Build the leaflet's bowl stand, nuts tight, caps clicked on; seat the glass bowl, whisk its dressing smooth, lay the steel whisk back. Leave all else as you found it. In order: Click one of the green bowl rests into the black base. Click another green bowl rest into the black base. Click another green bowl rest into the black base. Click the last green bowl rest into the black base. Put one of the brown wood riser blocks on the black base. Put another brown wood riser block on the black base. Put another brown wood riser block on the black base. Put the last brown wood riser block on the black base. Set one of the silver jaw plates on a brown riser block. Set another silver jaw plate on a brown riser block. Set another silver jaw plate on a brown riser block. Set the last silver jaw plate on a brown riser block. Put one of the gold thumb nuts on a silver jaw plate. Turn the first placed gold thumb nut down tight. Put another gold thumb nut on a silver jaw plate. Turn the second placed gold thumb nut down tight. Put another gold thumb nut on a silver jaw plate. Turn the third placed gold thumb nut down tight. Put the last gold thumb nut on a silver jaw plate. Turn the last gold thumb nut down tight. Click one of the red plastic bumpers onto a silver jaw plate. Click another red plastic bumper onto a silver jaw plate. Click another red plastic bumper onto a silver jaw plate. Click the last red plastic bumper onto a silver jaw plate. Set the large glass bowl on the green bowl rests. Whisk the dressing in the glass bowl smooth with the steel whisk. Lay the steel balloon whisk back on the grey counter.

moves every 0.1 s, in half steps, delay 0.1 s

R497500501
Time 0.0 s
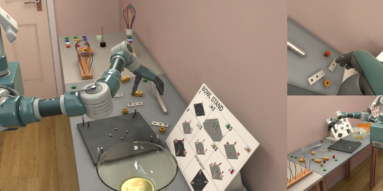C529 R503682585501600500598499518096t515488623i521606624m504606625r487607622l472604602e459646500

R497496501
R497486501e500488500
R497470501e500472500
R497458501e499460502
R497452501e499458502
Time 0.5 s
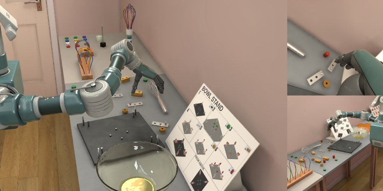C529 R503679585501600500598499518096t515488623i521606624m504606625r487607622l472604602e459643500

R497450503e501460504
R497454503e501460503
R497456501e501458503
R497454501e500454500
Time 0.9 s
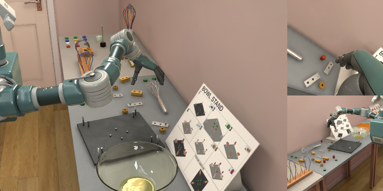C529 R503669585501600500598499518096t515488623i521606624m504606625r487607622l472604602e459634500

R497454501e499454502
R497460501e500462500
R497462501e501464503
R497458501e501462503
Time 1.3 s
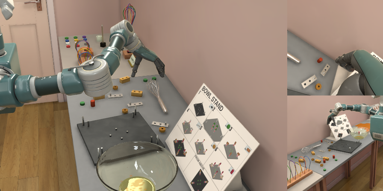C529 R503660585501600500598499518096t515488623i521606624m504606625r487607622l472604602e459624500

R497454503e501458503
R497454503e499458502
R497462503e499462502
R497470501e502470501
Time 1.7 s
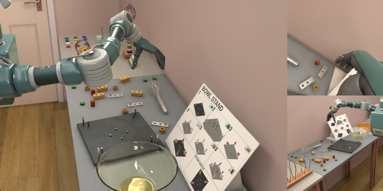C529 R503651585501600500598499518096t515488623i521606624m504606625r487607622l472604602e459615500

R497478501e503476499
hold
hold
hold
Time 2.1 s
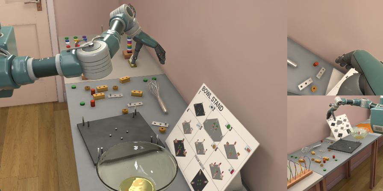C529 R503646585501600500598499518096t515488623i521606624m504606625r487607622l472604602e459610500

hold
hold
R495498502
R494500504502500501500
R492504510507502505500
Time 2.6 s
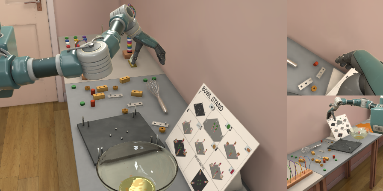C529 R503646585501600500598499518096t515488623i521606624m504606625r487607622l472604602e459610500

R488508517514504509500e500502500
R481510525518506515500e499496502
R476508532525510519500e500500500
R471508541533514527500e501506498
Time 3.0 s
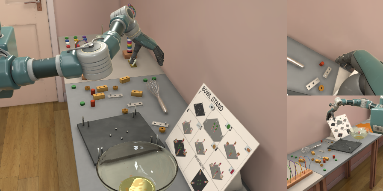C529 R501648588494599509599504516096t515488623i521606624m504606625r487607622l472604602e459610499

R467510546537518532500e501506498
R463506551542520538500e501510496
R460498554547526546500e503510499
R458490557551532554500e501508496
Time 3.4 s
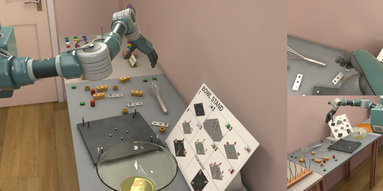C529 R494649598475590536597523508096t515488623i521606624m504606625r487607622l472604602e460611499

R460480560553536561500e501510496
R465470564556540569500e503514499
R470462566558546580500e503518499
R479456565560552589500e503522499
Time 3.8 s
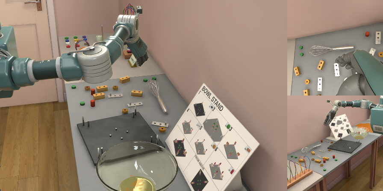C529 R486644612457553573579562501096t515488623i521606624m504606625r487607622l472604602e460613498

R491454561560556600500e503530499
R509456552559558608500e503534503
R528462542559558614500e502538505
R543472528557560620500e502544505
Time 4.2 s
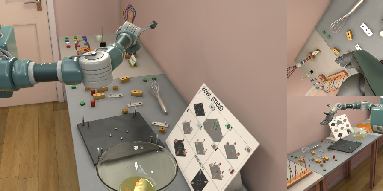C529 R485633626478489597523596516096t515488623i521606624m504606625r487607622l472604602e460618498

R559492513555560626500e501546503
R571512498554560629500
R581540482553562631500
R580560471553564631500
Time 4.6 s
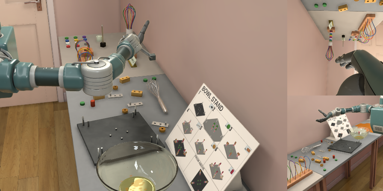C529 R500629628547461580458570558096t515488623i521606624m504606625r487607622l472604602e461625499

R575576461554564629500
R563578459552564622500e498530512
R549568464550560611500e498514516
R533546478545556599500e499500525
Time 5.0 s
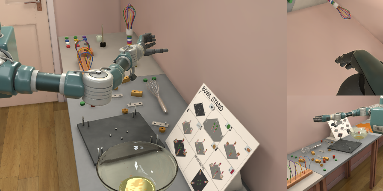C529 R519646618592509537463495593096t515488623i521606624m504606625r487607622l472604602e460634500

R519530488541550587500e500494530
R510522489536546579500e501488528
R503524484530544572500e501486526
R500532477525546568500e501486522
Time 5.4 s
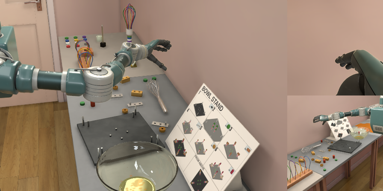C529 R524656613579560515516457589096t515488623i521606624m504606625r487607622l472604602e460633505

R494540468520546564500e501488515
R490546462515546560500e500490511
R487546459508544554500e500494511
R484544460506540549500e500496506
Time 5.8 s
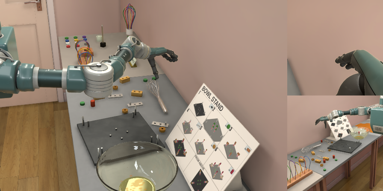C529 R523665606545589506563463569096t515488623i521606624m504606625r487607622l472604602e460630507

R481540464504536544500e500500506
R480532465502532537500e501498504
R480526472499528532500e500498506
R482518479499522525500e500498506
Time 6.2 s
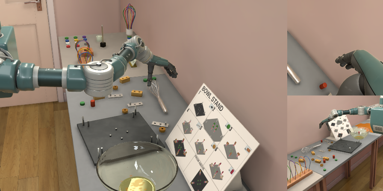C529 R518675598515599501587486547096t515488623i521606624m504606625r487607622l472604602e460630507

R484514486500516519500e500500506
R489508490500510513500e501498504
R493504495
R496500499499502502500
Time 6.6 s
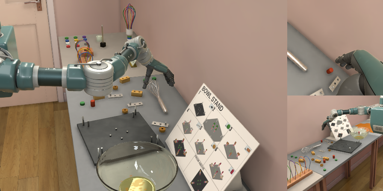C529 R515678594500600500593499536096t515488623i521606624m504606625r487607622l472604602e460629508

hold
hold
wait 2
R495498502
R494498504
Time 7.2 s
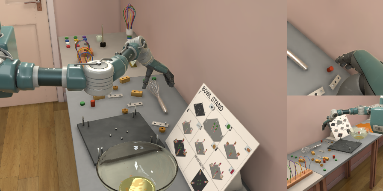C529 R515678594499600500594500535096t515488623i521606624m504606625r487607622l472604602e460629508

hold
hold
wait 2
Ri501500500r500495501
Rm501500500r500472499l501485506
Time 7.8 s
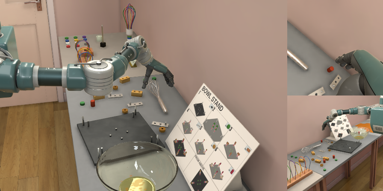C529 R514678594499600500594500535096t515488623i521606624m504606625r487607622l472604602e460629508

Ri502500500m502500500r501440477l505454502
Rr502442452l507437477
Rr505468448l506454454
Rr502494469l504483458
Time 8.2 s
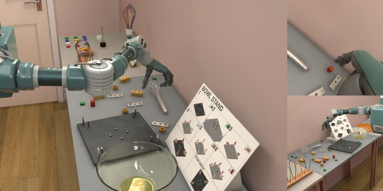C529 R514678594499600500594500535096t515488623i523605624m506606625r489547598l475556603e460629508

Rr500500490l501500481
Rr500500498l500502495
R497494501t500504501i500493501m500496500r500500498l501501497
R497484501t500510501i500487501m500490500
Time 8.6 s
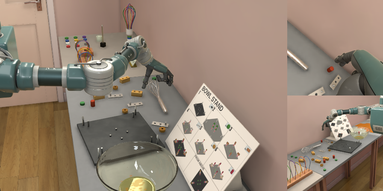C529 R514678594500600500594500535096t515488623i523606624m506606625r490540567l478539562e460629508

R496476501t500511501i501486501m500488500r500500499
R496476501t500512500i501489500m500488500
R497480501t500512500i500489500m500488500
Rt500513500i500489500m500488500
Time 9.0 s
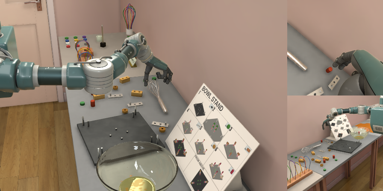C529 R514674594500600500594500535076t515500624i524590626m506594625r490540566l479539559e460627508

R497496503t500513500i500489500m501488500
Rt500511500i500490500m501488500
Rt500509500i500495500m500495500
Rt500502500i500497500m500495500
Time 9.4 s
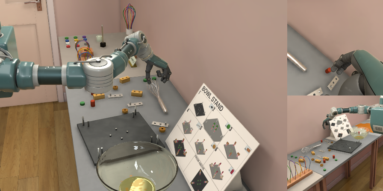C529 R514673594499600500594500535046t515516624i524576626m507578625r490540566l479539559e460627508

Rt500502500 B501501501
Rt500503499i500496499m500496499 B505506506
Rt501514497i499492498m500493498r500501498l500500498 B513515515
Rt500503500i500499500m500498500r499500500l500499500 B523526526
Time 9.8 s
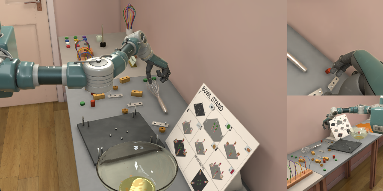C529 R514673595500600500594500535037t515520624i524572625m506573625r490540566l479539559e461627509

Rt500497501i500503501m500502501r500500501l500500501 B531535535
Rl500500501 B537543542
B540548546
Ri500501500 B542550548
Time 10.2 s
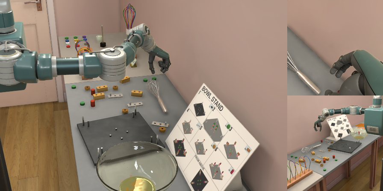C529 R518673626499600500590501544035t515522624i524572626m506572625r490540566l479539560e472627536

B541549548
B539546546
B534541541
B529534534
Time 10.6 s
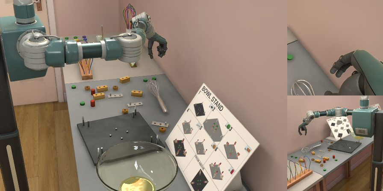C529 R516673673499600500583501556036t515521624i524573626m506573625r490540566l479539560e484627575

B521525525
B513515515
hold
hold
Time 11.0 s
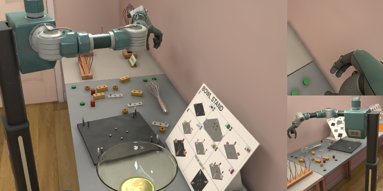C529 R512673699500600499578501562036t515521624i524573626m506573625r490540566l479539560e489626599

hold
hold
hold
hold
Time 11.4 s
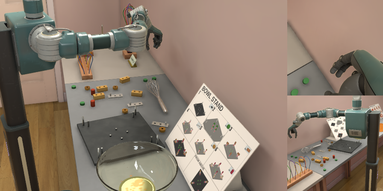C529 R513673697500600500578500562036t515521624i524573626m506573625r490540566l479539560e488627598

hold
hold
hold
E496503
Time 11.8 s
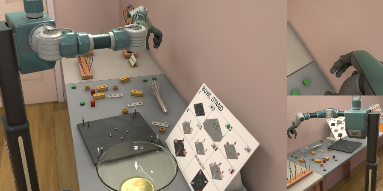C529 R512673698499600500578501562036t515521624i524573626m506573625r490540566l479539560e488627599

E476514
R496500502 E447531
E422546
E415550
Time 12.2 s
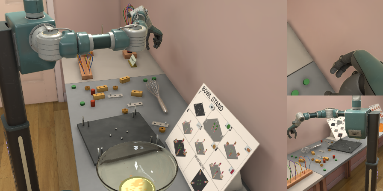C529 R513673698500600500578500562036t515521624i524573626m506573625r490540566l479539560e488627599

E431540
hold
hold
hold
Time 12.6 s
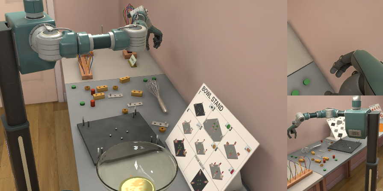C529 R512673698500600500578500562036t515521624i524573626m506573625r490540566l479539560e488627599

hold
hold
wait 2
R506506518500492500500
R513520536500486500500
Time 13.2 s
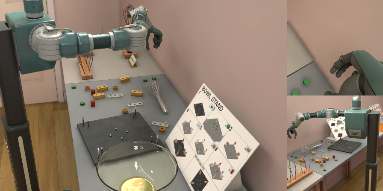C529 R512673698499600500578500562036t515521624i524573626m506573625r490540566l479539560e488627599

R513554538501486498500
R509584529501490498500
R504604516501494498500
R502606509e481552518
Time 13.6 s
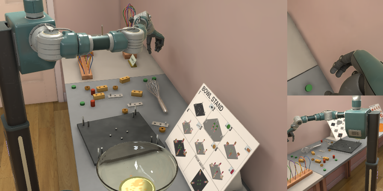C529 R516684705500600499572501569036t515521624i524573626m506573625r490540566l479539560e485633605

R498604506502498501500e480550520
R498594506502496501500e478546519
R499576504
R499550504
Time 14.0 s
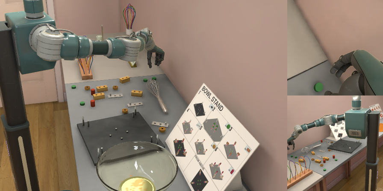C529 R516705706499600500570501571036t515521624i524573626m506573625r490540566l479539560e481643608

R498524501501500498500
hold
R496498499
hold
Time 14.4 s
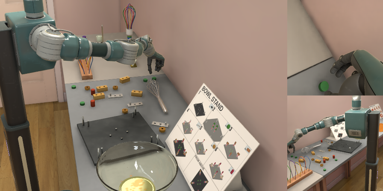C529 R517712707500600500570500571036t515521624i524573626m506573625r490540566l479539560e479647610

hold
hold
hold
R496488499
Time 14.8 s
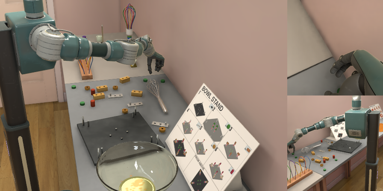C529 R517712707500600500570500571036t515521624i524573626m506573625r490540566l479539560e479647610

R496478499
R498480499
hold
hold
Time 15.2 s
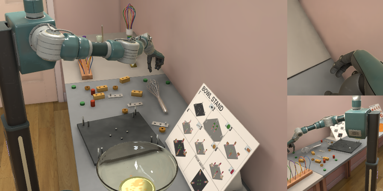C529 R517709707500600500570500571036t515521624i524573626m506573625r490540566l479539560e480646609

hold
Rt500499500i500502500m500499500
Rt500492502i499510502m499490494
Rt500480501i496521501m498478479
Rt500473499i495527498m499473460
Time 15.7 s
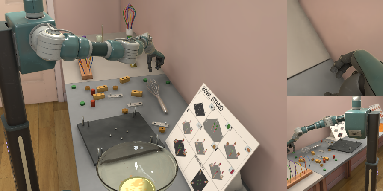C529 R517709707500600500570500571042t515516626i523580627m506566621r490540566l479539560e480645609

Rt500476497i494522496m501482461
Rt500485497i495512497m501494477
Rm501498491
Rm501500495
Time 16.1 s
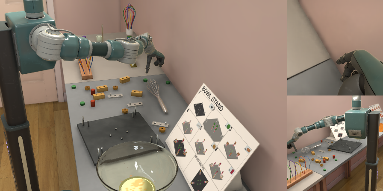C529 R517709707500600500570500571070t515489623i516606624m506543579r490540566l479539560e480646609

Rm500501496
Rm500501497
Rt500506502i500493502
R498498499497494497500t500513502i500487502
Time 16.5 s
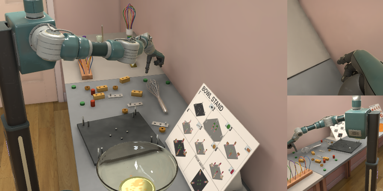C529 R517709707500600500570500571071t515488623i515605624m506543575r490540566l479539560e480646609

R501498498495488495500t500516501i500484501
R501498498492482490500i500488500
R503500497491478487500t500509500i500490500
R503500497491476487500t500511500i500488500
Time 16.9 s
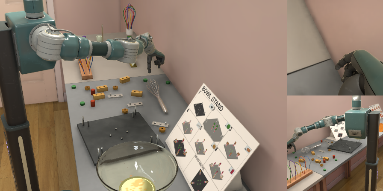C529 R518709706505600496563500578046t515505624i515587625m506543574r490540566l479539560e480645610

R503500497491474487500t500513500i500488500
R503500497491474485500t500511500i500494500
R502500494493476486500t500508500i500495500
R502498494493476486500t501508499i501487498m500500499r500500499l500500499
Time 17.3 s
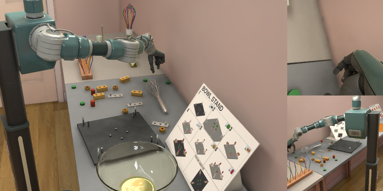C529 R519709706516598491548500588026t515518625i515576626m506543574r490540566l479539560e480645610

R503498495493476486500t500498500i500499500m500501500r499500500l501500500
R501500496493476486500t500499500i500501500m500500501l501500500
R501500496495478486500t499499500m500500501r500500501
R505508497497482489500
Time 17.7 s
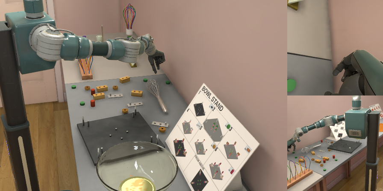C529 R521709705528596491532500595023t515520624i516572625m506544575r490540566l479539559e481644608

R509518498500490494500
R504518499501496498500i499501500e494506509
hold
hold
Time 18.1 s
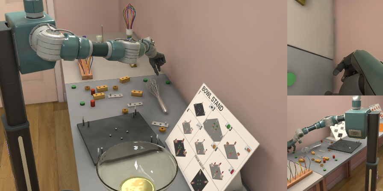C529 R523712704532594492525500597022t515521624i515572625m506544575r490540566l479539559e481645608

R496500501
hold
hold
R496488499
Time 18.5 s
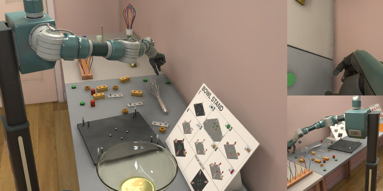C529 R523712705532594492525500597022t515521624i515573625m506544575r490540566l479539559e481645608

R496478499
R496480499
hold
hold
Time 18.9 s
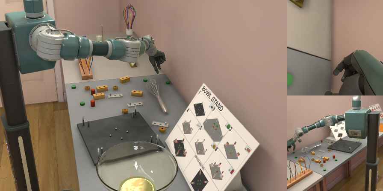C529 R522709705532594492525500597022t515521624i515573625m506544575r490540566l479539559e482644607

R498498499
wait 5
Rt500499500i500502500
R496498499t500492502i501510502m499501511
Rt500480502i502520502m498510532
Rt500473499i505524499m498538546
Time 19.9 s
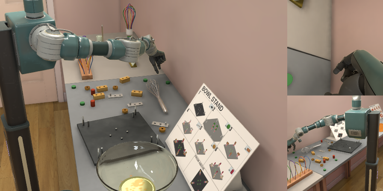C529 R523709704532594492525500597031t515516625i515580627m506543582r490540566l479539559e482644607

Rt500476497i504521497m500559536
Ri506513497m502547516
Rm502528502
Ri503501500
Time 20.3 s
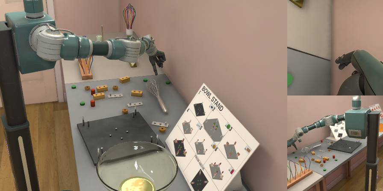C529 R523709704532594492525500597096t515489623i522604625m506600625r490540566l479539559e482643607

hold
R490498497501500502500t500505501i501496500m500492500
R479498494502500509500t500510501i500489500m500488500
R463498492504500517500t500515501i500489500m500488500
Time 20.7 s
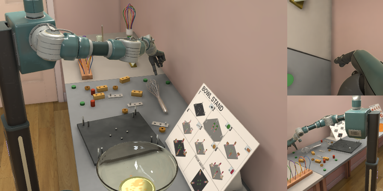C529 R522709704530595493525499597094t515491624i524600626m506601625r490540566l479539559e482644607

R449498491506500526500t500513500i500493499m500488500
R443498487507500531500t500512500i500493499m500488500
R441500489508500531500t500512500i500489500m500488500
R449508491508500527500t500513500i500488500m500488500
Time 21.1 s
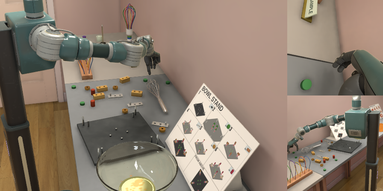C529 R511709702512599497525500597064t515508624i523588625m506585625r490540566l479539559e484645601

R463516492506500518500t500511500i500488500m500489500e502516486
R476516496501500511500t500502500i500495500m500495500e499508496
Rt500502500i500495500m500497500
Rt500502500i500498500m500498500
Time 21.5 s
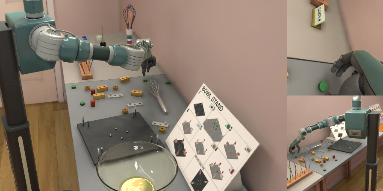C529 R504712701500600500525500597042t515518624i523576625m506574625r490540566l479539559e485648598

Rt501517497i500491499m500491498r500500498l500500498
Rt500501500i500499500m500499500r500500499l499500500
R498512499t500498500m500502500l500500501
R501532502r500500501l500500501
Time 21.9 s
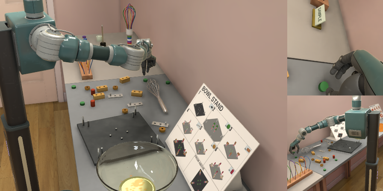C529 R504712701500600500525500597030t515525624i523571625m506569625r490540565l478539559e485648598

R501542502
R499538502
R498530501
R498524499
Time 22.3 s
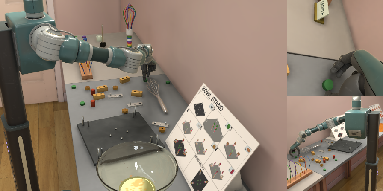C529 R505720702500600500525500597036t515521624i523573625m506572625r490540566l479539560e483652599

R496516499
hold
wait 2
R498500501
R498504501
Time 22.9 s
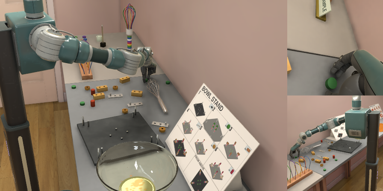C529 R505723701500600500525500597036t515521624i523573625m506572625r490540566l479539560e482654600

hold
hold
R496504499500500500500i501500500
R496506499
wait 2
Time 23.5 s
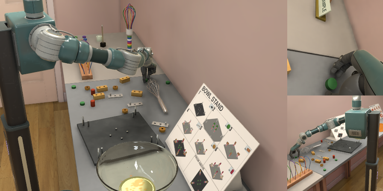C529 R505723702500600500525500597036t515521624i524572625m506572625r490540566l479539560e482654600

R498502499
R498498499t500502500i500498500m500498500
Rt500504500i500496500m500496500
Ri500495500
Rt500503500i500495500m500496500
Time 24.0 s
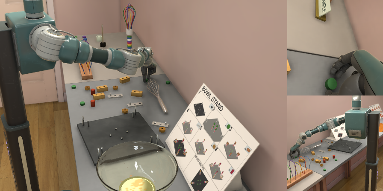C529 R505723702500600500525500597031t515524624i524570625m506570625r490540566l479539560e482654600

Rt500503500i500495500m500496500
Rt500503500i500495500m500496500
Rt500503500i500495500m500496500
Rt500503500i500495500m500496500
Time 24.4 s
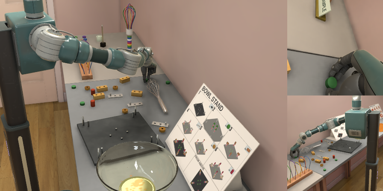C529 R505723702500600500525500597022t515527624i524564625m506565625r490540566l479539560e482654600

Rt500503500i500495500m500496500
Rt500499500i499500499m500496500
Ri499501499m500496500
Rt500503500i499497500m501500500
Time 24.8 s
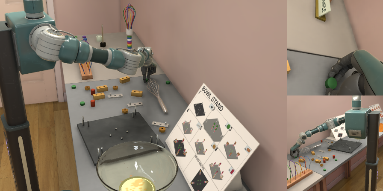C529 R505723702500600500525500597019t515527624i524562625m506561625r490540566l479539560e482654600

Rt501509498i500494499m500500499r500500499l500500499
Rr500500497l501500497
Rt501509498m500498499
Ri499495499m500497499r500500497l501501497
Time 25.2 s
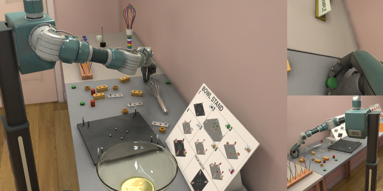C529 R505723702500600500525500597017t515528624i524561625m506561625r490540564l479539558e482654600

Rr500500497
Rr500500497l500500498
Rt501509498r500500497l500500498
Ri499494498r500500497l500500498
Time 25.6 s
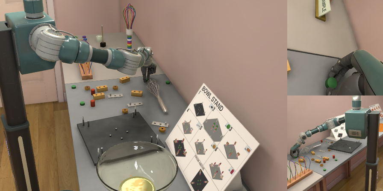C529 R505723702500600500525500597017t515528624i524560626m506560625r490540561l479540555e482654600

Rt502509498l500501498
Rr500501498l500501498
Rt502510498i498494498l500501498
Rm500497499
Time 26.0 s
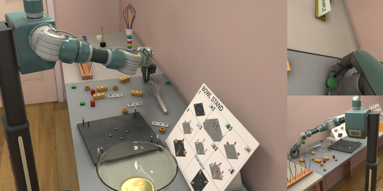C529 R505723702500600500525500597017t515528624i525560626m506560625r490540558l478541552e482654600

Rr499501499l500501499
hold
R498500501i499493498r500501499
Rt502511497r500502499
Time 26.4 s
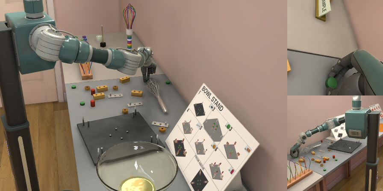C529 R505723702500600500525500597017t515529624i524560626m506560625r490541557l478542551e482654600

hold
hold
R495478495
R495454488500498500500t502512497
R493428471500496500500i498492497e530460462
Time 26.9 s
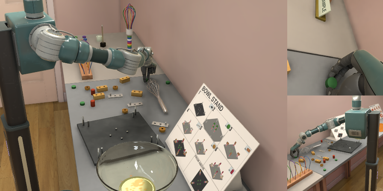C529 R505722701500600500525500597017t515529624i524561626m506560625r490543556l478542551e482654600

R489418454500494500500t502511497e536454441
R487416437500494500500e537454429
R486426426499492502500
R483444413499490502500
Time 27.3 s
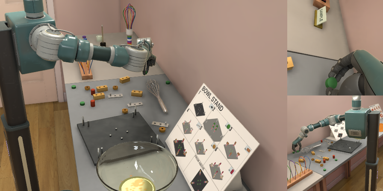C529 R504706693501600501522499598017t515529624i524561625m506560625r490543556l478542551e489645588

R482466402500488500500
R480484396498488499500
R480494394498488501500
R480500394499488502500
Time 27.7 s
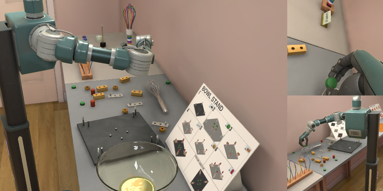C529 R500698673501600501514499599017t515529624i524561625m506560625r490543556l478542551e493641567

R480502392499488502500e488490396
R479502391499488502500e481486396
R480498394498488499500
R480500394498488499500
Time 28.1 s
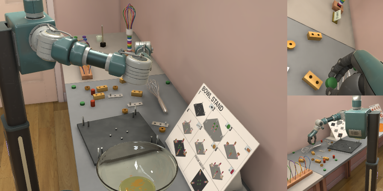C529 R497698650500600501506499600017t515529624i524561625m506560625r490543556l478542551e491639545

R479500396499488502500
R480500396499488502500
R480498396500488500500
R480500394500488500500
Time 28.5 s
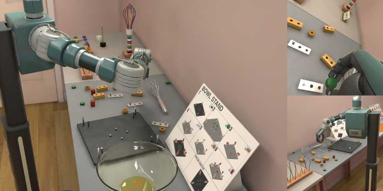C529 R493698628500600501497499600017t515529624i524561625m506560625r490543556l478542551e483637524

R482500394498488501500
R482500394498488501500
R481498396500488500500
R480502396500488500500
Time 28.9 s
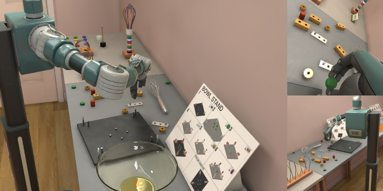C529 R489698605500600500489500599017t515529624i524561625m506560625r490543556l478542551e469632506

R480506396500488500500
R481518398499488502500
R482534402498488501500
R485550415498490499500
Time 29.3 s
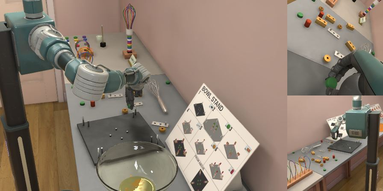C529 R485700583500600501480499598017t515529624i524561625m506560625r490543556l478542551e454625494

R487556429500492500500
R489550448500494500500
R492538467498496499500
R495520486
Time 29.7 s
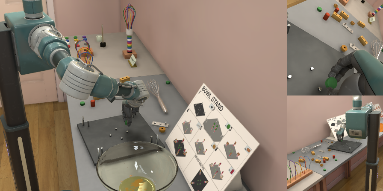C529 R483710567499600501475499597017t515529624i524561625m506560625r490543556l478542551e448622490

R497506497500498500500
hold
hold
hold
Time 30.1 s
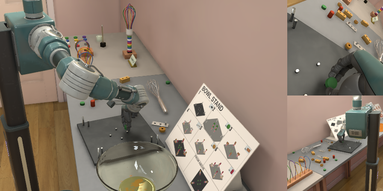C529 R483713565499600500473500596017t515529624i524561625m506560625r490543556l478542551e448622490

hold
R499498504
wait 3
R497510503498500499500
R495518505
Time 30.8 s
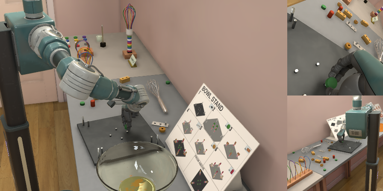C529 R483713565500600500473500596017t515529624i524561625m506560625r490543556l478542551e448622490

R495520503498500499500
R498514501
R498512501
R496510501
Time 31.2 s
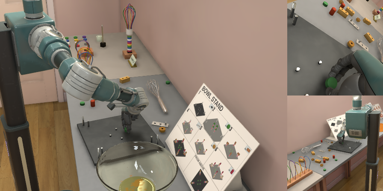C529 R483717566500600499473501596017t515529624i524561625m506560625r490543556l478542551e450624491

R496506501
R498502501
hold
hold
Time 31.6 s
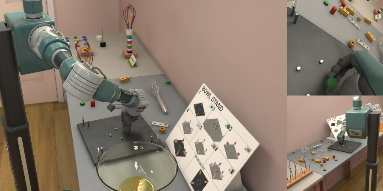C529 R483718566500600499473501596016t515529624i524561625m506560625r490543556l478542551e451624492

Rt501508498i499494498m500499500
R498500501t500503500i500498500
Rt500499500i500501500m500501500
Rt500499500i500501500
Rt500498500i500502500m500502500
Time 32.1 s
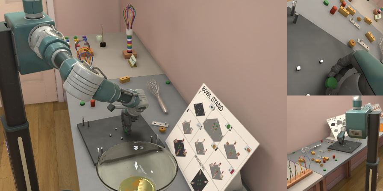C529 R483719566500600499473501596018t515528625i524562626m506561625r490543556l478542551e451624492

Rt500498500i500502500m500503500
Rt500497500i500503500m500503500
Rt500499500i500504500m500504500r500498502l500499502
R498488501t500501500r500499504l501498503
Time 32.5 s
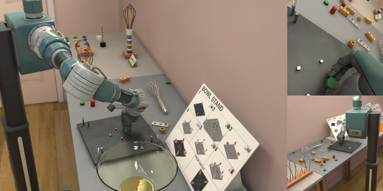C529 R483719566500600499473501596024t515525625i524564626m506564625r490543556l478542551e451624492

R498476501t500504500i500496500m500499501r500498510l501497508
R498476501501500498500t500507500i500493500m500496501
R496484499502500499500t500506500i500493500m500495500
Rt500505500i500493500m500494500
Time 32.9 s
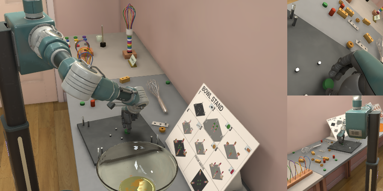C529 R483715566500600499473501596020t515528625i524563626m506564626r490540565l479539558e449623491

Rt500505500m500494500
Rt500505500m500494500
R497502503t500505500i500498499
R498504501t501506498i499496498m500497498r500500499
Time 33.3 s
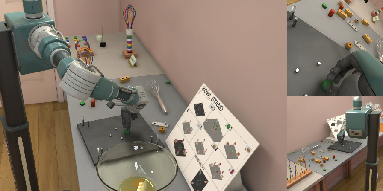C529 R483714565500600500473500596006t515535625i524556626m506557626r490541566l479539559e449623491

R498506501t500502500i500500499m500500499r500499500
R498510501i500501500
R498514501m500501501
R498518501
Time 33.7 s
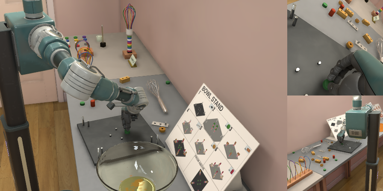C529 R483716566500600500473500596001t515539624i524555625m506555625r490540566l479539559e449623491

R498524501i500501501r500501500
R498530499
R498538499500500500500i500502501
R498540500
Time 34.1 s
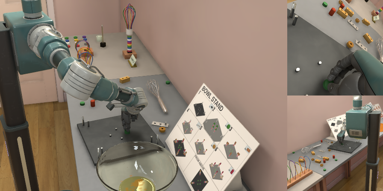C529 R482716566501600500473500596001t515538625i523554625m506555625r490540566l479539559e450623491

Ri501503502
Ri501504502m500502501
hold
Ri501505502
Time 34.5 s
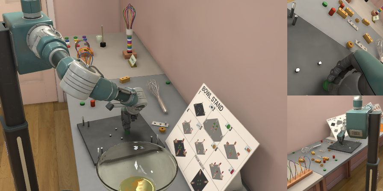C529 R482716566501600500474500596001t515537625i523553625m506555625r490540566l479539559e450624491

Ri501506502
R499528498
R499514498i501507502
R498502499t500501500
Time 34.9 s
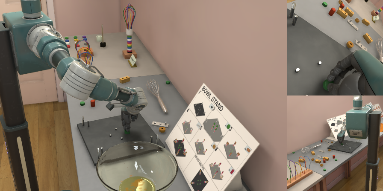C529 R482716566501600500474500596001t515538624i523553625m506556625r490540566l479539559e450624491

R498492501t500499499i501508501m501502500
R494474509t500493499i501513500m501508500
R484458521t500487500i500513499m500512500e486494492
R466466545t500484501i500512499m499514500e497500495
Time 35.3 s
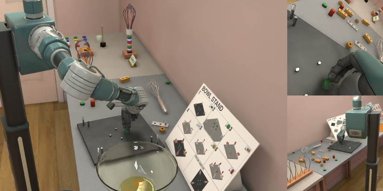C529 R483714566500600500473500596008t515537624i524562626m507559625r490540566l479539559e449623491

R448484573i500507500e516512508
R439496592i500502500
R436502595m500501500
R434500595
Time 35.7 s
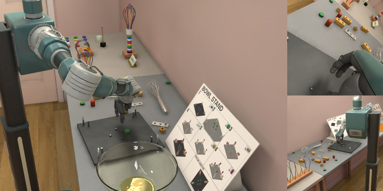C529 R474710579501600500473500596036t515522625i524573626m506573626r490540566l479539559e451625492

R432500596
R432500596e565538552
R434500596e568544563
R436498595
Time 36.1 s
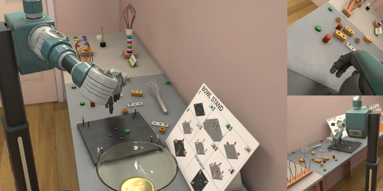C529 R460710599501600500473500596036t515521625i524573626m506573626r490540566l479539559e463633501

R432500594
R432500594
R432500594
R434500595
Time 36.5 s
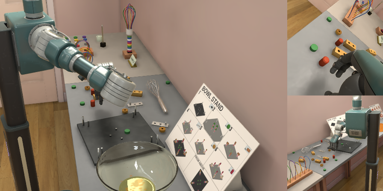C529 R447710619501600500473500596036t515521625i524573626m506573626r490540566l479539559e477646519

R434500595e530564623
R434500595500500500500
R432498594
R432498594
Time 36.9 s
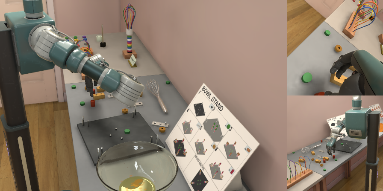C529 R434710639501600500473500596036t515521625i524573626m506573626r490541566l479539559e484660546

R432500594
R434500595
R435500593502500501500e469526618
R435500591
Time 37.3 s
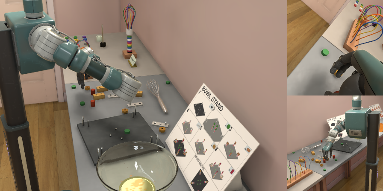C529 R420710659500600500473500596036t515521625i524573626m506573626r490541566l479539559e480671574

R439500585
R452508566
R468518543
R484518521
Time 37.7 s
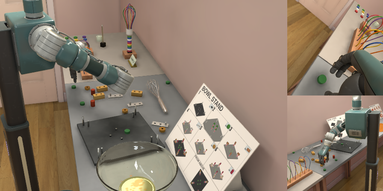C529 R408710676500600500473500596036t515521625i524573626m506573626r490541566l479539559e472674594

R494508507
hold
hold
hold
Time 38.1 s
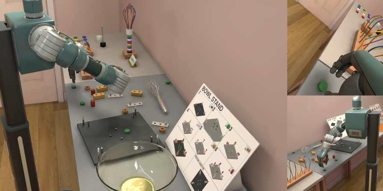C529 R406713679500600501473499596036t515521625i524573626m506573626r490541566l479539559e470676597

hold
R497502497
hold
hold
hold
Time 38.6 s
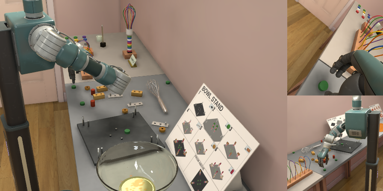C529 R406713678500600501473499596036t515521625i524573626m506573626r490541566l479539559e470676596

R498514501
R497530503
R499540504
R499540504t500504500i500497500m500497500
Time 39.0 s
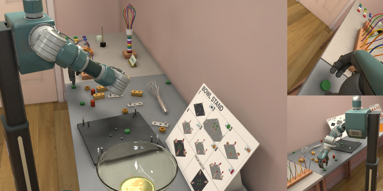C529 R406717679500600501473499596036t515521625i524573626m506573626r490541566l479539559e470677596

R498532501t500506500i500494500m500495500
R498522501t500506500m500495500
R498512501t500506500i500494500m500494500
R498504499t500505500i500494500m500495500
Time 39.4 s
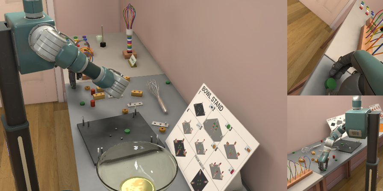C529 R406723679500600501473499596025t515527625i524567626m506568626r490541566l479539559e468680594

R498500499t500505500i500494500m500494500
Rt500501500i499494500m500494500
Rt500504499i499498499m500499499
Rt501509497i499497498m500498498r500500499l500501499
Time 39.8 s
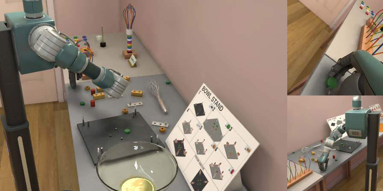C529 R406723679500600501473499596018t515528625i524562626m506562626r490541566l479539559e468680594

Rt501514496i499496498m500497498r500500497l501500497
Rt501514496i499494498m500495498l501500497
Rt501512497r500500497l501500497
Rr500500497l501500497
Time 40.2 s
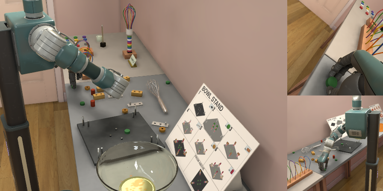C529 R406723679500600501473499596017t515531624i524563625m506563625r490540563l479539557e468680594

R498496499r500500497
R502476494r500500497l500500498e514484504
R505454487
R522440464500498500500r500501497l500501498
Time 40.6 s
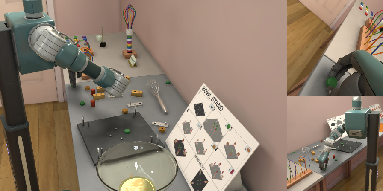C529 R407720679500600501473499596017t515531624i524563625m506563625r490540560l479539554e469679594

R538440440498496499500
R557462422498494499500
R570486415500492500500r499501498l500501499
R574500412500492500500
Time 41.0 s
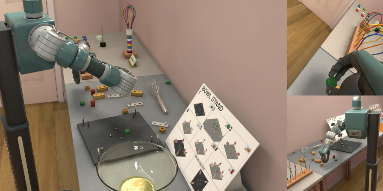C529 R416710666500600501470500595017t515531624i524563625m506563625r491541557l479540552e478672585

R574500412500492500500e538448376
R572500413498492499500m500494498r500502499l500501500
R569500410498492499500
R561502406498492499500
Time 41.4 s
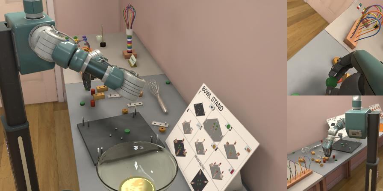C529 R432710647500600501465499594017t515531624i524563625m506563625r490543556l478541551e485662559

R557502401500494500500
R553500400500494500500
R547500397498494499500
R540500395498494499500
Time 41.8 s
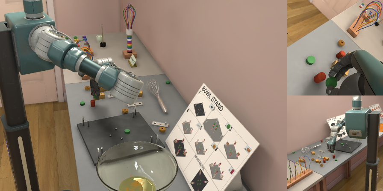C529 R445710626500600501460499592017t515531624i524563625m506563625r490543556l478542551e483650531

R536500394498494499500
R532500391498494499500
R530502390500492500500
R529502390500492500500
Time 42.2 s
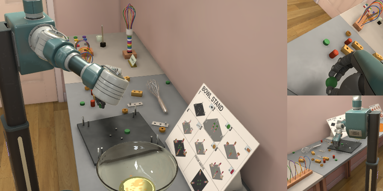C529 R452710602500600501457500590017t515531624i524563625m506563625r490543556l478542551e470637508

R529500390498494499500
R529500390498494499500
R528500392500494500500
R528500394500494500500
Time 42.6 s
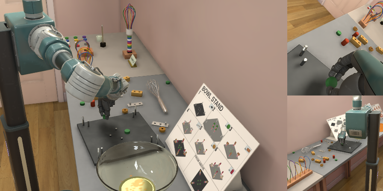C529 R459710579500600500453500588017t515531624i524563625m506563625r490543556l478542551e452626493

R527502402498494499500e441474474
R521512427498494499500
R515520456
R507516479
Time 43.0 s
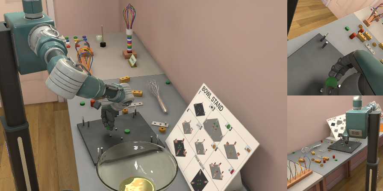C529 R464712560500600501450500586017t515531624i524563625m506563625r490543556l478542551e440619487

hold
R498500501
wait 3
R499498504
R498498506
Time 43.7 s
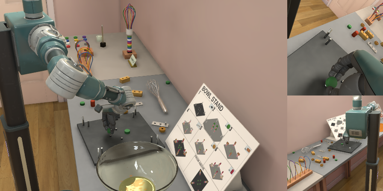C529 R465713559500600500449500586017t515531624i524563625m506563625r490543556l478542551e440619487

hold
hold
hold
R499510498
R499520496
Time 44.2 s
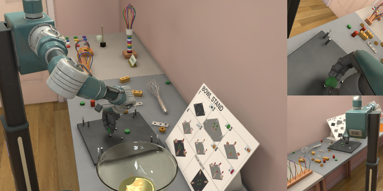C529 R465713559500600500449500586017t515531624i524563625m506563625r490543556l478542551e440619487

R499520498
R498514499
R498512501
R498510501
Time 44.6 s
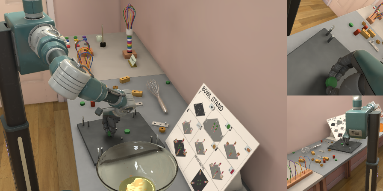C529 R465717558500600500449500586017t515531624i524563625m506563625r490543556l478542551e442620488

R498506501
hold
hold
hold
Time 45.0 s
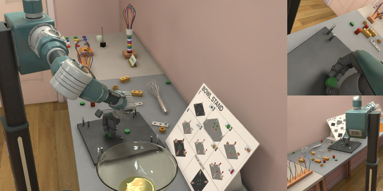C529 R465718558500600500449500586017t515531624i524563625m506563625r490543556l478542551e443621488

R498500501t500506499i500497500m500497499
Rt499500500i500499500m500499500
Rt500499500i500501500m500501500
R499500502t500499500i500502500m500502500
Rt500499500i500503500m500503500
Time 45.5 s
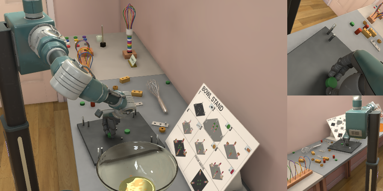C529 R465719558500600500449500586020t515529625i524564626m506564626r490543556l478542551e443621488

Rt500498500i500503500m500503500
R498500501t500497500i500503500
Rr500499502l500500502
R498488501r500498506l500499504
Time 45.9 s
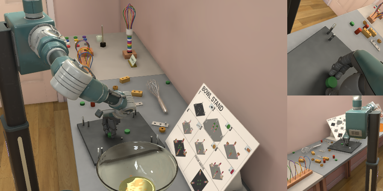C529 R465719558500600500449500586025t515527625i524567626m506567626r490543556l478542551e443621488

R498476501t500504500i499497500m500497500r500497510l501497508
R498476501t500507500i499493500m500494500
R497484503
Rt500506499i500493499m500494499
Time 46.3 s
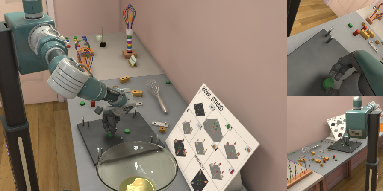C529 R465715558500600500449500586017t515531625i524563626m506563626r490540566l479539559e441620487

R499498502t500506499i500493499m500494499
Rt500505500i500495500m500495500
R499502502t501510497i499496499m500496498r500500499l500500499
R498504501t500499500i500499500m500499500r500501500l500501500
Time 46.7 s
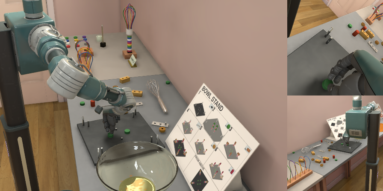C529 R465715558500600500449500586004t515537624i524556625m506557625r490540566l479539559e441619487

R498506501t501507498i500496499m500496499r500500499
R498514501t502517493i498491497m499491497r500500497l500501498
R498522501t500497501i500501501m500500501r500500501l500500501
R498526501t500494502i501503501r500500501l500499501
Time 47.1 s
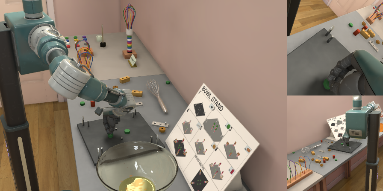C529 R465716559500600500449500586000t515545622i523552624m506552624r490540564l479540558e442620488

R500532500r500500502
R501534498t500493502i502507502m500504501
Rt499492503i502508503m500504502
Rt500490503
Rt500499501i500503501m500500501r500500499l501500499
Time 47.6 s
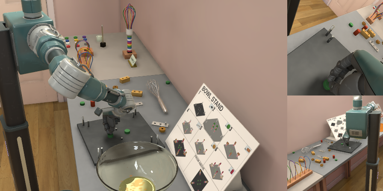C529 R465717559501600500450500586000t515543622i523551624m506553624r490540566l478539560e442620488

Rt501506498i500499500m500496499r500500497l501500497
R501524498t502511496i499496499m500494498
R501510498t502512495m500494497r500500497l501500497
R501500498t502511496m500496498r500500497l501500497
R500490500t501509497i499497499m500498499l500500498
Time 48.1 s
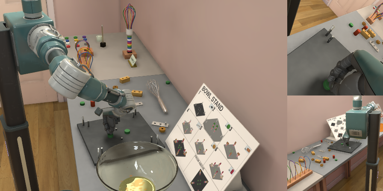C529 R465717559500600500449500586000t515544622i523551624m506550623r490540563l479539557e442620488

R494482509t501503498i500500499m500502499r500500499
R486476521501498498500t500490501i501510500m500512501r500500502l500500502
R473482549501494498500t500479503i502518501m501519502
R458492576500492500500t499478503i500518501m500518502l500501504
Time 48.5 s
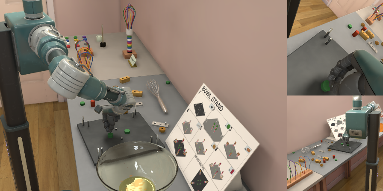C529 R464714560501600500449500586000t516543622i523555624m506555623r490540561l479539555e441619487

R451500593500490500500r500500502
R448500596500490500500t500494500r500500502l500500502
R446500598500492500500r500500502
R446500598502492501500r500500502
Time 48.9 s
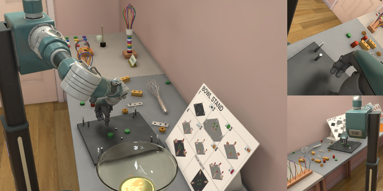C529 R455713577501600500443500582035t515522624i523572625m506572625r490540564l479540559e451625492

R446500598502490501500e578548559
R446500596500490500500
R446498596500492500500
R444498597500492500500
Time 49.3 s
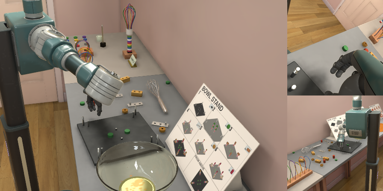C529 R444713598501600500438500578036t515521624i523573625m506573625r490540566l479539559e468636505

R444500595500490500500
R446500596502490501500
R447500592502492501500e542548616
R449500586500492500500
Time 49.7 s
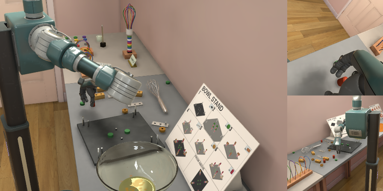C529 R434713618500600500432500574036t515521624i523573625m506573625r490540566l479539559e482649528

R459498570500494500500
R470498550502496501500
R483500527502498501500
hold
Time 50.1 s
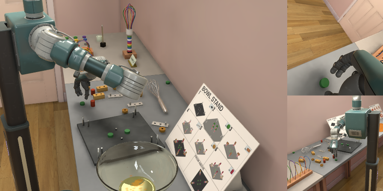C529 R425713633500600500429500571036t515521624i523573625m506573625r490540566l479539559e487656549

hold
hold
hold
hold
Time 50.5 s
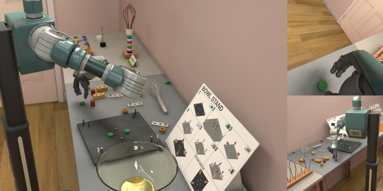C529 R425713634500600501429499570036t515521624i523573625m506573625r490540566l479539559e487657550

R496500499
hold
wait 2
R498516501
R495532503
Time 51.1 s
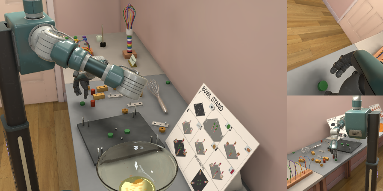C529 R425713634500600501429499570036t515521624i523573625m506573625r490540566l479539559e487657550

R493540502
R496540501t500503500i500498500m500497500
R496532499t500505500i500496500m500495500
R498522501t500505500i500496500m500495500
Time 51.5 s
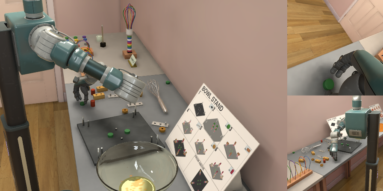C529 R424721634500600501429499570034t515523624i523571625m506571625r490540566l479539559e485660550

R498510501t500504500i500496500m500495500
R498504501t500504500i500496500m500495500
Rt500504500i500496500m500495500
Rt500504500i500496500m500495500
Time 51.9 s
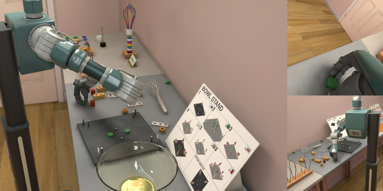C529 R424723634500600501429499570022t515528624i523566625m506564625r490540566l479539559e484662550

Rt500504500i500496500m500495500
Rt500499500i500495500m500500499
Rt500504499i500499500m500498499
Rt500509497i500498499m500496498r500501498l500500498
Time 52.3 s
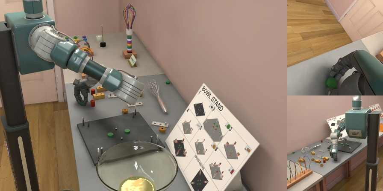C529 R424723634500600501429499570019t515528625i524563626m506562625r490540566l479539559e484662550

Rt501510497r500500497
Rl501500497
R498496499i499496499m500495499r500500497
R499480498r500500497l501501498
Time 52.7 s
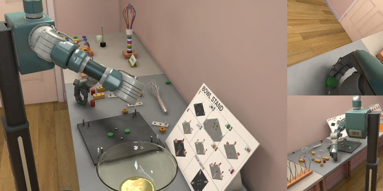C529 R424723634500600501429499570017t516530624i524564625m507562625r491540563l479539557e484662550

R504462491r500500497l500500498
R520454470
R538456448m499495498r500500497l500500498
R549474430
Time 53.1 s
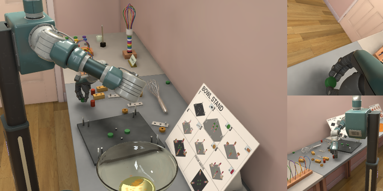C529 R428716630500600501429499570017t516530624i524564625m507562626r491540560l479539554e485657546

R555490421t500510498i499495499r499501498l500501498
R556500418m500494497r499501498
R558500418i499495498l500501499
R558500420t500509498m500496498r500501499l500501499e453446411
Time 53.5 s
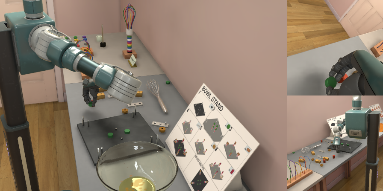C529 R440713613500600501429499570017t516530624i523563626m506561625r490541557l479540552e481646525

R560500420t500510497
R558500418i500496499r500501499l500501499
R558500418t500509498i500497500r500501499
R558500418t500508498r500502499
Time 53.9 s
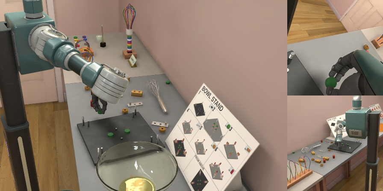C529 R452713595500600501429499571017t515530624i524563625m506561625r490542556l478542551e470636507

R558500420499498498500i499496499
R555502423
R551500431
R539500446
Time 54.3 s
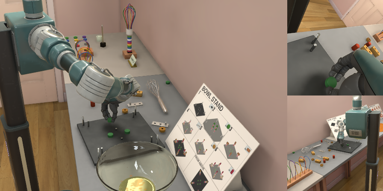C529 R465713578501600501429500570017t515530624i524563625m506561625r490543556l478542551e459629497

R526500463
R511500482
hold
hold
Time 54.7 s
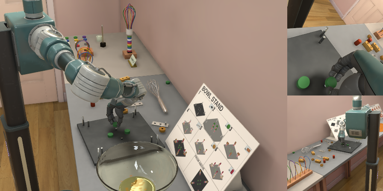C529 R470713571500600501429500570017t515530624i524563625m506561625r490543556l478542551e456627495

hold
hold
R500512500
R502522499
R500524500
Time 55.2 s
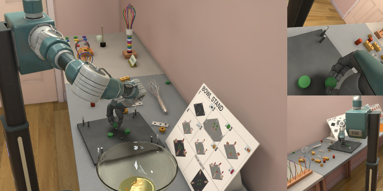C529 R470715571501600500429500570017t515530624i524563625m506561625r490543556l478542551e456627495

R498518501
R498510501
hold
hold
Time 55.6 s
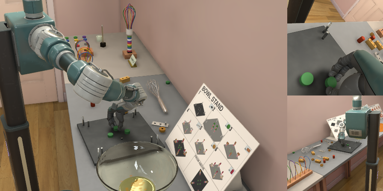C529 R471718571501600500429500570017t515530624i524563625m506561625r490543556l478542551e457629496

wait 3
R498498501
hold
hold
R498500501t500504499i500498499m500498499
Rt499500500i500499500m500499500
Rt500499500i500501500m500501500
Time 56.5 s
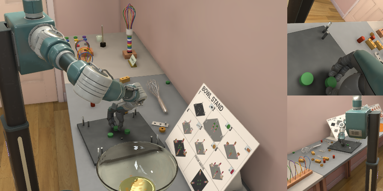C529 R471718571501600500429500570018t515530624i524564625m506562625r490543556l478542551e457629496

R498500501t500499500i500502500m500502500
Rt500498500i500503500m500503500
Rt500497500i500503500m500503500
Rt500498500m500504500r500499502l500499501
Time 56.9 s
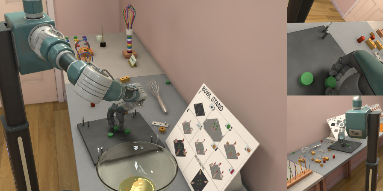C529 R471719571501600500429500570023t515528625i524566625m506564625r490543556l478542551e458629496

R498496501r500498504l500498504
R498486501r500497505l501497504
R498476499t500504500i500497500m500497500r500498508l501498507
R496478499t500506500i500495500m500495500
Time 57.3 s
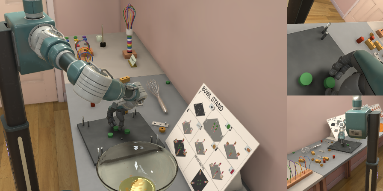C529 R471717571501600500428500570026t515526624i524568625m506567625r490540561l478539555e457628496

R496486499i500495500m500495500
Rt500505500i500495500m500495500
Rt500504500i500495500m500495500
Rt500505500i500495500m500495500
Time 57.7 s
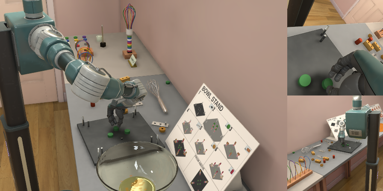C529 R471714571501600500429500570013t515533625i524561626m506561626r490540566l479539559e456627495

R498502501t500505500i500495500m500495500
R498504501t501512496i499494498m500494497r500500499l500501499
R498508501t500502500i500498500m500498500r500500501l500501500
R498514501r500500501l500500501
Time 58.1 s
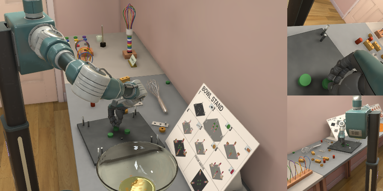C529 R471715571501600500429500570000t516542623i523554625m506554624r490540565l479539559e456628495

R496522501
R498526499m500501500
R501534498
R503534497i500504501m501503501
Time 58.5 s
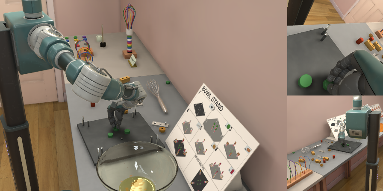C529 R470717571500600501428500570001t515536625i523552624m506553624r490540566l478539560e457628496

R503534497i501505502m501503502
Rt501503499i501506502m501504502
Rt501503499i501507503
R503532497t501504499
R503520497i501508504m500505503
R505508497t501505499i502509504
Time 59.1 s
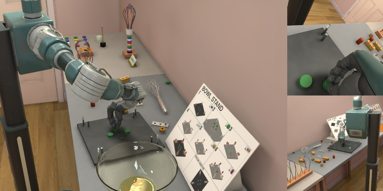C529 R470717571500600501428500570002t514536625i523552624m506554624r490540566l478539560e457628496

R502498499i502509503
R499488502t501498500i502511502m500506502
R497478503t500490500i501516500m500511500
R495472503t500485501i499512499m500512499
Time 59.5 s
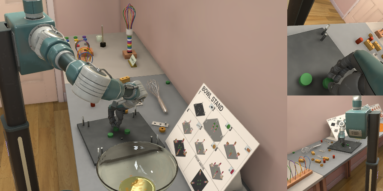C529 R471715571500600500429500570007t515539624i525562627m506560627r490540566l478539560e456628495

R496474501t500483500i499510498m500512498
R498478501t500488500i499505499m500507499
hold
R498496501
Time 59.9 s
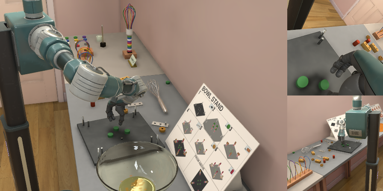C529 R471710571501600500429500570037t515521624i524574625m506574625r490540566l478539560e454626494

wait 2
Rt500499500i500501500m500499500
Rt500492502i499509502m499491497
Rt500481501i496521501m498478480
Rt500474499i495527498m499472460
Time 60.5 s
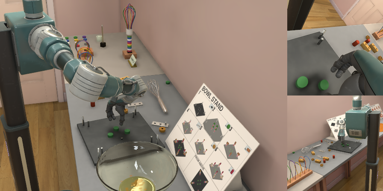C529 R471710571501600500429500570044t515515625i523580627m506568623r490540566l478539560e454626494

Rt500477497i494521496m501481456
Ri495511497m501493472
Rm501498491
Rm500500497
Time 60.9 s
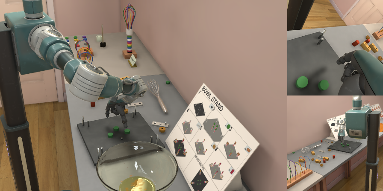C529 R471710571501600500429500570070t515489623i516605624m506543576r490540566l478539560e454626494

Rt500499500
Rm500501498
hold
R499494504t500508502i500490502
R503478513501502498500t500512501i500485502
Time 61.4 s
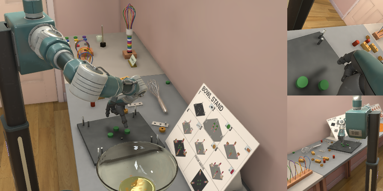C529 R471710571501600500429500570071t515488623i515605624m506544574r490540566l478539560e454626494

R509458527503504497500t500512501i500484501
R521444547505506495500t500511500i500488500
R529440565506506493500t500511500i500488500
R537450582506508491500t500511500i500488500
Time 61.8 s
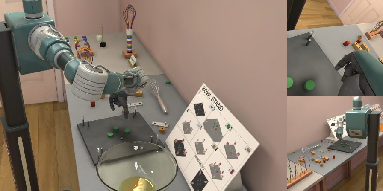C529 R474701578503600503431500572046t515503625i515586625m506544574r490540566l478539560e455626495

R541468591508510492500t500511500i500490500e554512539
R543486596509510490500t500510500i500495500
R545494598509510490500t500505499i500493499r500500499l500500499
R543500598509512490500t502525495i503473493m500500498r500500497l501501498
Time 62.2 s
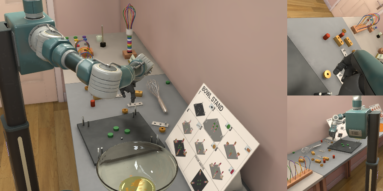C529 R484695597510599508436500577027t515517625i515575625m506544574r490540566l478539560e466629503

R543500598509512488500t500501500i500500501m500500501r500501500l501500500
R541500597509512488500t500508499i500497500m501500500r500501500l501500500
R543500598509510488500t499491502i498514503m500500501r500500501l500500501e547510566
R543500598509510488500
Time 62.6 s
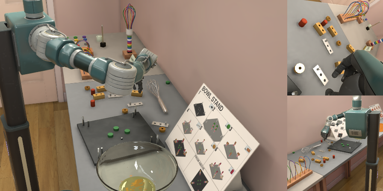C529 R494695618518598513442500582013t515526623i516566625m507544574r490541566l479539559e478633516

R543500598507512487500
R543500598507512487500
R543500598508510486500t500499500
R543500598508510486500e529504580
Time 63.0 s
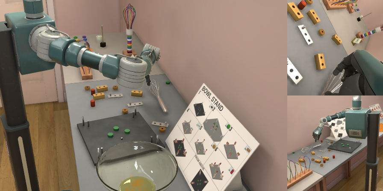C529 R504695639527595516449500586023t515521625i515573626m506543574r490540566l479539560e487635532

R543502598508512486500
R543500598507512487500
R543504598507510487500
R543508596506510485500
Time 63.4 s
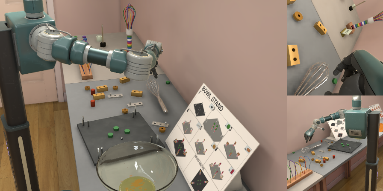C529 R514695660536591518456500590023t515520624i515573626m506543574r490540566l479539560e492636550

R542520593506512485500
R539536591505512487500e498520595
R536552584505510489500
R533562573505508489500
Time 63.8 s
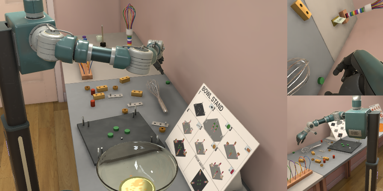C529 R524700680546587519463500593023t515520624i515573626m506543574r490540566l479539560e493639569

R526568558503506490500
R518556542502504492500
R512540526502504494500
R504522509
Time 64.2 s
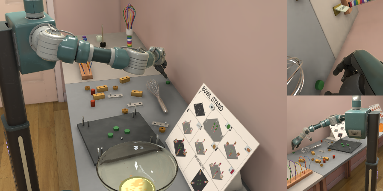C529 R530712691551584518466500594023t515520624i515573626m506543574r490540566l479539560e489647585

hold
R496500499
hold
R498502501
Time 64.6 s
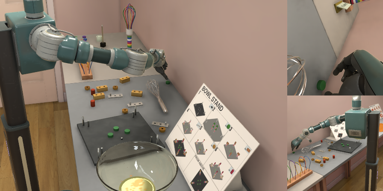C529 R530714692552584518467500595023t515520624i515573626m506543574r490540566l479539560e488649587

R503512505
R511524507
R513530507
R513526505
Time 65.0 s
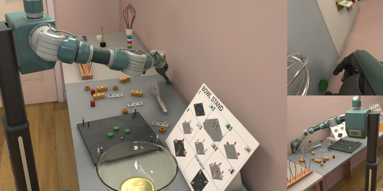C529 R532717693552584518467500594023t515520624i515573626m506543574r490540566l479539560e487651590

R509520506
R507518504t500504500i500495500
R505516503t500506500i500493500
R506514502i500493500
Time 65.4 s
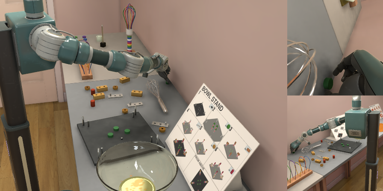C529 R535722694552584518467500594020t515522624i515571626m506543574r490540566l479539560e484655594

R501506502t500505500i500493500
Rt501504500i501493500
Rt501505500i501492500
Rt500505500i501491499
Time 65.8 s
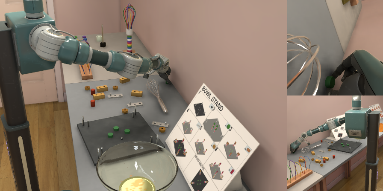C529 R536723695552584518467500594011t515528625i515564626m506543574r490540566l479539560e483656596

Rt500504499i501492498
Rt501511497i502487495m500500498r500500498l500500498
Rt502517494i503482493m500500497r500500497
Rt502518494i503483493m500500497l501500497
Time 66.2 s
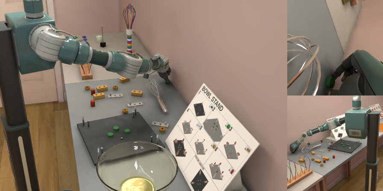C529 R536723695552583518467500594008t514528625i516560626m506544573r490540565l479539558e483657596

Rt502519494i503483494m500500497r500500497
Rm500500497r500500497l501501498
Rm500500497r500500497l500500498
hold
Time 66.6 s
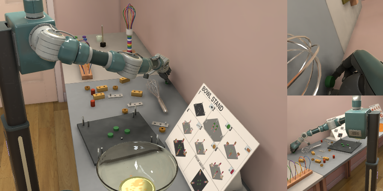C529 R536723695552583518467500594007t515529624i516560625m506544569r491540561l479540556e483657596

R496496499m500500497r500500497l500500498
R492480500
R482464506501504498500t501508498i501492497m500500497r499501498l500501498
R454468517500512500500m500500497r499501498l500501498
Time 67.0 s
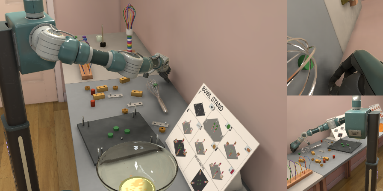C529 R535721695552584518468500595000t515539621i517550623m506544566r491540558l479540553e483656595

R428484529500518500500t500497503i499504503m500500509r500500508l500499507e503486503
R416494538500520500500t500498502i499503503
R416500536500522500500t500501502i500501502r500500507
R446500523t500504500i500498500
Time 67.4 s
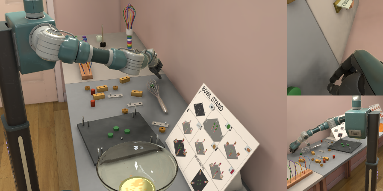C529 R522718701554583512479500598000t515537624i516553626m507544574r490540565l479539559e485652595

R480498507500506500500t500505500
Rt500503499i500495499
Rt501509497i502489496m500500497r500500498l500500498
Rt500505498i501493498r500500497l501500497
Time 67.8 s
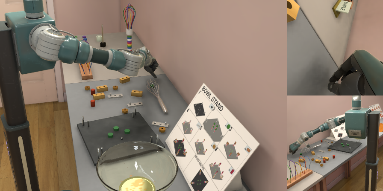C529 R517718702554584509484500599000t515540624i517551626m506544575r490540566l479539560e483654597

Rt500504499i500498499m500500497r500500497
Ri500501500m500500498r500501498
Ri500499500r500501500
Rt500504499i500501500m500500501r500500501l500500501
Rt500505499i500499500
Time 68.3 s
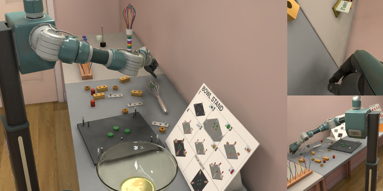C529 R518718702554584509484500599000t515539625i517550625m506544571r490541563l479539557e483654597

Rt501506498i501496498m500499500r499500500l500501500
R496486499500502500500t501503499i501498499l500500499
R496468499500506500500t500493500i499508501m500500501r500500501l500500501
R497466497499514502500t500483500i498518500m500500503r500500502
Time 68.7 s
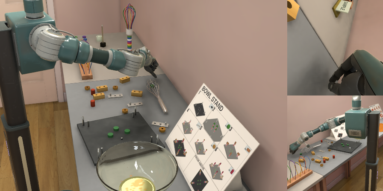C529 R517717702554584509484500599000t515541624i517552625m506543571r490541563l479540557e484654596

R495480497499524504500t500481500i498519500l500500502
R493494494499532504500r500500502
R493500494499534502500
R495498495499536502500
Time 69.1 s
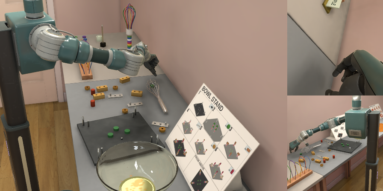C529 R517713701553585500500500600019t515523624i515571626m507543574r490540565l478539559e483654597

R496500493499536504500
R496500493501536504500
R496500493501534502500
R496498493501534502500t500501500
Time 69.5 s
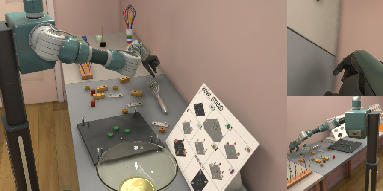C529 R517713699549586487526500597022t515521624i515572626m507543574r490540566l478539559e481656600

R496498493501534504500e487498526
R494498492499534504500
R496498493499536502500
R496500493501536502500
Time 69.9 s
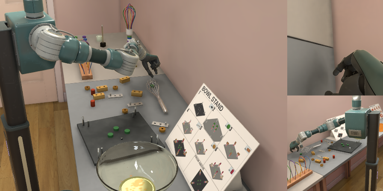C529 R516713697542588477549500587021t515521624i515573626m507543574r490540566l478539559e478656605

R498500491501534502500
R496498491501534502500e485494525
R496498491501534502500e488484530
R498498491502536501500e486482531
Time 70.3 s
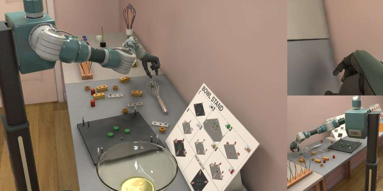C529 R515713695533589468569500572021t515521624i515573626m507543574r490540566l478539559e475657610

R498498491504536501500
R496498491503534503500
R496498491503534503500
R496498491502534501500
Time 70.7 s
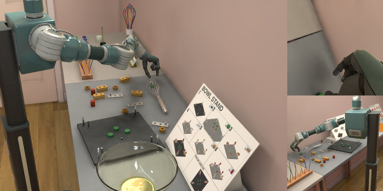C529 R515713693522590464585500552021t515521624i515573626m507543574r490540566l478539559e472655615

R497498489502534501500
R497498489504534501500
R499498489504536501500
R497498489504534501500
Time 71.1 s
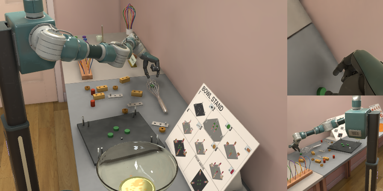C529 R514713691512592461596500529021t515521624i515573626m507543574r490540566l478539559e468654621

R497498489502532501500
R496498491502528501500
R496498493502520499500
R497500495502512499500
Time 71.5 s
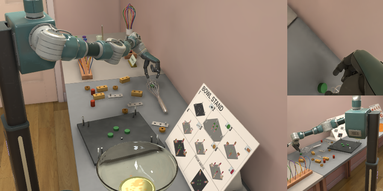C529 R514713689502592462600500506021t515521624i515573626m507543574r490540566l478539559e463652627

R499500496
hold
hold
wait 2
R497498497
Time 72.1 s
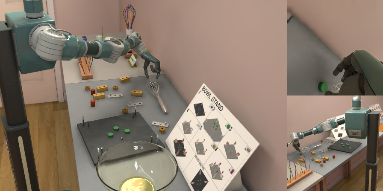C529 R514713688500593463600500500021t515521624i515573626m507543574r490540566l478539559e462652628

R497498495
hold
hold
R497498497
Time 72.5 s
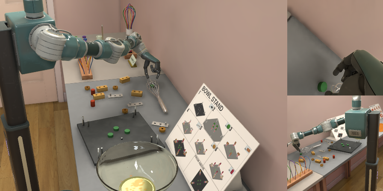C529 R514713688500593463600500501021t515521624i515573626m507543574r490540566l478539559e462652627

hold
R497502495i500499500
R499514489t500501500
R498528485
R499534481
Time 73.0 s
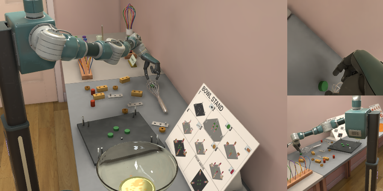C529 R514715687500593463600500501021t515522624i515572626m507543574r490540566l478539559e463653626

R498532483
R497526487
R499518489
R498514491
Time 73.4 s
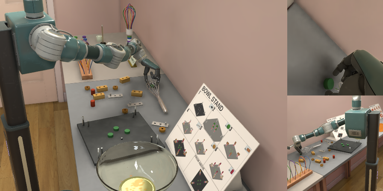C529 R514721684500593463600500501020t515522624i515572626m507543574r490540566l478539559e463657624

R498512493
R497508495
hold
hold
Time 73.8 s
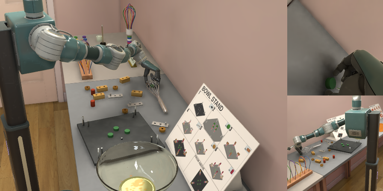C529 R514723683501593463600499501020t515522624i515572626m507543574r490540566l478539559e463658623

R497502497t500502500i500496500
R497500497t500504500i500494500
hold
Rt500504500i501493499
Rt500504500i501493499
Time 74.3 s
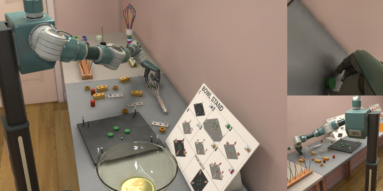C529 R514723683501593463600499501015t515526624i515568626m507543574r490540566l478539559e463658623

Ri501494500
Rt500504500i500495500
Rt500502499i500497499
Rt501506498i501493497m500500498r500500498l501500498
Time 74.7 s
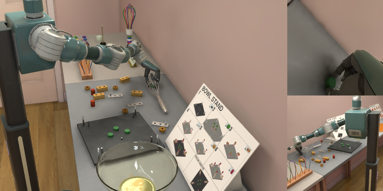C529 R514723683501593463600499501010t515528625i515564626m507543574r490540566l478539559e463658623

R497500497t501510497i502489496m500500497r500500497
Rm500500497r500500497l501500497
Rt500509498i501492498m500500497r500500497
R498498501t500504500i500497500m500500497r500500497l500500498
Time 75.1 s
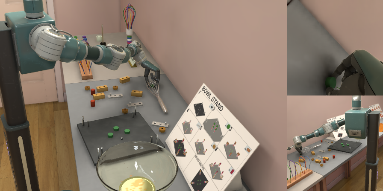C529 R514723683500593463600500501009t515529624i515563625m507544571r490540563l479539557e463658623

R497492510m500500497r500500497l500500498
R499482520500498500500m500500497l500501498
R500464525500492500500i501496499r500501498
R498452522500488500500
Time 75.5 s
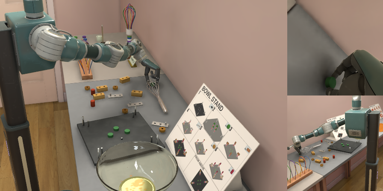C529 R514721686501593463600500502010t515529625i515564626m507544567r490540560l479540554e461656626

R498452514500486500500
R500458508500488500500e520478495
R499452504e522468495
R498442499e525464490
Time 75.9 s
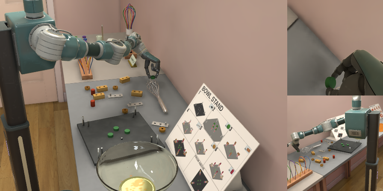C529 R515711690504593463599500511010t515528625i516563625m507544567r490541559l479540554e464652625

R494430482500494500500e549468463
R487426464500486500500e568466435
R481450437500476500500e577480410
R477482420500470500500t501506498i500494498r500501499
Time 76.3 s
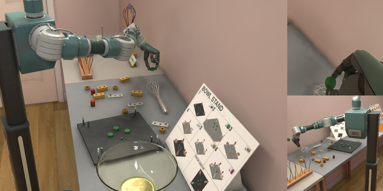C529 R513697685507593464598499518010t515528625i516563625m507544567r490541559l479540554e475645617

R472500408499466502500t501508498i500493498m500501498l500501499
R469500403499464502500t501509498i501492498r500501498l500501498
R468500401499462502500t501510497i501491497m500501498
R468500401498460501500i502490497m500500498r499501498l500500498
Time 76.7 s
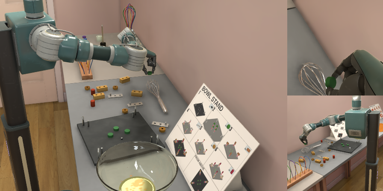C529 R508697666516593467591499541010t515529624i515563625m507545565r490542558l478541553e488646593

R467500403498460501500
R469500403500462500500
R469502403500462500500
R469500403500462500500
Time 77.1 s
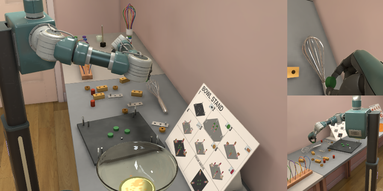C529 R502697645525593472576499565009t515529624i516563625m507544563r489543556l478541551e492646566

R469500403499462502500t501508498i501492498m500501499
R470500401499462502500
R470500401500462500500
R469498403500462500500t501509498i501490497
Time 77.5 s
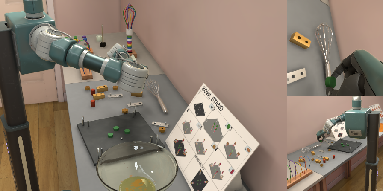C529 R497697625532593480554500584010t515529624i516563625m507545562r489543556l478541551e488642537

R469498403499462502500
R471500404499462502500t501510498
R472500402500462500500
R472500402500460500500t501511497i502489497
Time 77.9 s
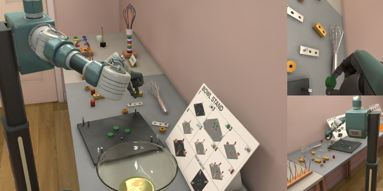C529 R491697605536593489529500596010t516529624i515563625m507545562r489543556l478541551e472634510

R471500406499462502500
R473500412499464502500
R477500420500468500500i501489497
R481500429501472498500
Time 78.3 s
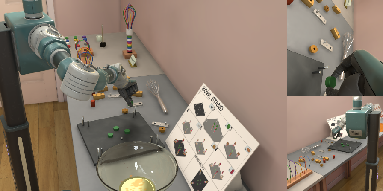C529 R485697585537593499502500600009t516530624i516563625m507545562r489543556l478541551e449623491

R482500435500474500500t500508498i501491498
R481506437500474500500t500504499i501495499m500499501e440466484
R481518437500474500500m500499502r500500501l501500501e446482486
R480528435500472500500t500504499m500499503r500499502l501500502e453498490
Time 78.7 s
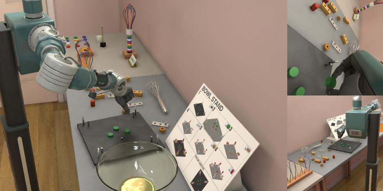C529 R482698571537593506484500599010t515529624i515564626m507545563r489543556l478541551e433614485

R480542435500472500500l501499502e461508490
R480558435500472500500e475522493
R483562446500474500500
R487552462500482500500m499500502r500500501l500500501
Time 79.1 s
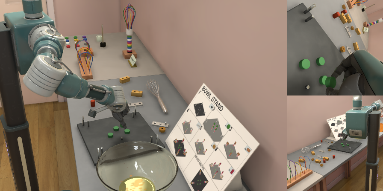C529 R478708557535593513465500594010t515529624i516564626m507544565r490542558l479540553e425615483

R491532479500490500500
R496514493
R498502499498498499500
hold
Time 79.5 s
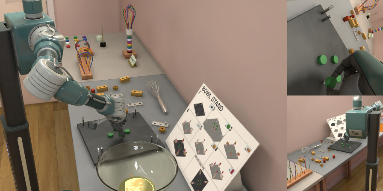C529 R477714553534593516459500591010t515529624i516564626m506544567r490542559l478540554e425618483

hold
R501510504
R502520507
R502522507
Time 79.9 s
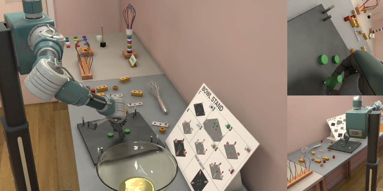C529 R477715553534593515459500591010t515529624i516564626m506544567r490542559l478540554e426618483

R501516504
R499508502
hold
hold
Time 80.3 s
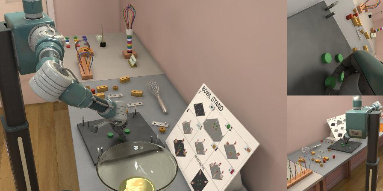C529 R477718553534593515459500591010t515529624i516564626m506544567r490542559l478540554e429620484

hold
hold
R499498504
R498500506
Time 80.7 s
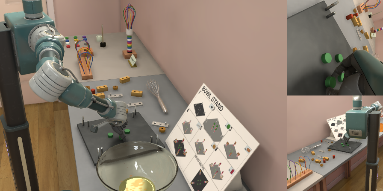C529 R477718553534593515459500591010t515529624i516564626m506544567r490542559l478540554e429620484

R498500506
hold
hold
R499502504t500503499i500498499
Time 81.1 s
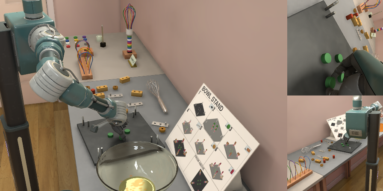C529 R477718554534593515459500591010t515528624i516563625m506544567r490542559l478540554e429620484

R499504504t500501500i500499500
Rt500499500i500501500
Rt500499500i500502500
Rt500498500i500503500
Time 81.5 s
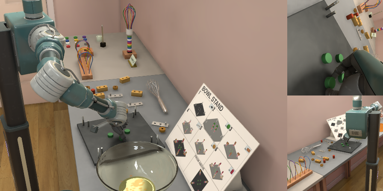C529 R477719554534593515459500591012t515526624i516564625m506544567r490542559l478540554e430620484

Ri500502500
R498498501
R498484501499500502500t500501500i499502500m500500502r500500502l500500502
R499472502499500504500m500499504r500498503l501499504
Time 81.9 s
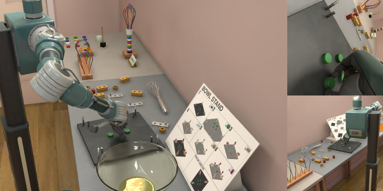C529 R477719554534593515459500591015t515525624i516566625m506544567r490542560l478540554e430620484

R501478502495500511500r500498504
R501490502491500520500m500499504l501499503
R504496501487500528500m500500502r500500502
R506496502486500529500m500500502r500500502
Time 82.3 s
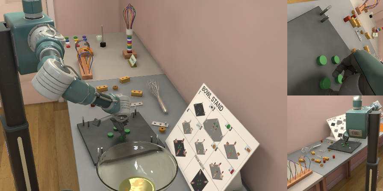C529 R477715554524596511459500591014t515526624i515568625m506543572r490540564l479539558e431619484

R503496503487500528500m500501502l500500501
R503496505488500524500
R501498502491500518500
R499498502493500513500
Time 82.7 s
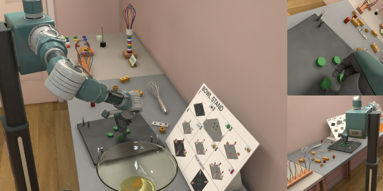C529 R478714554506600502459500591014t515526624i515568625m506543574r490540565l478539559e439620486

hold
hold
hold
Rt500505500i500495500
hold
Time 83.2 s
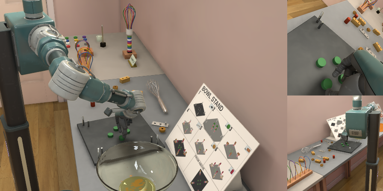C529 R478714554502600500459501591014t515526624i515568625m506543574r490540565l478539560e441621487

Rt500505500i500495500
Rt500504500i500494500
Rt500504500i501494500
Rt500504500i501494500
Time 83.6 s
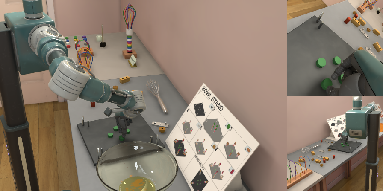C529 R477714554502600500459501591004t515533624i515561626m506544574r490540565l478539560e441621487

Rt500504500
Rt500503499i500495499
Rt501515495i502484494m500500498r500501499l501500498
Rt500502499i500497499m500500501r500500501l501500500
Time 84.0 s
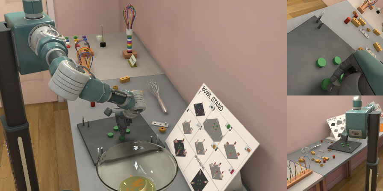C529 R478714554502600500459501591000t515538624i516554625m506544574r490540565l478539559e441621487

Rt501510497i502491496m500500498r500500499l500500499
Rt500502499i500498499m500500497r500500497l501500497
R498500501t500501500i499500500l501500497
R498502501i499500500m500500497r500500497
R498504501t500501500i500499500m500500497r500501498l500501498
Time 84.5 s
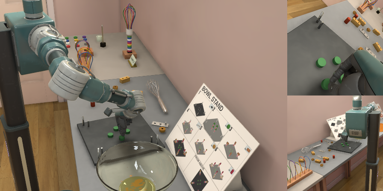C529 R478714554502600500459501591000t515540623i517552624m506544571r490540563l479539556e441621487

R498506501t500499501i499503501m500500504r500500504l500500504
R498510501r500501504l500500504
R498518501
R498524499r500500501l500500501
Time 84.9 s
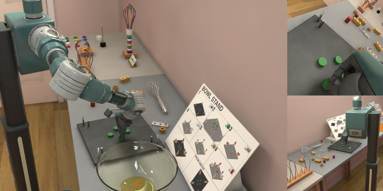C529 R477716554502600500459501591000t515539624i516554625m506543573r490540565l479539559e442621488

R498534499i500503501
R498538499499500502500
R499538498i499504501
Ri499505501
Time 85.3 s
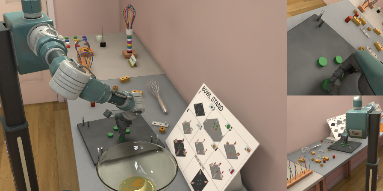C529 R477716554502600500459501591000t515537624i517553625m506544574r490540566l479539560e443621488

hold
Ri499505502
R498530499t501504499i500499500
R498518499t501510497i501493498m500500498r500500498l500500498
R498506499t502516495i502488495m500500497r500500497l501500497
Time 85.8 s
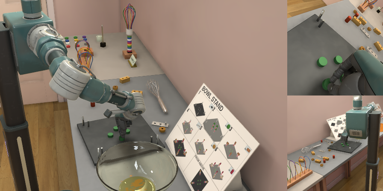C529 R477716554502600500459501591000t515538624i516553625m506544574r490540566l479539560e443622488

R498496499t502514495i502489495m500500497r500500497
R495484505t501509496i501494497
R497474505t500496499i499506500m500500501r500500501l500500501
R497470503t500482501i499518501m500500502r500500502l500500502
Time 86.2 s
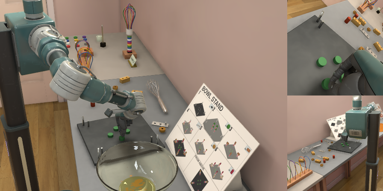C529 R478715554501600500459500591000t515541623i517552624m506544571r490540563l479539557e442621488

R498474501t500478502i498522502m500500502
R498484499m500500502r500500502l500500502
hold
R499498502
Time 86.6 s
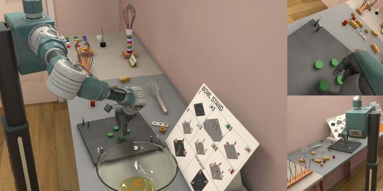C529 R477710553501600500459500591023t515520625i515573626m506544574r490540565l479539559e439620487

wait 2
Rt500499500i500502500m500500501
Rt500493501i501510501m499501512
Rt500482501i502519501m498509532
Rt500474499i505522500m498538546
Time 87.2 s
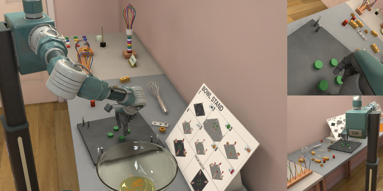C529 R478710554501600500459500591029t515517625i515578626m506543578r490540566l479539560e439620487

Rt500477497i504519498m500560536
Ri506512497m502547517
Rm502528502
Ri503503499
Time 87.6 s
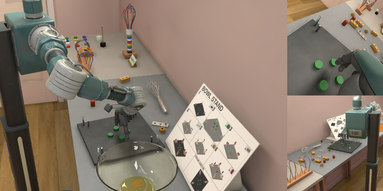C529 R478710554501600500459500591095t515490623i521603625m505597626r490540566l479539560e439620487

hold
hold
R490498524t500508502i501498500m500497500
R481498549t500514501i500492500m500491500
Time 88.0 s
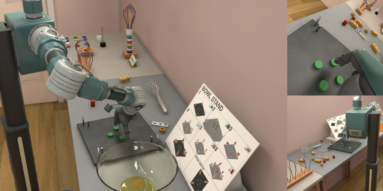C529 R478710554501600500459500591096t515488623i523603625m506606625r490540566l479539560e439620487

R472500577t500516501i500490500m500488500
R466500592t500512500m500488500
R461500603t500511500i500492499m500488500
R460498605t500513500i500490500m500488500
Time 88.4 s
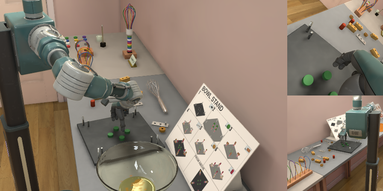C529 R473710568501600500459501591073t515505624i523592626m506594625r490540566l479539560e446622489

R460498605t500512500i500489500m500488500
R462498606t500503500i500488500m500488500
R462500606t500502500i500495500m501495500e574534556
R460500605t500502500i500496500m501496500
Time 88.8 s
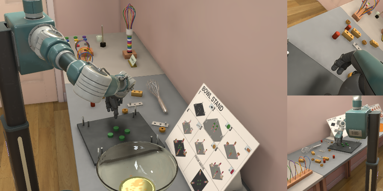C529 R465710590501600500459501591047t515517624i523579626m506579625r490540566l479539560e459629497

R460498605t501511498i500495499m500495498r500500499l500500499
R458498607t500501500i500498500m500498500r499500500l501500500
R460498605502502501500t501507499i500495499m500496499l500500499
R460500605t500496501i500501500m500502501r500500501l500500501
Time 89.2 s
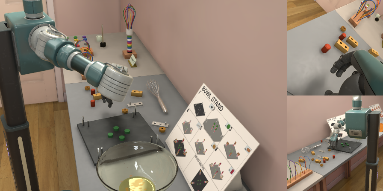C529 R458710612501600500459501591035t515523624i523573625m506573624r490540565l479539559e476637514

R459500603e549538606
R461498603e541534612
R462498600e532530609
R463500594
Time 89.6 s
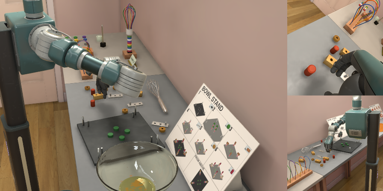C529 R450710634501600500459500591040t515520625i523574625m506575625r490540566l479539560e487646537

R471500573
R481498549
R490498524
R494500507500502500500
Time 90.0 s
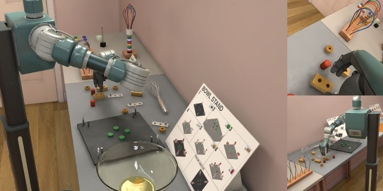C529 R445710650501600500459500591040t515519625i523574625m506575625r490540566l479539560e490651555

hold
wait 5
R496500499
hold
hold
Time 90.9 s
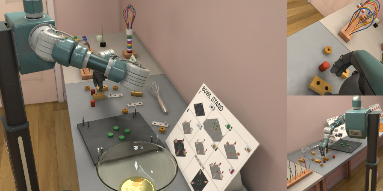C529 R444710650501600500460500592040t515519625i523574625m506575625r490540566l479539560e490652556

hold
R496518501
R496536501500502500500
R494546500
R496544501t500504500i500498500m500497500
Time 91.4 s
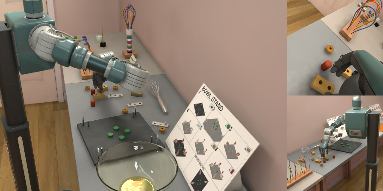C529 R444714650501600500460500592040t515519625i523574625m506575625r490540566l479539560e489654556

R496536499t500506500i500496500m500495500
R498526499t500506500m500495500
Rt500505500i500496500m500495500
R498504501t500505500i500496500m500495500
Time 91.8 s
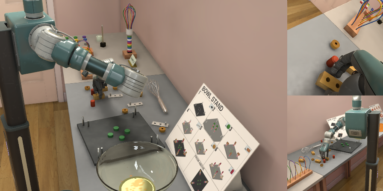C529 R444721650501600500461500592031t515524625i523571625m506571625r490540566l479539560e487658556

Rt500505500i500496500m500495500
Rt500505500i500496500m500495500
Rt499500500i500496501m500500499
Rt500504499i500499500m500498499l500500499
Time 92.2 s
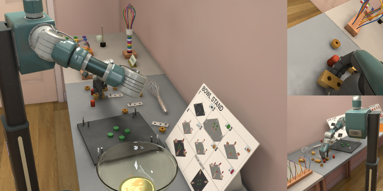C529 R444722650501600500461500592023t516528625i523567625m506566626r490540566l479539560e487658556

Rt501511497i500497499m500495498r500500498l500500498
Rt502518495i499495498m500492498r500500497l501500497
Rt502518494i499493498m499491497r500500497
Rt501518495i499492498m499490497r500500497l501501497
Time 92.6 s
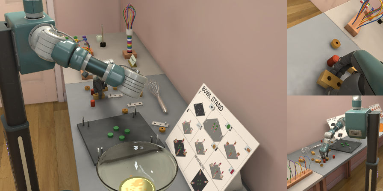C529 R444722650501600500461500592021t516529625i524566625m507566625r490540565l479539558e487658556

R498496499r500500497
R499478496t501517495r500500497l500500498
R499454489501498498500r500500497l500500498
R502432469501494498500
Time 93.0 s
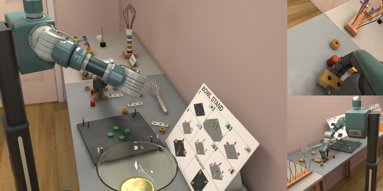C529 R444720650501600500461500592021t516530625i523566625m506566626r490540561l479540555e487657555

R503422449500490500500r500501497l500501498
R507432425500488500500
R507452409500484500500e489438406
R508474399498482501500r500501499l500501498
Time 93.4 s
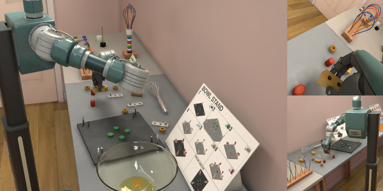C529 R445706640501600501455500589021t516530625i523566625m506565626r490541558l479540553e489647544

R509490395498480501500
R509500393499480502500
R509502393500480500500r499501499
R510502391498480499500
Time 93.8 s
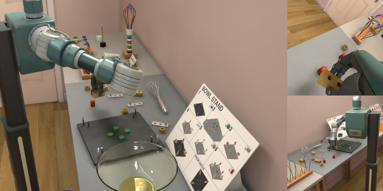C529 R447702618501600501444499583021t516530625i523566625m506565626r490542557l478541551e481637522

R510500391498480499500
R510500391498480499500
R510500391498480501500
R510502391498480501500
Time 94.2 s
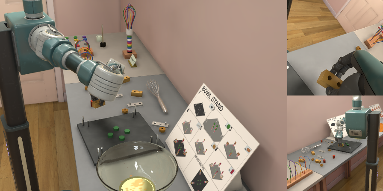C529 R450702594501600501432500574021t516530625i523566625m506565626r490542556l478541551e464630501

R512502391498480499500
R512502391498480499500
R512500391498480499500e417474460
R512500391498482499500
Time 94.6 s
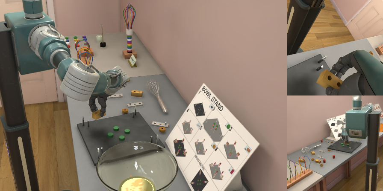C529 R452703572501600501423500563021t516530625i523566625m506565626r490542556l478541551e446623490

R512500391498482499500
R512502389498480501500
R512502389498480501500
R513500394498480499500
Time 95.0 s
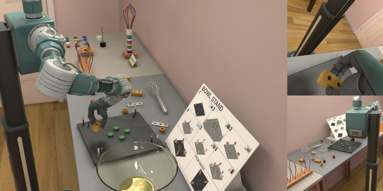C529 R454703549501600502415500552021t516530625i523566625m506565626r490542556l478541551e431618484

R510500404496482499500
R507500423496486499500e478494498
R507500448498490499500e486502498
R505500474498494499500
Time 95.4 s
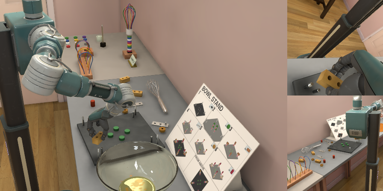C529 R456703529501600501409500542021t516530625i523566625m506565626r490542556l478541551e423614483

hold
hold
R499500502
hold
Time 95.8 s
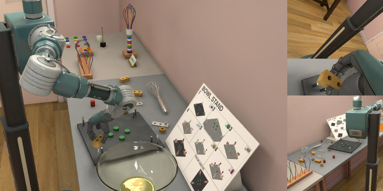C529 R457703525501600501408501539021t516530625i523566625m506565626r490542556l478541551e422615483

R500508500500498500500
R502518501500496500500t500517495i499491497r500501499
R502520501
R502514501498498499500
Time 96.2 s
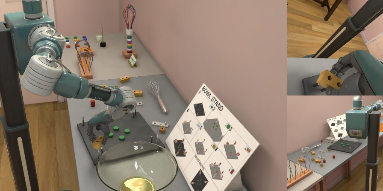C529 R457704525501600501407500538021t516530625i523566625m506565626r490542556l478541551e423615483

R499510502
R499510502
R499508502
hold
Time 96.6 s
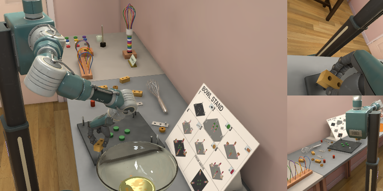C529 R458707525501600500407501537021t515530625i523566625m506565626r490543556l478541551e425616483

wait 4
R499498504
hold
R501498502
R499498502
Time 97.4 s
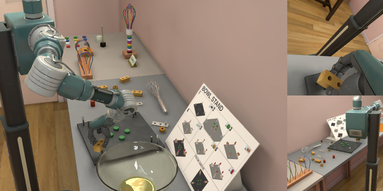C529 R458708525501600500407501537021t515530625i523566625m506565626r490543556l478541551e426616483

hold
R499502502
R499514502
R499526502
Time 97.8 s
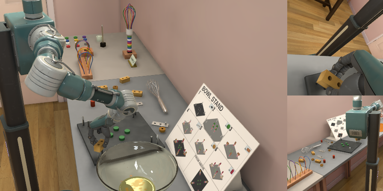C529 R458708525501600500407501537021t515530625i523566625m506565626r490543556l478541551e426616483

R499534502
R499538502t501513496i499494498m500493497
R499532502t500504499i500498499m500497499
R499524502t500499500i500501500m500501500
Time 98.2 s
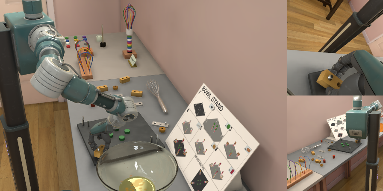C529 R458715525501600500407501537021t516529625i523566625m506565626r490543556l478541551e430617484

R499512502i500501500m500501500
Rt499498500i500501500m500502500
Rt499498500i500502500m500502500
Rt500494500i500505500m500505500r500499501l500499501
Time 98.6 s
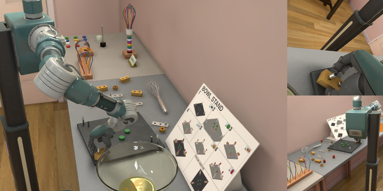C529 R458718525501600500407501537026t515527625i523568625m506568626r490543556l478541551e432618484

Rt500495500m500503500r500499502
Rt500497500i500502501r500498506l500499504
R498496501t500498500m500501500r500499504l501499504
R498478506t500496500i500502500m500504500l501499506
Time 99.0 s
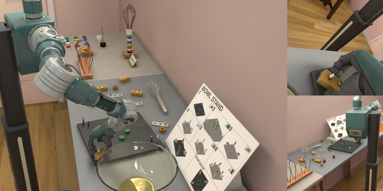C529 R458718525501600500407501537034t515523625i523572626m506571626r490541560l478540553e432618484

R498458514500502500500r500498503
R494458546500508500500r500498503l500500504
R491474582500512500500r500499503l500500502
R491488607500516500500
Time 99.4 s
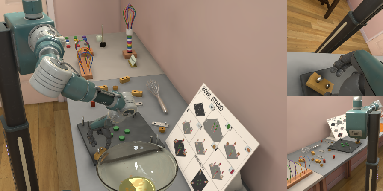C529 R457711531501600500409501540041t515519625i523574625m506575626r490539563l478539559e429616484

R491496613500518500500r500501501
R489500615502518501500r500501501
R489500615502518501500r500501501
R489500615502518501500r500500501
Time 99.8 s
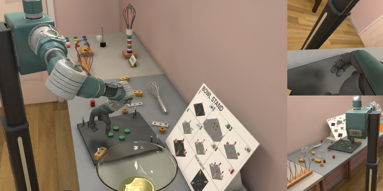C529 R456710554501600500414501551041t515519625i523574625m506575626r490540565l478539559e439620487

R489500615500518500500r500500501
R489500615500518500500
R489500615502518501500
R489500615502518501500e580528560
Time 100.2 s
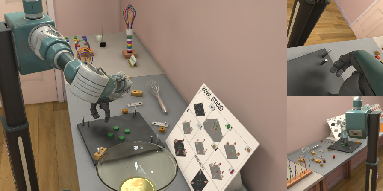C529 R454710578501600500421501562041t515519625i523574625m506575626r490540566l478539559e455627494

R487500612501518498500
R489498613501518498500
R487500614502518501500
R487500614502518501500
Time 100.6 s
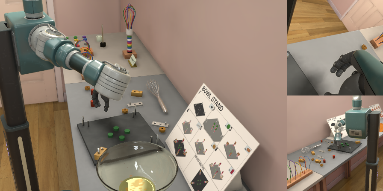C529 R452710602500600500430500571041t515519625i523574625m506575626r490540566l478539559e472634509

R487500612501518498500e560524596
R487500612501518498500e552524602
R489500613500518500500e543524604
R487500614502518501500e535524606
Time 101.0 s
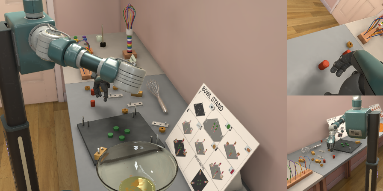C529 R450710626501600500440500580041t515519625i523574625m506575626r490540566l478539559e485640530

R487498612502518499500
R487498612501518498500
R487500612501518498500
R488500611502518501500
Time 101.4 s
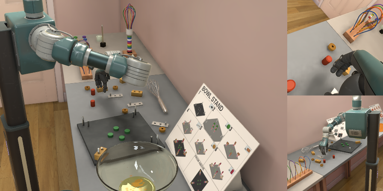C529 R448710650501600500450501587041t515519625i523574625m506575626r490540566l478539559e491645554

R490500603502518501500
R492500580501514498500
R492500556501510498500
R495498528
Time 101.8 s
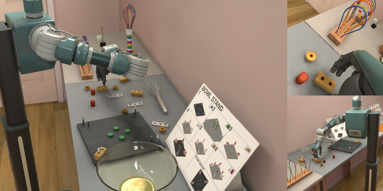C529 R446710670501600500460500592041t515519625i523574625m506575626r490540566l478539559e491650573

R497498510
hold
hold
hold
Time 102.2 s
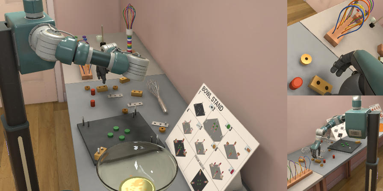C529 R446710672501600501461500592041t515519625i523574625m506575626r490540566l478539559e490650576

hold
R496502499
hold
R496502499
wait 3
R496516501
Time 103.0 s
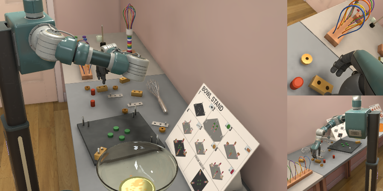C529 R446710672501600501461500592041t515519625i523574625m506575626r490540566l478539559e490651576

R494534500500502500500
R494544500e493520502
R498544501t500504499i500497500m500496499
R498536501t500506499i500495500m500494499
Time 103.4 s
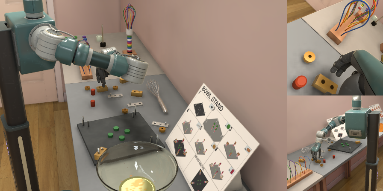C529 R446716671501600500462500593041t515519625i523574625m506575626r490540566l478539559e489654576

R496526501t500505500m500494500
Rt500503500i500495500m500495500
Rt500503500i500495500m500495500
Rt500504500i500495500m500495500
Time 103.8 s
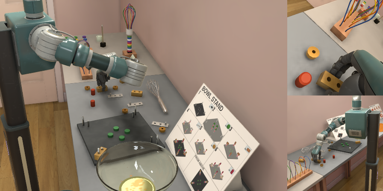C529 R446722672501600500462500593029t515524624i523569625m506568625r490540566l478539559e488656577

Ri500495500m500495500
Rt500499500i500495500m500495500
Rt500503499i500499499m500498499
Rt501511498i500497499m500497498r500500498l501500498
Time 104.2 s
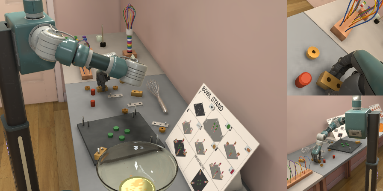C529 R446722672501600501462500593023t515525625i524564626m506564626r490540566l478539559e488656577

Rt502519495i499495498m500495497r500500497
Ri499493498m500493497r500500497l501500497
Rt501517496i499491498m499491497r500500497
R498496499t501516496r500500497l501500498
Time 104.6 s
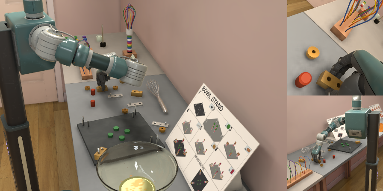C529 R446722672501600501462500593021t516528624i524564625m507564625r490540563l479539557e488656577

R501476496r500500497l500500498
R505452489500498500500t501517495r500500497l500500498
R515428473500492500500
R529420454500484500500r500501497l500501498
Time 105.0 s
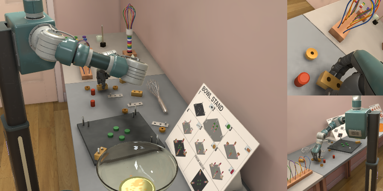C529 R446717671501600501462500592021t515528624i524564626m506564625r490540560l479539554e489654575

R540432432500478500500
R549454416500474500500
R555476407498470499500r500501499l500501498e500466405
R558492403498468499500e491478407
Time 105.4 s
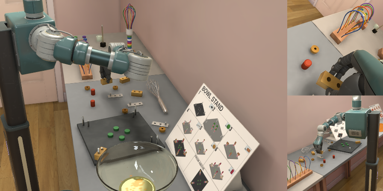C529 R455703657501600501449500586021t515528624i524564626m506564625r490541557l479540553e493643561

R558500403499468502500e484486409
R558502403499468502500r499501499
R558500403498470499500
R559502402498470499500
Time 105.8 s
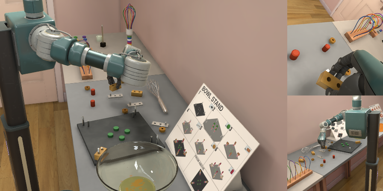C529 R467702637501600501431499572021t515528624i524564626m506564625r490541556l478541551e490639542

R559500402498468499500
R559502402498468499500e479484447
R558500405498470499500
R554500413498472499500
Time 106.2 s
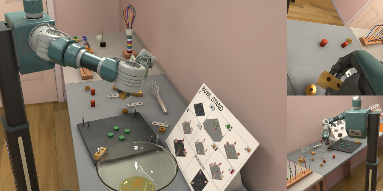C529 R480702616501600501416500555021t515528624i524564626m506564625r490542556l478541551e485637528

R540500432498478499500
R527500453498484499500
R512500476
R504500493
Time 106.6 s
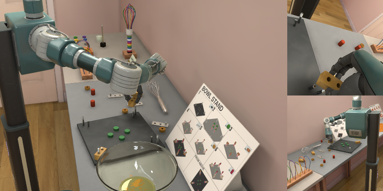C529 R489702601501600501409500541021t515528624i524564626m506564625r490542556l478541551e482636522

hold
R498500501
R496502501
R496510501498498499500
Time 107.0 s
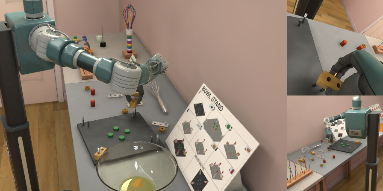C529 R490702600501600501408500540021t515528624i524564626m506564625r490542556l478541551e482636522

R496518499498496501500
R496520499
R496516501
R498512501
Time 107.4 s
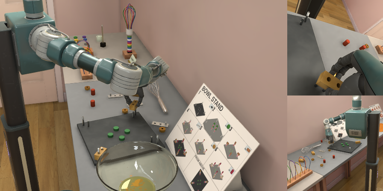C529 R490706600500600499408500538021t515528624i524564626m506564625r490542556l478541551e482637523

R498510501
hold
hold
Ri498491497m500492497r500501500
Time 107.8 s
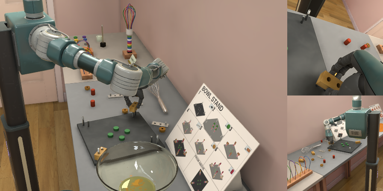C529 R490708600500600500408500538021t515528624i524564626m506564625r490542556l478541551e482638524

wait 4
R498498501
hold
hold
R498512501
R498528501
R496538499e502508507
R496536499t501513497i499493498m500494498
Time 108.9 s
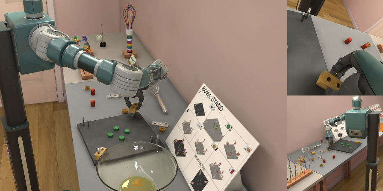C529 R490710600500600500408500538021t515528624i523564625m506564625r490543556l478541551e482639524

R498530501t500504499i500498499m500498499
R498522501t500499500i500501500m500501500
R496512501t500499500i500501500m500501500
Rt500499500i500502500m500502500
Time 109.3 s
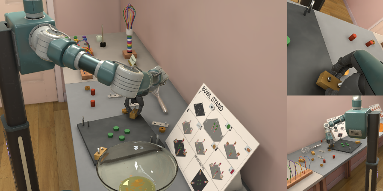C529 R490717600500600499408500538023t515526624i523564625m506564626r490543556l478541551e483641526

Rt500498500i500503500m500502500
Rt500495500i500506500m500506500r500499501l500499501
Rt500496500r500499504l501498503
Rt500499500i500503500l501499505
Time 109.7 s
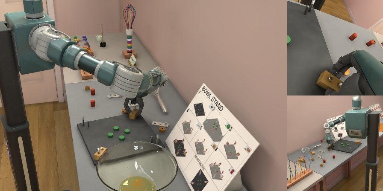C529 R489718600500600499408500538029t515524624i523568625m506568626r490542556l478541551e483641526

R498496501r500499507l500499503
R497480503t500497500i500504500m500504500l500500502
R496458507r500499505l500500502
R495440528500504500500r500500502
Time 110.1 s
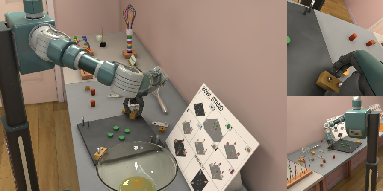C529 R489716600500600500408500538035t515522624i523572626m506572626r490541564l478539555e483641526

R490434553500508500500l500500502
R485450581500512500500e524490543
R483476599500514500500l500500502e528498559
R483494607500516500500
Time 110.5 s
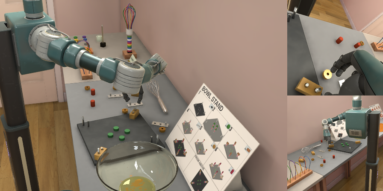C529 R488704610500600500410500543041t515519624i523575626m507575626r490541566l478539558e485638530

R482500609501516498500l501500501
R480500608501516498500
R481498607502516499500e517506577
R481498607502516501500
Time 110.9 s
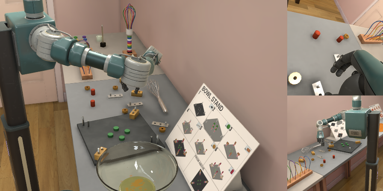C529 R485704633500600499415501553041t515519624i523575626m506575626r490541566l479539559e491640546

R483498607502516499500
R480500609501516498500
R480500608501516498500e501502591
R480500609502516499500
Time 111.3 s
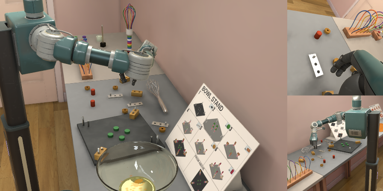C529 R482704655500600500422500562041t515519624i523575626m506575626r490541566l479539559e493642564

R483498607502516499500
R481498607500516500500
R481500607500516500500e478500592
R482508601502516499500e475502591
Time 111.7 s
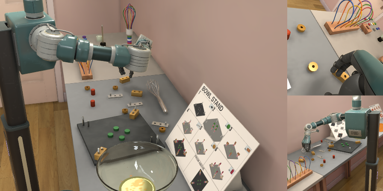C529 R479704678500600500430500571041t515519624i523575626m506575626r490541566l479539559e491642584

R485518591502514499500
R486528569501510498500
R491530543501506498500
R495520519
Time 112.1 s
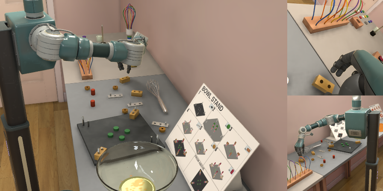C529 R476707697500600500437500578041t515519624i523575626m506575626r490541566l479539559e485644601

R497508505
R498500499
hold
hold
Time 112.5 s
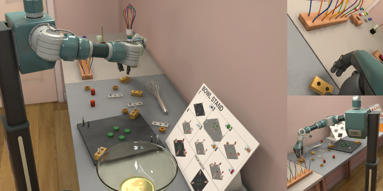C529 R475710700501600500438500578041t515519624i523575626m506575626r490541566l479539559e483646603

hold
R498516499500502500500
R498534499
R496546499
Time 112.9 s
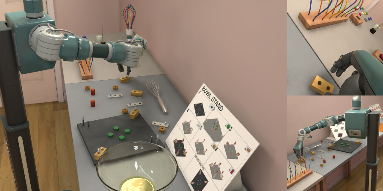C529 R476712700501600500438500579041t515519624i523575626m506575626r490541566l479539559e483646603

R496544499t500503500i500497500m500496500
R498536499t500505500i500495500m500494500
R498526499t500505500i500495500m500494500
Rt500505500i500495500m500494500e497502505
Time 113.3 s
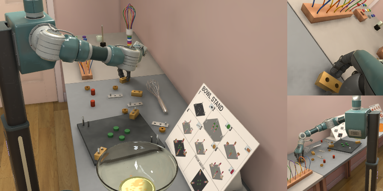C529 R476721700501600500438500579034t515522624i523571626m506570626r490541566l479539559e481652604

R496504499t500504500i500495500m500494500
Rt500504500i500495500m500494500
Rt500505500i500494500m500494500
Rt500500499i500494500m500499499
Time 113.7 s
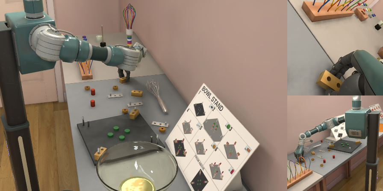C529 R475722700501600500438500579024t515526625i523565626m507564626r490541566l479539559e480652605

Rt500503500i500499500m500498499
Rt501510498i500497499m500495498r500500499
Rt502517496i499495498m499492497r500500497l500500497
Rt502520494i499492497m499490496
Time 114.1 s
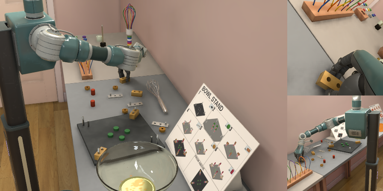C529 R475722699501600500438500579022t515526625i524564626m507563626r490541565l479539559e480652605

Rr500500497
R498496499i499491497m500490496r500500497l501501498
R499476496500502500500l501501498
R501452490r500500497l501501498
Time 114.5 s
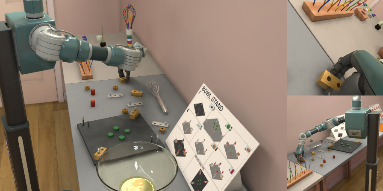C529 R475721699501600500438500579021t515528624i524564625m507563626r490540561l479540555e480652605

R505430472500506500500l500500498
R508420453500510500500r500501497l500500498e541448438
R516422432500514500500e544444418
R517434418500516500500r500501498l500501498e538452409
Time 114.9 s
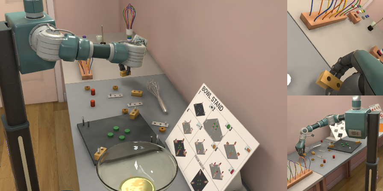C529 R477707692501600501443500582021t515528624i524564625m507563626r490541558l479541553e487644596

R520458406500518500500e530466398
R520480400498520499500e521476394
R521496396498520501500r499501499e512484391
R523498396499520502500e503486391
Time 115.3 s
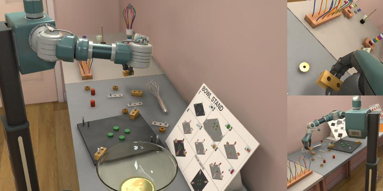C529 R482699672501600501455500589021t515528624i524564625m507563626r490542557l478541551e494636575

R523500394500522500500
R521500394498522499500
R521500394498520499500
R523500394498520499500
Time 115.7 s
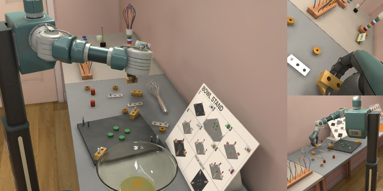C529 R487699649501600501469500595021t515528624i524564625m507563626r490542556l478542551e493633551

R523500394500522500500e464490398
R521500394499522502500e458482398
R521500396499520502500
R523500396498520499500
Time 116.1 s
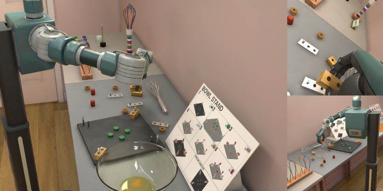C529 R492699627501600501485499599021t515528624i524564625m507563626r490542556l478542551e486630528

R523498396498522499500
R523498394498522499500
R521500394500520500500
R521500394500520500500
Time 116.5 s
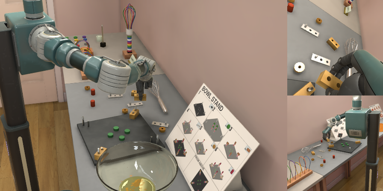C529 R498699604501600500500500600021t515528624i524564625m507563626r490542556l478542551e473629509

R523498396498522499500
R523498396498522499500
R523500396500522500500
R523500394500520500500
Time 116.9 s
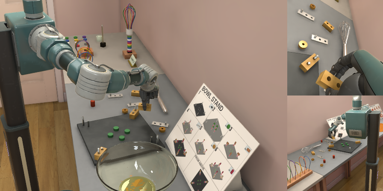C529 R503699582501600500516500599021t515528624i524564625m507563626r490542556l478542551e458626496

R523500394498520499500
R523498396498522499500
R522498400500522500500e448494476
R520502408500518500500e457500481
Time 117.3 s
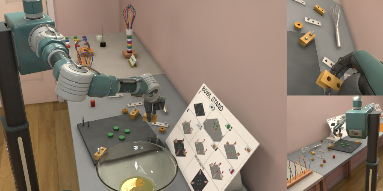C529 R508699559501600500531500595021t515528624i524564625m507563626r490542556l478542551e444623489

R514512431498514499500e474502489
R507518458498508499500
R503514482
hold
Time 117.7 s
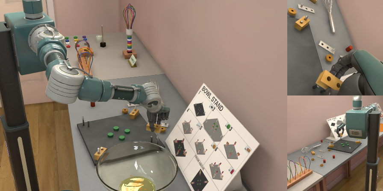C529 R511702546501600500539500592021t515528624i524564625m507563626r490542556l478542551e438623486

hold
hold
hold
R499508502
R501518502500498500500
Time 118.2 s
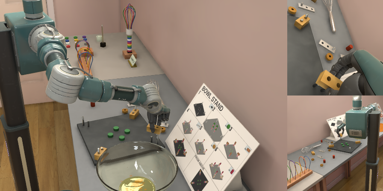C529 R511702546501600500539500592021t515528624i524564625m507563626r490542556l478542551e438623486

R501520502500496500500
R499514502
R498510501
R496510501
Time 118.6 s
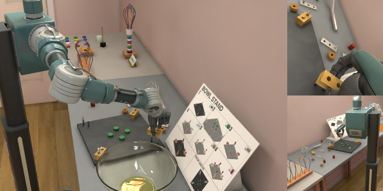C529 R512706546501600500537500593021t515528624i524564625m507563626r490542556l478542551e440624487

hold
hold
hold
R497512503
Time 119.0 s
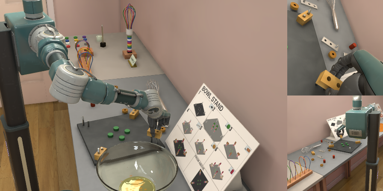C529 R511708546501600500537500593021t515528624i524564625m507563626r490542556l478542551e441624487

R498528501
R498536501
R498536501t501514496i499493498m499493497
R498530501t500505499i500498499m500497499
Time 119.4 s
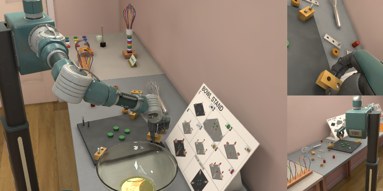C529 R511714546501600500537500593021t515527624i524564625m507563626r490542556l478542551e443624488

R498522501t500499500i500501500m500501500
R498510501t500499500i500502500m500501500
Rt500499500i500502500m500502500
Rt500498500i500502500m500502500
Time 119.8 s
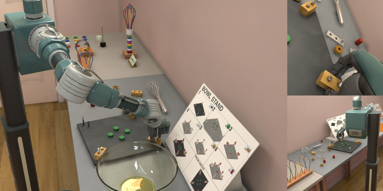C529 R512718546501600500537500593025t515525625i524565625m507565626r490542556l478542551e446625489

Rt500495500i500505500m500507500r500499501l500499501
Rt500497500m500506500r501497503l501498503
Rt500499500m500504500r500499506l501498505
Rr500500505
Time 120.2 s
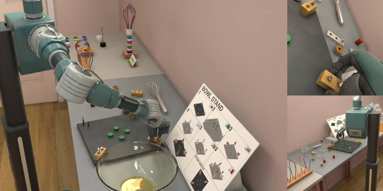C529 R512718546501600500537500593034t515522625i524570625m507571626r490540558l479540553e446625489

R497480505t500497500i500504500m499503500r500499503
R496458509r500500502l500500502
R491446533r500500502
R486450562500498500500r500500502l500500502
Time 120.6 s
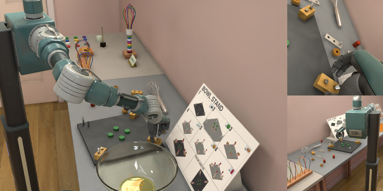C529 R511712547501600500537500593039t515520625i524574625m506574626r490540563l479539557e444624488

R483466589500496500500r500500502l500500502
R482486603500496500500r500500502
R480498609500496500500
R480500609500494500500
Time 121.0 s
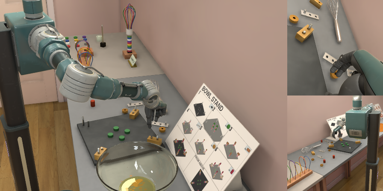C529 R508707566501600499535500594040t515519625i524574625m506574626r490540566l478539559e448624490

R480498608
R478498608502496501500
R478498608502496501500e567510551
R478498608500496500500
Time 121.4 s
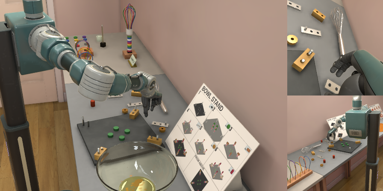C529 R505707588501600500531500595040t515519625i524574625m506574626r490540566l478539559e460628498

R480498609501496498500
R476502607500494500500
R477500606
R479498606500496500500
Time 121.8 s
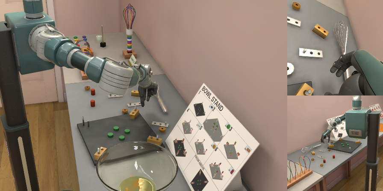C529 R501707611501600500528500596040t515519625i524574625m506574626r490540566l478539559e474630511

R479498606501496498500
R479500606500496500500e548512587
R478498608502496501500
R480498609502496499500
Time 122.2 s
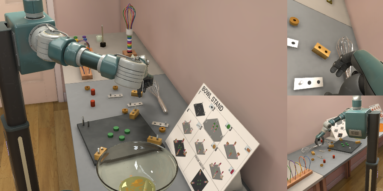C529 R497707633501600499525500597040t515519625i524574625m506574626r490540566l478539559e486634529

R480500602501496498500
R480502594500496500500
R485508573500496500500
R490518547
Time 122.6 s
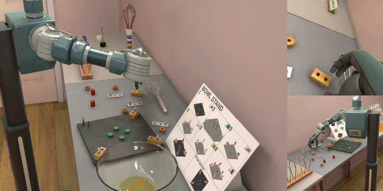C529 R494707654501600500522500598040t515519625i524574625m506574626r490540566l478539559e492638549

R494514523e502508523
Re502498509
hold
R496500499
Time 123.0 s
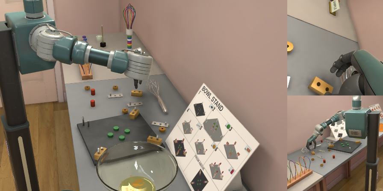C529 R493710659501600500522500598040t515519625i524574625m506574626r490540566l478539559e493639556

hold
R496514499
R496532499
R494544498
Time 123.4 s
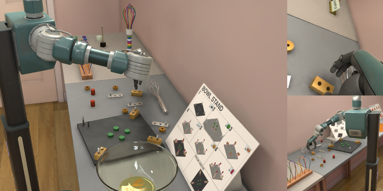C529 R493712658501600500522500598040t515519625i524574625m506574626r490540566l478539559e493640556

R496544499t500502500i499498500m500497499
R496538499t500506500i499495500m500494499
R496528501i500495500
R498514501t500505500i500495500m500495500
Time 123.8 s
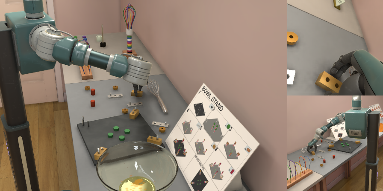C529 R493720658501600500522500598033t515523625i523571625m506570625r490540566l478539559e492645557

Rt500504500i500495500m500496500
R496500499t500504500i500495500m500496500
Rt500505500i500495500m500496500
Rt500501500i500499500m501500500
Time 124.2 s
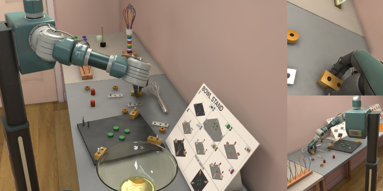C529 R493722658501600500522500598024t515527625i524566626m506566625r490540566l478539559e491646557

R498500501t501507498i500498499m500498499r500500499
Rt501514496i499495498m500495498r500500497l501500498
Rt502518494i499492497m499492497
Rt501516495i499491498r500500497l501501497
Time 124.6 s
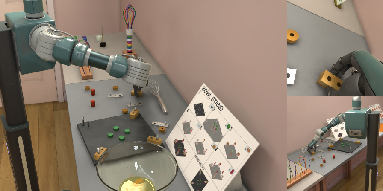C529 R493722658501600500522500598022t515529624i524565625m506565625r490540564l479539558e491646557

Rm500491497r500500497
Rr500500497l501500498
R497480497r500500497l500500498
R496456491500502500500
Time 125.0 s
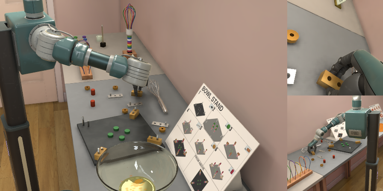C529 R493722658501600500522500598021t515529624i524565625m507565625r490540561l479540555e491646557

R496430474t502516495m499492497r500501497l500500498e505458466
R498416452501504498500e500448442
R496432427500506500500l500501498e491454423
R494460412500508500500
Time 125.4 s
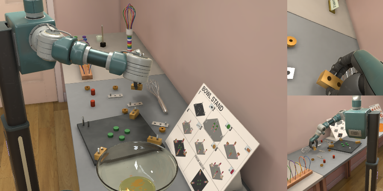C529 R493707651502600500524499597021t515529624i524565626m506565625r490541558l479540553e492639549

R494484420500506500500r499501499
R495496441500504500500
R495500470r500501499l500501499
R496500491
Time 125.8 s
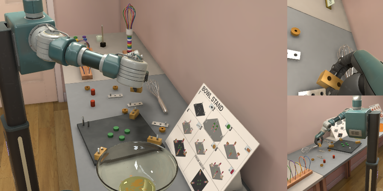C529 R492704635501600501528499596021t515529624i524565626m506565625r490541557l478541552e487635533

hold
R498500501498502499500i498491497r500502499
hold
hold
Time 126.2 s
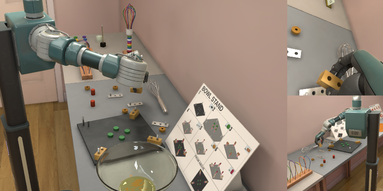C529 R492704635501600500529500596021t515529624i524565625m506565625r490543556l478542551e487635532

hold
B495501500
B484504500
B469509500
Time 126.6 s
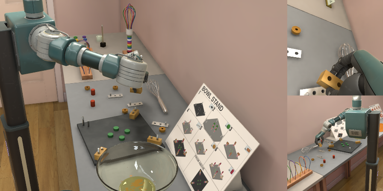C529 R491704635501600500529500596021t515529624i523565625m506565625r490543556l478542551e486635532

B456512500
B447515500
B441516500
B439517500
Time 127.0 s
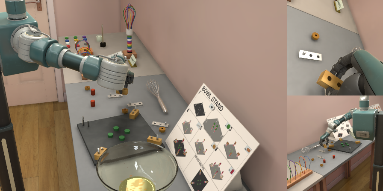C529 R471704630501600500529500596021t515529624i523565625m506565625r490543556l478542551e470635528

R501502502 B440517500
B445515501
B453513501
B464510500
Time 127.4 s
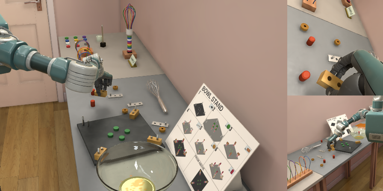C529 R446704624501600500528500596021t515529624i523565625m506565625r490543556l478542551e444635522

B476507500
Rt501516496 B489503500
hold
hold
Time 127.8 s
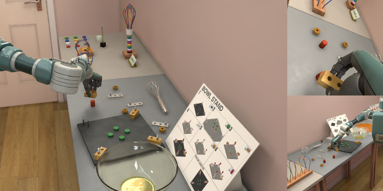C529 R437704622502600500529499596021t515528624i523564625m506564625r490543556l478542551e433635519

hold
hold
hold
hold
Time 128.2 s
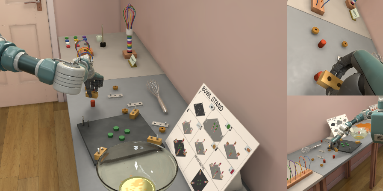C529 R439704622501600500528500596021t515528624i523564625m506564625r490543556l478542551e434635520

hold
hold
R497492481500502500500
R495486455500504500500
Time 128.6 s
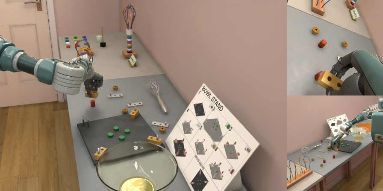C529 R438704622501600500529500596021t515528624i523564625m506564625r490543556l478542551e433635519

R493488424500506500500
R492496403500508500500
R493500393500508500500
R493500393500508500500
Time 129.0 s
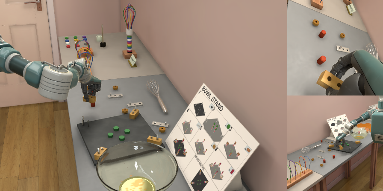C529 R437702605501600500533499594021t515528624i523564625m506564625r490543556l478542551e426632505

R492500395500508500500
R492500403499508502500
R495500424
R497500450498504499500
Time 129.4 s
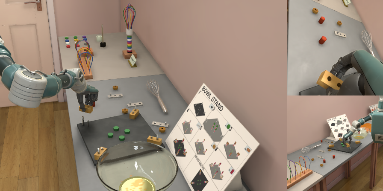C529 R436702583501600501539499592021t515528624i523564625m506564625r490543556l478542551e409628487

R496500476
hold
hold
hold
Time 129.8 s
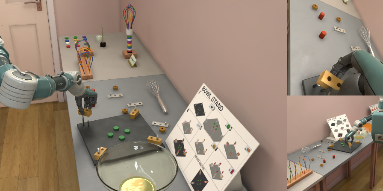C529 R436702579501600500540500592021t515528624i523564625m506564625r490543556l478542551e403627483

R498510499500498500500
R499518498
R498520499500498500500
R498514501
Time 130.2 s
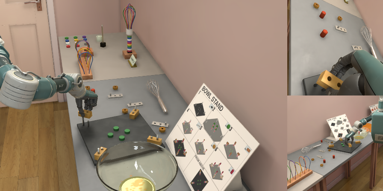C529 R437705578501600500539500592021t515528624i523564625m506564625r490543556l478542551e404627483

R498512501
R498510501
R496506501
hold
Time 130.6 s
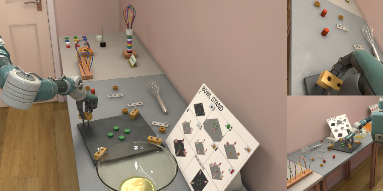C529 R437707578501600500538500592021t515528624i523564625m506564625r490543556l478542551e405628484

hold
hold
R498514501
R498528501
R498536501
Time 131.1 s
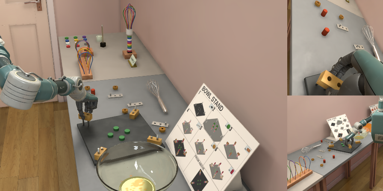C529 R437709578501600500538500592021t515528624i523564625m506564625r490543556l478542551e405628484

R498536501t500512497i500494499m500494498
R496532501t500504499i500498499m500498499
R496524501t500499500i500501500m500501500
Rt500499500m500501500
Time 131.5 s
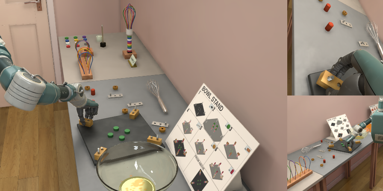C529 R437716578501600500538500592022t515528624i524565625m506565625r490543556l478542551e408630486

Rt500499500i500502500m500502500
R496500501t500498500i500503500m500502500
Rt500496500i500504500m500504500
Rr500499501l500499501
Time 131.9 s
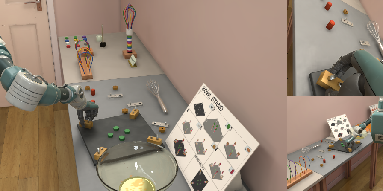C529 R437718578501600500538500592027t515525624i524568625m506567625r490543556l478542551e408630487

Rt500499500i500501500m500501500r500499502l500500503
R496486501t500497500i500504500m500504500r500498506l500499504
R498472501r500499504l501497504
R498464501r500498506l501498505
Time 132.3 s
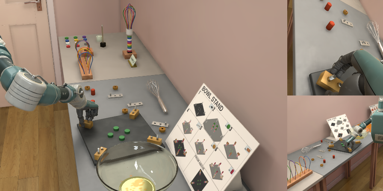C529 R436716578501600500538500592035t515522624i524572625m506572625r490542560l478541554e408630486

R498468501r500499505
R496480501
R496492501l500500502
R498498501r500500501
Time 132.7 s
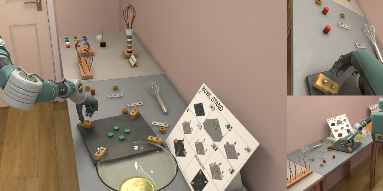C529 R436711578501600500538500592038t515520624i524573625m506574625r490540565l479539559e406628485

hold
hold
Rt501497501i500504501m500498499
Rt500489501i498513502m499485490
Rt500478501i495524501m499475474
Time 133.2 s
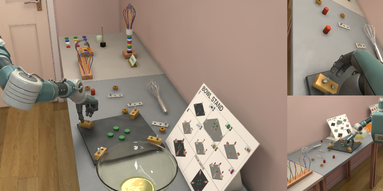C529 R437711578501600500538500592041t515518625i523576626m506572624r490540566l478539560e406628485

Rt500473498i493526497m500474460
Rt501479497i494517496m501487463
Rm501495480
Rm501498493
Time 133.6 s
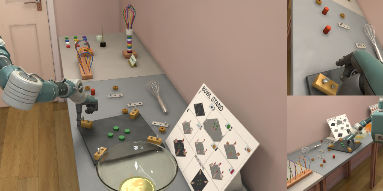C529 R437711578501600500538500592067t515490624i516602625m506544580r490540566l478539560e406628485

Rm500500496
hold
hold
R504488517500496500500t499507501i499497501
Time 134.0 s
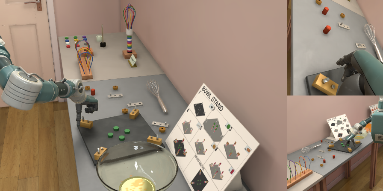C529 R437711578501600500538500592070t516488623i516603625m506544575r490540566l478539560e406628485

R511478538500492500500t499513501i499491501
R521482563500486500500t500514500i500488501e552502540
R528492584500482500500t500512495i500490497e569506561
R535498596501478498500t500511489i500491491
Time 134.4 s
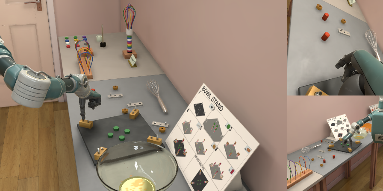C529 R440708587501600500531500595050t515502624i515592626m506544574r490540566l478539560e411629489

R533500597500478500500t501512484i501490484
R533498597500478500500t501510487i501490485
R532498597500478500500t500505493i501491491
R532498599501478498500t500503497i500497497
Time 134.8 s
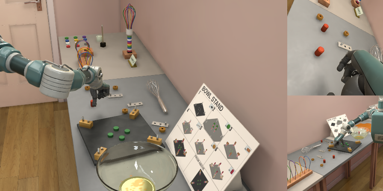C529 R448708608500600500516500599029t516517608i516578609m506544574r490540566l478539560e427632507

R534498600501478498500t500502499
R533498597501478498500t500504499i500498499m500500499l501500499
R533498597502478501500t500501500i500498500m501500500l501500500e529516596
R533500597500478500500t500502500i500497500m500500499l500500499e523518603
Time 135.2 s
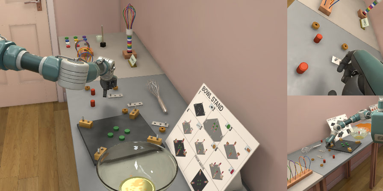C529 R456708628501600500499500600024t516520606i516574607m506544574r490540566l479539559e436635527

R533500597501478498500t501500500i500500501m500500501l500500501e515524607
R528514590501480498500l500500501e506534605
R525526577502482499500t500499500i500501500l500500501e498538597
R519532555501488498500l500500499
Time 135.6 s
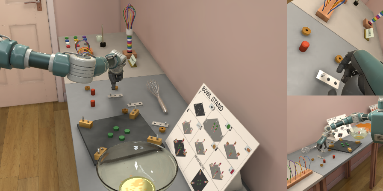C529 R463710648500600500484500599023t517520606i516574608m506544575r490540566l479539560e440639549

R510528532501492498500l500500499
R503516513
hold
hold
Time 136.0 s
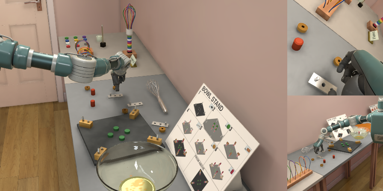C529 R465715654501600500479500598024t516520606i516574608m506544575r490540566l479539559e438645560

hold
R496518501
R493540502500502500500
R493552502
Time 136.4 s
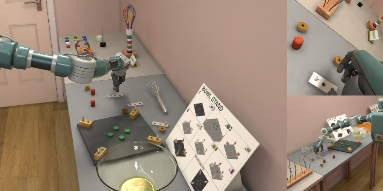C529 R465717654501600500479500598024t516520606i516574608m506544575r490540566l479539559e438645561

R496550501t500502500i500497500
R496542501t501504500i501495500
R496528501i501495500
R498514499t501504500i501495500
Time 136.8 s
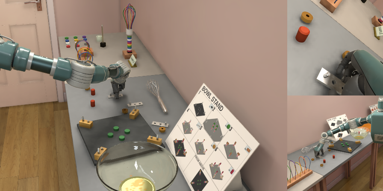C529 R465727655500600500480500598020t517522606i517570608m506544575r490540566l479539559e436652563

Rt500503500i500495500
Ri500495500
Rt500502500i500495500
Rt500503500i500500501
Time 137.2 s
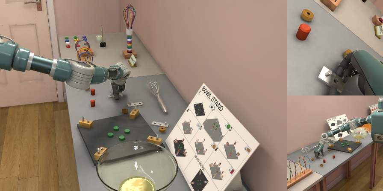C529 R465728654501600500480500598014t517526606i518565608m506544575r490540566l479539559e435653564

Rt500501499i500499499m500500499
Rt500502499i500497499m500500497r500500497l500500498
Rl501500497
Rt501503499i501496499m500500497r500500497
Rt500503499m500500497r500500497l501501497
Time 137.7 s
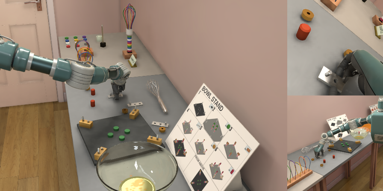C529 R465728654501600500480500598012t517527606i518564607m506544572r491540563l479539557e435653564

R496496499i501495499m500500497
R497474497500502500500m500500497r499500497l500500498e508480492
R496448491500506500500m500500497l500500498
R497420472501514498500
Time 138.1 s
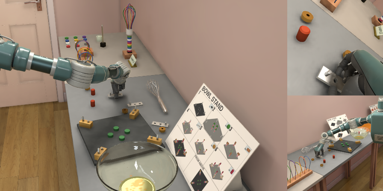C529 R465725654501600500481500598011t518528607i518565608m506544568r490540560l479540554e436651563

R496412453500522500500m500500497r500501498l500501498
R496428437500532500500
R494458426498538499500e503446416
R493482422498540501500m500501499r500502499e496458420
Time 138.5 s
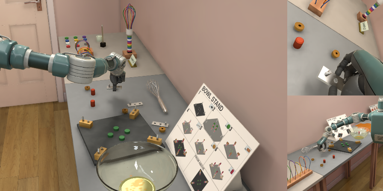C529 R464710643501600500499500600011t518528607i518565608m506544565r490541558l479541552e440639548

R493494422499538502500e491468425
R493500424499538502500
R493498424500540500500
R492498421500540500500
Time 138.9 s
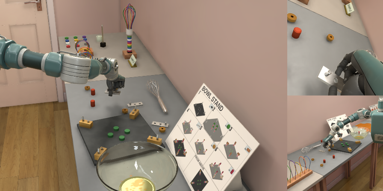C529 R464708626501600500527500596012t517528607i518565608m506545564r490542557l479541552e438632531

R492498419500540500500
R493498422500540500500
R495500422500540500500
R493502422498540501500
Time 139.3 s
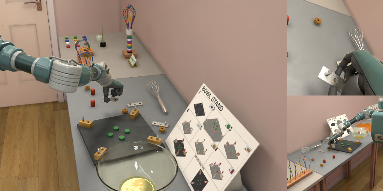C529 R463708610501600500553499585012t517528607i518565608m506545564r490542557l479541552e432631515

R493500422498540501500
R493498422500540500500
R493498422500538500500
R493500422498538499500
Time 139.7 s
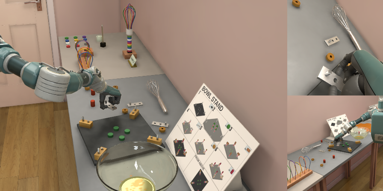C529 R462708593501600500575499566012t517528607i518565608m506545564r490542557l479541552e424632503

R493500422498540499500
R493498422500540500500
R493500422500538500500
R493500422498538499500
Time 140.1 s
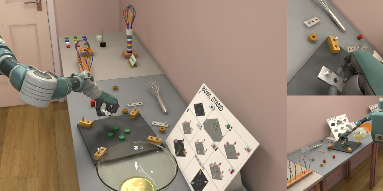C529 R461708576501600500591499542012t517528607i518565608m506545564r490542557l479541552e415631493

R493498422498540499500
R493498424500540500500
R493500422500538500500
R495500422500538500500
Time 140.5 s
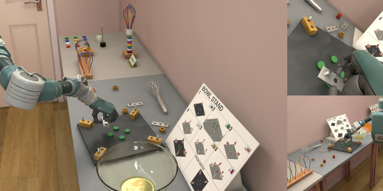C529 R460708559501600500599499514012t517528607i518565608m506545564r490542557l479541552e407629485

R493498422498540499500
R493498422498540499500
R493498422500538500500
R495498424500538500500
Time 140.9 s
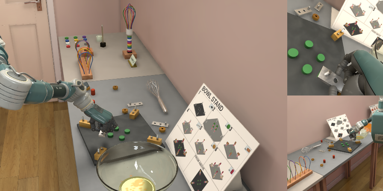C529 R459708542501600500599499485012t517528607i518565608m506545564r490542557l479541552e399625480

R494500428500536500500
R496500443498528501500
R496498462498520501500
R496496483
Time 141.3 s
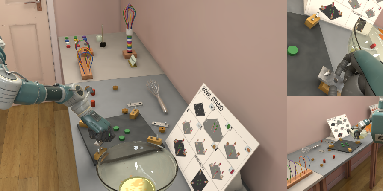C529 R459709529500600500593500463012t517528607i518565608m506545564r490542557l479541552e393623477

R497498495
R498500501500500500500
hold
Re497506497
R498508501499500498500
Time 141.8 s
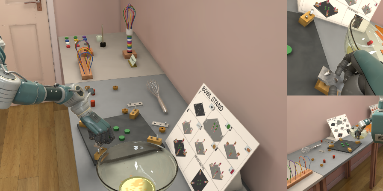C529 R459709527500600499592500460012t517528607i518565608m506545564r490542557l479541552e392622477

R498516499499500496500
R496518499
R498514499
R498510501
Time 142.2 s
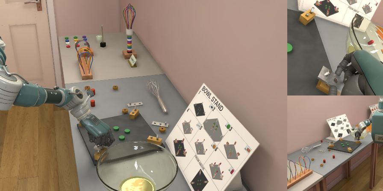C529 R459712527502600499592498461012t517528607i518565608m506545564r490542557l479541552e393624477

R498510501
hold
hold
hold
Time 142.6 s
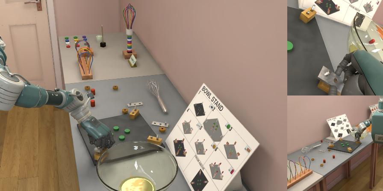C529 R459714527502600499592498460012t517528607i518565608m506545564r490542557l479541552e394624478

R498508501
R498518501t500501499i501496498
R498520501t500501500i500498500
R498516501t500499500i500501500
Rt500498500
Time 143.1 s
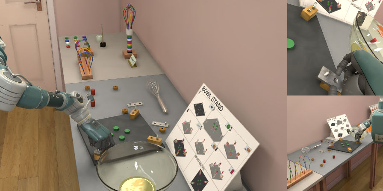C529 R459717527502600499592498461012t518528607i518565608m506545564r490542557l479541552e396625478

Rt500498500i500502500
Rt500497500i500503500
Rt499496500i499506500m500500502r500499501l500500501
Ri499504499m500499505r500498503
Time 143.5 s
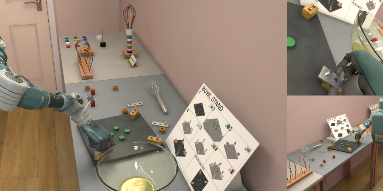C529 R459718527502600499592498460016t518525607i518567609m506545564r490542557l479541552e396625479

Rt499500499i499501499m500500506r500497504l500499505
R498482499500502500500t500497499i500503499m500500506r500499506
R501460502i500503500m500500505
R516440508500510500500t500498500r500501503l500500502
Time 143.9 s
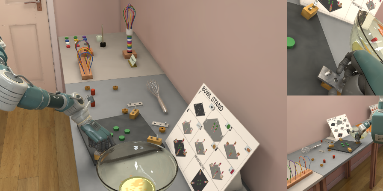C529 R459717527502600499592498460020t517522606i517571608m506544570r490540562l478540556e396625478

R535430517500518500500r500500502l500500502
R553448526500526500500r500500502
R564476531500532500500m500500501e567518538
R566496532500534500500l501499501e576518549
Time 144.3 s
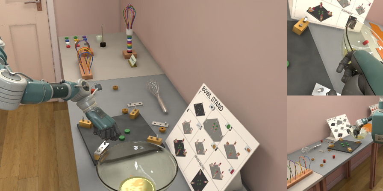C529 R465704530502600499586498449024t516520606i517574608m506544574r490540565l478540559e398625480

R563500529498532499500e569512551
R550498523498526499500
R533498517498520499500
R514498508501512498500
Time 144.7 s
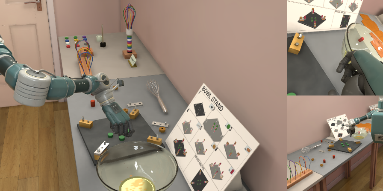C529 R479704536501600499573499432024t517520606i517574608m506544574r490540566l479539560e413629490

R503498503
hold
hold
hold
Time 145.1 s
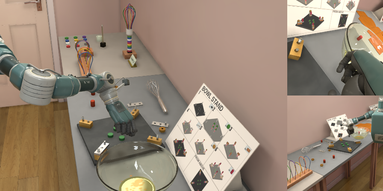C529 R481704536501600499569498428024t517520606i517574608m506544574r490540566l479539560e415629493

B505502500
B516505500
B529510501
B539513501
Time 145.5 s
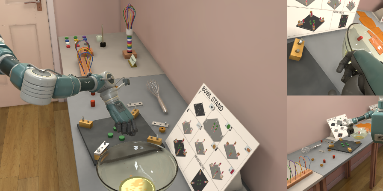C529 R482704538502600499569498428024t517520606i517574608m506544574r490540566l479539560e417629495

B545516502
B546516501
B543515501
B535512500
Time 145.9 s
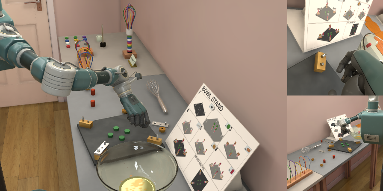C529 R496704553501600499570498428024t517520606i517574608m506544574r490540566l479539560e430629509

B525509500
B512504500
hold
hold
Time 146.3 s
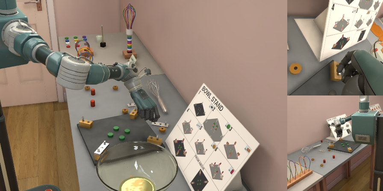C529 R504704563501600499569498428024t517520606i517574608m506544574r490540566l479539560e438629518

hold
hold
hold
hold
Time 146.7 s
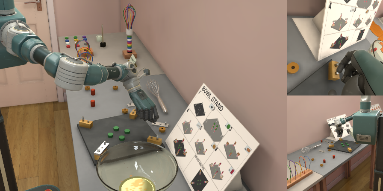C529 R503704561502600499569498428024t517520606i517574608m506544574r490540566l479539560e437629517

hold
hold
R511498507503508497500
R525498515505516495500
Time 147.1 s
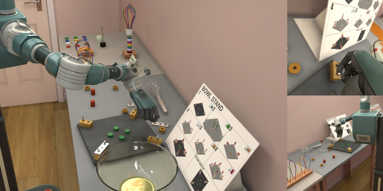C529 R504704562501600499570498428024t517520606i517574608m506544574r490540566l479539560e438629518

R538500522506520493500
R543498524506524491500
R547498527507528489500
R547498527507528487500
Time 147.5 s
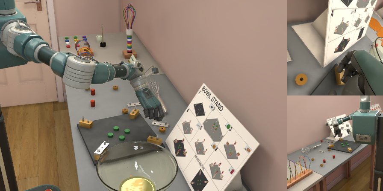C529 R511704566506600503559499419024t517520606i517574608m506544574r490540566l479539560e443631524

R547498527506528487500
R547498525506528487500
R547498527506526487500e533506554
R547500527506526487500e531506556
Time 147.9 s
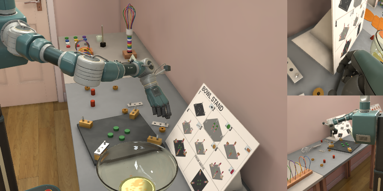C529 R523704571515599506541499409024t517520606i517574608m506544574r490540566l479539560e450634534

R549498527506528487500
R547498527503528488500
R547498527501528488500
R545502526502526486500
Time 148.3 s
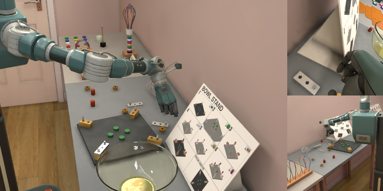C529 R534704577525597505522500402024t517520606i517574608m506544574r490540566l479539560e456636546

R543522516501522488500
R538540504501516490500
R526546495502510494500
R513538491
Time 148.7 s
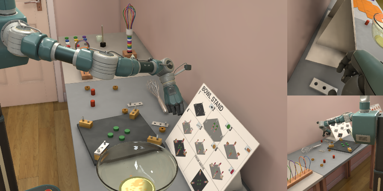C529 R544709580533594501506499400024t517520606i517574608m506544574r490540566l479539560e460641560

R502520492
R497506497
hold
hold
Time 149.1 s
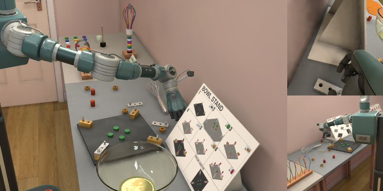C529 R546714578534594501504500400024t517520606i517574608m506544574r490540566l479539560e460644564

hold
hold
R495516503
R495538503
R493550502
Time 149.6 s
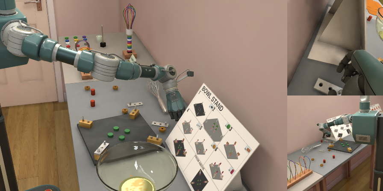C529 R546715579534594501504500400024t517520606i517574608m506544574r490540566l479539560e460645564

R496548501t500503500i500497500
R496540501t500505500i500495500
R496526501i500495500
R496512501i501495500
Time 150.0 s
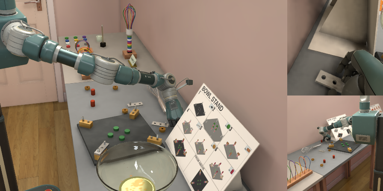C529 R546726579534594501504500400020t517523606i517571608m506544574r490540566l479539560e459650569

R496510501t501502500i501495500
Ri501495500
Rt500502500i500495500
Rt499498500i500495500
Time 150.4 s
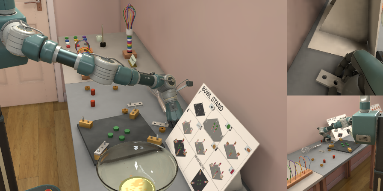C529 R546727578533594501504500400013t517526606i518565608m506544574r490540564l479539560e459651570

Rt500499500i500499500
Rt500503499i500498498m500499499r500500501l500501499
Rt501505499i501497498m500500497r500501498l500500497
Rt500504499r500500497l501500497
Rm500500497r500500497l501500497
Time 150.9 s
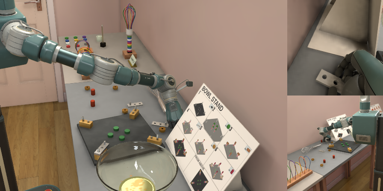C529 R546727578533594501504500400012t518526607i518563607m506544573r490541563l479539558e459651570

R495500503m500500497r500500497l501501498
R493480504m500500497l500500498e503484490
R488452505498496499500m500500497r500501498l500500498e506468469
R476420506498488499500m500500497l500501498e501452432
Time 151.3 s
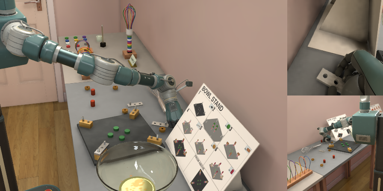C529 R546726579533594502504500400012t518527607i518564608m506545570r490541559l479540555e459650569

R458408510500478500500e493448409
R443424514500470500500m500500497r499501499l500501499e485454409
R433450517500464500500e482466421
R430476521500462500500
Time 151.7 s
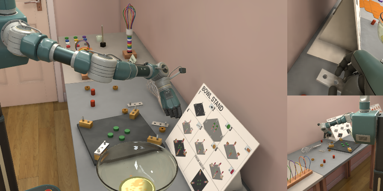C529 R538710581533594506518499402012t518527607i518564608m506545566r490542558l479541553e458640552

R432490521500462500500
R431500519500462500500
R431500519500462500500
R430498521502462501500
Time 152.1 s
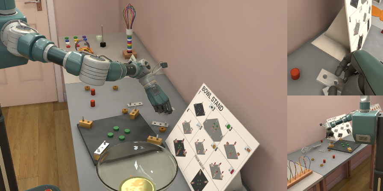C529 R524707586531594514544499410012t518527607i518564608m506545565r490542557l478541553e452636538

R432498521501462502500
R433498519499462502500
R433498519500462500500
R432500521500462500500
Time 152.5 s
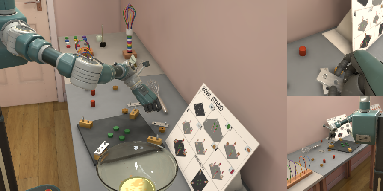C529 R510707590525594522567499426012t518527607i518564608m506545565r490542557l478541553e446635528

R432500521500462500500
R435498520500462500500
R439498519500466500500
R450498516502474501500
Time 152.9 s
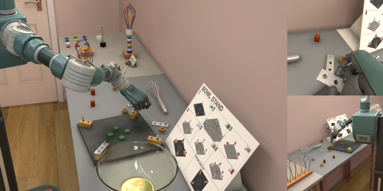C529 R496707594518594528585499447012t518527607i518564608m506545565r490542557l478541553e441633521

R466498512502482501500
R482500506500490500500
hold
hold
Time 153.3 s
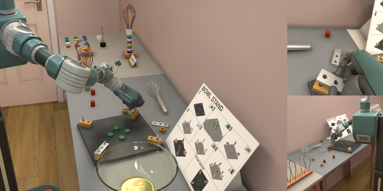C529 R489707597514594530592499460012t518527607i518564608m506545565r490542557l478541553e438633518

hold
R499504502501494502500
R501510502501490504500
R500514500501492502500
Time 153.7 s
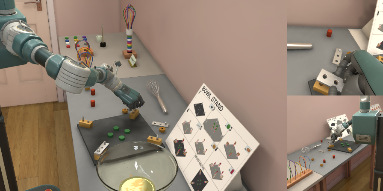C529 R489708597512594531593500463012t518527607i518564608m506545565r490542557l478541553e438633518

R499516502499494502500
R498514501e505498505
R498512501
R498506501
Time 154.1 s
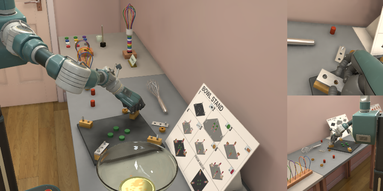C529 R489712597510594531594502466012t518527607i518564608m506545565r490542557l478541553e438633518

hold
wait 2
R498508499
R498518499i500497499
R498522501t500501500i500499500
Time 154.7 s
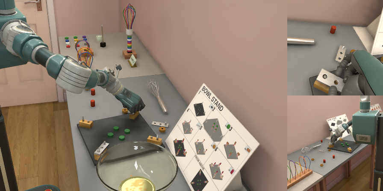C529 R489713597510594531594502466012t518527607i518564608m506545565r490542557l478541553e438633519

R496516501t500499500i500501500
R498508501t500498500
Rt500497500i500503500
Rt500497500i500503500
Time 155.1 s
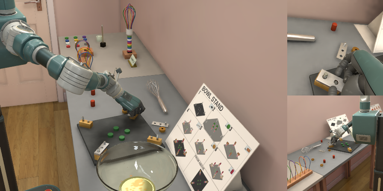C529 R489717597510594531594502466013t518527607i518565608m506545565r490542557l478541553e439634520

Rt499496500i499506500m500500501r500500501l500500501
Rt499498500m500499505r500500502l501498503
R498496501r500497504
R498482501500498500500t499497500i499503500m500500504r500497504l501499503
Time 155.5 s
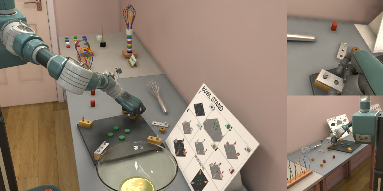C529 R489717597510594531594502466020t517522607i517570608m506545567r490542558l478540554e439634520

R497468503500492500500m500499505r500498503
R499472510498482499500r500500502l500500502
R500488516496472501500r500500502l500500502
R501498521496466501500
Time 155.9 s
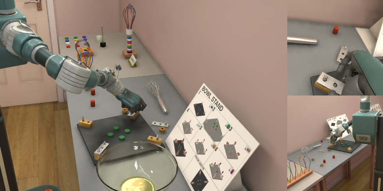C529 R489712598508595531596502472024t516520607i516573608m506543573r490539563l479539557e438633518

R501498521496466499500r500500502l500500502
R499498520494466498500r500501501
R499498520494466498500r500501501
R499498520496464501500r500501501
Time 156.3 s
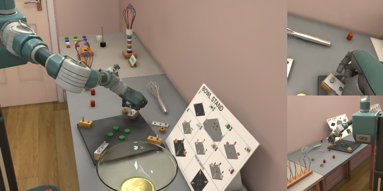C529 R490712602500596528600501496024t516519607i516573608m506543574r490539565l478539560e438632518

R501498519496464499500
R501498521496466499500
R499500520494466498500e510492509
R499498520494466498500e511492511
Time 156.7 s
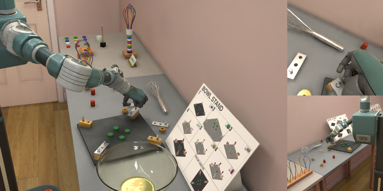C529 R490712606494597524598501522024t516519607i516573608m506543574r490540566l478539560e439632519

R499498520497466497500e511492511
R497500520497466497500
R499498520495466497500
R498498522495464497500
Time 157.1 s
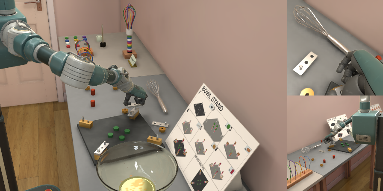C529 R490712610490598519589501545024t516519607i516573608m506543574r490540566l478539560e442630522

R499498520497464497500
R499498520497466497500
R499498520497466495500
R497498520497466495500
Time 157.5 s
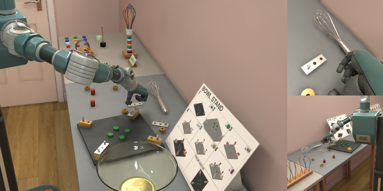C529 R490712614488598513575501566024t516519607i516573608m506543574r490540566l478539560e445628525

R496498522497464495500
R497498520497464495500
R497500520497466495500e517496523
R497500520497466495500
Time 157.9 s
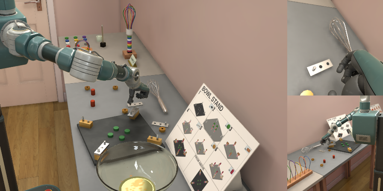C529 R491712618488599507556500583024t516519607i516573608m506543574r490540566l478539560e448628530

R496498522498464493500
R496498522500464494500
R496498522499466496500
R497498520499466496500
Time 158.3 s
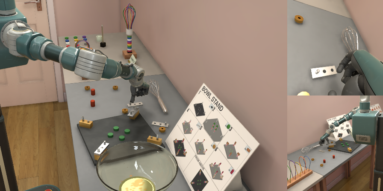C529 R491712622491600503534500594024t516519607i516573608m506543574r490540566l478539560e451629534

R497498520500464494500
R497498520500464494500
R497498520500464494500
R497498520500464494500
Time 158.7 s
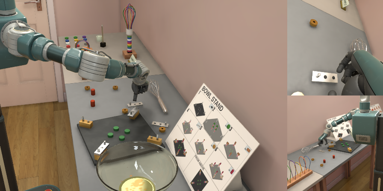C529 R491712626494600501509500600024t516519607i516573608m506543574r490540566l478539560e453632539

R495500519502464494500e513510530
R497498520502464494500
R497500518502466494500
R496508515501474496500
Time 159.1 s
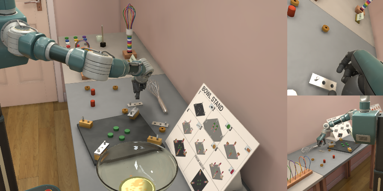C529 R491712630498600500483500598024t516519607i516573608m506543574r490540566l478539560e456634545

R497514510501484498500
R497510505501492498500
hold
hold
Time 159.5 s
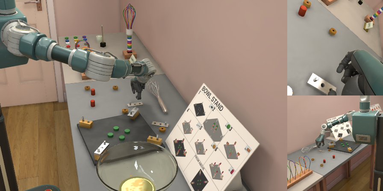C529 R491714632500600500469500595024t516519607i516573608m506543574r490540566l478539560e457637549

hold
hold
R496520501
R496540501500502500500
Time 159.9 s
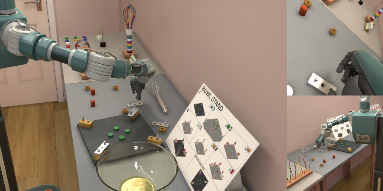C529 R491714632500600501469500595024t516519607i516573608m506543574r490540566l478539560e457637549

R494552500
R496550501t501504499i501497499
R496542501t501506500i501494500e499518512
R496528501t501505500
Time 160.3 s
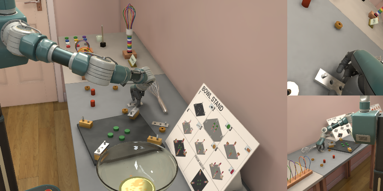C529 R491725632500600500470500595021t516521606i517572608m506543574r490540566l478539560e457642551

R498512501i500495500
Rt500502500i500495500
Ri500495500
Rt501503500i501495500
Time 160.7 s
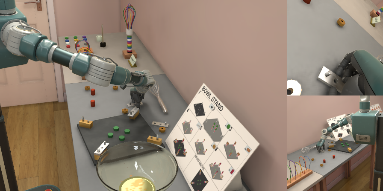C529 R491728632500600501470499595013t517526607i517565608m506543574r490540566l478539560e457644552

Rt500500499i500499499
Rt500502498i500497498m500500498r500500498l501501498
Rt500503498m500500497r500500497
Rt500504499i501496499m500500497r500500497l501500497
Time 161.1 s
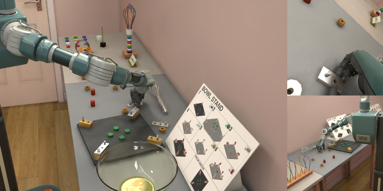C529 R491728632500600501470500595012t517526606i518564607m506543573r490540565l479539559e457644552

Rm500500497r500500497l500500497
Rm500500497r500500497
R498496499m500500497r500500497l500500498
R499478496498502499500m500500497r500500497l501501498
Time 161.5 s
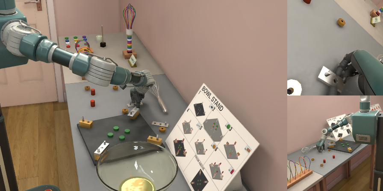C529 R491728632500600501470499595011t517528607i518564608m506543569r490540561l479540556e457644552

R501454490498504499500
R503430474500508500500m500501498r500501498l500501498
R506418454500510500500
R511420435500516500500e476458434
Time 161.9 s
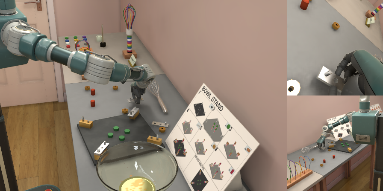C529 R492718628500600500474500596011t517528607i518565608m506544566r490541558l479541553e456639547

R515432421500520500500m500500499r500502499e470462432
R518456410500522500500e464474433
R518478401500524500500e463484438
R519494395500524500500
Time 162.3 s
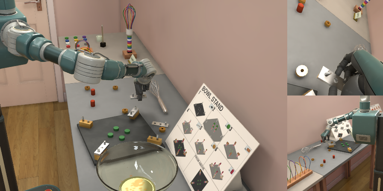C529 R495706610501600500488500599012t517528607i518565608m506544565r490542557l478541553e450631533

R519498395500524500500
R519500395500526500500
R519498395500526500500
R521498396498526499500
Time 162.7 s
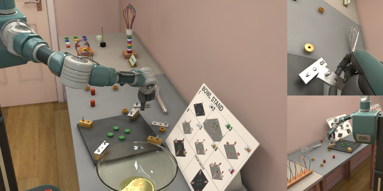C529 R500706588500600501506499600011t517528607i518565608m506544565r490543557l478541553e440629520

R520498394498526499500
R519498395500526500500
R519498395500524500500
R520500400498524499500
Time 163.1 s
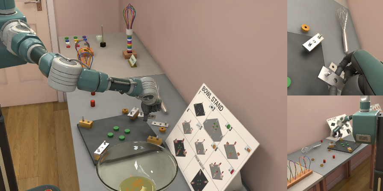C529 R505705565500600501525499597011t517528607i518565608m506544565r490543557l478541553e432628513

R518502410498522499500
R511510435500516500500
R505516458500510500500
R501512482
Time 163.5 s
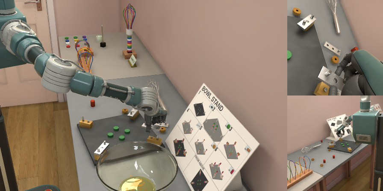C529 R508707548500600500538500592011t517528607i518565608m506544565r490543557l478541553e428627509

R499504496498502499500
hold
hold
hold
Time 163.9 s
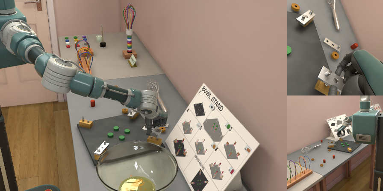C529 R509708547500600500539500592011t517528607i518565608m506544565r490543557l478541553e428627510

hold
R498508501500502500500
R498516501
R496516501500502500500
R496512501
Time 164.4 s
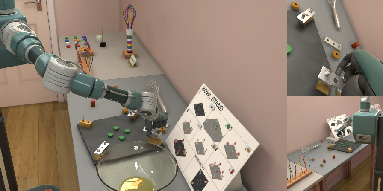C529 R509711547500600500540500592011t517528607i518565608m506544565r490543557l478541553e429628510

R496510501
R498510501
hold
hold
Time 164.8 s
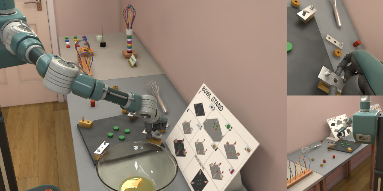C529 R509713547500600500541500591011t517528607i518565608m506544565r490543557l478541553e430629511

Rt500501499i500494497
hold
hold
hold
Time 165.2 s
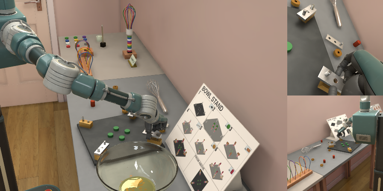C529 R509713547500600500541500591012t518527607i518564608m506544565r490543557l478541553e430629511

R496508501
R496518501i501496498
R496520501t500501500i500499500
R498514501t500499500i500501500
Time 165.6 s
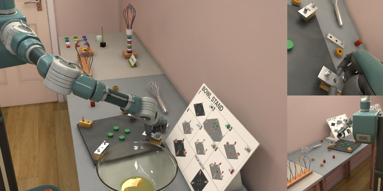C529 R508716547500600500541500591012t518527607i518564608m506544565r490543557l478541553e430629511

Rt500498500i500501500
Rt500497500i500502500
Rt500497500i500502500
Rt499496500i499505500m500500502r500499501l500500501
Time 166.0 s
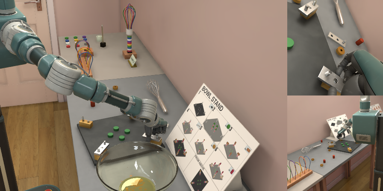C529 R509717547500600500541500591015t518525607i517566608m506544565r490543557l478541553e431630512

Rt499498499m500499505r500498503l500499504
Rt500501499i500502499m500500506r500497504
R500484508m500500506r500499506l500500503
R503468519t500501500m500500504l500500502
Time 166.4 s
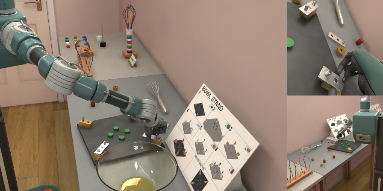C529 R509717547500600500541500591019t517523606i517570608m506544570r491540561l478540556e431630512

R511470551501496498500m500500503r500501503
R521486584501492498500r500500502l500500501
R528498605500492500500l501500501
R531498610500492500500
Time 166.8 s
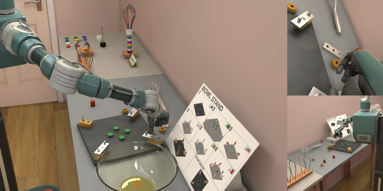C529 R512713559501600500537500593018t517524606i517570607m506544574r491540565l478540558e433630514

R530498605500492500500
R525496600500492500500l500499501e549510558
R520500580500494500500
R512504555
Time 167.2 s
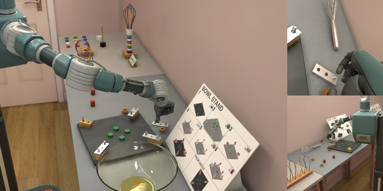C529 R519713581500600500532500595018t517524606i517570607m506544574r491540566l479539559e444634525

R505506528501498498500
hold
hold
hold
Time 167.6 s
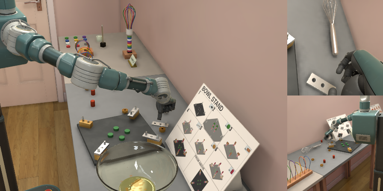C529 R521714586501600500531500595018t517524606i517570607m506544574r491540566l479539559e447635530

hold
R495520503
R495540503
R493552502500498500500
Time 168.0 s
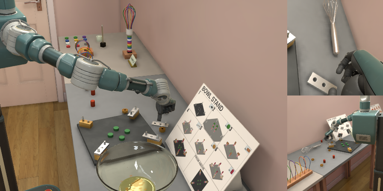C529 R521717586501600500531500595018t517524606i517570607m506544574r491540566l479539559e448636530

R496550501t500503500i500498500
R495540503t500505500i500495500
R496526501
R496514499t500503500i501495500
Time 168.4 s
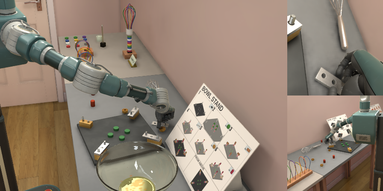C529 R520727586501600500530500595013t517527606i517567607m506544574r491540566l479539559e448641534

R498504499t499497500i500498500
Rt499499499
Rt500502499i500497499m500500497r500500497l500500498
Ri500498499l501500497
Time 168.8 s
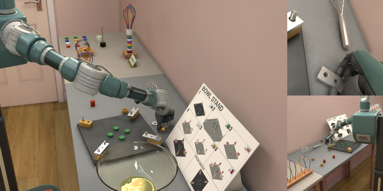C529 R520728586501600500530500595013t517526606i518565607m506544574r491540566l479539559e449642534

Rt500503499i500497499m500500497
Rt500502500i500498500m500500497r499500497l501501498
Rt500501500m500500497l500501498
Rr500501498
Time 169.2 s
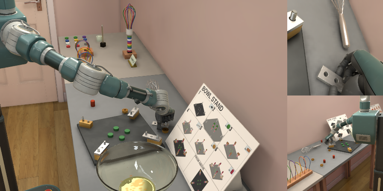C529 R520728586501600500530499595012t517528606i517565608m507544569r490540562l479540556e449642534

Rr500501499
R496496501
R491476502
R484450500
R466424497500502500500e481452456
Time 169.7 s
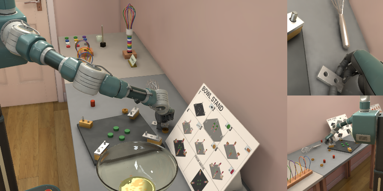C529 R520726586501600500530500595012t517528606i517565608m507544568r490541560l479540555e448641533

R446412494
R423418492500502500500
R405436491499504502500
R393462490499504502500i501497498
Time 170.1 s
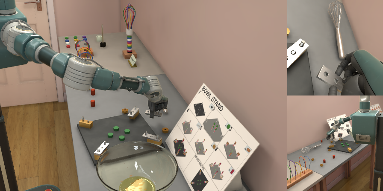C529 R510710585501600500531499595012t517528606i517565608m507544568r490541560l479540555e441631521

R387482489500504500500t500503499i501495498m500500499
R383496488r500501499l500501499
R383498488499504502500m500500498r500501498
R383498490499504502500t500504498l500501498
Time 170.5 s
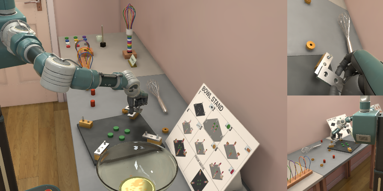C529 R487705582501600500534500594011t517528607i518565608m507544567r490541560l479540554e426626508

R383498490m500501498r500501498
R383500490500504500500
R385500488e423476469
R389500489501504502500e426480476
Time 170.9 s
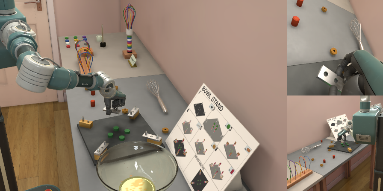C529 R463705580501600500537500593012t517528606i518565608m507545565r490542558l478541553e410621500

R397502491501504502500e432478482
R421512494e452482487
R449520497
R477516502t500502499
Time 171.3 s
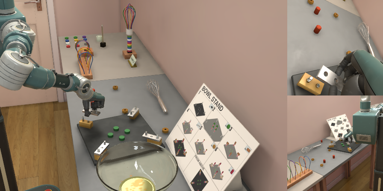C529 R442706577501600500539499592012t517528606i518565608m507545565r490542558l478541552e397617495

Ri500496498m500499501r500500501
Rt500501499m500499502l501499501
Rr500499502l501499502
Rm500500502
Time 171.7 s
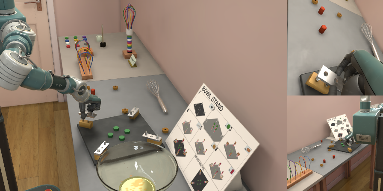C529 R440708577500600500539499592011t518528607i517565608m507544566r490542558l479541553e396617495

hold
hold
R499502504
hold
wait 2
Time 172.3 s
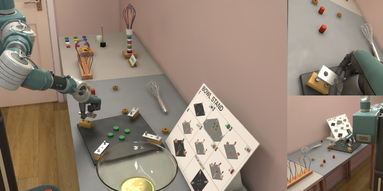C529 R440709577500600500539500592011t518528606i517565608m507544568r490541560l479540554e396617495

R496510501499500498500
R496518501497498497500
R497518503499498498500
R499514504
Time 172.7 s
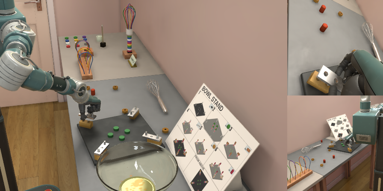C529 R439711577501600499539500592011t518528606i517565608m507544568r490541560l479540554e397617496

R498514501
R498512501
hold
hold
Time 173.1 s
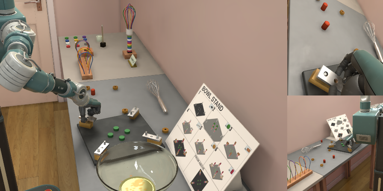C529 R440713577502600500538500592011t518528606i517565608m507544568r490541560l479540554e399618496

hold
hold
R497510503
R497520503t500501500i501497499
R499522504i500499500
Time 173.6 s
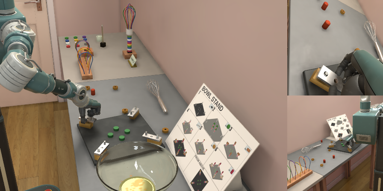C529 R439715577502600500538500592011t518528606i517565608m507544568r490541560l479540554e399619496

R499516504t500499500i500501500
R497510503i500501500
Rt500498499i500502499
Rt500497500i500502500
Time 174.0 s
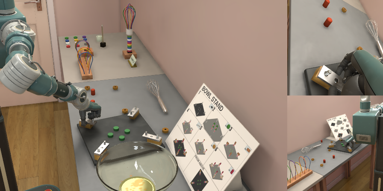C529 R440718577502600500538500592013t518527607i517566608m507544568r490541560l479540554e402620497

Rt499495500i499504500
Rt499497500i499504500m500500502r500500502l500500502
R499496504m500500504r500498503
R497482503t499495500i499506500m500500505r500498503
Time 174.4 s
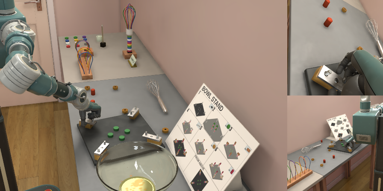C529 R440718577502600500538500592020t517522606i517571608m507544569r490541561l479540555e402620497

R497470503r500499503l500500502
R497466503m500500502
R498470501m500500501r500500502l500500502
R497482503r500500502
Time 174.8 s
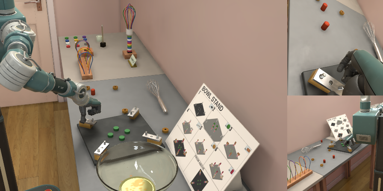C529 R440712577502600499538500592027t516518606i516576608m507544573r490540564l479540558e399618496

Rl500499501
R499500504l500499501
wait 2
Rt501498504i500504505m499500505
Rt503491512i501513514m499505523
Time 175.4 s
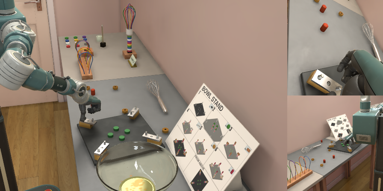C529 R440710577502600499538500592027t516517606i516576608m507544574r490540566l478539559e398617496

Rt501481517i504522516m498523542
Rt499475512i506522510m498554543
Rt498481504i506514502m500551526
Rt498490499i504506499m503538507
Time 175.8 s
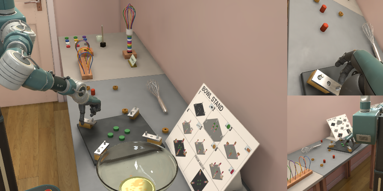C529 R440710577502600499538500592070t518498624i519600625m503567618r490540566l478539559e398617496

Rt498496499m502517500
hold
hold
hold
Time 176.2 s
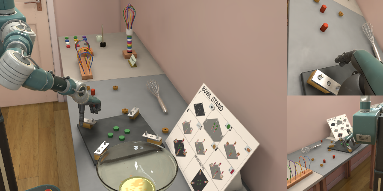C529 R440710577502600499538500592096t515488623i523606624m506606625r490540566l478539559e398617496

R496480515500494500500t500504501i500491501m500495500
R493464533500488500500t500510501i500485501m500490500
R490466560500478500500t500512501i500485501m500488500
R488480577500468500500t500513500i500487500m500488500
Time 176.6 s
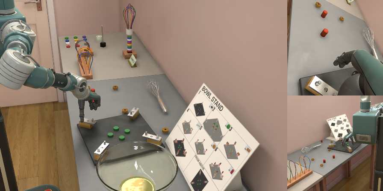C529 R439706581502600500533500594086t515495624i523594625m506599625r490540566l478539559e398616496

R487492588500462500500t500512500i500487500m500488500
R487500590500462500500t500513500i500488500m500488500
R486500591500462500500t500513500i500495500m500488500
R484500591500462500500t500501500m501500500
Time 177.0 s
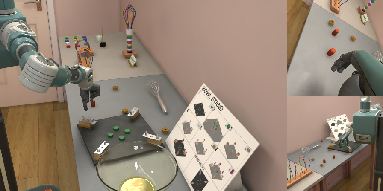C529 R437704599502600500506500600055t515511624i523578625m506584625r490540566l478539559e415622501

R482500590500464500500t501504500i500496500m500498500r500501498l501500499
R485500589500464500500t500501500i500498500m500497500r500501500l501500500e590528574
R485498589500462500500t500504500
R485498587500462500500t500501500m500499500l500500501
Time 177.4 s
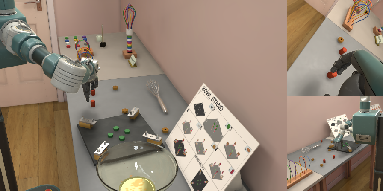C529 R434704617502600500479500598047t515515624i523575625m506579625r491540565l479539559e435630515

R483500587502462501500t500505500i500498500m500498500r499500499l500500499
R483498587502464501500t500501500i501500500r499500500l500500501
R483498589500464500500t500503500i500499500m500497500l500500499
R485500589500462500500t500499500i500501500m500499500r500500501l500500501e550512608
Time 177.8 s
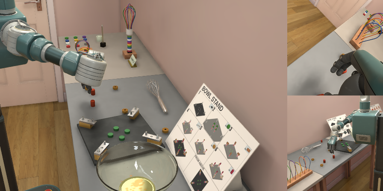C529 R431704636501600500454500589043t515518624i524575625m506577625r490540566l479539559e451635535

R485500589500462500500
R485498587500464500500
R483498587500464500500
R484502585502462501500
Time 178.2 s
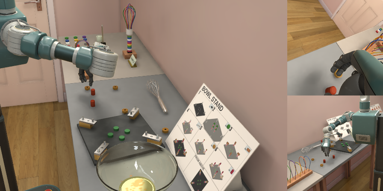C529 R429704655501600500431501573043t515517624i524576625m506576625r490540566l479539560e460638559

R484516583502464501500e505522607
R486530577500468500500
R489536557500476500500
R491534535500486500500
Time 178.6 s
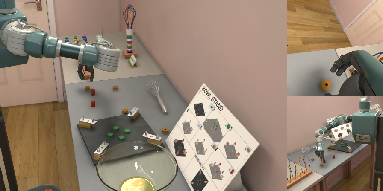C529 R426708671500600500415500553043t515517624i524576625m506576625r490540566l479539560e461642581

R496520514501494498500
hold
R498500499
hold
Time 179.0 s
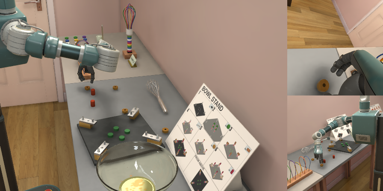C529 R426712674500600500413500549043t515517624i524576625m506576625r490540566l479539560e460646587

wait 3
R496498501
hold
hold
R496500499
hold
R496508501
R495524503
R495538503
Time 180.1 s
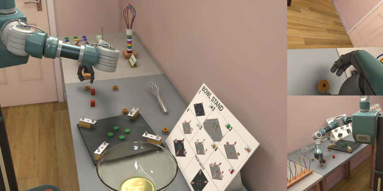C529 R426713674501600500413501549043t515517624i524576625m506576625r490540566l479539560e460646587

R496544501
R496540501t500505500i500495500m500495500e494516507
R498530499
R498516501t500505500i500495500m500495500
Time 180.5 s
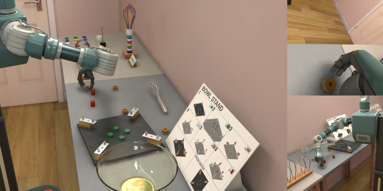C529 R425721674500600500413500549042t515518624i524575625m506575625r490540566l479539560e458650589

R498506501t500504500i500495500m500495500
Rt500504500i500495500m500495500
R498500499t500504500i500495500m500495500
Rt500505500i500495500m500495500
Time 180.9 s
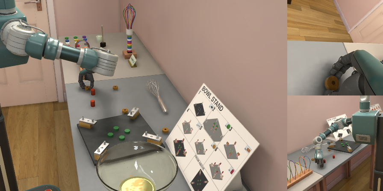C529 R425723674501600500413500549029t515524625i524568625m506568625r490540566l479539560e458651589

Rt500505500i500495500m500495500
Rt500499500i500500499m500495500
Rt501506499i500497499m500498499l500500499
Rt501515496i499493498m500495497r500500497l500500498
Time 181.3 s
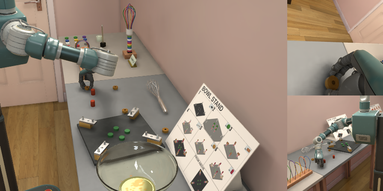C529 R425723674501600500413500549024t515525625i524565626m506563626r490540566l479539560e458651589

Rt502523493i498490497m500493496l501500497
Rt501517495i498491498m500494497r500500497
Rm500493497r500500497l501501497
Ri499490497r500500497
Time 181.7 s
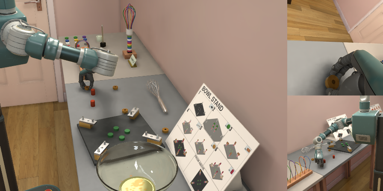C529 R425723674501600500413501549021t515528624i524565625m506563625r490540563l479539557e458651589

R497486497t502516496r500500497l500500498
R498464493500498500500r500500497l500500498
R499440479500494500500
R501422457500490500500t503517495r500501497l500501498
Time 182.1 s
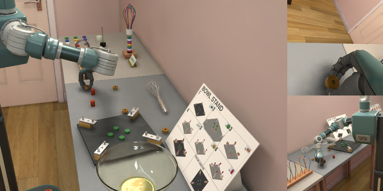C529 R425720673500600500413500549021t514528624i524564625m506563625r490540560l479540554e459650588

R503422433500484500500t503519494i498490497m500492497l500501498e515454442
R505440412500478500500t504521494i498489497m499491497e509464426
R506466398500474500500t504523492i498487496m499490496r500501499l500501499e501478418
R506486390499474502500l500501499e494486414
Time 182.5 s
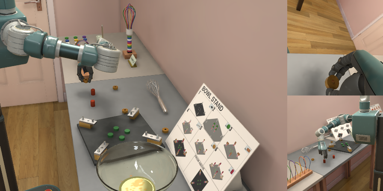C529 R426705660501600501408501539021t515528624i524564625m506563625r490541557l478541552e461641576

R507498388498474501500r500501499e490486414
R507502388498472499500r499501499e485488417
R507502388498472499500e479488414
R507500386498472499500e475486417
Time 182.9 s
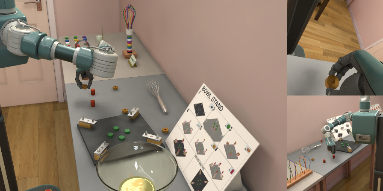C529 R428704637501600501402501521020t515528624i524564626m506562625r490542556l478542551e459638557

R506500386498472501500e469484413
R505500388498472501500e466482418
R507500388498472499500
R509500387500472500500
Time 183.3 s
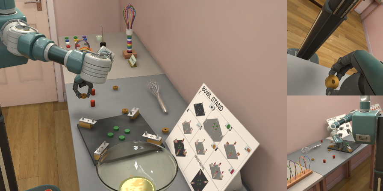C529 R430704613500600501400500501020t515528624i524564626m506562625r489542556l478542551e453635539

R507500388500472500500
R506502392498474499500
R504500408498478499500
R503500433498484499500
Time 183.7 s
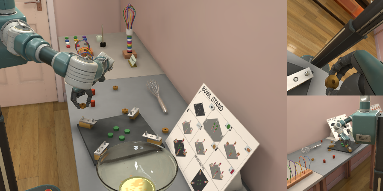C529 R432704590501600501402501481020t515528624i524564626m506562625r489542556l478542551e442631523

R502500461498490499500
R500500484
R499500498498498501500
hold
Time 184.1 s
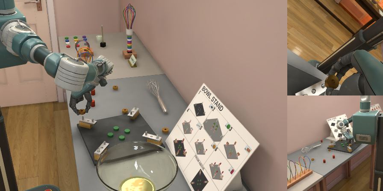C529 R433704580501600501404501473020t515528624i524564626m506562625r489542556l478542551e437630517

hold
R498510501
R498518501
R499520502
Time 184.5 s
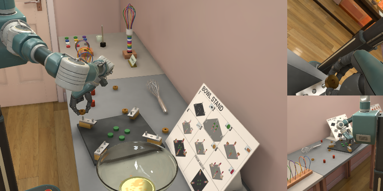C529 R433705580500600500404500473020t515528624i524564626m506562625r489542556l478542551e438630518

R499516502501500498500
R498512501
R496510501
hold
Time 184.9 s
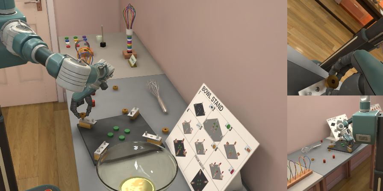C529 R433708580500600500404500473020t515528624i524564626m506562625r489542556l478542551e438631519

Rt502522493i497485495r500501500
hold
hold
R498504501t503526491i497484495m500489496
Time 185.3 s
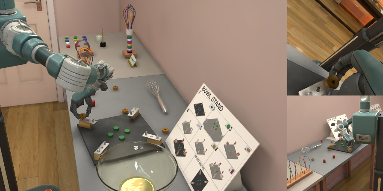C529 R433709580500600500404500473020t515528624i524564626m505562625r490543556l478542551e438632519

R498508501500508500500t503521494i498487496m500492497
R498506501500544500500t501507498i500496499m500497499
R498502501500582500500t500499500i500501500m500501500
R498500501500602500500
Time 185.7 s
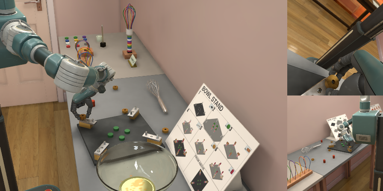C529 R433710580500600500400500493021t515527624i524565626m506562625r490543556l478542551e437631517

R496500499500608500500
R496498499501608498500t501502500
R496498499501608498500
R496498499500608500500e413468454
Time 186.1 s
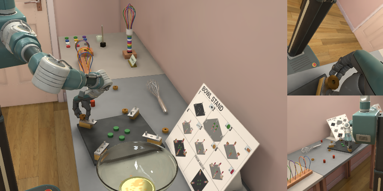C529 R433710580501600500423501564025t513525625i523566626m506564625r490543556l478542551e423626506

R498498501500606500500t502500499i500503500m500501499
R498498501502596499500t502497499i500506499m500505499r500499502l500499501
R496498501501586498500i500504500m500507500r500500504l501498505e441472482
R498500501500558500500t501498500m501505500r500499504l500499503
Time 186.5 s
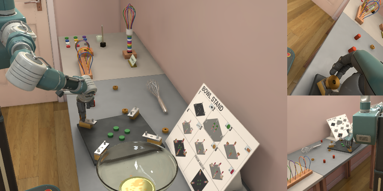C529 R433710579501600500485500599029t515524624i523570625m506567625r490542557l478541552e407619498

R499498504502498501500m501501500r501497504l501499505
R499500502500446500500t499500501r500497504l501499504
R501498504500416500500
R499500504500404500500r500500502l500500502
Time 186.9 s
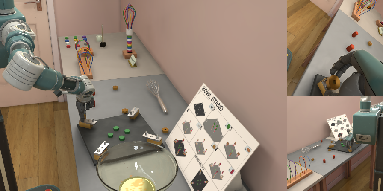C529 R433710579501600500477500597033t515523624i523570626m507570625r490539563l479539558e405618498

R497500503500396500500r500500502
R497498503500394500500l500500501
R498498501500394500500r500501502
R498500501500394500500
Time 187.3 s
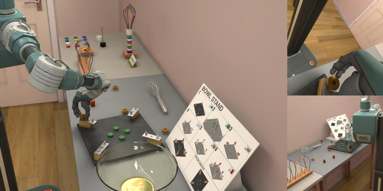C529 R433710580501600501417500555032t515523625i523570626m507570625r490539565l478539559e420625504

R498500501498394499500
R498500501498394499500t500502500i500498500e569522560
R498500501498394499500t500506500i500494500m500496501
R498500499498394499500
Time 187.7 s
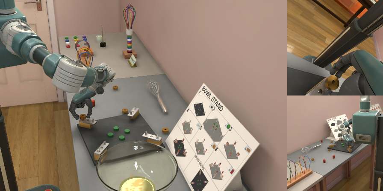C529 R433710580500600501402501482030t515524625i523569626m507570625r490540566l478539559e436631516

R498500501500420500500t500501500m500495500
R498498501500462500500t500506498i500497499m500499499r500500499
Rt501514496i499492498m499496498r500500497l501500498
R498500499t501518495i499491497m499495497
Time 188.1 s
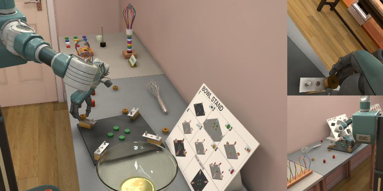C529 R433710580500600500420500440024t515527624i524566626m506566625r490540566l478539559e443633524

Ri499491497m500494498r500500497l501500497
R496500499498528499500t502517495i499490497m500495498r500500497
R496500499498568499500t503516495r500500497l500500498
R496500499500596500500i498491497m500496498r500500497l500500498
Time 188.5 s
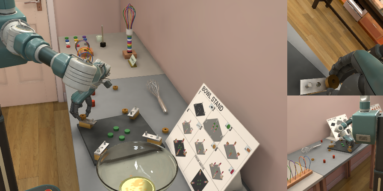C529 R433710580500600500413500451021t513529624i524565625m506564624r490540562l479539556e443633524

R496500499501606498500t504515496m500497499r500500497l500501498
R496498501501608498500t505514496i498492498l500501498
R496498501500608500500t505516496i499491498m500496499r500501497l500501498
R496498501502608501500t505517495l500501498
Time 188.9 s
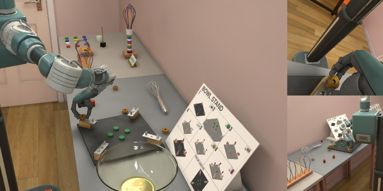C529 R433710580501600500403501524021t513529624i523565625m506564624r490540559l479540553e432629512

R496498501502608501500t505516495l500501498
R494498500500608500500t505515496i498492498m500497499r499501499e415466453
R494500500500608500500t505512497i498493498m500498499
R494498500500600500500t502506499i499496499m500499500e420468466
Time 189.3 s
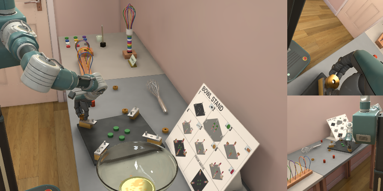C529 R434710579500600499447501585021t513529624i524565626m506564624r490541557l478542551e416622502

R494498500500590500500t499500500i501500500m500500501r501499500
R495500503501576498500t500499500i501501500m500501500l500500501
R495500503501522498500t501498500i500502500
R497498503502462501500t501498500i500502500m500502499
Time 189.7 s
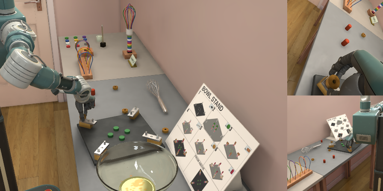C529 R433710579501600499503501600024t512527624i524567626m506566625r491541557l478542552e403616497

R499500504502426501500t501497500i500503500m500502500
R499500504500410500500m500502500
R499498504500398500500
R499498504500394500500t501499500i500501500r500500503l500500501
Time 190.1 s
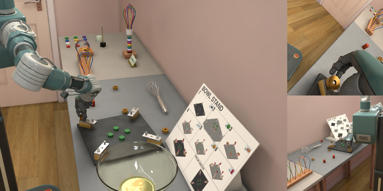C529 R433710579501600500450500587030t513524624i524570626m506569625r491541557l478542552e411620500

R497500503500394500500r500499504l501498505
R498500501498394499500t501500500l501497503
R498500501498394499500t501500500m500501500r499500505l500499502
R498500501498394499500l500500502e570522556
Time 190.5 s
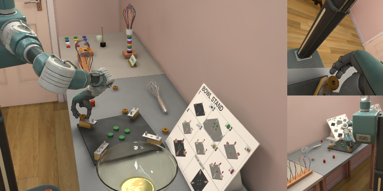C529 R433710580500600500404500527031t514524624i524570626m506569625r491540561l479539556e427627509

R498500499500394500500t501504500i499495500m500497501r499501505l500500504
R498500499498394499500i499494500r500500503
R496500501498406499500t500504500m500496500
R498500501498444499500t500504499i500497499
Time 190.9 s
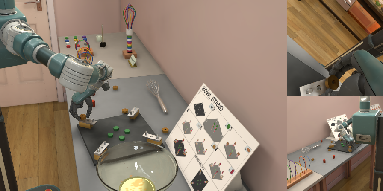C529 R433710580500600500412500453025t515526624i524566626m506567626r490540566l478539559e440632521

R498500501500494500500t501518495i499492497m500493497r500500498l501500498
R496502499501550498500t502529490i498486495m500488495r500500497
R496500499501588498500t502528489i498486495m500488494r500500497l501501497
R496500501500604500500i498485496m499487495r500500497
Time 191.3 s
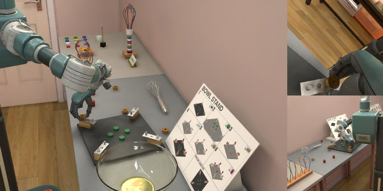C529 R433711580501600500408501461021t515529624i524564625m506565624r490540564l479539558e441633522

R495500503500608500500t504526490i498487496m499488495r500500497l501500498
R495498503500608500500t504524492i498488497m499489496r500500497l500500498
R495498503500608500500t503522493i498490497m500491497r500500497l500500498
R495500503500606500500t503518495i499492498m500493498r500500497l500500498
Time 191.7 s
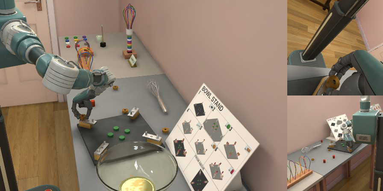C529 R433710579500600500406500535021t515528624i524564625m506564624r490540561l479540555e429629510

R496500501501606498500t502514496i499494498m500495498r500501497l500501498
R498500501501608498500t502511498i499496499m500497499l500501498e414466457
R498500501500604500500t501507498i499498499m500498499l500500499
R498498501501594498500t501502500i500499500m500499500r500499501l500499501
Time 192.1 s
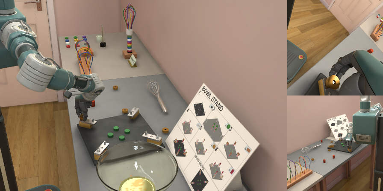C529 R433711579500600499457501590022t514527624i524564625m506565625r490541557l478541552e413621501

R498500501501584498500t501500500i501500500m500501500
Rt500499500i500501500
R498500501500484500500t500498500i500502500m500501500
R499500502500438500500t500497500i499503500m500501500
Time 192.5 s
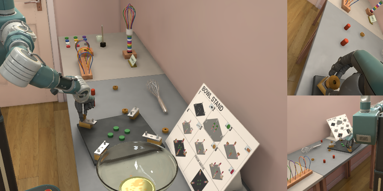C529 R433710579501600500500500600025t514526624i524566625m506567625r490540559l478540553e403615497

R501500504502412501500t500496500i500503500m500503500
R499500504502400501500
R497498505500396500500t500499500i500502500m500501500r500500502l500500502
R497498503498394499500r500501505
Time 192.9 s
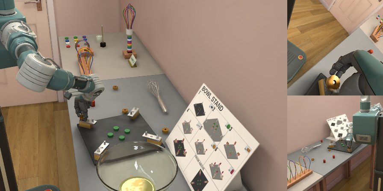C529 R433711579501600501440500580032t514523624i524569625m506570625r490540559l478540553e413621501

R499500502498394499500t501501500
R499500502500394500500r500501503l500500502e579530554
R498500501500394500500m500501500r500500502
R498498499498394499500t500501500i500498500m500499500r500500503l501499504
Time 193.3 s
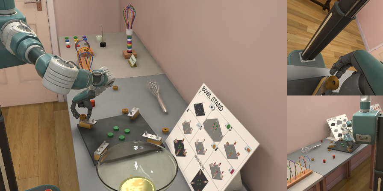C529 R433710580500600501401500516031t515523624i524570625m506570625r490541564l478540556e429629510

R496500499498394499500t500504500i500495500m500495500
R498500501498396499500t500504500i500495500
R498500501498428499500t500504500
R498500501499470498500t500506499i499497499m500499499r500500499
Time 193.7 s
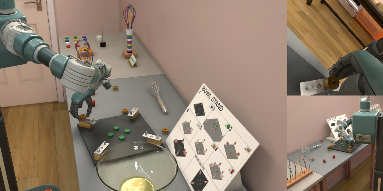C529 R433710580500600500416500445025t515526624i524566626m506565625r490540566l479539559e441634522

Rt501518495i498490497m500493497r500500497l500501498
R498500499500500500500t503528489i498484494m500488494l501500497
Rt503525490i498485495m500489495r500500497l501500497
Rt503525491i498485495m500489496r500500497l501500497
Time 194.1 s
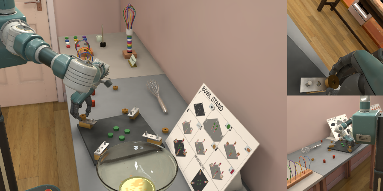C529 R433711580500600500420500440020t515529624i524565625m506564624r491540564l479539557e443635524

R496498499500504500500t503523492
R496498499501536498500t503522493i499486496m499490497r499500497l500500498
R496500499501576498500t503519494i499489497m499492497r499500497l500500498
R496500501500600500500t503515496i499491498m499494498l500500498
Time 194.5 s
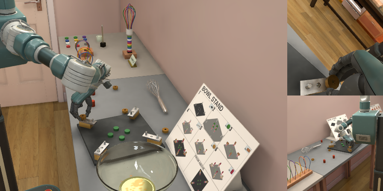C529 R433711580501600500411501455020t514529624i524565625m506563624r490540560l479539554e442634523

R498500501500606500500t504511497i498494498m500497499r500501497l500501498
R498500501500606500500t504509498i499495499m500498499
R496500501500606500500t503507499i499496499m500499500l500501499
R496500501500608500500t503509498i499494498m500498499r500501499l500501499
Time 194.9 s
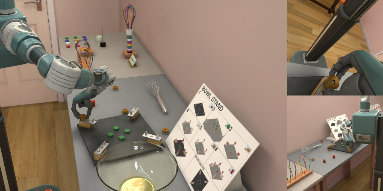C529 R433711580501600500404501528021t514528624i524565625m506564625r490541557l479540552e431630512

R496500501500608500500t504512497i499493498m500497499
R496500499501608498500r500501499l500501499e417464455
R496500501501606498500t503511497i499494498
R496498501502598499500t501504499i499497499m500499499
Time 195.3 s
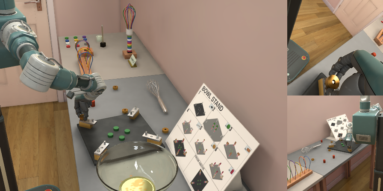C529 R433711580501600499451501587021t514528624i524565625m506564624r490542556l478541551e415622502

R496500501502588501500t500499500i499500500m500501500l500499501
R496500501500566500500t500498500i500501500m500501500r500499501e460476487
R496500501500510500500t501498500i500502500m500501500
R497500503501454498500t501498500i500502500m500501500
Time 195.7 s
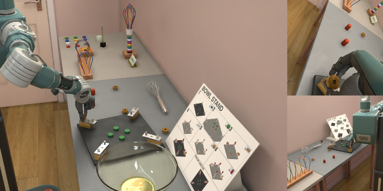C529 R433710579500600499502501600025t513526624i524566625m506566625r490541557l478541552e404615498

R499500504502422501500t501497500i500502500m500502500
R499498504500406500500t500498500
R499498504500396500500i500501500m500501499
R499500504500394500500i500501500m500501500r500500502l501500501
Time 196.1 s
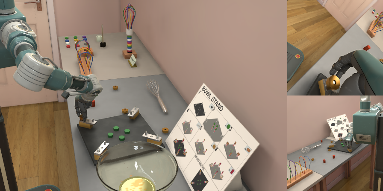C529 R433711579501600500447500585030t514524624i524568625m506568625r490541557l478541552e411620500

R499500504500394500500t501500500i500501500r500498503l500500503
R498500501500394500500i500501500m500501501r500499505l501499503
R498500501498394499500l501498503
R498500501498394499500l501498503e568528557
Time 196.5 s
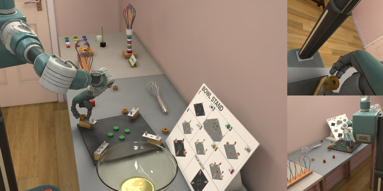C529 R433711580500600501403500524031t515524624i524570625m506569625r490540561l478540555e428628509

R498500501498394499500t500504501i500495500m501495500r500500504l500500504
R498498499498394499500
R496500501498414499500t500504500
R496500501500454500500t500504499m500498499
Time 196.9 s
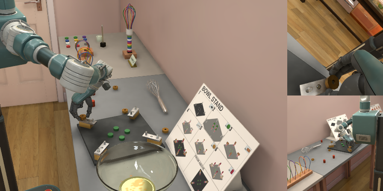C529 R433710580500600500413500450025t515526625i524566625m507566626r490540565l479539559e440633521

R496500499500506500500t501515495i499494498m499494497r500501498l500500498
R496500499499558498500t502524491i498489496m499490495r500500497
R496500499499592498500t502523492l501501497
R496500501500606500500t503526492i498488497m500488496r500500497
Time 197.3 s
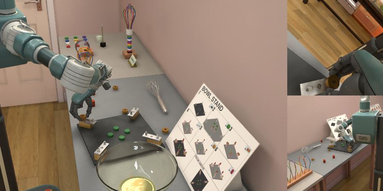C529 R433711580501600500407501464021t515528624i524564625m506564624r490540563l478539557e441634521

R496498501500608500500t503529489i498487496m500487495r500500497l501501498
R496498501500608500500t504528490i498488497r500500497l500500498
R496500501500608500500t503523492i499491497m499490496r500500497l500500498
R498498501501608498500t504519494i499493498m499492497l500500498
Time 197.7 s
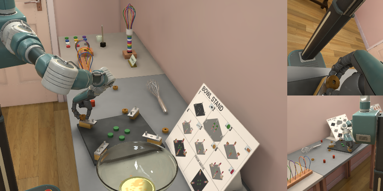C529 R433711579500600499408500538021t514528624i524563625m507564625r491540560l479540554e429629510

R498498501501608498500t503515496i499495498m499494498r500501497l500501498e418460451
R498500501501608498500t503512497i499496499m500495499l500501498
R498500501502604499500t502507498i500498499m500497499r500500499l500500499
R498498501502592501500t500501500i500499500m500499500r500499501l500499501e438464477
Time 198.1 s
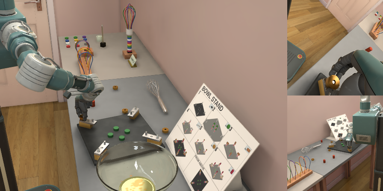C529 R433711579501600499460501592022t514528624i524564625m506565625r491541557l479541552e413621501

R498500501500582500500t500499500i500501500m500501500
R498500501501540498500t500499500r500500501
R498500501501480498500t500498500i500502500m500501500r500500501
R499500504500438500500t500497500i500502500m500502499
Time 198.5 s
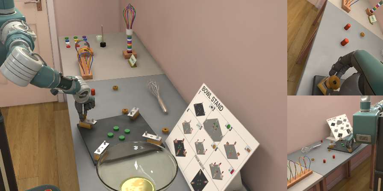C529 R433711579501600500499500600025t514526624i524566625m506567625r491540558l478540553e404615498

R501498504500414500500t500497500i500503500m500502499
R499498504500402500500r500500501l500500501
R497498503500396500500t501499500i500502500r500500502l500500503
R497500503499394502500r499501505l500500503
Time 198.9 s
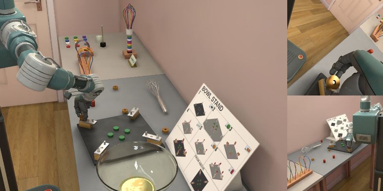C529 R433711579501600500441501580031t514523624i524569625m506569625r491540559l478540554e413621501

R499500504499394502500l500500503
R499500502500394500500r500501503
R498500499499394498500r500500502l500500502e568530555
R496500499498394499500t500501500i500499500m500500501r500500502l501499503
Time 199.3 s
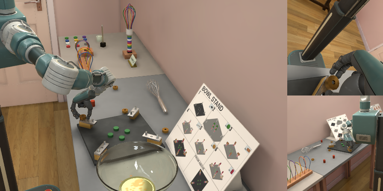C529 R433711580500600501401500516031t515523624i524570625m506570625r490541564l478540557e429629510

R498498501498394499500t500504500i500496500m500496500l501499502
R498500501498396499500m500496500r500500501
R498500501500428500500t500504500i500496500m500496500
R496500501500470500500i499499500m500499500
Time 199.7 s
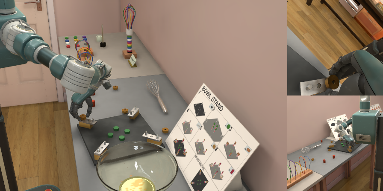C529 R433711580500600500416500445025t515526624i524567625m506566625r490540566l479539559e441634522

Rt501515496i498492498m500494498r500500498l500500498
R498500499499500498500t503527491i498486496m499488495r500500497
Rt504531488i498485495m499487494r500500497l501500497
Rt503527490m500489495r500500497
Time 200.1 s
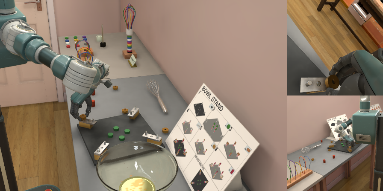C529 R433711580501600500420501440020t515529624i524565625m506563624r490540564l479539558e443635524

R496500499500504500500t503525491m500490496r500500497l501501498
R496500499500534500500t502519494i499489497m500493498r500500497l500500498
R496500499500574500500t502514496i499492498m500495499r500500497l500500498
R496500499500600500500t503513496m500496499l500500498
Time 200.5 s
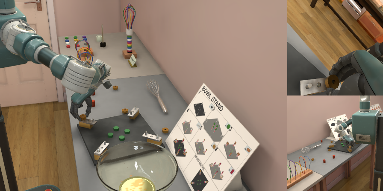C529 R433711580501600500411500454020t513529624i524565625m506563624r490540560l479540555e442635523

R496500499500608500500t503512497i499493499r500501497l500501498
R496500501500608500500t504510498i499495499m500497499l500501498
R498500501500608500500l500501498
R498500501501608498500t504509498i499496499m500498500r499501499
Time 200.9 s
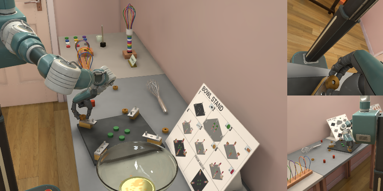C529 R433711580500600499404500528021t513527624i524564625m506563624r490541557l479541552e431630512

R496500501501608498500t504508498i500497499m500499500l500501499e422458450
R496500501501608498500r500502499
R496500501502606501500t503507499e419464462
R496500501502598501500t501503500i499499500m500499500r500501500
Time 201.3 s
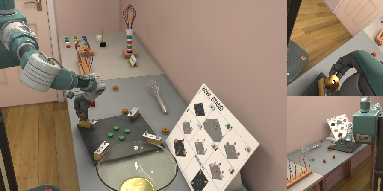C529 R433711580501600499450501587022t513528624i524565625m506564625r490542556l478542551e416621502

R496500501501586498500t500499500i499500500m500499500r500499501l500499500
R496500501501568498500t500499500i500501500m500501500
R498500501500516500500t501498500i500502500m500501500e498486501
R499500502500462500500t501498500i500503500m500502499
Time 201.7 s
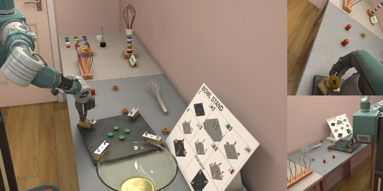C529 R433711579501600500502500600025t512526624i524566625m506566626r490542557l478541551e404615498

R499500504500430500500t500497500i500503500m500502499
R499498504502414501500t500498500m500502499
R499498504502402501500m500501500
R497498503500394500500i500501500m500501500l501500501
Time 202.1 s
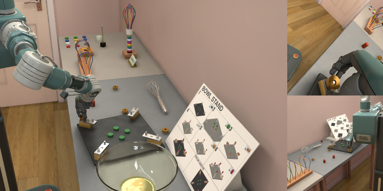C529 R433711579500600500452500588030t513523624i524569625m506569625r490542557l478541551e411619500

R499500504500392500500t501500500r500500503
R499500502500394500500m500501501r500499504l501499505
R498500501498394499500t501500500r500499503l500499504
R498500501499394498500t501500500r500498504
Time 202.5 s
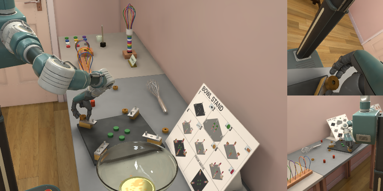C529 R433711580500600501404500529031t514523624i524570625m506570625r490541560l479540554e427628508

R498500501499394498500t501503500i500496500m501497500r500499505l500499505e560528555
R498500499498394499500t501505500i500495500m501495500
R498500499498404499500
R498500501500440500500m500498499
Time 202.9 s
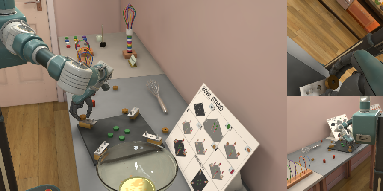C529 R433711580500600500411500455025t515526624i524566626m507566626r490540565l478539560e439635520

R496500501501488498500t501516496i499492498m499493497r500501498l501501498
R496500501499544498500t502527490i498486495m499488494r500500497
R496500501498586499500t501520494i498490497m499491497l501500497
R496500501500604500500t501517495i498493498m500493498r500500497l500500497
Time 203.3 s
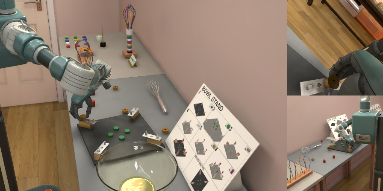C529 R433711580501600500409501459021t515528624i524564625m506565625r490540563l479540558e441636522

R496498501500606500500t501515495m500494498r500500497
R496500501500606500500t501516495r500500497l500500498
R496500501500608500500t501516495i499494498r500500497l501501498
R496498501501608498500l501501498
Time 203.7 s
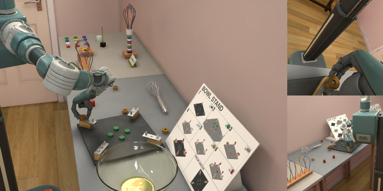C529 R433711579500600499406500533022t514528624i523564625m506565625r491540560l479540555e430630511

R498498501501608498500
R498500501501606498500t503516495r499501498l500500498e424452459
R498500501502604499500t502512497i499495499m500495498r500501499
R497498503502592499500t501503500i500499500m500498500r500500501l500500501
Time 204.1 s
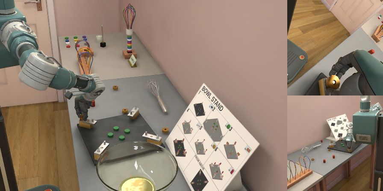C529 R433711579500600499455501589022t514528624i523564625m506565625r490540558l479540552e415620502

R498500501500580500500t500499500i500501500m500501500
R498500501500556500500t500499500i500501500m500501500
R498500501500504500500t500498500i500502500m500502500
R499500504500456500500t500497500i500502500m500502500
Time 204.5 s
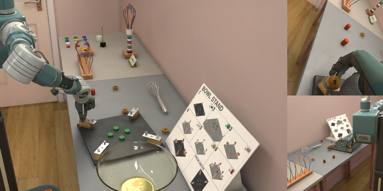C529 R433711579500600500502500600025t513526624i524566625m506567625r491540559l479540554e406613499

R501500504500428500500i500502500
R499498504500412500500i500502500m500501500r500500501l500500501
R497498503500400500500t501499500i500502500m500501500r500500502l500500502
R497498503500394500500m500501500r500498503
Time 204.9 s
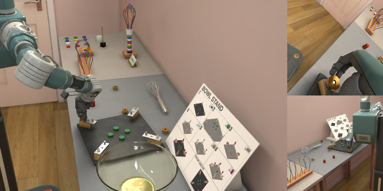C529 R433711579501600500450500587030t513524624i524569625m506569625r491540560l479540554e412618501

R499500502500394500500i500501500r500499503l500500502
R499500502500394500500t501500500
R498500501500394500500r500500502l500500502
R496500501498394499500
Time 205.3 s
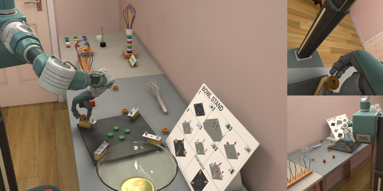C529 R433711580500600501404500528031t515523624i524570625m506570625r491539563l478540557e427628509

R498500501498394499500t500503500i500496500m500496500r499501503l501499503
R498500501498394499500t500504500i500495500m500495500e554528556
R498500499499406498500
R498500499499444498500t500501500i500500499m500499500
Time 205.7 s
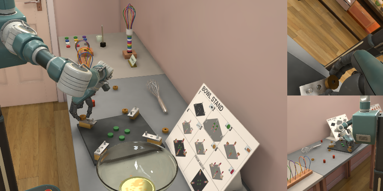C529 R433711580500600501411500454025t515525624i524566625m506566625r490540566l479539560e439636520

Rt501511497i499495498m500496498r500501498l500500498
Rt502524492i498488496m499490495r500500497
Rt503527490i498486496m499488494l500500497
R496498501500512500500t504530488i498485495m500487494r500500497
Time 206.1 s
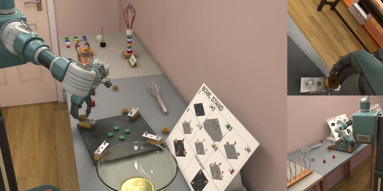C529 R433711580500600500420501440021t515529623i523565625m506564624r490540564l479540558e442638523

R496498501500550500500r500500497l501501498
R496498499500588500500t504530488i498483495m500487495r500500497l501501498
R496498499500604500500t504528489i498484495m499488495r500500497l501501498
R496498499500606500500t504526491i498487496m499489496l500500498
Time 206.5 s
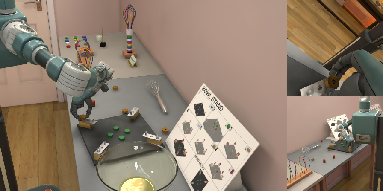C529 R433711580500600500402500479020t513529623i524564625m506563624r490540561l479540555e438636519

R496500501500608500500t505521493i498490497m499492497r500501497l500500498
R496500501500608500500t505516495i499492498m500494498l500500498
R496498501501608498500t505513497i499494499m500496499r500501498l500501498
R496498501501606498500t504511498i499495499m500497500l500501498
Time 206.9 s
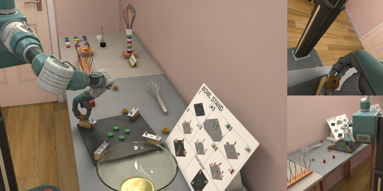C529 R433711580500600500415500553020t513528624i524564625m506563624r490541558l478541553e426628508

R496500501500606500500t504509498i499496499m500498500r500501499
R496500501500604500500t503506498i499497499m500498499e432452469
R496500501501590498500t501502500i500499500m500499500l500500501
R496500501501578498500t500499500i500501500m500500499r500499501
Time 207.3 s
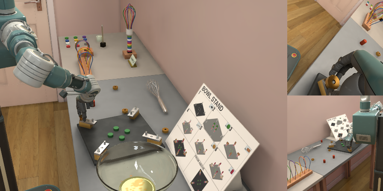C529 R433711579500600499473501596022t514527624i524565625m506564625r490542556l478542551e412617500

R496500501500556500500t500499500m500501500
R498500501500504500500t500498500i500502500m500502500
R499500504502456499500t500498500i500503500m500502500
R499500504502428499500t500497500i500503500m500502499
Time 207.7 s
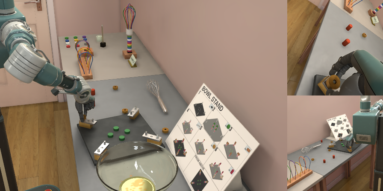C529 R433711579500600499494501600026t513525624i524567625m506567625r490541557l478542552e407612499

R497498503500412500500m500502499
R497498503500400500500t501499500m500502500r500500502l500500501
R499498504500394500500
R499500504500394500500t501500500r500501504l501498503
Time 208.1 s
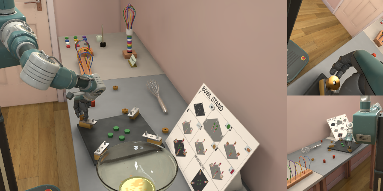C529 R433711579501600501435500576031t514523624i524570625m506569625r490540558l478542553e416620502

R499500502498394499500r500500504l501499503
R498500501498394499500t501500500r500500504
R498500501498394499500i500501500r500500503l500500502e564538554
R498500499498394499500t501503500i500496500m500497500r500500503l500499504
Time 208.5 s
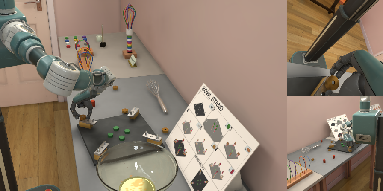C529 R433711580500600501400500509031t515523624i524570625m506570625r490541563l478540556e430631511

R498500499498392499500t500504500i500495500m500496500
R496502501498406499500
R498500501501446498500t500503501m501497501
R498500501501494498500t501508498i499496499m500497499l501500500
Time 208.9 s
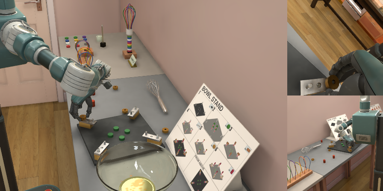C529 R433711580500600500418500443025t515526624i524566626m506566625r490541566l478539559e441637522

R496500499498548499500t502520494i498489497m500492497r500500497l501500497
R496502499498588499500m499492496
R496500501500604500500
R496500501500606500500t502519494r500500497l500500498
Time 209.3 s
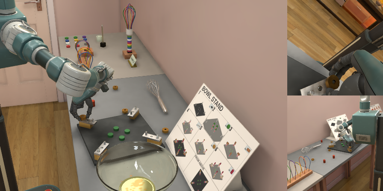C529 R433711580500600500402500479021t515528624i524564625m506565624r490541563l479539557e438636519

R496500501500608500500t503521493i499490497m500492497l500500498
R496498501501608498500r500500497l501501498
R496498501501608498500t503519494i499491497r499500497l501501498
R496500501500608500500t503518494i498492497m500493497l500501498
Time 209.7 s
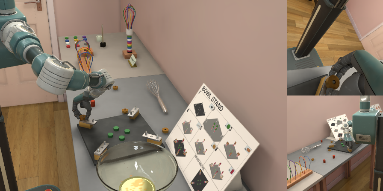C529 R433711579501600500415501552021t514528624i524564625m506565625r491540560l479540554e426628508

R496500501500608500500t503516495m500494497r500501497l500500498e427448462
R498498501501602498500t502511498i499495499m500496499r500500499l500500499
R498498501501590498500t501503500i500499500m500499500r500500501l501500501
R498500501501578498500t500499500i501500500m500501500
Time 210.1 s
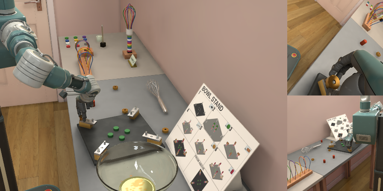C529 R433711579500600499473501596022t514528624i524565625m506565625r490541558l479540552e412617500

R498500501501556498500t500499500i500501500m500501500
R498500501500504500500t500498500i500502500m500501500e491502496
R499500504500454500500t501497500i500503500m500502500e512528501
R499498504502428501500
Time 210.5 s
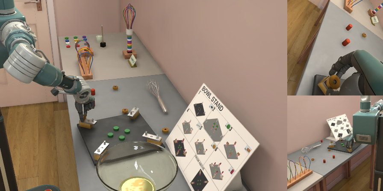C529 R433711579501600499494501600026t514526624i524567625m506568625r490541559l479541554e407613499

R497498503502412501500i500503500r500500501l500500501
R497498503500400500500m500501500r500500502l500499502
R499500504500394500500l500499504
R499500504500394500500i499501500r500500502l500499504
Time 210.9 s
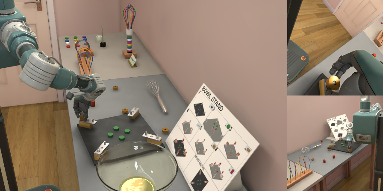C529 R433711579501600500434500576031t514524624i524570625m506569625r490541561l479540555e416621502

R499500502498394499500r500500502
R498500501498394499500r500500502l500500502
R498500501498394499500r500500502
R498500501498394499500t501503500i500496500m500497500r500500503e558534555
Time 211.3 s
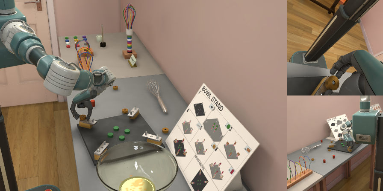C529 R433711580500600501400500509031t514523624i523570625m506570625r490541563l478539559e430631511

R498500501498394499500t501504500i500495500m500496500
R498500499498406499500t500504500i500495500m500496500
R496500501498444499500t500504499i500499499m500499499
Rt501515496i499494498m500495498r500500498l501500498
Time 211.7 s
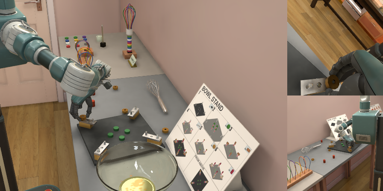C529 R433711580500600500418500443025t515526624i524566625m506566625r490540566l478539559e441637522

R498500499501498498500t503527490i498488496m500489495r500500497
Rt503531487i498485495m500488494l501500497
Rt504531488i498483495m500487495r500500497
R496498499500514500500r500500497l500500498
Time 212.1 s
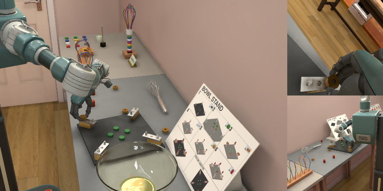C529 R433711580500600500420501440020t515530623i523566625m506563623r490540563l479539557e442638523

R496498499500552500500r500500497l500500498
R496500499500588500500t503525491i499488496m499490496r500500497l500501498
R496500499500604500500t503520493i499491497m499493497l500501498
R496500499500608500500t503516495i499493498m500495498r500501497l500501498
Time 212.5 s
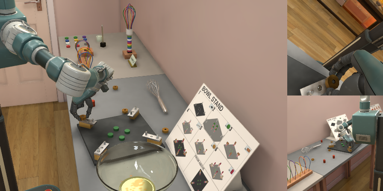C529 R433711580500600500402500478020t514529624i524564625m506563624r490540559l479540554e438636519

R496500501500608500500t504513497i499495499m500496499l500501498
R496500501500608500500t504511497m500497499l500501498
R496500501500608500500t504511498i499496499r499501499
R496500501500608500500m500497499
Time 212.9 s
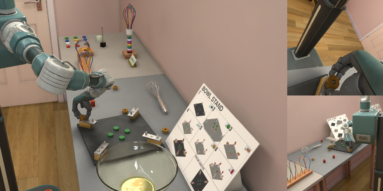C529 R433711580500600500415500552021t514528624i524565625m506564624r491541557l478541552e426628508

R496500501500608500500t505514496i499494498m500496498r499501499e427450462
R496500501500604500500t503510498i499496499m500497499
R496498501501592498500t501502500i500499500m500499500
R496500501501580498500t500499500i500501500m500501500r501499500
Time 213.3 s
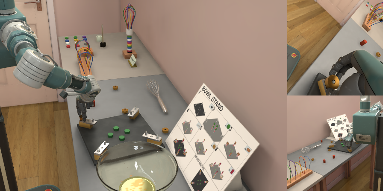C529 R433711579500600500472500596021t514528624i524565625m506564624r490542556l478542551e412618500

R496500501500556500500t500498500i500501500m500501500
R496500501500504500500t500498500i500502500m500502500e489504495
R497500503500456500500t501498500i500503500m500502500
R499500504502432501500t500498500
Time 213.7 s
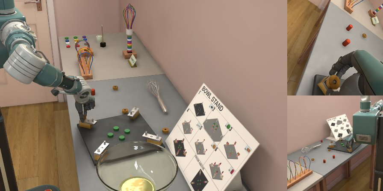C529 R433711579501600499493501600026t513525624i524567625m506567625r491541556l478542551e406613499

R499500504502414501500m500501500
R499500504500396500500
R499500504500388500500t500499500r499500501l500500501
R499500502500388500500t501499500i500501500m500501500r500499504l500499504
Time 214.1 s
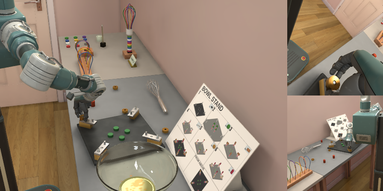C529 R433711579501600500434500575030t514524624i524569625m506568625r491541556l478542551e416621502

R498500501500388500500
R498500501498394499500r500500503l501499502
R499500502498432499500r500500502l500500501
R498500499498474499500m500501500r500500502l500500502
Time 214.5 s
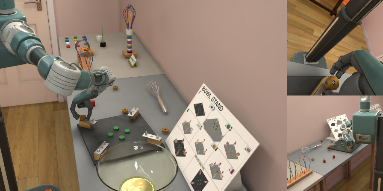C529 R433711580500600501400500508031t514523624i524570625m506569625r490540560l478540555e431631512

Rr500500503
R496500499r499501503
Rt501503500i500498500m500498500r500500504l501499503
Rt501505500i500495500m500496500r500500503
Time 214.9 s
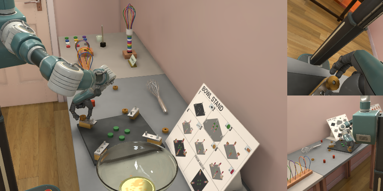C529 R433711579500600500400500503032t514523624i524570625m506570625r490541564l478540557e433632513

hold
Rt500499500i500495500m500496500
R496500501500502500500t500499500i500495500m500496501
R496500501500510500500i499500500m500496501
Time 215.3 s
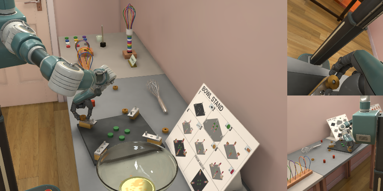C529 R433711580500600500400500504025t515525624i524565625m506565625r490540566l479539559e433632514

R498500501501520498500m500498500
R499500502501526498500t501514497i499494498m500495497r500500499l500500499
R498500499500528500500t503527492i498486496m500489495r500500497l500500497
R498500499500526500500t504535486i498482494m499484492
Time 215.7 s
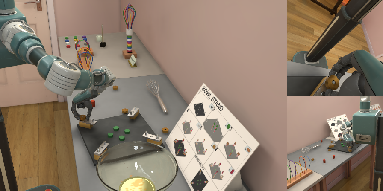C529 R433711580501600500402501518023t514526624i524564625m506564625r490540566l479539559e431631512

R498500501500526500500t504531489i498485495m499485493r500500497l501500497
R498498501500526500500t504523492i498488496m499488494r500500497l501501498
R498498501500524500500m500488495l501501498
R498500501500516500500r500500497l500500498
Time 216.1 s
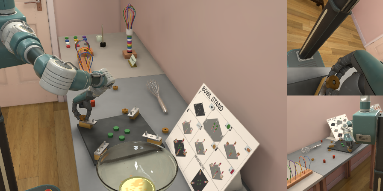C529 R433711579500600500407500536021t514527624i524563625m506564625r490540562l479540555e428629509

Rl500500498
Rr500500497l500500498
Rl500501498
R498498501501502498500
R498498501501510498500r499501498
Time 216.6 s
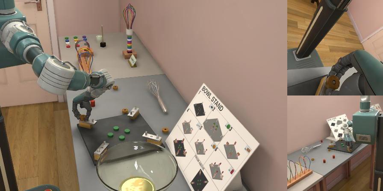C529 R433711580500600500409500541021t515527624i524563625m507563625r491540558l479540552e426628508

R498500501500520500500
R498500501500524500500
R498498501500526500500r500502499l500501499
R498498501500526500500
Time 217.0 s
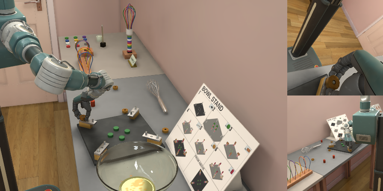C529 R433711580500600500414500551021t515527624i524563625m507563625r490541557l479541551e424626507

R498500501500524500500t506527491i498487496m499487494
R498500501500516500500t505525492
hold
Rt505528490i498486495m499486493
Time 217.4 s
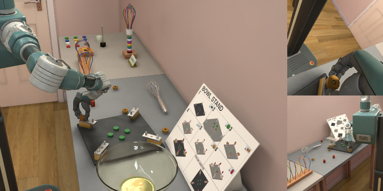C529 R433711580500600500423500564021t515527624i524563625m507563625r490543556l478542551e421624505

Rt505531488i497484494m499484493
Rt506533487m499484492
R498500501500510500500
R498500501500520500500i498483494
R498500501501526498500
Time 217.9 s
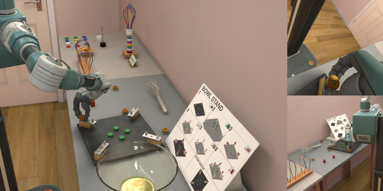C529 R433711580500600500425500566020t515527624i523563625m507563625r490543556l478542551e421624505

R498500501501526498500
R496500499500526500500
R498498499500524500500
R498498501500516500500e486496492
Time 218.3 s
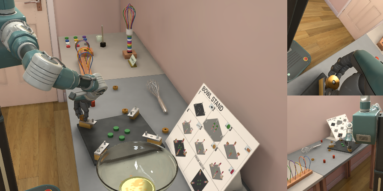C529 R433711580501600500439500579020t515527624i525562625m507563625r490543556l478542551e417621503

hold
hold
hold
R498500501500510500500t506529489i496486495m498485493
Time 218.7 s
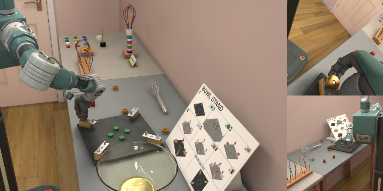C529 R433711580501600500444500583020t515527624i525562625m507563625r490543556l478542551e416621502

R496500501500520500500t506527490i497487495m498487494
R496498499500526500500t506530488i497485494m498485493
R498498499500526500500t506533486i497484493m499484492
R498498501500526500500t505532487
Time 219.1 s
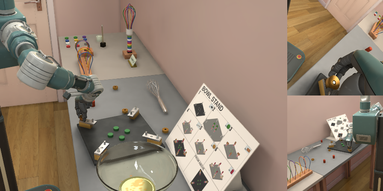C529 R433711580500600500454500589020t516528624i524562625m506563625r490543556l478542551e413619501

R498498501501524498500t504529489i497485494m500486493
R498498501501516498500t503522493i498488496m500489495
R498498501500506500500
Rt503526491i498486495m500487494
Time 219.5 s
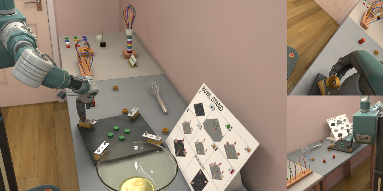C529 R433711580501600500469500595020t517528624i523563625m505563625r490543556l478542551e411617500

Rt503529489i498485495m500486494
R498498501500504500500t502524492i498488496m500489495
R498498501500522500500t501508498i499496499m500496499
R498498501498544499500t500499500i500501500m500501500e473484491
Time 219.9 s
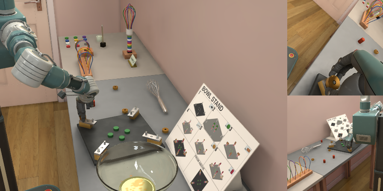C529 R433711580500600500470500595020t517528624i523563625m505563625r490543556l478542551e411617500

R498498499499554498500t500499500i500501500
R499498502501548498500t501498500i500501500m500501500
R498500501500506500500t501498500i500502500m500501499
R499500502500460500500t501496500i500504500m500503499
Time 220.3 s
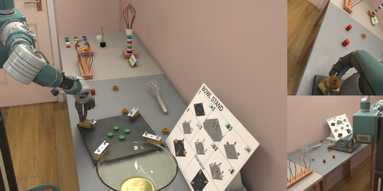C529 R433711579501600500502500600025t516526624i523565625m505566626r490543556l478542551e406613499

R499500502500434500500
R499498504500416500500
R497498505500398500500t499500500r500500503l500498504
R498498506500388500500i500501500m501501501r500499504l500499503
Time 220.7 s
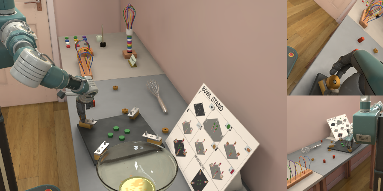C529 R433711579501600500462500593032t517522624i523569625m505569625r490543556l478542551e411618500

R499500504499388502500t498501501r500498507l501498505
R498500501498388501500t499501500r500499504l500499502
R498500499498388499500t499501500i500498500m500498500r500499506l501499505e572542554
R498500499500386500500t499506500i500495500m500494500
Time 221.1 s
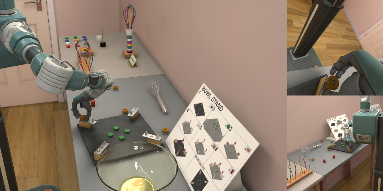C529 R433711580500600500407500537032t516523625i523570625m506570626r490541562l478540556e427628509

R498500499498392499500t499505500
R496500501498460499500t500505500
R496500501498548499500t500509498i500496499m500496498r500500499
R496500499498600499500t501520494i499490497m500491496r500500497l500500498
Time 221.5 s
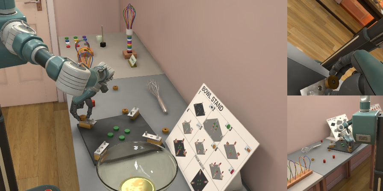C529 R433711580500600500403500475025t515526625i524566626m506565626r490540566l479539559e437634518

R496500499500612500500t503523492i498488496m500490495
R498500501501614498500t505519494i498491497m500493497r500500497l501500497
R496498501501614498500t508517495i498491497m500492497r500500497
R496498501500614500500t509515496i498491498m500493498r500500497l501501498
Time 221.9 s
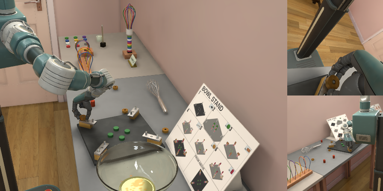C529 R433711580500600500412500548020t510529624i524564625m506563624r490540563l479539557e425627507

R496498501500614500500t508512497i499493498m500495499l500500498e423450463
R494498498500602500500t504505499i500497499m500498499r500501500l500499500
R494498498501586498500t501500500i500501500m500500499r500500502l500499501
R494500498500576500500t502499500i499502500m500501499
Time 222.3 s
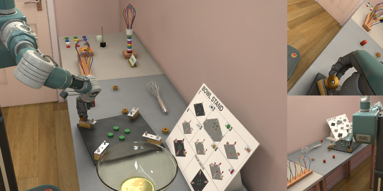C529 R434711580501600500471500596020t508529623i524564625m507564625r490540561l479539555e410617500

R496500501500534500500t503498500i499502500m499500499
R497500503500478500500t501498500i500502500m499500500
R499500504500442500500t500497500i500502500m500501500
R497498503502420501500m500501499
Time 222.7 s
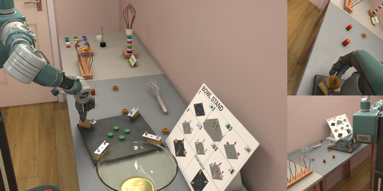C529 R433711579500600499494501600026t510526624i524567625m506567625r490540563l479539556e407614499

R497498503502404501500
R499498504500392500500t501499500m500501500r500500501l500500501
R499500504500388500500t503499501i500501500r500500502l500500502
R499500504500386500500t504499501m500502501l500500503
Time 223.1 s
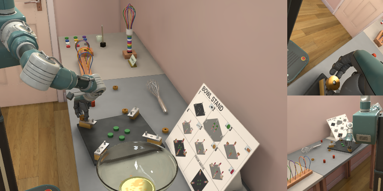C529 R433711579500600500434500575029t510524624i524569625m506568624r490540563l479539556e418622503

R498500501500386500500r500500502
R498500499499388498500t502500500
R498500499499388498500
R498500501498412499500
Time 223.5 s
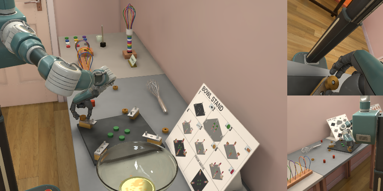C529 R433711580500600501400500503031t514523624i524570625m506570625r490540565l479539559e432632513

R498500501498454499500
hold
hold
R498500501
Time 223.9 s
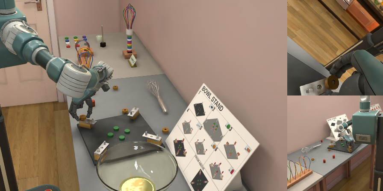C529 R433711580500600500407500463031t514523624i524570625m506570625r490540565l479539559e438637519

Rt501505500i500495500m500496500r500500501
hold
Rt500505500i500495500m500496500
Rt500499500i500495500m500496500
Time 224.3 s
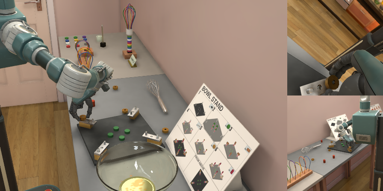C529 R433711580500600500407500464026t515526624i524566625m506567625r490540566l479539559e438637519

R496500499500506500500i500499500m500496501
R496500501500516500500m500498500
R498500501501524498500t501516496i499493498m500496498r500500499
R499500502501526498500t503528491i498487496m500491495r500500497l500500498
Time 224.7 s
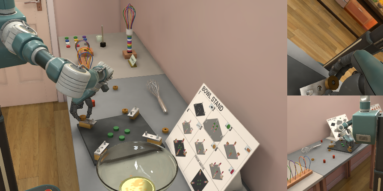C529 R433711579500600500405500469025t515524625i524565626m506564626r490540566l479539559e437637519

R498500501500526500500t503527491i498487496m500490495l501500497
R498500501500526500500t504525492i497487496m499489495r500500497
R496500501500526500500t505526491i497486495m499487494r500500497l501501497
R496498501500526500500t506529489i497485494m499486494
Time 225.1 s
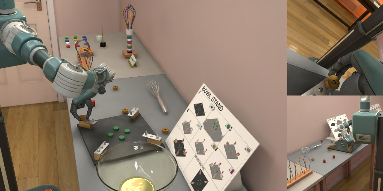C529 R433711579500600500401500487020t513528624i525563625m506565625r491540563l479539557e435635516

R497498503500522500500t508532487i497483494m500485494r499500497l500500498
Rt510534486i496483494m500485493r499500497l500500498
Rl500500498
Rt511533486m499484493r500501497l500501498
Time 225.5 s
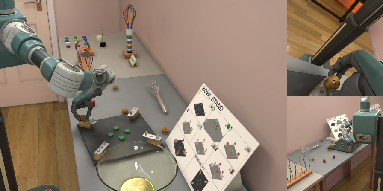C529 R433711579500600500400500501019t510529624i526562625m507564625r490540560l479539554e433634514

hold
R495500503500504500500
R495500503500512500500t512533486i496482493r500501499l500501499
R495498503501518498500
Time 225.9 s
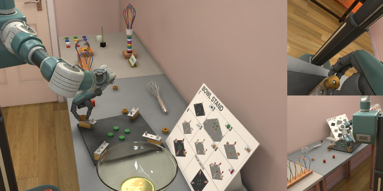C529 R433711579500600499400500502019t511529624i525562625m506564625r490541557l479540552e433633514

R495498503501520498500
R497500503502520501500t514534486r500502499l500501500
R497500503502520501500
R497498503500518500500
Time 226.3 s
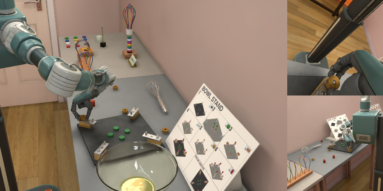C529 R433711579500600500401500514018t510529624i526561625m507564625r490542556l478542551e431632512

Rt516534486
hold
hold
R495500503501508498500
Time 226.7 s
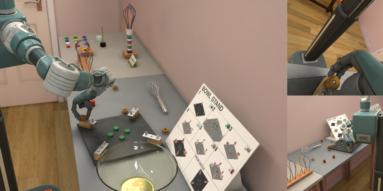C529 R433711579500600500402500522019t512529624i526562625m507564625r490543556l478542551e430631511

R495500503501516498500t515534485i494482493
R495498503500520500500
R497498503500522500500
R497500503500522500500
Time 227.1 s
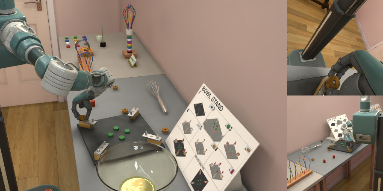C529 R433711579501600500404501530020t514528624i524563626m506563624r490543556l478542551e428630510

R496500499500520500500i498480492m499488494
hold
R494500498500506500500
hold
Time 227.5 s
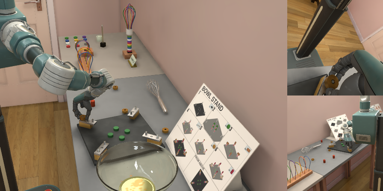C529 R433711580501600500409500541019t515528624i524563626m506561624r490543556l478542551e426628508

hold
R494500498500490500500
R496500499500478500500t510527490i497484494m500491496
R496500499500474500500t503510498i499495499m500497499
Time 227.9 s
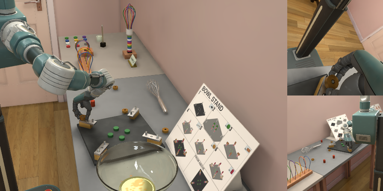C529 R433711580501600500408500539019t515528624i524563626m506561624r490543556l478542551e427628508

R496500499500474500500t499500500i501500500m500501500
Rt498499500i500501500m500502500
R496500499498492499500t499499500i500501500m500502500
Rt499498499i500502499m500503500
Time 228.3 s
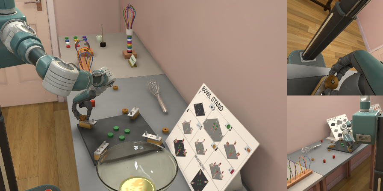C529 R433711580500600500403500524023t516526625i524565626m506562624r490543556l478542551e429631511

Rt500495499i500505499m500506500r500499501l500499501
Rt500493500i500507500m500510501r500499502l500500503
Rt500495500i500505500m500507501r500498506l500499504
Rt500499500m500503501r500499504l501498506
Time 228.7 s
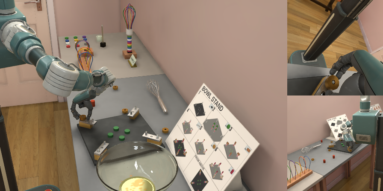C529 R433711580501600500403501523033t515522624i524570625m506569624r490542557l478542552e429631511

Rr500499507
Rl500500502
Rt500503500i500497500m500498500r500499504l501499502
R498498499t500504500i500495500m500495500
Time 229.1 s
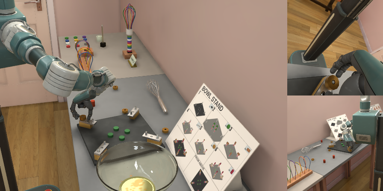C529 R433711580501600500403501523037t515520624i524572625m506572625r490541564l478540558e430631511

R497498497
Rt500503500i500495500m500495500l500500501
R496500501500502500500t500503500i500495500m500495500
R498500501500512500500i500495500m500495500
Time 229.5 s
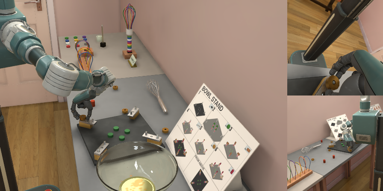C529 R433711579501600500403501523028t515524624i524567625m506567625r490540566l479539559e429631511

R498500501500522500500t500498500i500495500m500495500
R498500501500526500500t500499500i499499500m501500500
R498500501500526500500t502513497i498494498m500495497r500500499l500500499
R500500500500526500500t503526492i498488495m500489494r500500497l500500497
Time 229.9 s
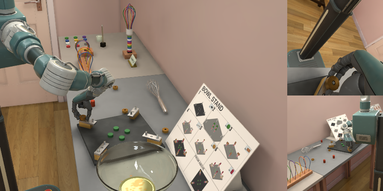C529 R433711580500600500406500535025t514524624i524564626m506563626r490540566l479539560e427629509

R498500499501526498500t504534487i498483493m499484492l501500497
R498498501501526498500t505532488r500500497
R498498501500524500500i497483494m499483493r500500497l501501497
R498498501500516500500t508532488
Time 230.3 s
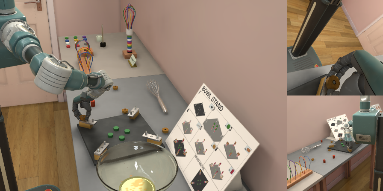C529 R433711579501600500414501552020t511528623i525562625m507563624r491540563l479539557e424626507

Rt510532487r500500497l500500498
Rm498483492r500500497l500500498
hold
R498498501500502500500
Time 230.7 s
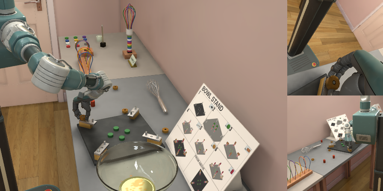C529 R433711579501600500418501557019t510528623i525561625m507563625r491540559l479540554e423625506

R498498501500508500500t512532487r499501498l500501498
R498498501500516500500
R498498501500520500500
R498498501500520500500t513532487r500502499l500501499
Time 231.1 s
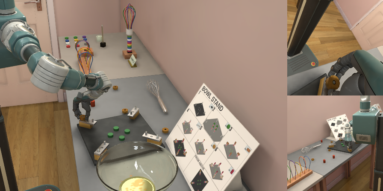C529 R433711579500600500421500562019t510528623i525561625m507563625r490540557l479541552e422624505

R498498501500522500500
R498498501501520498500t515532487
R498498501501514498500
Rt517533486i496484493m499482491r500501500
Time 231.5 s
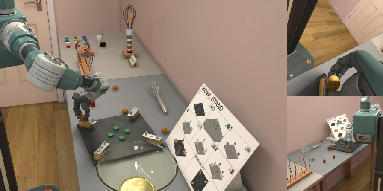C529 R433711579500600500430500572019t509528623i525561625m507563625r490542556l478542551e419622504

hold
hold
R498498501500512500500
R498498501500522500500t517534486m497481491
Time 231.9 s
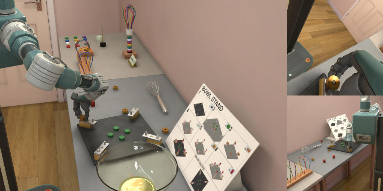C529 R433711580501600500432500573020t511527623i526561625m508564625r490543556l478542551e419622504

R498498501500528500500e480492489
R501498502500526500500t507532486i496485494
R501498502500518500500
hold
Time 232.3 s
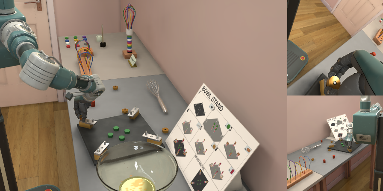C529 R433711579500600500445500584019t519528624i525559624m507564625r490543556l478542551e416620502

hold
R501498504501492498500t506532487i496487495
R501498502501480498500t505525491i497490496m498485493
R501498502500474500500t502509498i499496499m499495498
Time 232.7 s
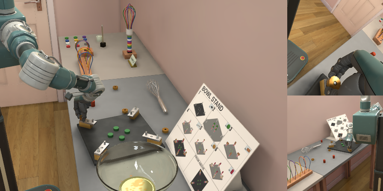C529 R432711579501600500443500582019t518528624i524560625m507564625r490543556l478542551e415620502

R501498504500476500500t500499500i501500500m501501500
R501498504500484500500t499499500i501501500m501502500
Rt499498499i500501499m501502500
R499500502i500501499m500503500
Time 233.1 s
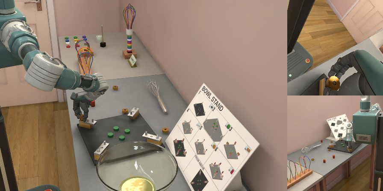C529 R433711579500600501431500573023t519526624i525562625m507566625r490543556l478542551e419622503

Rt499495500i500506500m500505500r500499501l500499501
Rt497495501i499510501m500506500r500498504
Rt497497501l501498505
Ri499504500r500499507
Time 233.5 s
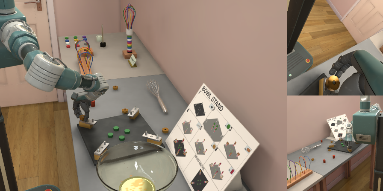C529 R433711580500600501431500573034t517521624i524570625m507571625r490541559l478541552e419622504

Rt498500500l500499503
R497498503t498498500i500502500m499503500r500500504l500500502
R501486513498498499500t498496500i500504500m499504500l500500502
R506474531498492499500t499496500r500500502
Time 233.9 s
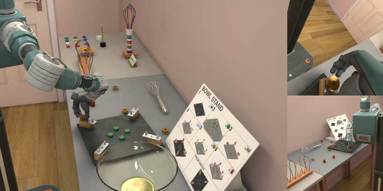C529 R433711580500600500431500573038t515520624i524573625m506574625r490541565l478539556e419622504

R517480562500484500500t500498500l500500502
R525492592500478500500
R532500606500474500500l500500502
R533500610500474500500
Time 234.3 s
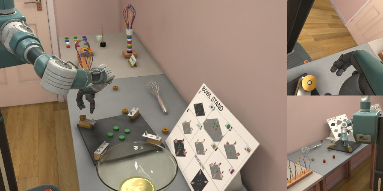C529 R437708594500600500423500564044t515517624i524576625m506576625r490541566l478539559e428629510

R531500610500474500500
R531498610501474498500
R531498608501474498500e568534611
R529498607500474500500e560526617
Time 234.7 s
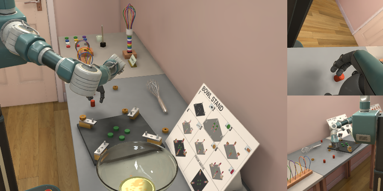C529 R445708617500600500412500548044t515517624i524576625m506576625r490541566l478539560e446641530

R530500607500472500500e551522621
R530500607501472498500
R531498608501474498500
R531498610502474499500
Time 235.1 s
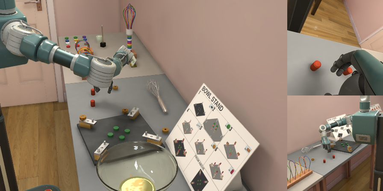C529 R452708639500600499404500529044t515517624i524576625m506576625r490541566l478539560e457646556

R529500609502474501500
R530500607501474498500
R529502603501474498500e489492642
R527508594501476498500e476492636
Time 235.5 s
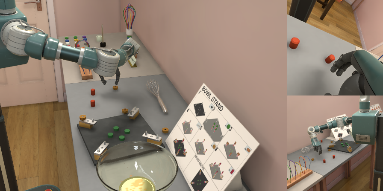C529 R459708662500600500401500510044t515517624i524576625m506576625r490541566l478539560e459648585

R519518569501484498500e473496609
R510526540501490498500
R506518516
hold
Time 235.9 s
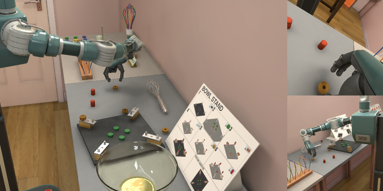C529 R463712675500600500400500499044t515517624i524576625m506576625r490541566l478539560e455648607

hold
hold
R495516503
R495532503
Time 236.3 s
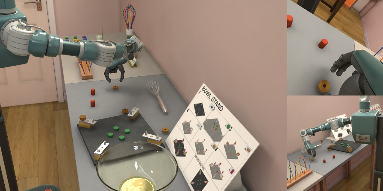C529 R463712675500600500400500499044t515517624i524576625m506576625r490541566l478539560e454648608

R493542502
R496542501t500503500i500498500m500497500
R496534501t500505500i500496500m500495500
R496522499i500496500m500495500
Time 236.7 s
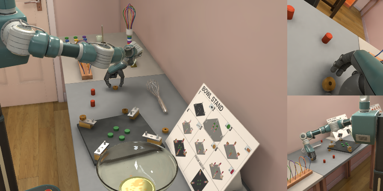C529 R463721676500600500400500499041t515518624i524575625m506575625r490541566l478539560e452652611

R498510499t500504500i500496500m500495500
Rt500504500i500496500m500495500
Rt500504500i500496500m500495500
Rt500504500i500496500m500495500
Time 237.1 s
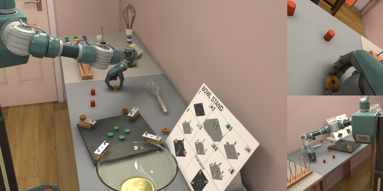C529 R463723676500600500400500499030t515523624i524569625m506568625r490541566l478539560e451653612

Rt500504500i500496500m500495500
Rt500505500i500496500m500495500
Rt500499500i500496500m501500500
Rt500505499i499499500m500497499
Rt501514496i499496498m500493497r500500498l501500498
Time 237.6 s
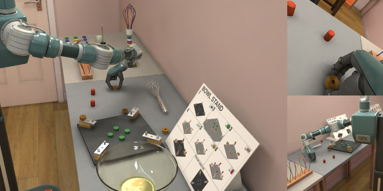C529 R463723676500600500400500499025t515525625i524565625m506564626r490541566l478539560e451653612

Rt502522494i499493498m499490496r500500497
Rt502517495i499494498m500492496l501500497
Rt501516496i499493499m500491497r500500497
Ri499493498r500500497l501500497
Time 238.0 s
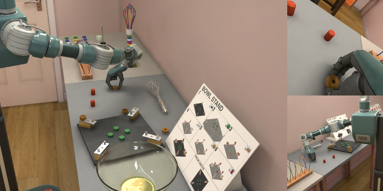C529 R463723676500600500400500499022t515528624i524565625m506564625r490541564l479539558e451653612

hold
R496498499m499491496r500500497l500500498
Rl500500498
R496498499r499500497l500500498
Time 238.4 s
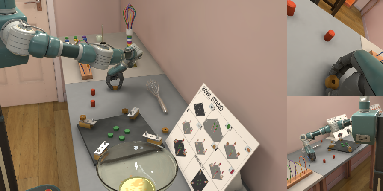C529 R463723676500600500400500499022t515527624i524565625m506564626r491540561l479539555e451653612

hold
Rm500492497r500501498l500501498
hold
R497486497
R496464493r499501499l500501499
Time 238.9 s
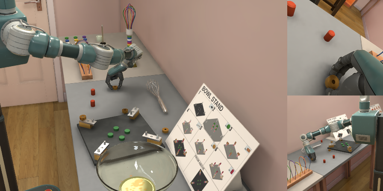C529 R463723676500600500400500499022t515527624i524564625m506564625r490541557l479540552e451653612

R494440478
R488422458e536466433
R484424434t501518495i499493498m500491496r500502499l500501500e538466413
R479440416t501521494i499492498m500489496e529476398
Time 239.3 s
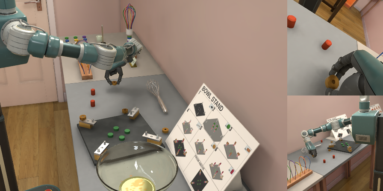C529 R462712671501600500400501499022t515527624i524564625m506564625r490542556l478541551e456649602

R474464402t501523492i498491497m500488495e519490391
R474484394t501523493e509496389
R473496391t501522493m499488495e502496393
R473500391e493494393
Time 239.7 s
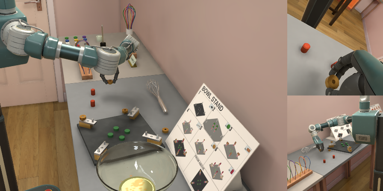C529 R458704651501600501400501499021t515528624i524564625m507564626r490543556l478542551e461645579

R473502391e486492395
R473500391
R474498394
R475498398
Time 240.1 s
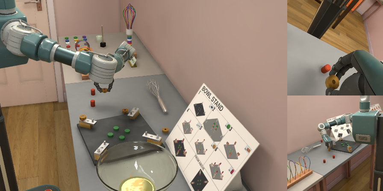C529 R453704628501600501400501499021t515528624i523564625m506564626r490543556l478542551e458643555

R479500414
R483500438
R489500464
hold
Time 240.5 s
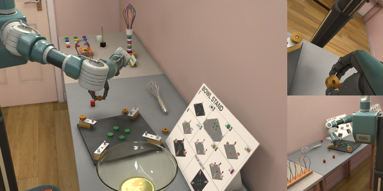C529 R448704610501600501400501499021t515528624i523564625m506564626r490543556l478542551e451641538

hold
R498498501
hold
B499498500
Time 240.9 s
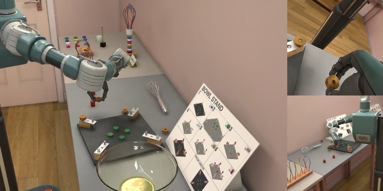C529 R448704608500600500400500499021t515528624i523564625m506564626r490543556l478542551e451640537

B498492500
B495484500
B493475501
R499500496 B491468501
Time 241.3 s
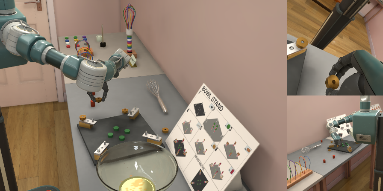C529 R449704605500600500400500499021t515528624i523564625m506564626r490543556l478542551e451640534

Rt501519494i499493498m500489495 B489461501
Rt501515496i500494499m500491497 B488457500
B487454501
Rm499491496 B487452501
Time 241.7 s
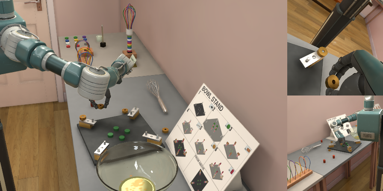C529 R453704589500600500400500499022t515527624i524565625m506564626r490543556l478542551e455640518

Rt501517495i499493498m499490495 B486452501
Rt501519494i498492497m499489495 B486453501
Rt501521493i498491497m500488495 B487456501
Rt501522493 B489460501
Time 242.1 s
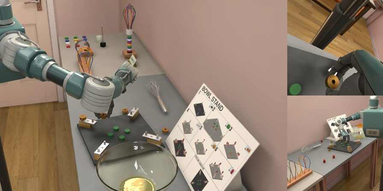C529 R458704569500600500400500499021t515528624i524564625m506564625r490543556l478542551e460640498

B491466501
B493473501
B495480500
B497488500
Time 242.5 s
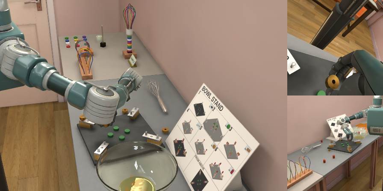C529 R461704554500600500400500498021t515528624i524564625m506564625r490543556l478542551e465640484

hold
hold
hold
hold
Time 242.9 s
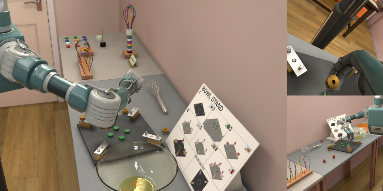C529 R462704552500600500400500498021t515528624i524564625m506564625r490543556l478542551e465640481

hold
hold
hold
hold
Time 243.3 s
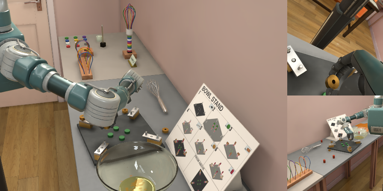C529 R462704552500600500400500498021t515528624i524564625m506564625r490543556l478542551e465640481

hold
E488500
E468500
E452500
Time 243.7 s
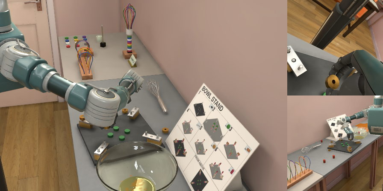C529 R462704552500600500400500498021t515528624i524564625m506564625r490543556l478542551e465640481

E454500
hold
hold
hold
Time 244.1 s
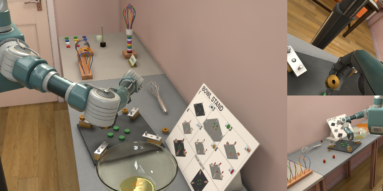C529 R462704552500600500400500498021t515528624i524564625m506564625r490543556l478542551e465640481

hold
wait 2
Rt503522493
R495492490
R492480473
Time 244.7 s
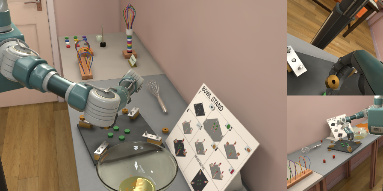C529 R462704552500600500400500498021t515528624i524564625m506564625r490543556l478542551e465640481

R486478445
R481486419
R476496402
R477500400500502500500
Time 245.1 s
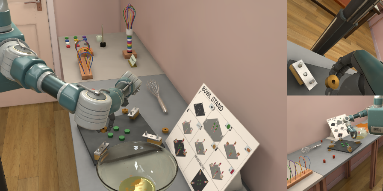C529 R459701538501600501400501498021t516528624i524564625m506564625r490543556l478542551e460637471

R479508416
R486516443
R492518469498500500500
Rt501519495i499493498m499490496
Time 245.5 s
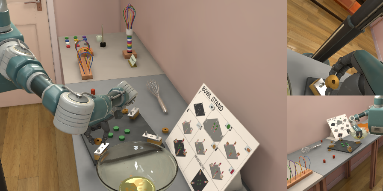C529 R456703522500600501400500499021t516528624i524564625m506564625r490543556l478542551e449631458

Rt500515496i499494499m499491497
R496498502
Ri499494498
R498504500
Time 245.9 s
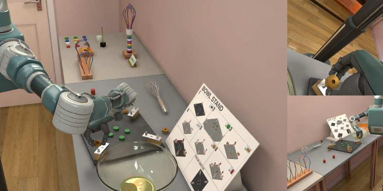C529 R456704522501600500400501499022t515528624i524565626m505564626r490543556l478542551e448631458

R500514502
R500518504
R500516502
R498512500
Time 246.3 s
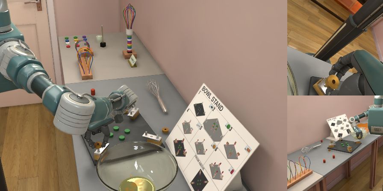C529 R456707522500600500400500499022t515528624i524565625m505564626r490543556l478542551e449632458

R496512500
R498510502t501516495i499493498m500490496
R498504502t501517495
hold
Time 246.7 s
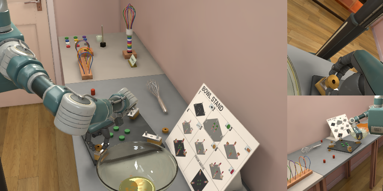C529 R457709522501600500400501499021t515528624i524565625m505564626r490543556l478542551e449633459

Ri499492498
Rt500518495
hold
Rt501519494m500489495
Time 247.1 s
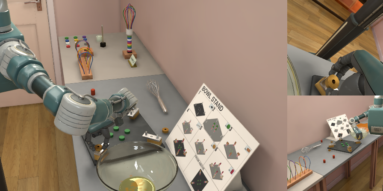C529 R456709522501600500400501499021t515528624i525565625m505564626r490543556l478542551e449633459

R498498502
Ri498491497
hold
Rt502520494m500489495
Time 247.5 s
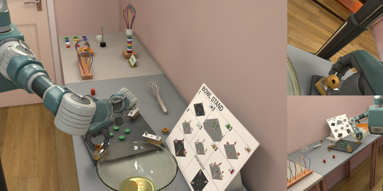C529 R456709522501600500400501499021t514528624i525565625m505563625r490543556l478542551e449633459

hold
R498500502t503524492i497489497m500487495
R498504502t503526491i497488496m500486494
R498508502500506500500t502520494i498490497m500490496
R498506502500540500500t500507499i500496499m500497499
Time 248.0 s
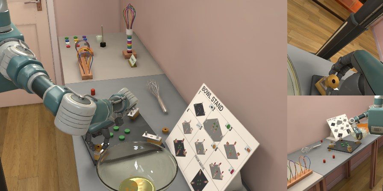C529 R457709522501600500400501499020t515529624i524565625m505563625r490543556l478542551e449633459

R498500502500578498500t499500500i500499500m501500500
R498498502500598498500
R498500502500602500500m500499500
R498500502500602500500
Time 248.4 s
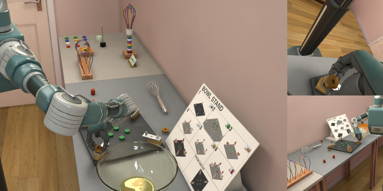C529 R457710522501600500410501544023t514527625i525566625m506564625r490543556l478542551e442629453

R496498500500602500500
R496498500500602498500t502503500e432456465
R494498498500598498500t503500500i500501500m500503500
R494498500502580498500t504497499i500505499m500506499
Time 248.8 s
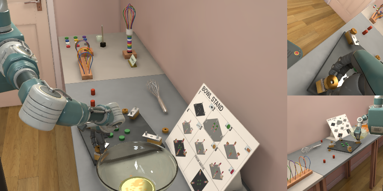C529 R457710522501600499463501593023t512526624i525565625m505563625r490543556l478542551e430619445

R494500502500560500500t504497499i500505499m500505500
R498500504500550500500
R500500502500546500500t500499500i500500501m500502500r500498502l500499502
R498500502500514500500i500500501m501502500r500499504l500499503e504480502
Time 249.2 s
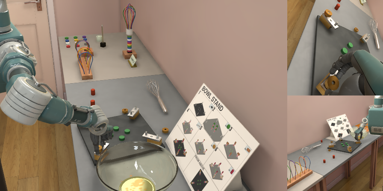C529 R457710522501600499512501599031t516523624i525570624m505568625r490543556l478542551e423613443

R496500502500476500500r500498507l501498506
R498500504500456500500i499500500l500499504
R498498506500452500500r500500503l500500502
R496498506500442500500r500500502l500500502
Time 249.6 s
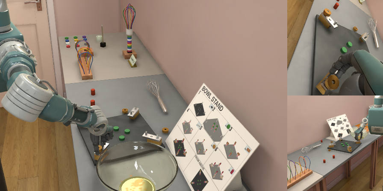C529 R457710522501600499504501600032t516523624i524570625m506570625r490541562l478540556e424612443

R498498504500418500500r500500502
R498500502500398500500
R500500502500390500500r500500502l501500501
R498500502500388500500r500499501
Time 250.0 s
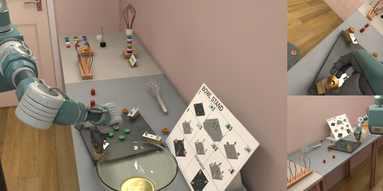C529 R456710522501600500451501587032t516523624i524570625m506570625r490541565l478540558e432620446

R498500502500388500500r500499501
R498500500498388500500l500499501
R498500500498388500500
R498500500498388500500t499503500i500496500m500496500e555536554
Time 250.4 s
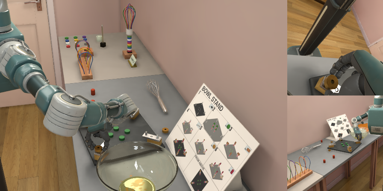C529 R456710522501600501403501525032t516523624i524570625m506570625r490540566l479540559e445631455

R498500500498388498500i500495500
R498498500498404498500t500503500i500495500m500496500
R498500500498446498500t500503501i500499500
R498500500498482498500i500500499
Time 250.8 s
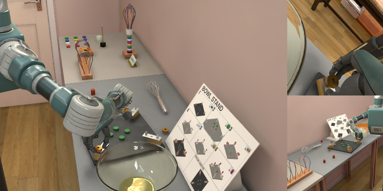C529 R456710522500600501413501450026t515526624i524567626m506566625r490540566l478539559e454638465

Rt501500500i500497499
Rt501507498i499493499m500496499r500500498l501500499
R498500502500518500500t501513496i499491498m500493497r500500497l501500497
R498500502500558500500t501515495i499490497m500492497r500500497
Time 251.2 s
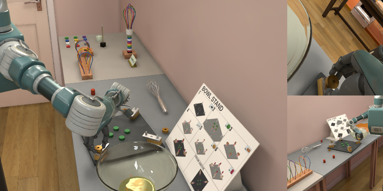C529 R456710522501600500418501443023t515528624i524567625m506565625r490540566l479539559e455639466

R496500500500594500500r500500497l501500497
R496500500500610500500r500500497
R496498500500612500500t503517495i498490497m500493497r500500497l501501498
R496498502500612500500t504522493i498488497m500491497r500500497l500500498
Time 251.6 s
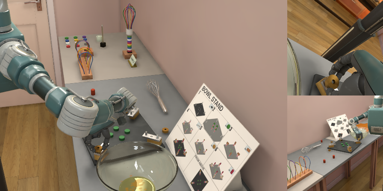C529 R456710522501600500400501497020t514528623i524565625m506563624r490540562l479539556e449635459

R496498502500612500500t504523492m499491496l500500498
R496498502500612498500m499490496r500501497l500500498
R496498502500612498500t504520494m499492497l500501498
R496498502500612498500t504517495i498490497m500494498e432442465
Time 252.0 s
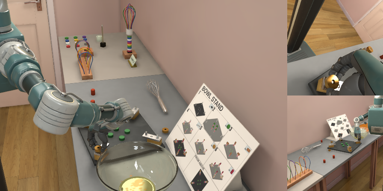C529 R457710522501600499429501570020t514528623i525564625m506562624r490540559l479539553e437624449

R496498502502602498500t503511498i499494499m500496499
R496498502502578498500t500502500i500499500m500499500r500500501l500499501
R494500502500556500500t500500499i500501500m500501500
R496500502500546500500t500499499i500502499m500501499
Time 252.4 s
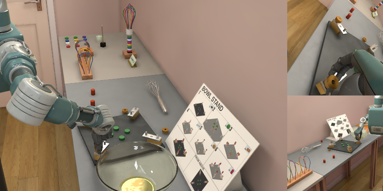C529 R457710522501600500492501600021t514527624i525564626m506563625r490541557l479540552e425614444

R496500502500546500500t501499499i500503499m500502499
Rt501498500i500503500m500502500e504476506
R496500504500492500500t501498500i500503500m500503500
R498500504500466500500
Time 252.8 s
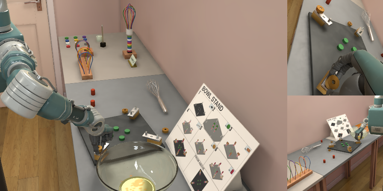C529 R456710522501600500521500598027t513525623i525567625m506566624r491541558l478539553e424609444

R498498506500456500500i500501500
R498498504500456500500i500501500m500502500r500500502l501500502
R498500504500444500500t501500501i499501501m500502501r500498503l500501504
R498500504500418500500r500500505l500500504
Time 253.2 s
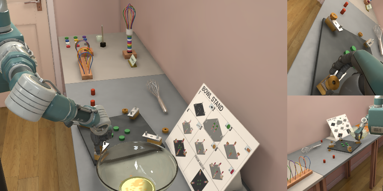C529 R456710522501600499494501600030t514524623i525569625m506568624r491540559l479539553e426612444

R498500504500398500500l500500503
R498498502500390500500r500501503l501499503
R498498502500388500500m501500500l500500502
R498500502500388500500r499500502
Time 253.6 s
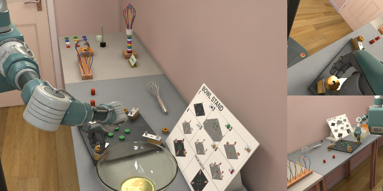C529 R456710522501600500433501574032t515523624i524570626m506570625r491540564l479539558e435623448

R498500500498388500500
R498500500498388500500
R498500500498388500500t500505500i500494500m500495500r500500501e551546553
R498500500498388498500
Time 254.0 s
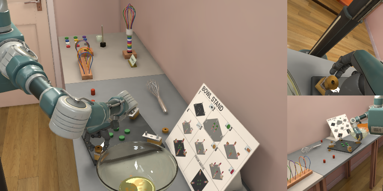C529 R456710522500600501400500502031t515523624i524570626m507570625r490540566l478539559e447635458

R498500500498408498500t500505500
R498502502498450498500t501507498i499495498m500497498r500500499
R498502502498504500500t501516495i499491497m499494497r500500497l501500498
R496500500500560500500t501520493i498489496m499492496
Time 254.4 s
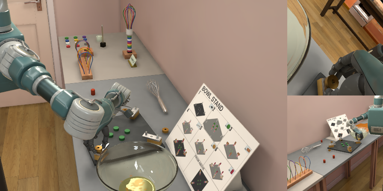C529 R456710522501600500417501444024t516527625i524566626m507565625r490540566l478539559e454641466

R496500500500598500500t501522493i498488497m499491497r500500497l501501497
R496500502500612500500t502524492i498487496m500490496r500500497
R496498502500614500500t503526491m500489496r500500497l501500498
R496498504500612498500t503524491i498489496m500491496r500500497l500500498
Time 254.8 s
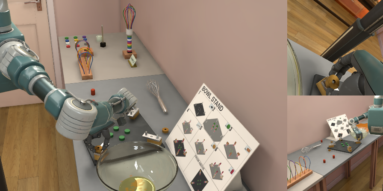C529 R456710522500600500400500499021t514528624i524564625m506564624r490540562l479540556e448636458

R496498504500612498500t503522493i498491497m500492497l500500498
R496498504500612500500t503519494i498492497m500493497r500501497l500500498
R496498504500612500500t503517495i498493498m500494498l500501498
R496498502500612498500t503516495i499494498m499495498r500501498l500501498e436438470
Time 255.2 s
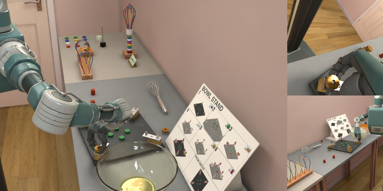C529 R456710522501600499430501572021t514528624i524564625m507564624r490540559l479540554e436624449

R496498502502600498500t501509498i499496499m500497499l500500499
R496498504502574498500t500501500i500499500m500499500r500499501l500499501
R498500504500552500500t500499500i500501500m500501500
R498500502500542500500t501499500i500502500m500501500
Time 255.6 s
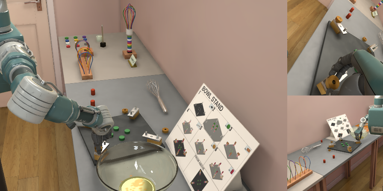C529 R456710522501600499492501600023t513527624i524564625m506565625r490541558l478540552e426613444

R500500500500542498500t501499500i500503500m500502500e500466506
R498500502500534498500t501498500i500502500m500502500
R496500504500506500500i500502500m500502500e511484509
R496500506500478500500t500498500
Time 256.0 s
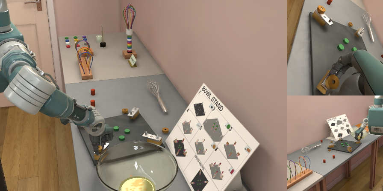C529 R456710521501600499521500598028t514525624i524568625m506567625r490540559l478540553e426606445

R498500506500464500500t500499500m500501500r500500503l501500502
R498498506500462500500i500501500m500501500r500500504l500500503
R498498504500462500500t501500500i500501500r500499503l500500503
R498498504500454500500m500501500r500500502l500500503
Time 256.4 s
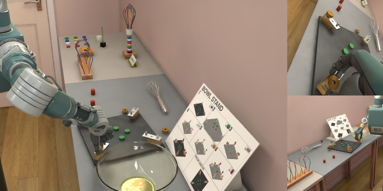C529 R456710522501600499501501600031t514523624i524569625m506569625r490540561l478540555e427609445

R498500504500426500500r500500502
R498500502500402500500r500500502
R498500502500390500500r500500502l500500501
R498500502500388500500
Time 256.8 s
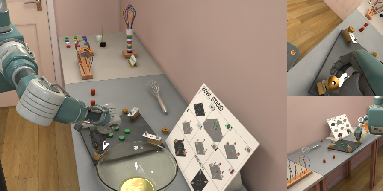C529 R456710522501600500452501588031t515523624i524570625m506570625r490539564l478540558e432618447

R498500502498388500500r500501501l501500501
R498500500498388500500r500501501l501499501
R498500500498388500500
R498500500498388500500t500503500i500496500m500497500e552548556
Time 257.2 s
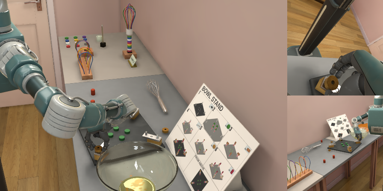C529 R456710522501600501403501526032t515523624i524570625m506570625r490540565l479539559e444633454

R498500500498388498500t500504500i500495500m500496500
R498498502498402498500t500504500
R496500502498442500500t500504500i499500500m500497500
R498500500t500508498i499495499m500497499r500500499
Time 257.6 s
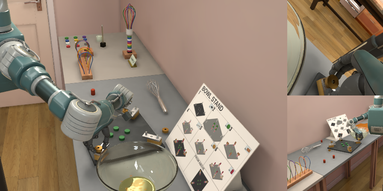C529 R456710522500600501413501451025t515526624i524566626m506566625r490540566l479539559e453642464

Rt502520494i498488497m499492497r500500497l500500498
Rt503530488i498483494m499487494
R498500500500512498500t503526490i498485495m499490496r500500497l501500497
R498500500500552498500i498484495m500490496r500500497
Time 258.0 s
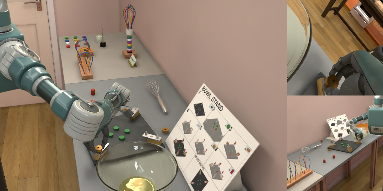C529 R456710522500600500417500444020t515529624i523566625m506563624r490540563l479539558e454643466

R496500500500592500500t503520494i498486496m500493498l501501497
R496500500500610500500t503515496i499490498m500495499r500500497
R496500500500612500500t504514496i499491498m500496499l500500498
R496500502500612500500t504513497i499492498m500497499r499500497l500500498
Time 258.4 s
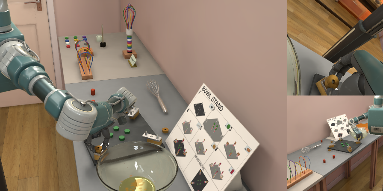C529 R456710522501600500400501494020t513529624i524565625m506563624r491540560l479540555e448637459

R496500502500614500500t504510498i499494499m500498500l500500498
R496500500500614500500t504507499i499495499m501500500r500501498l500501498
R496500500500612500500t504505499i499497499m500501500
R496500502500612498500t504504499m500501500r500502500l500501500e440430470
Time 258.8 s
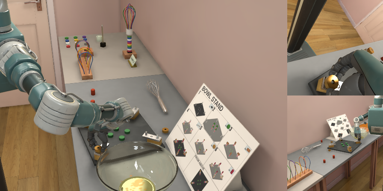C529 R457710522501600499427501569021t513528624i524565626m506563625r490540557l479540552e437624449

R496500502502604498500t502503499i500498499
R494500502502578498500t500501500i500499500r500499500
R494500502500554500500t499500500i500501500l500499500
R496500502500542500500t500499500i500501500m500501500
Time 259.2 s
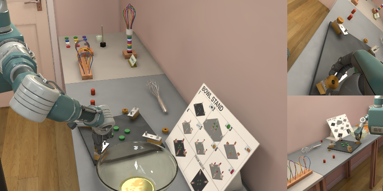C529 R457710522501600499489501599023t513527624i524565626m506564625r490541557l478541552e427612445

R498500502500540500500t501499500i500502500m500502500
R498500502500540498500t501498500i500503500m500502500
R498500504500520498500t501496500i500504500m500504500
R496500506500490500500t500497500
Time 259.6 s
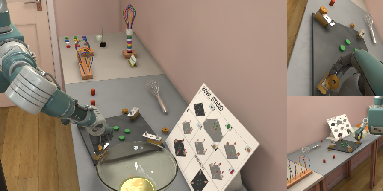C529 R457710521501600499519501598027t513525624i524567626m506567625r491540557l478540552e426606446

R498500506500468500500t500499500i500503500m500502500r500500501l501500501
R498498506502460500500t501501500i500501500r500500503l500500503
R498498504500460500500r500499504
R496498504500458500500r500500506l500499505
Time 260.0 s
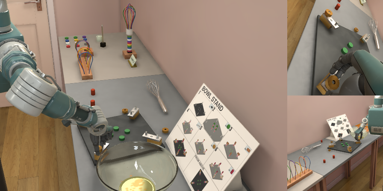C529 R456710522501600500503500600033t514522624i524571626m506570625r491540558l479540553e426609445

R496500504500436502500
R498500502500408502500r499501503l501500504
R500500502500392500500r499500502
R500500502500388500500
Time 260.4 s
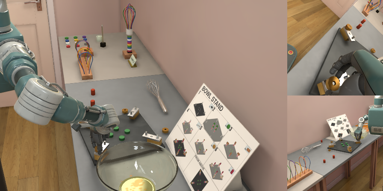C529 R456710522501600500458500591032t514523624i524571626m506570625r490540564l479539558e431617446

R498500502498388500500t501500500r500500501
R498500502498388500500
R498500500498388500500
R498500500498388498500t500502500i500497500m500499500e551550551
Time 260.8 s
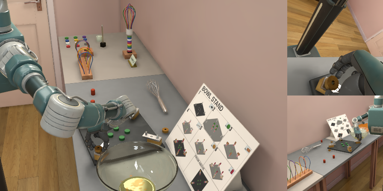C529 R456710522501600501405500532032t515523624i524571626m506570625r490540566l479539560e443632454

R498500500498388498500t500505500i500494500m500496500
R498498500498392500500
R498500500498428500500t500502500i500499500m500499501
R498502502498476498500t500508498i499495498m500498499l500500499
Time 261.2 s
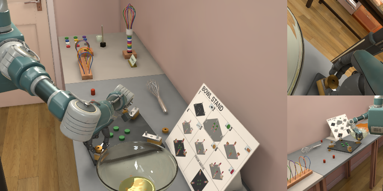C529 R456710522500600501411500454025t515526624i524567626m506567625r490540566l479539560e452642464

R496502502500536498500t501520494i498489497m500492497r500500497l500500497
R496500500500582500500t501518494i498490497
R496500500500606500500t502518494i498490497r500500497l501500497
R496500502500612500500t503520494i498490497m500493497r500500497l501501498
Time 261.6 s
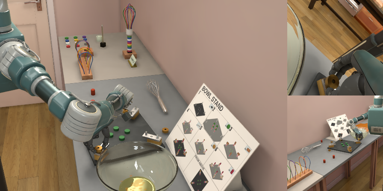C529 R456710522501600500405501469021t514529624i524565625m506565624r490540563l479539557e451640462

R496498502500614500500t504522493i498489497m500492497l501501498
R496498502500614500500t504525491i498488496m500491496r500500497l500500498
R496498504500612498500l500500498
R496498504500612498500t504523492r500501497l500500498
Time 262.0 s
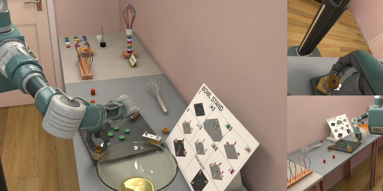C529 R457711522501600499412501547021t514529624i524565625m506565624r490540560l479540555e441629452

R496498504500612498500t504522493i498490497m499493497l500501498e440428468
R496498504502610500500t503517495i498492498m500494498
R496498504502588498500t501507498i499497499m500498499r500500501l500500501
R496498504502560498500t499500500i500501500m501500500r500499501
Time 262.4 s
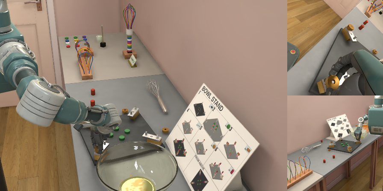C529 R457711522501600499473501596021t515528624i524565625m506565624r490541558l478541552e429615445

R496500504500544500500t500499500m500501500r500499501
R498500502500540500500t501499500i500502500m500502500
R498500502500540500500t501499500i500502500m500502500
R498498504500528498500t501498500i500503500m500502500
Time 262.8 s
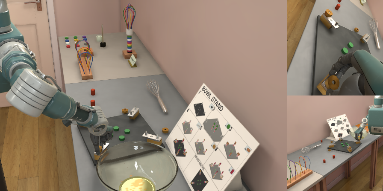C529 R456711522500600499510501599025t513526624i524566625m506567624r490540559l478540553e426608445

R496500504500498500500i500502500m500501500
R498500506500472500500m500501500r500500502l501499502
R498500506500462500500i500501500m500501500r500499503l501499504
R498498504500460500500m500502501r500501504
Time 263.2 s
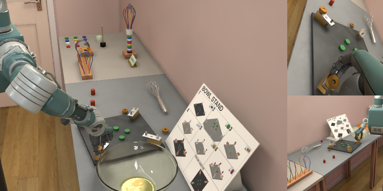C529 R456710522501600499513501599029t514524624i524569625m506568624r490540559l478540554e426607445

R496498504500460500500t501499500r500501503l500500504
R498500504500442500500r500501503l500500502
R498500504500414500500l500500502
R500498504500396500500r500500502
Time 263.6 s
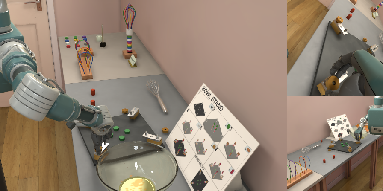C529 R456711522501600499480501598031t515524624i524570625m506570625r490540564l479539559e428613445

R498500502500390500500
R498500500500388500500
R498500500498388500500
R498500500498388500500
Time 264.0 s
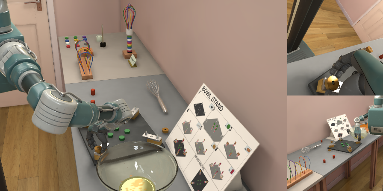C529 R456710522501600501417500555032t515523624i524570625m506570625r490540566l479539560e439627451

R498500500498388500500m500499500e553554552
R498500502498388498500t500504500i500496500m500495500
R498500502498388498500
R496500500498416500500t500504500i500496500m500496500
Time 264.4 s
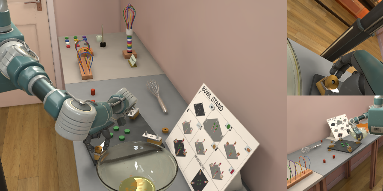C529 R456710522501600501402501478030t515524624i524569625m506569625r490540566l479539560e450639461

R498500500498460500500t500499500i499500500m500499500
Rt501512497i499494499m500494498r500500499l500500499
Rt502525492i498488496m499488495r500500497l500500497
Rt502527490i498486495m499487494l501500497
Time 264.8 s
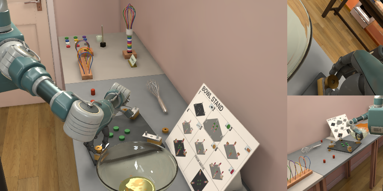C529 R456710522500600500418500443023t515527624i524567625m506565625r490540566l479539559e453643466

Rt503524491i498487496m500489495r500500497
R496498500500510498500t503523492r500500497l501501498
R496500500500548498500t503522493m500489496l500500498
R496500500500588500500t503521493i499488497r500500497l500500498
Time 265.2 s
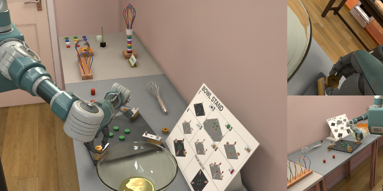C529 R456710522501600500416501445020t515529624i523566625m506563625r491540562l479540556e453643465

R496500500500608500500t502518494i499490497m499492497l500500498
R496500500500612500500t502515496i499492498m500494498r500500497l500501498
R496500502500614500500t502511497i499495498m500496498l500501498
R496500502500614500500t503509498i499496499m500497499r499501498l500501498
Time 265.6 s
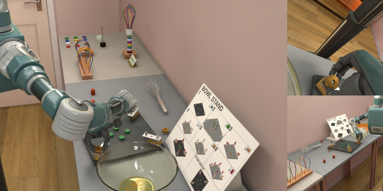C529 R456711522501600500401501512020t514528624i524565625m506563625r491540559l479540553e446635456

R496500502500612500500t503508498i499497499
R496500502502612498500t503511497i499496499r499501499l500501499
R496500502502614498500t504515496i499494499m500495498r500502499
R496498502500606500500t502512497i499495499r500501500e449434479
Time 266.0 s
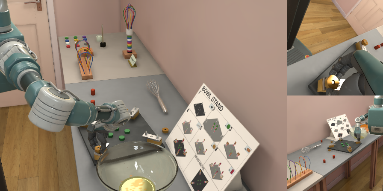C529 R457711522501600499441501580021t514527624i523565625m506563625r490541557l478541552e435621448

R496498502500580500500t501503500i500499500m500499500r500499500
R496500504502554498500t500499500i500501500m500501500l500499500
R496500502500542498500t500498500i500502500m500502500
R496500502500540500500t501498500i500502500m500502500
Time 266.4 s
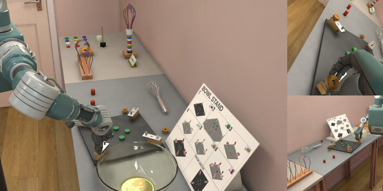C529 R457710522501600499496501600023t513526624i524565625m506564625r490541557l478542551e427610445

R498500502500540500500t501498500i500503500m500502500
R498500504500526500500t501498500m500502500
R498500506500496500500t500499500i500501500
R496500506500472500500r500500501l501500501
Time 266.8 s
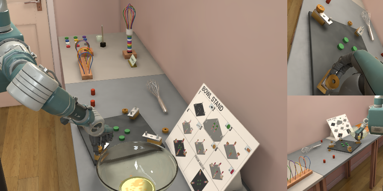C529 R456711521501600499522501598029t514524624i523569625m506567625r490540556l478541551e427605446

R496498506500464500500m500502500r500499503l501498502
R498498504500462500500t501500500i500501500r500500505l501499505
R498498504500462500500m500502500r500500504l500500504
R498500504500450500500r500501505l500500503
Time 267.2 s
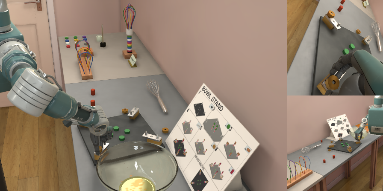C529 R456710522501600499499501600030t514523624i523569625m506569625r490540559l479539554e427609445

R498500502500422500500r500500504
R498500504500398500500r500501503l500500502
R498500502500390500500r500500502
R498500502500388500500l500500502
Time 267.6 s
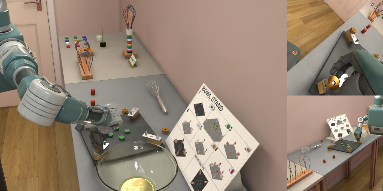C529 R456711522501600500449501586031t515524624i524570625m506570625r490540565l478540557e433619447

R498498502500388500500l501500501
R498500502498388500500
R500500500498388500500l501499501
R498500500498388500500t500504500i500496500m500495500e551546553
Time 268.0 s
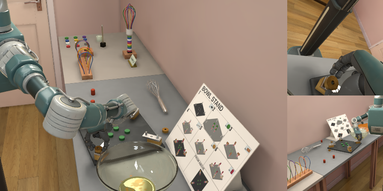C529 R456711522501600501403501522031t515523624i524570625m506570625r490540566l479540559e444634455

R498500500498388498500
R498500500498408498500t500504500i500496500
R498500500498450498500t500503499
R498500500498506498500t501516496i499492498m500493497r500500498l500501498
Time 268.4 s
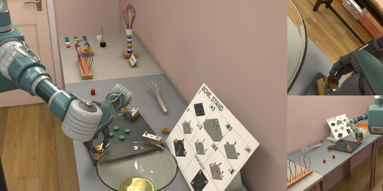C529 R456711522500600501414501449025t516526624i524567626m506566625r490540566l479539560e453642465

R498500500498562500500t502528490i498486495m500487494r500500497l500500497
R496500500500598500500t503531487i498484494m499485493r500500497l501500497
R496500502500610500500t503530488m499485494r500500497l501500497
R496498502500612500500t504529489i498486496r500500497
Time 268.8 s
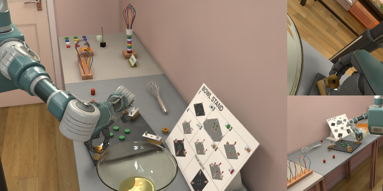C529 R456711522501600500402501479021t515529624i524564625m506565624r490540563l479539557e450639461

R496498502500612500500t504527490i498487496m500487495r500500497l500500498
R496498504500612498500t503523492i498490497m500489496r500500497l500500498
R496500504500612498500t503518495i498492498m500492497l500501498
R496500502500614498500t502514496i498495498m500494498r500501497l500501498
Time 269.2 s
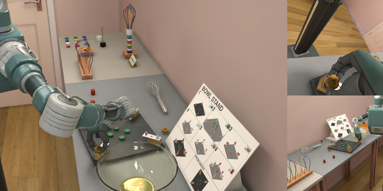C529 R457711522501600499417501556021t515528624i524564625m506564625r490540560l479539554e440628451

R496498502502614500500t502511497i499496499m500495498l500501498
R496498502502600500500t501507498i500498499m500497499r500500499l500500499e451440481
R496498502502570498500t500501500i500499500m500499500r500499501l500499501
R496500504500548498500t500499500i500501500m500501500
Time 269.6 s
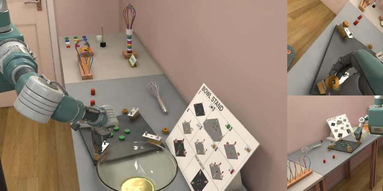C529 R456711522500600499481501598022t515527624i524565625m506565625r490541557l479540552e429613445

R496500504500540500500r500500501
R498500502500538500500t501499500i500502500m500502500
R500500502498538498500t501498500i500503500m500502500
R498500504500518500500t501497500i500504500m500503500
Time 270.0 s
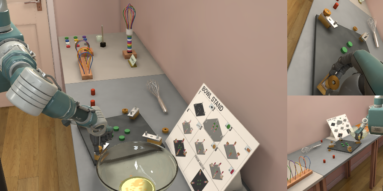C529 R456711522501600500513500599026t514525624i524566625m506567625r491540559l478539553e427608445

R496498506500490500500i500503500
R498500506500470500500i500501500r500500502l501500502
R496500504500464500500r500500504l500500503
R498500504500462500500r500499503l500499503
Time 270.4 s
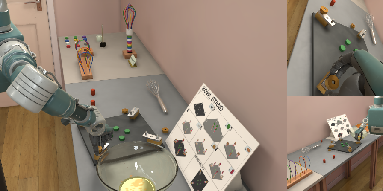C529 R456711522501600499511501599032t515523624i524570625m506569625r491540559l479539554e427607445

R496498504500462500500t500501500m500501500r500500502l500499503
R498498504500444500500r500500502l500500502
R498500504500416500500l501500502
R498500504500396502500r500500502
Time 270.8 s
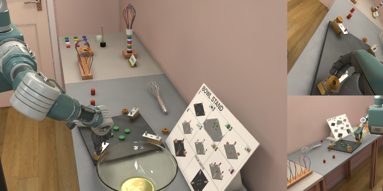C529 R456711522501600499480501598032t515523624i524570625m506570625r491539563l478538557e429613445

R500500502500388500500l500500502
R500500502500388500500r499500502
R498500502498388500500r499501501
R498500500498388500500
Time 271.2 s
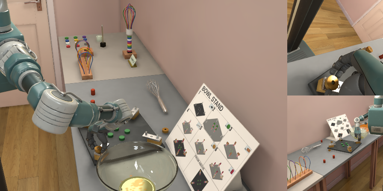C529 R456711522501600501417500555032t515523624i524570625m506570625r490539565l479539559e439627451

R498500500498388500500
R496500500498388500500t500504500i500496500m500495500e547546551
R496500500498388498500
R498498500498416498500t500501500i500496500m500495500
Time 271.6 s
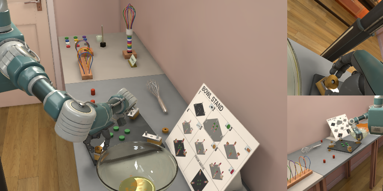C529 R456711522500600501402500478030t515524624i524569625m506569625r490540566l478539560e450640461

R498500502498460500500t500503499i499500500m500499499l501500499
R498500500t501516496i498493498m500494497r500500498l501501498
Rt502528490i498487496m500489495r500500497l501500497
Rt503531488i498484495m499487495r500500497l501500497
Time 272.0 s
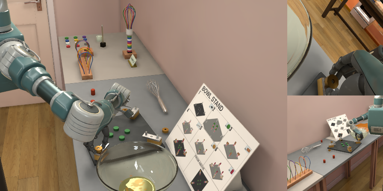C529 R456711522500600500418500443022t515528624i523567625m506565624r490540565l479539559e453643466

Rt504531487i498482494m499486494r500500497l501500497
R496500500500510498500t504530488r500500497
R496500500500548498500t504527489i498484495m500488495r500500497l500500498
R496500500500588500500t503524491i498487496m500491496r500501497l500500498
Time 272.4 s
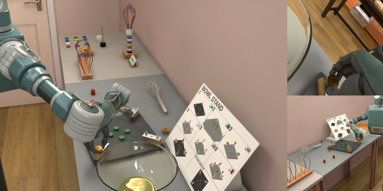C529 R456711522501600500416500445019t515530623i524566625m505563624r490540561l479539555e453643465

R496500500500610500500t503520494i498490497m500493498l500500498
R496500500500614500500t503516495i499491498m500495499r500501498l500501498
R496500500500612500500t503514496i499493498m500496499r500501498
R496500502500612500500t504513497m501497499l500501499
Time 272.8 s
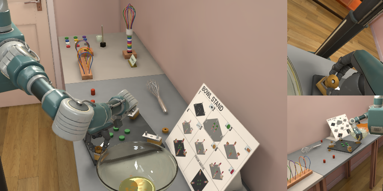C529 R457711522501600500401501513020t514529624i524565625m505563624r490541558l479540553e446635457

R496500502500614498500t504510498i499495499m501498499r500501499l500501499
R496500502502614498500
R496500502502612498500i499496499r499501499l500501499e442426470
R494500502500606500500t502508498i499497499m500498500r500501499
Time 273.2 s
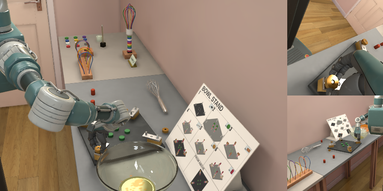C529 R457711522501600499441501581021t514528624i524565625m506563624r490542557l478541552e435621448

R494500502502580500500t501502500i500499500m500499500r501500500
R494500504502554500500t500499500i500501500m500501500r500499501l500499501
R496500504500542500500t501499500i500502500m500501500
R496502502500540500500t501499500i500502500m500502500
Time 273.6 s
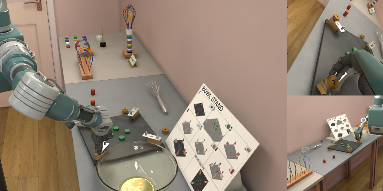C529 R457711522501600500496500600023t513527624i524566625m506564625r491542556l478541551e427610445

R496500502500540498500t501498500i500503500m500502500
R496500504500526498500t501497500m500503500
R498498506500498500500t501498500m500502499
R498500506500474500500
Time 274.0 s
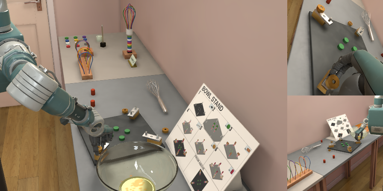C529 R456711521501600499521500598029t514524624i524569625m506568625r490541557l478541552e427605446

R498500506500464500500m500501500r500500503l501500502
R498500504500462500500i500501500m500501501r500499504l501498503
R496498504500462500500m500501501l501499505
R498498504500452500500m500501501r500498504
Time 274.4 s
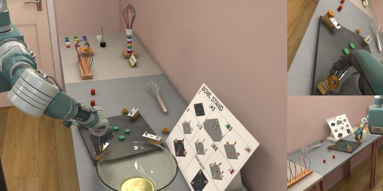C529 R456711522501600499499501600031t514523624i524569625m507569625r490541559l478540554e427610445

R498500504500426500500t501500500l500500503
R498500504500400500500r500500502
R498500502500390500500r500500502l500500502
R500500500500388500500
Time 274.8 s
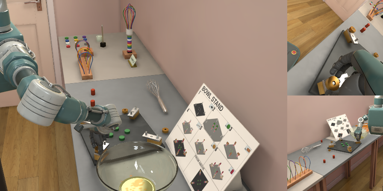C529 R456711522501600500450501587032t515523624i524570625m507570626r490539563l478539558e433618447

R498500502498388500500r500500502l501500501
R498500502498388500500r500501501
R498500500498388500500r500501501
R498500500498388500500t500504500i500496500m500495500e549548551
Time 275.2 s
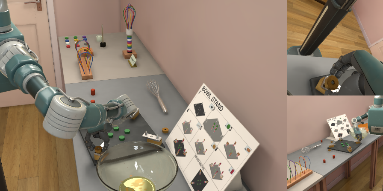C529 R456711522501600501403501524032t515523624i524570625m507570626r490540565l479539559e444634455

R498500500498388498500t500505500
R498498500498406498500i500496500
R496500500498446498500t500505499m500497499
R498502500498498500500t501516495i499492497m499492496r500500498l500500498
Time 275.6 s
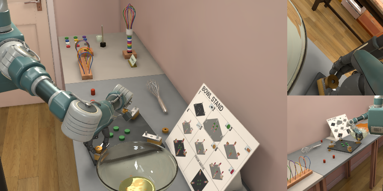C529 R456711522500600501413501450025t516527624i524568626m507566626r490540566l479539559e453642465

R498502500498556500500t501523492i498489497m499489495r500500497
R496500500498596500500t501519494i499491497m499491496r500500497l501500497
R496500502500610498500t502520493i499491497m500490496r500500497
R496500502500612498500t503524492i498489497m500489496r500500497l501501498
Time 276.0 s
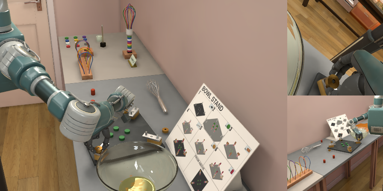C529 R457711522501600500403500476021t515529624i524566625m506565625r490540563l479539557e450640461

R496498502500614500500t503526490i498489497m500488495r500500497l500500498
R496498502502614500500t503527490i498488497r500500497l500500498
R496498502502612498500t503525491i498490497m500489496l500500498
R494498504500612498500t503522492i498491497m500490496r500501497l500501498
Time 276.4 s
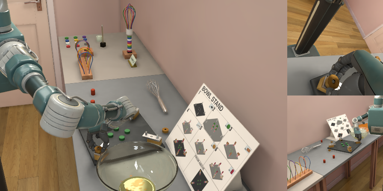C529 R457711522501600499416501554021t515529624i524565625m506564624r490540560l479540555e440628451

R496500504500614500500t503519494i498493498m500492497l500501498e444430472
R496498504502602500500t502512497i499496499m500495498r500500499l500500499
R496498504502574498500t500503500i500499500m500499500r500499501l500499501
R496500504500550498500t500500499i500501500m500501500
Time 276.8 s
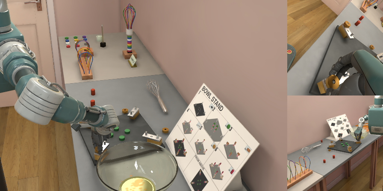C529 R457711522500600499479501598022t514528624i524565625m506565625r490541557l479540552e429614445

R498500504500540500500t501500500i500502500m500501500r500500501
R498500502500538500500t501499500i500503500m500502500
R498500502500538498500t501499500i500503500m500503500
Rt501498500
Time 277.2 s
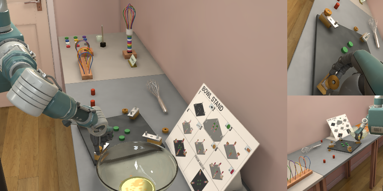C529 R457711522500600499512501599026t514526624i524567625m506566625r491540559l478540553e427608445

R496498506500494500500t501497500r500500502l501500502
R498498506500472500500t501498500m500501500r500500503l500500504
R498500506500464500500i500501500m500501500r500499503
R498500504500462500500l500500504
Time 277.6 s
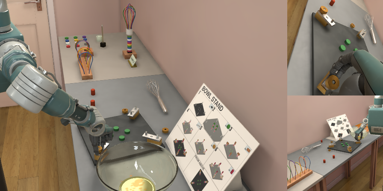C529 R456711522501600499512501599031t515523624i524569625m506569625r491540561l479539555e427607445

R496500504500462502500r500500502l500500502
R498498504500446500500r500500502
R498498504500418500500l501500501
R498500502500398500500r499500502
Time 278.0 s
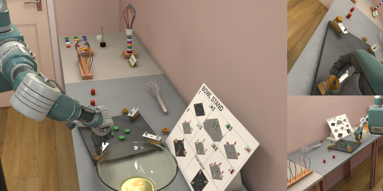C529 R456711522501600499481501598031t515523624i524570625m506570625r491539563l478539559e429613445

R500500502500390500500
R500500502500388500500r500501501
R498500502498388500500r500501501
R496500500498388500500
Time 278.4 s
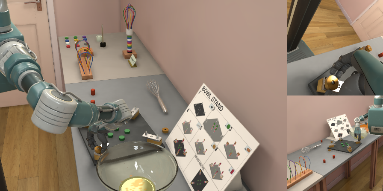C529 R456711522501600501418500557032t515523624i524570625m506570625r490539565l479539560e439627451

R496500500498388500500
R498500500498388500500t500504500i500496500m500496500e550546555
R498500500498388498500
R500500500498412498500t500504500i500496500m500496500
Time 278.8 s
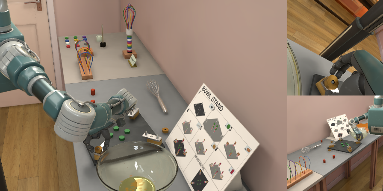C529 R456711522500600501402500480030t515524624i524569625m506569625r490540566l479539560e450639461

R496500500498456500500t500503500i500497500
R498500500498488500500t501510498i499495499m500496499r500500499l500500499
Rt502523493i498489497m500490496r500500497l500500497
Rt503531487i498485495m499486494
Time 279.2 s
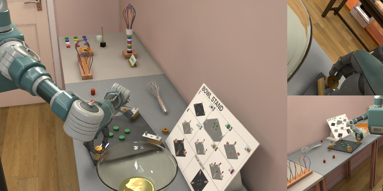C529 R456711522500600500418500443023t515527624i524566625m506565625r490540566l479539559e454643466

Rt503528489i498486495m499488494r500500497l501500497
R496500500500508498500t503525491m500488495r500500497l501501498
R496500500500544498500t503522492i498486496m500489496l501501498
R496500500500586500500t503519494i498489497m500491497r500500497l500500498
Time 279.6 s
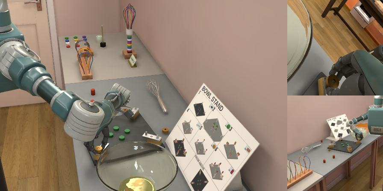C529 R456711522501600500417500445019t514530624i524565625m506563624r490540562l479540556e453643466

R496500500500608500500t503517495i499491498m500493498l500500498
R496500502500612500500t503514496i499493498m500495498r500501497l500500498
R496500502500612500500t502511497i499494499m500496499l500501498
R496500502500612500500t502509498i499496499m500497499
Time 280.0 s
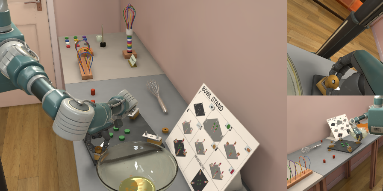C529 R456711522501600499401501511020t514528624i524565625m506563625r490540559l479540553e446636457

R496500502500612498500t502508498m500498499r499501499l500501499
R496500502502614498500l500501499
R496500502502614498500t503510498r500501499
R496500502500608500500t502509498i499497499e449436479
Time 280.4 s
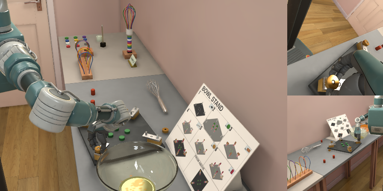C529 R457711522501600499439501579021t514527624i524565625m506563624r490541557l478542552e435621448

R496498502500582500500t501503500i500499500m500499500
R496498502502556498500t500499500i500501500m500501500r500499501l500499501
R496500504500542498500t500499500i500501500m500501500
R496500504500538500500t501498500i500502500m500502500
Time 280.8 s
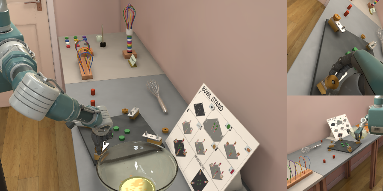C529 R457711522501600499496501600023t513527624i524565625m506564625r490541557l478542551e427611445

R496500502500538500500t501498500i500503500m500502500
R496500502500530500500t501497500m500503500
R498500504500502500500t500498500m500502500
R498500506500476500500t500499500
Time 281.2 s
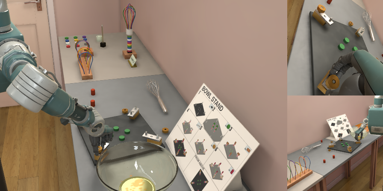C529 R456711521501600499521501598029t514524624i524568625m506567625r490541557l478541552e427606446

R498500506500464500500m500501500r500500501l501500501
R498500504500462500500i500501500r500500504l501499504
R496500506502462500500t501501500m500502500r500499504l500499503
R498500504500454500500r500500506l500500503
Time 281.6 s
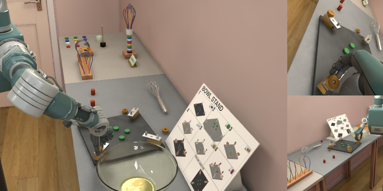C529 R456711522501600499500501600031t514523624i524569625m506569625r490540559l479540554e427610445

R498500502500426500500l500500503
R498500502500402500500l500500502
R498498504500390500500r500500502l500500502
R498498502500388500500
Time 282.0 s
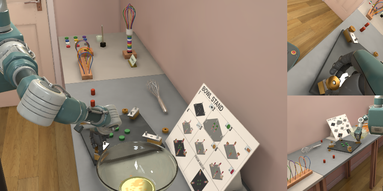C529 R456711522501600500452500588031t515524624i524570625m506570625r490540565l478540558e433618447

R498500502500386500500
R498500500498400500500l501499501
R500500500498442500500
R498500500498480500500
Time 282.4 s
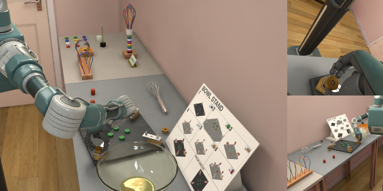C529 R456711522501600501404500528031t515523624i524570625m506570625r490540566l478540559e444633454

hold
hold
Rt500504500i500497500m500497500
Rt500505500i500495500m500496500
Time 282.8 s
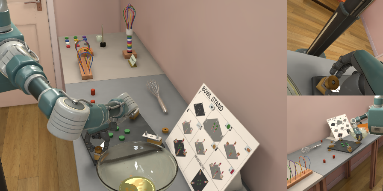C529 R456711522500600500402500519031t515523624i524570625m506570625r490540566l479539559e445635456

Rt500505500m500496500
R496498502500502500500t500499500i500495500m500496500
R496498502500512500500i499500500m500496501
R496500502500520500500m500496501
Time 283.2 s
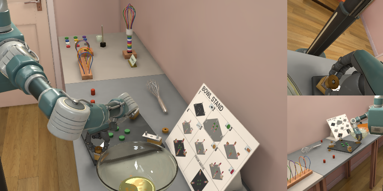C529 R456711522500600500402500520025t515525625i524565625m506566625r490540566l479539559e445635456

R498500500500526498500t500502500i500499500m501500500
R498500500500526498500t501515496i499492498m500495497r500500499l500500499
R498500500500526500500t502527491i499486496m499489494r500500497l500500497
R498498502500526500500t503527491i498486495m499487494
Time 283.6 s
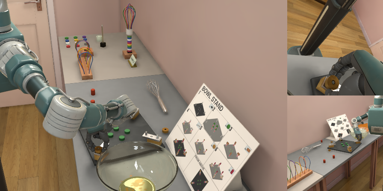C529 R456711522501600500407501536023t515526624i524565626m507564626r490540566l479539559e443632453

R498498502500526500500t503524492i498487496m500489495r500500497l501500497
R496498502500524500500r500500497
R498498502500516500500i497487496m500490496l501501498
Rt504524492r500500497l500500498
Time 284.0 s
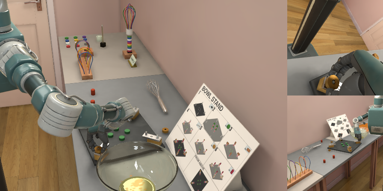C529 R456711522501600500415501552020t514528624i525564625m506563624r491540562l479539556e440628451

hold
Rr500500497l500500498
R496498502500502500500
R496498502500508500500
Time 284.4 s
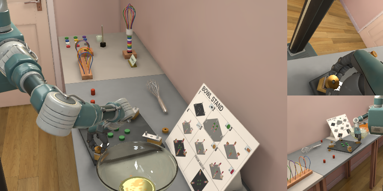C529 R456711522501600500416501555021t514528624i524564625m506563625r491540559l479539553e440628451

R496498502500514500500i498486495r499501499l500501499
R496498502500518498500
R496498502500520498500
R496498502500520500500t505525492r500501499l500501499
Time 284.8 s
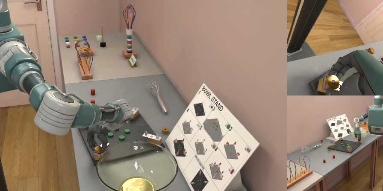C529 R456711522501600500421501562020t514528624i525564625m506563625r490540557l479541552e439626450

R498498502500518500500
R498498502500512500500t505528490i497485495m499489496r500502499
Rt504527491i497486495
Rt504524492i497487496m500491497
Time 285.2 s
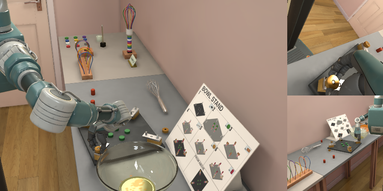C529 R456711522501600500430501571020t515528624i525563625m506562625r490542556l478542551e437624449

Rt505528490i496485495m500490496
R496498502t504524491i497486495m500492496
R496498502500510500500
R496498502500520500500t504528490i497484495m500490496
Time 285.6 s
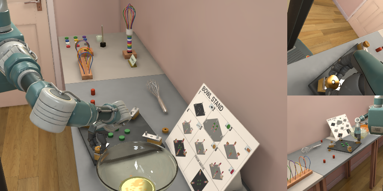C529 R456711522501600500430501571020t515528624i524564625m505562625r490543556l478542551e437624449

R496498502500526500500t505531488i496483494m500489495
R496498502500526500500t505534486i496481493m500487494
R496498502500526500500t505531488i497483493m500489495
R496498502500524498500t505534486i497481493m500488495
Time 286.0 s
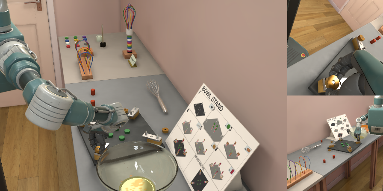C529 R456711522501600500442500582020t515528624i524563625m505561625r490543556l478542551e435620448

R496498502500516498500
R496498502500506500500
hold
hold
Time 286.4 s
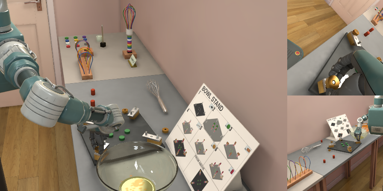C529 R456711522501600500452501588019t514528624i524563625m505562625r490543556l478542551e433618447

R496498502500510500500
R496498502500520500500
R496498502500524500500
R496498502500524498500
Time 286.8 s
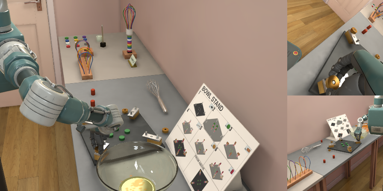C529 R456711522500600500458500591019t514528624i524563625m505561625r490543556l478542551e432617447

R496498502500526498500
R496498502500524500500
R498498502500516500500
hold
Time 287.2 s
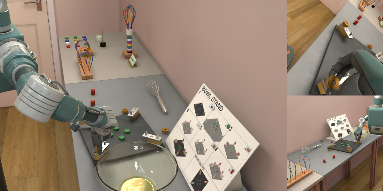C529 R456711522501600500475500597019t514528624i524563625m505562625r490543556l478542551e430613446

hold
R498498504498510500500
R498498504498520500500e490492495
R496498504500526500500
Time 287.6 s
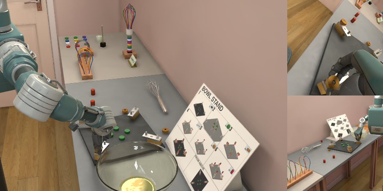C529 R456711522501600500480500598019t514528624i524563625m505562625r490543556l478542551e430612446

R496498504500526500500
R496498504500526500500t507534486i497481492
R498498504500524500500
R498498502500516500500
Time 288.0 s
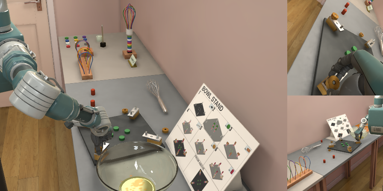C529 R456711522501600500498500600019t512528624i524563625m505562625r490543556l478542551e428610445

hold
Rt510534485i496481492m501487494
hold
R496498504500502498500
R496498504500510500500
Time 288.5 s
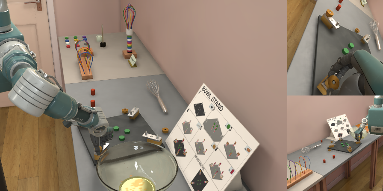C529 R456711522500600500505500600019t513528624i526562625m506562625r490543556l478542551e427609445

R496498504498518500500
R496498504498522500500
R496498504500522500500
R496498502500522500500t511534486i494480492
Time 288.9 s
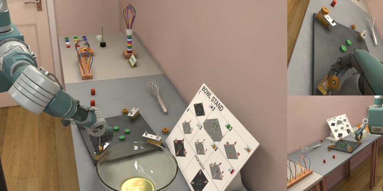C529 R456711522501600499515500599019t513528624i526562625m507562625r490543556l478542551e428607446

R496498504500522500500
R496498504500514500500
Ri498480492m499488495
hold
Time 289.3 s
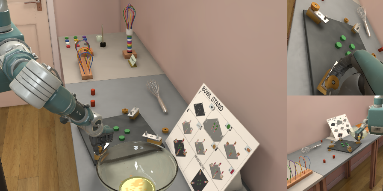C529 R457711522501600500528500596020t513528624i521563625m507562625r490543556l478542551e429604447

hold
Rt506518495i500490497m499494498
Rt499500500i499500500m501500500
Rt500499500i499501500m500501500
Rt500499500i499501500m500502500
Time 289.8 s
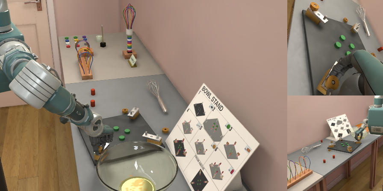C529 R457711522500600500529500596023t513526624i521565626m507563625r490543556l478542551e429604447

Rt501499500i500502500m500502500
Rt501498500i500502500m500502500
Rt501495500i501507500m500507500r500500503l500500502
Rt501497500i502505500m500508499r500499504l500499503
Ri502502500m500505500r500497504l501498506
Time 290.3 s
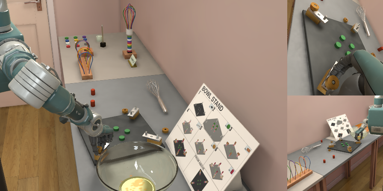C529 R456711522500600500529500596030t514523624i521569626m507567626r490542557l478542551e428604447

Rt501500500m500501500r500498505
R496502504498496500500r500499505l500500503
R496502504498488500500r500501503l500500502
R498500504500480500500r500500502l500500502
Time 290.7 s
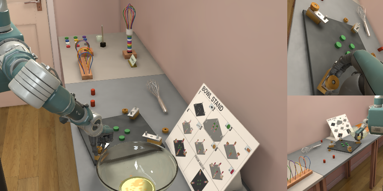C529 R456711522501600500528500596035t514522624i523571626m507572625r490540563l479540557e429604447

R498500504500478500500t500501500r500500502
R496500506500478500500
R496500506500478500500l500499501
R498500504500476498500
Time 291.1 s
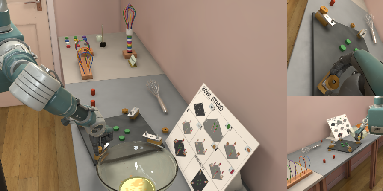C529 R456711522500600499513501599034t515522624i523571626m507572625r490540566l479540559e428606446

R498500504500478500500i501501500
R498500504500474500500
R498500504500452500500m499499500
R498498502500424500500
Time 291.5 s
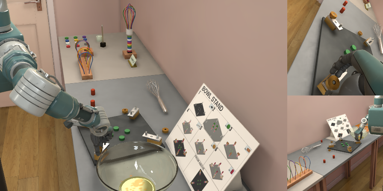C529 R456711522501600500496500600034t515523624i524571626m507571625r490540566l478539560e428610446

R498498502500408500500
R498500502500404500500
R498500502500404500500
R498500502498406500500
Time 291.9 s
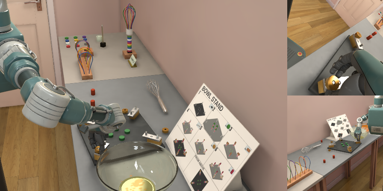C529 R456711522501600500440500580034t515523624i524572626m506571625r490540566l478539560e435621448

R498500502498406500500
R498500500498404500500
R498500500498404500500
R498500500498408500500t500502500i500496500m500498500
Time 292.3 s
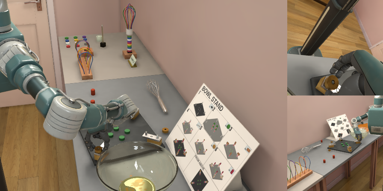C529 R456711522501600501403500523034t515523624i524572626m506571625r490540566l478539560e444634455

R498500500498440498500t500505500i500494500m500495500
R496498500498476498500i500494500
R496498500t500504500i500493500m500495500
R496500500t500499500i500493500m500495500
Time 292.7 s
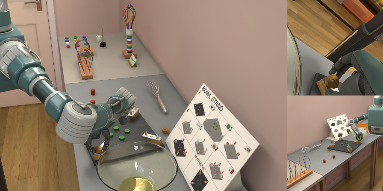C529 R456711522501600500402501479026t515526624i524567626m506567625r490540566l478539560e449641461

R498502502500510500500i499498499m500495500
R498500502500520500500t501505499i499495498m500498499
R500500502500526500500t502520495i498489497m500494497r500500498l501501498
R500500502500528500500t504532489i497483495m500488494r500500497
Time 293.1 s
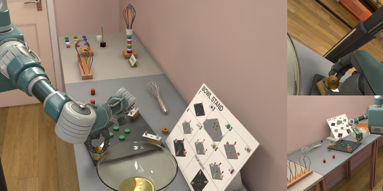C529 R456711522501600500401501486024t514525624i524564626m506563626r490540566l478539560e448641460

R498500502500528500500t505536486i496480493m499484493r500500497l501500497
R498500502500526498500t506534486m499484492r500500497l501500497
R498498502500526498500t508534486r500500497
R498498504500526500500m500483492r500500497l500500498
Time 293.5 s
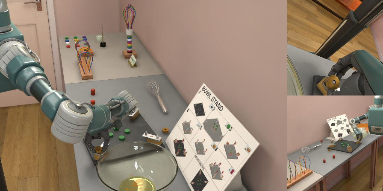C529 R456711522501600499400501505020t511528624i524562626m505564625r490540563l479539557e446638458

R498498504502518500500r500500497l500500498
hold
Rt509534486r500501497l500501498
hold
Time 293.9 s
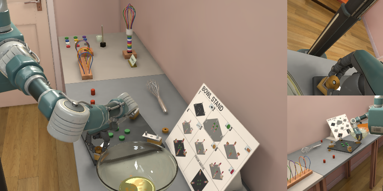C529 R456711521501600500401501517020t512528624i524562626m506564625r490540559l479540554e445636456

hold
R498500506500510500500t509534486r499501499l500501498
R500500506500520500500
R500498504500526498500
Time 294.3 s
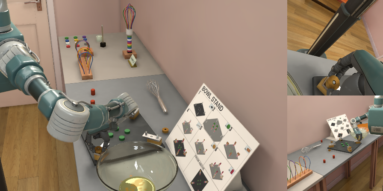C529 R456711522500600500402501519020t513528624i524562626m506564625r490541557l479541552e445636456

R500498504500526498500r500501499
R500500504500526498500
R500500504502526500500
R500498504502518500500
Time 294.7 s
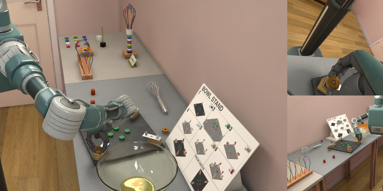C529 R456711521501600499407501536020t513528624i524562626m506564625r490542556l478541551e442632453

hold
R500498506500502498500
hold
hold
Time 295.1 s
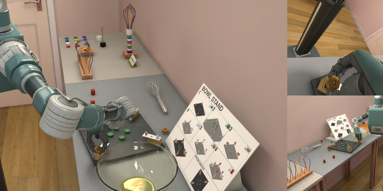C529 R456711521500600500410501543020t513528624i524562626m506564625r490542556l478541551e441631452

R500500506500512500500
R502500506500522500500t510534486i497482493r500501500
R502498504500526498500
R500498504502526498500
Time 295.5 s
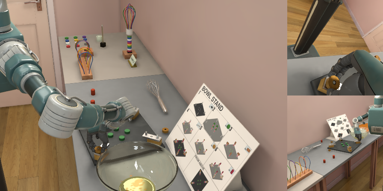C529 R456711521500600499413501550020t513528624i524562626m506564625r490542556l478541551e441630452

R500500504502528498500
R500498506500526500500
R500498506500516500500
hold
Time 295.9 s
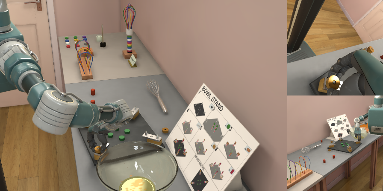C529 R456711521500600499423501564019t512529624i525561626m506564625r490543556l478541551e438625450

Rt512534486
R502498506500502498500
hold
R500498506500504498500
R500500506500512500500t513534486
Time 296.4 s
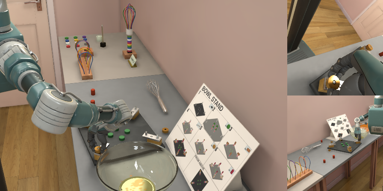C529 R456711521501600499425501566019t512529624i525561626m506564625r490543556l478541551e438625450

R502500506500522500500
R502498504502526498500
R500498504502528498500
R502498506500528498500
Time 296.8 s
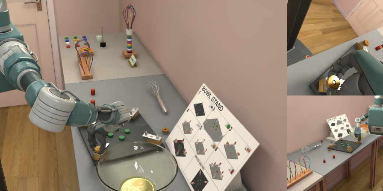C529 R456711521500600499433501574019t513529624i525561626m506564625r490543556l478541551e436622449

R502498506500526500500
R502498506500518500500t513534485m499482491
hold
hold
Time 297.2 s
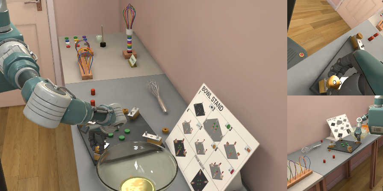C529 R456711521500600499445501584019t513529624i525561626m506564625r490543556l478541551e434619448

R500498506502492498500
R500498506502480498500t511526490i496487495m500486494
R500498506500474498500t504509498i499495499m500495499
R500498504500476500500t499500500i500501500m500501500
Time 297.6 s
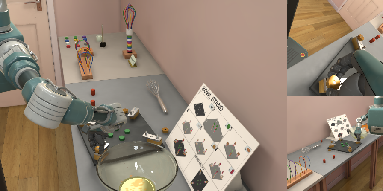C529 R456711521501600500440501580019t514528624i525561626m506564625r490543556l478541551e435620448

R498500504500484500500t498499500i500501500m500502500
R498500504t498499500i499502500m500502500
Rt498499500i500502500m500503500
Rt499496499i500506499m500505500r500499501l500499501
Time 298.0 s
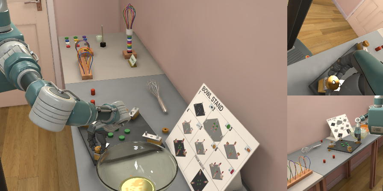C529 R456711522501600500431501572024t514525625i526564626m506566625r490543556l478541551e437623449

Rt501494499i499510499m500507500r500498504l501498503
Rt501496500i498508500m501504500r500499503l500498505
Rt501499500i498503500r500499506
Rt501501500r500499505l500500502
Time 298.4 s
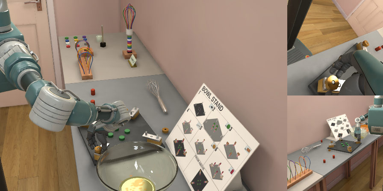C529 R456711522501600500431501572037t514520624i525573625m506572625r490541559l479539554e437623449

Rt501504500i500496500m500497500r500499506l501500504
Rt501505500i500495500m500495500r500500503
R498498502i500495500m500495500
Rt500503500i500494500m500495500l500500501
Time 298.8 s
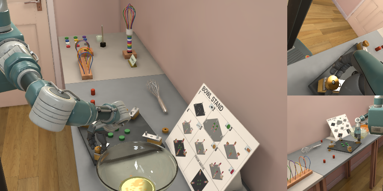C529 R456711522501600500431501572031t515524624i524570626m506570625r490540566l479539558e437623449

R498500502500502500500t500503500i500495500m500495500
R498500502500510500500t500498500i500495500m500495500
R498500500500520500500t500498500i500500499m500495500
R496500500500526500500t500506499i499496499m500498499
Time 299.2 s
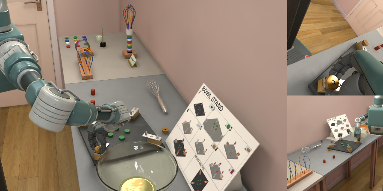C529 R456711522501600500433501574024t515525624i524565626m506564626r490540566l479539559e436622449

R496500500500526500500t502520495i498490497m499492496r500500498l500500498
R498500500500526498500t503532489i498484495m499486493r500500497l501500497
R498498502500526500500t504526492i498487496m499488495
R496498502500526500500t504523493r500500497l501501497e484488493
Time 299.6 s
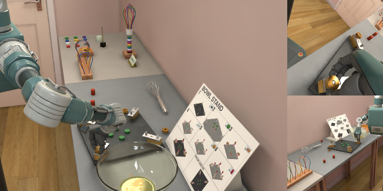C529 R456711522501600500448501585020t513527624i524563625m506562625r490540564l479539558e434618448

R498498502500526500500t506525492i497486496m500488495r500500497
R498498502t508529490i498486495m500487494r500500497l500500498
Rt509532488i497484494m499485493r500500497l500500498
Rt510533486i497483493m499484492l500500498
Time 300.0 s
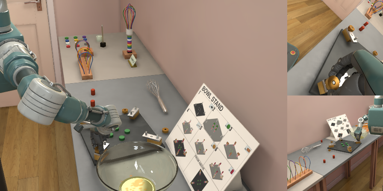C529 R456711522501600500462500593019t510528624i524562625m506562625r490540561l479540555e432616446

R498498502500502498500t511533486r500501497l500501498
hold
hold
R498498502500508500500t512533486r499501499l500501499
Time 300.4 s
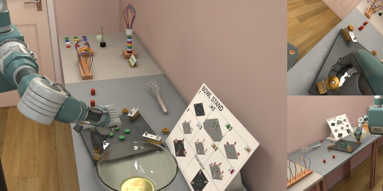C529 R456711522501600500463500593019t511528624i524562625m507562625r491541557l479540552e431616446

R498498502500516500500
R498498502500520500500
R498498502498520500500t513533486r500501499
R498498502498520500500
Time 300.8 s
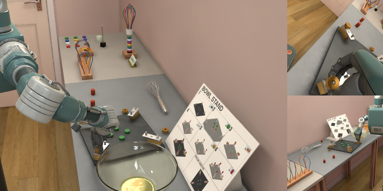C529 R456711522501600500471500596019t510528624i525561625m507562625r490542557l478541551e431614446

R498498502500520500500
R498498502500514500500t516533486m498483492
hold
Rt518534486
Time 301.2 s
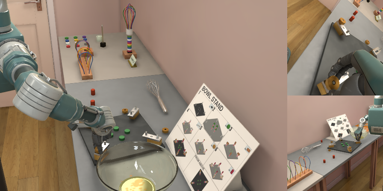C529 R456711522500600500482500598018t508528623i525561625m507563625r490542556l478541551e430612446

hold
R498498502500500498500t519534485i496483493
R496498502500492500500
R496498502500482500500t515526491i497486495m500488495
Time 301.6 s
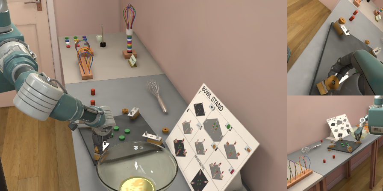C529 R457711522501600500481500598018t510528624i525562625m505561625r490542556l478541551e430612446

R494498502500476500500t504509498i499495499m500497499
R494498502500476500500t497500500i500499500m500502501
R494500500500484500500t497499499i500500499m500503500
Rt498499500i500501500m500503500
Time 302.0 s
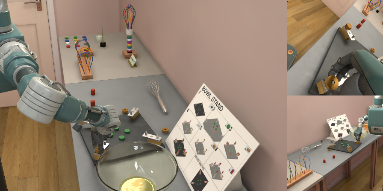C529 R457711522501600500465500594021t510526624i525563626m505562625r490542556l478541551e431615446

Rt499498500i500502500m500503500
R498498502t501495500i499505500m500505500r500499501l500499501
Rt503495500i499508500m501507500r500497503l501498503
Rt504497500r500498506l500498505
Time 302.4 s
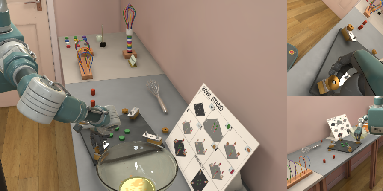C529 R456711522501600500464500593029t509523624i525567625m505567625r490542557l478541552e431615446

Rt504499501
Rr500500503l500500502
R498496502t502498500i499502500m501503500r500500502l501500502
R498476506t501497500i499504500m501505500r500500502
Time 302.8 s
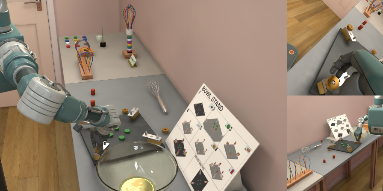C529 R456711522501600500464500593036t514521625i524572625m506572625r490540562l478539556e431615446

R501456516500504500500t501497500r500500502
R509452547500512500500i500502500m500502500r500500502l500500502
R517462579500520500500r500500502
R523478602500526500500l500500502
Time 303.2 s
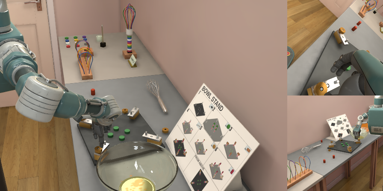C529 R458703528501600500469500595043t515518624i523576626m506576625r490540565l479539558e431614446

R525492610500530500500
R525498612500532500500
R524500614500532500500
R524500614500532500500
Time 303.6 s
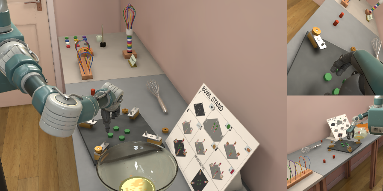C529 R464701551501600500490500600043t515517625i524576626m506576625r490540566l479539560e441629452

R525498612500532500500
R525498610500532500500
R523500610500530498500
R523500612500530498500e546562597
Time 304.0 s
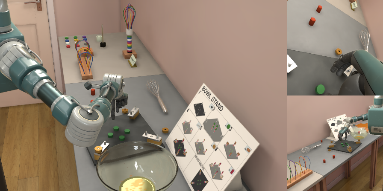C529 R470701574500600499513501599043t515517625i524576626m506576625r490540566l479539560e453649468

R525500612500532498500
R525502610500532498500
R523510608500530500500
R520528598500526500500
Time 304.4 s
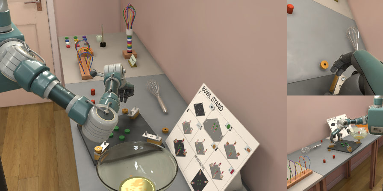C529 R476702598500600499535500594043t515517625i524576626m506576625r490540566l479539560e462661490

R517546583500524498500
R512548559500518498500
R506540536500510498500
R501522516
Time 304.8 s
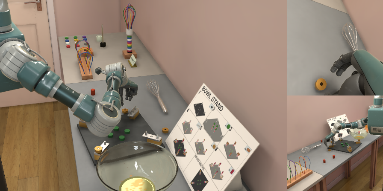C529 R479710614500600499548500588043t515517625i524576626m506576625r490540566l479539560e463670509

R498508504
hold
hold
R496516500500502500500
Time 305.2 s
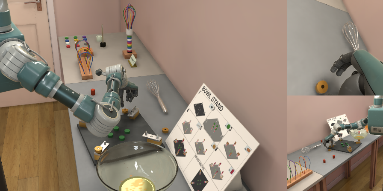C529 R480712615501600499549500587043t515517625i524576626m506576625r490540566l479539560e462671511

R494534500
R492544499
R494542500t500503500i500497500m500497500
R496534500t500505500i500495500m500495500
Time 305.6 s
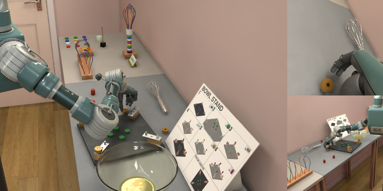C529 R479719615501600500550500587043t515518625i524576626m506576625r490540566l479539560e460674511

R498524500t500505500i500495500m500495500
R498512502t500505500i500495500m500495500
Rt500504500i500495500m500495500
Rt500505500i500495500m500495500
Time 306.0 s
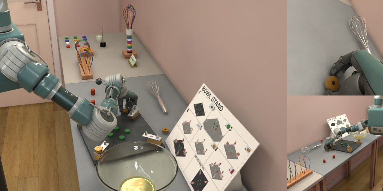C529 R479723615501600500550500587031t515523625i524570626m506570625r490540566l479539560e459676511

Rt500505500i500494500m500495500
Rt500505500i500494500m500495500
Rt500501500i500499500m500495500
Rt500503499i500498499m500499499
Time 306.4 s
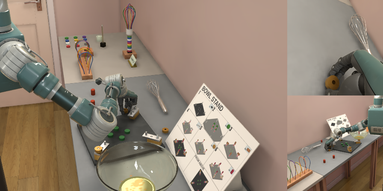C529 R479723615501600500550500587024t515526625i524565626m506564626r490540566l479539560e459676511

Rt501512497i499494498m500497498r500500499l500500499
Rt502521494i499490497m500493497r500500497l501500497
Rt502525492i498488496m499490496
Ri498487496r500500497l501501497
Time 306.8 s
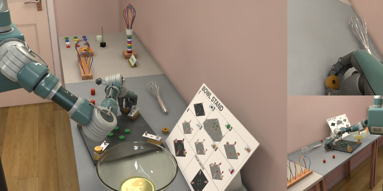C529 R479723615501600499550500587021t515528624i524564625m506564625r490540564l479539558e459676511

Rm499490496r500500497l501500497
R498496500t503523493r500500497l500500498
R498478500500498500500r500500497l500500498
R502454498500496500500
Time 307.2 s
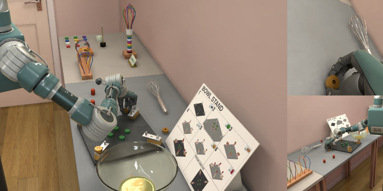C529 R479723614501600499550500587020t514528624i524564625m505563625r490540560l479539555e459676511

R509428493500488500500r500501497l500501498
R515414485500480500500e531448480
R521428479500472500500
R524452476500466500500t504523493r499501499l500501499
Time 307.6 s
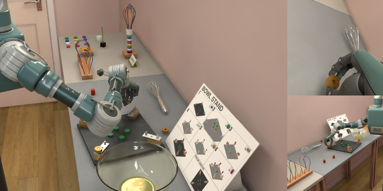C529 R482708612501600500540500592020t514528624i524564626m505563625r490541557l479540553e463669509

R526476474500464500500
R528490474500466500500
R526498476500466500500i498486496r500501499l500501499
R524498478500468500500
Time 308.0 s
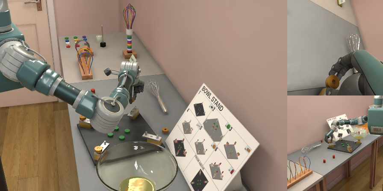C529 R488704606501600499516501599020t515529624i524565626m505563625r490541557l478541552e466662504

R517498483500476500500
R511500487500484500500
hold
R500498498
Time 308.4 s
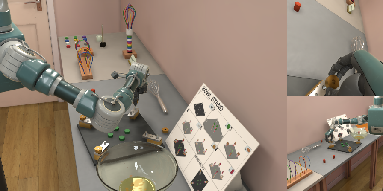C529 R491704603501600500500500600020t515529624i524564626m505563625r490542556l478542551e467660502

R498498502500498500500
hold
hold
R496508498
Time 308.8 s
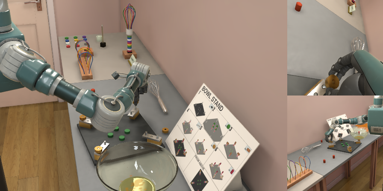C529 R492704603501600500499500600020t515529624i524564626m505563625r490542556l478542551e467660502

R496518494
R498520494
R498514498
R498512502
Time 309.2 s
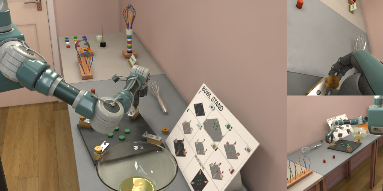C529 R492707602501600500499500600020t515529624i524564626m505563625r490542556l478542551e466661502

R496512502
hold
hold
Rt502522492i497485495r500501500
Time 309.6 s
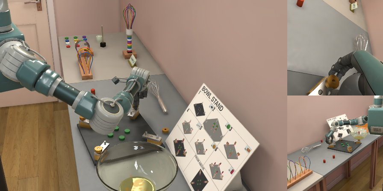C529 R492709602501600500499500600020t515529624i524564626m505563625r490542556l478542551e466662502

hold
R498500500t503525491i497484494m500489496
R498504500t503527490i497483494m500488495
R498508502500508500500t502521493i498487495m500491496
R496506502500542500500t501507498i499496499m500497499e478534493
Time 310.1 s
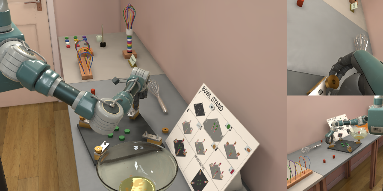C529 R492710602501600500499500600020t515529624i524564626m505562625r490543556l478542551e466662502

R496500502500578500500t500499500i500501500m500501500e456572499
R496500500498600500500e449580511
R498502500498608498500t501501500
R498500502498612498500
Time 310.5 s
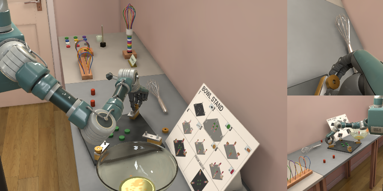C529 R491710602500600499552501585024t514526624i524566626m505565625r490543556l478542551e459673502

R498498502500614498500
R498498502500614498500m500498499
R498498502498614498500t501501499i500501500m500500499
R496498502498606500500t501497499i500506500m500505500r500499502l500499501
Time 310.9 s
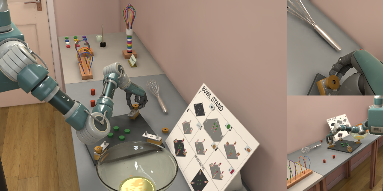C529 R492710602500600500598500521024t513525625i524566626m505564625r490543556l478542551e452683515

R496496504498596500500t502497500i500505500m500506501r500498504l501498505e482510597
R498496502498574498500m501505501r500499503l500499503e468516584
R498496502498504498500t501500500m501502500r500499506l501498505
R494500500498434500500t500501500l501499504
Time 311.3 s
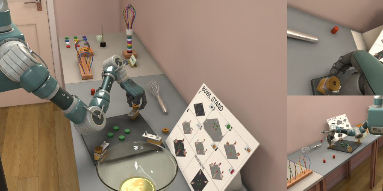C529 R492710603500600501593500464033t515522624i524571626m506570626r490541560l478540555e447688535

R498498496500400500500r500499505
R498500498500394500500r500500502l500500502
R498500502500394500500r500500502
R496498504502394500500l500500501
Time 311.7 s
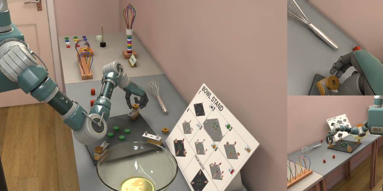C529 R492710602500600499595500531032t515523624i524571626m506570625r490540565l479539559e449687520

R496496504502394500500
R496498500502392500500
R496498500502392500500
R498496500502394500500
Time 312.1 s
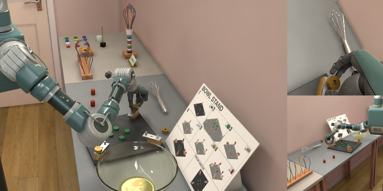C529 R491711602501600498547501589032t515523624i524571626m506570625r490540566l478539559e455679505

R498496502502394500500
R498496502502394502500t500503500i500495500m500497500
R498498502502394502500t500505500i500494500m500495500
R498496504502404502500
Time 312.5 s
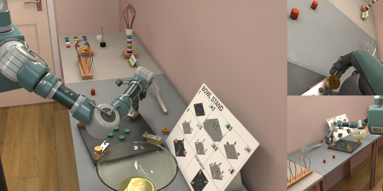C529 R491710602501600499473501596028t515525624i524568626m506568625r490540566l478539559e462671508

R496496502502440500500i500497499m500499499
Rt501513497i499493498m500495498r500500498l500500498
Rt501524492i498489496m499491496r500500497l501500497
R498498502500500500500t501518494i499492498m500494498r500500497
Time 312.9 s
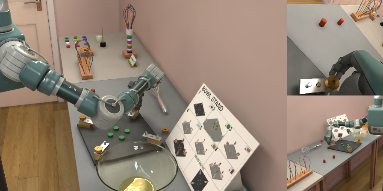C529 R491710602501600500441501580022t515527624i524565625m506565624r490540565l478539558e465668517

Rt501517495i499491498m500493498r500500497l501501497
Rr500500497
Rt501520494i498490497m500491497r500500497l500500498
Rr500500497l500500498e510480495
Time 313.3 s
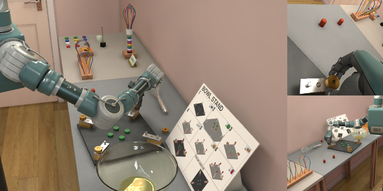C529 R491710602501600500440500580021t516528624i524564625m506565624r490540561l479540555e465668517

Rt501518495i498492498m500493498l500500498e519464487
Rt501516495i499493498m499495498r500501497l500501498e523456487
Rt500514496i499494498l500501498e521456489
Rt500512497i499495499m500496499e519456491
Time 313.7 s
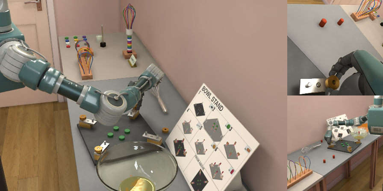C529 R491710603501600500440501580022t516527624i524564625m506564624r490541558l479541552e468662515

Rt500511497m500497499r499501499l500501499e518456493
Re516456495
Ri499496499r500501499e512464499
Rt500510498m500497499r500502499
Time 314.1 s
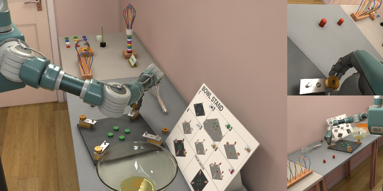C529 R491710603501600500440500580022t515527624i524564626m506564625r490542556l478542551e472653514

hold
hold
R498500500500540498500
R500500500498580498500t499510498i500497499m500498499
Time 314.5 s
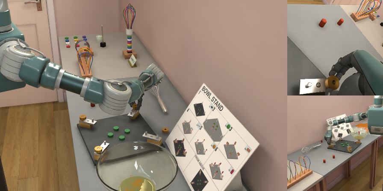C529 R491710603501600500442501582023t515526625i524564626m506564625r490543556l478542551e473650514

R498500500500592500500t500509498
R496500502502584500500i499495499m500499500e497482456
R494498502500580500500t503504499i499497499m500500501r500499501l501500501e496492470
R494498502500578500500t504505499r500499502l501499502
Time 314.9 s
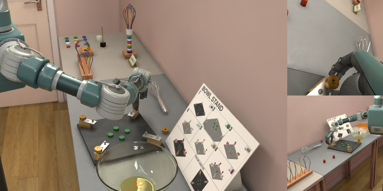C529 R492710602501600500501500600021t513528624i524565626m506564624r490543556l478542551e472648502

R496500502500576500500r500499502
R496500502500578500500m500499499
R496500502500588500500t504507499
R496498502500596500500t504508498i499496499
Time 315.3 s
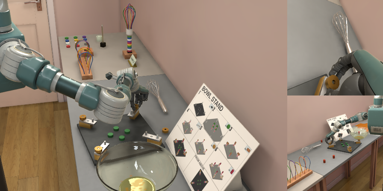C529 R492710602500600500554500584022t513527624i524565625m506564625r490542558l479541553e470650500

R496498504498602500500t504510498i499495499m500498499r500500499l500500499
R496500504498606500500t505511498i499494499m500497499r500501499l500501499
R498498504498608498500t505512497r500501498e492540588
R498498502498608498500t503508498i500496499m500498499r500500499
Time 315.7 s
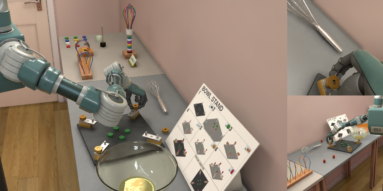C529 R492710602500600500597500526022t513527624i523564626m506564624r490543557l478541552e469659510

R498498502498606500500t501502500i500499500m500500499r500499500l500499500e485530599
R496498502498582500500t500499500i500501500m500501500r500499501l500499501
R498498502498506500500t501499500i500502500m500502500
R498500500498434500500t501499500i500503500m500502500
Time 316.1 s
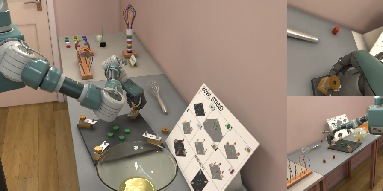C529 R491710603501600501594499465025t512526624i524565626m506566625r490542557l478541552e466666528

R496500496498400502500t501498500i500504500m500501500e518466411
R496500496498396502500t500497500m500502500
R496500500498394500500t500498500
R496500502500394500500i500502500r500500501l501500501e505458424
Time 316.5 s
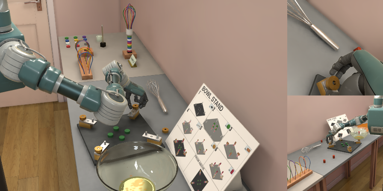C529 R492710603500600499594500533030t513523624i524569626m506568625r490542558l478541553e469660513

R496498500500396502500t501500500r500500502l500500502
R498498498500402502500t502501500m500501501r500497504l500500503e509450458
R500500500502410500500r500497504l500500503e511450479
R502498500502420500500r500498503
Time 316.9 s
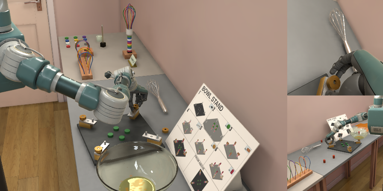C529 R491710603501600499548501588032t514523625i524571626m506570625r490540561l478541555e470651501

R500498500500424502500r500500502l500500502
R498498500500426502500r500500502
R498500502502426500500
R498498502502418500500t500506500i500494500m500495500r500501502l501498502
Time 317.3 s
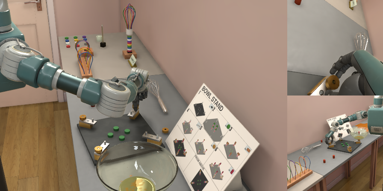C529 R492710602501600499495501600032t515523625i524571626m506570626r490539564l478541558e472645502

R496498502500408500500t501509498i500494498m500495498
R494498502500420500500t500504500i500495500m500496500
R496498504502456500500t501509498i499495499m500496499
R496500502500504500500t501521494i499490498m500492497r500501498l500500498
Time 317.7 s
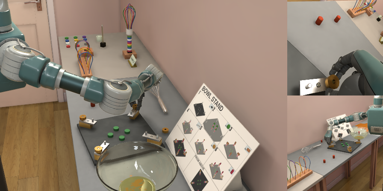C529 R492710603501600500443501582024t515527624i524566626m506565625r490540566l479539559e473649512

R496500500498554500500t503531488i498486495m500488494r500500497l501500497e499490462
R496500500498584500500t502524492i499490497m500493497
R496498500500586498500t503521493r500500497l501501497
R496498502502580498500t503518495i499491497m500494498r500500497
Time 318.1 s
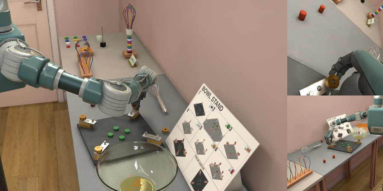C529 R492710602501600499478501598020t514529624i524565625m506563624r491540563l479539557e473647506

R494500504500576500500t504514496i498492498m500495498l500500498e490510471
R494500502500576500500t504511497i499494498m500496499r500500497l500500498e485534483
R496500502500578500500t504509498i499496499m500498500l500500498
R496500504500586498500t504508499r499501498l500501498
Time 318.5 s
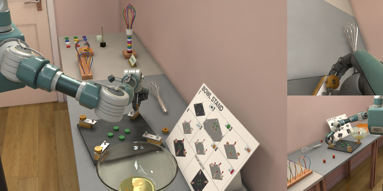C529 R492710602500600499533501594021t513528624i524565625m506564624r491540559l479539554e471648500

R496500504500592498500t504509498r499501498
R496500504500598498500l500501499
R496500504498602498500t504509498i499497499r500501499l500501499e496540564
R496498504498606498500r500502499
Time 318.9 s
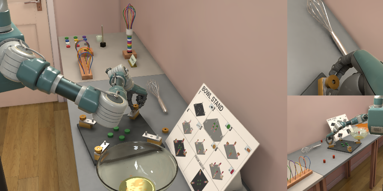C529 R492710602500600500584500554022t514527624i524565625m506564625r490541557l479541552e469656504

R498498504500608498500r500501500
R498498504500608498500t502504500i500498500m500499500e488534595
R498498504498606500500t501500500i501500500m500501500r500499500
R498498504498552500500t500499500i500501500r500499500
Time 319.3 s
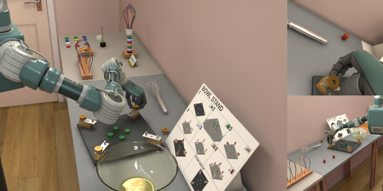C529 R491710602500600501598500480023t513527625i524565625m506564625r490542557l478541551e467664521

R498500502498472498500t501499500i500502500m500502500
R498498498498416498500t500498500i500503500m500501500e517472423
R496498496500396500500t500497499i500504500m500502499
R496498500500394500500
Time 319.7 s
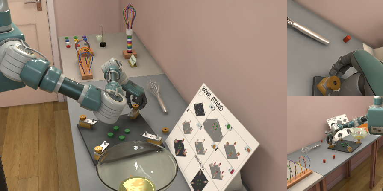C529 R492710603501600500600499503028t514524625i524567625m506567625r490541557l478541551e467664521

R496500502500394500500t500499500m500502500r500500502l500499502e507458418
R496498504500394500500t501500500r500499504l500499503
R498498502500396500500
R498498500502404502500m500501500r500500506l501499505e510450467
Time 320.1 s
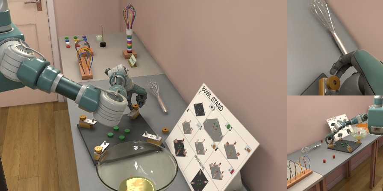C529 R491710603501600499570500571031t514523624i524570625m506569625r490540560l478540554e469655504

R500498500502414502500
R502496500502422500500l500499504
R500498502502426500500r500500502l500500502
R498498502502426500500
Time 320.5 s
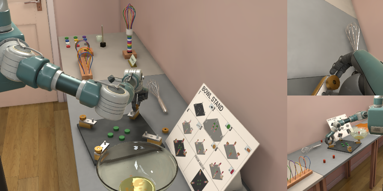C529 R491710602501600499516501599032t515523624i524570625m506570625r490540565l479539559e471647500

R498498502502424500500t500501500i500498500m500498500
R496498502500414500500t500504500i500495500m500495500
R496498502500408500500
R496496502502432500500t500504500
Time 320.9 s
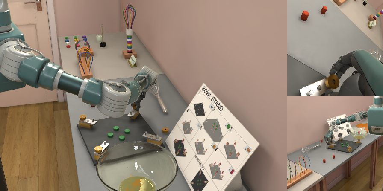C529 R492710602501600499459501591026t515525624i524567625m506567625r490540566l479539559e472648507

R496498502502470500500t501503500
Rt502516496i499493498m500494498r500500498l500500498
Rt502522493i498490497m499491496r500500497l501500497
R496498500498502500500t502518494i499491497m499493497
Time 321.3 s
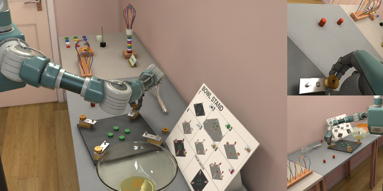C529 R492710603501600501441500580021t515528624i524565625m506564625r490540565l479539558e473650513

R496500502498532500500t502516495r500500497l501501497e501490478
R496500502498572500500m500495498r500500497
R496498500500588498500t503518494m500495498r500500497l500500498
R496498500502582498500t504521493i498490497m500494497r500500497l500500498
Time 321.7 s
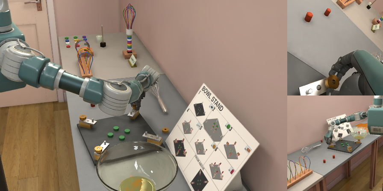C529 R492710602501600499470501595020t513528624i524564625m506563624r490540561l479540555e473648508

R496498502502576500500t505521493m500492497l500500498
R494500502500576500500r500501497l500501498e487520477
R494500504500578500500l500501498
R496500504500582500500t505518494i498490497m500494497
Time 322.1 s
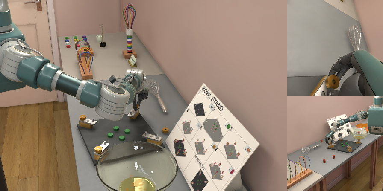C529 R492711602500600499525500597020t513529623i524564625m506563624r491541558l479541552e471647500

R496500504500590498500t505517495i498491497m500494498r499501499l500501499
R496498504498598498500t505516495m500495498
R496498504498602498500t505516496i498492498r499501499
R498498504500606498500r500502499
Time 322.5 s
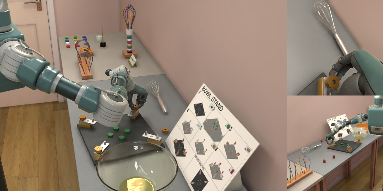C529 R491710602500600500579500561020t513528623i524565625m506563624r490542556l478542551e469655503

R498498504500608498500
R498498504498606500500t504512497i499494498m500497499r500501500e490536596
R498498504498606500500t501504499i500498499m500499499r500499500
R498498504498588498500t500499500i500501500m500501500
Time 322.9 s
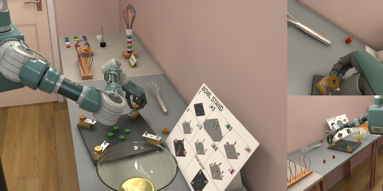C529 R491710602500600501600500490021t513528624i523565625m505563624r490543556l478542551e467664519

R498498504498514498500t501499500i500502500m500501500
R498498502498440500500t502499500i500502500m500501500e516476447
R498498498498402500500t501498500i500503500m500501500
R498498498500394500500i500502500
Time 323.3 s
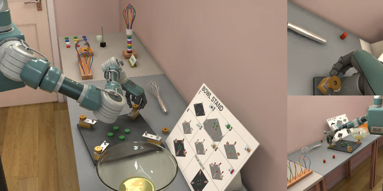C529 R492710603500600500600500494026t513525624i523567625m505566624r490542556l478542551e467665523

R496500502500394500500e510462412
R496500502500396500500
R498498500500396500500
R498498500502400502500i500501500m500501500r500500503l500499503e507452454
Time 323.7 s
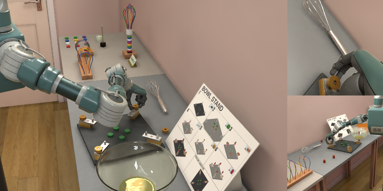C529 R491711603501600499576500564029t513524624i523568625m505567624r490542556l478542551e469657506

R500498500502410502500t501499500l500498504e512448477
R500498500502420500500m501502500r500499504l500499503
R500498502502424500500r500500504l500500503
R500498502502424500500i500501501m501502501r500500504l500500503
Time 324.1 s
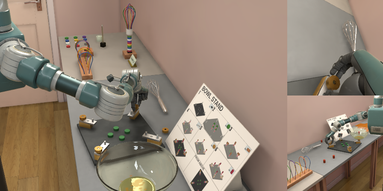C529 R491710602501600499523501597030t514523624i523569625m506569625r490541560l478540555e471648500

R498498502502424500500l500500502
R498498502500420500500t501504500i500497500m500496500r500499504l501499503
R496500502500410500500i500494500m500495500l501499503
R494498502500418500500m500495500
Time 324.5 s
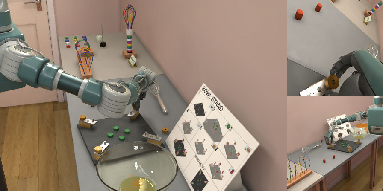C529 R492710602501600499467501595028t515525624i523568625m506568625r490541565l478540558e472648505

R494498502502452500500i500499500m500499500
R496498500500498500500t501516496i499494497m500494497r500500498l500500498
R498500500498550500500t502523493i499490497m499491496r500500497l501500497e499490462
R496500500498582500500t502517495i499493498m499495498
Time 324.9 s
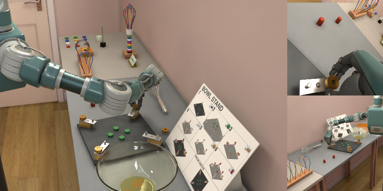C529 R492711603501600500447501585022t515528624i523565625m506564624r490541565l479539559e473650512

R496498500500586498500t503519494i499491497m500494497r500500497l501501497
R496498502502580498500t504521493i499489496m500492497r500500497
R496498504500576500500t504523492i498488496m500491496l500500498e490508471
R494498504500576500500t505525491i498487496m499490496r500500497l500500498e485530483
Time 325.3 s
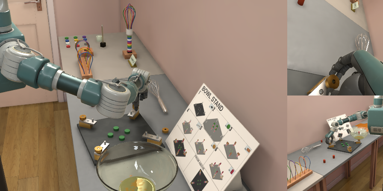C529 R492711602501600500505500600020t514529624i524565625m506563624r490541561l479540555e472646502

R496498502500578500500t505524492i498489497m500491497l500500498
R496498504500586498500t505522493m500492497r500501497l500501498
R496500504500594498500t505520494i499490497m500493497l500501498
R496498504500600498500t504516495i499492498m500494498
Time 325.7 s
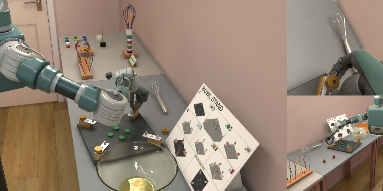C529 R492711602500600500560500580020t514529624i523565625m506563624r490541558l479540553e470652500

R498498504498604500500t504514496i499494498m500496498r499501498l500501499
R498498506498606500500t504512497m500497499l500501499e497538582
R498498504498608498500t504510497i499495498
R498498504498608498500t502505499i500498500m500498500r501500500
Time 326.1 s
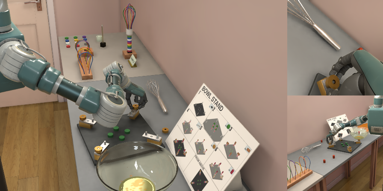C529 R491710602500600501598500519021t514528624i523565625m506564624r490542556l478542551e468661512

R498498504498606498500t500501500i500500501m500499500r501500501l500499501
R498498504498554500500t501500500i500501500m500501500e491512551
R498498504498472500500t502499500i500502500m500502500
R498498500498414500500t501499500i500503500m500501500
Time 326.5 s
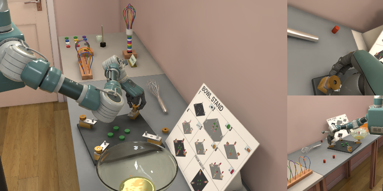C529 R491710603500600501595500469025t513526624i523566625m506566625r491542557l478541552e465667528

R496498496498396500500t500498500i500503500m500501499e516466407
R496500498500394500500m500501499
R496500502500394500500
R498498502500396500500t500499500m500501500r499499502l501500502e507456430
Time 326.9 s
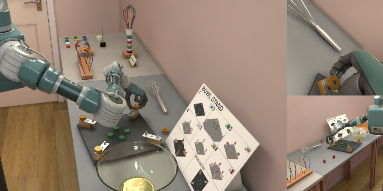C529 R491711603500600499591500541029t514524624i523569625m506568624r491542557l478541552e468661511

R498498500502398500500t501500500i500501500m500502501r499499504l501499504
R500498500502404500500l500499503e512446465
R498498500502414500500t501500500
R500498502500422500500r500500502l500500502
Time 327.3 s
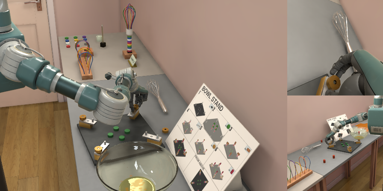C529 R491711603501600499543500590031t514524624i523569625m506569625r490541561l478540555e470651500

R500500500500424500500
R500496502502424500500i500501500m500501500r500500502
R498498502502424500500t500501500i500499500m500498500r500499504l501499503
R496498502500416500500t500504500i500496500m500496500
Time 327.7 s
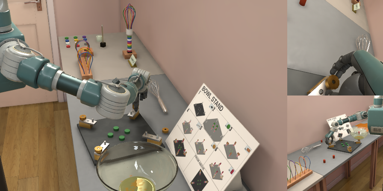C529 R492711602501600500489500599031t515524624i523570625m506570625r490541563l478540557e472647502

R496500502500408500500
R496498502502432502500t500504500i500496500m500497500
R494498502500470502500t501505499i500499500m500498499
Rt502518495i499493498m500493497r500501498l500501498
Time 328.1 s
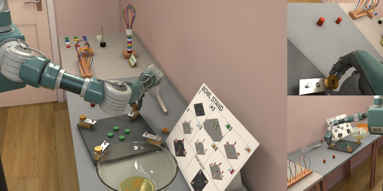C529 R492711603500600500441500581024t515526624i523566625m506565625r490540566l479539560e473650513

R496498500500500498500t503528490i499488496m500489495r500500497l501500497
Rt504530488i498486495m499488495r500500497l501500497
R496498502500502500500r500500497l501501497
R496498502498532500500t504530488i498485495m499487495r500500497l501500498e499492478
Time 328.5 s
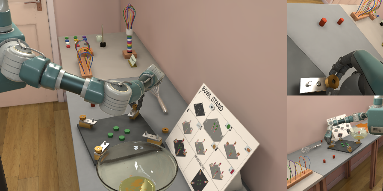C529 R492711602501600500441500580020t514529623i523565625m506563624r490540563l479539557e473650513

R496500502498572500500t504527490i499486496m500489496r500500497l500500498
R496498502500588498500t503523492i499489497m501492497r500500497l500500498
R496498502502584498500t503519494i498491498m501494498l500500498
R496500502500578500500t503514496i498494498m500496498r500501497l500501498
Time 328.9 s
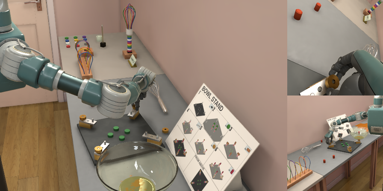C529 R492711602501600499484501599020t514529624i524565625m506563624r490540559l479540554e472648505

R494500504500576500500t503511497i499495499m500497499l500501498e488518475
R494500504500578500500t503509498i499496499
R496500502500582500500m500498500r500501499l500501499
R496500504500590498500t504512497i499495498m500496499
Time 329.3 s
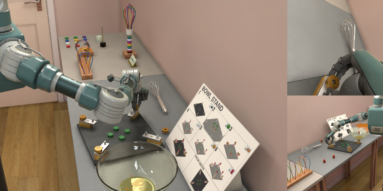C529 R492711602500600500539500592021t513528624i524565625m506563624r490541557l478541552e470650500

R496500504500598498500t505515496i499494498m500495498r499502499
R496500504500604498500i499493498
R498500504498606498500t505517495m500494498
R498498504498606498500t505519495i499492498m500493498
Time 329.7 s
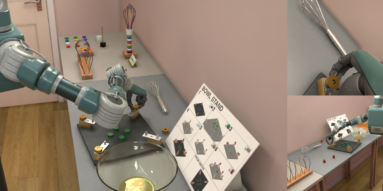C529 R492711602500600500589500545021t514528624i524564625m506563624r490543556l478541551e468658506

R498498504500606500500t504514496i499494498m500495498e490536594
R498498504500606500500t501504499i500498499m500499499
R498498504498588498500t500499500i500501500m500501500
R498498504498514498500t501499500i500502500m500502500
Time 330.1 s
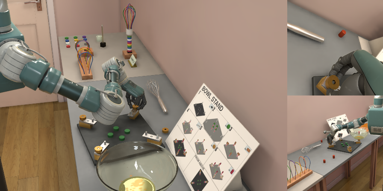C529 R491711602500600501596501473022t513527624i524565624m506564624r490543556l478541551e466666524

R498498502498440498500t502498500i500503500m500502500e514478447
R498498498500402500500t501498500i500503500m500501499
R496498500500396500500
R496500502500394500500t500499500e510460412
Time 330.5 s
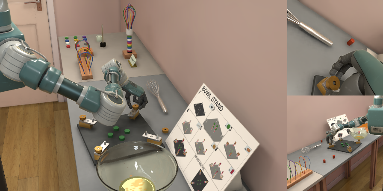C529 R492711603500600500599500513028t514524624i524568625m506567624r490543556l478541551e467664518

R496500502500394500500
R498498502502396500500m500502501r500499502l500499502
R498498500502400500500t501500500i500501500r500498506l500499503e509452455
R500496500502410500500m500502501e514448475
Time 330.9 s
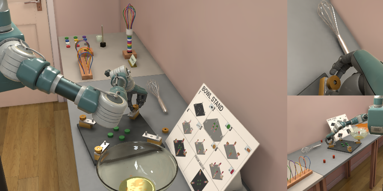C529 R491711603501600499563500578029t514524624i524569625m506568624r490542557l478541552e469656503

R500498500502420500500i500501501l501498503
R500498502502424500500r500501503l501498503
R500498502500426500500r500500502l501499503
R498496502500424500500m500501500r500500502
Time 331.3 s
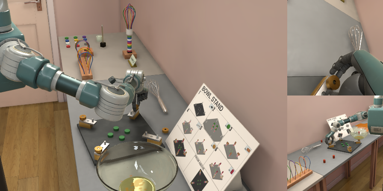C529 R492711603501600500510500600031t515524624i524570626m506569625r490541563l478539556e471648500

R496498502500420502500t500504501i500495500m500496501r500499503l500500503
R496500502502410502500
R496500502502416500500t500504500m500495500
R494498502502450500500t501506498i499497499m500499498
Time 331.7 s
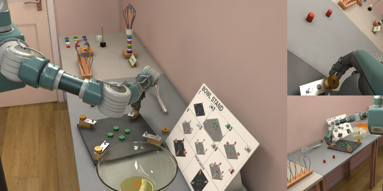C529 R492711603500600500452500588025t515526625i524566626m506566626r490540566l478539559e472649509

R496498500500498500500t501512496i499494498m500497497r500500497l501501498
R496500500498550498500t501516496i499493498m500496498e499490462
R496498500498582498500t502520494i499491497m500494498r500500497l501501497
R496496500500588500500t504526491i498487496m500491497r500500497
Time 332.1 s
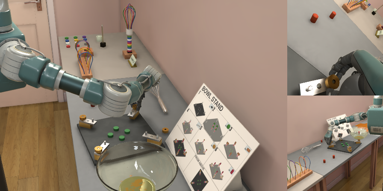C529 R492711602501600499461501592021t513528624i524565625m506564624r490540564l479539558e473650510

R496498502502580500500t505523492i498488496m500492497l501500498
R496498504500576500500t506522493i498487496m500490497r500500497l500500498e490508471
R496498504500578500500t506520494i498488497m500492498l500500498e487526483
R496498504500582498500t506517495i499491498m500494498r500501497l500500498
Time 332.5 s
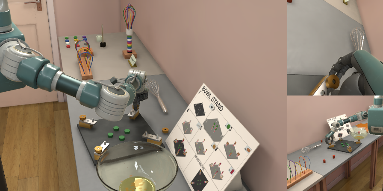C529 R492711602500600499518501598020t513529624i524564625m506563624r490540561l479540555e471648500

R496498504500588498500t505513496i499493498m500496498r500501497l500501498
R496498504500596498500t504510498i499495499m500498500l500501498
R496498504500602500500t504506499i499496499m500499500r500501498l500501498
R496498504498606500500i499497499l500501499
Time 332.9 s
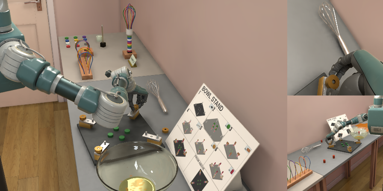C529 R492711602500600500574500567021t514528624i524564626m506563624r490541558l478541552e469655502

R498498504498606498500t504505499m500500499r500501500
R498498504498606498500t504504499i499498499r500501501l500500501
R496498504498606498500t502502500i500499500m500499500r500500501e485534599
R498498504498604500500t500501500i501500500m500500501r500499500l500499500
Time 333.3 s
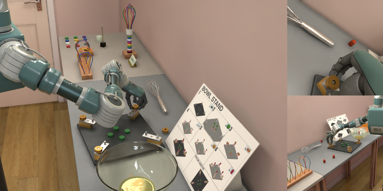C529 R492711602500600501600500498023t514526624i523565625m506564624r490542557l478541552e467665517

R498498504498546500500t500499500i500501500m500501500l500500499
R496500500498466500500i500502500r500500499
R496498496498412500500t500497500i500504500m500500499e519470419
R496498496500396500500t500496500i500505500m500502500
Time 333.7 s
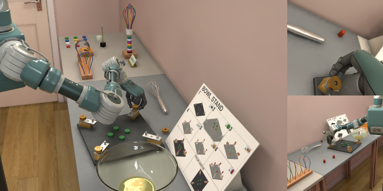C529 R492711603500600500599500487026t514525625i524566625m506567625r490541557l478541551e465667525

R498498502500394500500m500503500e514458411
R496500504500394500500r500500501l501500501
R498498502500396500500t501500500r500499504l500500503
R498498500502398500500t501501500l500499503e508454446
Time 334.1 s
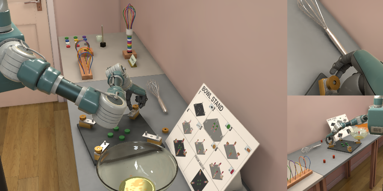C529 R491711603500600499581500559033t514522624i524570625m506569625r490541557l478541552e468659507

R498498500502404500500m500501501r500499507l501497504e512446467
R500498502502414500500l501498504
R500498502502422500500r500501503
R500498500502426500500r500500502
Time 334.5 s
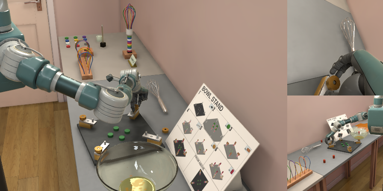C529 R491711603501600499528501596033t514523624i524570625m506570625r490540565l479539557e470650500

R500498502502426500500l500500502
R498498502500424500500t501503500i500497500m500497500
R496500502500414500500t501506500i500495500m500494500
R496498502500408500500i500495500
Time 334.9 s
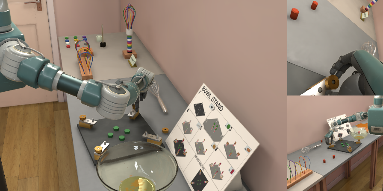C529 R492711602501600499474501597029t515524624i524569625m506569626r490540566l478539559e472649504

R496498502502436500500t500504499i500498500m500498499
R496496502502472500500t500516495i499494498m500494497r500501498l501501499
Rt502527490i498489496m499489495r500500497l501501497
Rt503527490i498488496
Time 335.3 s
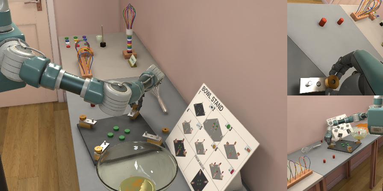C529 R492711602500600501440500580022t515528624i524565625m506564624r490540565l479539559e473651513

R494498504498506500500t503526491i498487496m499488496r500500497l500500497
R496498504498538498500r500500497e500490472
R496498502498574498500t503523493i499489497m500491497r500500497l500500498
R496498500500588500500t503520494i499492498m501494498r500500497l501501498
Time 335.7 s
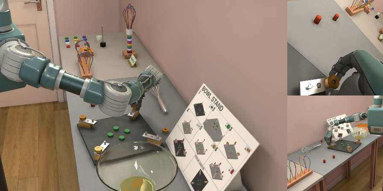C529 R492711603501600499455501589020t515528624i523564625m505562624r491540561l479540555e473650511

R496498502502582500500t502511497i500497499m501498499l501501498
R496500502500578500500t502509498m500498499r500501497l500501498e494496470
R494500502500578500500t502508498i500498499m500498499l500500498e487522477
R494500504500580500500i499497499r499501498l500501498
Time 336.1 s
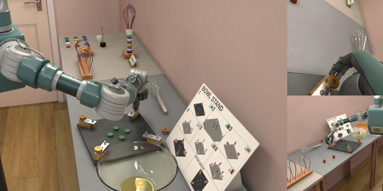C529 R492711602500600499513501599022t514527624i524565625m506564625r491541558l479541552e471648501

R496500502500584498500t503513497i499495499m500496498r499501499l500501499
R496500504500592498500t504516496i499493499m500494498
R496498504500600498500t504520494i499491498m500492497r500502499
R498498504500604500500t504519494
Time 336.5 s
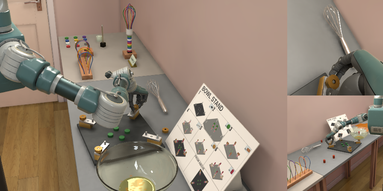C529 R491711602500600500569500573021t514528624i524565625m506564624r490542557l479542551e469655501

R498498504498606500500t504517495i499493498m499493498
R498498504498608498500t505516496i499494498m499495498
R498498504498608498500t503510498i499497499m500497499e486536597
R498498504498606498500t500502500i500499500m501499500
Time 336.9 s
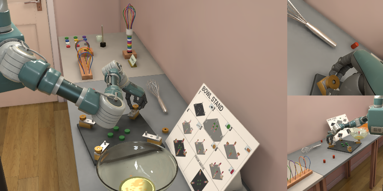C529 R491711602500600501600500505021t514528624i524564625m506563624r490543556l478542551e467664515

R498498504498574500500t500499500i500501500m501501500
R498498504498498500500t501499500i500502500m500501500
R498500500498430500500t501499499i500502500m500501499e518476437
R496500496500400500500t501498500i500503500m500501499
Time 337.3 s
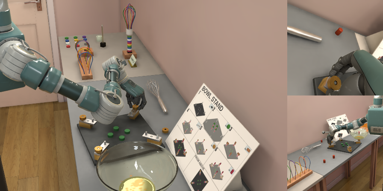C529 R492711603500600500598500479026t514525624i524566625m506567625r490543556l478542551e464668527

R496498498500394500500t500498499i500503500m500502499
R498498502500394500500t500498500e510458414
R498498502500394500500t500499500m500502500r500498502l500499501
R498498500502396500500t501500500i500501500m500501501r500497504l501497503
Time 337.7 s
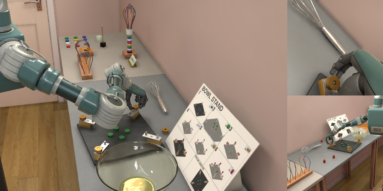C529 R491711603500600499585500552030t514523624i524569625m506568624r490543556l478542551e468661509

R498498500502402500500m500501501r500498506l500498505e511450459
R498498500502412500500t501500500l500499503
R500498500502420500500m500501500r500500503l500500502
R500498502502424500500r500500502l500500502
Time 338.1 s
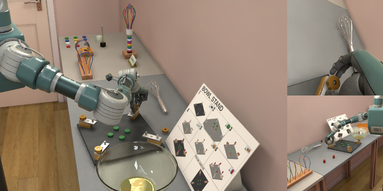C529 R491711603501600499533501594031t515523624i524570625m506570625r490540562l478539556e470651500

R500498502502426500500r500500502
R498498502500424500500r500500503l501500503
R498498502500418500500t500504500i500496500m500496500
R496498502500408500500
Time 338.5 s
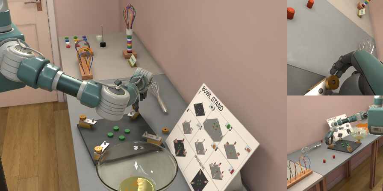C529 R492711603501600499480501598032t515523624i524570625m506570625r490540565l479539559e471649503

R496498502502422500500i500496500m500496500e508504561
R496498502502458500500t500502500i500499500m500499500
R496498500500510500500t501513497i499495499m500496498r500500498l500500499
R496500498498560500500t502523493i499491497m499491496r500500497l500500497
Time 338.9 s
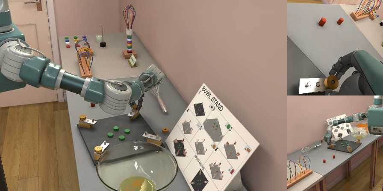C529 R492711603501600500441500581025t515525624i524566625m506566625r490540566l479539559e473650513

R496500498498586500500t502516495i499494498m500495498
R494498502500586500500t504517495i499492497m500495498r500500497l501500497
R494498504500578498500t505519494i498489497m500493498r500500497
R494498504500576498500t505523492i498488496m500491496r500500497l501501498
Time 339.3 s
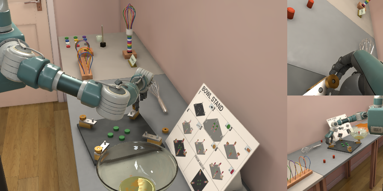C529 R492711602500600499494501600021t513529623i524565625m506564624r490540562l479539556e472649503

R494500504500576500500t505526490i498487496m499490496r500500497l500500498
R494500504500576500500t506528489i498486495l500500498
R494498504500582498500t506529489i498484495m499488496r500501497l500500498
R496498504500592498500t506526490i499485495m500489496l500501498
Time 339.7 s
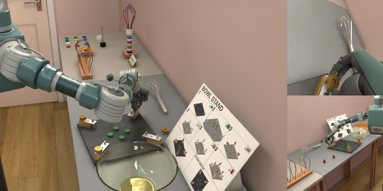C529 R492711602500600499546501589019t513529623i523565625m505563623r491540559l479540553e471649500

R496498504500600498500t506524492i499486496m501491497
R496498506500604498500t505521493i499489497m501493497r499501499l500501499
R496498506500606498500t505517495i498491498m500495498l500501499
R496498506500606498500t504514497i499494499m500496499
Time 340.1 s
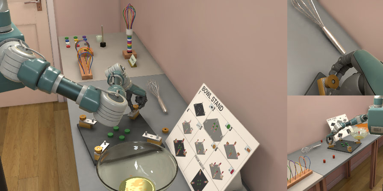C529 R492711602500600499593500537020t513528624i524564625m506563624r490541557l479541551e469658508

R498498506500606498500t502507498i499497499m500498499e486536595
R498498506500606498500t500501500i501500500m500499500r501500500l500499501
R498500506500552498500t501500500i500501500m500501500
R498500504500468500500t502499500i500502500m500501500
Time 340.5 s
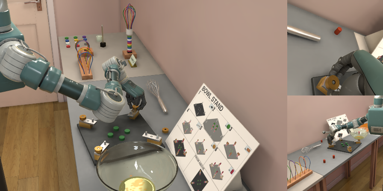C529 R491711602500600500594500466023t511526624i524565625m506564624r490542557l478541551e466666526

R498500500500408500500t502499500i500503500m500500499e519468419
R496498498500390498500t501498499i500504500m500501499
R496498500500388498500t500498499i500502500m500502499
R496498502500386500500e508454416
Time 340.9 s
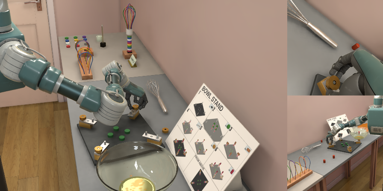C529 R491711602500600500596500527028t513524624i524568625m506567624r491542557l478540552e468661515

R498498504502392500500m500501501r499499502l501500502
R498498502502404500500t500499501m500501501e509448455
R498498500502416500500t501500501i500501500m500501501r499500503l500500503
R502498500502448500500r500500503
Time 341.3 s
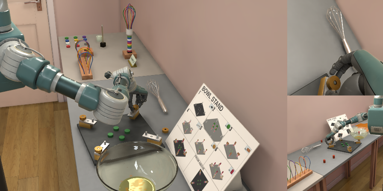C529 R491711603501600499553501585030t514523624i524569625m506568625r490541559l479540554e470652501

hold
Rr500500502l501500501
Rr500500501
Rl501499501
hold
Rt501505500i500496500m500496500r500499504l500499504
hold
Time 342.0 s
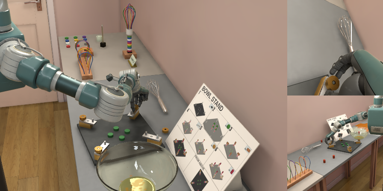C529 R492711603501600500539500592031t515523624i524569625m506569625r490541562l479539556e471649500

Rt500505500i500496500m500496500r500500503
Rt500499500i500496500m500496500
R498500502500506500500t500499500i500496500m500501500
R498500502500516500500i500495500m500501500
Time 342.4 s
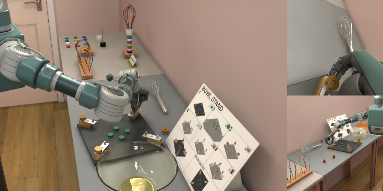C529 R492711603501600500539500592025t515525625i524565625m506565625r490540566l479539560e471649500

R496500500500524500500t501509498i499498499m500497499l500500499e500504502
R496500500500526498500t502522494i498493497m500490497r500500498l501500498
R496500500500526498500t504527491i498490496m499488495r500500497l501500497
R498498502500526500500t505527491i498488496m499488495r500500497
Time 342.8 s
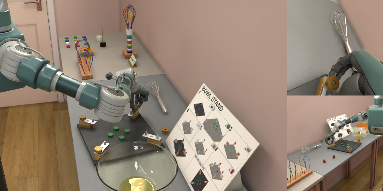C529 R492711603501600500552500585022t513526624i524563625m506564625r490540565l479539559e471650500

R498498502500526500500t507529490i498487496m499486494r500500497l501500497
R498498502500526500500t508531488i497485495m500485493r500500497
R498498502500522500500t508533487i497485494m500484493r500500497l500500498
Ri496484494r500500497l500500498
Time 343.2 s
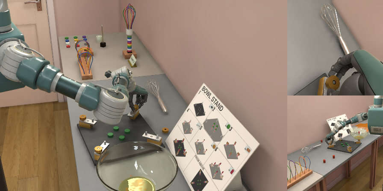C529 R491711602500600500567500574020t512528624i525562625m506563625r490540561l479539555e470652502

Rl500500498
Rt509533487r500501497l500501498
hold
R498498502500506498500
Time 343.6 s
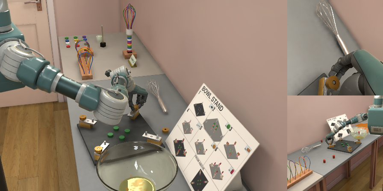C529 R492711603500600500571500571020t512528624i524562625m506563625r491540558l479539553e470653503

R498500502500516498500t509533486r499501499l500501499
R498500502500524500500
R498500502500526500500
R498500502500526500500r500502499l500501499
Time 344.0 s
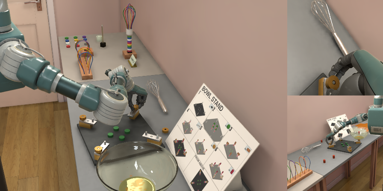C529 R492711603501600500577500564020t513528624i524562625m506563625r490541557l478541552e470654504

R498498502500526500500
R498498502500522500500e501504514
hold
hold
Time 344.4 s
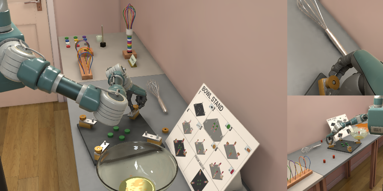C529 R492711602500600500587500549020t514528624i524563625m506563625r490543556l478542551e470656507

hold
R496498502500510500500
R496498504500522500500
R496500504500526500500
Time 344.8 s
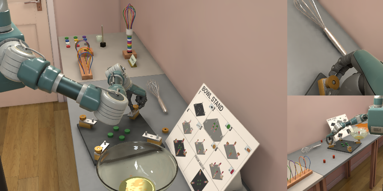C529 R492711602500600500589500546020t514528624i524563625m506563625r490543556l478542551e470656508

R496500504500526500500
R496498502500526500500
R496498504500524500500
R498500504498516500500
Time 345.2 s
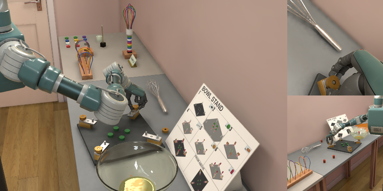C529 R492711602500600500596500529020t514528624i524563625m506563625r490543556l478542551e469659512

hold
hold
R498498502500510500500t510533486m499484492
R498498502500522500500
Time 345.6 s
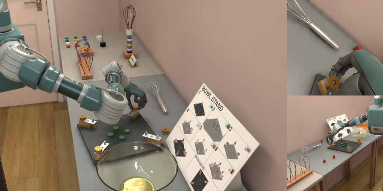C529 R492711602500600499598500522020t513528624i524563625m506563625r490543556l478542551e469660514

R498500502500526500500e501504522
R496498502500526500500
R498498502500526500500
R498500502500526500500
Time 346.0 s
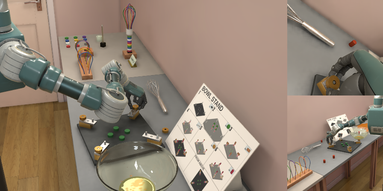C529 R492711603500600500600500506020t514528624i524563625m506563625r490543556l478542551e469661518

R496498502500518500500
hold
R498500500
hold
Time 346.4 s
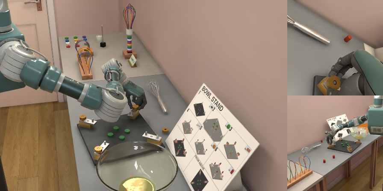C529 R491711603500600500600500495020t512528624i524562625m506564625r490543556l478542551e468662521

hold
R498500500498512500500
R498498500500522500500t512532487m499483492
R498498500500528500500
R498498498500528500500
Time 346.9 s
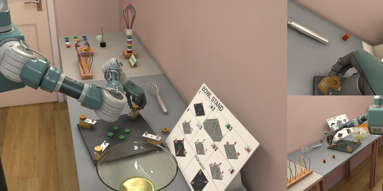C529 R491711603500600500599500488019t512528624i524562625m505564625r490543556l478542551e468663523

R498500498498528500500
R498498500498526500500
hold
R496498500500506498500
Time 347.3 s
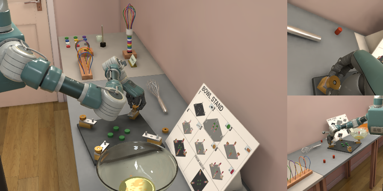C529 R492711603500600500595500469019t515528624i524562625m504562624r490543556l478542551e467665527

hold
R496500500500502500500
Rt508525491i498487495m501488495
Rt503509498i499496499m501496499
Rt500499500i500501500m500501500
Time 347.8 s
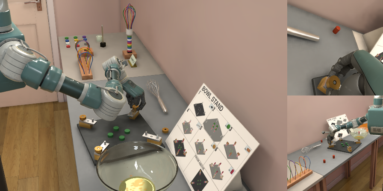C529 R492711603500600500595500467019t515528624i525562625m504563624r490543556l478542551e467665528

R498498500t500499500i499501500
Rt500498500i499502500m499501500
Rt501498500i499502500m500502500
Rt501495500i500505500m500506500r500499501l500499501
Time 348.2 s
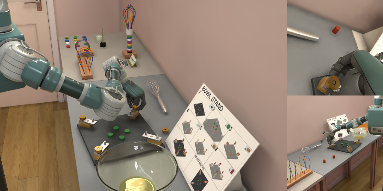C529 R492711602500600500594500467025t514525624i524565625m504565625r490543556l478542551e467665528

Rt501496500i500506500m501505500r500499502
Rt500498500i500504500m502504500r500498506l501498505
Rr500499504l501499504
R496500502500494500500t500501500r500497504e504492494
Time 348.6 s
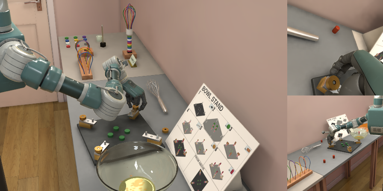C529 R492711602500600500594500467034t515521624i524571625m505570625r490541560l478540554e467665528

R498500502500458500500r500498503l501499503e512480463
R498498502500418500500r500499503
R498498498500398500500l500499503
R496498498502394500500r500500502e510460408
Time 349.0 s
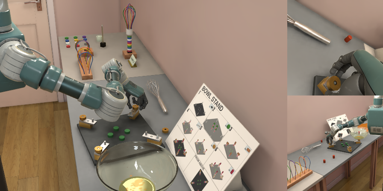C529 R492711603500600499600500505033t515522624i524571625m506571625r490539564l479539558e469662521

R496498500502394500500r500501501
R496498502502394500500r500501501l500501501
R498498502502400500500r500501501e505456448
R500498498502408500500e510446469
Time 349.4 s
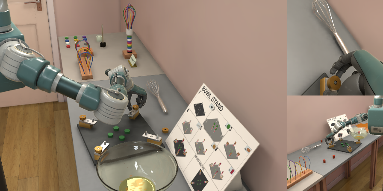C529 R491711603500600499569501572034t519521624i524571625m506571625r490540565l478539559e470654504

R504498496502418498500t493501500
R508498497502424498500t490501500
R510498495500428498500t486500500
R512496495500444498500t487503500i500495500m501496500
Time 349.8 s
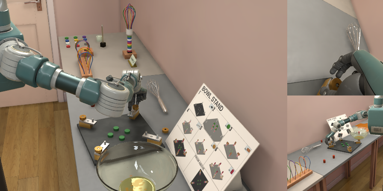C529 R489711603499600500519501598031t528525624i524571625m506571625r490540566l478539560e472645501

R514496495502470496500t486502501
Rt497504500i500495500m500496500
R494500502500498500500t500499500i500499500m500496500
R494500504500506500500m500496501
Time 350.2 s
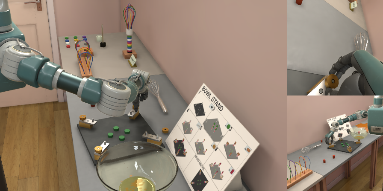C529 R492711602501600500500500600025t515526625i524567626m506567625r490540566l478539560e472644502

R496500504500516500500t500501499i500498499m500501500
R496500500500524500500t502516496i499492498m500497498r500500499l501500499
R496500500500526500500t503529491i498487496m499490495r500500497l501500497
R496498502500526500500t504535486i497483494m499485493
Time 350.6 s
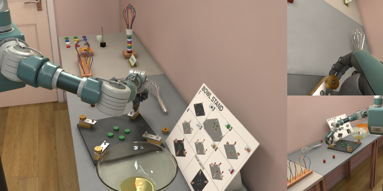C529 R492711602501600500512500599023t514527624i524565625m506565625r490540565l479539559e472644501

R498498502500526500500t505530489i498485495m499487494r500500497l501500497
R498498504500526498500t506533487i497483494m500486494r500500497e500498498
R498498504500528498500t508532487r500500497l500500498
R500498504500522500500r500500497l500500498
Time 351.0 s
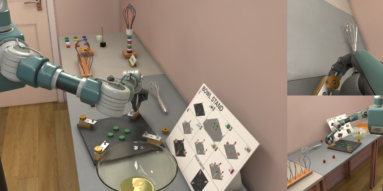C529 R491711602501600500530500595020t511529624i524564625m506564624r490540561l479539556e472644500

R500498502t510533486r500500497l500500498
hold
Rt511533486r500501498l500501498
hold
R496498504500506498500
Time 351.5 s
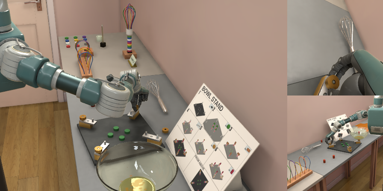C529 R492711602500600500537500593019t511529624i524564625m507563624r491540558l479540553e472645500

R496498504500518498500t511533486m499488495r499501499l500501499
R496498504500526500500
R496498504500528500500
R496498504500522500500t513533486i497483494r500501499l500501499
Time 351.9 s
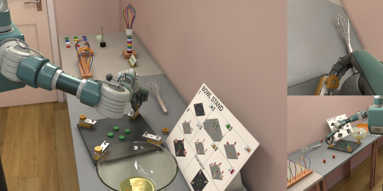C529 R492711602501600500547500588018t510530623i524564625m506562624r490541557l478541551e472646500

hold
hold
Rt516533486r500501500
hold
R496498504500496500500
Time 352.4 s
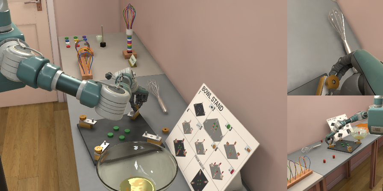C529 R492711602500600500555500584018t509530623i523563625m506562624r490543556l478542551e471647501

R496498504500484500500
R496498504500476500500t509518495i499491497m500494498
R496498504500474500500t499500500i500499500m500501500
R496498504500478500500t498500500i500501500
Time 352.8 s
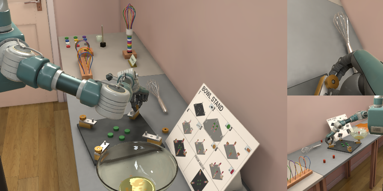C529 R492711602500600500544500590019t511529624i524564625m506562624r490543556l478542551e472646500

Rt498499499i500501500m500502500
Rt500500499i500502500m500502500
Rt500499499i500503500m500503500
Rt503494500i500506500m500508501r500498503l500498503
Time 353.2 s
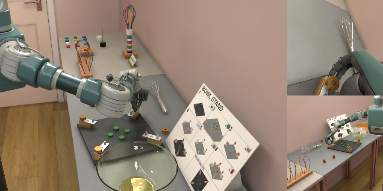C529 R492711603500600500538500593025t509525623i524566625m506565624r490543556l478542551e472645500

Rt505494501m500507501r500497504
Rt505496501r500498506l501498506
Rt503500500l500500504
Rt501501500i500501500l500500502
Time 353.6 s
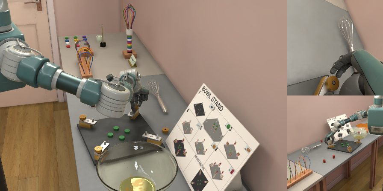C529 R492711603500600500538500593037t514520624i524571625m506572625r490540561l478540555e472645500

Rr500500502l500500502
R498496500t500497500i500504500m500504500r500500502
R507486492500504500500i500504500r500500502
R519476481500512500500r500500502l501500501
R540480465500524500500e498482476
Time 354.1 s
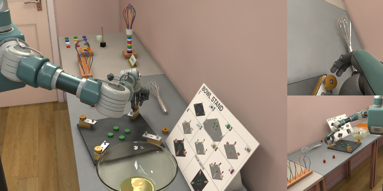C529 R493709602500600500540500592042t514518624i524575625m506575625r490540565l478540558e472645500

R559492450500532498500l500500501
R570500441500538498500l500499501
R572500439500540500500
R570500439500540500500
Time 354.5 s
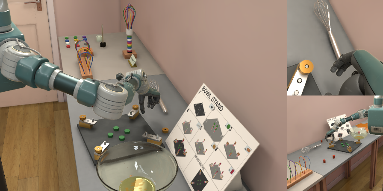C529 R506708591501600500560499580043t514518624i524576625m506576625r490540566l478539559e471642494

R572498441498538500500
R570502441498538500500
R566506446500536498500e497496490
R547518459500526498500
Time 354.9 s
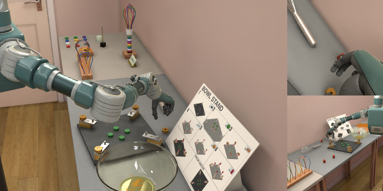C529 R522708578500600500580500560043t514518624i524576625m506576625r490540566l479539560e469642489

R530524474500516500500
R513518487498508500500
hold
hold
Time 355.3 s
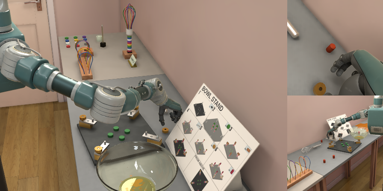C529 R528712573500600500586500551043t514518624i524576625m506576625r490540566l479539560e469643489

hold
hold
R490514501
R482530503
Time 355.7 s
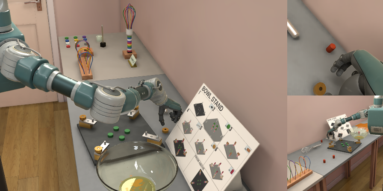C529 R528712573501600499586500551043t514518624i524576625m506576625r490540566l479539560e469643489

R482540503
R488540501t501502500i500498500m500498500
R492534499t501505500i500495500m500496500
R494524500m500496500
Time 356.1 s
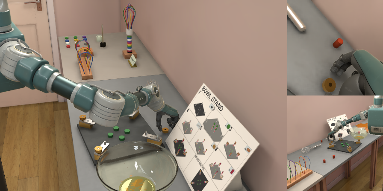C529 R525720573500600499586500551041t515519624i524575625m506575625r490540566l479539560e468646490

R498512500i500496500m500496500
Rt500503500i500496500m500496500
Ri500496500m500496500
R496498502t500503500i500496500m500496500
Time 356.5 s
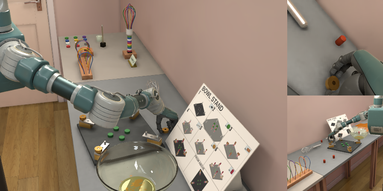C529 R525723573500600499586500551031t515523624i524569625m506569625r490540566l479539560e468648490

Rt500503500i500496500m500496500
Rt500503500i500496500m500496500
Rt500503500i500496500m500496500
Rt500499500i500495500m500501500
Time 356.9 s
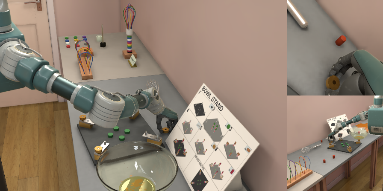C529 R525723573500600499586500551024t515525624i524565625m506565625r490540566l479539560e468648490

Rt500504499i500499499m500499499
Rt501514497i499496498m500495498r500500498l500501498
Rt501518496i499495498m500493498r500500497l501500497
Rt501512497m500494498r500500497l501501497
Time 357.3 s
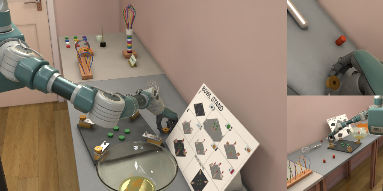C529 R525723573500600499586500551022t515527624i524563625m506565625r490540565l478539558e468648490

R496494500t501513496i499493498m500492497r500500497l501501497
R498478500t501514496r500500497
R498456500t501515496i498491498m500491497r500500497l500500498
R498430500t501516496r500500497l500500498
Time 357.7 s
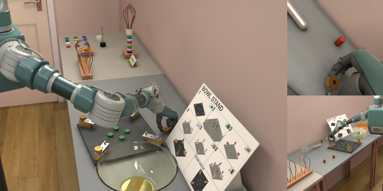C529 R525720573500600499586500551021t515528624i524563625m506565625r490540561l479540555e468647490

R496414498500498500500t501517495m499490496l500500498e501460480
R487426479500488500500t502520494i499490497m499490496r500501497l500501498e494458466
R481450457500476500500t502522493m499489495l500501498
R476476440500470500500
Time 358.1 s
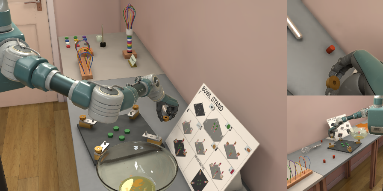C529 R523706570501600499583500556020t515528624i524562625m506564625r490541558l479541552e467640485

R474490438500466500500m500489496r499501499l500501499
R474498438500466500500
R474498438500466500500
R474500440500466502500r500502499
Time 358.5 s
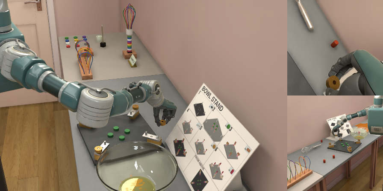C529 R519703557501600500567499574020t515528624i524562625m506564625r490542556l478542551e461635472

R476500446500470502500
R483498459500476500500
R488498473500484500500
R491498485500492500500
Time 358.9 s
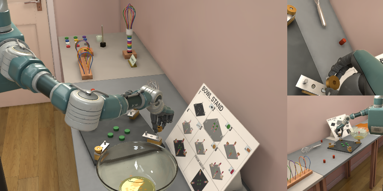C529 R515704546501600500551500586020t515528624i524562625m507564625r490543556l478542551e455633464

hold
hold
hold
R496508502
R494518500
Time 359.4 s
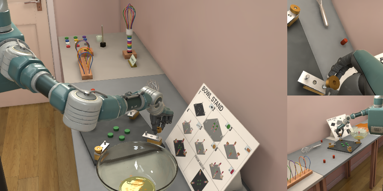C529 R514704545501600500550500587020t515528624i524562625m507564625r490543556l478542551e453632463

R494520500
R496514500
R496510502
R496510502
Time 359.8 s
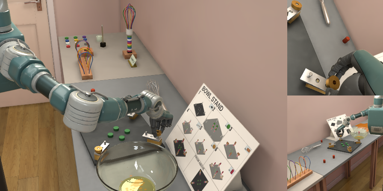C529 R514708545501600500550500587020t515528624i524562625m507564625r490543556l478542551e454633463

hold
hold
hold
R496502500t503524492i498489496m499487494
R498508500500504500500t502519494i498491497m499490496
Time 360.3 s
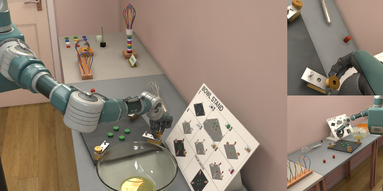C529 R514709545500600500550500587020t515528624i524562625m507564625r490543556l478542551e454634464

R498508500500524500500t501507499i499497499m500496499
R496502502498546500500t499500500i500500501m501500500
R496500502498558500500t500501500i501500500
R496502502500564500500i500499500m500499500
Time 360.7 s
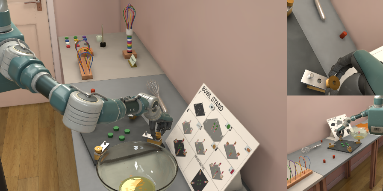C529 R514710545500600500563500578022t515526624i524563626m507565625r490543556l478542551e454634463

R498500500500572500500
R498498500500578498500
R498498500500588498500
R498498500500600500500t500502499m499496499
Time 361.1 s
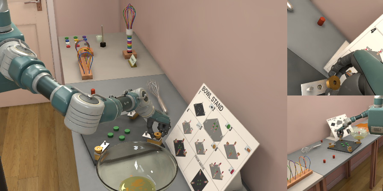C529 R514710545500600500593500538023t515526624i525563626m507566626r490543556l478542551e455637465

R498498500500610500500i499498499e542536567
R498498500498614500500t500503499
R496498500498614500500m500495498
R494498500498614500500t500505499i499496499r500497510l501497508e536536589
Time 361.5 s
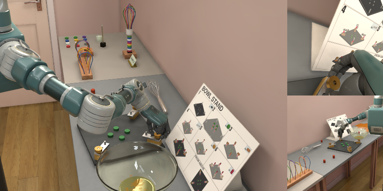C529 R514710545501600501593500463023t515526624i524563625m506566626r490543556l478542551e462644477

R494498500498614502500t500502500i500498500m500498500r500498503l501498503
R494498502500612502500t500499500i500499500m499500500r500501498l500501499
R494498502500566502500t500499500i500501500m500501500l499503497
R496498502500482502500t500498500i500502500m500502500r500502497l499502498e503486492
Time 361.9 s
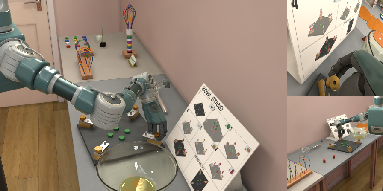C529 R515710545501600500537500407024t515526624i524563626m506566626r490542559l479540554e468652495

R496498502500420500500t500497500i500502500m500502500l500500499
R496496500500398500500t500497500i500502500m500502500r500500499
R496500500500396500500t500499500
R498500502500396500500t500501500
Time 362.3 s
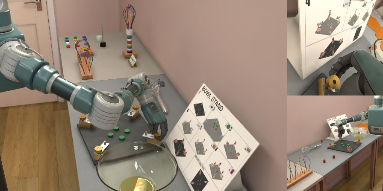C529 R514710545501600500568500427029t515523624i525566626m506569626r490543556l478542552e466648487

R498500502500396500500
R498498502500396500500i499502499m500501499r500499502l501500501e461458425
R498498500502396500500i499503499r500497503l500500501
R498496502502398500500t500499500r500498506l501498504
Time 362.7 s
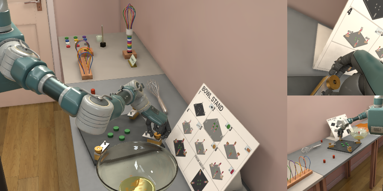C529 R514710545500600499600500493029t515524624i524567626m506570626r490543556l478542552e459641472

R498498500502406500500r500499504l501497504
R500496500502422500500l501498505e485470477
R500496500502434500500r500500502l500500504
R500496502502438500500t500502501i500498501m500496500r500500505l500500503
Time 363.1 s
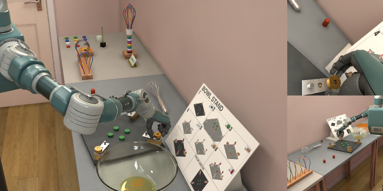C529 R514710545500600498582501557032t515524624i524570625m506571625r490540561l479539556e454635464

R500498500502438500500t500504501i500497501m500495500
R500498500502438500500t500504500i500495500m500495500
R498498502500440500500t500505499i500497499m500498499
R496496504500456498500t501513496i499494498m500495498r500500498l500500499
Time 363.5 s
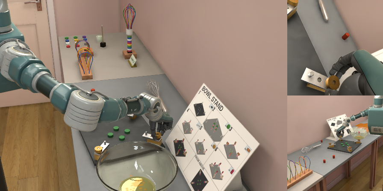C529 R514710545500600499550501587026t515526625i524567626m506566625r490540566l479539559e455633464

R496496504502478498500t501522493i499490497m500491496r500500497l501500497
Rt501527490i499489496m500488495
Rr500500497l501501497
R498496504i498489497r500500497
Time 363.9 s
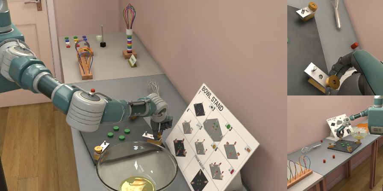C529 R514710544501600500532500595021t517529624i524564625m506565624r490540563l479539557e455634465

R498496504498518500500i498490498l500500498
R498498504498542500500t500523492i498491498m499489496r500500497l500500498
R498498502500558500500t500520494i499492498m499491497l500500498
R498498502500562500500t500516495i499495498m499494498r500501497l500501498
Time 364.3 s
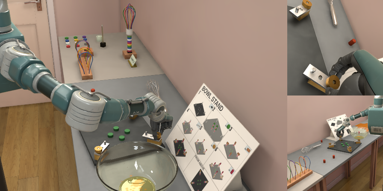C529 R514710545500600499544501590020t516529624i524563625m507565624r491540560l479540554e455634465

R498498502500562500500t500512497i499497499m500495499l500501498
R498498502500562498500t500507498i499499499m500497499r499501498
R498498502500566498500t500508498i500499500m500496499l500501499
R498498502500580500500r499501499
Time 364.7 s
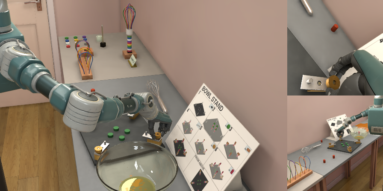C529 R514710545500600500578500562022t515528624i523564625m506565625r490541557l479541552e454634464

R498498502500592500500t501512497i500496499m500494498r500502499
R498498502500600500500t502517495i499493498m500491497
R498498502498604500500i499494499m500492497
R498498502498606500500m499491497e541532571
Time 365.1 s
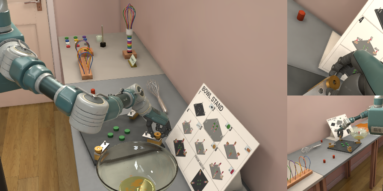C529 R514710545500600500600500504021t515528624i524564625m506566625r490543556l478541551e458639470

R498498502498606500500t502516496
R496498502498604500500t502514496i499496498m500492497
R496498500500604500500t502511497i499497499m500495498e529532580
R496498502500606502500t501504499i500499500m500498499
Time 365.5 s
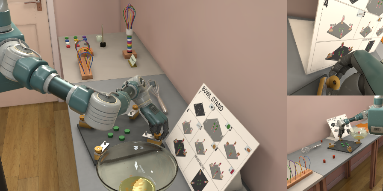C529 R514710545501600500575499434021t515528624i524563625m506565625r490543556l478541551e466646485

R496498502500596502500t500499500i500500501m499500500
R496498502498528502500t500499500i500501500m500501500
R494500502500450502500t500498500i500501500m500501500e496482470
R494498500500406500500t500497500i500502499m500501499
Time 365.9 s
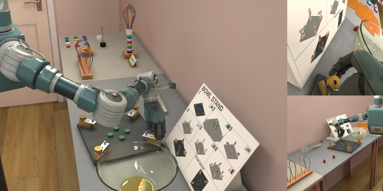C529 R515710545501600500530500405024t515527624i524565626m506568626r490543556l478541551e469651497

R496498500500396500500t500496500i500503500m500503500
R498500502500396500500m500502500
R498500502500396500500t500499500i500502500e465464422
R496500502500396500500i500502500r500500503l500499504
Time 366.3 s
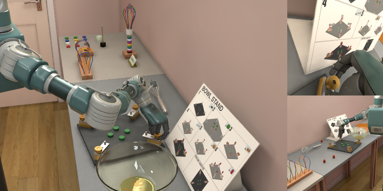C529 R514710545501600500585499447030t515523624i524568625m506570625r490543556l478541551e465645482

R496498502502396500500r500499504l500499503
R496498500502398500500r500496505l501498506
R498498500502400500500r500498505
R500498500502412500500r500500504l501499504e480472471
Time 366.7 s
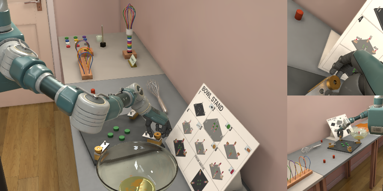C529 R514710545500600499598500519031t515523624i524570625m506570625r490541560l478540555e457638468

R500498500502426500500r500501503l500500502
R500496500502436500500r500500502
R500498500502438500500t500504500i500495500m501495500r500499502l500500501
R500498500500440498500
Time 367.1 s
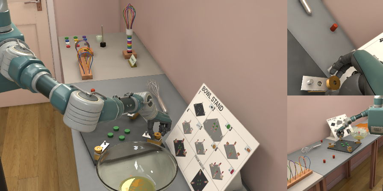C529 R514710545500600499572501569031t515523624i524570625m506570625r490541565l479539559e454633464

R498498502500440498500t500504500
R496498502500444500500t500505499i499497499m500498499
R496498502502464500500t501518495i498492498m499492497r500501498l500500498
R496498504502488500500t502527491i498488496m499488495r500500497l501500497
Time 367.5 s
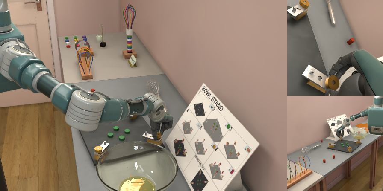C529 R514710545501600499538501593024t515526624i524565625m507566625r490540566l479539560e455634465

R498498502500520500500t501522493i499490497m499491496r500500497
R498498502498546500500t501523492m500491496r500500497l501501497
R498498502498558500500m500490496r500500497
R498498502500560498500t501519494i499492498m500492497r500500497l500500498
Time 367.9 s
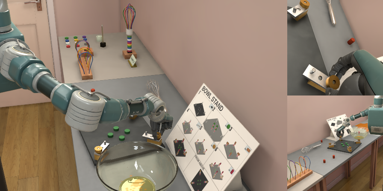C529 R514710545500600499547501588021t516528624i524563625m506564625r490540563l479539556e455633465

R498498502500562498500t500514496i499495499m500494498r500500497l500500498
R498498502500564500500t500513496l500500498
R498498504500568500500t500508498i499497499m500496499r500501497l500501498
R498498502500580500500t501507498i499498499m499497499l500501498
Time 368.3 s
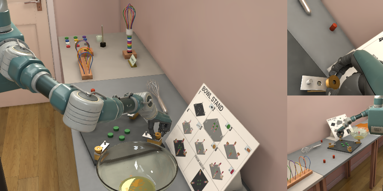C529 R514710545500600499580500560021t514528624i524564625m507565625r490540559l479540553e454634464

R498498502500594498500t502508498m499496498e526520534
R498498502500602498500t502510498i499497499m500495498r499501499l500501499
R498498502500604500500t502517495i499493498m500492497
R498498502500606500500t503522493i499491497m500490496r499502499
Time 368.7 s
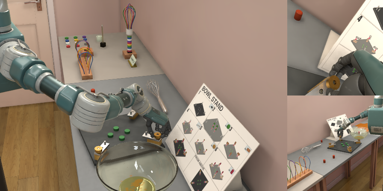C529 R514710545501600500600499500022t514527624i523564625m506565625r490541557l478541552e459638470

R498498502498606500500i499491497e541530581
R496498500498606502500t503523493i499490497m499488496
R496498500498606502500t502516495i499493498m499491497
R496498502498604502500t501505499i500498500m500497499e523528578
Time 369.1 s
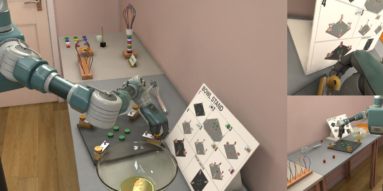C529 R514710545501600501573500432021t514528624i524563625m506565625r490543556l478542551e467645486

R496498502500586502500t500499500i500501500m501501500r500499500
R496498502500512500500t500498500i500502500m501501500
R496498502500438500500t500498500i499502500m500501500
R494498500500402500500t500497500i499502500m500501500e483470431
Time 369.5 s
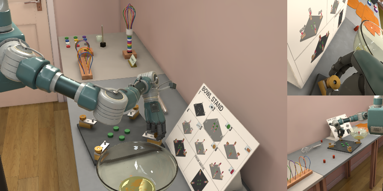C529 R515710545501600500532500405024t514527624i524565625m507568626r490542556l478542551e470649496

R496498500500396500500m500502499
R498498500500396500500
R496500502500396500500
R496500502500396500500t501500500i500501500r500499502l500499501e461464425
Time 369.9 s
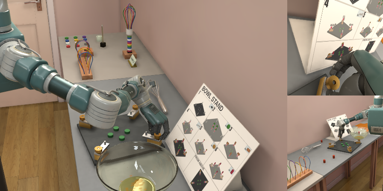C529 R514710545500600500587500450029t513525624i523567625m507569625r490542556l478542551e465643481

R496500502500396500500t501499500i500502500r500497503l500499504
R498498500502398500500r500499506l500499503
R498498500502402500500i500502500m500500501l501499505
R500498500502416500500r500500503l501499504e482474475
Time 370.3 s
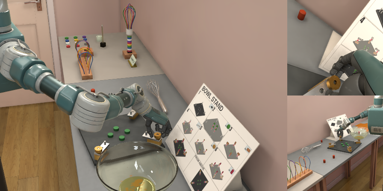C529 R514710545500600499597500523030t514524624i523569625m507570625r490540560l478540554e457636468

R500496502502430500500r500500502l501499504
R500498502502438500500r500500503
R498498500502440500500t501504501i500496501m500495500
R498498498500440498500
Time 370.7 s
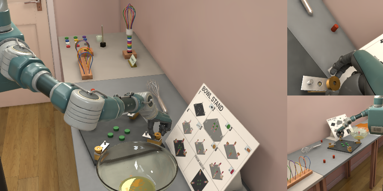C529 R514710545500600499571501570031t514524624i523570625m507570625r490540564l479539559e454632464

R498498500500440498500i500495500r500500501
R498498502500446500500t501507498i500496498m499497498
R496498504502466500500t501519494i499492497m499492496r500501498l500500498
Rt501525491i499490496m499489495r500500497l501500497
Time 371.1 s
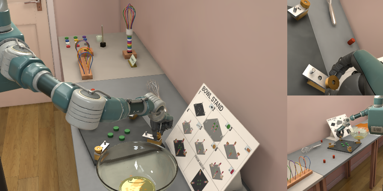C529 R514710545501600499537501593024t516526625i523565625m507565625r490540566l479539559e456633466

Rm500491497r500500497
R498496504t500525491i499490497m500490496r500500497l501501497
R498496504500504500500m500489496r500500497
R498496504498524500500t499524491r500500497l500500498
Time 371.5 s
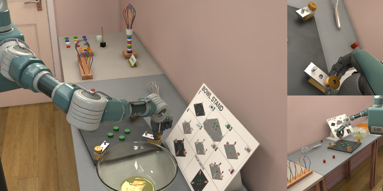C529 R514711544501600500532500595020t517529624i524564624m506564624r490540562l479539556e456633466

R498498504498546500500t499522493i498492498m500491497r500501497l500500498
R498498502500556498500t499519493i499494498m499492497l500500498
R498498502500560498500t500515495i499496499m499494498r500501497l500501498
R498498502500562500500t500513496i499497499m500495498l500501498
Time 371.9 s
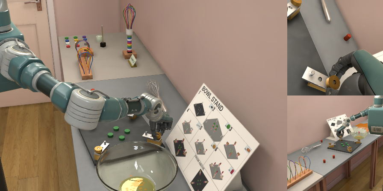C529 R514710545500600499556500583021t515528624i523564625m506565625r490541559l479540553e455632464

R498498502500562500500t500510498i499498500m500496499r500501498
R498498502500564500500t501514496i499496499m500494498l500501499
R498498502500578500500r499502499
R498498502500592498500t501513496i500497499m500494498e526520534
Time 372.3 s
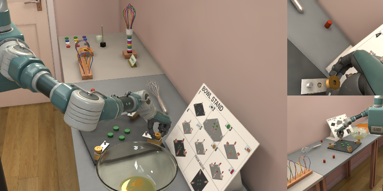C529 R514710545500600500586500551022t514528624i523564625m506565625r490542556l478541551e455633465

R498498502498602498500t501511497m500495498
R498498502498604500500t501515496i499496499m500493498
R498498502500604500500t502519494i499494498m500491496
R498498500500604500500t503522493i499493498m499490496e539528577
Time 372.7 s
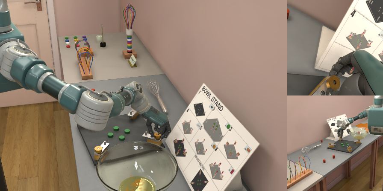C529 R514710545501600500599499483022t514528624i523564625m506565625r490543556l478542551e461639474

R498498500500606502500
R496496502498606502500t502517495m500491497
R496498502498606502500t501506499i500498500m501497500e525524578
R496498502500592502500t500499500i500501500m501500500
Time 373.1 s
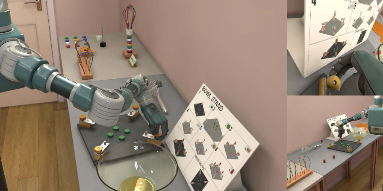C529 R514710545501600500560500420021t514528624i523563625m506565625r490543556l478542551e468645490

R496496502500520502500t500498500i500502500m500501500
R494498502500444502500t500498500i500502500m500501499
R494498500500404500500t500497500i500502500m500501499
R496500500500396500500e477468426
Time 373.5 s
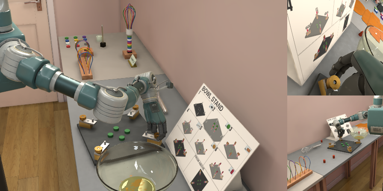C529 R515710545500600500545500411025t513526624i524566625m507568625r490543556l478542551e470646494

R498500502500396500500m500501500
R498498502500396500500
R496500502502396500500t501499500i500501500m500501500r500499502l500499501
R496500500502396500500i500502500r500498506l501498505
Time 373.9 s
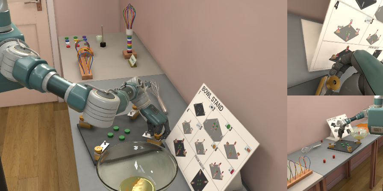C529 R514710545500600499594500466029t513524624i524567625m507569625r490543556l478542551e464640478

R496500500502398500500r500499504l501499504
R498498500502402500500t501500500i500502500r501497504l501498504e469470456
R500498500502414500500m499501501r501498504l501498503
R500498500502428500500
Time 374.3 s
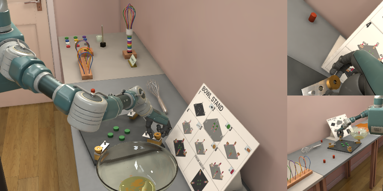C529 R514710545500600499593500538031t514524624i524569625m507569625r490541561l479540555e456635466

R498498502502438500500r500500502l500500502e498484496
R498498500502440500500t500504501i500496501m500495500r499501502l500501502
R500496500500442498500
R498498500500442498500t500504500i500495500m500495500
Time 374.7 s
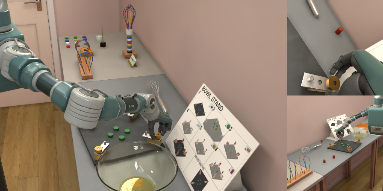C529 R514710545500600500564500577030t515524624i524569625m506569626r490539565l479538559e455631464

R498498502500444500500t501505499i499498499m500498499
R496498504502462500500t501515495i499494498m500494497r500501498l500501498
R496498504502486500500t501522493i499491497m500491496r500500497l501500497
R496498502500518500500t500522492r500500497l501500497
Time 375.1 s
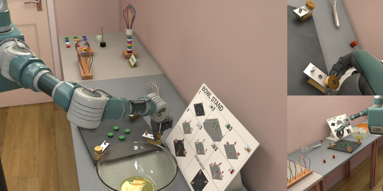C529 R514711545500600500533500594023t516527624i523565625m506565625r490540565l479539559e456632466

R496498504498542500500t500523492i499491497m500491496r500500497l501500497
R496498504498556500500r500500497
R498498504500558498500m499490496l500500498
R498498502500560498500t502521493i498493498r500501497l500500498
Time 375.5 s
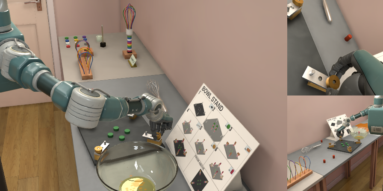C529 R514711545500600499554501584021t514528624i524564624m507565624r490540561l479539555e455631465

R498498502500562500500t503519494i499494498m499491497l500501498
R498498504500564500500t503518494m500492497r500501497l500501498
R498498502500576498500t502517494i499495498l500501498
R498498502500590498500t502516495i499495499m500493497r500501498
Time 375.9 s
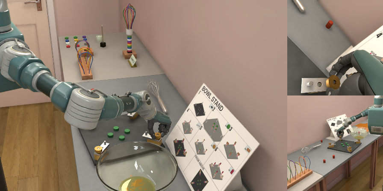C529 R514711545500600500585500553021t514528624i524564624m506565624r490541558l479540553e455632465

R498498502500600500500t502518495m500492497l500501499
R498498502498602500500t503521493i499492498m499490496r500501499e542522561
R498498502498604500500r500501499
R498496502498606500500t503522493i499491497m500488496
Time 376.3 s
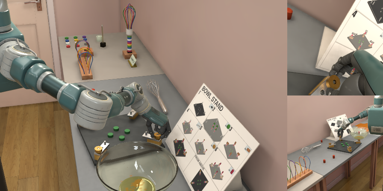C529 R514711545500600501599500487021t514529624i524564625m506565624r490542556l478541551e461637473

R498498502498606500500m500489496
R498498502498606500500t502518495i499493498m500490497e533526582
R496496502498604502500t501508499i499498500m499496499
R496496502498600502500t501500500i500501500m499500500
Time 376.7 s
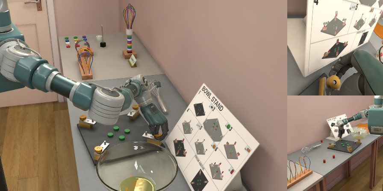C529 R514711545501600501563500422021t514528624i524563624m506565625r490543556l478541551e469643489

R496498502500538502500t501499500i500501500m500501500
R496498502500458502500t501498499i500502499m500501499
R494498498500408500500t500497500i500502500m500501499e484472437
R494498498500396500500i500502500
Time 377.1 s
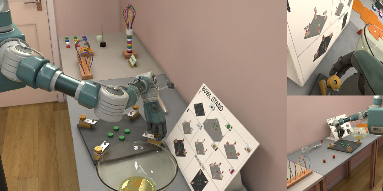C529 R515710545500600500541500409024t514527624i524565625m505568625r490543556l478541551e470645494

R496498500500396500500t500498500
R498500502500396500500i500501500r500499502l500499501
R496500502500396500500i500502500m501501500r500499504l500499503e461468425
R496500502500396500500i500502501r500497505
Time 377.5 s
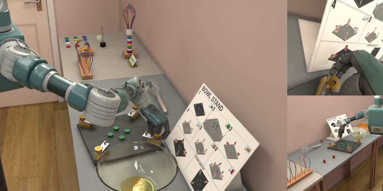C529 R514710545500600500592500462029t514524624i524567625m505569625r490542556l478541551e464640479

R496498500500396500500i500502501m501501501r500499506l501499505
R498498500502398500500
R500498500502412500500r500501503l500500503e478472468
R500498500502428500500r500500502l500500502
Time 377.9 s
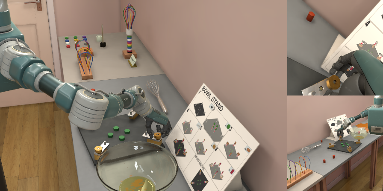C529 R514710545500600499594501535031t514524624i524570626m506570625r490540563l479540556e456634466

R500498502502438500500r500500502l500500502
R498498500502442500500t501502501i500495500m500495500l501499502
R498498500500442498500t501503501
R498498500500442498500t501504501
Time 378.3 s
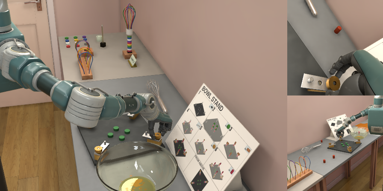C529 R514711545500600499567501575030t514524624i524569626m506569626r490541565l479539559e455630464

R498498502500442500500t500503499i499498499m500498499
R496498502502456500500t501514496i499493498m500493497r500500498l500500498
R496498504502478500500t501522493i498489497m499489496r500500497
Rt501523492l501500497
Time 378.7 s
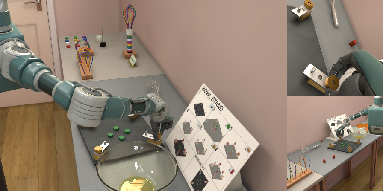C529 R514711545500600500534500594023t516526624i524564625m506564625r490541565l479539559e457631466

Rt500523492i498490497m499490496r500500497
Rt500520494i499491498m500492497r500500497l501501497
R498498502498514500500t499518495i499492498
R498498502498536500500t499516496i499493498m500493498r500500497l500500498
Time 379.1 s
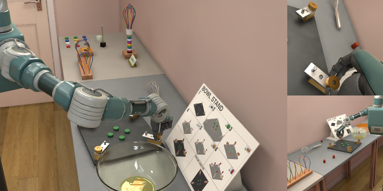C529 R514711545500600500532500595021t516527624i523563625m506563625r491541561l480539556e457632466

R496498502500552500500t499512497i499496499m500495499l500500498
R496500502500558498500t499508498i500498499m500497499r499501497l500500498
R498500502500560500500t500506499i500499500m500498499
R498500500500562500500t501505499i500500499l500501500
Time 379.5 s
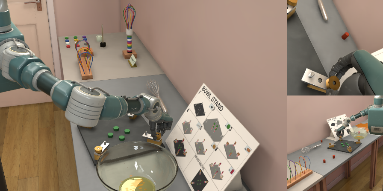C529 R514711545501600500560500580022t514527624i523563625m506564625r490541558l479540553e455630465

R498500500500562500500t502504499i500501500m500498499r500501501
R496500502500572500500r500500502l500500502
R498498502500586500500t502508499i500497500m500496499l500500501
R498498502500598500500t502513497i499494499m500492498
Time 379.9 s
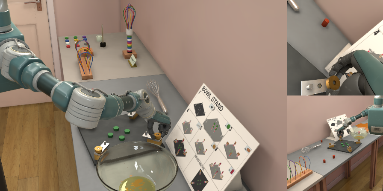C529 R514711545500600500590500544023t514527624i524564625m506565625r490542559l479540553e456632466

R498500502498604500500t503519494i499491497m500489496r500501498l500501499
R498500502498606500500t502516496i499494498m500492497l500501498
R496498502498604500500t502512497i499496499m499494498r500501498
R496498502500604500500t502510498i499498500r500501498l500501498e539526581
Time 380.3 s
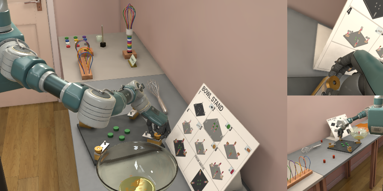C529 R514711545500600500596500474021t514528624i524562625m507565625r490542558l478541553e463638476

R496500500500606500500t502508498m500495498
R496498502498606502500t501504499i500498499m500497499l501500500
R496500502498604502500t499500500i500499500m501500500r500499501l500499501e521526576
R494500502500560502500t500499500i500501500m500501500
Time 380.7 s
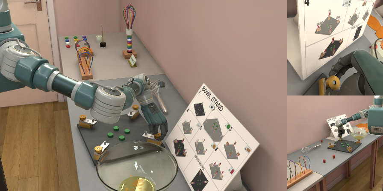C529 R515710545501600500552500415022t514527624i524563625m506565626r490543556l478542551e469644492

R494498502500480502500t500499500i500501500m500501500
R496498502500420502500t500498500i500502500m500501500
R496498500500398500500t500497500i500502500m500502500
R496498502500396500500t500496500i500503500m500503500e473470424
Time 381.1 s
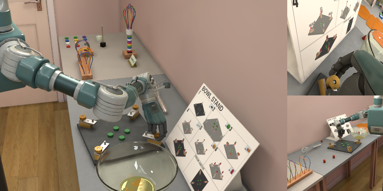C529 R514711545500600500553500415026t514526624i524566626m506567626r490542557l478541552e470644492

R498500502500396500500t500498500
R498500502502396500500
R498500500502396500500t501500500i500502500r500500503l500500502
R496498500502396500500r500499504l501500503
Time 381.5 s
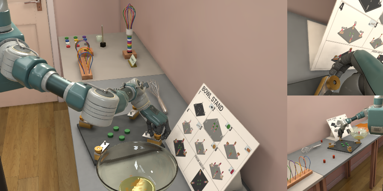C529 R514711545500600500597500474032t514523624i524568626m506570626r490542557l478541552e463638476

R496498500500398500500r500499503l501500504e465470450
R498498500502408500500r500498504
R500496502502424500500t500501500m500500499l501498503
R500498500502436500500r500499503l501498503e495484492
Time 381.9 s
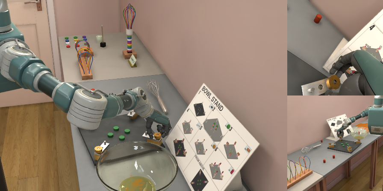C529 R514711545500600499589501545032t515523624i524570626m506570626r490540562l478541556e456633466

R500498500502440500500t500502500i499497500m500497500r500501503l500499503
R500498500502442498500t500505500i499494500m500495500l500500502
R498498500500444498500
R498498500500444500500t500501500i500499500m500499500
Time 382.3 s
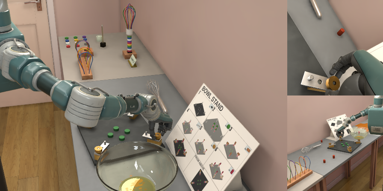C529 R514711545500600499561500579027t515525624i524567626m506568625r490540566l479539559e455630465

R498498502500450500500t501511497i500495498m500495498r500500499l500500499
R496498504502470500500t502523493i499488496m499490496r500500497l500500497
R496498504500496500500t502525492i498488496m499489496l501500497
R496498504500524500500t501526490i498488496m499490495r500500497
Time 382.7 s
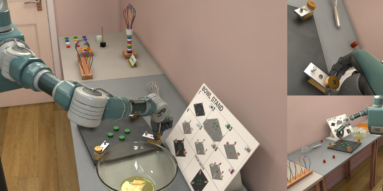C529 R514711545500600500533500594022t516527624i524564625m506564624r490540565l478539559e457631466

R496498502500546498500t501524491i498489496m500491496r500500497l501501498
R498498502500556498500t501522492i499491497l500500498
R498498504500556500500t501518495i499492498m500493498r500500497l500500498
R498498502500558500500t501513497i499495499m500495499r500500497l500500498
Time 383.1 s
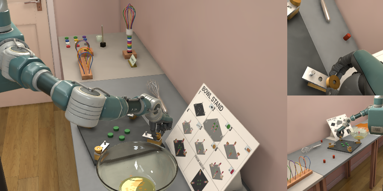C529 R514711545501600500557500582021t515528624i524563625m506565624r490540561l479540555e455630465

R498498502500560500500t502514496m500495498l500501498
R498498502500562500500t502514496r500501498l500501498
R498498502500576500500t502510498i499497499m500496499r499501498l500501498
R498498502500592500500t502512497i499496498m500495498
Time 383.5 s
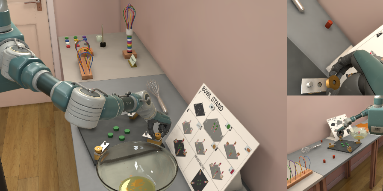C529 R514711545500600500585500552021t514528624i524564625m506565625r491540558l479540553e455632465

R498498502498602498500t502514496i499494498m500494498r499501499l500501499e535520546
R498498502498604500500t503517495i499492498m500492497l500501499
R498498502498604500500t503520494i499490498m500490497r500502499
R498498502498606500500t504522493e541526577
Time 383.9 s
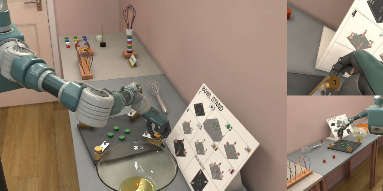C529 R514711545500600500599500485021t514528624i523563625m506565625r490542557l478542551e462636474

R496498502498606500500t504520494
R496498502498606502500t503515496i499494498m499493497
R496498502500604502500t501506499i499498499m500497499e525524576
R496498502500596502500t500499500i500501500m500501500
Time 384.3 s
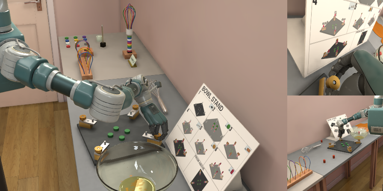C529 R514711545501600500562500421021t514528624i524563625m507565625r490543556l478542551e469642490

R496498502500530502500t500499500i500501500
R494498502498452502500t501498500i500502500m500501500
R494498500500406500500t500497500i500502500m500501500
R494498500500396500500t500497500i500503500m500502499e477470428
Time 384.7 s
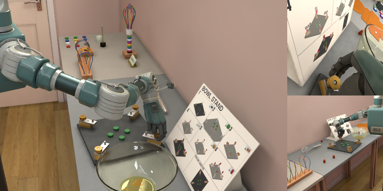C529 R515711545501600500543500410025t514526624i524565625m507567625r490543556l478542551e471644494

R496500502500396500500
R498500502500396500500i500503500r500498502l500499502
R496500502500396500500t501500500m500501500r500499504l500499503
R496498500500396500500i500502500m500501501r500497504l501498506
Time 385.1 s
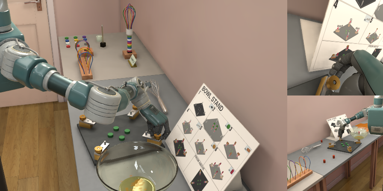C529 R514711545500600500593500464030t514524624i524568625m507569625r490542556l478542551e465638479

R496500500502398500500r500499506l500499504e460470439
R498500500502400500500r500500504l500500503
R500498500502414500500r500500504l500500502
R498498500502430500500e489482485
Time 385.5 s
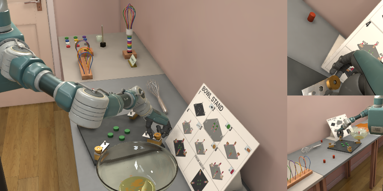C529 R514711545500600499593500536031t515524624i524570625m507570625r490540563l478540557e457632467

R498498500502438500500r500500502
R500498500500442500500t500504500i500496500m500495500l501499502
R500498500500444500500i500495500r500500501
R498498502500444500500t500504500i500495500m500495500
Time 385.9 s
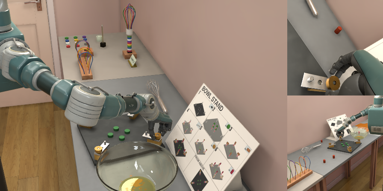C529 R514711545500600499566500575030t515524624i524569625m507569626r490540565l478540559e455629465

R498498502500442498500i499499499m499498499
R496498504502456498500t502516496i499493498m499493497r500500498l500500498
R496496504502478500500t503528490i498488496m499488494r500500497
R496496502t502531488i498487496m500488495r500500497l501500497
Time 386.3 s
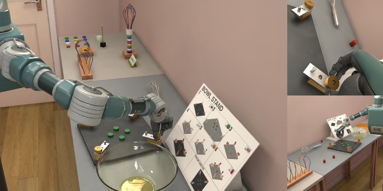C529 R514711545501600500534500594023t516526624i523565625m506564625r490540566l479539559e457631466

Ri498487496m500487495r500500497l501501497
Rt501527490i498488496r500500497
R498498504500514500500t500524492i499489497m499489496r500500497l500500498
R498498502498536500500t500520494i499491498m499491497r500500497l500500498
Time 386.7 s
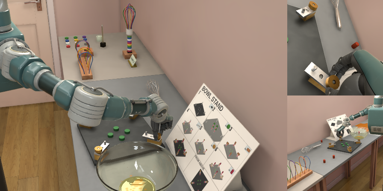C529 R514711544500600500532500595020t516528624i523564625m506564625r490540562l479540556e457631467

R496498502498552500500t499516495i499494498m500493497l500500498
R496498504500556500500t499510497i499497499m501496498r500501497l500501498
R496500502500558498500t500505499i499500500m501498500l500501498
R496498502500560500500t501506499r500501499
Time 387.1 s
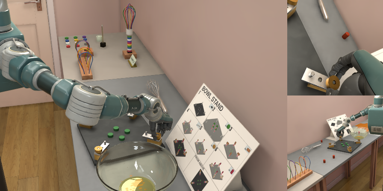C529 R514711545500600499559500580022t513527624i524563625m506565625r490540559l479540553e456629465

R496498502500560500500t502510498i500498500m499495499r499502500
R498500502500568500500t503514496i500495498m499492497r499502499l500501500
R498500502500582500500
R498500502500596500500t502513497i499495499l500501499
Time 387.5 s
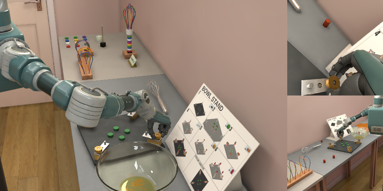C529 R514711545500600500588500547022t513528624i524564625m506565626r490542557l478541552e456631466

R498498502500602498500t502516496i499494499m500491497
R498498502498604500500t503520494i499492498m500489496
R498498502498606500500t503518495i499493498m500490496e545524577
R496498502498606500500t503515496i499495499m500492497r500501499
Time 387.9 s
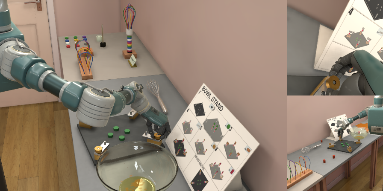C529 R514711545501600501598500478021t513528624i524563625m506565625r490543556l478542551e463637475

R496498502498606500500t503513497i499496499m500493498
R496498502500606502500t502508498i499497499m500495498e529524578
R496498502500604502500t500501500i500499500m500499500r500499500
R496498502500572502500t500499500i500500499m500501500
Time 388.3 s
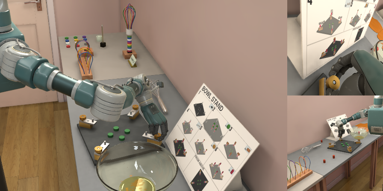C529 R514711545501600500555500417022t514528624i524564625m507566626r490543556l478542551e470642491

R496500502500496502500t500499500i500501500
R494500502500430502500t500498500i500502500m500501499
R494498500500400500500t500497500i500503500m500501499e480472433
R496498502500396500500t500497500i500503500m500503500
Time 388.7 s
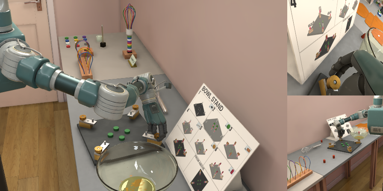C529 R514711545500600500550500413026t513526624i524565625m507568626r490542556l478542551e470643493

R498498502500396500500i500503500m500503500r500500501l500500501
R498498502500396500500t501499500r500499502l500498504
R498498500500396500500t502500500r500498506l500499503e457470423
R496500500500396500500r500499504l501499504
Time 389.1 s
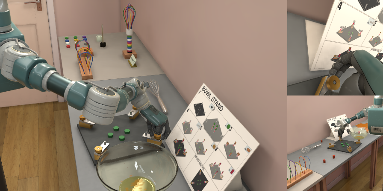C529 R514711545500600500596500471031t513523624i524569625m507571625r490542557l478541552e464637477

R498498502502398500500i499501500m500499500l500500503
R498500500502406500500r500500502l501498505e471476460
R500498500502422500500l501498503
R500498500502436500500r500500502l501499502
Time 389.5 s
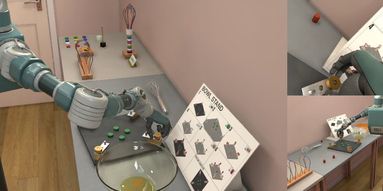C529 R514711545500600499591500542032t515523624i524570625m507570625r490541562l478540557e456632466

R498498500502442500500m500499500r500500503
R500496500502444500500t500505500i500496500m500495500l500500501
R498498500500444500500
R498498502500444498500i500496500r500500501
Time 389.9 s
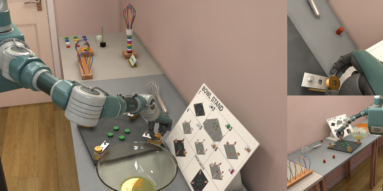C529 R514711545500600499564500577029t515524624i523569625m507568625r490540565l479539559e455630465

R498498502500446498500t500505499i500499500m499498499
R496498504502462500500t501516495i499494498m499493497r500500498l501501498
R496498504r500500497
R496498502500514500500t501516495r500500497l501501497
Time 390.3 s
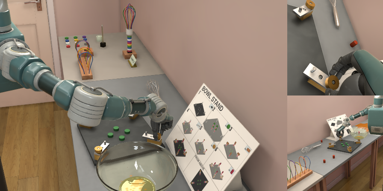C529 R514711545501600500533500594023t516527624i523566625m506565625r490540565l479539559e457631466

R496498504498540500500t501519494i499493498m500492497r500500497
R496498504498552500500t501523492i499491497m500490496r500500497l500500498
R496498504500554500500t501522493r500500497l500500498
R496498504500556498500t502525491i499490497m500489495r500500497l500500498
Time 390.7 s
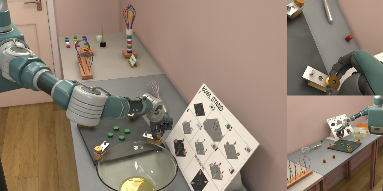C529 R514711545500600499553501585021t515528624i523565624m506565625r490540561l479540556e456630465

R496498502500558498500t504527490i498490497m500487495l500501498
R498498502500558500500t505529489i498489497r500501497l500501498
R498498504500566500500t505526490i498490497m500488495l500501498
R498498504500582498500t505524491i499491497m500489495l500501498e520512525
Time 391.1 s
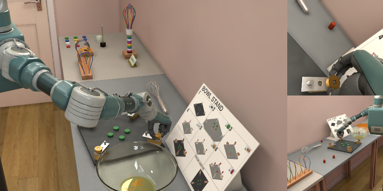C529 R514711545500600500582500557021t513529624i524564624m506565625r490541558l478541553e455631465

R498498504500596498500t505520494i499493498m500491497r500501499
R500496502498602500500t505517495
R498496502498606500500t505516495i498495498m499492497r500501499
R498498502498606500500t505514496i498496499r499501499e543522575
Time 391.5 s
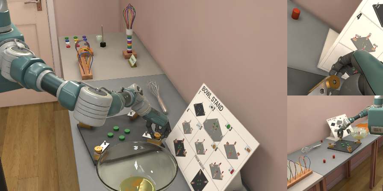C529 R514711545500600500600500497021t513529624i524564624m506565625r490542557l478542551e461634472

R498498502498606498500t507514496m500494497
R500496504498606498500t509516495i499494498m500493497
R500496504498606500500t506511498i499496499m500496499e529524578
R500496504500606500500t502502500i500499500m499499500
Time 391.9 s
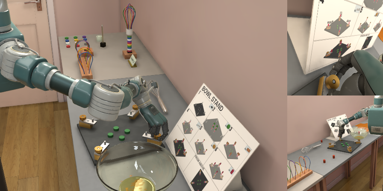C529 R514711544501600500571500429020t509529623i523565624m506564624r489543556l478542551e469640488

R498496504500574500500t503499500i500501500m499500500
R498498504498494500500t505498501i500501500m500501500
R496498502498424500500t502498500i500502500m500501500e489480455
R496498500500392500500t500498500m500501499
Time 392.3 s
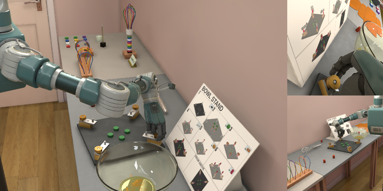C529 R514711545500600500536500407024t510528623i524567625m505567625r489543556l478542551e471642496

R496498500500388500500m500500499
R498500500500388500500t500499499i500499499e462470413
R498498502500388500500t502498500i500499500m501501500r500500502l500499501
R496498502502386500500i500501500l500500503
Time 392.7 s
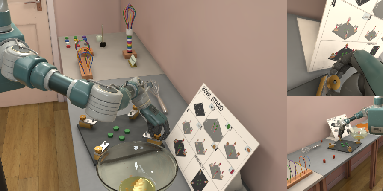C529 R514711545500600500592500460027t510526623i524568625m505568624r489543556l478542551e466637480

R496498500502404500500
R498498498502446498500t502499501m500501501r500500502l500500503
Rt502499501i500501501r501497504l501498504
Rt502500501m500501501r500499504
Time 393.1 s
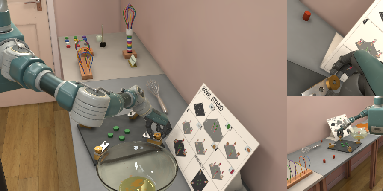C529 R514711545500600500597500523030t512524623i524569625m506569625r490543558l478541554e458633468

Rm500501500l501500502
Rt501504500i500496500m500496500r500500505l501499503
R496498500500500500500t501506500i500494500m500495500r500499504
Ri500494500m500495500
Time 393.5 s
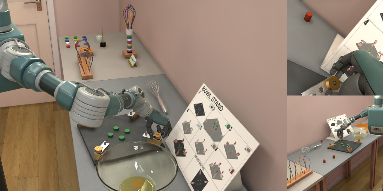C529 R514711545501600500597499523030t514524624i524569626m506569625r490541563l478540558e458633468

Rt501500500i500494500
R498500502500504500500t501510497i499495498m500495498r500500499l500501499
R498500500500514500500t503524492i498489496m500489495r500500497l500500498
R496500500500522500500t504530489i498487495m499487494l501500497
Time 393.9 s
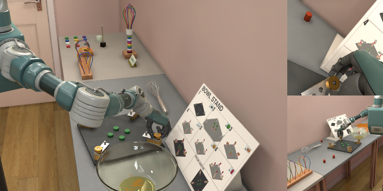C529 R514711545500600500597500523024t514526624i524564626m506565625r490540566l479539560e458633468

R498498502500526500500t504525491i498489496m499489495r500500497l501500497e511502515
R498498502498528500500t505528490i498486495m499487495r500500497
R498498500498528498500t507531488i498485495m500485494r500500497l501500497
R498498500500526498500t509534486i497484494m500484493r500500497
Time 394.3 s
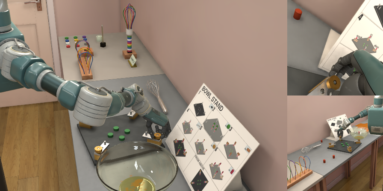C529 R514711545500600500600500506020t511528624i524563625m506565625r490540562l479539556e460633471

R498498500500526500500r500501497l500500498
R498498500500524500500t512534486r500501497l500500498
Rl500501498
hold
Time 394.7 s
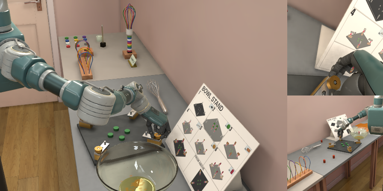C529 R514711545501600500599499488020t508529623i524562625m507565625r490541558l479539553e462635474

Rt515534486r500501499l500501499
hold
R498498498500506500500
R498498498500512500500m498483492r499501499l500501499
R496498496498518500500
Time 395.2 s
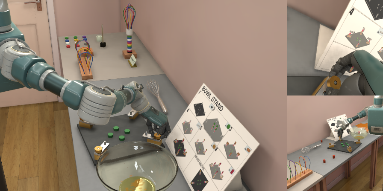C529 R514711545501600500599499485018t517530624i523561625m507565625r490541557l478540552e462635475

R496498496498520500500t505532486m498482492r500501499l500501499
R496498496500520500500
R496498496500522500500e509496513
R496498494498520500500
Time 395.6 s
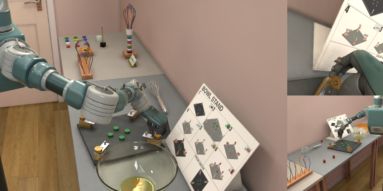C529 R514711546501600500596499474018t517530624i523561625m505565625r490542556l478542551e464636477

Rt504532486i498487495
hold
hold
Rt502520493i499492497m501489495
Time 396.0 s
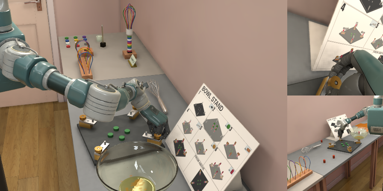C529 R514711546501600500594499466018t516530624i523561625m504565625r490542556l478542551e465636479

Rt500503499i500499499m500498499
Rt500499500i500501500m500501500
Rt500499500i499501500m499501500
Rt499499500i499501500m499502500
Rt499499500i499501500m500503500
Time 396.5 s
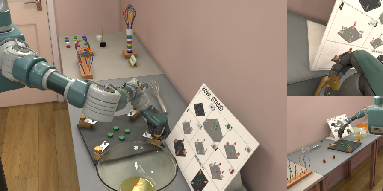C529 R514711545501600500594499465023t517527624i524564625m505567625r490542556l478542551e465636479

Rt499495500i500505500m500505500r500499502l500499502
Rt498495500i500507500m501503500r500499503l500499503
Ri500506500m501501500r500498507l501498506
Rt498497500i500503500r500499506l500500504
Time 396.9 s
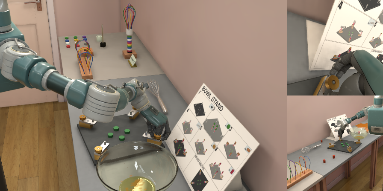C529 R514711544501600500594499465032t516523624i523569625m505571625r490542557l478541552e465636479

R498500504500486500500i500500501m501500500l500500502
R498500504500452500500i500499500r500500502l500500502
R496498500500422500500r500500502
R496498498500410500500t499500500
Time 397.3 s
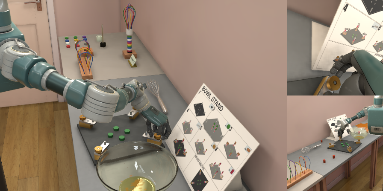C529 R514711545500600500598499479035t515521624i523571626m506571625r490540563l478540557e464635476

R496498500502408500500r500500502l501500501
R496500502502412500500t500501500e474476464
R498498502502422500500t501503500i500498500m500497500l501499502
R500494502502452498500t501505500i500496500m500495500l500499501
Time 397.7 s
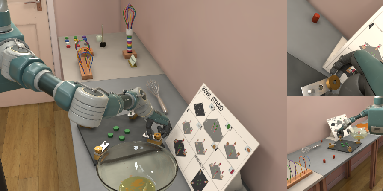C529 R514711545500600499591501542035t514521624i523571625m506571625r490540566l479540558e457631466

Rm500495500
Rt500504500i500496500m500495500
R498498500500502500500t500499500i500496500m500495500
R498500500500510500500i500496500m500495500
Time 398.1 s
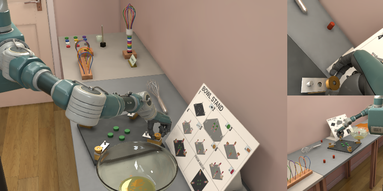C529 R514711545501600500580500560026t515525624i523567625m506566625r490540566l479539559e456630465

R498500502500520500500i500496500m500500499
R496500502500526500500i500496500m500501499
R496500500500528500500i500496500
R496498500498526500500t501508499i500498499m500495499
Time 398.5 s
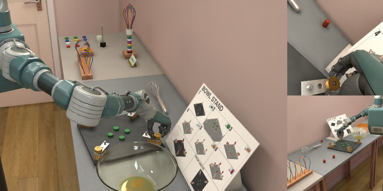C529 R514711545500600500586500550025t515523624i524562625m506565625r490540566l479539559e456630466

R496498500498526500500t502521495i499492497m500489497r500500497l500501498
R496500500500526500500t503530490i498487495m499484494l501500497
R496498500500526498500t503522493i498489496m499487494r500500497l501501497
Rt504525491i497489495m499485493r500500497l501501498
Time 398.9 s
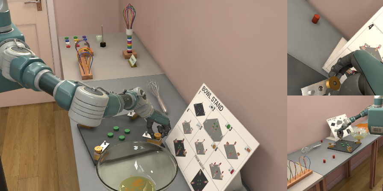C529 R514711545500600500594500533020t514527624i524561625m507564625r490540564l479539558e457632467

R498498498500506500500t506528489i497487495m499482492l500500498
Rt507531487i497486494m499481491r500500497l500500498
Ri498486495l500500498
R498498498498502500500r499500497l500501498e504496504
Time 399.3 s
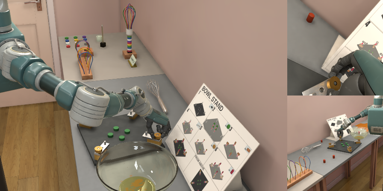C529 R514711545501600501596499526019t512528623i523560624m506565625r491540561l479540555e458632468

R498498498498510500500l500501498e506496506
R498498500500516500500
R498498500500520500500t508531488m499480491r500501498l500501498
R498498498500520500500
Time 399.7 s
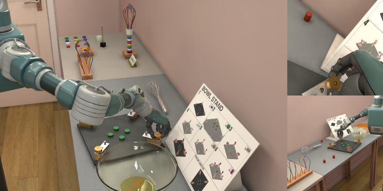C529 R514711545501600500598499521019t512528623i524559625m506565625r490540558l478541552e459632469

R498498498498520500500
R498498498498520500500t511531487i497488495r500502499
hold
R498498498500506500500t513531487m497479490
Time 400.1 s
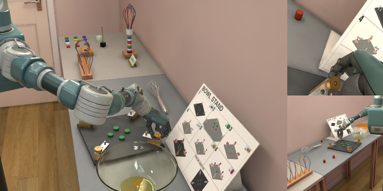C529 R514711546501600500600499508019t510528623i524559624m508565626r490541556l478542551e460633471

hold
Rt514532487
R498498498500500500500
R498498498500492500500
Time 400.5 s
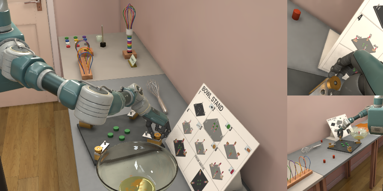C529 R514711545501600500600499506018t510528623i525559625m504564625r490543556l478542551e460633471

R498498496500482500500t511524492i497490496m501485493
R498498496500476500500t503508498i499496499m501495498
R498498498500474500500t498500500i500499500m500501500
Rt498499500i500501500m499501500
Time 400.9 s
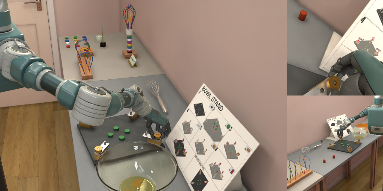C529 R514711545501600500598499518019t513528623i525561625m504564625r490543556l478542551e459632469

R498498500500494500500t498499500m499502500
Rt499498499i499502499m500502500
Rt500495500i499507500m500506500r500499501l500499501
Rt502494500i499510500m501506500r500497503
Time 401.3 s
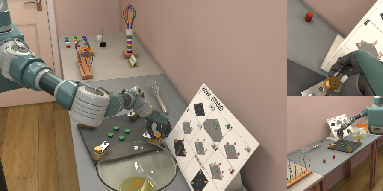C529 R514711545501600500597499525024t511525624i525563625m504566625r490543556l478542551e458632468

Rt503497501i499509500m502504500r500498506l501498505
Rt503499501i499504500l501499504
Rr500500503l501498504
Rr500500502l500500504
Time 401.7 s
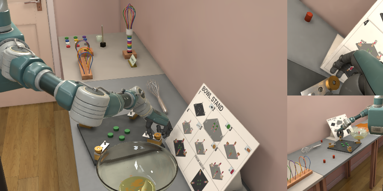C529 R514711545501600500597499525037t514520624i524573625m505572625r490540561l479540555e458632468

Rt501501500r500500502
R496486498t501500500m501501500r500500502l500500502
R496464494r500500502
R501440482500498500500r500500502
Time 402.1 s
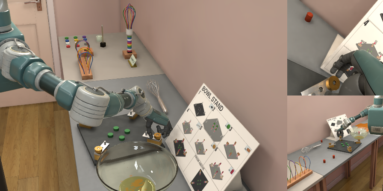C529 R514710545501600500597499525036t515521624i524573625m506572625r490540564l478539559e458632468

R504420464498496500500l500500501
R506416442498496500500
R507422424500494500500
R510442410500492500500
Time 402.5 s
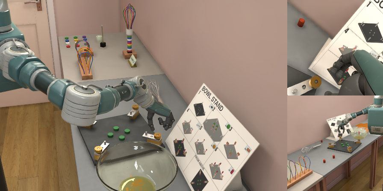C529 R515695537501600500596499527037t515521624i524573625m507573625r490540566l478539560e451627460

R513466401500490500500
R513486395500490500500
R513496391500492500500
R513498391500492500500
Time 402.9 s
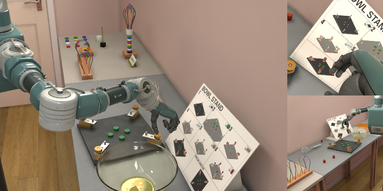C529 R518687517501600500594500533037t515521624i524573625m507573625r490540566l478539560e438624450

R513498391500490500500
R513498393500490500500
R513498391498490500500
R511498391498490500500
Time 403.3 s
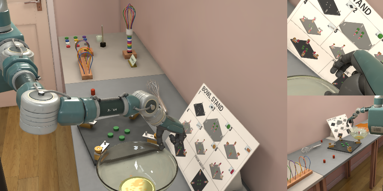C529 R521687494500600500592500539037t515521624i524573625m507573625r490540566l478539560e429622445

R511498393500490498500
R511498393500490498500
R513498393498490500500
R513510397498490500500
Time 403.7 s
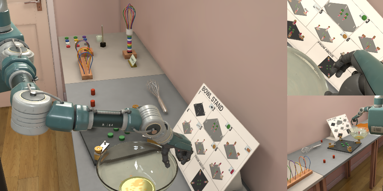C529 R524687470500600500589500545037t515521624i524573625m507573625r490540566l478539560e425622443

R512530407500492500500
R509554430500494500500
R502578464
R499582490498498498500
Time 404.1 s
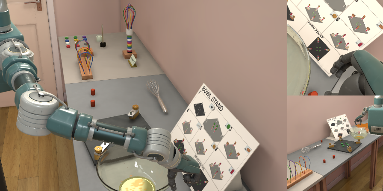C529 R527694450500600501587500550037t515521624i524573625m507573625r490540566l478539560e429623445

R496564500e527514516
R496536502e521512511
R496514502e514506507
R496500502e510502505
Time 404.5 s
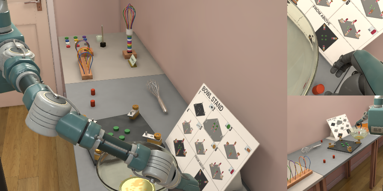C529 R528708449500600500586500551037t515521624i524573625m507573625r490540566l478539560e434625448

Re506502502
hold
hold
R488516503t500504500i500496501m500496500
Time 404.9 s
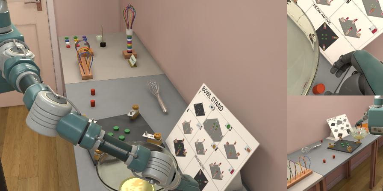C529 R528708449501600500586500551037t515521624i524573625m507573625r490540566l478539560e435625448

R482534503
R484544503t500502500i501500500m500499500
R492544501t500507499i500498499m500496499r500500499l501500498
R496538502t500504500i500493500m500495500r500500501l501500500
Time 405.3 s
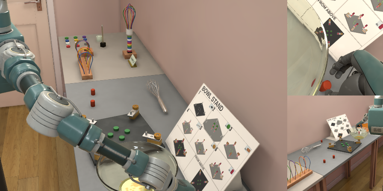C529 R525714449500600500586500551030t515524624i524570626m507569625r490540566l478539560e436626448

R496526504t500504500i500495500r500500501
R496512504t500503500i500495500m500495500
Rt500504500i500494500m500495500
Rm500495500
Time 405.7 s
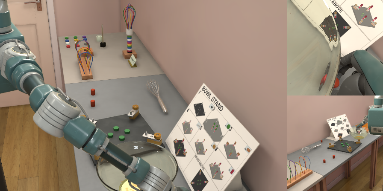C529 R525721449501600500586500551020t515529624i524564625m507564625r490540566l479539560e439628450

Rt500498500i500494500m499500500
R496496502t500502499i500498499m500498499
Rt500508498i499498499m500497498r500500499l500500499
Rt501513497i499497499m500494498r500500497l500500497
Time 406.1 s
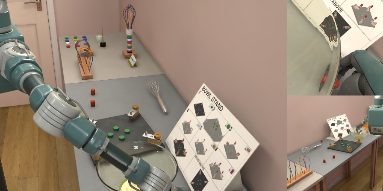C529 R525721449501600500586500551017t515528624i524559626m506562626r490540566l479539560e439628450

Rt501510498i499497499m500496499
Rr500500497l501500497
Ri499496498m499495498r500500497l501501497
Rr500500497
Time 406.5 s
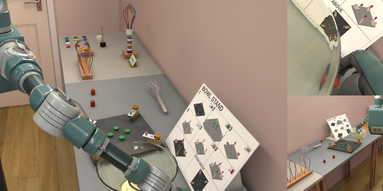C529 R525721449501600500586500551015t516531624i524560626m507562626r490540563l479539557e439628450

Ri499495499r500500497l500500498
R496496504m500495498r500500497l500500498
Rl500500498
R496494504t500509497r500501498l500501498
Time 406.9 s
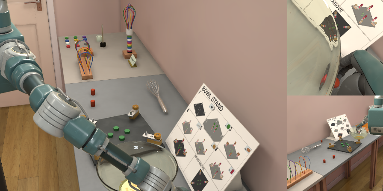C529 R525721449501600500586500551015t516531624i524560626m506561625r491540559l479540554e439628450

hold
Rt500510497r499501498l500501499
Ri499495498r499501499l500501499
R496484504m500494498
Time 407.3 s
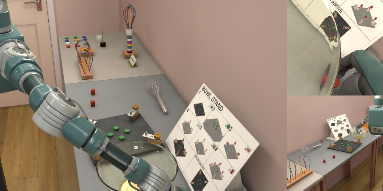C529 R525720449501600500586500551015t515531624i524560626m506561625r490541557l479541552e439628450

R496460504r500502499
R496432502t501511497
R496406502
R496390504
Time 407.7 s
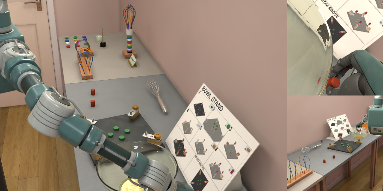C529 R525713449501600500586500551015t515531624i523560625m506561625r490543556l478541551e435626448

R495386508
R492396526
R484414555500496502500
R478442583500494502500
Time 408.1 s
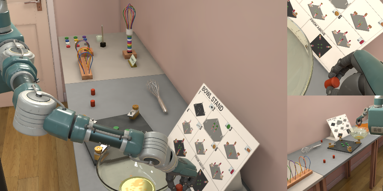C529 R525691451501600500586499551015t515531624i523560625m506561626r490543556l478541551e426622443

R475472603500492500500e486502493
R473492610500492500500e492504497
R472498614502492500500
R472500612502492500500
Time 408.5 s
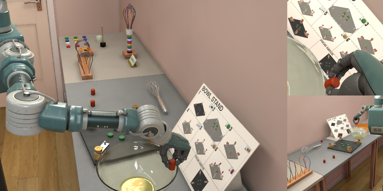C529 R520683470501600499584500555015t515531624i523560625m506561626r490543556l478541551e422621442

R472498612500490500500
R470500612500490500500
R470500612502492500500
R472498612502492500500
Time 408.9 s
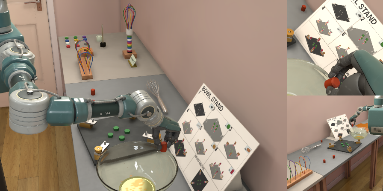C529 R515683494501600499580500560015t515531624i523560625m506561626r490543556l478541551e424621443

R472498612500492500500
R473500610500492500500
R471502610500492500500
R471508610502492500500
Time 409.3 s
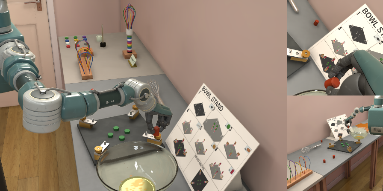C529 R510683517501600499576500565015t515531624i523560625m506561626r490543556l478541551e432622446

R473522608502492500500
R473540598500492500500
R476556585500492500500
R482556567500494500500
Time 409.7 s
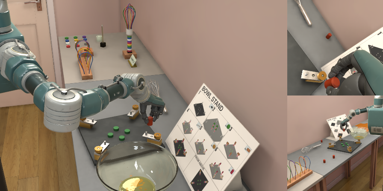C529 R505688539501600500572500569015t515531624i523560625m506561626r490543556l478541551e444627454

R485546545e530512526
R490528525e517508517
R493510512e506502504
hold
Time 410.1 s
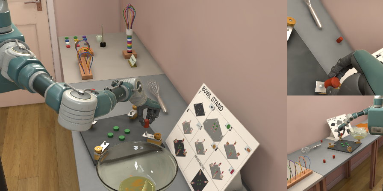C529 R503698550501600500570500571015t515531624i523560625m506561626r490543556l478541551e451630460

hold
R498498500m500493497
hold
hold
R500500500
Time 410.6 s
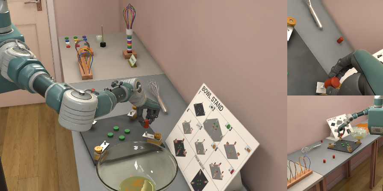C529 R502698550500600500570500571015t515531624i523560625m506561625r490543556l478541551e451631460

hold
R498500500
hold
hold
R496514500
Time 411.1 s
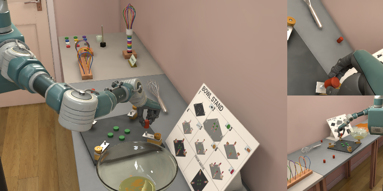C529 R503699550500600500570500571015t515531624i523560625m506561625r490543556l478541551e451631460

R496528500
R496530500
R498522500
R496516500
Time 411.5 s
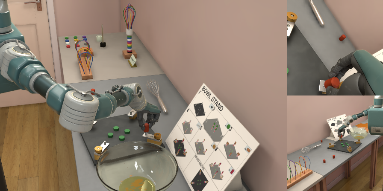C529 R503704550500600500570500571015t515531624i523560625m506561625r490543556l478541551e451632461

R496514502
hold
hold
R496500500
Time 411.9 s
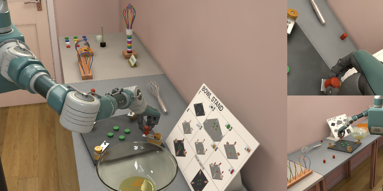C529 R503706550500600500570500571014t516531624i523560625m506561625r490543556l478541551e452633461

hold
hold
hold
R496506500t500505499i500498500m500497499
R496512500t500501500i500499500m500499500
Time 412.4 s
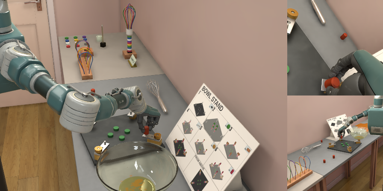C529 R503706550501600500570500571015t516531624i523560625m506561625r490543556l478541551e452633461

R496510502t500499500i500501500m500501500
Rt500498500i500501500m500501500
Rt500498500i500502500m500502500
Rt500497500i500503500m500502500
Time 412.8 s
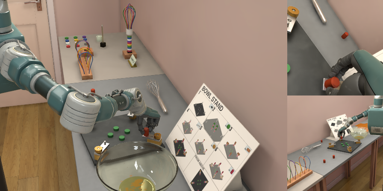C529 R502708550500600500570500571018t515529624i524561626m506563626r490543556l478541551e452633462

Rt500496500i500507499m500506499r500500503l500500502
Rt500497500r500499504l500499503
R498486500i500504500m500503500r500497505l501498506
R498474500r500498505
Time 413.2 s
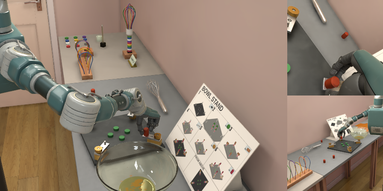C529 R502708550500600500570500571028t515525624i524568625m506569625r490542559l478541554e452633462

R498468502r500500504l500500503
R496472502t500503500i500498500m500498500r500500504l500500503
R496480502t500505500i500495500m500495500
R498488500i500495500m500495500
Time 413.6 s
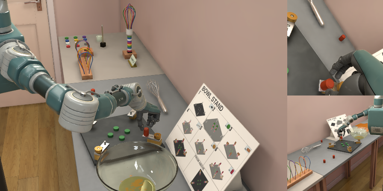C529 R502702550500600500570500571026t515526624i524568625m506568625r490540565l479540559e451632461

R498494500t500504500i500494500m500495500
Rt500503500i500494500m500495500
Rt500503500i500494500m500495500
R496502502t500504500i500494500m500495500
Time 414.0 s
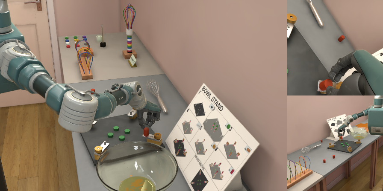C529 R502701550500600500570500571014t515531624i524560626m506561625r490540566l479539559e451631460

R496504502t500504500m500495500
R498508500t500504500m500497500
R498514500t500504500
R496520502t500505499i499497499m500497499
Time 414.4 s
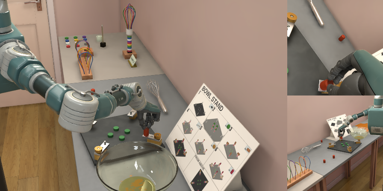C529 R503703549500600500570500571004t516536624i524555626m506556625r490540566l479539559e451632460

R494526500t501512496i498494498m499494498r500500497l500500498
R494534498t499501500i500501500m500502502r500500501l500499500
R494534498m500505503r500500501l500500501
Rt500500501m501506503
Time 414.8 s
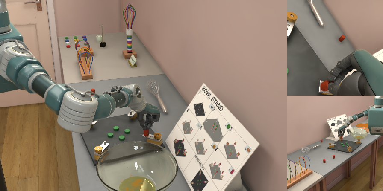C529 R503704550502600501570498571000t515539624i523554625m506551623r490540565l478539559e452632461

R496532498m501507504
Rm501507504
Rt500498501m501508504
R498520500m501508505
R498508500m501509505
R498498500t500497502m501509506
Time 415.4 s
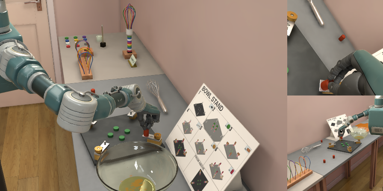C529 R502704550502600500570499571000t515540624i524556625m506553623r490540566l478539560e452632461

R498488502t500494501i500502500m501513505
R509482513t500488501i500508500m500519504
R522480530500504500500t500487499i500513500m500519500
R545486549500508500500t500487499i500514500m499510497
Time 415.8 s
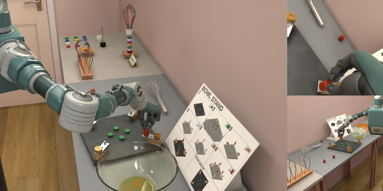C529 R504702550500600500570500571013t515534625i524558625m507565628r490540566l478539560e452632461

R564492566500512498500i500510500m500502497e554514566
R575498577500512498500
R579498579500512498500
R577500577500514500500
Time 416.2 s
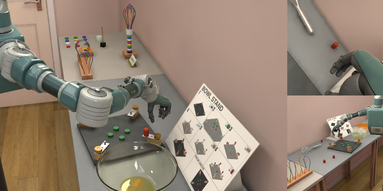C529 R516700563501600500575500566036t515521624i524572625m507574625r490540566l478539560e462635474

R577498577500514500500
R579498577500514498500
R579500577500512498500e535510611
R573514573500512498500e525512610
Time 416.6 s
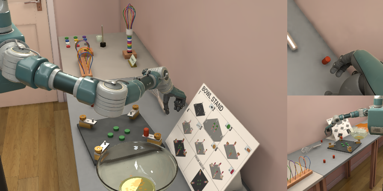C529 R534700579500600500581500558037t515521624i524573625m507573625r490540566l478539560e472639494

R564526566500512498500e517516609
R545536547500510498500
R528532528
R511522511
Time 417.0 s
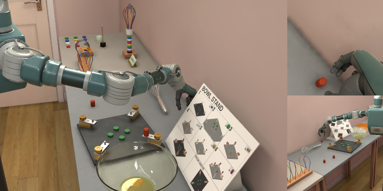C529 R547705593499600500586501552037t515521624i524573625m507573625r490540566l478539560e476642516

hold
R498500500
hold
hold
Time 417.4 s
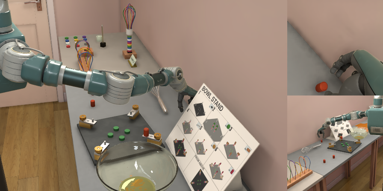C529 R550708594500600500586500551037t515521624i524573625m507573625r490540566l478539560e475643519

hold
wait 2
R494498500
hold
hold
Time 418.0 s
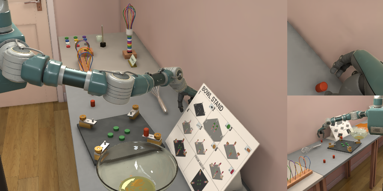C529 R549708594500600500586500551037t515521624i524573625m507573625r490540566l478539560e475643519

hold
R496516502
R496536502
R496548502
R498546500t500503500i500497500m500498500
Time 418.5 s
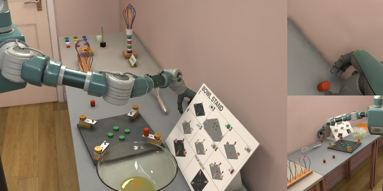C529 R549712594500600500586500551037t515521624i524573625m507573625r490540566l478539560e475645520

R496538500t500505500i500495500m500495500
R496526500t500505500i500495500
R496512500t500504500i500495500m500495500
Rt500504500i500495500m500495500
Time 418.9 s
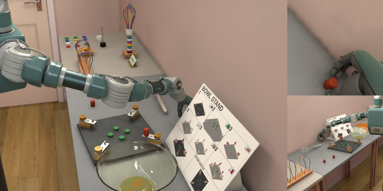C529 R550720594500600500586500551028t515525624i524568625m507569625r490540566l478539560e474649523

Rt500504500i500495500m500495500
Rt500504500i500495500m500495500
Rt500504500i500495500m500495500
Rt500499500i500494500m500498500
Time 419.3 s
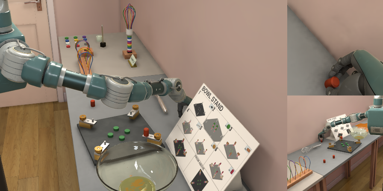C529 R549720594500600500586500551018t515529624i524562626m507563625r490540566l478539560e474650523

R496498500t500502500i500499500
Rt500507498i499498499m499498499r500500499l501500499
Rt501511497m499497498r500500497l501500497
Ri499497498m500496498
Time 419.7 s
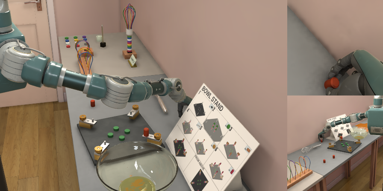C529 R549720594500600500586500551017t515529625i524560626m506562626r490540566l479539560e474650523

R496494500i499495498m500495498r500500497l501500497
R492476499500502500500r500500497l500500498
R486454501r500500497l500500498
R470432500500504498500r500500497l500500498e508466464
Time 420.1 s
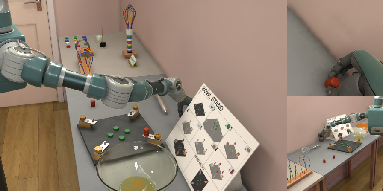C529 R549719594500600500586500551015t515531624i524560625m506562625r490540562l479539556e474649522

R450422499500506500500e509458455
R430424495498508500500r500501497l500501498
R416436496498508500500t501510498i499495499l500501498
R404460496500510500500t501511497i499494499m500494498l500501498
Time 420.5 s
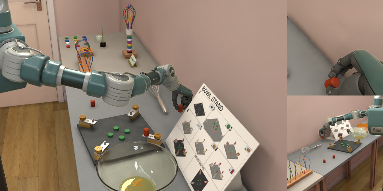C529 R540704594501600500588499547015t515531624i524560625m506562625r490540559l479540554e475641512

R396482497500512502500t501512497r499501499l500501498
R390496497500512502500i499494498r499501499
R390498497500512502500l500501499e495500480
R390500495500512502500r500501499
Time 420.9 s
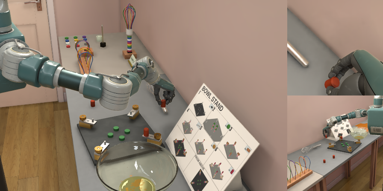C529 R520699593501600500592499540015t515531624i523560626m506562625r490542557l478541551e474640503

R392500495498514502500
R396500497498512502500
R404500498498510502500
R424502499500508500500
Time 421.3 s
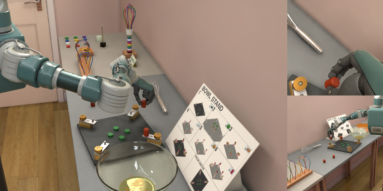C529 R498699592501600500595499531015t515531624i523560625m506562625r490542556l478542551e473642501

R448500499500506500500e501502508
R472500500t500510497m500495498r500501500
Rt500508498i500496499
R496500502
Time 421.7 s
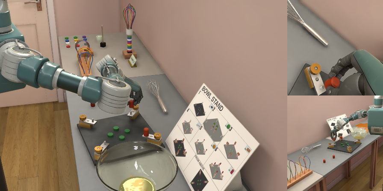C529 R486699591501600500596499527015t515531624i523560625m506562625r490543556l478542551e473643502

hold
R498502502
R496514502
R496526500
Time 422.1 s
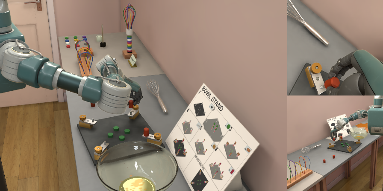C529 R486699591501600500596499527015t515531624i524560626m507562625r490543556l478542551e473643502

R496528500t501510498
R498522500
R496516502t501510497i499495498
R496514502
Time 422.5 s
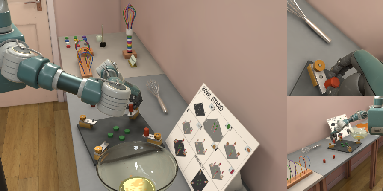C529 R486704591501600500596499527015t515531625i524560626m507562625r490543556l478542551e473645502

R498508500
R498502500
Rt502511497
hold
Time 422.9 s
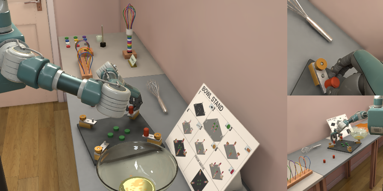C529 R486706591501600500596499527015t515531624i524559625m507562625r490543556l478542551e472646503

R496500502t501508498i499497499m500496499
R496506502t500503500i500499500m500499500
R498512500t500499500i500501500m500501500
R498510500t500499500i500501500m500501500
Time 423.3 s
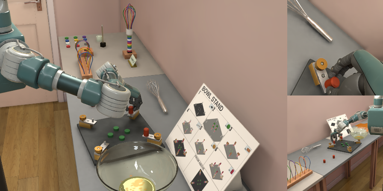C529 R486707591501600500596499527016t515530624i524560625m507562626r490543556l478542551e472647503

Rt500498500i500502500m500502500
Rt500498500i500502500m500503500
Rt500495500i500507500m500506500r500499501l500499501
Rt500497500r500500503
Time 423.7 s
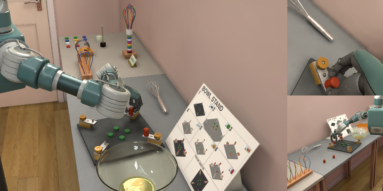C529 R486708591501600500596499527020t515528625i524562625m507564626r490543556l478542551e472647503

Rm500503500r500498506l501498505
R496490500r500499503l501499503
R496476500i499501500r500497504l501498504
R498468502r500498503l500499504
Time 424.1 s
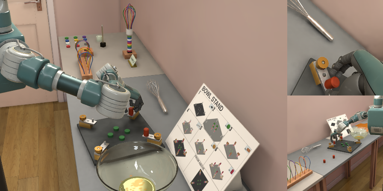C529 R486708591501600500596499527028t515525625i524568625m507569626r490541561l479540555e472647503

R498470502t500502500i500498500m500498500r500499505l500500504
R498478502t500506500i500495500m500494500
R496486500i500495500r500501502
Rt500505500i500495500m500494500
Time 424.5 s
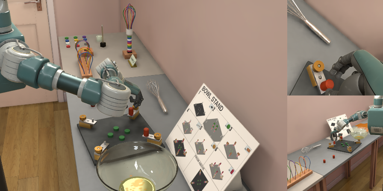C529 R486702591501600500596499527024t515527625i524567625m507567626r490540566l478539559e473645502

R496498500t500505500i500495500m500494500
Rt500505500i500495500m500494500
R496502500t500505500i500494500m499494500
R496504500t500502499i500498499m499498499
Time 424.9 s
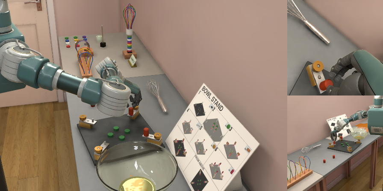C529 R486701591501600500596499527011t515534625i524560626m507559626r490540566l478539559e473645502

R496506500t501514495i499493497m499493496r500500498l501500499
R498512502t500501500i500499500m500499500r499500500l501500500
R498520502t501509497i499495499m500495498r500500499l500500499e500502502
R496524502t502518492i498491497m500491496r500500497l500500498
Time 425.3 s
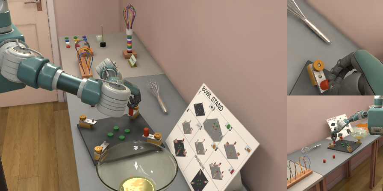C529 R486703591501600500596499527000t515543622i523554624m506553624r490540565l479539559e472646502

R496532500t502515494i498493497m500495498
R498534498498502502500t502508497i499496498m500499500r500500497l501500498
Rt502502499i500498499m500502501r500500497l500500498
R498532496t502501500i500499500m500503502r500501498
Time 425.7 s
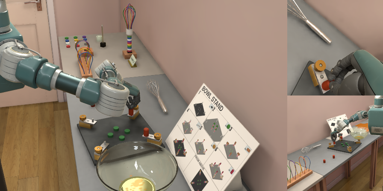C529 R486704591502600501596498527000t514542622i523555624m506550622r490540563l479539557e473646503

Rl500501499
hold
R498522496r500500501l500500501
R498510496
R498498498
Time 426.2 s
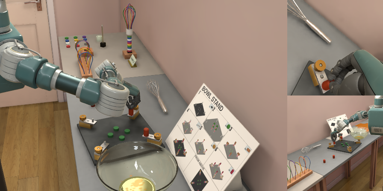C529 R486704591501600501596498526000t514542622i523555625m506550622r490541561l479540555e473646503

R498488498
R489480509500496500500t501498500i500501500m500505501r500500501
R476476524500488500500t500489501i501510501m500511501r500500502l501500502
R459482551500478500500t499481502i501517501m500518501r500499503l501499503e508496535
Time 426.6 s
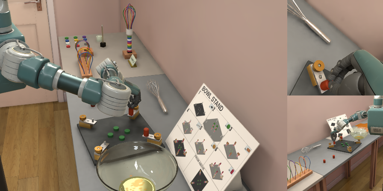C529 R486702592500600500596500527000t516542623i523554625m506553624r490541562l478540556e473645503

R445492573500470500500t499482501i500516500m500516501r500499503e508500555
R436498586500464500500r500500502e508504565
R434500588500462500500t500495500l500500501e505504569
R434500588500462500500e503502570
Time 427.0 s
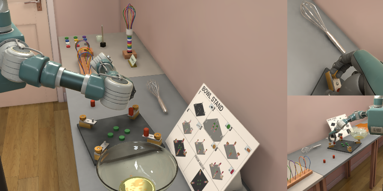C529 R476700605500600500589500546034t515522624i524572625m506572625r490540565l479539559e475645514

R434498588502462500500
R434498588502462500500
R434500588500462500500
R434500588500462500500e489498575
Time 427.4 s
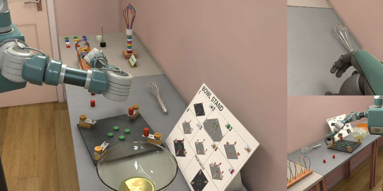C529 R462700624500600500573500569037t515521624i524573625m506572625r490540566l479539560e474646529

R434498588502462500500e485496577
R434498588502462498500e481496577
R432500588502462500500e477496577
R436512584502462500500
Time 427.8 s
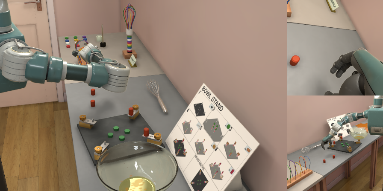C529 R449700642501600499551500586037t515521624i524573625m506572625r490540566l479539560e471646546

R443528576500466500500
R454538557500474500500
R469536538502484500500
R485524517502492500500
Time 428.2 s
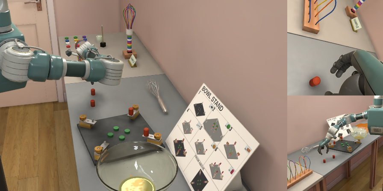C529 R437705658501600499528501596037t515521624i524573625m506572625r490540566l479539560e465647560

R494510506
hold
hold
hold
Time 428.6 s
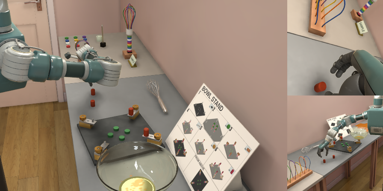C529 R436708661501600500525500597037t515521624i524573625m506572625r490540566l479539560e463649562

hold
hold
R500500498
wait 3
R494520500
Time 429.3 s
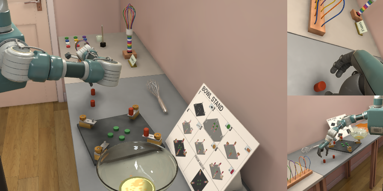C529 R436708660501600500525500597037t515521624i524573625m506572625r490540566l479539560e463649561

R490538499
R492550499
R494548500t500503500i500498500m500497500e490520503
R496540500t500505500i500496500m500495500
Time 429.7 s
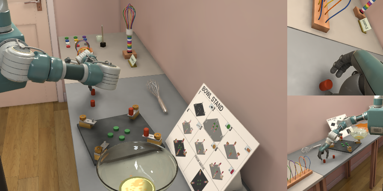C529 R435716660501600500525500597037t515521624i524573625m506572625r490540566l479539560e462653562

R498528500t500505500
Rt500504500i500496500m500495500
R498504500t500504500i500496500m500495500
R498500500t500504500m500495500
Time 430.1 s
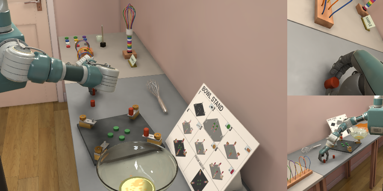C529 R435721661501600500525500597026t515526624i524568625m506566625r490540566l479539560e460656562

Rt500504500i500496500m500495500
Rt500504500m500495500
Rt500499500i500496500m501500500
Ri500496501
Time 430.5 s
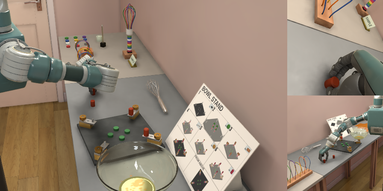C529 R435721661501600500525500597018t515529625i524564625m506561626r490540566l479539560e460656562

hold
Ri500495500
Ri500493499m499500500
R498496498t500503499i500498499m499499499
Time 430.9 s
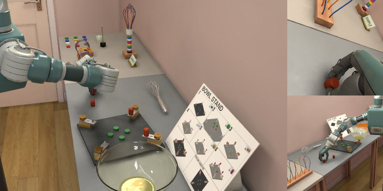C529 R435721661501600500525500597018t515527624i524559626m507562625r490540566l479539560e460656562

R498478496t501508498i499498499m499497499r500500499l500500499
R499456490500498500500t502513497i499496498m500495498r500500497l501500497
R502434472500496500500
R505422452500492500500t501508498m500497499r500500497l501501497e539452460
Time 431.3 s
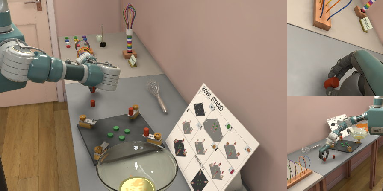C529 R435715659501600500524500597015t515530624i524560626m506561625r490540564l479539558e462654561

R506424434500488500500r500500497l500500497
R507436420500486500500t501509498i498494498m500496499
R508460406500484500500t502510498i498493498r500500497l500500498
R509482398498482500500t502511497m500496498l500501498
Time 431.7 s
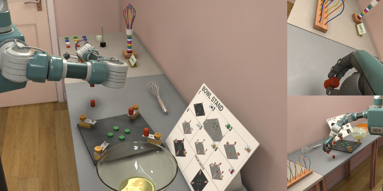C529 R437700645501600501516499599015t515530624i524559626m506561625r491540560l479539554e470645549

R509496394498480500500r500501497l500501498e525478397
R511500394498480500500l500501498e519476393
R511500394500480500500e512476387
R509502394500482502500r499501499l500501499
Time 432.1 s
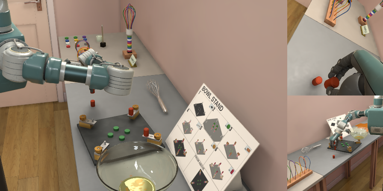C529 R440699622501600501502499600015t515530624i524559626m506560624r491541557l479540552e476641528

R509500396498482502500
R509500396498482500500
R509500396498480500500r500502499
R509500396498480500500t501509498i499494498m500497499
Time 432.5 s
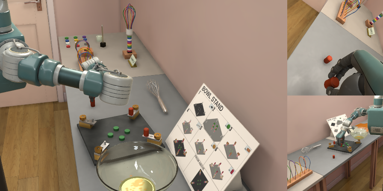C529 R442699600501600501489499599015t515530624i524559626m506560624r490542557l478541551e475636504

R511500400500482500500t501510498i499493498m500496499
R508500408500484500500
R505500430498488500500t501511497e463478425
R503500454498490500500e473484452
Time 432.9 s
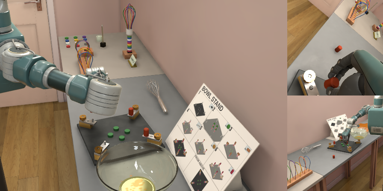C529 R444699579501600501477499597015t515530624i524559626m506560625r490543556l478541551e467631481

R501500478t502509497i499494498l500501500e486488475
Rt502507498i499495498m500497498e495494492
hold
Rm500498499
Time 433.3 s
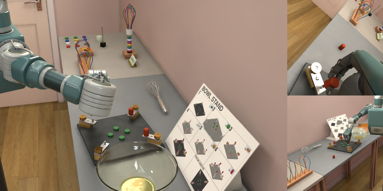C529 R445699575501600500473500596015t515529624i524559626m506560624r490543556l478542551e463629475

hold
hold
R496514500
R496526500
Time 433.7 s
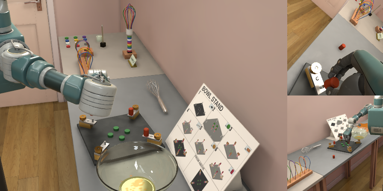C529 R445699575501600500473500596015t515529624i524559625m507560624r490543556l478542551e463629475

R496528500
R496522500
R496518500
R496514500
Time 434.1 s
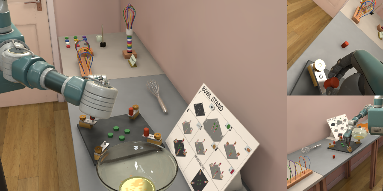C529 R445705574501600500473500596015t515529624i524559625m507560624r490543556l478542551e464631475

R496508502
hold
hold
hold
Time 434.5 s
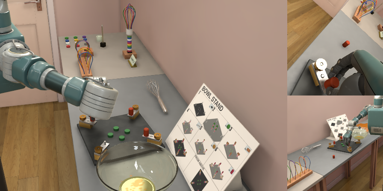C529 R445706575501600500473500596015t515529624i524559625m507560624r490543556l478542551e464632476

hold
hold
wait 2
R496506502t500504499i499498499m500499499
R496512502t501500500i500499500m500499500
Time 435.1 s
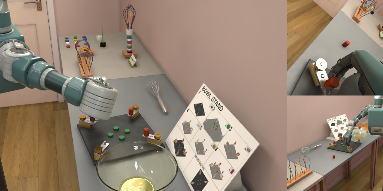C529 R445706575501600500473500596015t515529624i524559625m507560624r490543556l478542551e464632476

R496512502t500499500i500501500m500501500
Rt500498500i500502500m500502500
Rt500498500i500502500m500503500
R496498500t500497500i500503500m500503500
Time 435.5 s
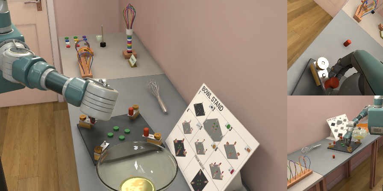C529 R444708575501600500473500596019t515527624i524561626m507562624r490543556l478542551e464633476

Rt500497500i500508500m500505501r500498503l501498502
Rt500499500i500507500m500505501r500499503l500499503
R498488502r500498506l501498505
R498476502r500500504l500499503
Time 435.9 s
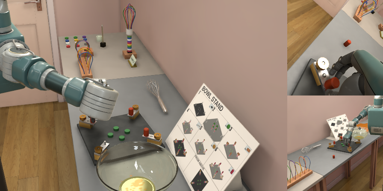C529 R444708574501600500473500596028t515525624i524568626m507568625r490542559l478541553e464633476

R496472502r500499502
R496474500t500502500i500497500m500498500r500499505l500499504
R498480500t500505500i500494500m500495500l501499504
R500488500i500494500m500495500
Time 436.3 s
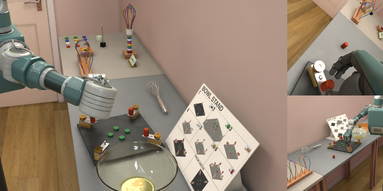C529 R444703575501600500473500596026t515526624i524567626m507567625r490540564l478539558e463631475

R498494500t500504500i500494500m500495500
Rt500504500i500494500m500495500
R496500502t500504500i500494500m500495500
R498502502t500504500i499495500m500494500
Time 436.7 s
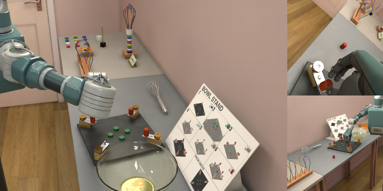C529 R445702574501600500473500596013t515532624i524560626m507560626r490540566l479539560e463630474

R498504502t500504500
R496506502t500504500
R496512500t500502499i500498499m500498499
R496516500t501508497i499495498m499495498r500500498l500501498
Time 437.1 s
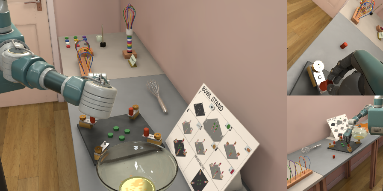C529 R445703574501600500473500596004t515536624i523556626m507556626r490540566l479539560e463630475

R496518500t500502500i501500500m500501500r500500499l500501500
R498522498t500497501i500501500
R498528500t501503499i500498499m500501500l501500500
R498534502m500501501r500500498l500500498
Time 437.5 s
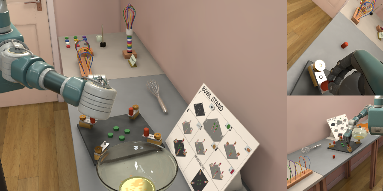C529 R444704574501600501473499596000t515539623i523554625m506552623r490540565l479540559e463631475

R498534500
R500534500t501503500l500500498
Rr500501499
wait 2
R500522500
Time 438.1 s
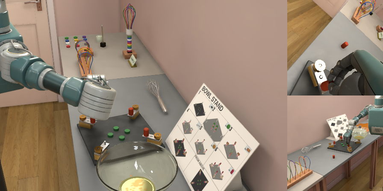C529 R444704575502600501473500596000t515538622i524553625m506551622r490541563l479540557e464632476

R500510500
R500498500
R498488502
R497480514t500499500i500502500m500504501
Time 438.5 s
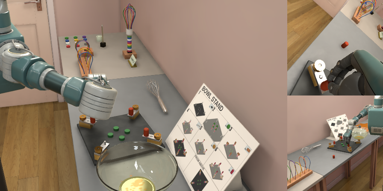C529 R445704575501600500473501596000t515540623i523552624m506552624r490541563l479540557e464631475

R492478528t500489501i501512501m500512501r500500502l500500502
R490486555t500482501i500519501m500518501e533492552
R487494579t500483501i500517501m500516501e543500583
R488498597r500500502l500500501
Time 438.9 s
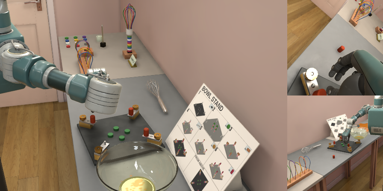C529 R444700582501600500473500596024t515528624i524567625m506567625r490541565l479540558e467630481

R485500601r500499501
R485500599
R485500599
R485500599e513510605
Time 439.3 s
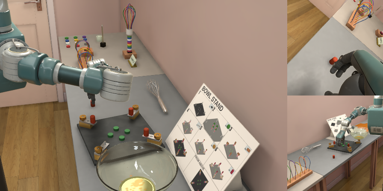C529 R442700603501600500473501596037t515521624i524573625m506573625r490540566l478539559e475633503

R485504599e507508601
R488516591e500514590
R489530581
R490536557
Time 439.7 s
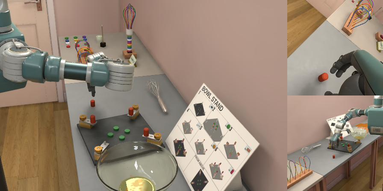C529 R439703624501600500473501596037t515520624i524573625m506573625r490540566l478540559e477635525

R492532536
R495520516
hold
R498500502
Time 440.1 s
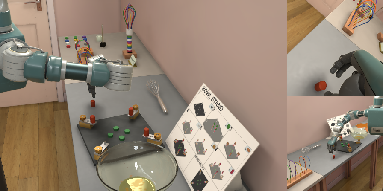C529 R439708630501600500473500596037t515520624i524573625m506573625r490540566l478540559e475640534

hold
R498500502
R496514500
R492534499
R492546499
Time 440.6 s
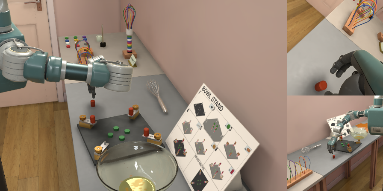C529 R438710630501600500473500596037t515520624i524573625m506573625r490540566l478540559e475641534

R494550502t500501500i500498500m500499500
R496542502t500505500i500495500m500495500
R498532500i500495500
R498516500t500504500i500495500m500495500
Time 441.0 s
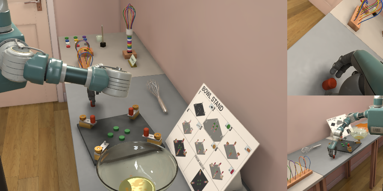C529 R438719631501600500473500596031t515523624i524570626m506570625r490540566l478540559e473647535

Rt500503500i500495500m500495500
Rt500503500i500495500m500495500
Rt500503500i500494500m500495500
Rt500504500i500494500m500495500
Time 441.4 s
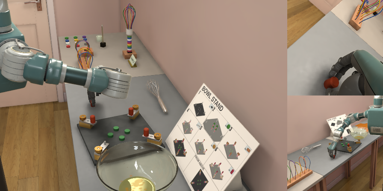C529 R438721630501600500473500596021t515527624i524563626m506564625r490540566l478540559e473648534

Rt500504500i500494500m500495500
Rt500499500i500499500m500495500
Rt500502499i499498499m500499499
Rt501508498i499496498m500499498r500500499
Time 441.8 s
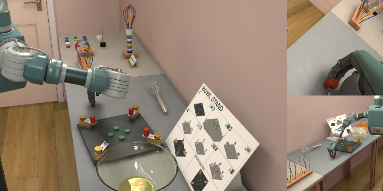C529 R438721630501600500473500596017t515527625i524560626m506559626r490540566l478540559e473648534

Rt501511498i499495499m500498499r500500497l501500497
Rm500497499
R498482498i499495498r500500497
R499458492i499494498m500496498r500500497l500500498e511468491
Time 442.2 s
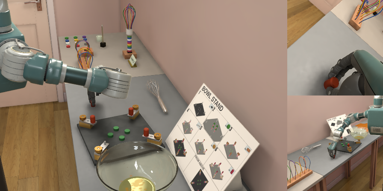C529 R438721630501600500473500596015t515529624i524560626m506560625r491540563l479540557e473648534

R504434476l500500498
R507420456r500500497l500501498
R512416439t501510497r500500497l501501498
R515424425t501511497i499494498m500495498l500501498
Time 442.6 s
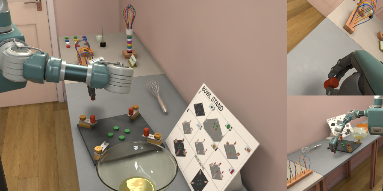C529 R440706624501600501473500596015t515529624i524559626m506560625r491540560l479540554e476640529

R520446413r499501498l500501498
R520468403e493466393
R521486395l500501498e481476387
R523496393r500501499e472482382
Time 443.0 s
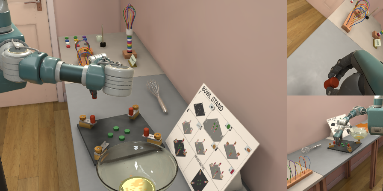C529 R444696605501600501473500596015t515529624i524559626m507560625r490541557l479541552e476631509

R523502393
R523502395
R523498395r500502499
R523500393
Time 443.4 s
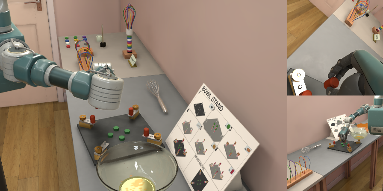C529 R450696582501600501474500596015t515529624i524559626m507560625r490541556l478542551e469629484

R523500393
R523500395
R523500395
R523500395
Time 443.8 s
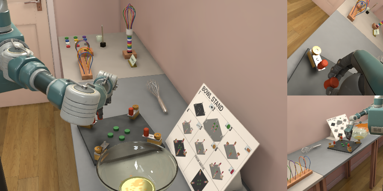C529 R455696559501600501474500596015t515529624i524559626m507560625r490543556l478542551e453627462

R523500397
R522502403
R517510425
R509518453
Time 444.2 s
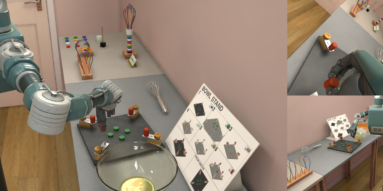C529 R460696538501600501474500596015t515529624i524559626m507560625r490543556l478542551e435625448

R503516478e484504495
R500508494e492504497
Re496502500
R498498502
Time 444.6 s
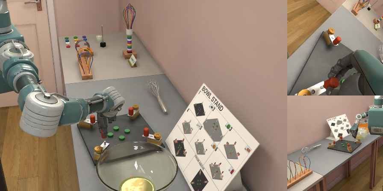C529 R461699533501600500473500596015t515529624i524559626m507560625r490543556l478542551e430625445

hold
hold
R498510502
R498524502
R498528502t502511497
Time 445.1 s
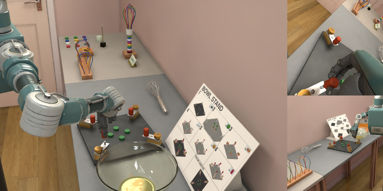C529 R461700533501600500473500596015t515529624i524559626m507560625r490543556l478542551e431625446

R498522502
R496518502
R496516502
hold
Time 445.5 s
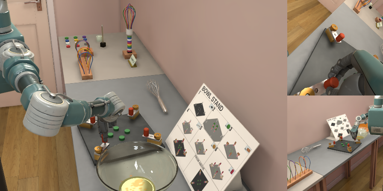C529 R461705533501600500473500596015t515530624i524559626m507560625r490543556l478542551e433625447

R498502500
hold
hold
R496506502t502509498m499496499
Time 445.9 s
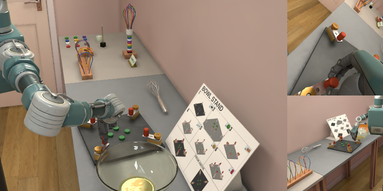C529 R461706533501600500473500596015t515530624i524559626m507560625r490543556l478542551e433625447

R496512502t501504499i499498499m500498499
R496510502t500499500i500501500m500501500
Rt500499500i500501500
Rt500498500i500502500m500502500
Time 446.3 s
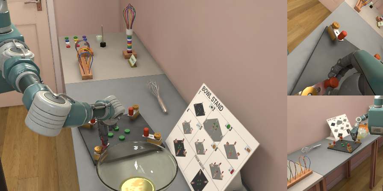C529 R461708533501600500473500596016t515529624i524560626m506560625r490543556l478542551e434626447

Rt500498500i500502500m500503500
Rt500496500i500505500m500505500
Ri500508500m500507500r500499502l500499501
R498490500t500499500i500506500m500505500r500498506l501498505
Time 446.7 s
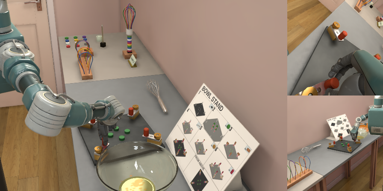C529 R461708533501600500473500596022t515526624i524563626m506564625r490543556l478542551e434626447

R498476500r500498505l500498504
R498470502r500497504l500499506
R498472502t500503500i500497499m500499500r500499506l500499505
R500480500t500505500i500493499m500495500r500500505
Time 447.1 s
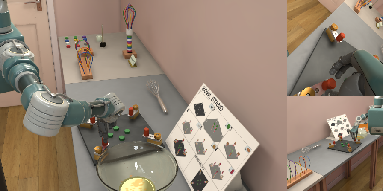C529 R461705533501600500473500596029t515525624i524569626m506569625r490540561l478540556e433625447

R500488500t500505500i500494500
R500494500t500504500i500496500m500495500
Rt500504500i500496500m500495500
R498500500t500504500i500495500m500495500
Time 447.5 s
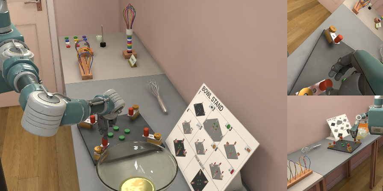C529 R461702533501600500473500596018t515530624i524562625m506564625r490540566l478539559e431625446

R498502502t500504500i500495500m500495500
R498504502t500504500i500496500m500495500
R496506502t499504500
R496510500t500503499i499498499
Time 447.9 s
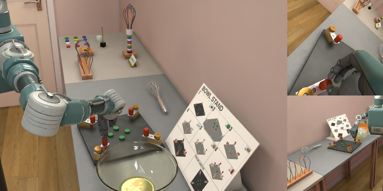C529 R462702533501600500473500596007t516535624i524557625m506557625r490540566l478539559e432625446

R496516500t501512496i498493498m499494497r500500498l501500499
R498518502t500501500i499500500m500499500r499500500l501500500
R498522500t500506498i500498499m500498499r500500499l500500499
R498530498t501504499i500499499m500500501r500500498l500500498
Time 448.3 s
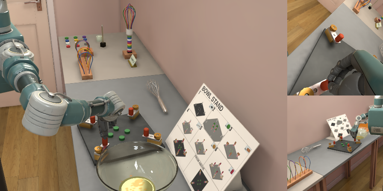C529 R461704533501600500473500596000t515540623i523554625m506552623r490540565l479539559e432625446

R498534500t501504499
R500536500r500501498l500501498
hold
hold
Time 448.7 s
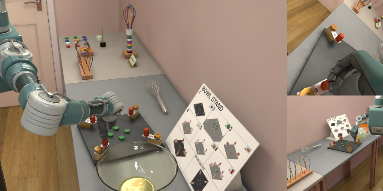C529 R461704533502600501474500596000t515540623i523554624m506551623r490540563l479539557e433625447

R500522498
R500508498
R500496500
R500486500t501503499m500501501
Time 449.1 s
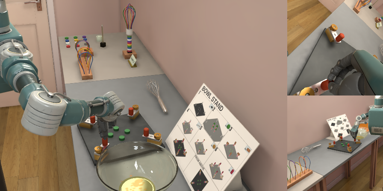C529 R461704533502600500473501596000t515540623i523555624m506552623r490541563l478540556e432625447

R498476502t500495501i500505501m501507501l501500501
R496472504t499482502i502516502m501518502r500500502l500500502
R496474504t499475502i500523501m500524501
R496478502t500479500i500519500m500519500r500500502l500500502
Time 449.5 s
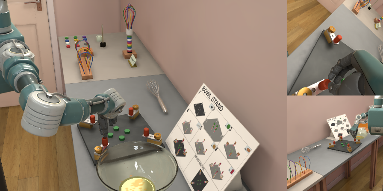C529 R462700533501600500473500596009t515536624i524560625m506560625r490541563l479540557e431625446

R498486500t500488500r500500502
Rr500499501
Rl500499501
hold
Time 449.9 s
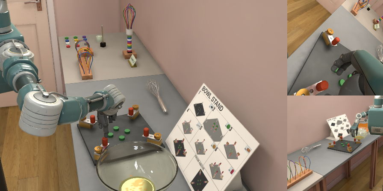C529 R462697533501600500473500596048t515515624i524579625m506578625r490541566l478540559e430624445

hold
Rt500497500i500504501m500502500r500500501l501500500
Rt500489501i499513502m499509501r500498512l501499504
Rt500480500i498519500m499518501r498512541l501500525
Rt500478498i497518498m498523500r497546553l497523545
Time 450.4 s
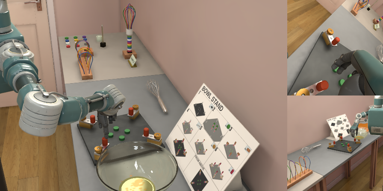C529 R462697533501600500473500596064t515507625i523589627m506585626r490538574l479538563e430624445

Rt500484497i498514497m498518499r497564539l491558539
Rr499553513l493559517
Ri500503499r500523500l497536498
Rr500509498l500514494
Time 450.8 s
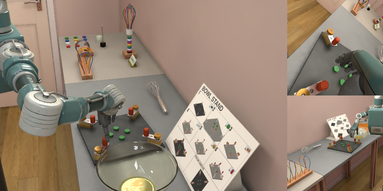C529 R462697533501600500473500596096t515488623i521606624m504606625r487601622l472594607e430624445

Rl500508496
hold
Rt500504501i500497501m500499500r500498500l500499501
R506486500496504500500t500513502i500489501m500493500r500492500l500491504
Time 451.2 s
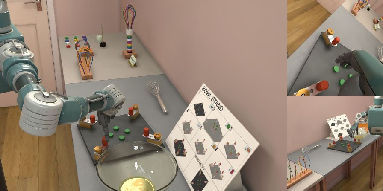C529 R462697533501600500473500596096t515488623i521606624m504606625r487606621l472603603e430624445

R516468497492510499500t500518501i500484501m500488500r500487500
R528460494488514499500t500515501i500487500m500488500r500487500l500494503
R537466490484518499500t500512500i500488500m500488500r500487500l500493503
R543480489482520501500i500489500m500488500r500487500l500489502
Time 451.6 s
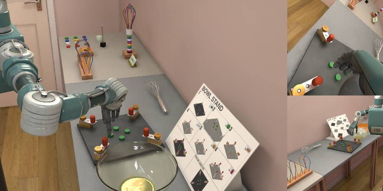C529 R466691531501600494481506598070t515506624i521589625m504593625r487591621l472594607e430624445

R545492489482520501500t500506500i500494500m500488500r500494500
R545498489482520501500t500505500i500496500m500495500r500495500l500496500
R545500489482520501500m500495500r500497500l500498500
R545500489482520503500t501506500i500495500m500499500
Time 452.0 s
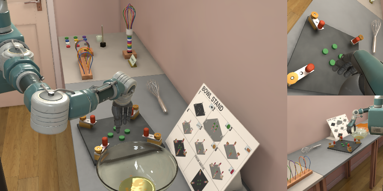C529 R476690528498598481495519598052t515514624i521580625m504581625r487581621l472584609e435624448

R545498489482520503500t500499500i500499500r500499500l500501500
R545500487482520503500t500499500m500499500l500499500
R543500487482520505500
R543500487482520505500
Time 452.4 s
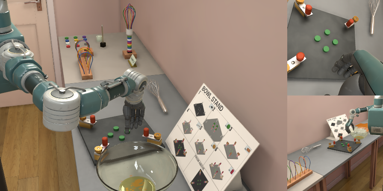C529 R486690525491595469509532594049t515515624i521578625m504580625r487580621l472582610e442625452

R545500489482520505500
R545500489484520507500
R545498487484518507500
R547500487484518507500
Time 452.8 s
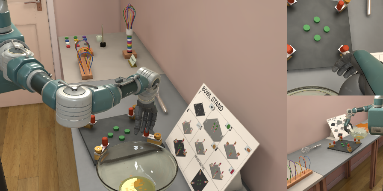C529 R495690522481589460521544587049t515514624i521578625m504579625r487580621l472581610e449626458

R545500487484520507500
R545500487483520509500
R545500487483520509500
R543502487485520509500
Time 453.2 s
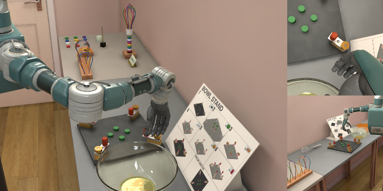C529 R505690518469583453529556578049t515514624i521578625m504579625r487580621l472581610e456627465

R541506487485518509500e535478542
R533510488489514507500e531478540
R525514492492510503500
R510516495496506502500
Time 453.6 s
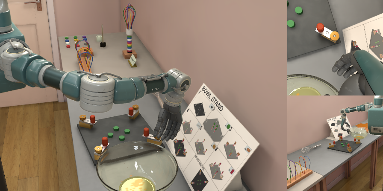C529 R514691516458576450534564569049t515514624i521578625m504579625r487580621l472581610e463624474

R502506498498502500500
hold
hold
R488518495500500500500
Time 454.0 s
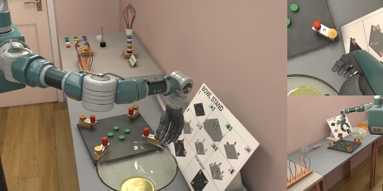C529 R515693515456575450535565567049t515514624i521578625m504579625r487580621l472581610e464625476

R479538487
R475552478
R478554476t500503500i500497500m500497500r500497500l500498500
R482556477t500505500i500495500m500495500r500495500l500493500
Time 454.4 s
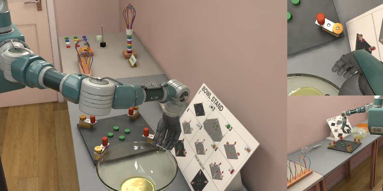C529 R511701512456575450535565567049t515514624i521578625m504579625r487580621l472581610e462627473

R483552479m500495500l500496500
R485542483t500504500i500495500m500495500r500495500l500496500
R489528487t500504500i500495500m500495500r500495500l500496500
R492514493t500504500
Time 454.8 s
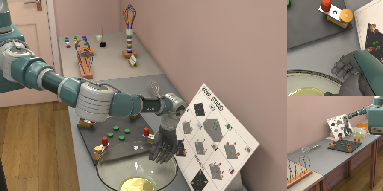C529 R509711507456575450535565567037t515520624i521572625m504572625r487574621l472575610e461630471

Rt500504500m500499500
Rt501515497i500492499m500496499
Rt500504500i500497500m500497500r500497500l501497500
Rt500503500i500496500m500496500r500495500l501495500
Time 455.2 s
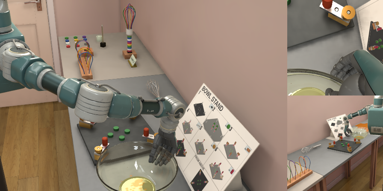C529 R508713507456575450535565567022t516530623i521566625m504568625r487571621l472572610e460631471

Rt499500501i500497500m500496500l500495500
Ri500496500m500496500r500495500l500495500
R498498502t500503500i500496500m500496500r500495500l500495500
Rt500503500i500496500m500496500r500495500l500494500
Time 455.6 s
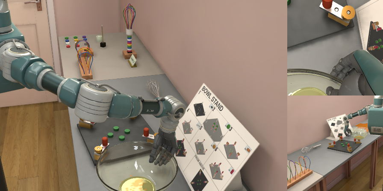C529 R508713507456575450535565567017t515530624i521562625m504563625r487564621l472566610e460630471

Rt500501500i500496500m500496500r500495500l500494500
Rt500498500i500496500m500496500r500495500l500494500
Ri500496500m500496500r500495500l500494500
Ri500496500m500496500r500495500l500494500
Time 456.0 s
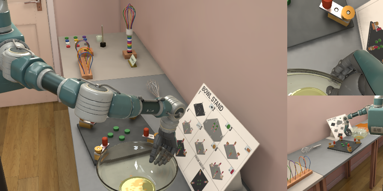C529 R508713507456575450535565567012t515531624i521557625m504558625r487558621l472558610e460630471

Ri500495500m500495500r500495500
Ri500495500m500495500r500495500
Ri500500499m500495500
Rt502523492i499488494m500496497r500496500l500498500
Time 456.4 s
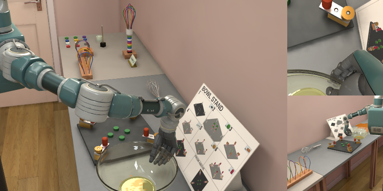C529 R508713507456575450535565567008t515530624i521553626m504553625r487552622l472553610e461631471

Rt506544478i498477488m501491494
Rt508550465i497469481m501486490
Rt508545468i497468480m501485490r502491496
Rt507545467i497466479m501483490r503489495l501498500
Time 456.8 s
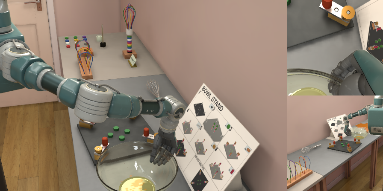C529 R508713507457575451535565568000t516539622i521553625m505552624r487550622l472551610e460630471

hold
Rr502491495
hold
R498494504
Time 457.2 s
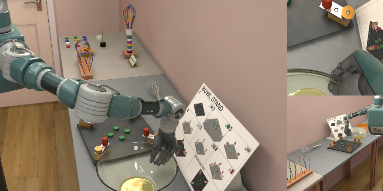C529 R508713507457576451535564568000t516539622i521552625m503551624r488549622l473550610e460630470

R497476508496502502500
R497452514496504502500
R496428528496510500500e504476502
R491416542494514502500
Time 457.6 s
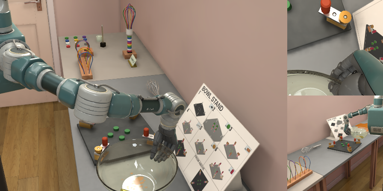C529 R509708509456577453537563568000t516540622i521554626m503553625r487551622l473549610e459630469

R492408556490518505500
R494420564489522507500t507544469i497464477m503482489r502489494
R495444574489528509500
R491470580489530509500
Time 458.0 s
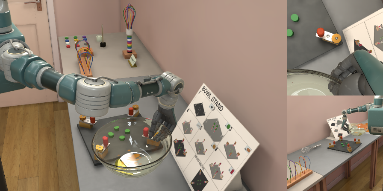C529 R507692520450577460547562563000t516540622i521553626m503553625r487550622l473549610e460625470

R490484586489532509500
R488492587489532509500e538498561
R488494587487532513500e536494565
R488494587489532513500e532498564
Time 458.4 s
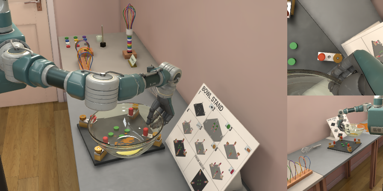C529 R505691538441575472558564550000t516540622i521554626m503553625r487550622l473549610e465625478

R488492587491534511500e528500560
R488494585491534509500e524500558
R488494583493532512500e524502562
R489496577493530512500e520504557
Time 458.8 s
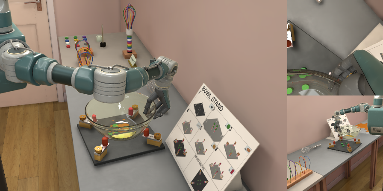C529 R503691557434574485567567534000t516540622i521554626m503553625r487550622l473549610e470624487

R490504561493524512500t506543470m502481489e517508551
R491512540495516512500e511508539
R495508518
R498498504
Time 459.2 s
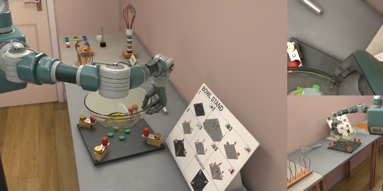C529 R502693569431572495570568523000t516540622i521554626m505553625r488549621l473549610e473625495

hold
hold
R498492500497500512500
R498492502497500514500
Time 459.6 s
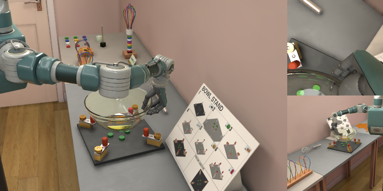C529 R502694569431572495570568523000t516540622i521554626m505553625r487550622l473549610e474625496

R496502500497500514500
R494518498499500514500t505543471i496463476
R494530496
R496532498499500512500
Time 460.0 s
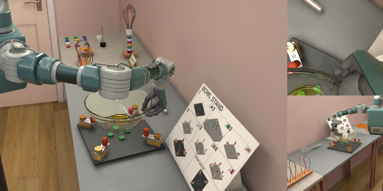C529 R501697569429571496568570523000t516540622i521554626m505553625r488550622l473549610e474627496

R498528498
R498520500
R496514500
R496510500
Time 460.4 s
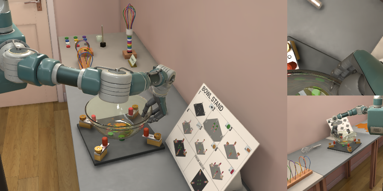C529 R501704568429570496568570524000t516540622i522554626m505553625r487550622l473549610e474630497

R496512500498500500500t502524489i498480491m500490495r501494497
Rt499500500i500499500m500499500r500500501
Rt500499500i501502500m500502500r500502500l500501500
R496502498i501502500m500502500r500502500l500502500
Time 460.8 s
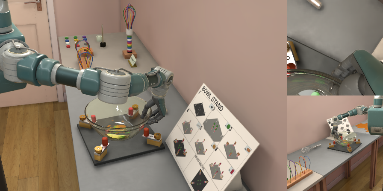C529 R501705569431572497570567524001t516537622i521555626m505553625r487551622l473549610e474631497

Rt500500499i500502499m500502499r500503499l500503500
Rt500499500i500502500m500502500r500503500l500504500
Rt499491501i500511499m500511500r500510500l500511500
Rt499483502i500515500m500515501r500516500l499519500
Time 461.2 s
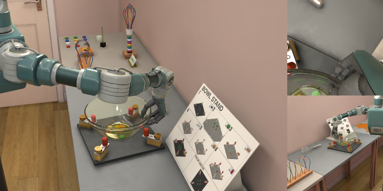C529 R501705569429571496568569524007t516535622i522558626m505557625r487554622l473553610e474631498

Rt499476501i499517499m500518500r500519500l500521500
Rt499476500i499513500m500514500l500518500
Rt500487500r500511500l500512499
Rt500501500l500506499
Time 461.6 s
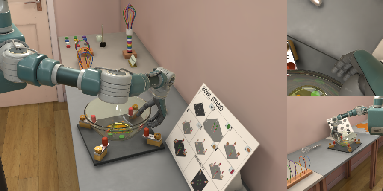C529 R501706568429570496567570524053t515508624i521577625m504577625r487574622l472578610e474632498

Rt500508501
hold
hold
hold
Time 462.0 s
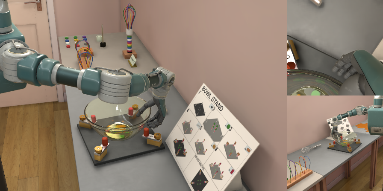C529 R501706568429570496567570524049t515514625i521579625m504579625r487579622l472582609e474632498

hold
hold
hold
R498496502
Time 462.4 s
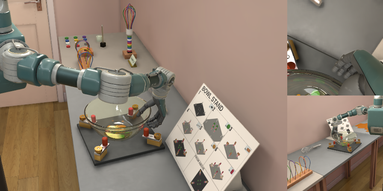C529 R501706568429570496567570524049t515515625i521579625m504579625r487579622l472582609e474632498

R506482502
R512466505
R520450507e503478510
R524440508e507474518
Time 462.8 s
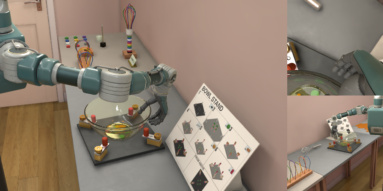C529 R503701569429570496567570524049t515515625i521579625m504579625r487579622l472582609e474630498

R525434510e507476520
R524440508e507480520
R520452505
R512464505
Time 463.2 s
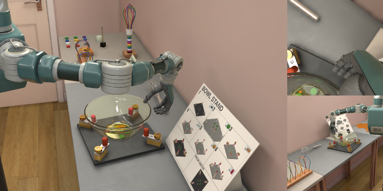C529 R509689570429570496567570524049t515515625i521579625m504579625r487579622l472582609e475625502

R504480502
hold
hold
hold
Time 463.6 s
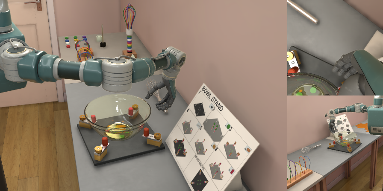C529 R510685571429570496567570524049t515515625i521579625m504579625r487579622l472582609e476623503

R501498522503502492500t500501500i500499500r500497500l500497500
R505498546503502484500t501511498i500494499m500497499
R509496573504500476500t500502500i500498500m500498500r500498500
R510496587504500468500t500509499i500495500m500497500r500499500
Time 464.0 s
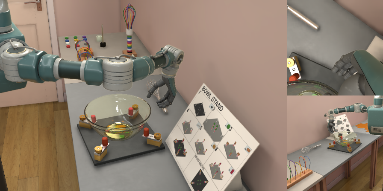C529 R512685577434575497572565524041t516520624i521575625m504577625r487577622l472579609e476623505

R512494595506502464500t499497501i500501501m499499501e507490549
R514496597506502464500i500501500e506488559
R514498597506502464500e506490567
R513500599506502464500t500498500
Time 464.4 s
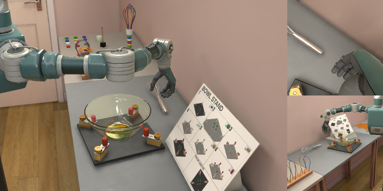C529 R516685597454589501586544526041t515519625i521575625m504576626r487576622l472579609e477621515

R512510597506502464500
R512526593506502466500
R512546585506502468500
R511562579506502470500
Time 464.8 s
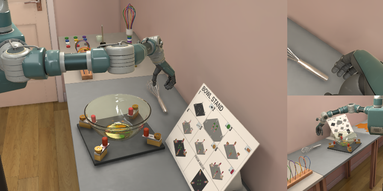C529 R521689617477597505594521526043t515518625i521576625m504576626r487576622l472579609e477621530

R508570567504502474500e485536571
R506570557503502478500
R503556542503502484500
R500540526503500488500
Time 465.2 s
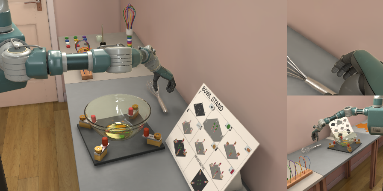C529 R524703631494599508597504526043t515518625i521576625m504576626r487576622l472579609e474628544

R501518512
hold
hold
R496500500
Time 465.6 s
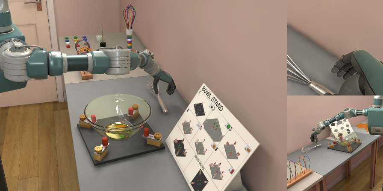C529 R524707634498600509597500526043t515518625i521576625m504576626r487576622l472579609e473632548

R496504500
R492518501500502500500
R490536501500504500500t500504500i500498500m500497500r500497500l500496500
R488550501t500505500i500495500m500495500r500495500l500495500
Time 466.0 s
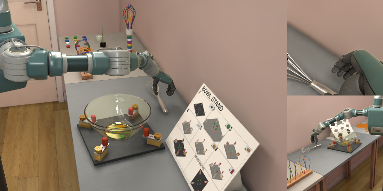C529 R524709634498600509597500525043t515518625i521576625m504576626r487576622l472579609e473633549

R490552501500502498500t500502500i501500500m500499500
R494544500t501508498i500496499m500498499
R496530500500502500500t500501500i500498500m500499500
R496514500t500506499i500496500m501497500
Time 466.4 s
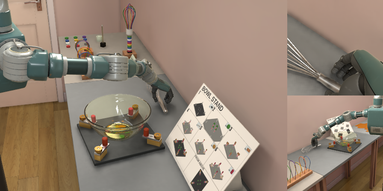C529 R523719634498600509597499524032t515525624i521572625m504572625r487571622l472574609e471639551

R496504500t501513497i500494499m501495499
Rt500498500i500501500m501500500
Rt500495501i500499500m500498500r500497500l500497500
Rt499493502i500498501m499496501r500495500l500494500
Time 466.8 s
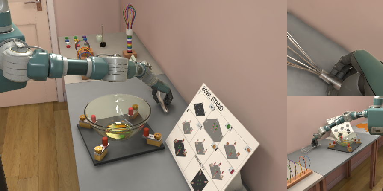C529 R523721634498600509597500523025t515529623i521569625m505569625r487571622l472574609e470641552

Rt500497500r500495500
Rt500499500i500496500m500495500r500495500l500495500
Ri500495500m500494500r500495500l500495500
Ri500495500m500494499r500495500l500495500
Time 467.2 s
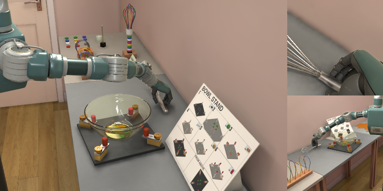C529 R523721634498600509597500523025t515524624i521565625m504564626r487565622l472567609e470641552

Ri500495500m500494499r500495500l501495500
Ri500495500m500494500r500495500l501495500
Ri500495500r500495500l500495500
Ri500495500m500501500r500495500l500496500
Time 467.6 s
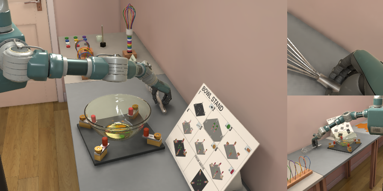C529 R523721634498600509597500523019t515523624i521558626m504557626r487558622l473560609e470641552

Ri500495500r500495500l500496500
Ri500496500r500495500l500495500
Rt501513498i500495498m500495499r500498499l500495500
Rt502525493i499491495m501492497r501497499
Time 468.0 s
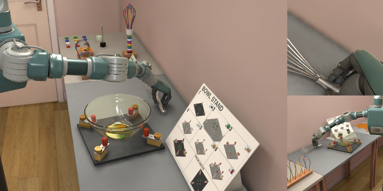C529 R523721634498600509597500523020t515522624i521554626m504558625r487554622l472555609e470641552

Rt503533489i499487493m501490496r501496498
Rt502529490i499485493
Rt501529491i499482493m500491497l500499500
hold
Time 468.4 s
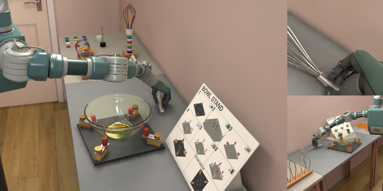C529 R523721634498600509597500523014t517526624i522556625m504555625r488553622l472552609e470641552

Rt500529490
hold
hold
R496474498500498500500e506480500
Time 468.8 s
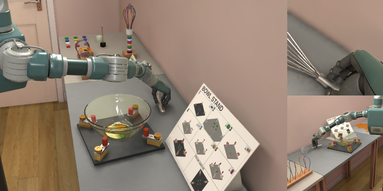C529 R523721634498600509597500523014t517525625i525554626m504555626r488553622l472551609e470641552

R494446496498494498500
R493412489496488498500
R487396485492480497500
R487386483492476497500e517430459
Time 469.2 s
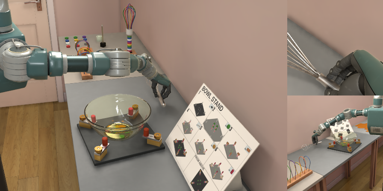C529 R522708632499600507596499529014t517525625i525554626m504554626r488553622l472551609e473634548

R485386481492476497500
R487384481490476497500
R487384481490476497500i494483492m501492496e502436464
R487384483492476497500e500440470
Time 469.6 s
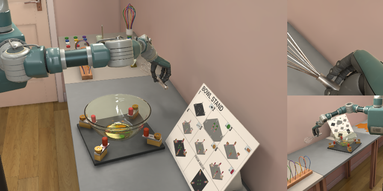C529 R520684628501600500589499545014t517525625i525554626m504555626r488553622l472551609e476619538

R485386483492476495500e496444466
R483390481492474495500i502483493e496452470
R483396479492472493500e494456468
R484418477490470493500e494466468
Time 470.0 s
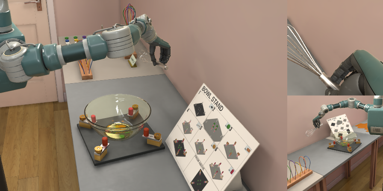C529 R517661624504600495579499561014t515526624i517556626m504554625r488551621l472551609e475607531

R482440475490470493500e496478468
R482466475492470493500e498488466
R482482475493468491500
R482494475493468491500t501529490m500492496r500499500
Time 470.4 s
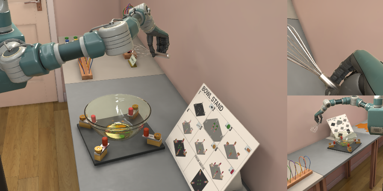C529 R514650618511599491564500577014t516526624i517556626m504554625r488551621l472551609e474601524

R482496475493468489500
R482498477495470490500
R480498475495470490500
R480500475495470490500t500529490i503482492
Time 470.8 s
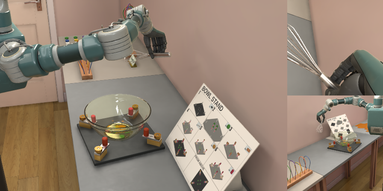C529 R512650612521597490545500589014t515526624i517556626m504554625r488552621l472551609e474601516

R482500473497468490500
R482500473497468490500
R480498473497470490500i497485493r501496498e495506460
R480498475497470490500e493504459
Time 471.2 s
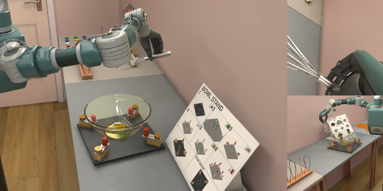C529 R509650607531595493523500597014t515525624i524554625m504554625r487554622l472551609e474603507

R482498475499468490500
R482500473499468490500
R482500473501470488500
R482500473501470488500i499484493r500497499
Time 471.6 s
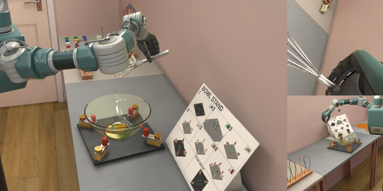C529 R506650601540592500500500600014t515525624i521555625m504554625r488553622l472551609e472605499

R480500473501470490500
R480500473501470490500
R482500473503468488500
R484500471503468488500
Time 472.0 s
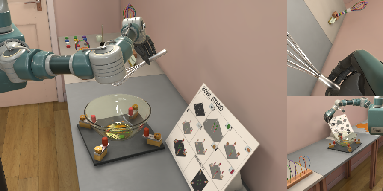C529 R503650596546588510479500598014t514525624i521555625m504554625r487553622l472551609e470609490

R482500471503468490500
R482500471505470490500e482514463
R484498473505470490500
R484498471505468490500
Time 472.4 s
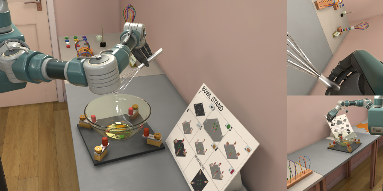C529 R500650590549584524457500590014t514525624i521555625m504554625r487553622l472551609e467613481

R484500471505468490500
R484502473507470490500
R484500475507472490500t502530489m501491495
R487498481505478492500
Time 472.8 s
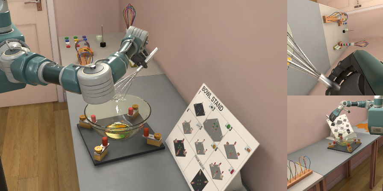C529 R497650584548579538438500579014t514525624i521555625m504554625r487553622l472551609e463617474

R491498487504484496500
R494500496502492498500
R496500498
hold
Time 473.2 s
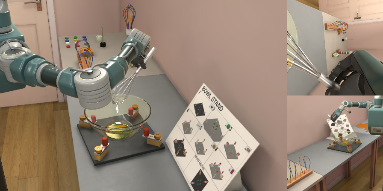C529 R496650582546576545431500572014t515526624i521555626m504555625r487553622l472551609e461619471

hold
R490512493504500494500
R485526487509500489500
R478542476515500483500
R472552472519500479500
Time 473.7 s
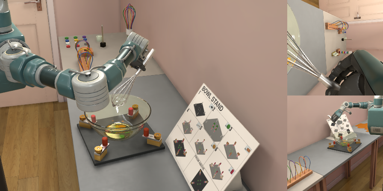C529 R495653581549573547431501572014t515526624i521555626m504555625r487553622l472551609e459621468

R470560470524500478500
R470560472524498478500
R472554474519498479500
R475546480515500483500
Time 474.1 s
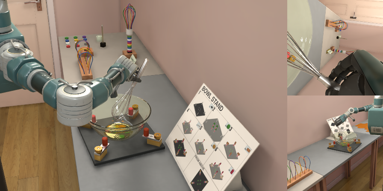C529 R490664575559556557431500572014t515526624i521555626m504555625r487553622l472551609e448626457

R485536489509502489500
R495528492
R510516475492502493500
R517506459486502493500
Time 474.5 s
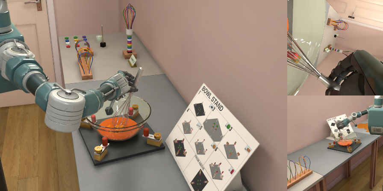C529 R487672571564547561431501572014t515526624i521555626m504555625r487553622l472551609e444627454

R482502473490496505500
R442504504499490518500
R441500544511492517500
R471494568520496507500
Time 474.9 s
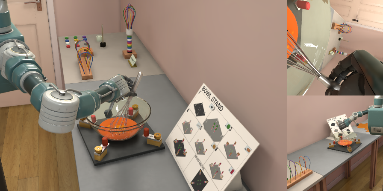C529 R484674566561552560429502570014t515526624i521555626m504555625r487553622l472551609e440626451

R518492563518504493500
R553490540513512483500
R562490498501514480500
R553492461489510481500
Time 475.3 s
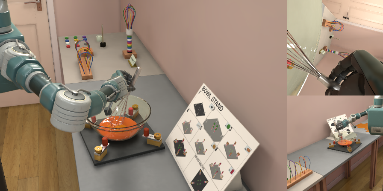C529 R486672578563543564430495572014t515526624i521555626m504555625r487553622l472551609e447629457

R518498437480504493500
R476504438478496505500
R440506468487490517500
R426506505499488522500t502529490r501496498
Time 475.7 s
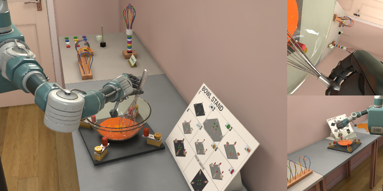C529 R492673567568546557433507573014t515526624i521555626m504555625r487553622l472551609e442626452

R443504544511492519500
R474498566519496509500
R518492563520504495500
R551488540513512483500
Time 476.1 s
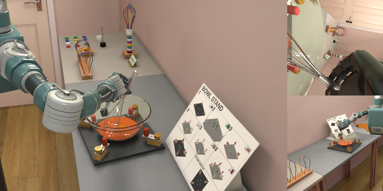C529 R480674573558550564428495569014t515526624i521555626m504554625r488553622l472551609e444628454

R562488498501514478500
R553492461489510479500
R518498437480504493500
R478504438478498505500
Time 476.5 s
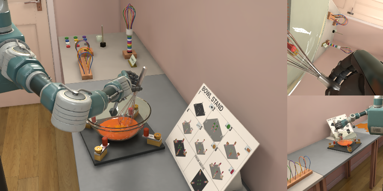C529 R493672574569540560433502574014t515526624i521555626m504554625r488553622l472551609e446628456

R442508468487490517500
R426508505499488522500
R441502544511490519500
R474496566519496509500
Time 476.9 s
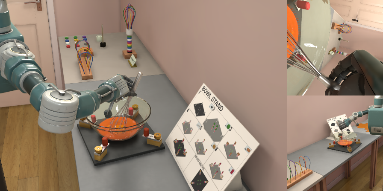C529 R484674566561552560429503571014t515526624i521555626m504554625r488553622l472551609e440626451

R518492563520504495500
R551490540513512483500
R562488498501514478500
R553490461489512481500
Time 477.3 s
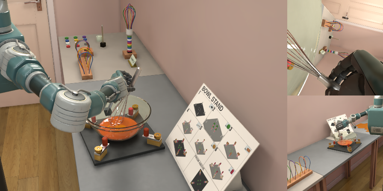C529 R486673578563543564430495572014t515526624i521555626m504554625r488553622l472551609e447629457

R518498437480504493500
R478504438478496505500
R442508468485490517500
R427508505497488522500
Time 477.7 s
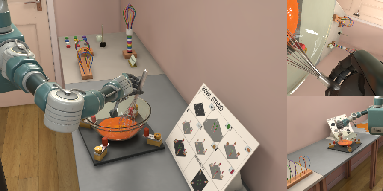C529 R491672567568546558433507574014t515526624i521555626m504554625r488553622l472551609e442626452

R441504544511490517500
R472496566521496509500
R518492563520506495500
R553488540513512483500
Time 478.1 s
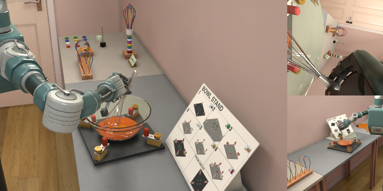C529 R480673573558550564428495569014t515526624i521555626m504554625r488553622l472551609e444628454

R562488498501512478500
R554490466491512479500
R532494466491508487500
Rr500498499
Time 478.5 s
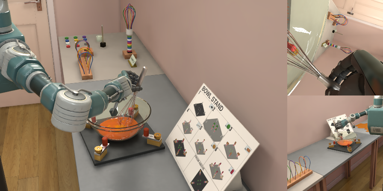C529 R493672574569540560434502575014t515526624i521555626m504554625r488553622l472551609e446629456

R498498502498500500500
hold
hold
R496498502
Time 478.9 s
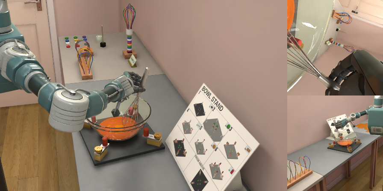C529 R495671572570540559434505575014t515526624i521555626m504554625r487553622l472551609e446628455

hold
hold
R482502475490498505500
R463506451481494511500
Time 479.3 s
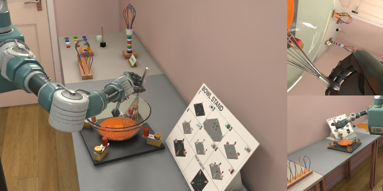C529 R495671572570540559434505575014t515526624i521555626m504554625r487553622l472551609e446628455

R438506464487490517500
R426506501499488522500
R441504544511490517500
R473498570519496509500
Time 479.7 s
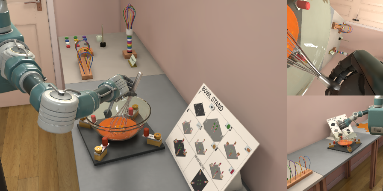C529 R484673566562552559429503571014t515526624i521556626m504554625r487553622l472551609e440626451

R518492565520504495500
R553488540513512483500
R562488496501514478500
R553492461489510481500
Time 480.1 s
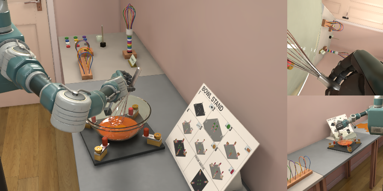C529 R486673578563543564431495572014t515526624i521556626m504554625r487553622l472551609e447629457

R518498439480504493500
R478504438478496505500
R442508466487490515500
R426506503499488522500
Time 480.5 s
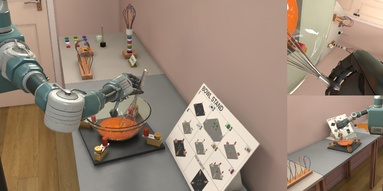C529 R492672567568546558433507574014t515526624i521556626m504554625r487553622l472551609e442626452

R441502544511492519500
R473498568519496509500
R518492563520504495500
R551488540513512483500
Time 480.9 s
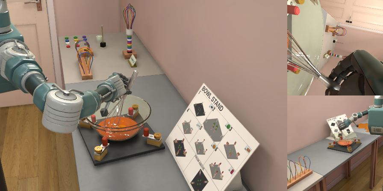C529 R481673573558550564428495569014t515526624i521556626m504554625r487553622l472551609e444628454

R562488498501514478500
R553492461489510481500
R518498437480504493500
R478504438478496505500
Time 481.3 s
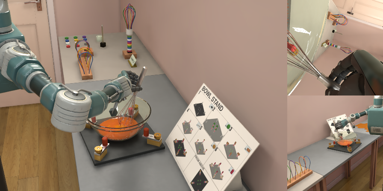C529 R493672574569540560433502574014t515526624i521556626m504554625r487553622l472551609e446629456

R442508468485490517500
R426508505497488522500
R441502544511492519500
R474496566519496509500
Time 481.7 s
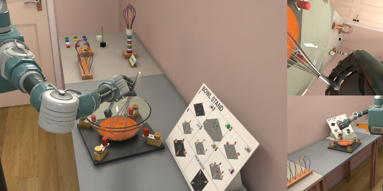C529 R484674566561552560429503571014t515526624i521556626m504554625r487553622l472551609e440626451

R518492563520504495500
R551490540515512483500
R562488498501514478500
R553492461489510481500
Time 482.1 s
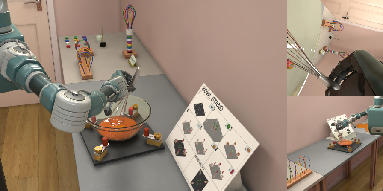C529 R486672578563543564430495572014t515526624i521556626m504554625r487553622l472551609e447630457

R518496439481504491500
R478504438478498505500
R442508466485490517500
R426508503498488524500
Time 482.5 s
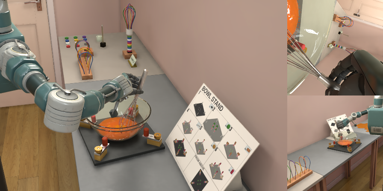C529 R492672567568546557433507574014t515526624i521556626m504554625r487553622l472551609e442626452

R441502544511490519500
R473496568520496507500
R518492565520504493500
R551490540515512483500
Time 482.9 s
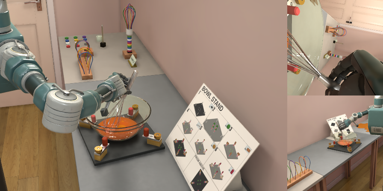C529 R480673573558550564428495569014t515526624i521556626m504554625r487553622l472551609e444628454

R564488496501514480500t500529490
R553492459487512481500
R518498439481504491500
R476504438480496505500
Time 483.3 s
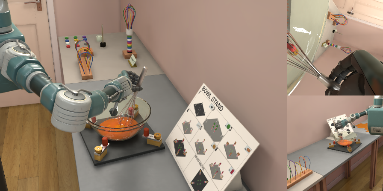C529 R493672574569541560434502575014t515526624i521555626m504554625r487553622l472551609e446628456

R442508468487490517500
R426508505497488522500
R441504544511490519500
R473496568519496509500
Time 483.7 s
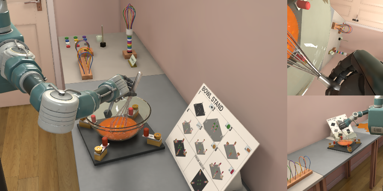C529 R484674566562552560429503571014t515526624i521555626m504555625r487553622l472551609e440626451

R520490563520506495500
R551488540513512483500
R562490496501512478500
R553492461489510481500
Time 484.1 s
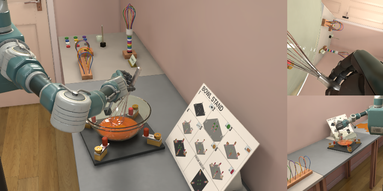C529 R486672578563543564431495572014t515526624i521555626m504555625r487553622l472551609e447630457

R518496439480504493500
R478504438478498505500
R442508466485492517500
R426508503499488522500
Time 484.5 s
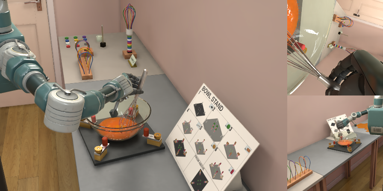C529 R492672567568546557433507574014t515526624i521555626m504555625r487553622l472551609e442626452

R441502544511490519500
R473496568519496509500
R518492565520504493500
R551490540515512483500
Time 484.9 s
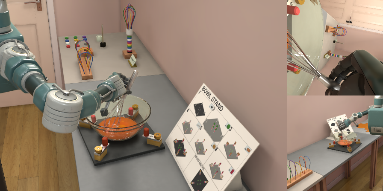C529 R480673573558550564428495569014t515526624i521555626m504555625r487553622l472551609e444628454

R562490496501514478500
R556490466489512479500
R532492468
R509496489496502496500
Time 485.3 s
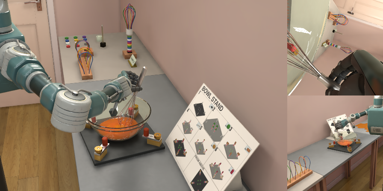C529 R493672574569540560434502575014t515526624i521555626m504555625r487553622l472551609e446629456

hold
hold
hold
hold
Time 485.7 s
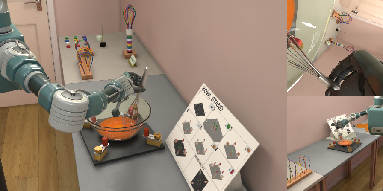C529 R495671572570540559434505575014t515526624i521555626m504555625r487553622l472551609e446628455

hold
R494496504
hold
hold
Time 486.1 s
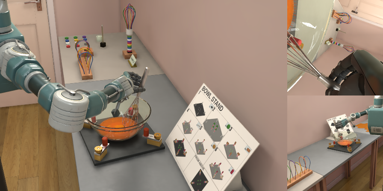C529 R495671572570540559434505575014t515526624i521555626m504555625r487553622l472551609e446628455

hold
hold
R482502475490498505500
R463506451481494511500
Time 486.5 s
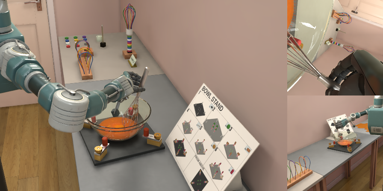C529 R495671573570540559434505575014t515526624i521555626m504555625r487553622l472551609e446628455

R438506464487490517500
R426506501499488522500
R443502544511490519500
R475496571519496509500
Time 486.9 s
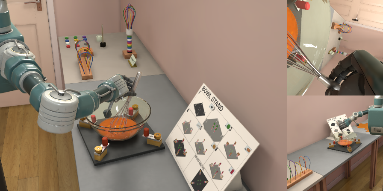C529 R483673566562552560429502571014t515526624i521555626m504555625r487553622l472551609e440626451

R518492565518504495500
R551488539513512483500
R562488496501514478500
R553492459489510481500
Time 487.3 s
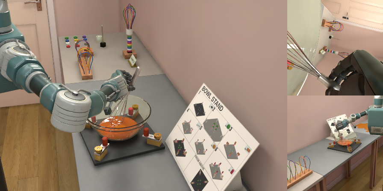C529 R486672578563543564430495572014t515526624i521555626m504555625r487554622l472551609e447630457

R518498439480504493500
R478506438478496505500
R442508468487490515500t502529490m501490495
R426506505499488522500
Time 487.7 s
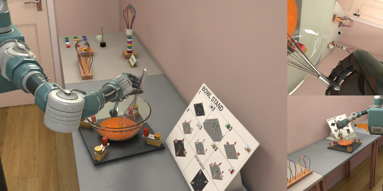C529 R491672567568546557433507574014t515526624i521555626m504555625r487553622l472551609e442626452

R441502544511492519500
R473496568519496509500
R518492563520504495500
R553490540513512483500
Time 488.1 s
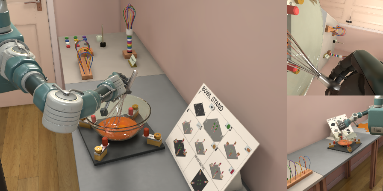C529 R480673574558550564428495569014t515526624i521555626m504555625r487553622l472551609e444628454

R562490496499514478500
R553492461489510481500
R518496439480504493500
R478504438478496505500
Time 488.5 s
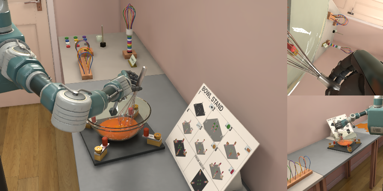C529 R493671574569541560433502574014t515526624i521555626m504555625r487553622l472551609e446629456

R442508466487490515500
R426508503499488522500
R441502544511492519500
R471496568519496509500
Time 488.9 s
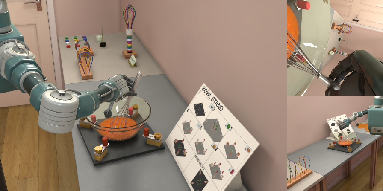C529 R484673566561551560429503570014t515526624i521555626m504555625r487553622l472551609e440626451

R518492565520504495500e542516531
R553488540513512483500
R564488498501514478500
R553492461489510481500
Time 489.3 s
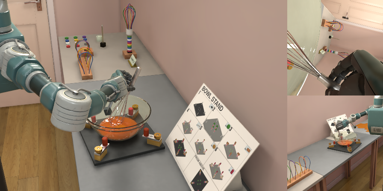C529 R486672578563543564430495572014t515526624i521555626m504555625r487553622l472551609e448629457

R518498437480504493500
R476504436478498505500
R440508466485490517500
R426508505499488522500
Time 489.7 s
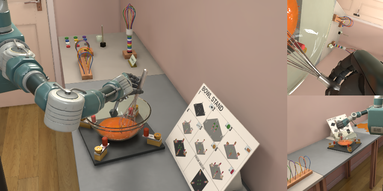C529 R491672567568546557433507574014t515526624i521555626m504555625r487553622l472551609e442626452

R443504546511490519500
R473496568519496509500
R518490563520504495500
R551490540513512483500
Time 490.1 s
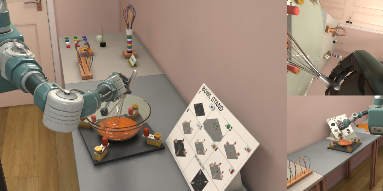C529 R480673574558550564428495569014t515526624i521555626m504555625r487553622l472551609e444627454

R562490496501514478500
R553492461489512481500
R518496437480504493500
R478504438478496505500
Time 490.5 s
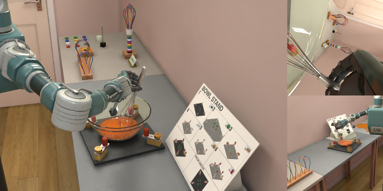C529 R493672574569541560434502575014t515526624i521555626m504555625r487553622l472551609e446628456

R442508466487490517500
R426508505499488522500
R441502544511490519500
R471496568519496509500
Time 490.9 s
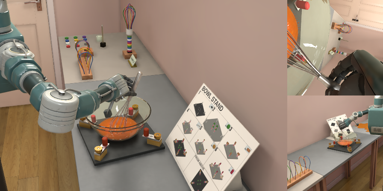C529 R484673567561552560429502571014t515526624i521555626m504555625r487553622l472551609e440626451

R518492563520506493500
R553490540513512483500
R564488498501512478500
R553490461489510481500
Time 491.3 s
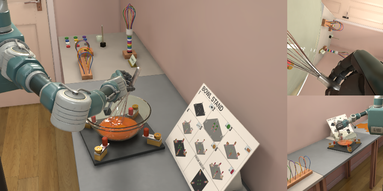C529 R486672578563543564431495572014t515526624i521555626m504555625r487553622l472551609e448629457

R518498437480504493500
R476504436478498505500
R442508466485492517500
R426508505497488522500
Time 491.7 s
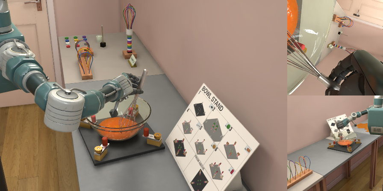C529 R491672567568546558433507574014t515526624i521555626m504555625r487553622l472551609e442626452

R441504546511490519500
R471496568521496509500
R518490563520504495500
R553488540513512483500
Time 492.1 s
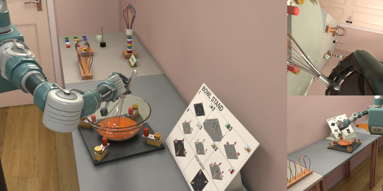C529 R480673574558550564428495569014t515526624i521555626m504555625r487553622l472551609e444627454

R564490498501514478500
R556492466491512479500
R532492466491508487500
R509496487494502496500
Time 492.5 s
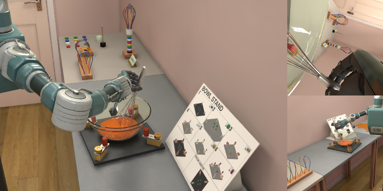C529 R493671575569540560434502575014t515526624i521555626m504555625r487553622l472551609e447628456

hold
hold
hold
hold
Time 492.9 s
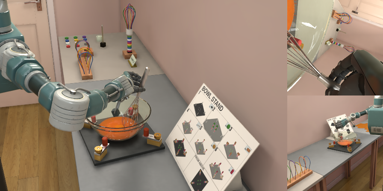C529 R495671573570540559434505575014t515526624i521555626m504555625r487553622l472551609e446628456

R494496502
R490498495498500500500
R480502471490498505500
R463506453483494511500
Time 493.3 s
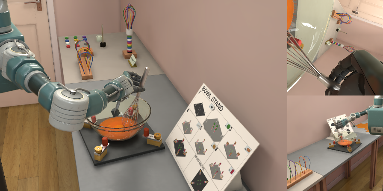C529 R494671572570540558434505575014t515526624i521555626m504555625r487553622l472551609e446627455

R438506472489490517500
R425506507499488522500
R445502548511490519500
R477496571520496507500
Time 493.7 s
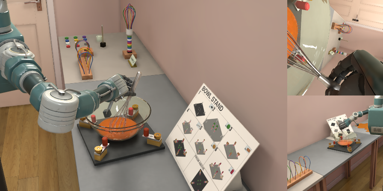C529 R483673567561552560429502571014t515526624i521555626m504555625r487553622l472551609e440626451

R522492562520506493500
R554488536513512483500
R563488492499514478500
R551492457487510481500
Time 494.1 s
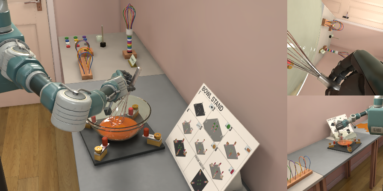C529 R487672578563543564431495572014t515526624i521555626m504555625r487553622l472551609e448629457

R514498437480504493500
R474506440480496507500
R438508470487490517500
R427506509499488522500
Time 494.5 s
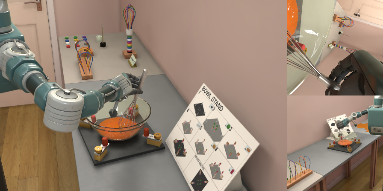C529 R491672567568546557433507574014t515526624i521555626m504555625r487553622l472551609e441626452

R445502548513490519500
R477496569522496507500
R522492562518506493500
R554488536511512483500
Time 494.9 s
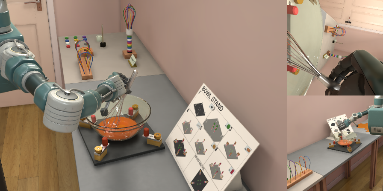C529 R480673574558549565428495569014t515526624i521555626m504555625r487553622l472551609e444627454

R563488494499514478500
R551492457489510481500
R514498437480504493500
R472506440478496507500
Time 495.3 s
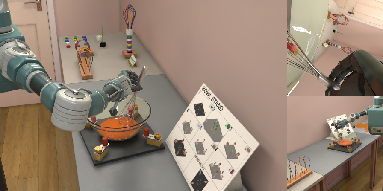C529 R493671574569540560433503575014t515526624i521555626m504555625r487553622l472551609e446628456

R438508470487490519500
R427506509498488524500
R445502548513490517500
R477496569522496507500
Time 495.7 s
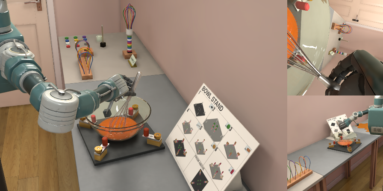C529 R483673567561552559429502571014t515526624i521555626m504555625r487553622l472551609e440626451

R522492562520506493500
R554488536511512483500
R563490492499514478500
R551492457487510481500
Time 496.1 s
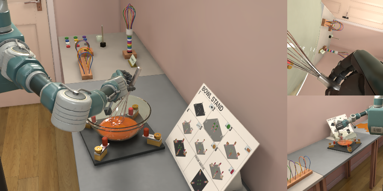C529 R487672578563543564430495572014t515526624i521555626m504555625r487553622l472551609e448629457

R514498437480504493500
R474504440480496507500
R438508470487490517500
R425508509499488522500
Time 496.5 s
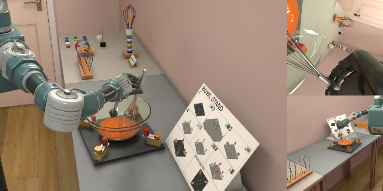C529 R491672567568546557433507574014t515526624i521555626m504555625r487553622l472551609e442626452

R445502548513490519500
R477496569522496507500
R522492562518506493500
R554490536511512483500
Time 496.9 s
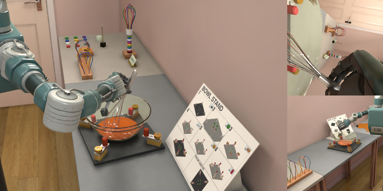C529 R480673574558549565428494569014t515526624i521555626m504555625r487553622l472551609e444627454

R563488494499514478500
R551492457487510481500
R514498437480504493500
R474506440480496507500
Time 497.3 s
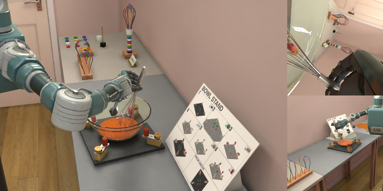C529 R493671574569541560433503574014t515526624i521555626m504555625r487553622l472551609e446628456

R438508470487490519500
R427506509498488524500
R445502548513492517500
R477496569522498507500
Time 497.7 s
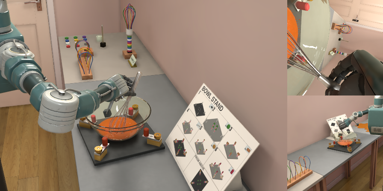C529 R483673567561552560429502571014t515526624i521555626m504555625r487553622l472551609e440626451

R522492562520506493500
R554488536511512483500
R563488492499512478500
R549490457487510481500
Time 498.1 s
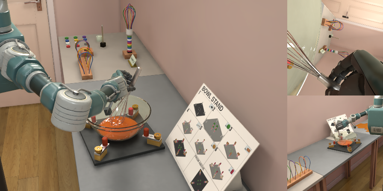C529 R487672578564543564431495572014t515526624i521555626m504555625r487553622l472551609e448629457

R514498437480504493500
R474506440480496507500
R440508470487490517500
R425506509499488522500
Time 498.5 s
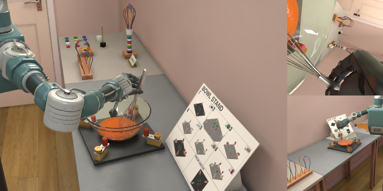C529 R491672567568546557433507574014t515526624i521555626m504555625r487553622l472551609e442626452

R443502548513490519500
R477496569520496507500
R524492562518506493500
R554490536513512483500
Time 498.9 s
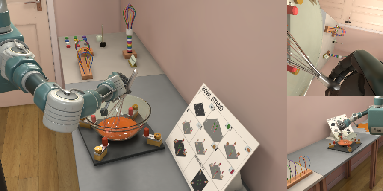C529 R480673574558550564428495569014t515526624i521555626m504555625r487553622l472551609e444627454

R563490492499514478500
R553490463489512481500
R530492468491508487500
R507498490496502496500
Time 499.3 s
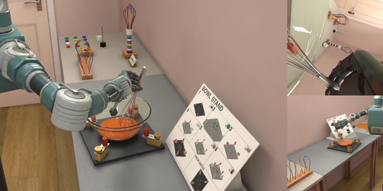C529 R493671574569540560434503575014t515526624i521555626m504554625r487553622l472551609e446628456

hold
hold
hold
R496496502
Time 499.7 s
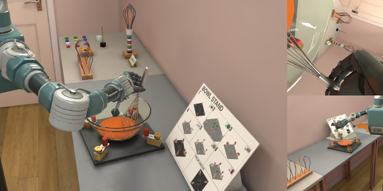C529 R495671573570540559435505575014t515526624i521555626m504555625r487553622l472551609e446628456

hold
hold
hold
hold
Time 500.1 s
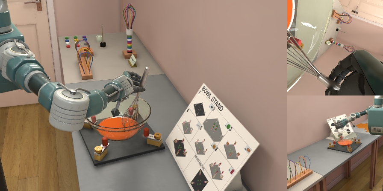C529 R495671573571540559435505575014t515526624i521555626m504554625r487553622l472551609e446627455

R480502475490498505500
R463506451481494511500
R438506464487490517500
R426506501499486522500
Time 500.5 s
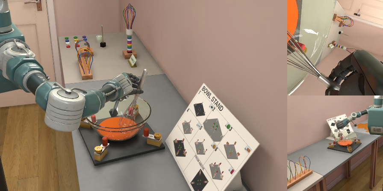C529 R491672567568546557433507574014t515526624i521555626m504554625r487553622l472551609e442626452

R441502544511490519500
R473496570519496509500
R518492565520504493500
R553490540515512483500
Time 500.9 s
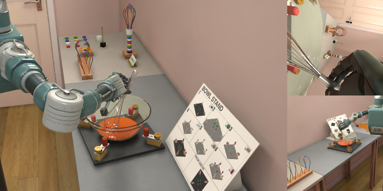C529 R480673574558550564428495569014t515526624i521555626m504554625r487553622l472551609e444627454

R564490496501514478500
R553492459487512481500
R518496437480504493500
R478504438478496505500
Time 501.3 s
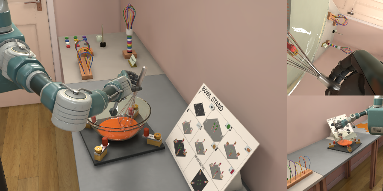C529 R493672574569541560433502575014t515526624i521555626m504554625r487553622l472551609e446628456

R442508466487490517500
R426506505499488522500
R441502546511490519500
R471498568519496509500
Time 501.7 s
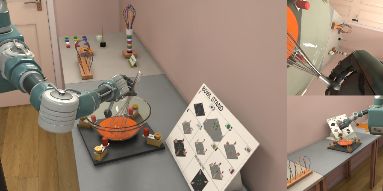C529 R484673567561552560429503571014t515526624i521555626m504554625r487553622l472551609e440626451

R518492563520506495500
R551490540513512483500
R564488496501514478500t501529490m500489494r501498500
R553492459489510481500
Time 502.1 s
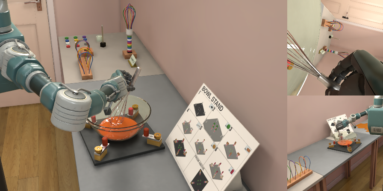C529 R486672578563543564430495572014t515526624i521555626m504554625r487553622l472551609e448629457

R518496437480504493500
R478504438478496505500
R442508468485490515500
R426508505497488522500
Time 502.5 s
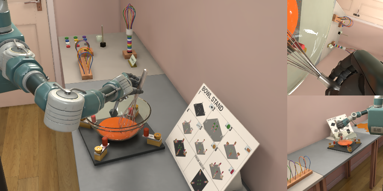C529 R491672567568546558433507574014t515526624i521556626m503554625r488553622l472551609e442626452

R441502544511492519500
R471496568521496509500
R518492563520504495500
R553490540513512483500
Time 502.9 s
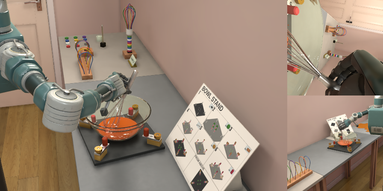C529 R480673574558550564428495569014t515526624i521555626m503554625r488553622l472551609e444627454

R564488496501514478500
R553492459489510481500
R518496437480504493500
R476504438478498505500
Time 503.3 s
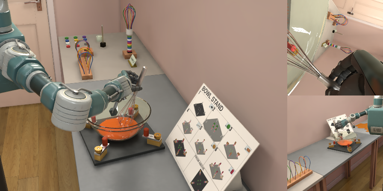C529 R493671574569540560433502574014t515526624i521556626m503554625r488553622l472551609e446628456

R440508468487490517500
R426508505499488522500
R443504544511490519500
R473496568519496509500
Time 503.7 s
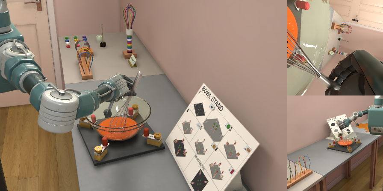C529 R484673567561551560429503571014t515526624i521555626m503554625r488553622l472551609e440626451

R518492563520504495500
R551490540513512483500
R564490496499514478500
R553490461489512479500
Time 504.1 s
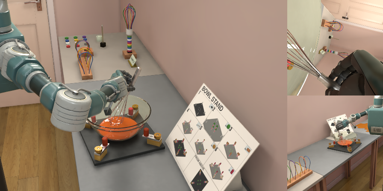C529 R486672578563543564430495572014t515526624i521555626m503554625r488553622l472551609e448629457

R518496439480504493500
R476504438478496507500
R442508466487490517500
R426506503499488522500
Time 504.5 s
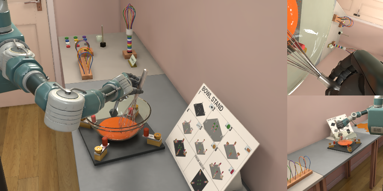C529 R491672567568546557433507574014t515526624i521556626m503554625r488553622l472551609e442626452

R441502544511490517500
R473496568519496509500
R518494563520506495500t500529490r500497499
R553490540513512483500
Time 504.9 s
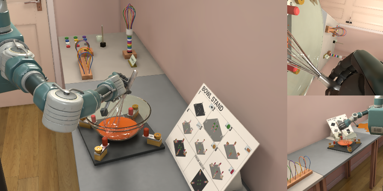C529 R480673573558550564428495569014t515526624i521555626m503554625r488553622l472551609e444627454

R562488498501512478500
R554490466491512479500
R532494466491508487500
hold
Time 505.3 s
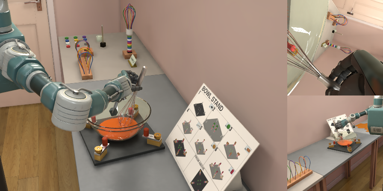C529 R493671575569540560434502575014t515526624i521555626m503554625r488553622l472551609e446628456

R498498502498500500500
hold
hold
hold
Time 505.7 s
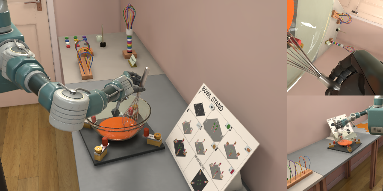C529 R495671573570540559434505575014t515526624i521555626m503554625r488553622l472551609e446627455

hold
hold
hold
hold
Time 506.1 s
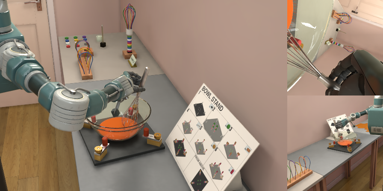C529 R495671572570540559434505575014t515526624i521555626m503554625r488553622l472551609e446627455

hold
hold
hold
R490484505498498506500
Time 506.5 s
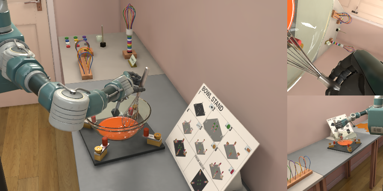C529 R495671573570540559434505575014t515526624i521555626m503554625r488553622l472551609e446627455

R483470509493496512500
R481456511489494519500
R483448515484494523500
R497442520480496525500
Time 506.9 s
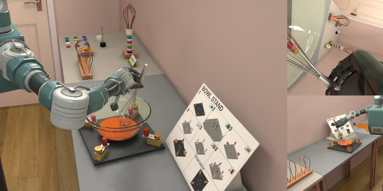C529 R492667574565548559432502573014t515526624i521555626m503554625r488553622l472551609e447626456

R510442525478498527500
R520444527478500525500
R520450527478500523500e545470551
R517460521483500517500
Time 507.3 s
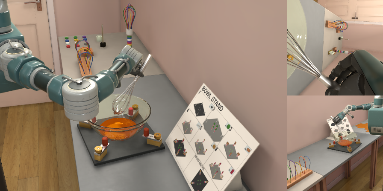C529 R494656578554567551430501572014t515526624i521555626m503554625r488553622l472551609e455623464

R511470515489502511500r500496498
R505484512493508508500
R503492516496514506500
R504498524494522506500
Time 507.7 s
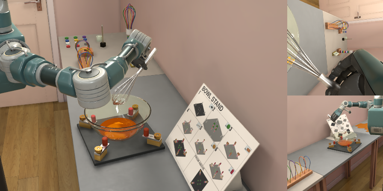C529 R497650581547577544432500573014t515526624i521555626m503554625r487553622l472551609e460618471

R508498531493528508500
R510498535493530510500
R510498533493530510500
R510498533493530510500
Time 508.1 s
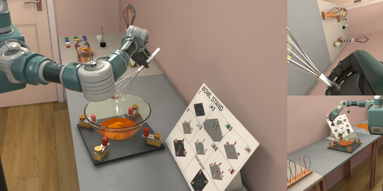C529 R499650586549581531446500584014t515526624i521555626m503554625r487552622l472551609e464615476

R510496533495532510500
R510496533495532512500
R510498531497530512500
R510498531497530512500e513476539
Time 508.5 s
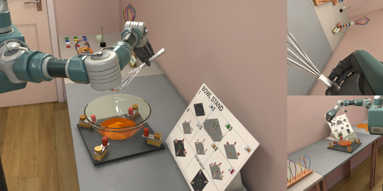C529 R502650592548586517467500594014t515526624i521555626m503554625r487552622l472551609e468610485

R512498533497530510500
R512496533497530510500
R512498533499532512500
R510498531499532512500
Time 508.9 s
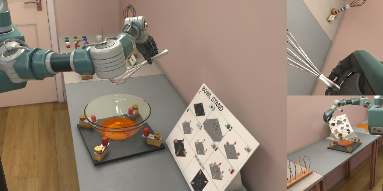C529 R505650599543590505488500599014t515526624i521555626m503554625r487552622l472551609e471606494

R510498531499530512500
R512496531501530512500
R512498531501530510500
R512498531501530510500e505486544
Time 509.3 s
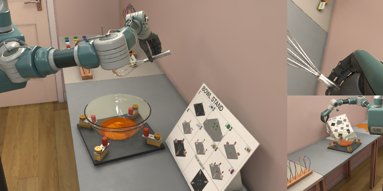C529 R508650605534594496511500599014t515526624i521555626m503554625r487552622l472551609e473603503

R512498531503530510500e503486542
R512496531505530510500
R512498529505532510500
R512500529505532510500
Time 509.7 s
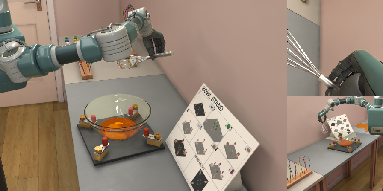C529 R511650611525596492532500595014t515526624i521555626m503554625r487552622l472551609e474600512

R512504529505530510500
R512516529505530510500
R512530529505530510500
R512550529507530509500e505518542
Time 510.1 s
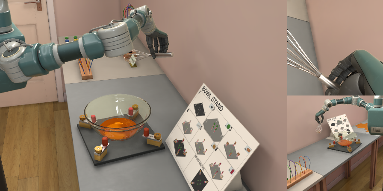C529 R514652617515598491553500585014t515526624i521555626m503554625r487552622l472551609e474600520

R512568529507530509500e505526542
R510590529507530509500e507542545
R512602527510530507500e507550545
R512608527510530507500
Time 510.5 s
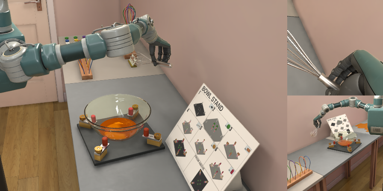C529 R517666623506600494570500571014t515526624i521555626m502554625r487552622l472551609e475606529

R510608527510530507500
R508610529510530507500
R510608527512530505500e495568552
R510606525512530505500e488564553
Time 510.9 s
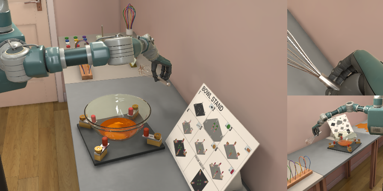C529 R520689629500600500584500554014t515526624i521555626m502554625r487552622l472551609e476619538

R509598523510528503500
R505576520508522503500
R503550514506516500500
R502524506
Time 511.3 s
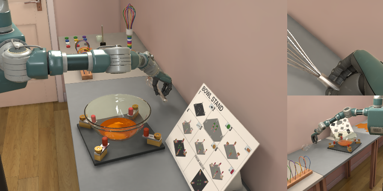C529 R523710634497600507593500537014t515526624i521555626m502554625r487552622l472551609e473631548

hold
hold
hold
hold
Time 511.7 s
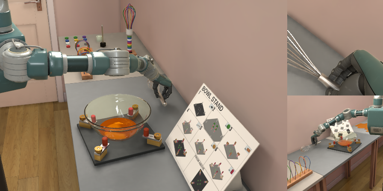C529 R523713635498600509594499534014t515526624i521555626m502554625r487552622l472551609e472634550

hold
R498498498
hold
hold
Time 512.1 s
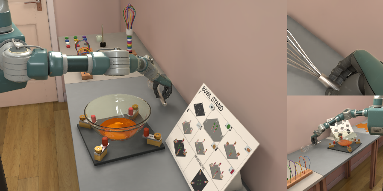C529 R524713635498600509594499534014t515526624i521555626m502554625r487552622l472551609e472634550

hold
R496514500
R498528498502498502500
R498532498
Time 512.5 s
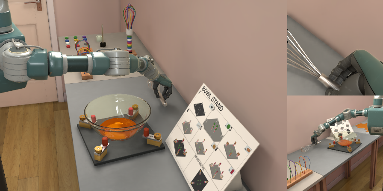C529 R524714635498600509594499534014t515526624i521555626m502554625r487552622l472551609e472635550

R498524500t499523493i499487495m502492496r500498499
R496518502t499508499i500495499m501497499r500499500
R496512502t500499500i500501500m499500500r500501500
R496508500t500499500i500502500m499501500l500502500
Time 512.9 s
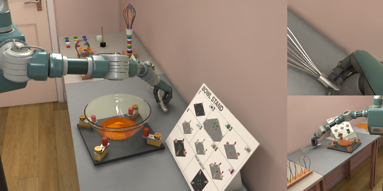C529 R524720634497599510594500535015t515525625i521556626m503554625r487553622l472551609e471639551

Rt500499499m499502499r500502500l500503500
Rt500499499i500502499m500503499r500503500l500504500
Rt500496500i500507500m500507500r500507500l500507500
Rt500493500i500513500m501514501r501513499l500516500
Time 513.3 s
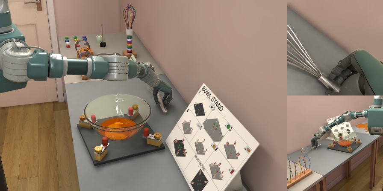C529 R524721634497599510594500535019t515523624i521558626m502557624r487555622l472554609e471640551

Rt500491500i500516500m501517500r501517500l500522500
Rt500496500m501512500r500515500
R496496500t500501500m501506500
R496484500
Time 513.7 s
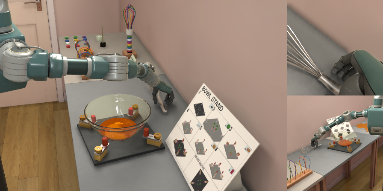C529 R524721634497599510594500535044t514515624i521574625m503574625r488573622l472576609e471640551

R496468500
R496450502e506468494
R496436500e509458493
R498428500
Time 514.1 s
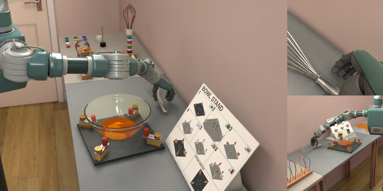C529 R524715634497599510594500535043t515517624i521575625m504575625r487576622l472578609e472636549

R498428500
R496440502
R496456500
R496476500
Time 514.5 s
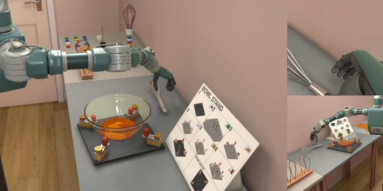C529 R524701634497599510594500535043t515517624i521576625m504575625r487576622l472578609e474628546

hold
hold
hold
hold
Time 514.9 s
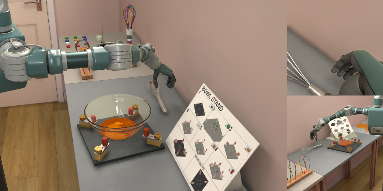C529 R524698634497599510594500535043t515517624i521576625m504575625r487576622l472578609e474626546

hold
hold
hold
hold
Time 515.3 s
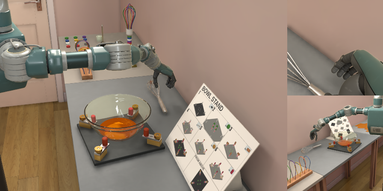C529 R524698634497599510594500535043t515517624i521576625m504575625r487576622l472578609e474626546

hold
hold
hold
hold
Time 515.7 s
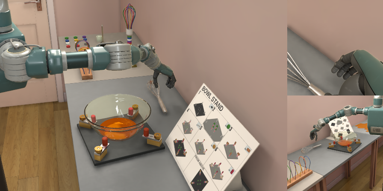C529 R524698634497599510594500535043t515517624i521576625m504575625r487576622l472578609e474626546

hold
hold
hold
hold
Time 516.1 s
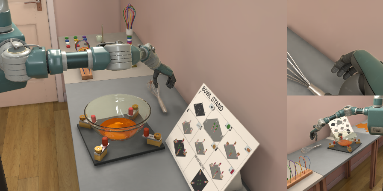C529 R524698634497599510594500535043t515517624i521576625m504575625r487576622l472578609e474626546

hold
hold
hold
hold
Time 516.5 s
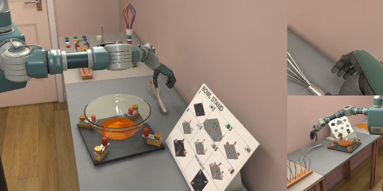C529 R524698634497599510594500535043t515517624i521576625m504575625r487576622l472578609e474626546

done
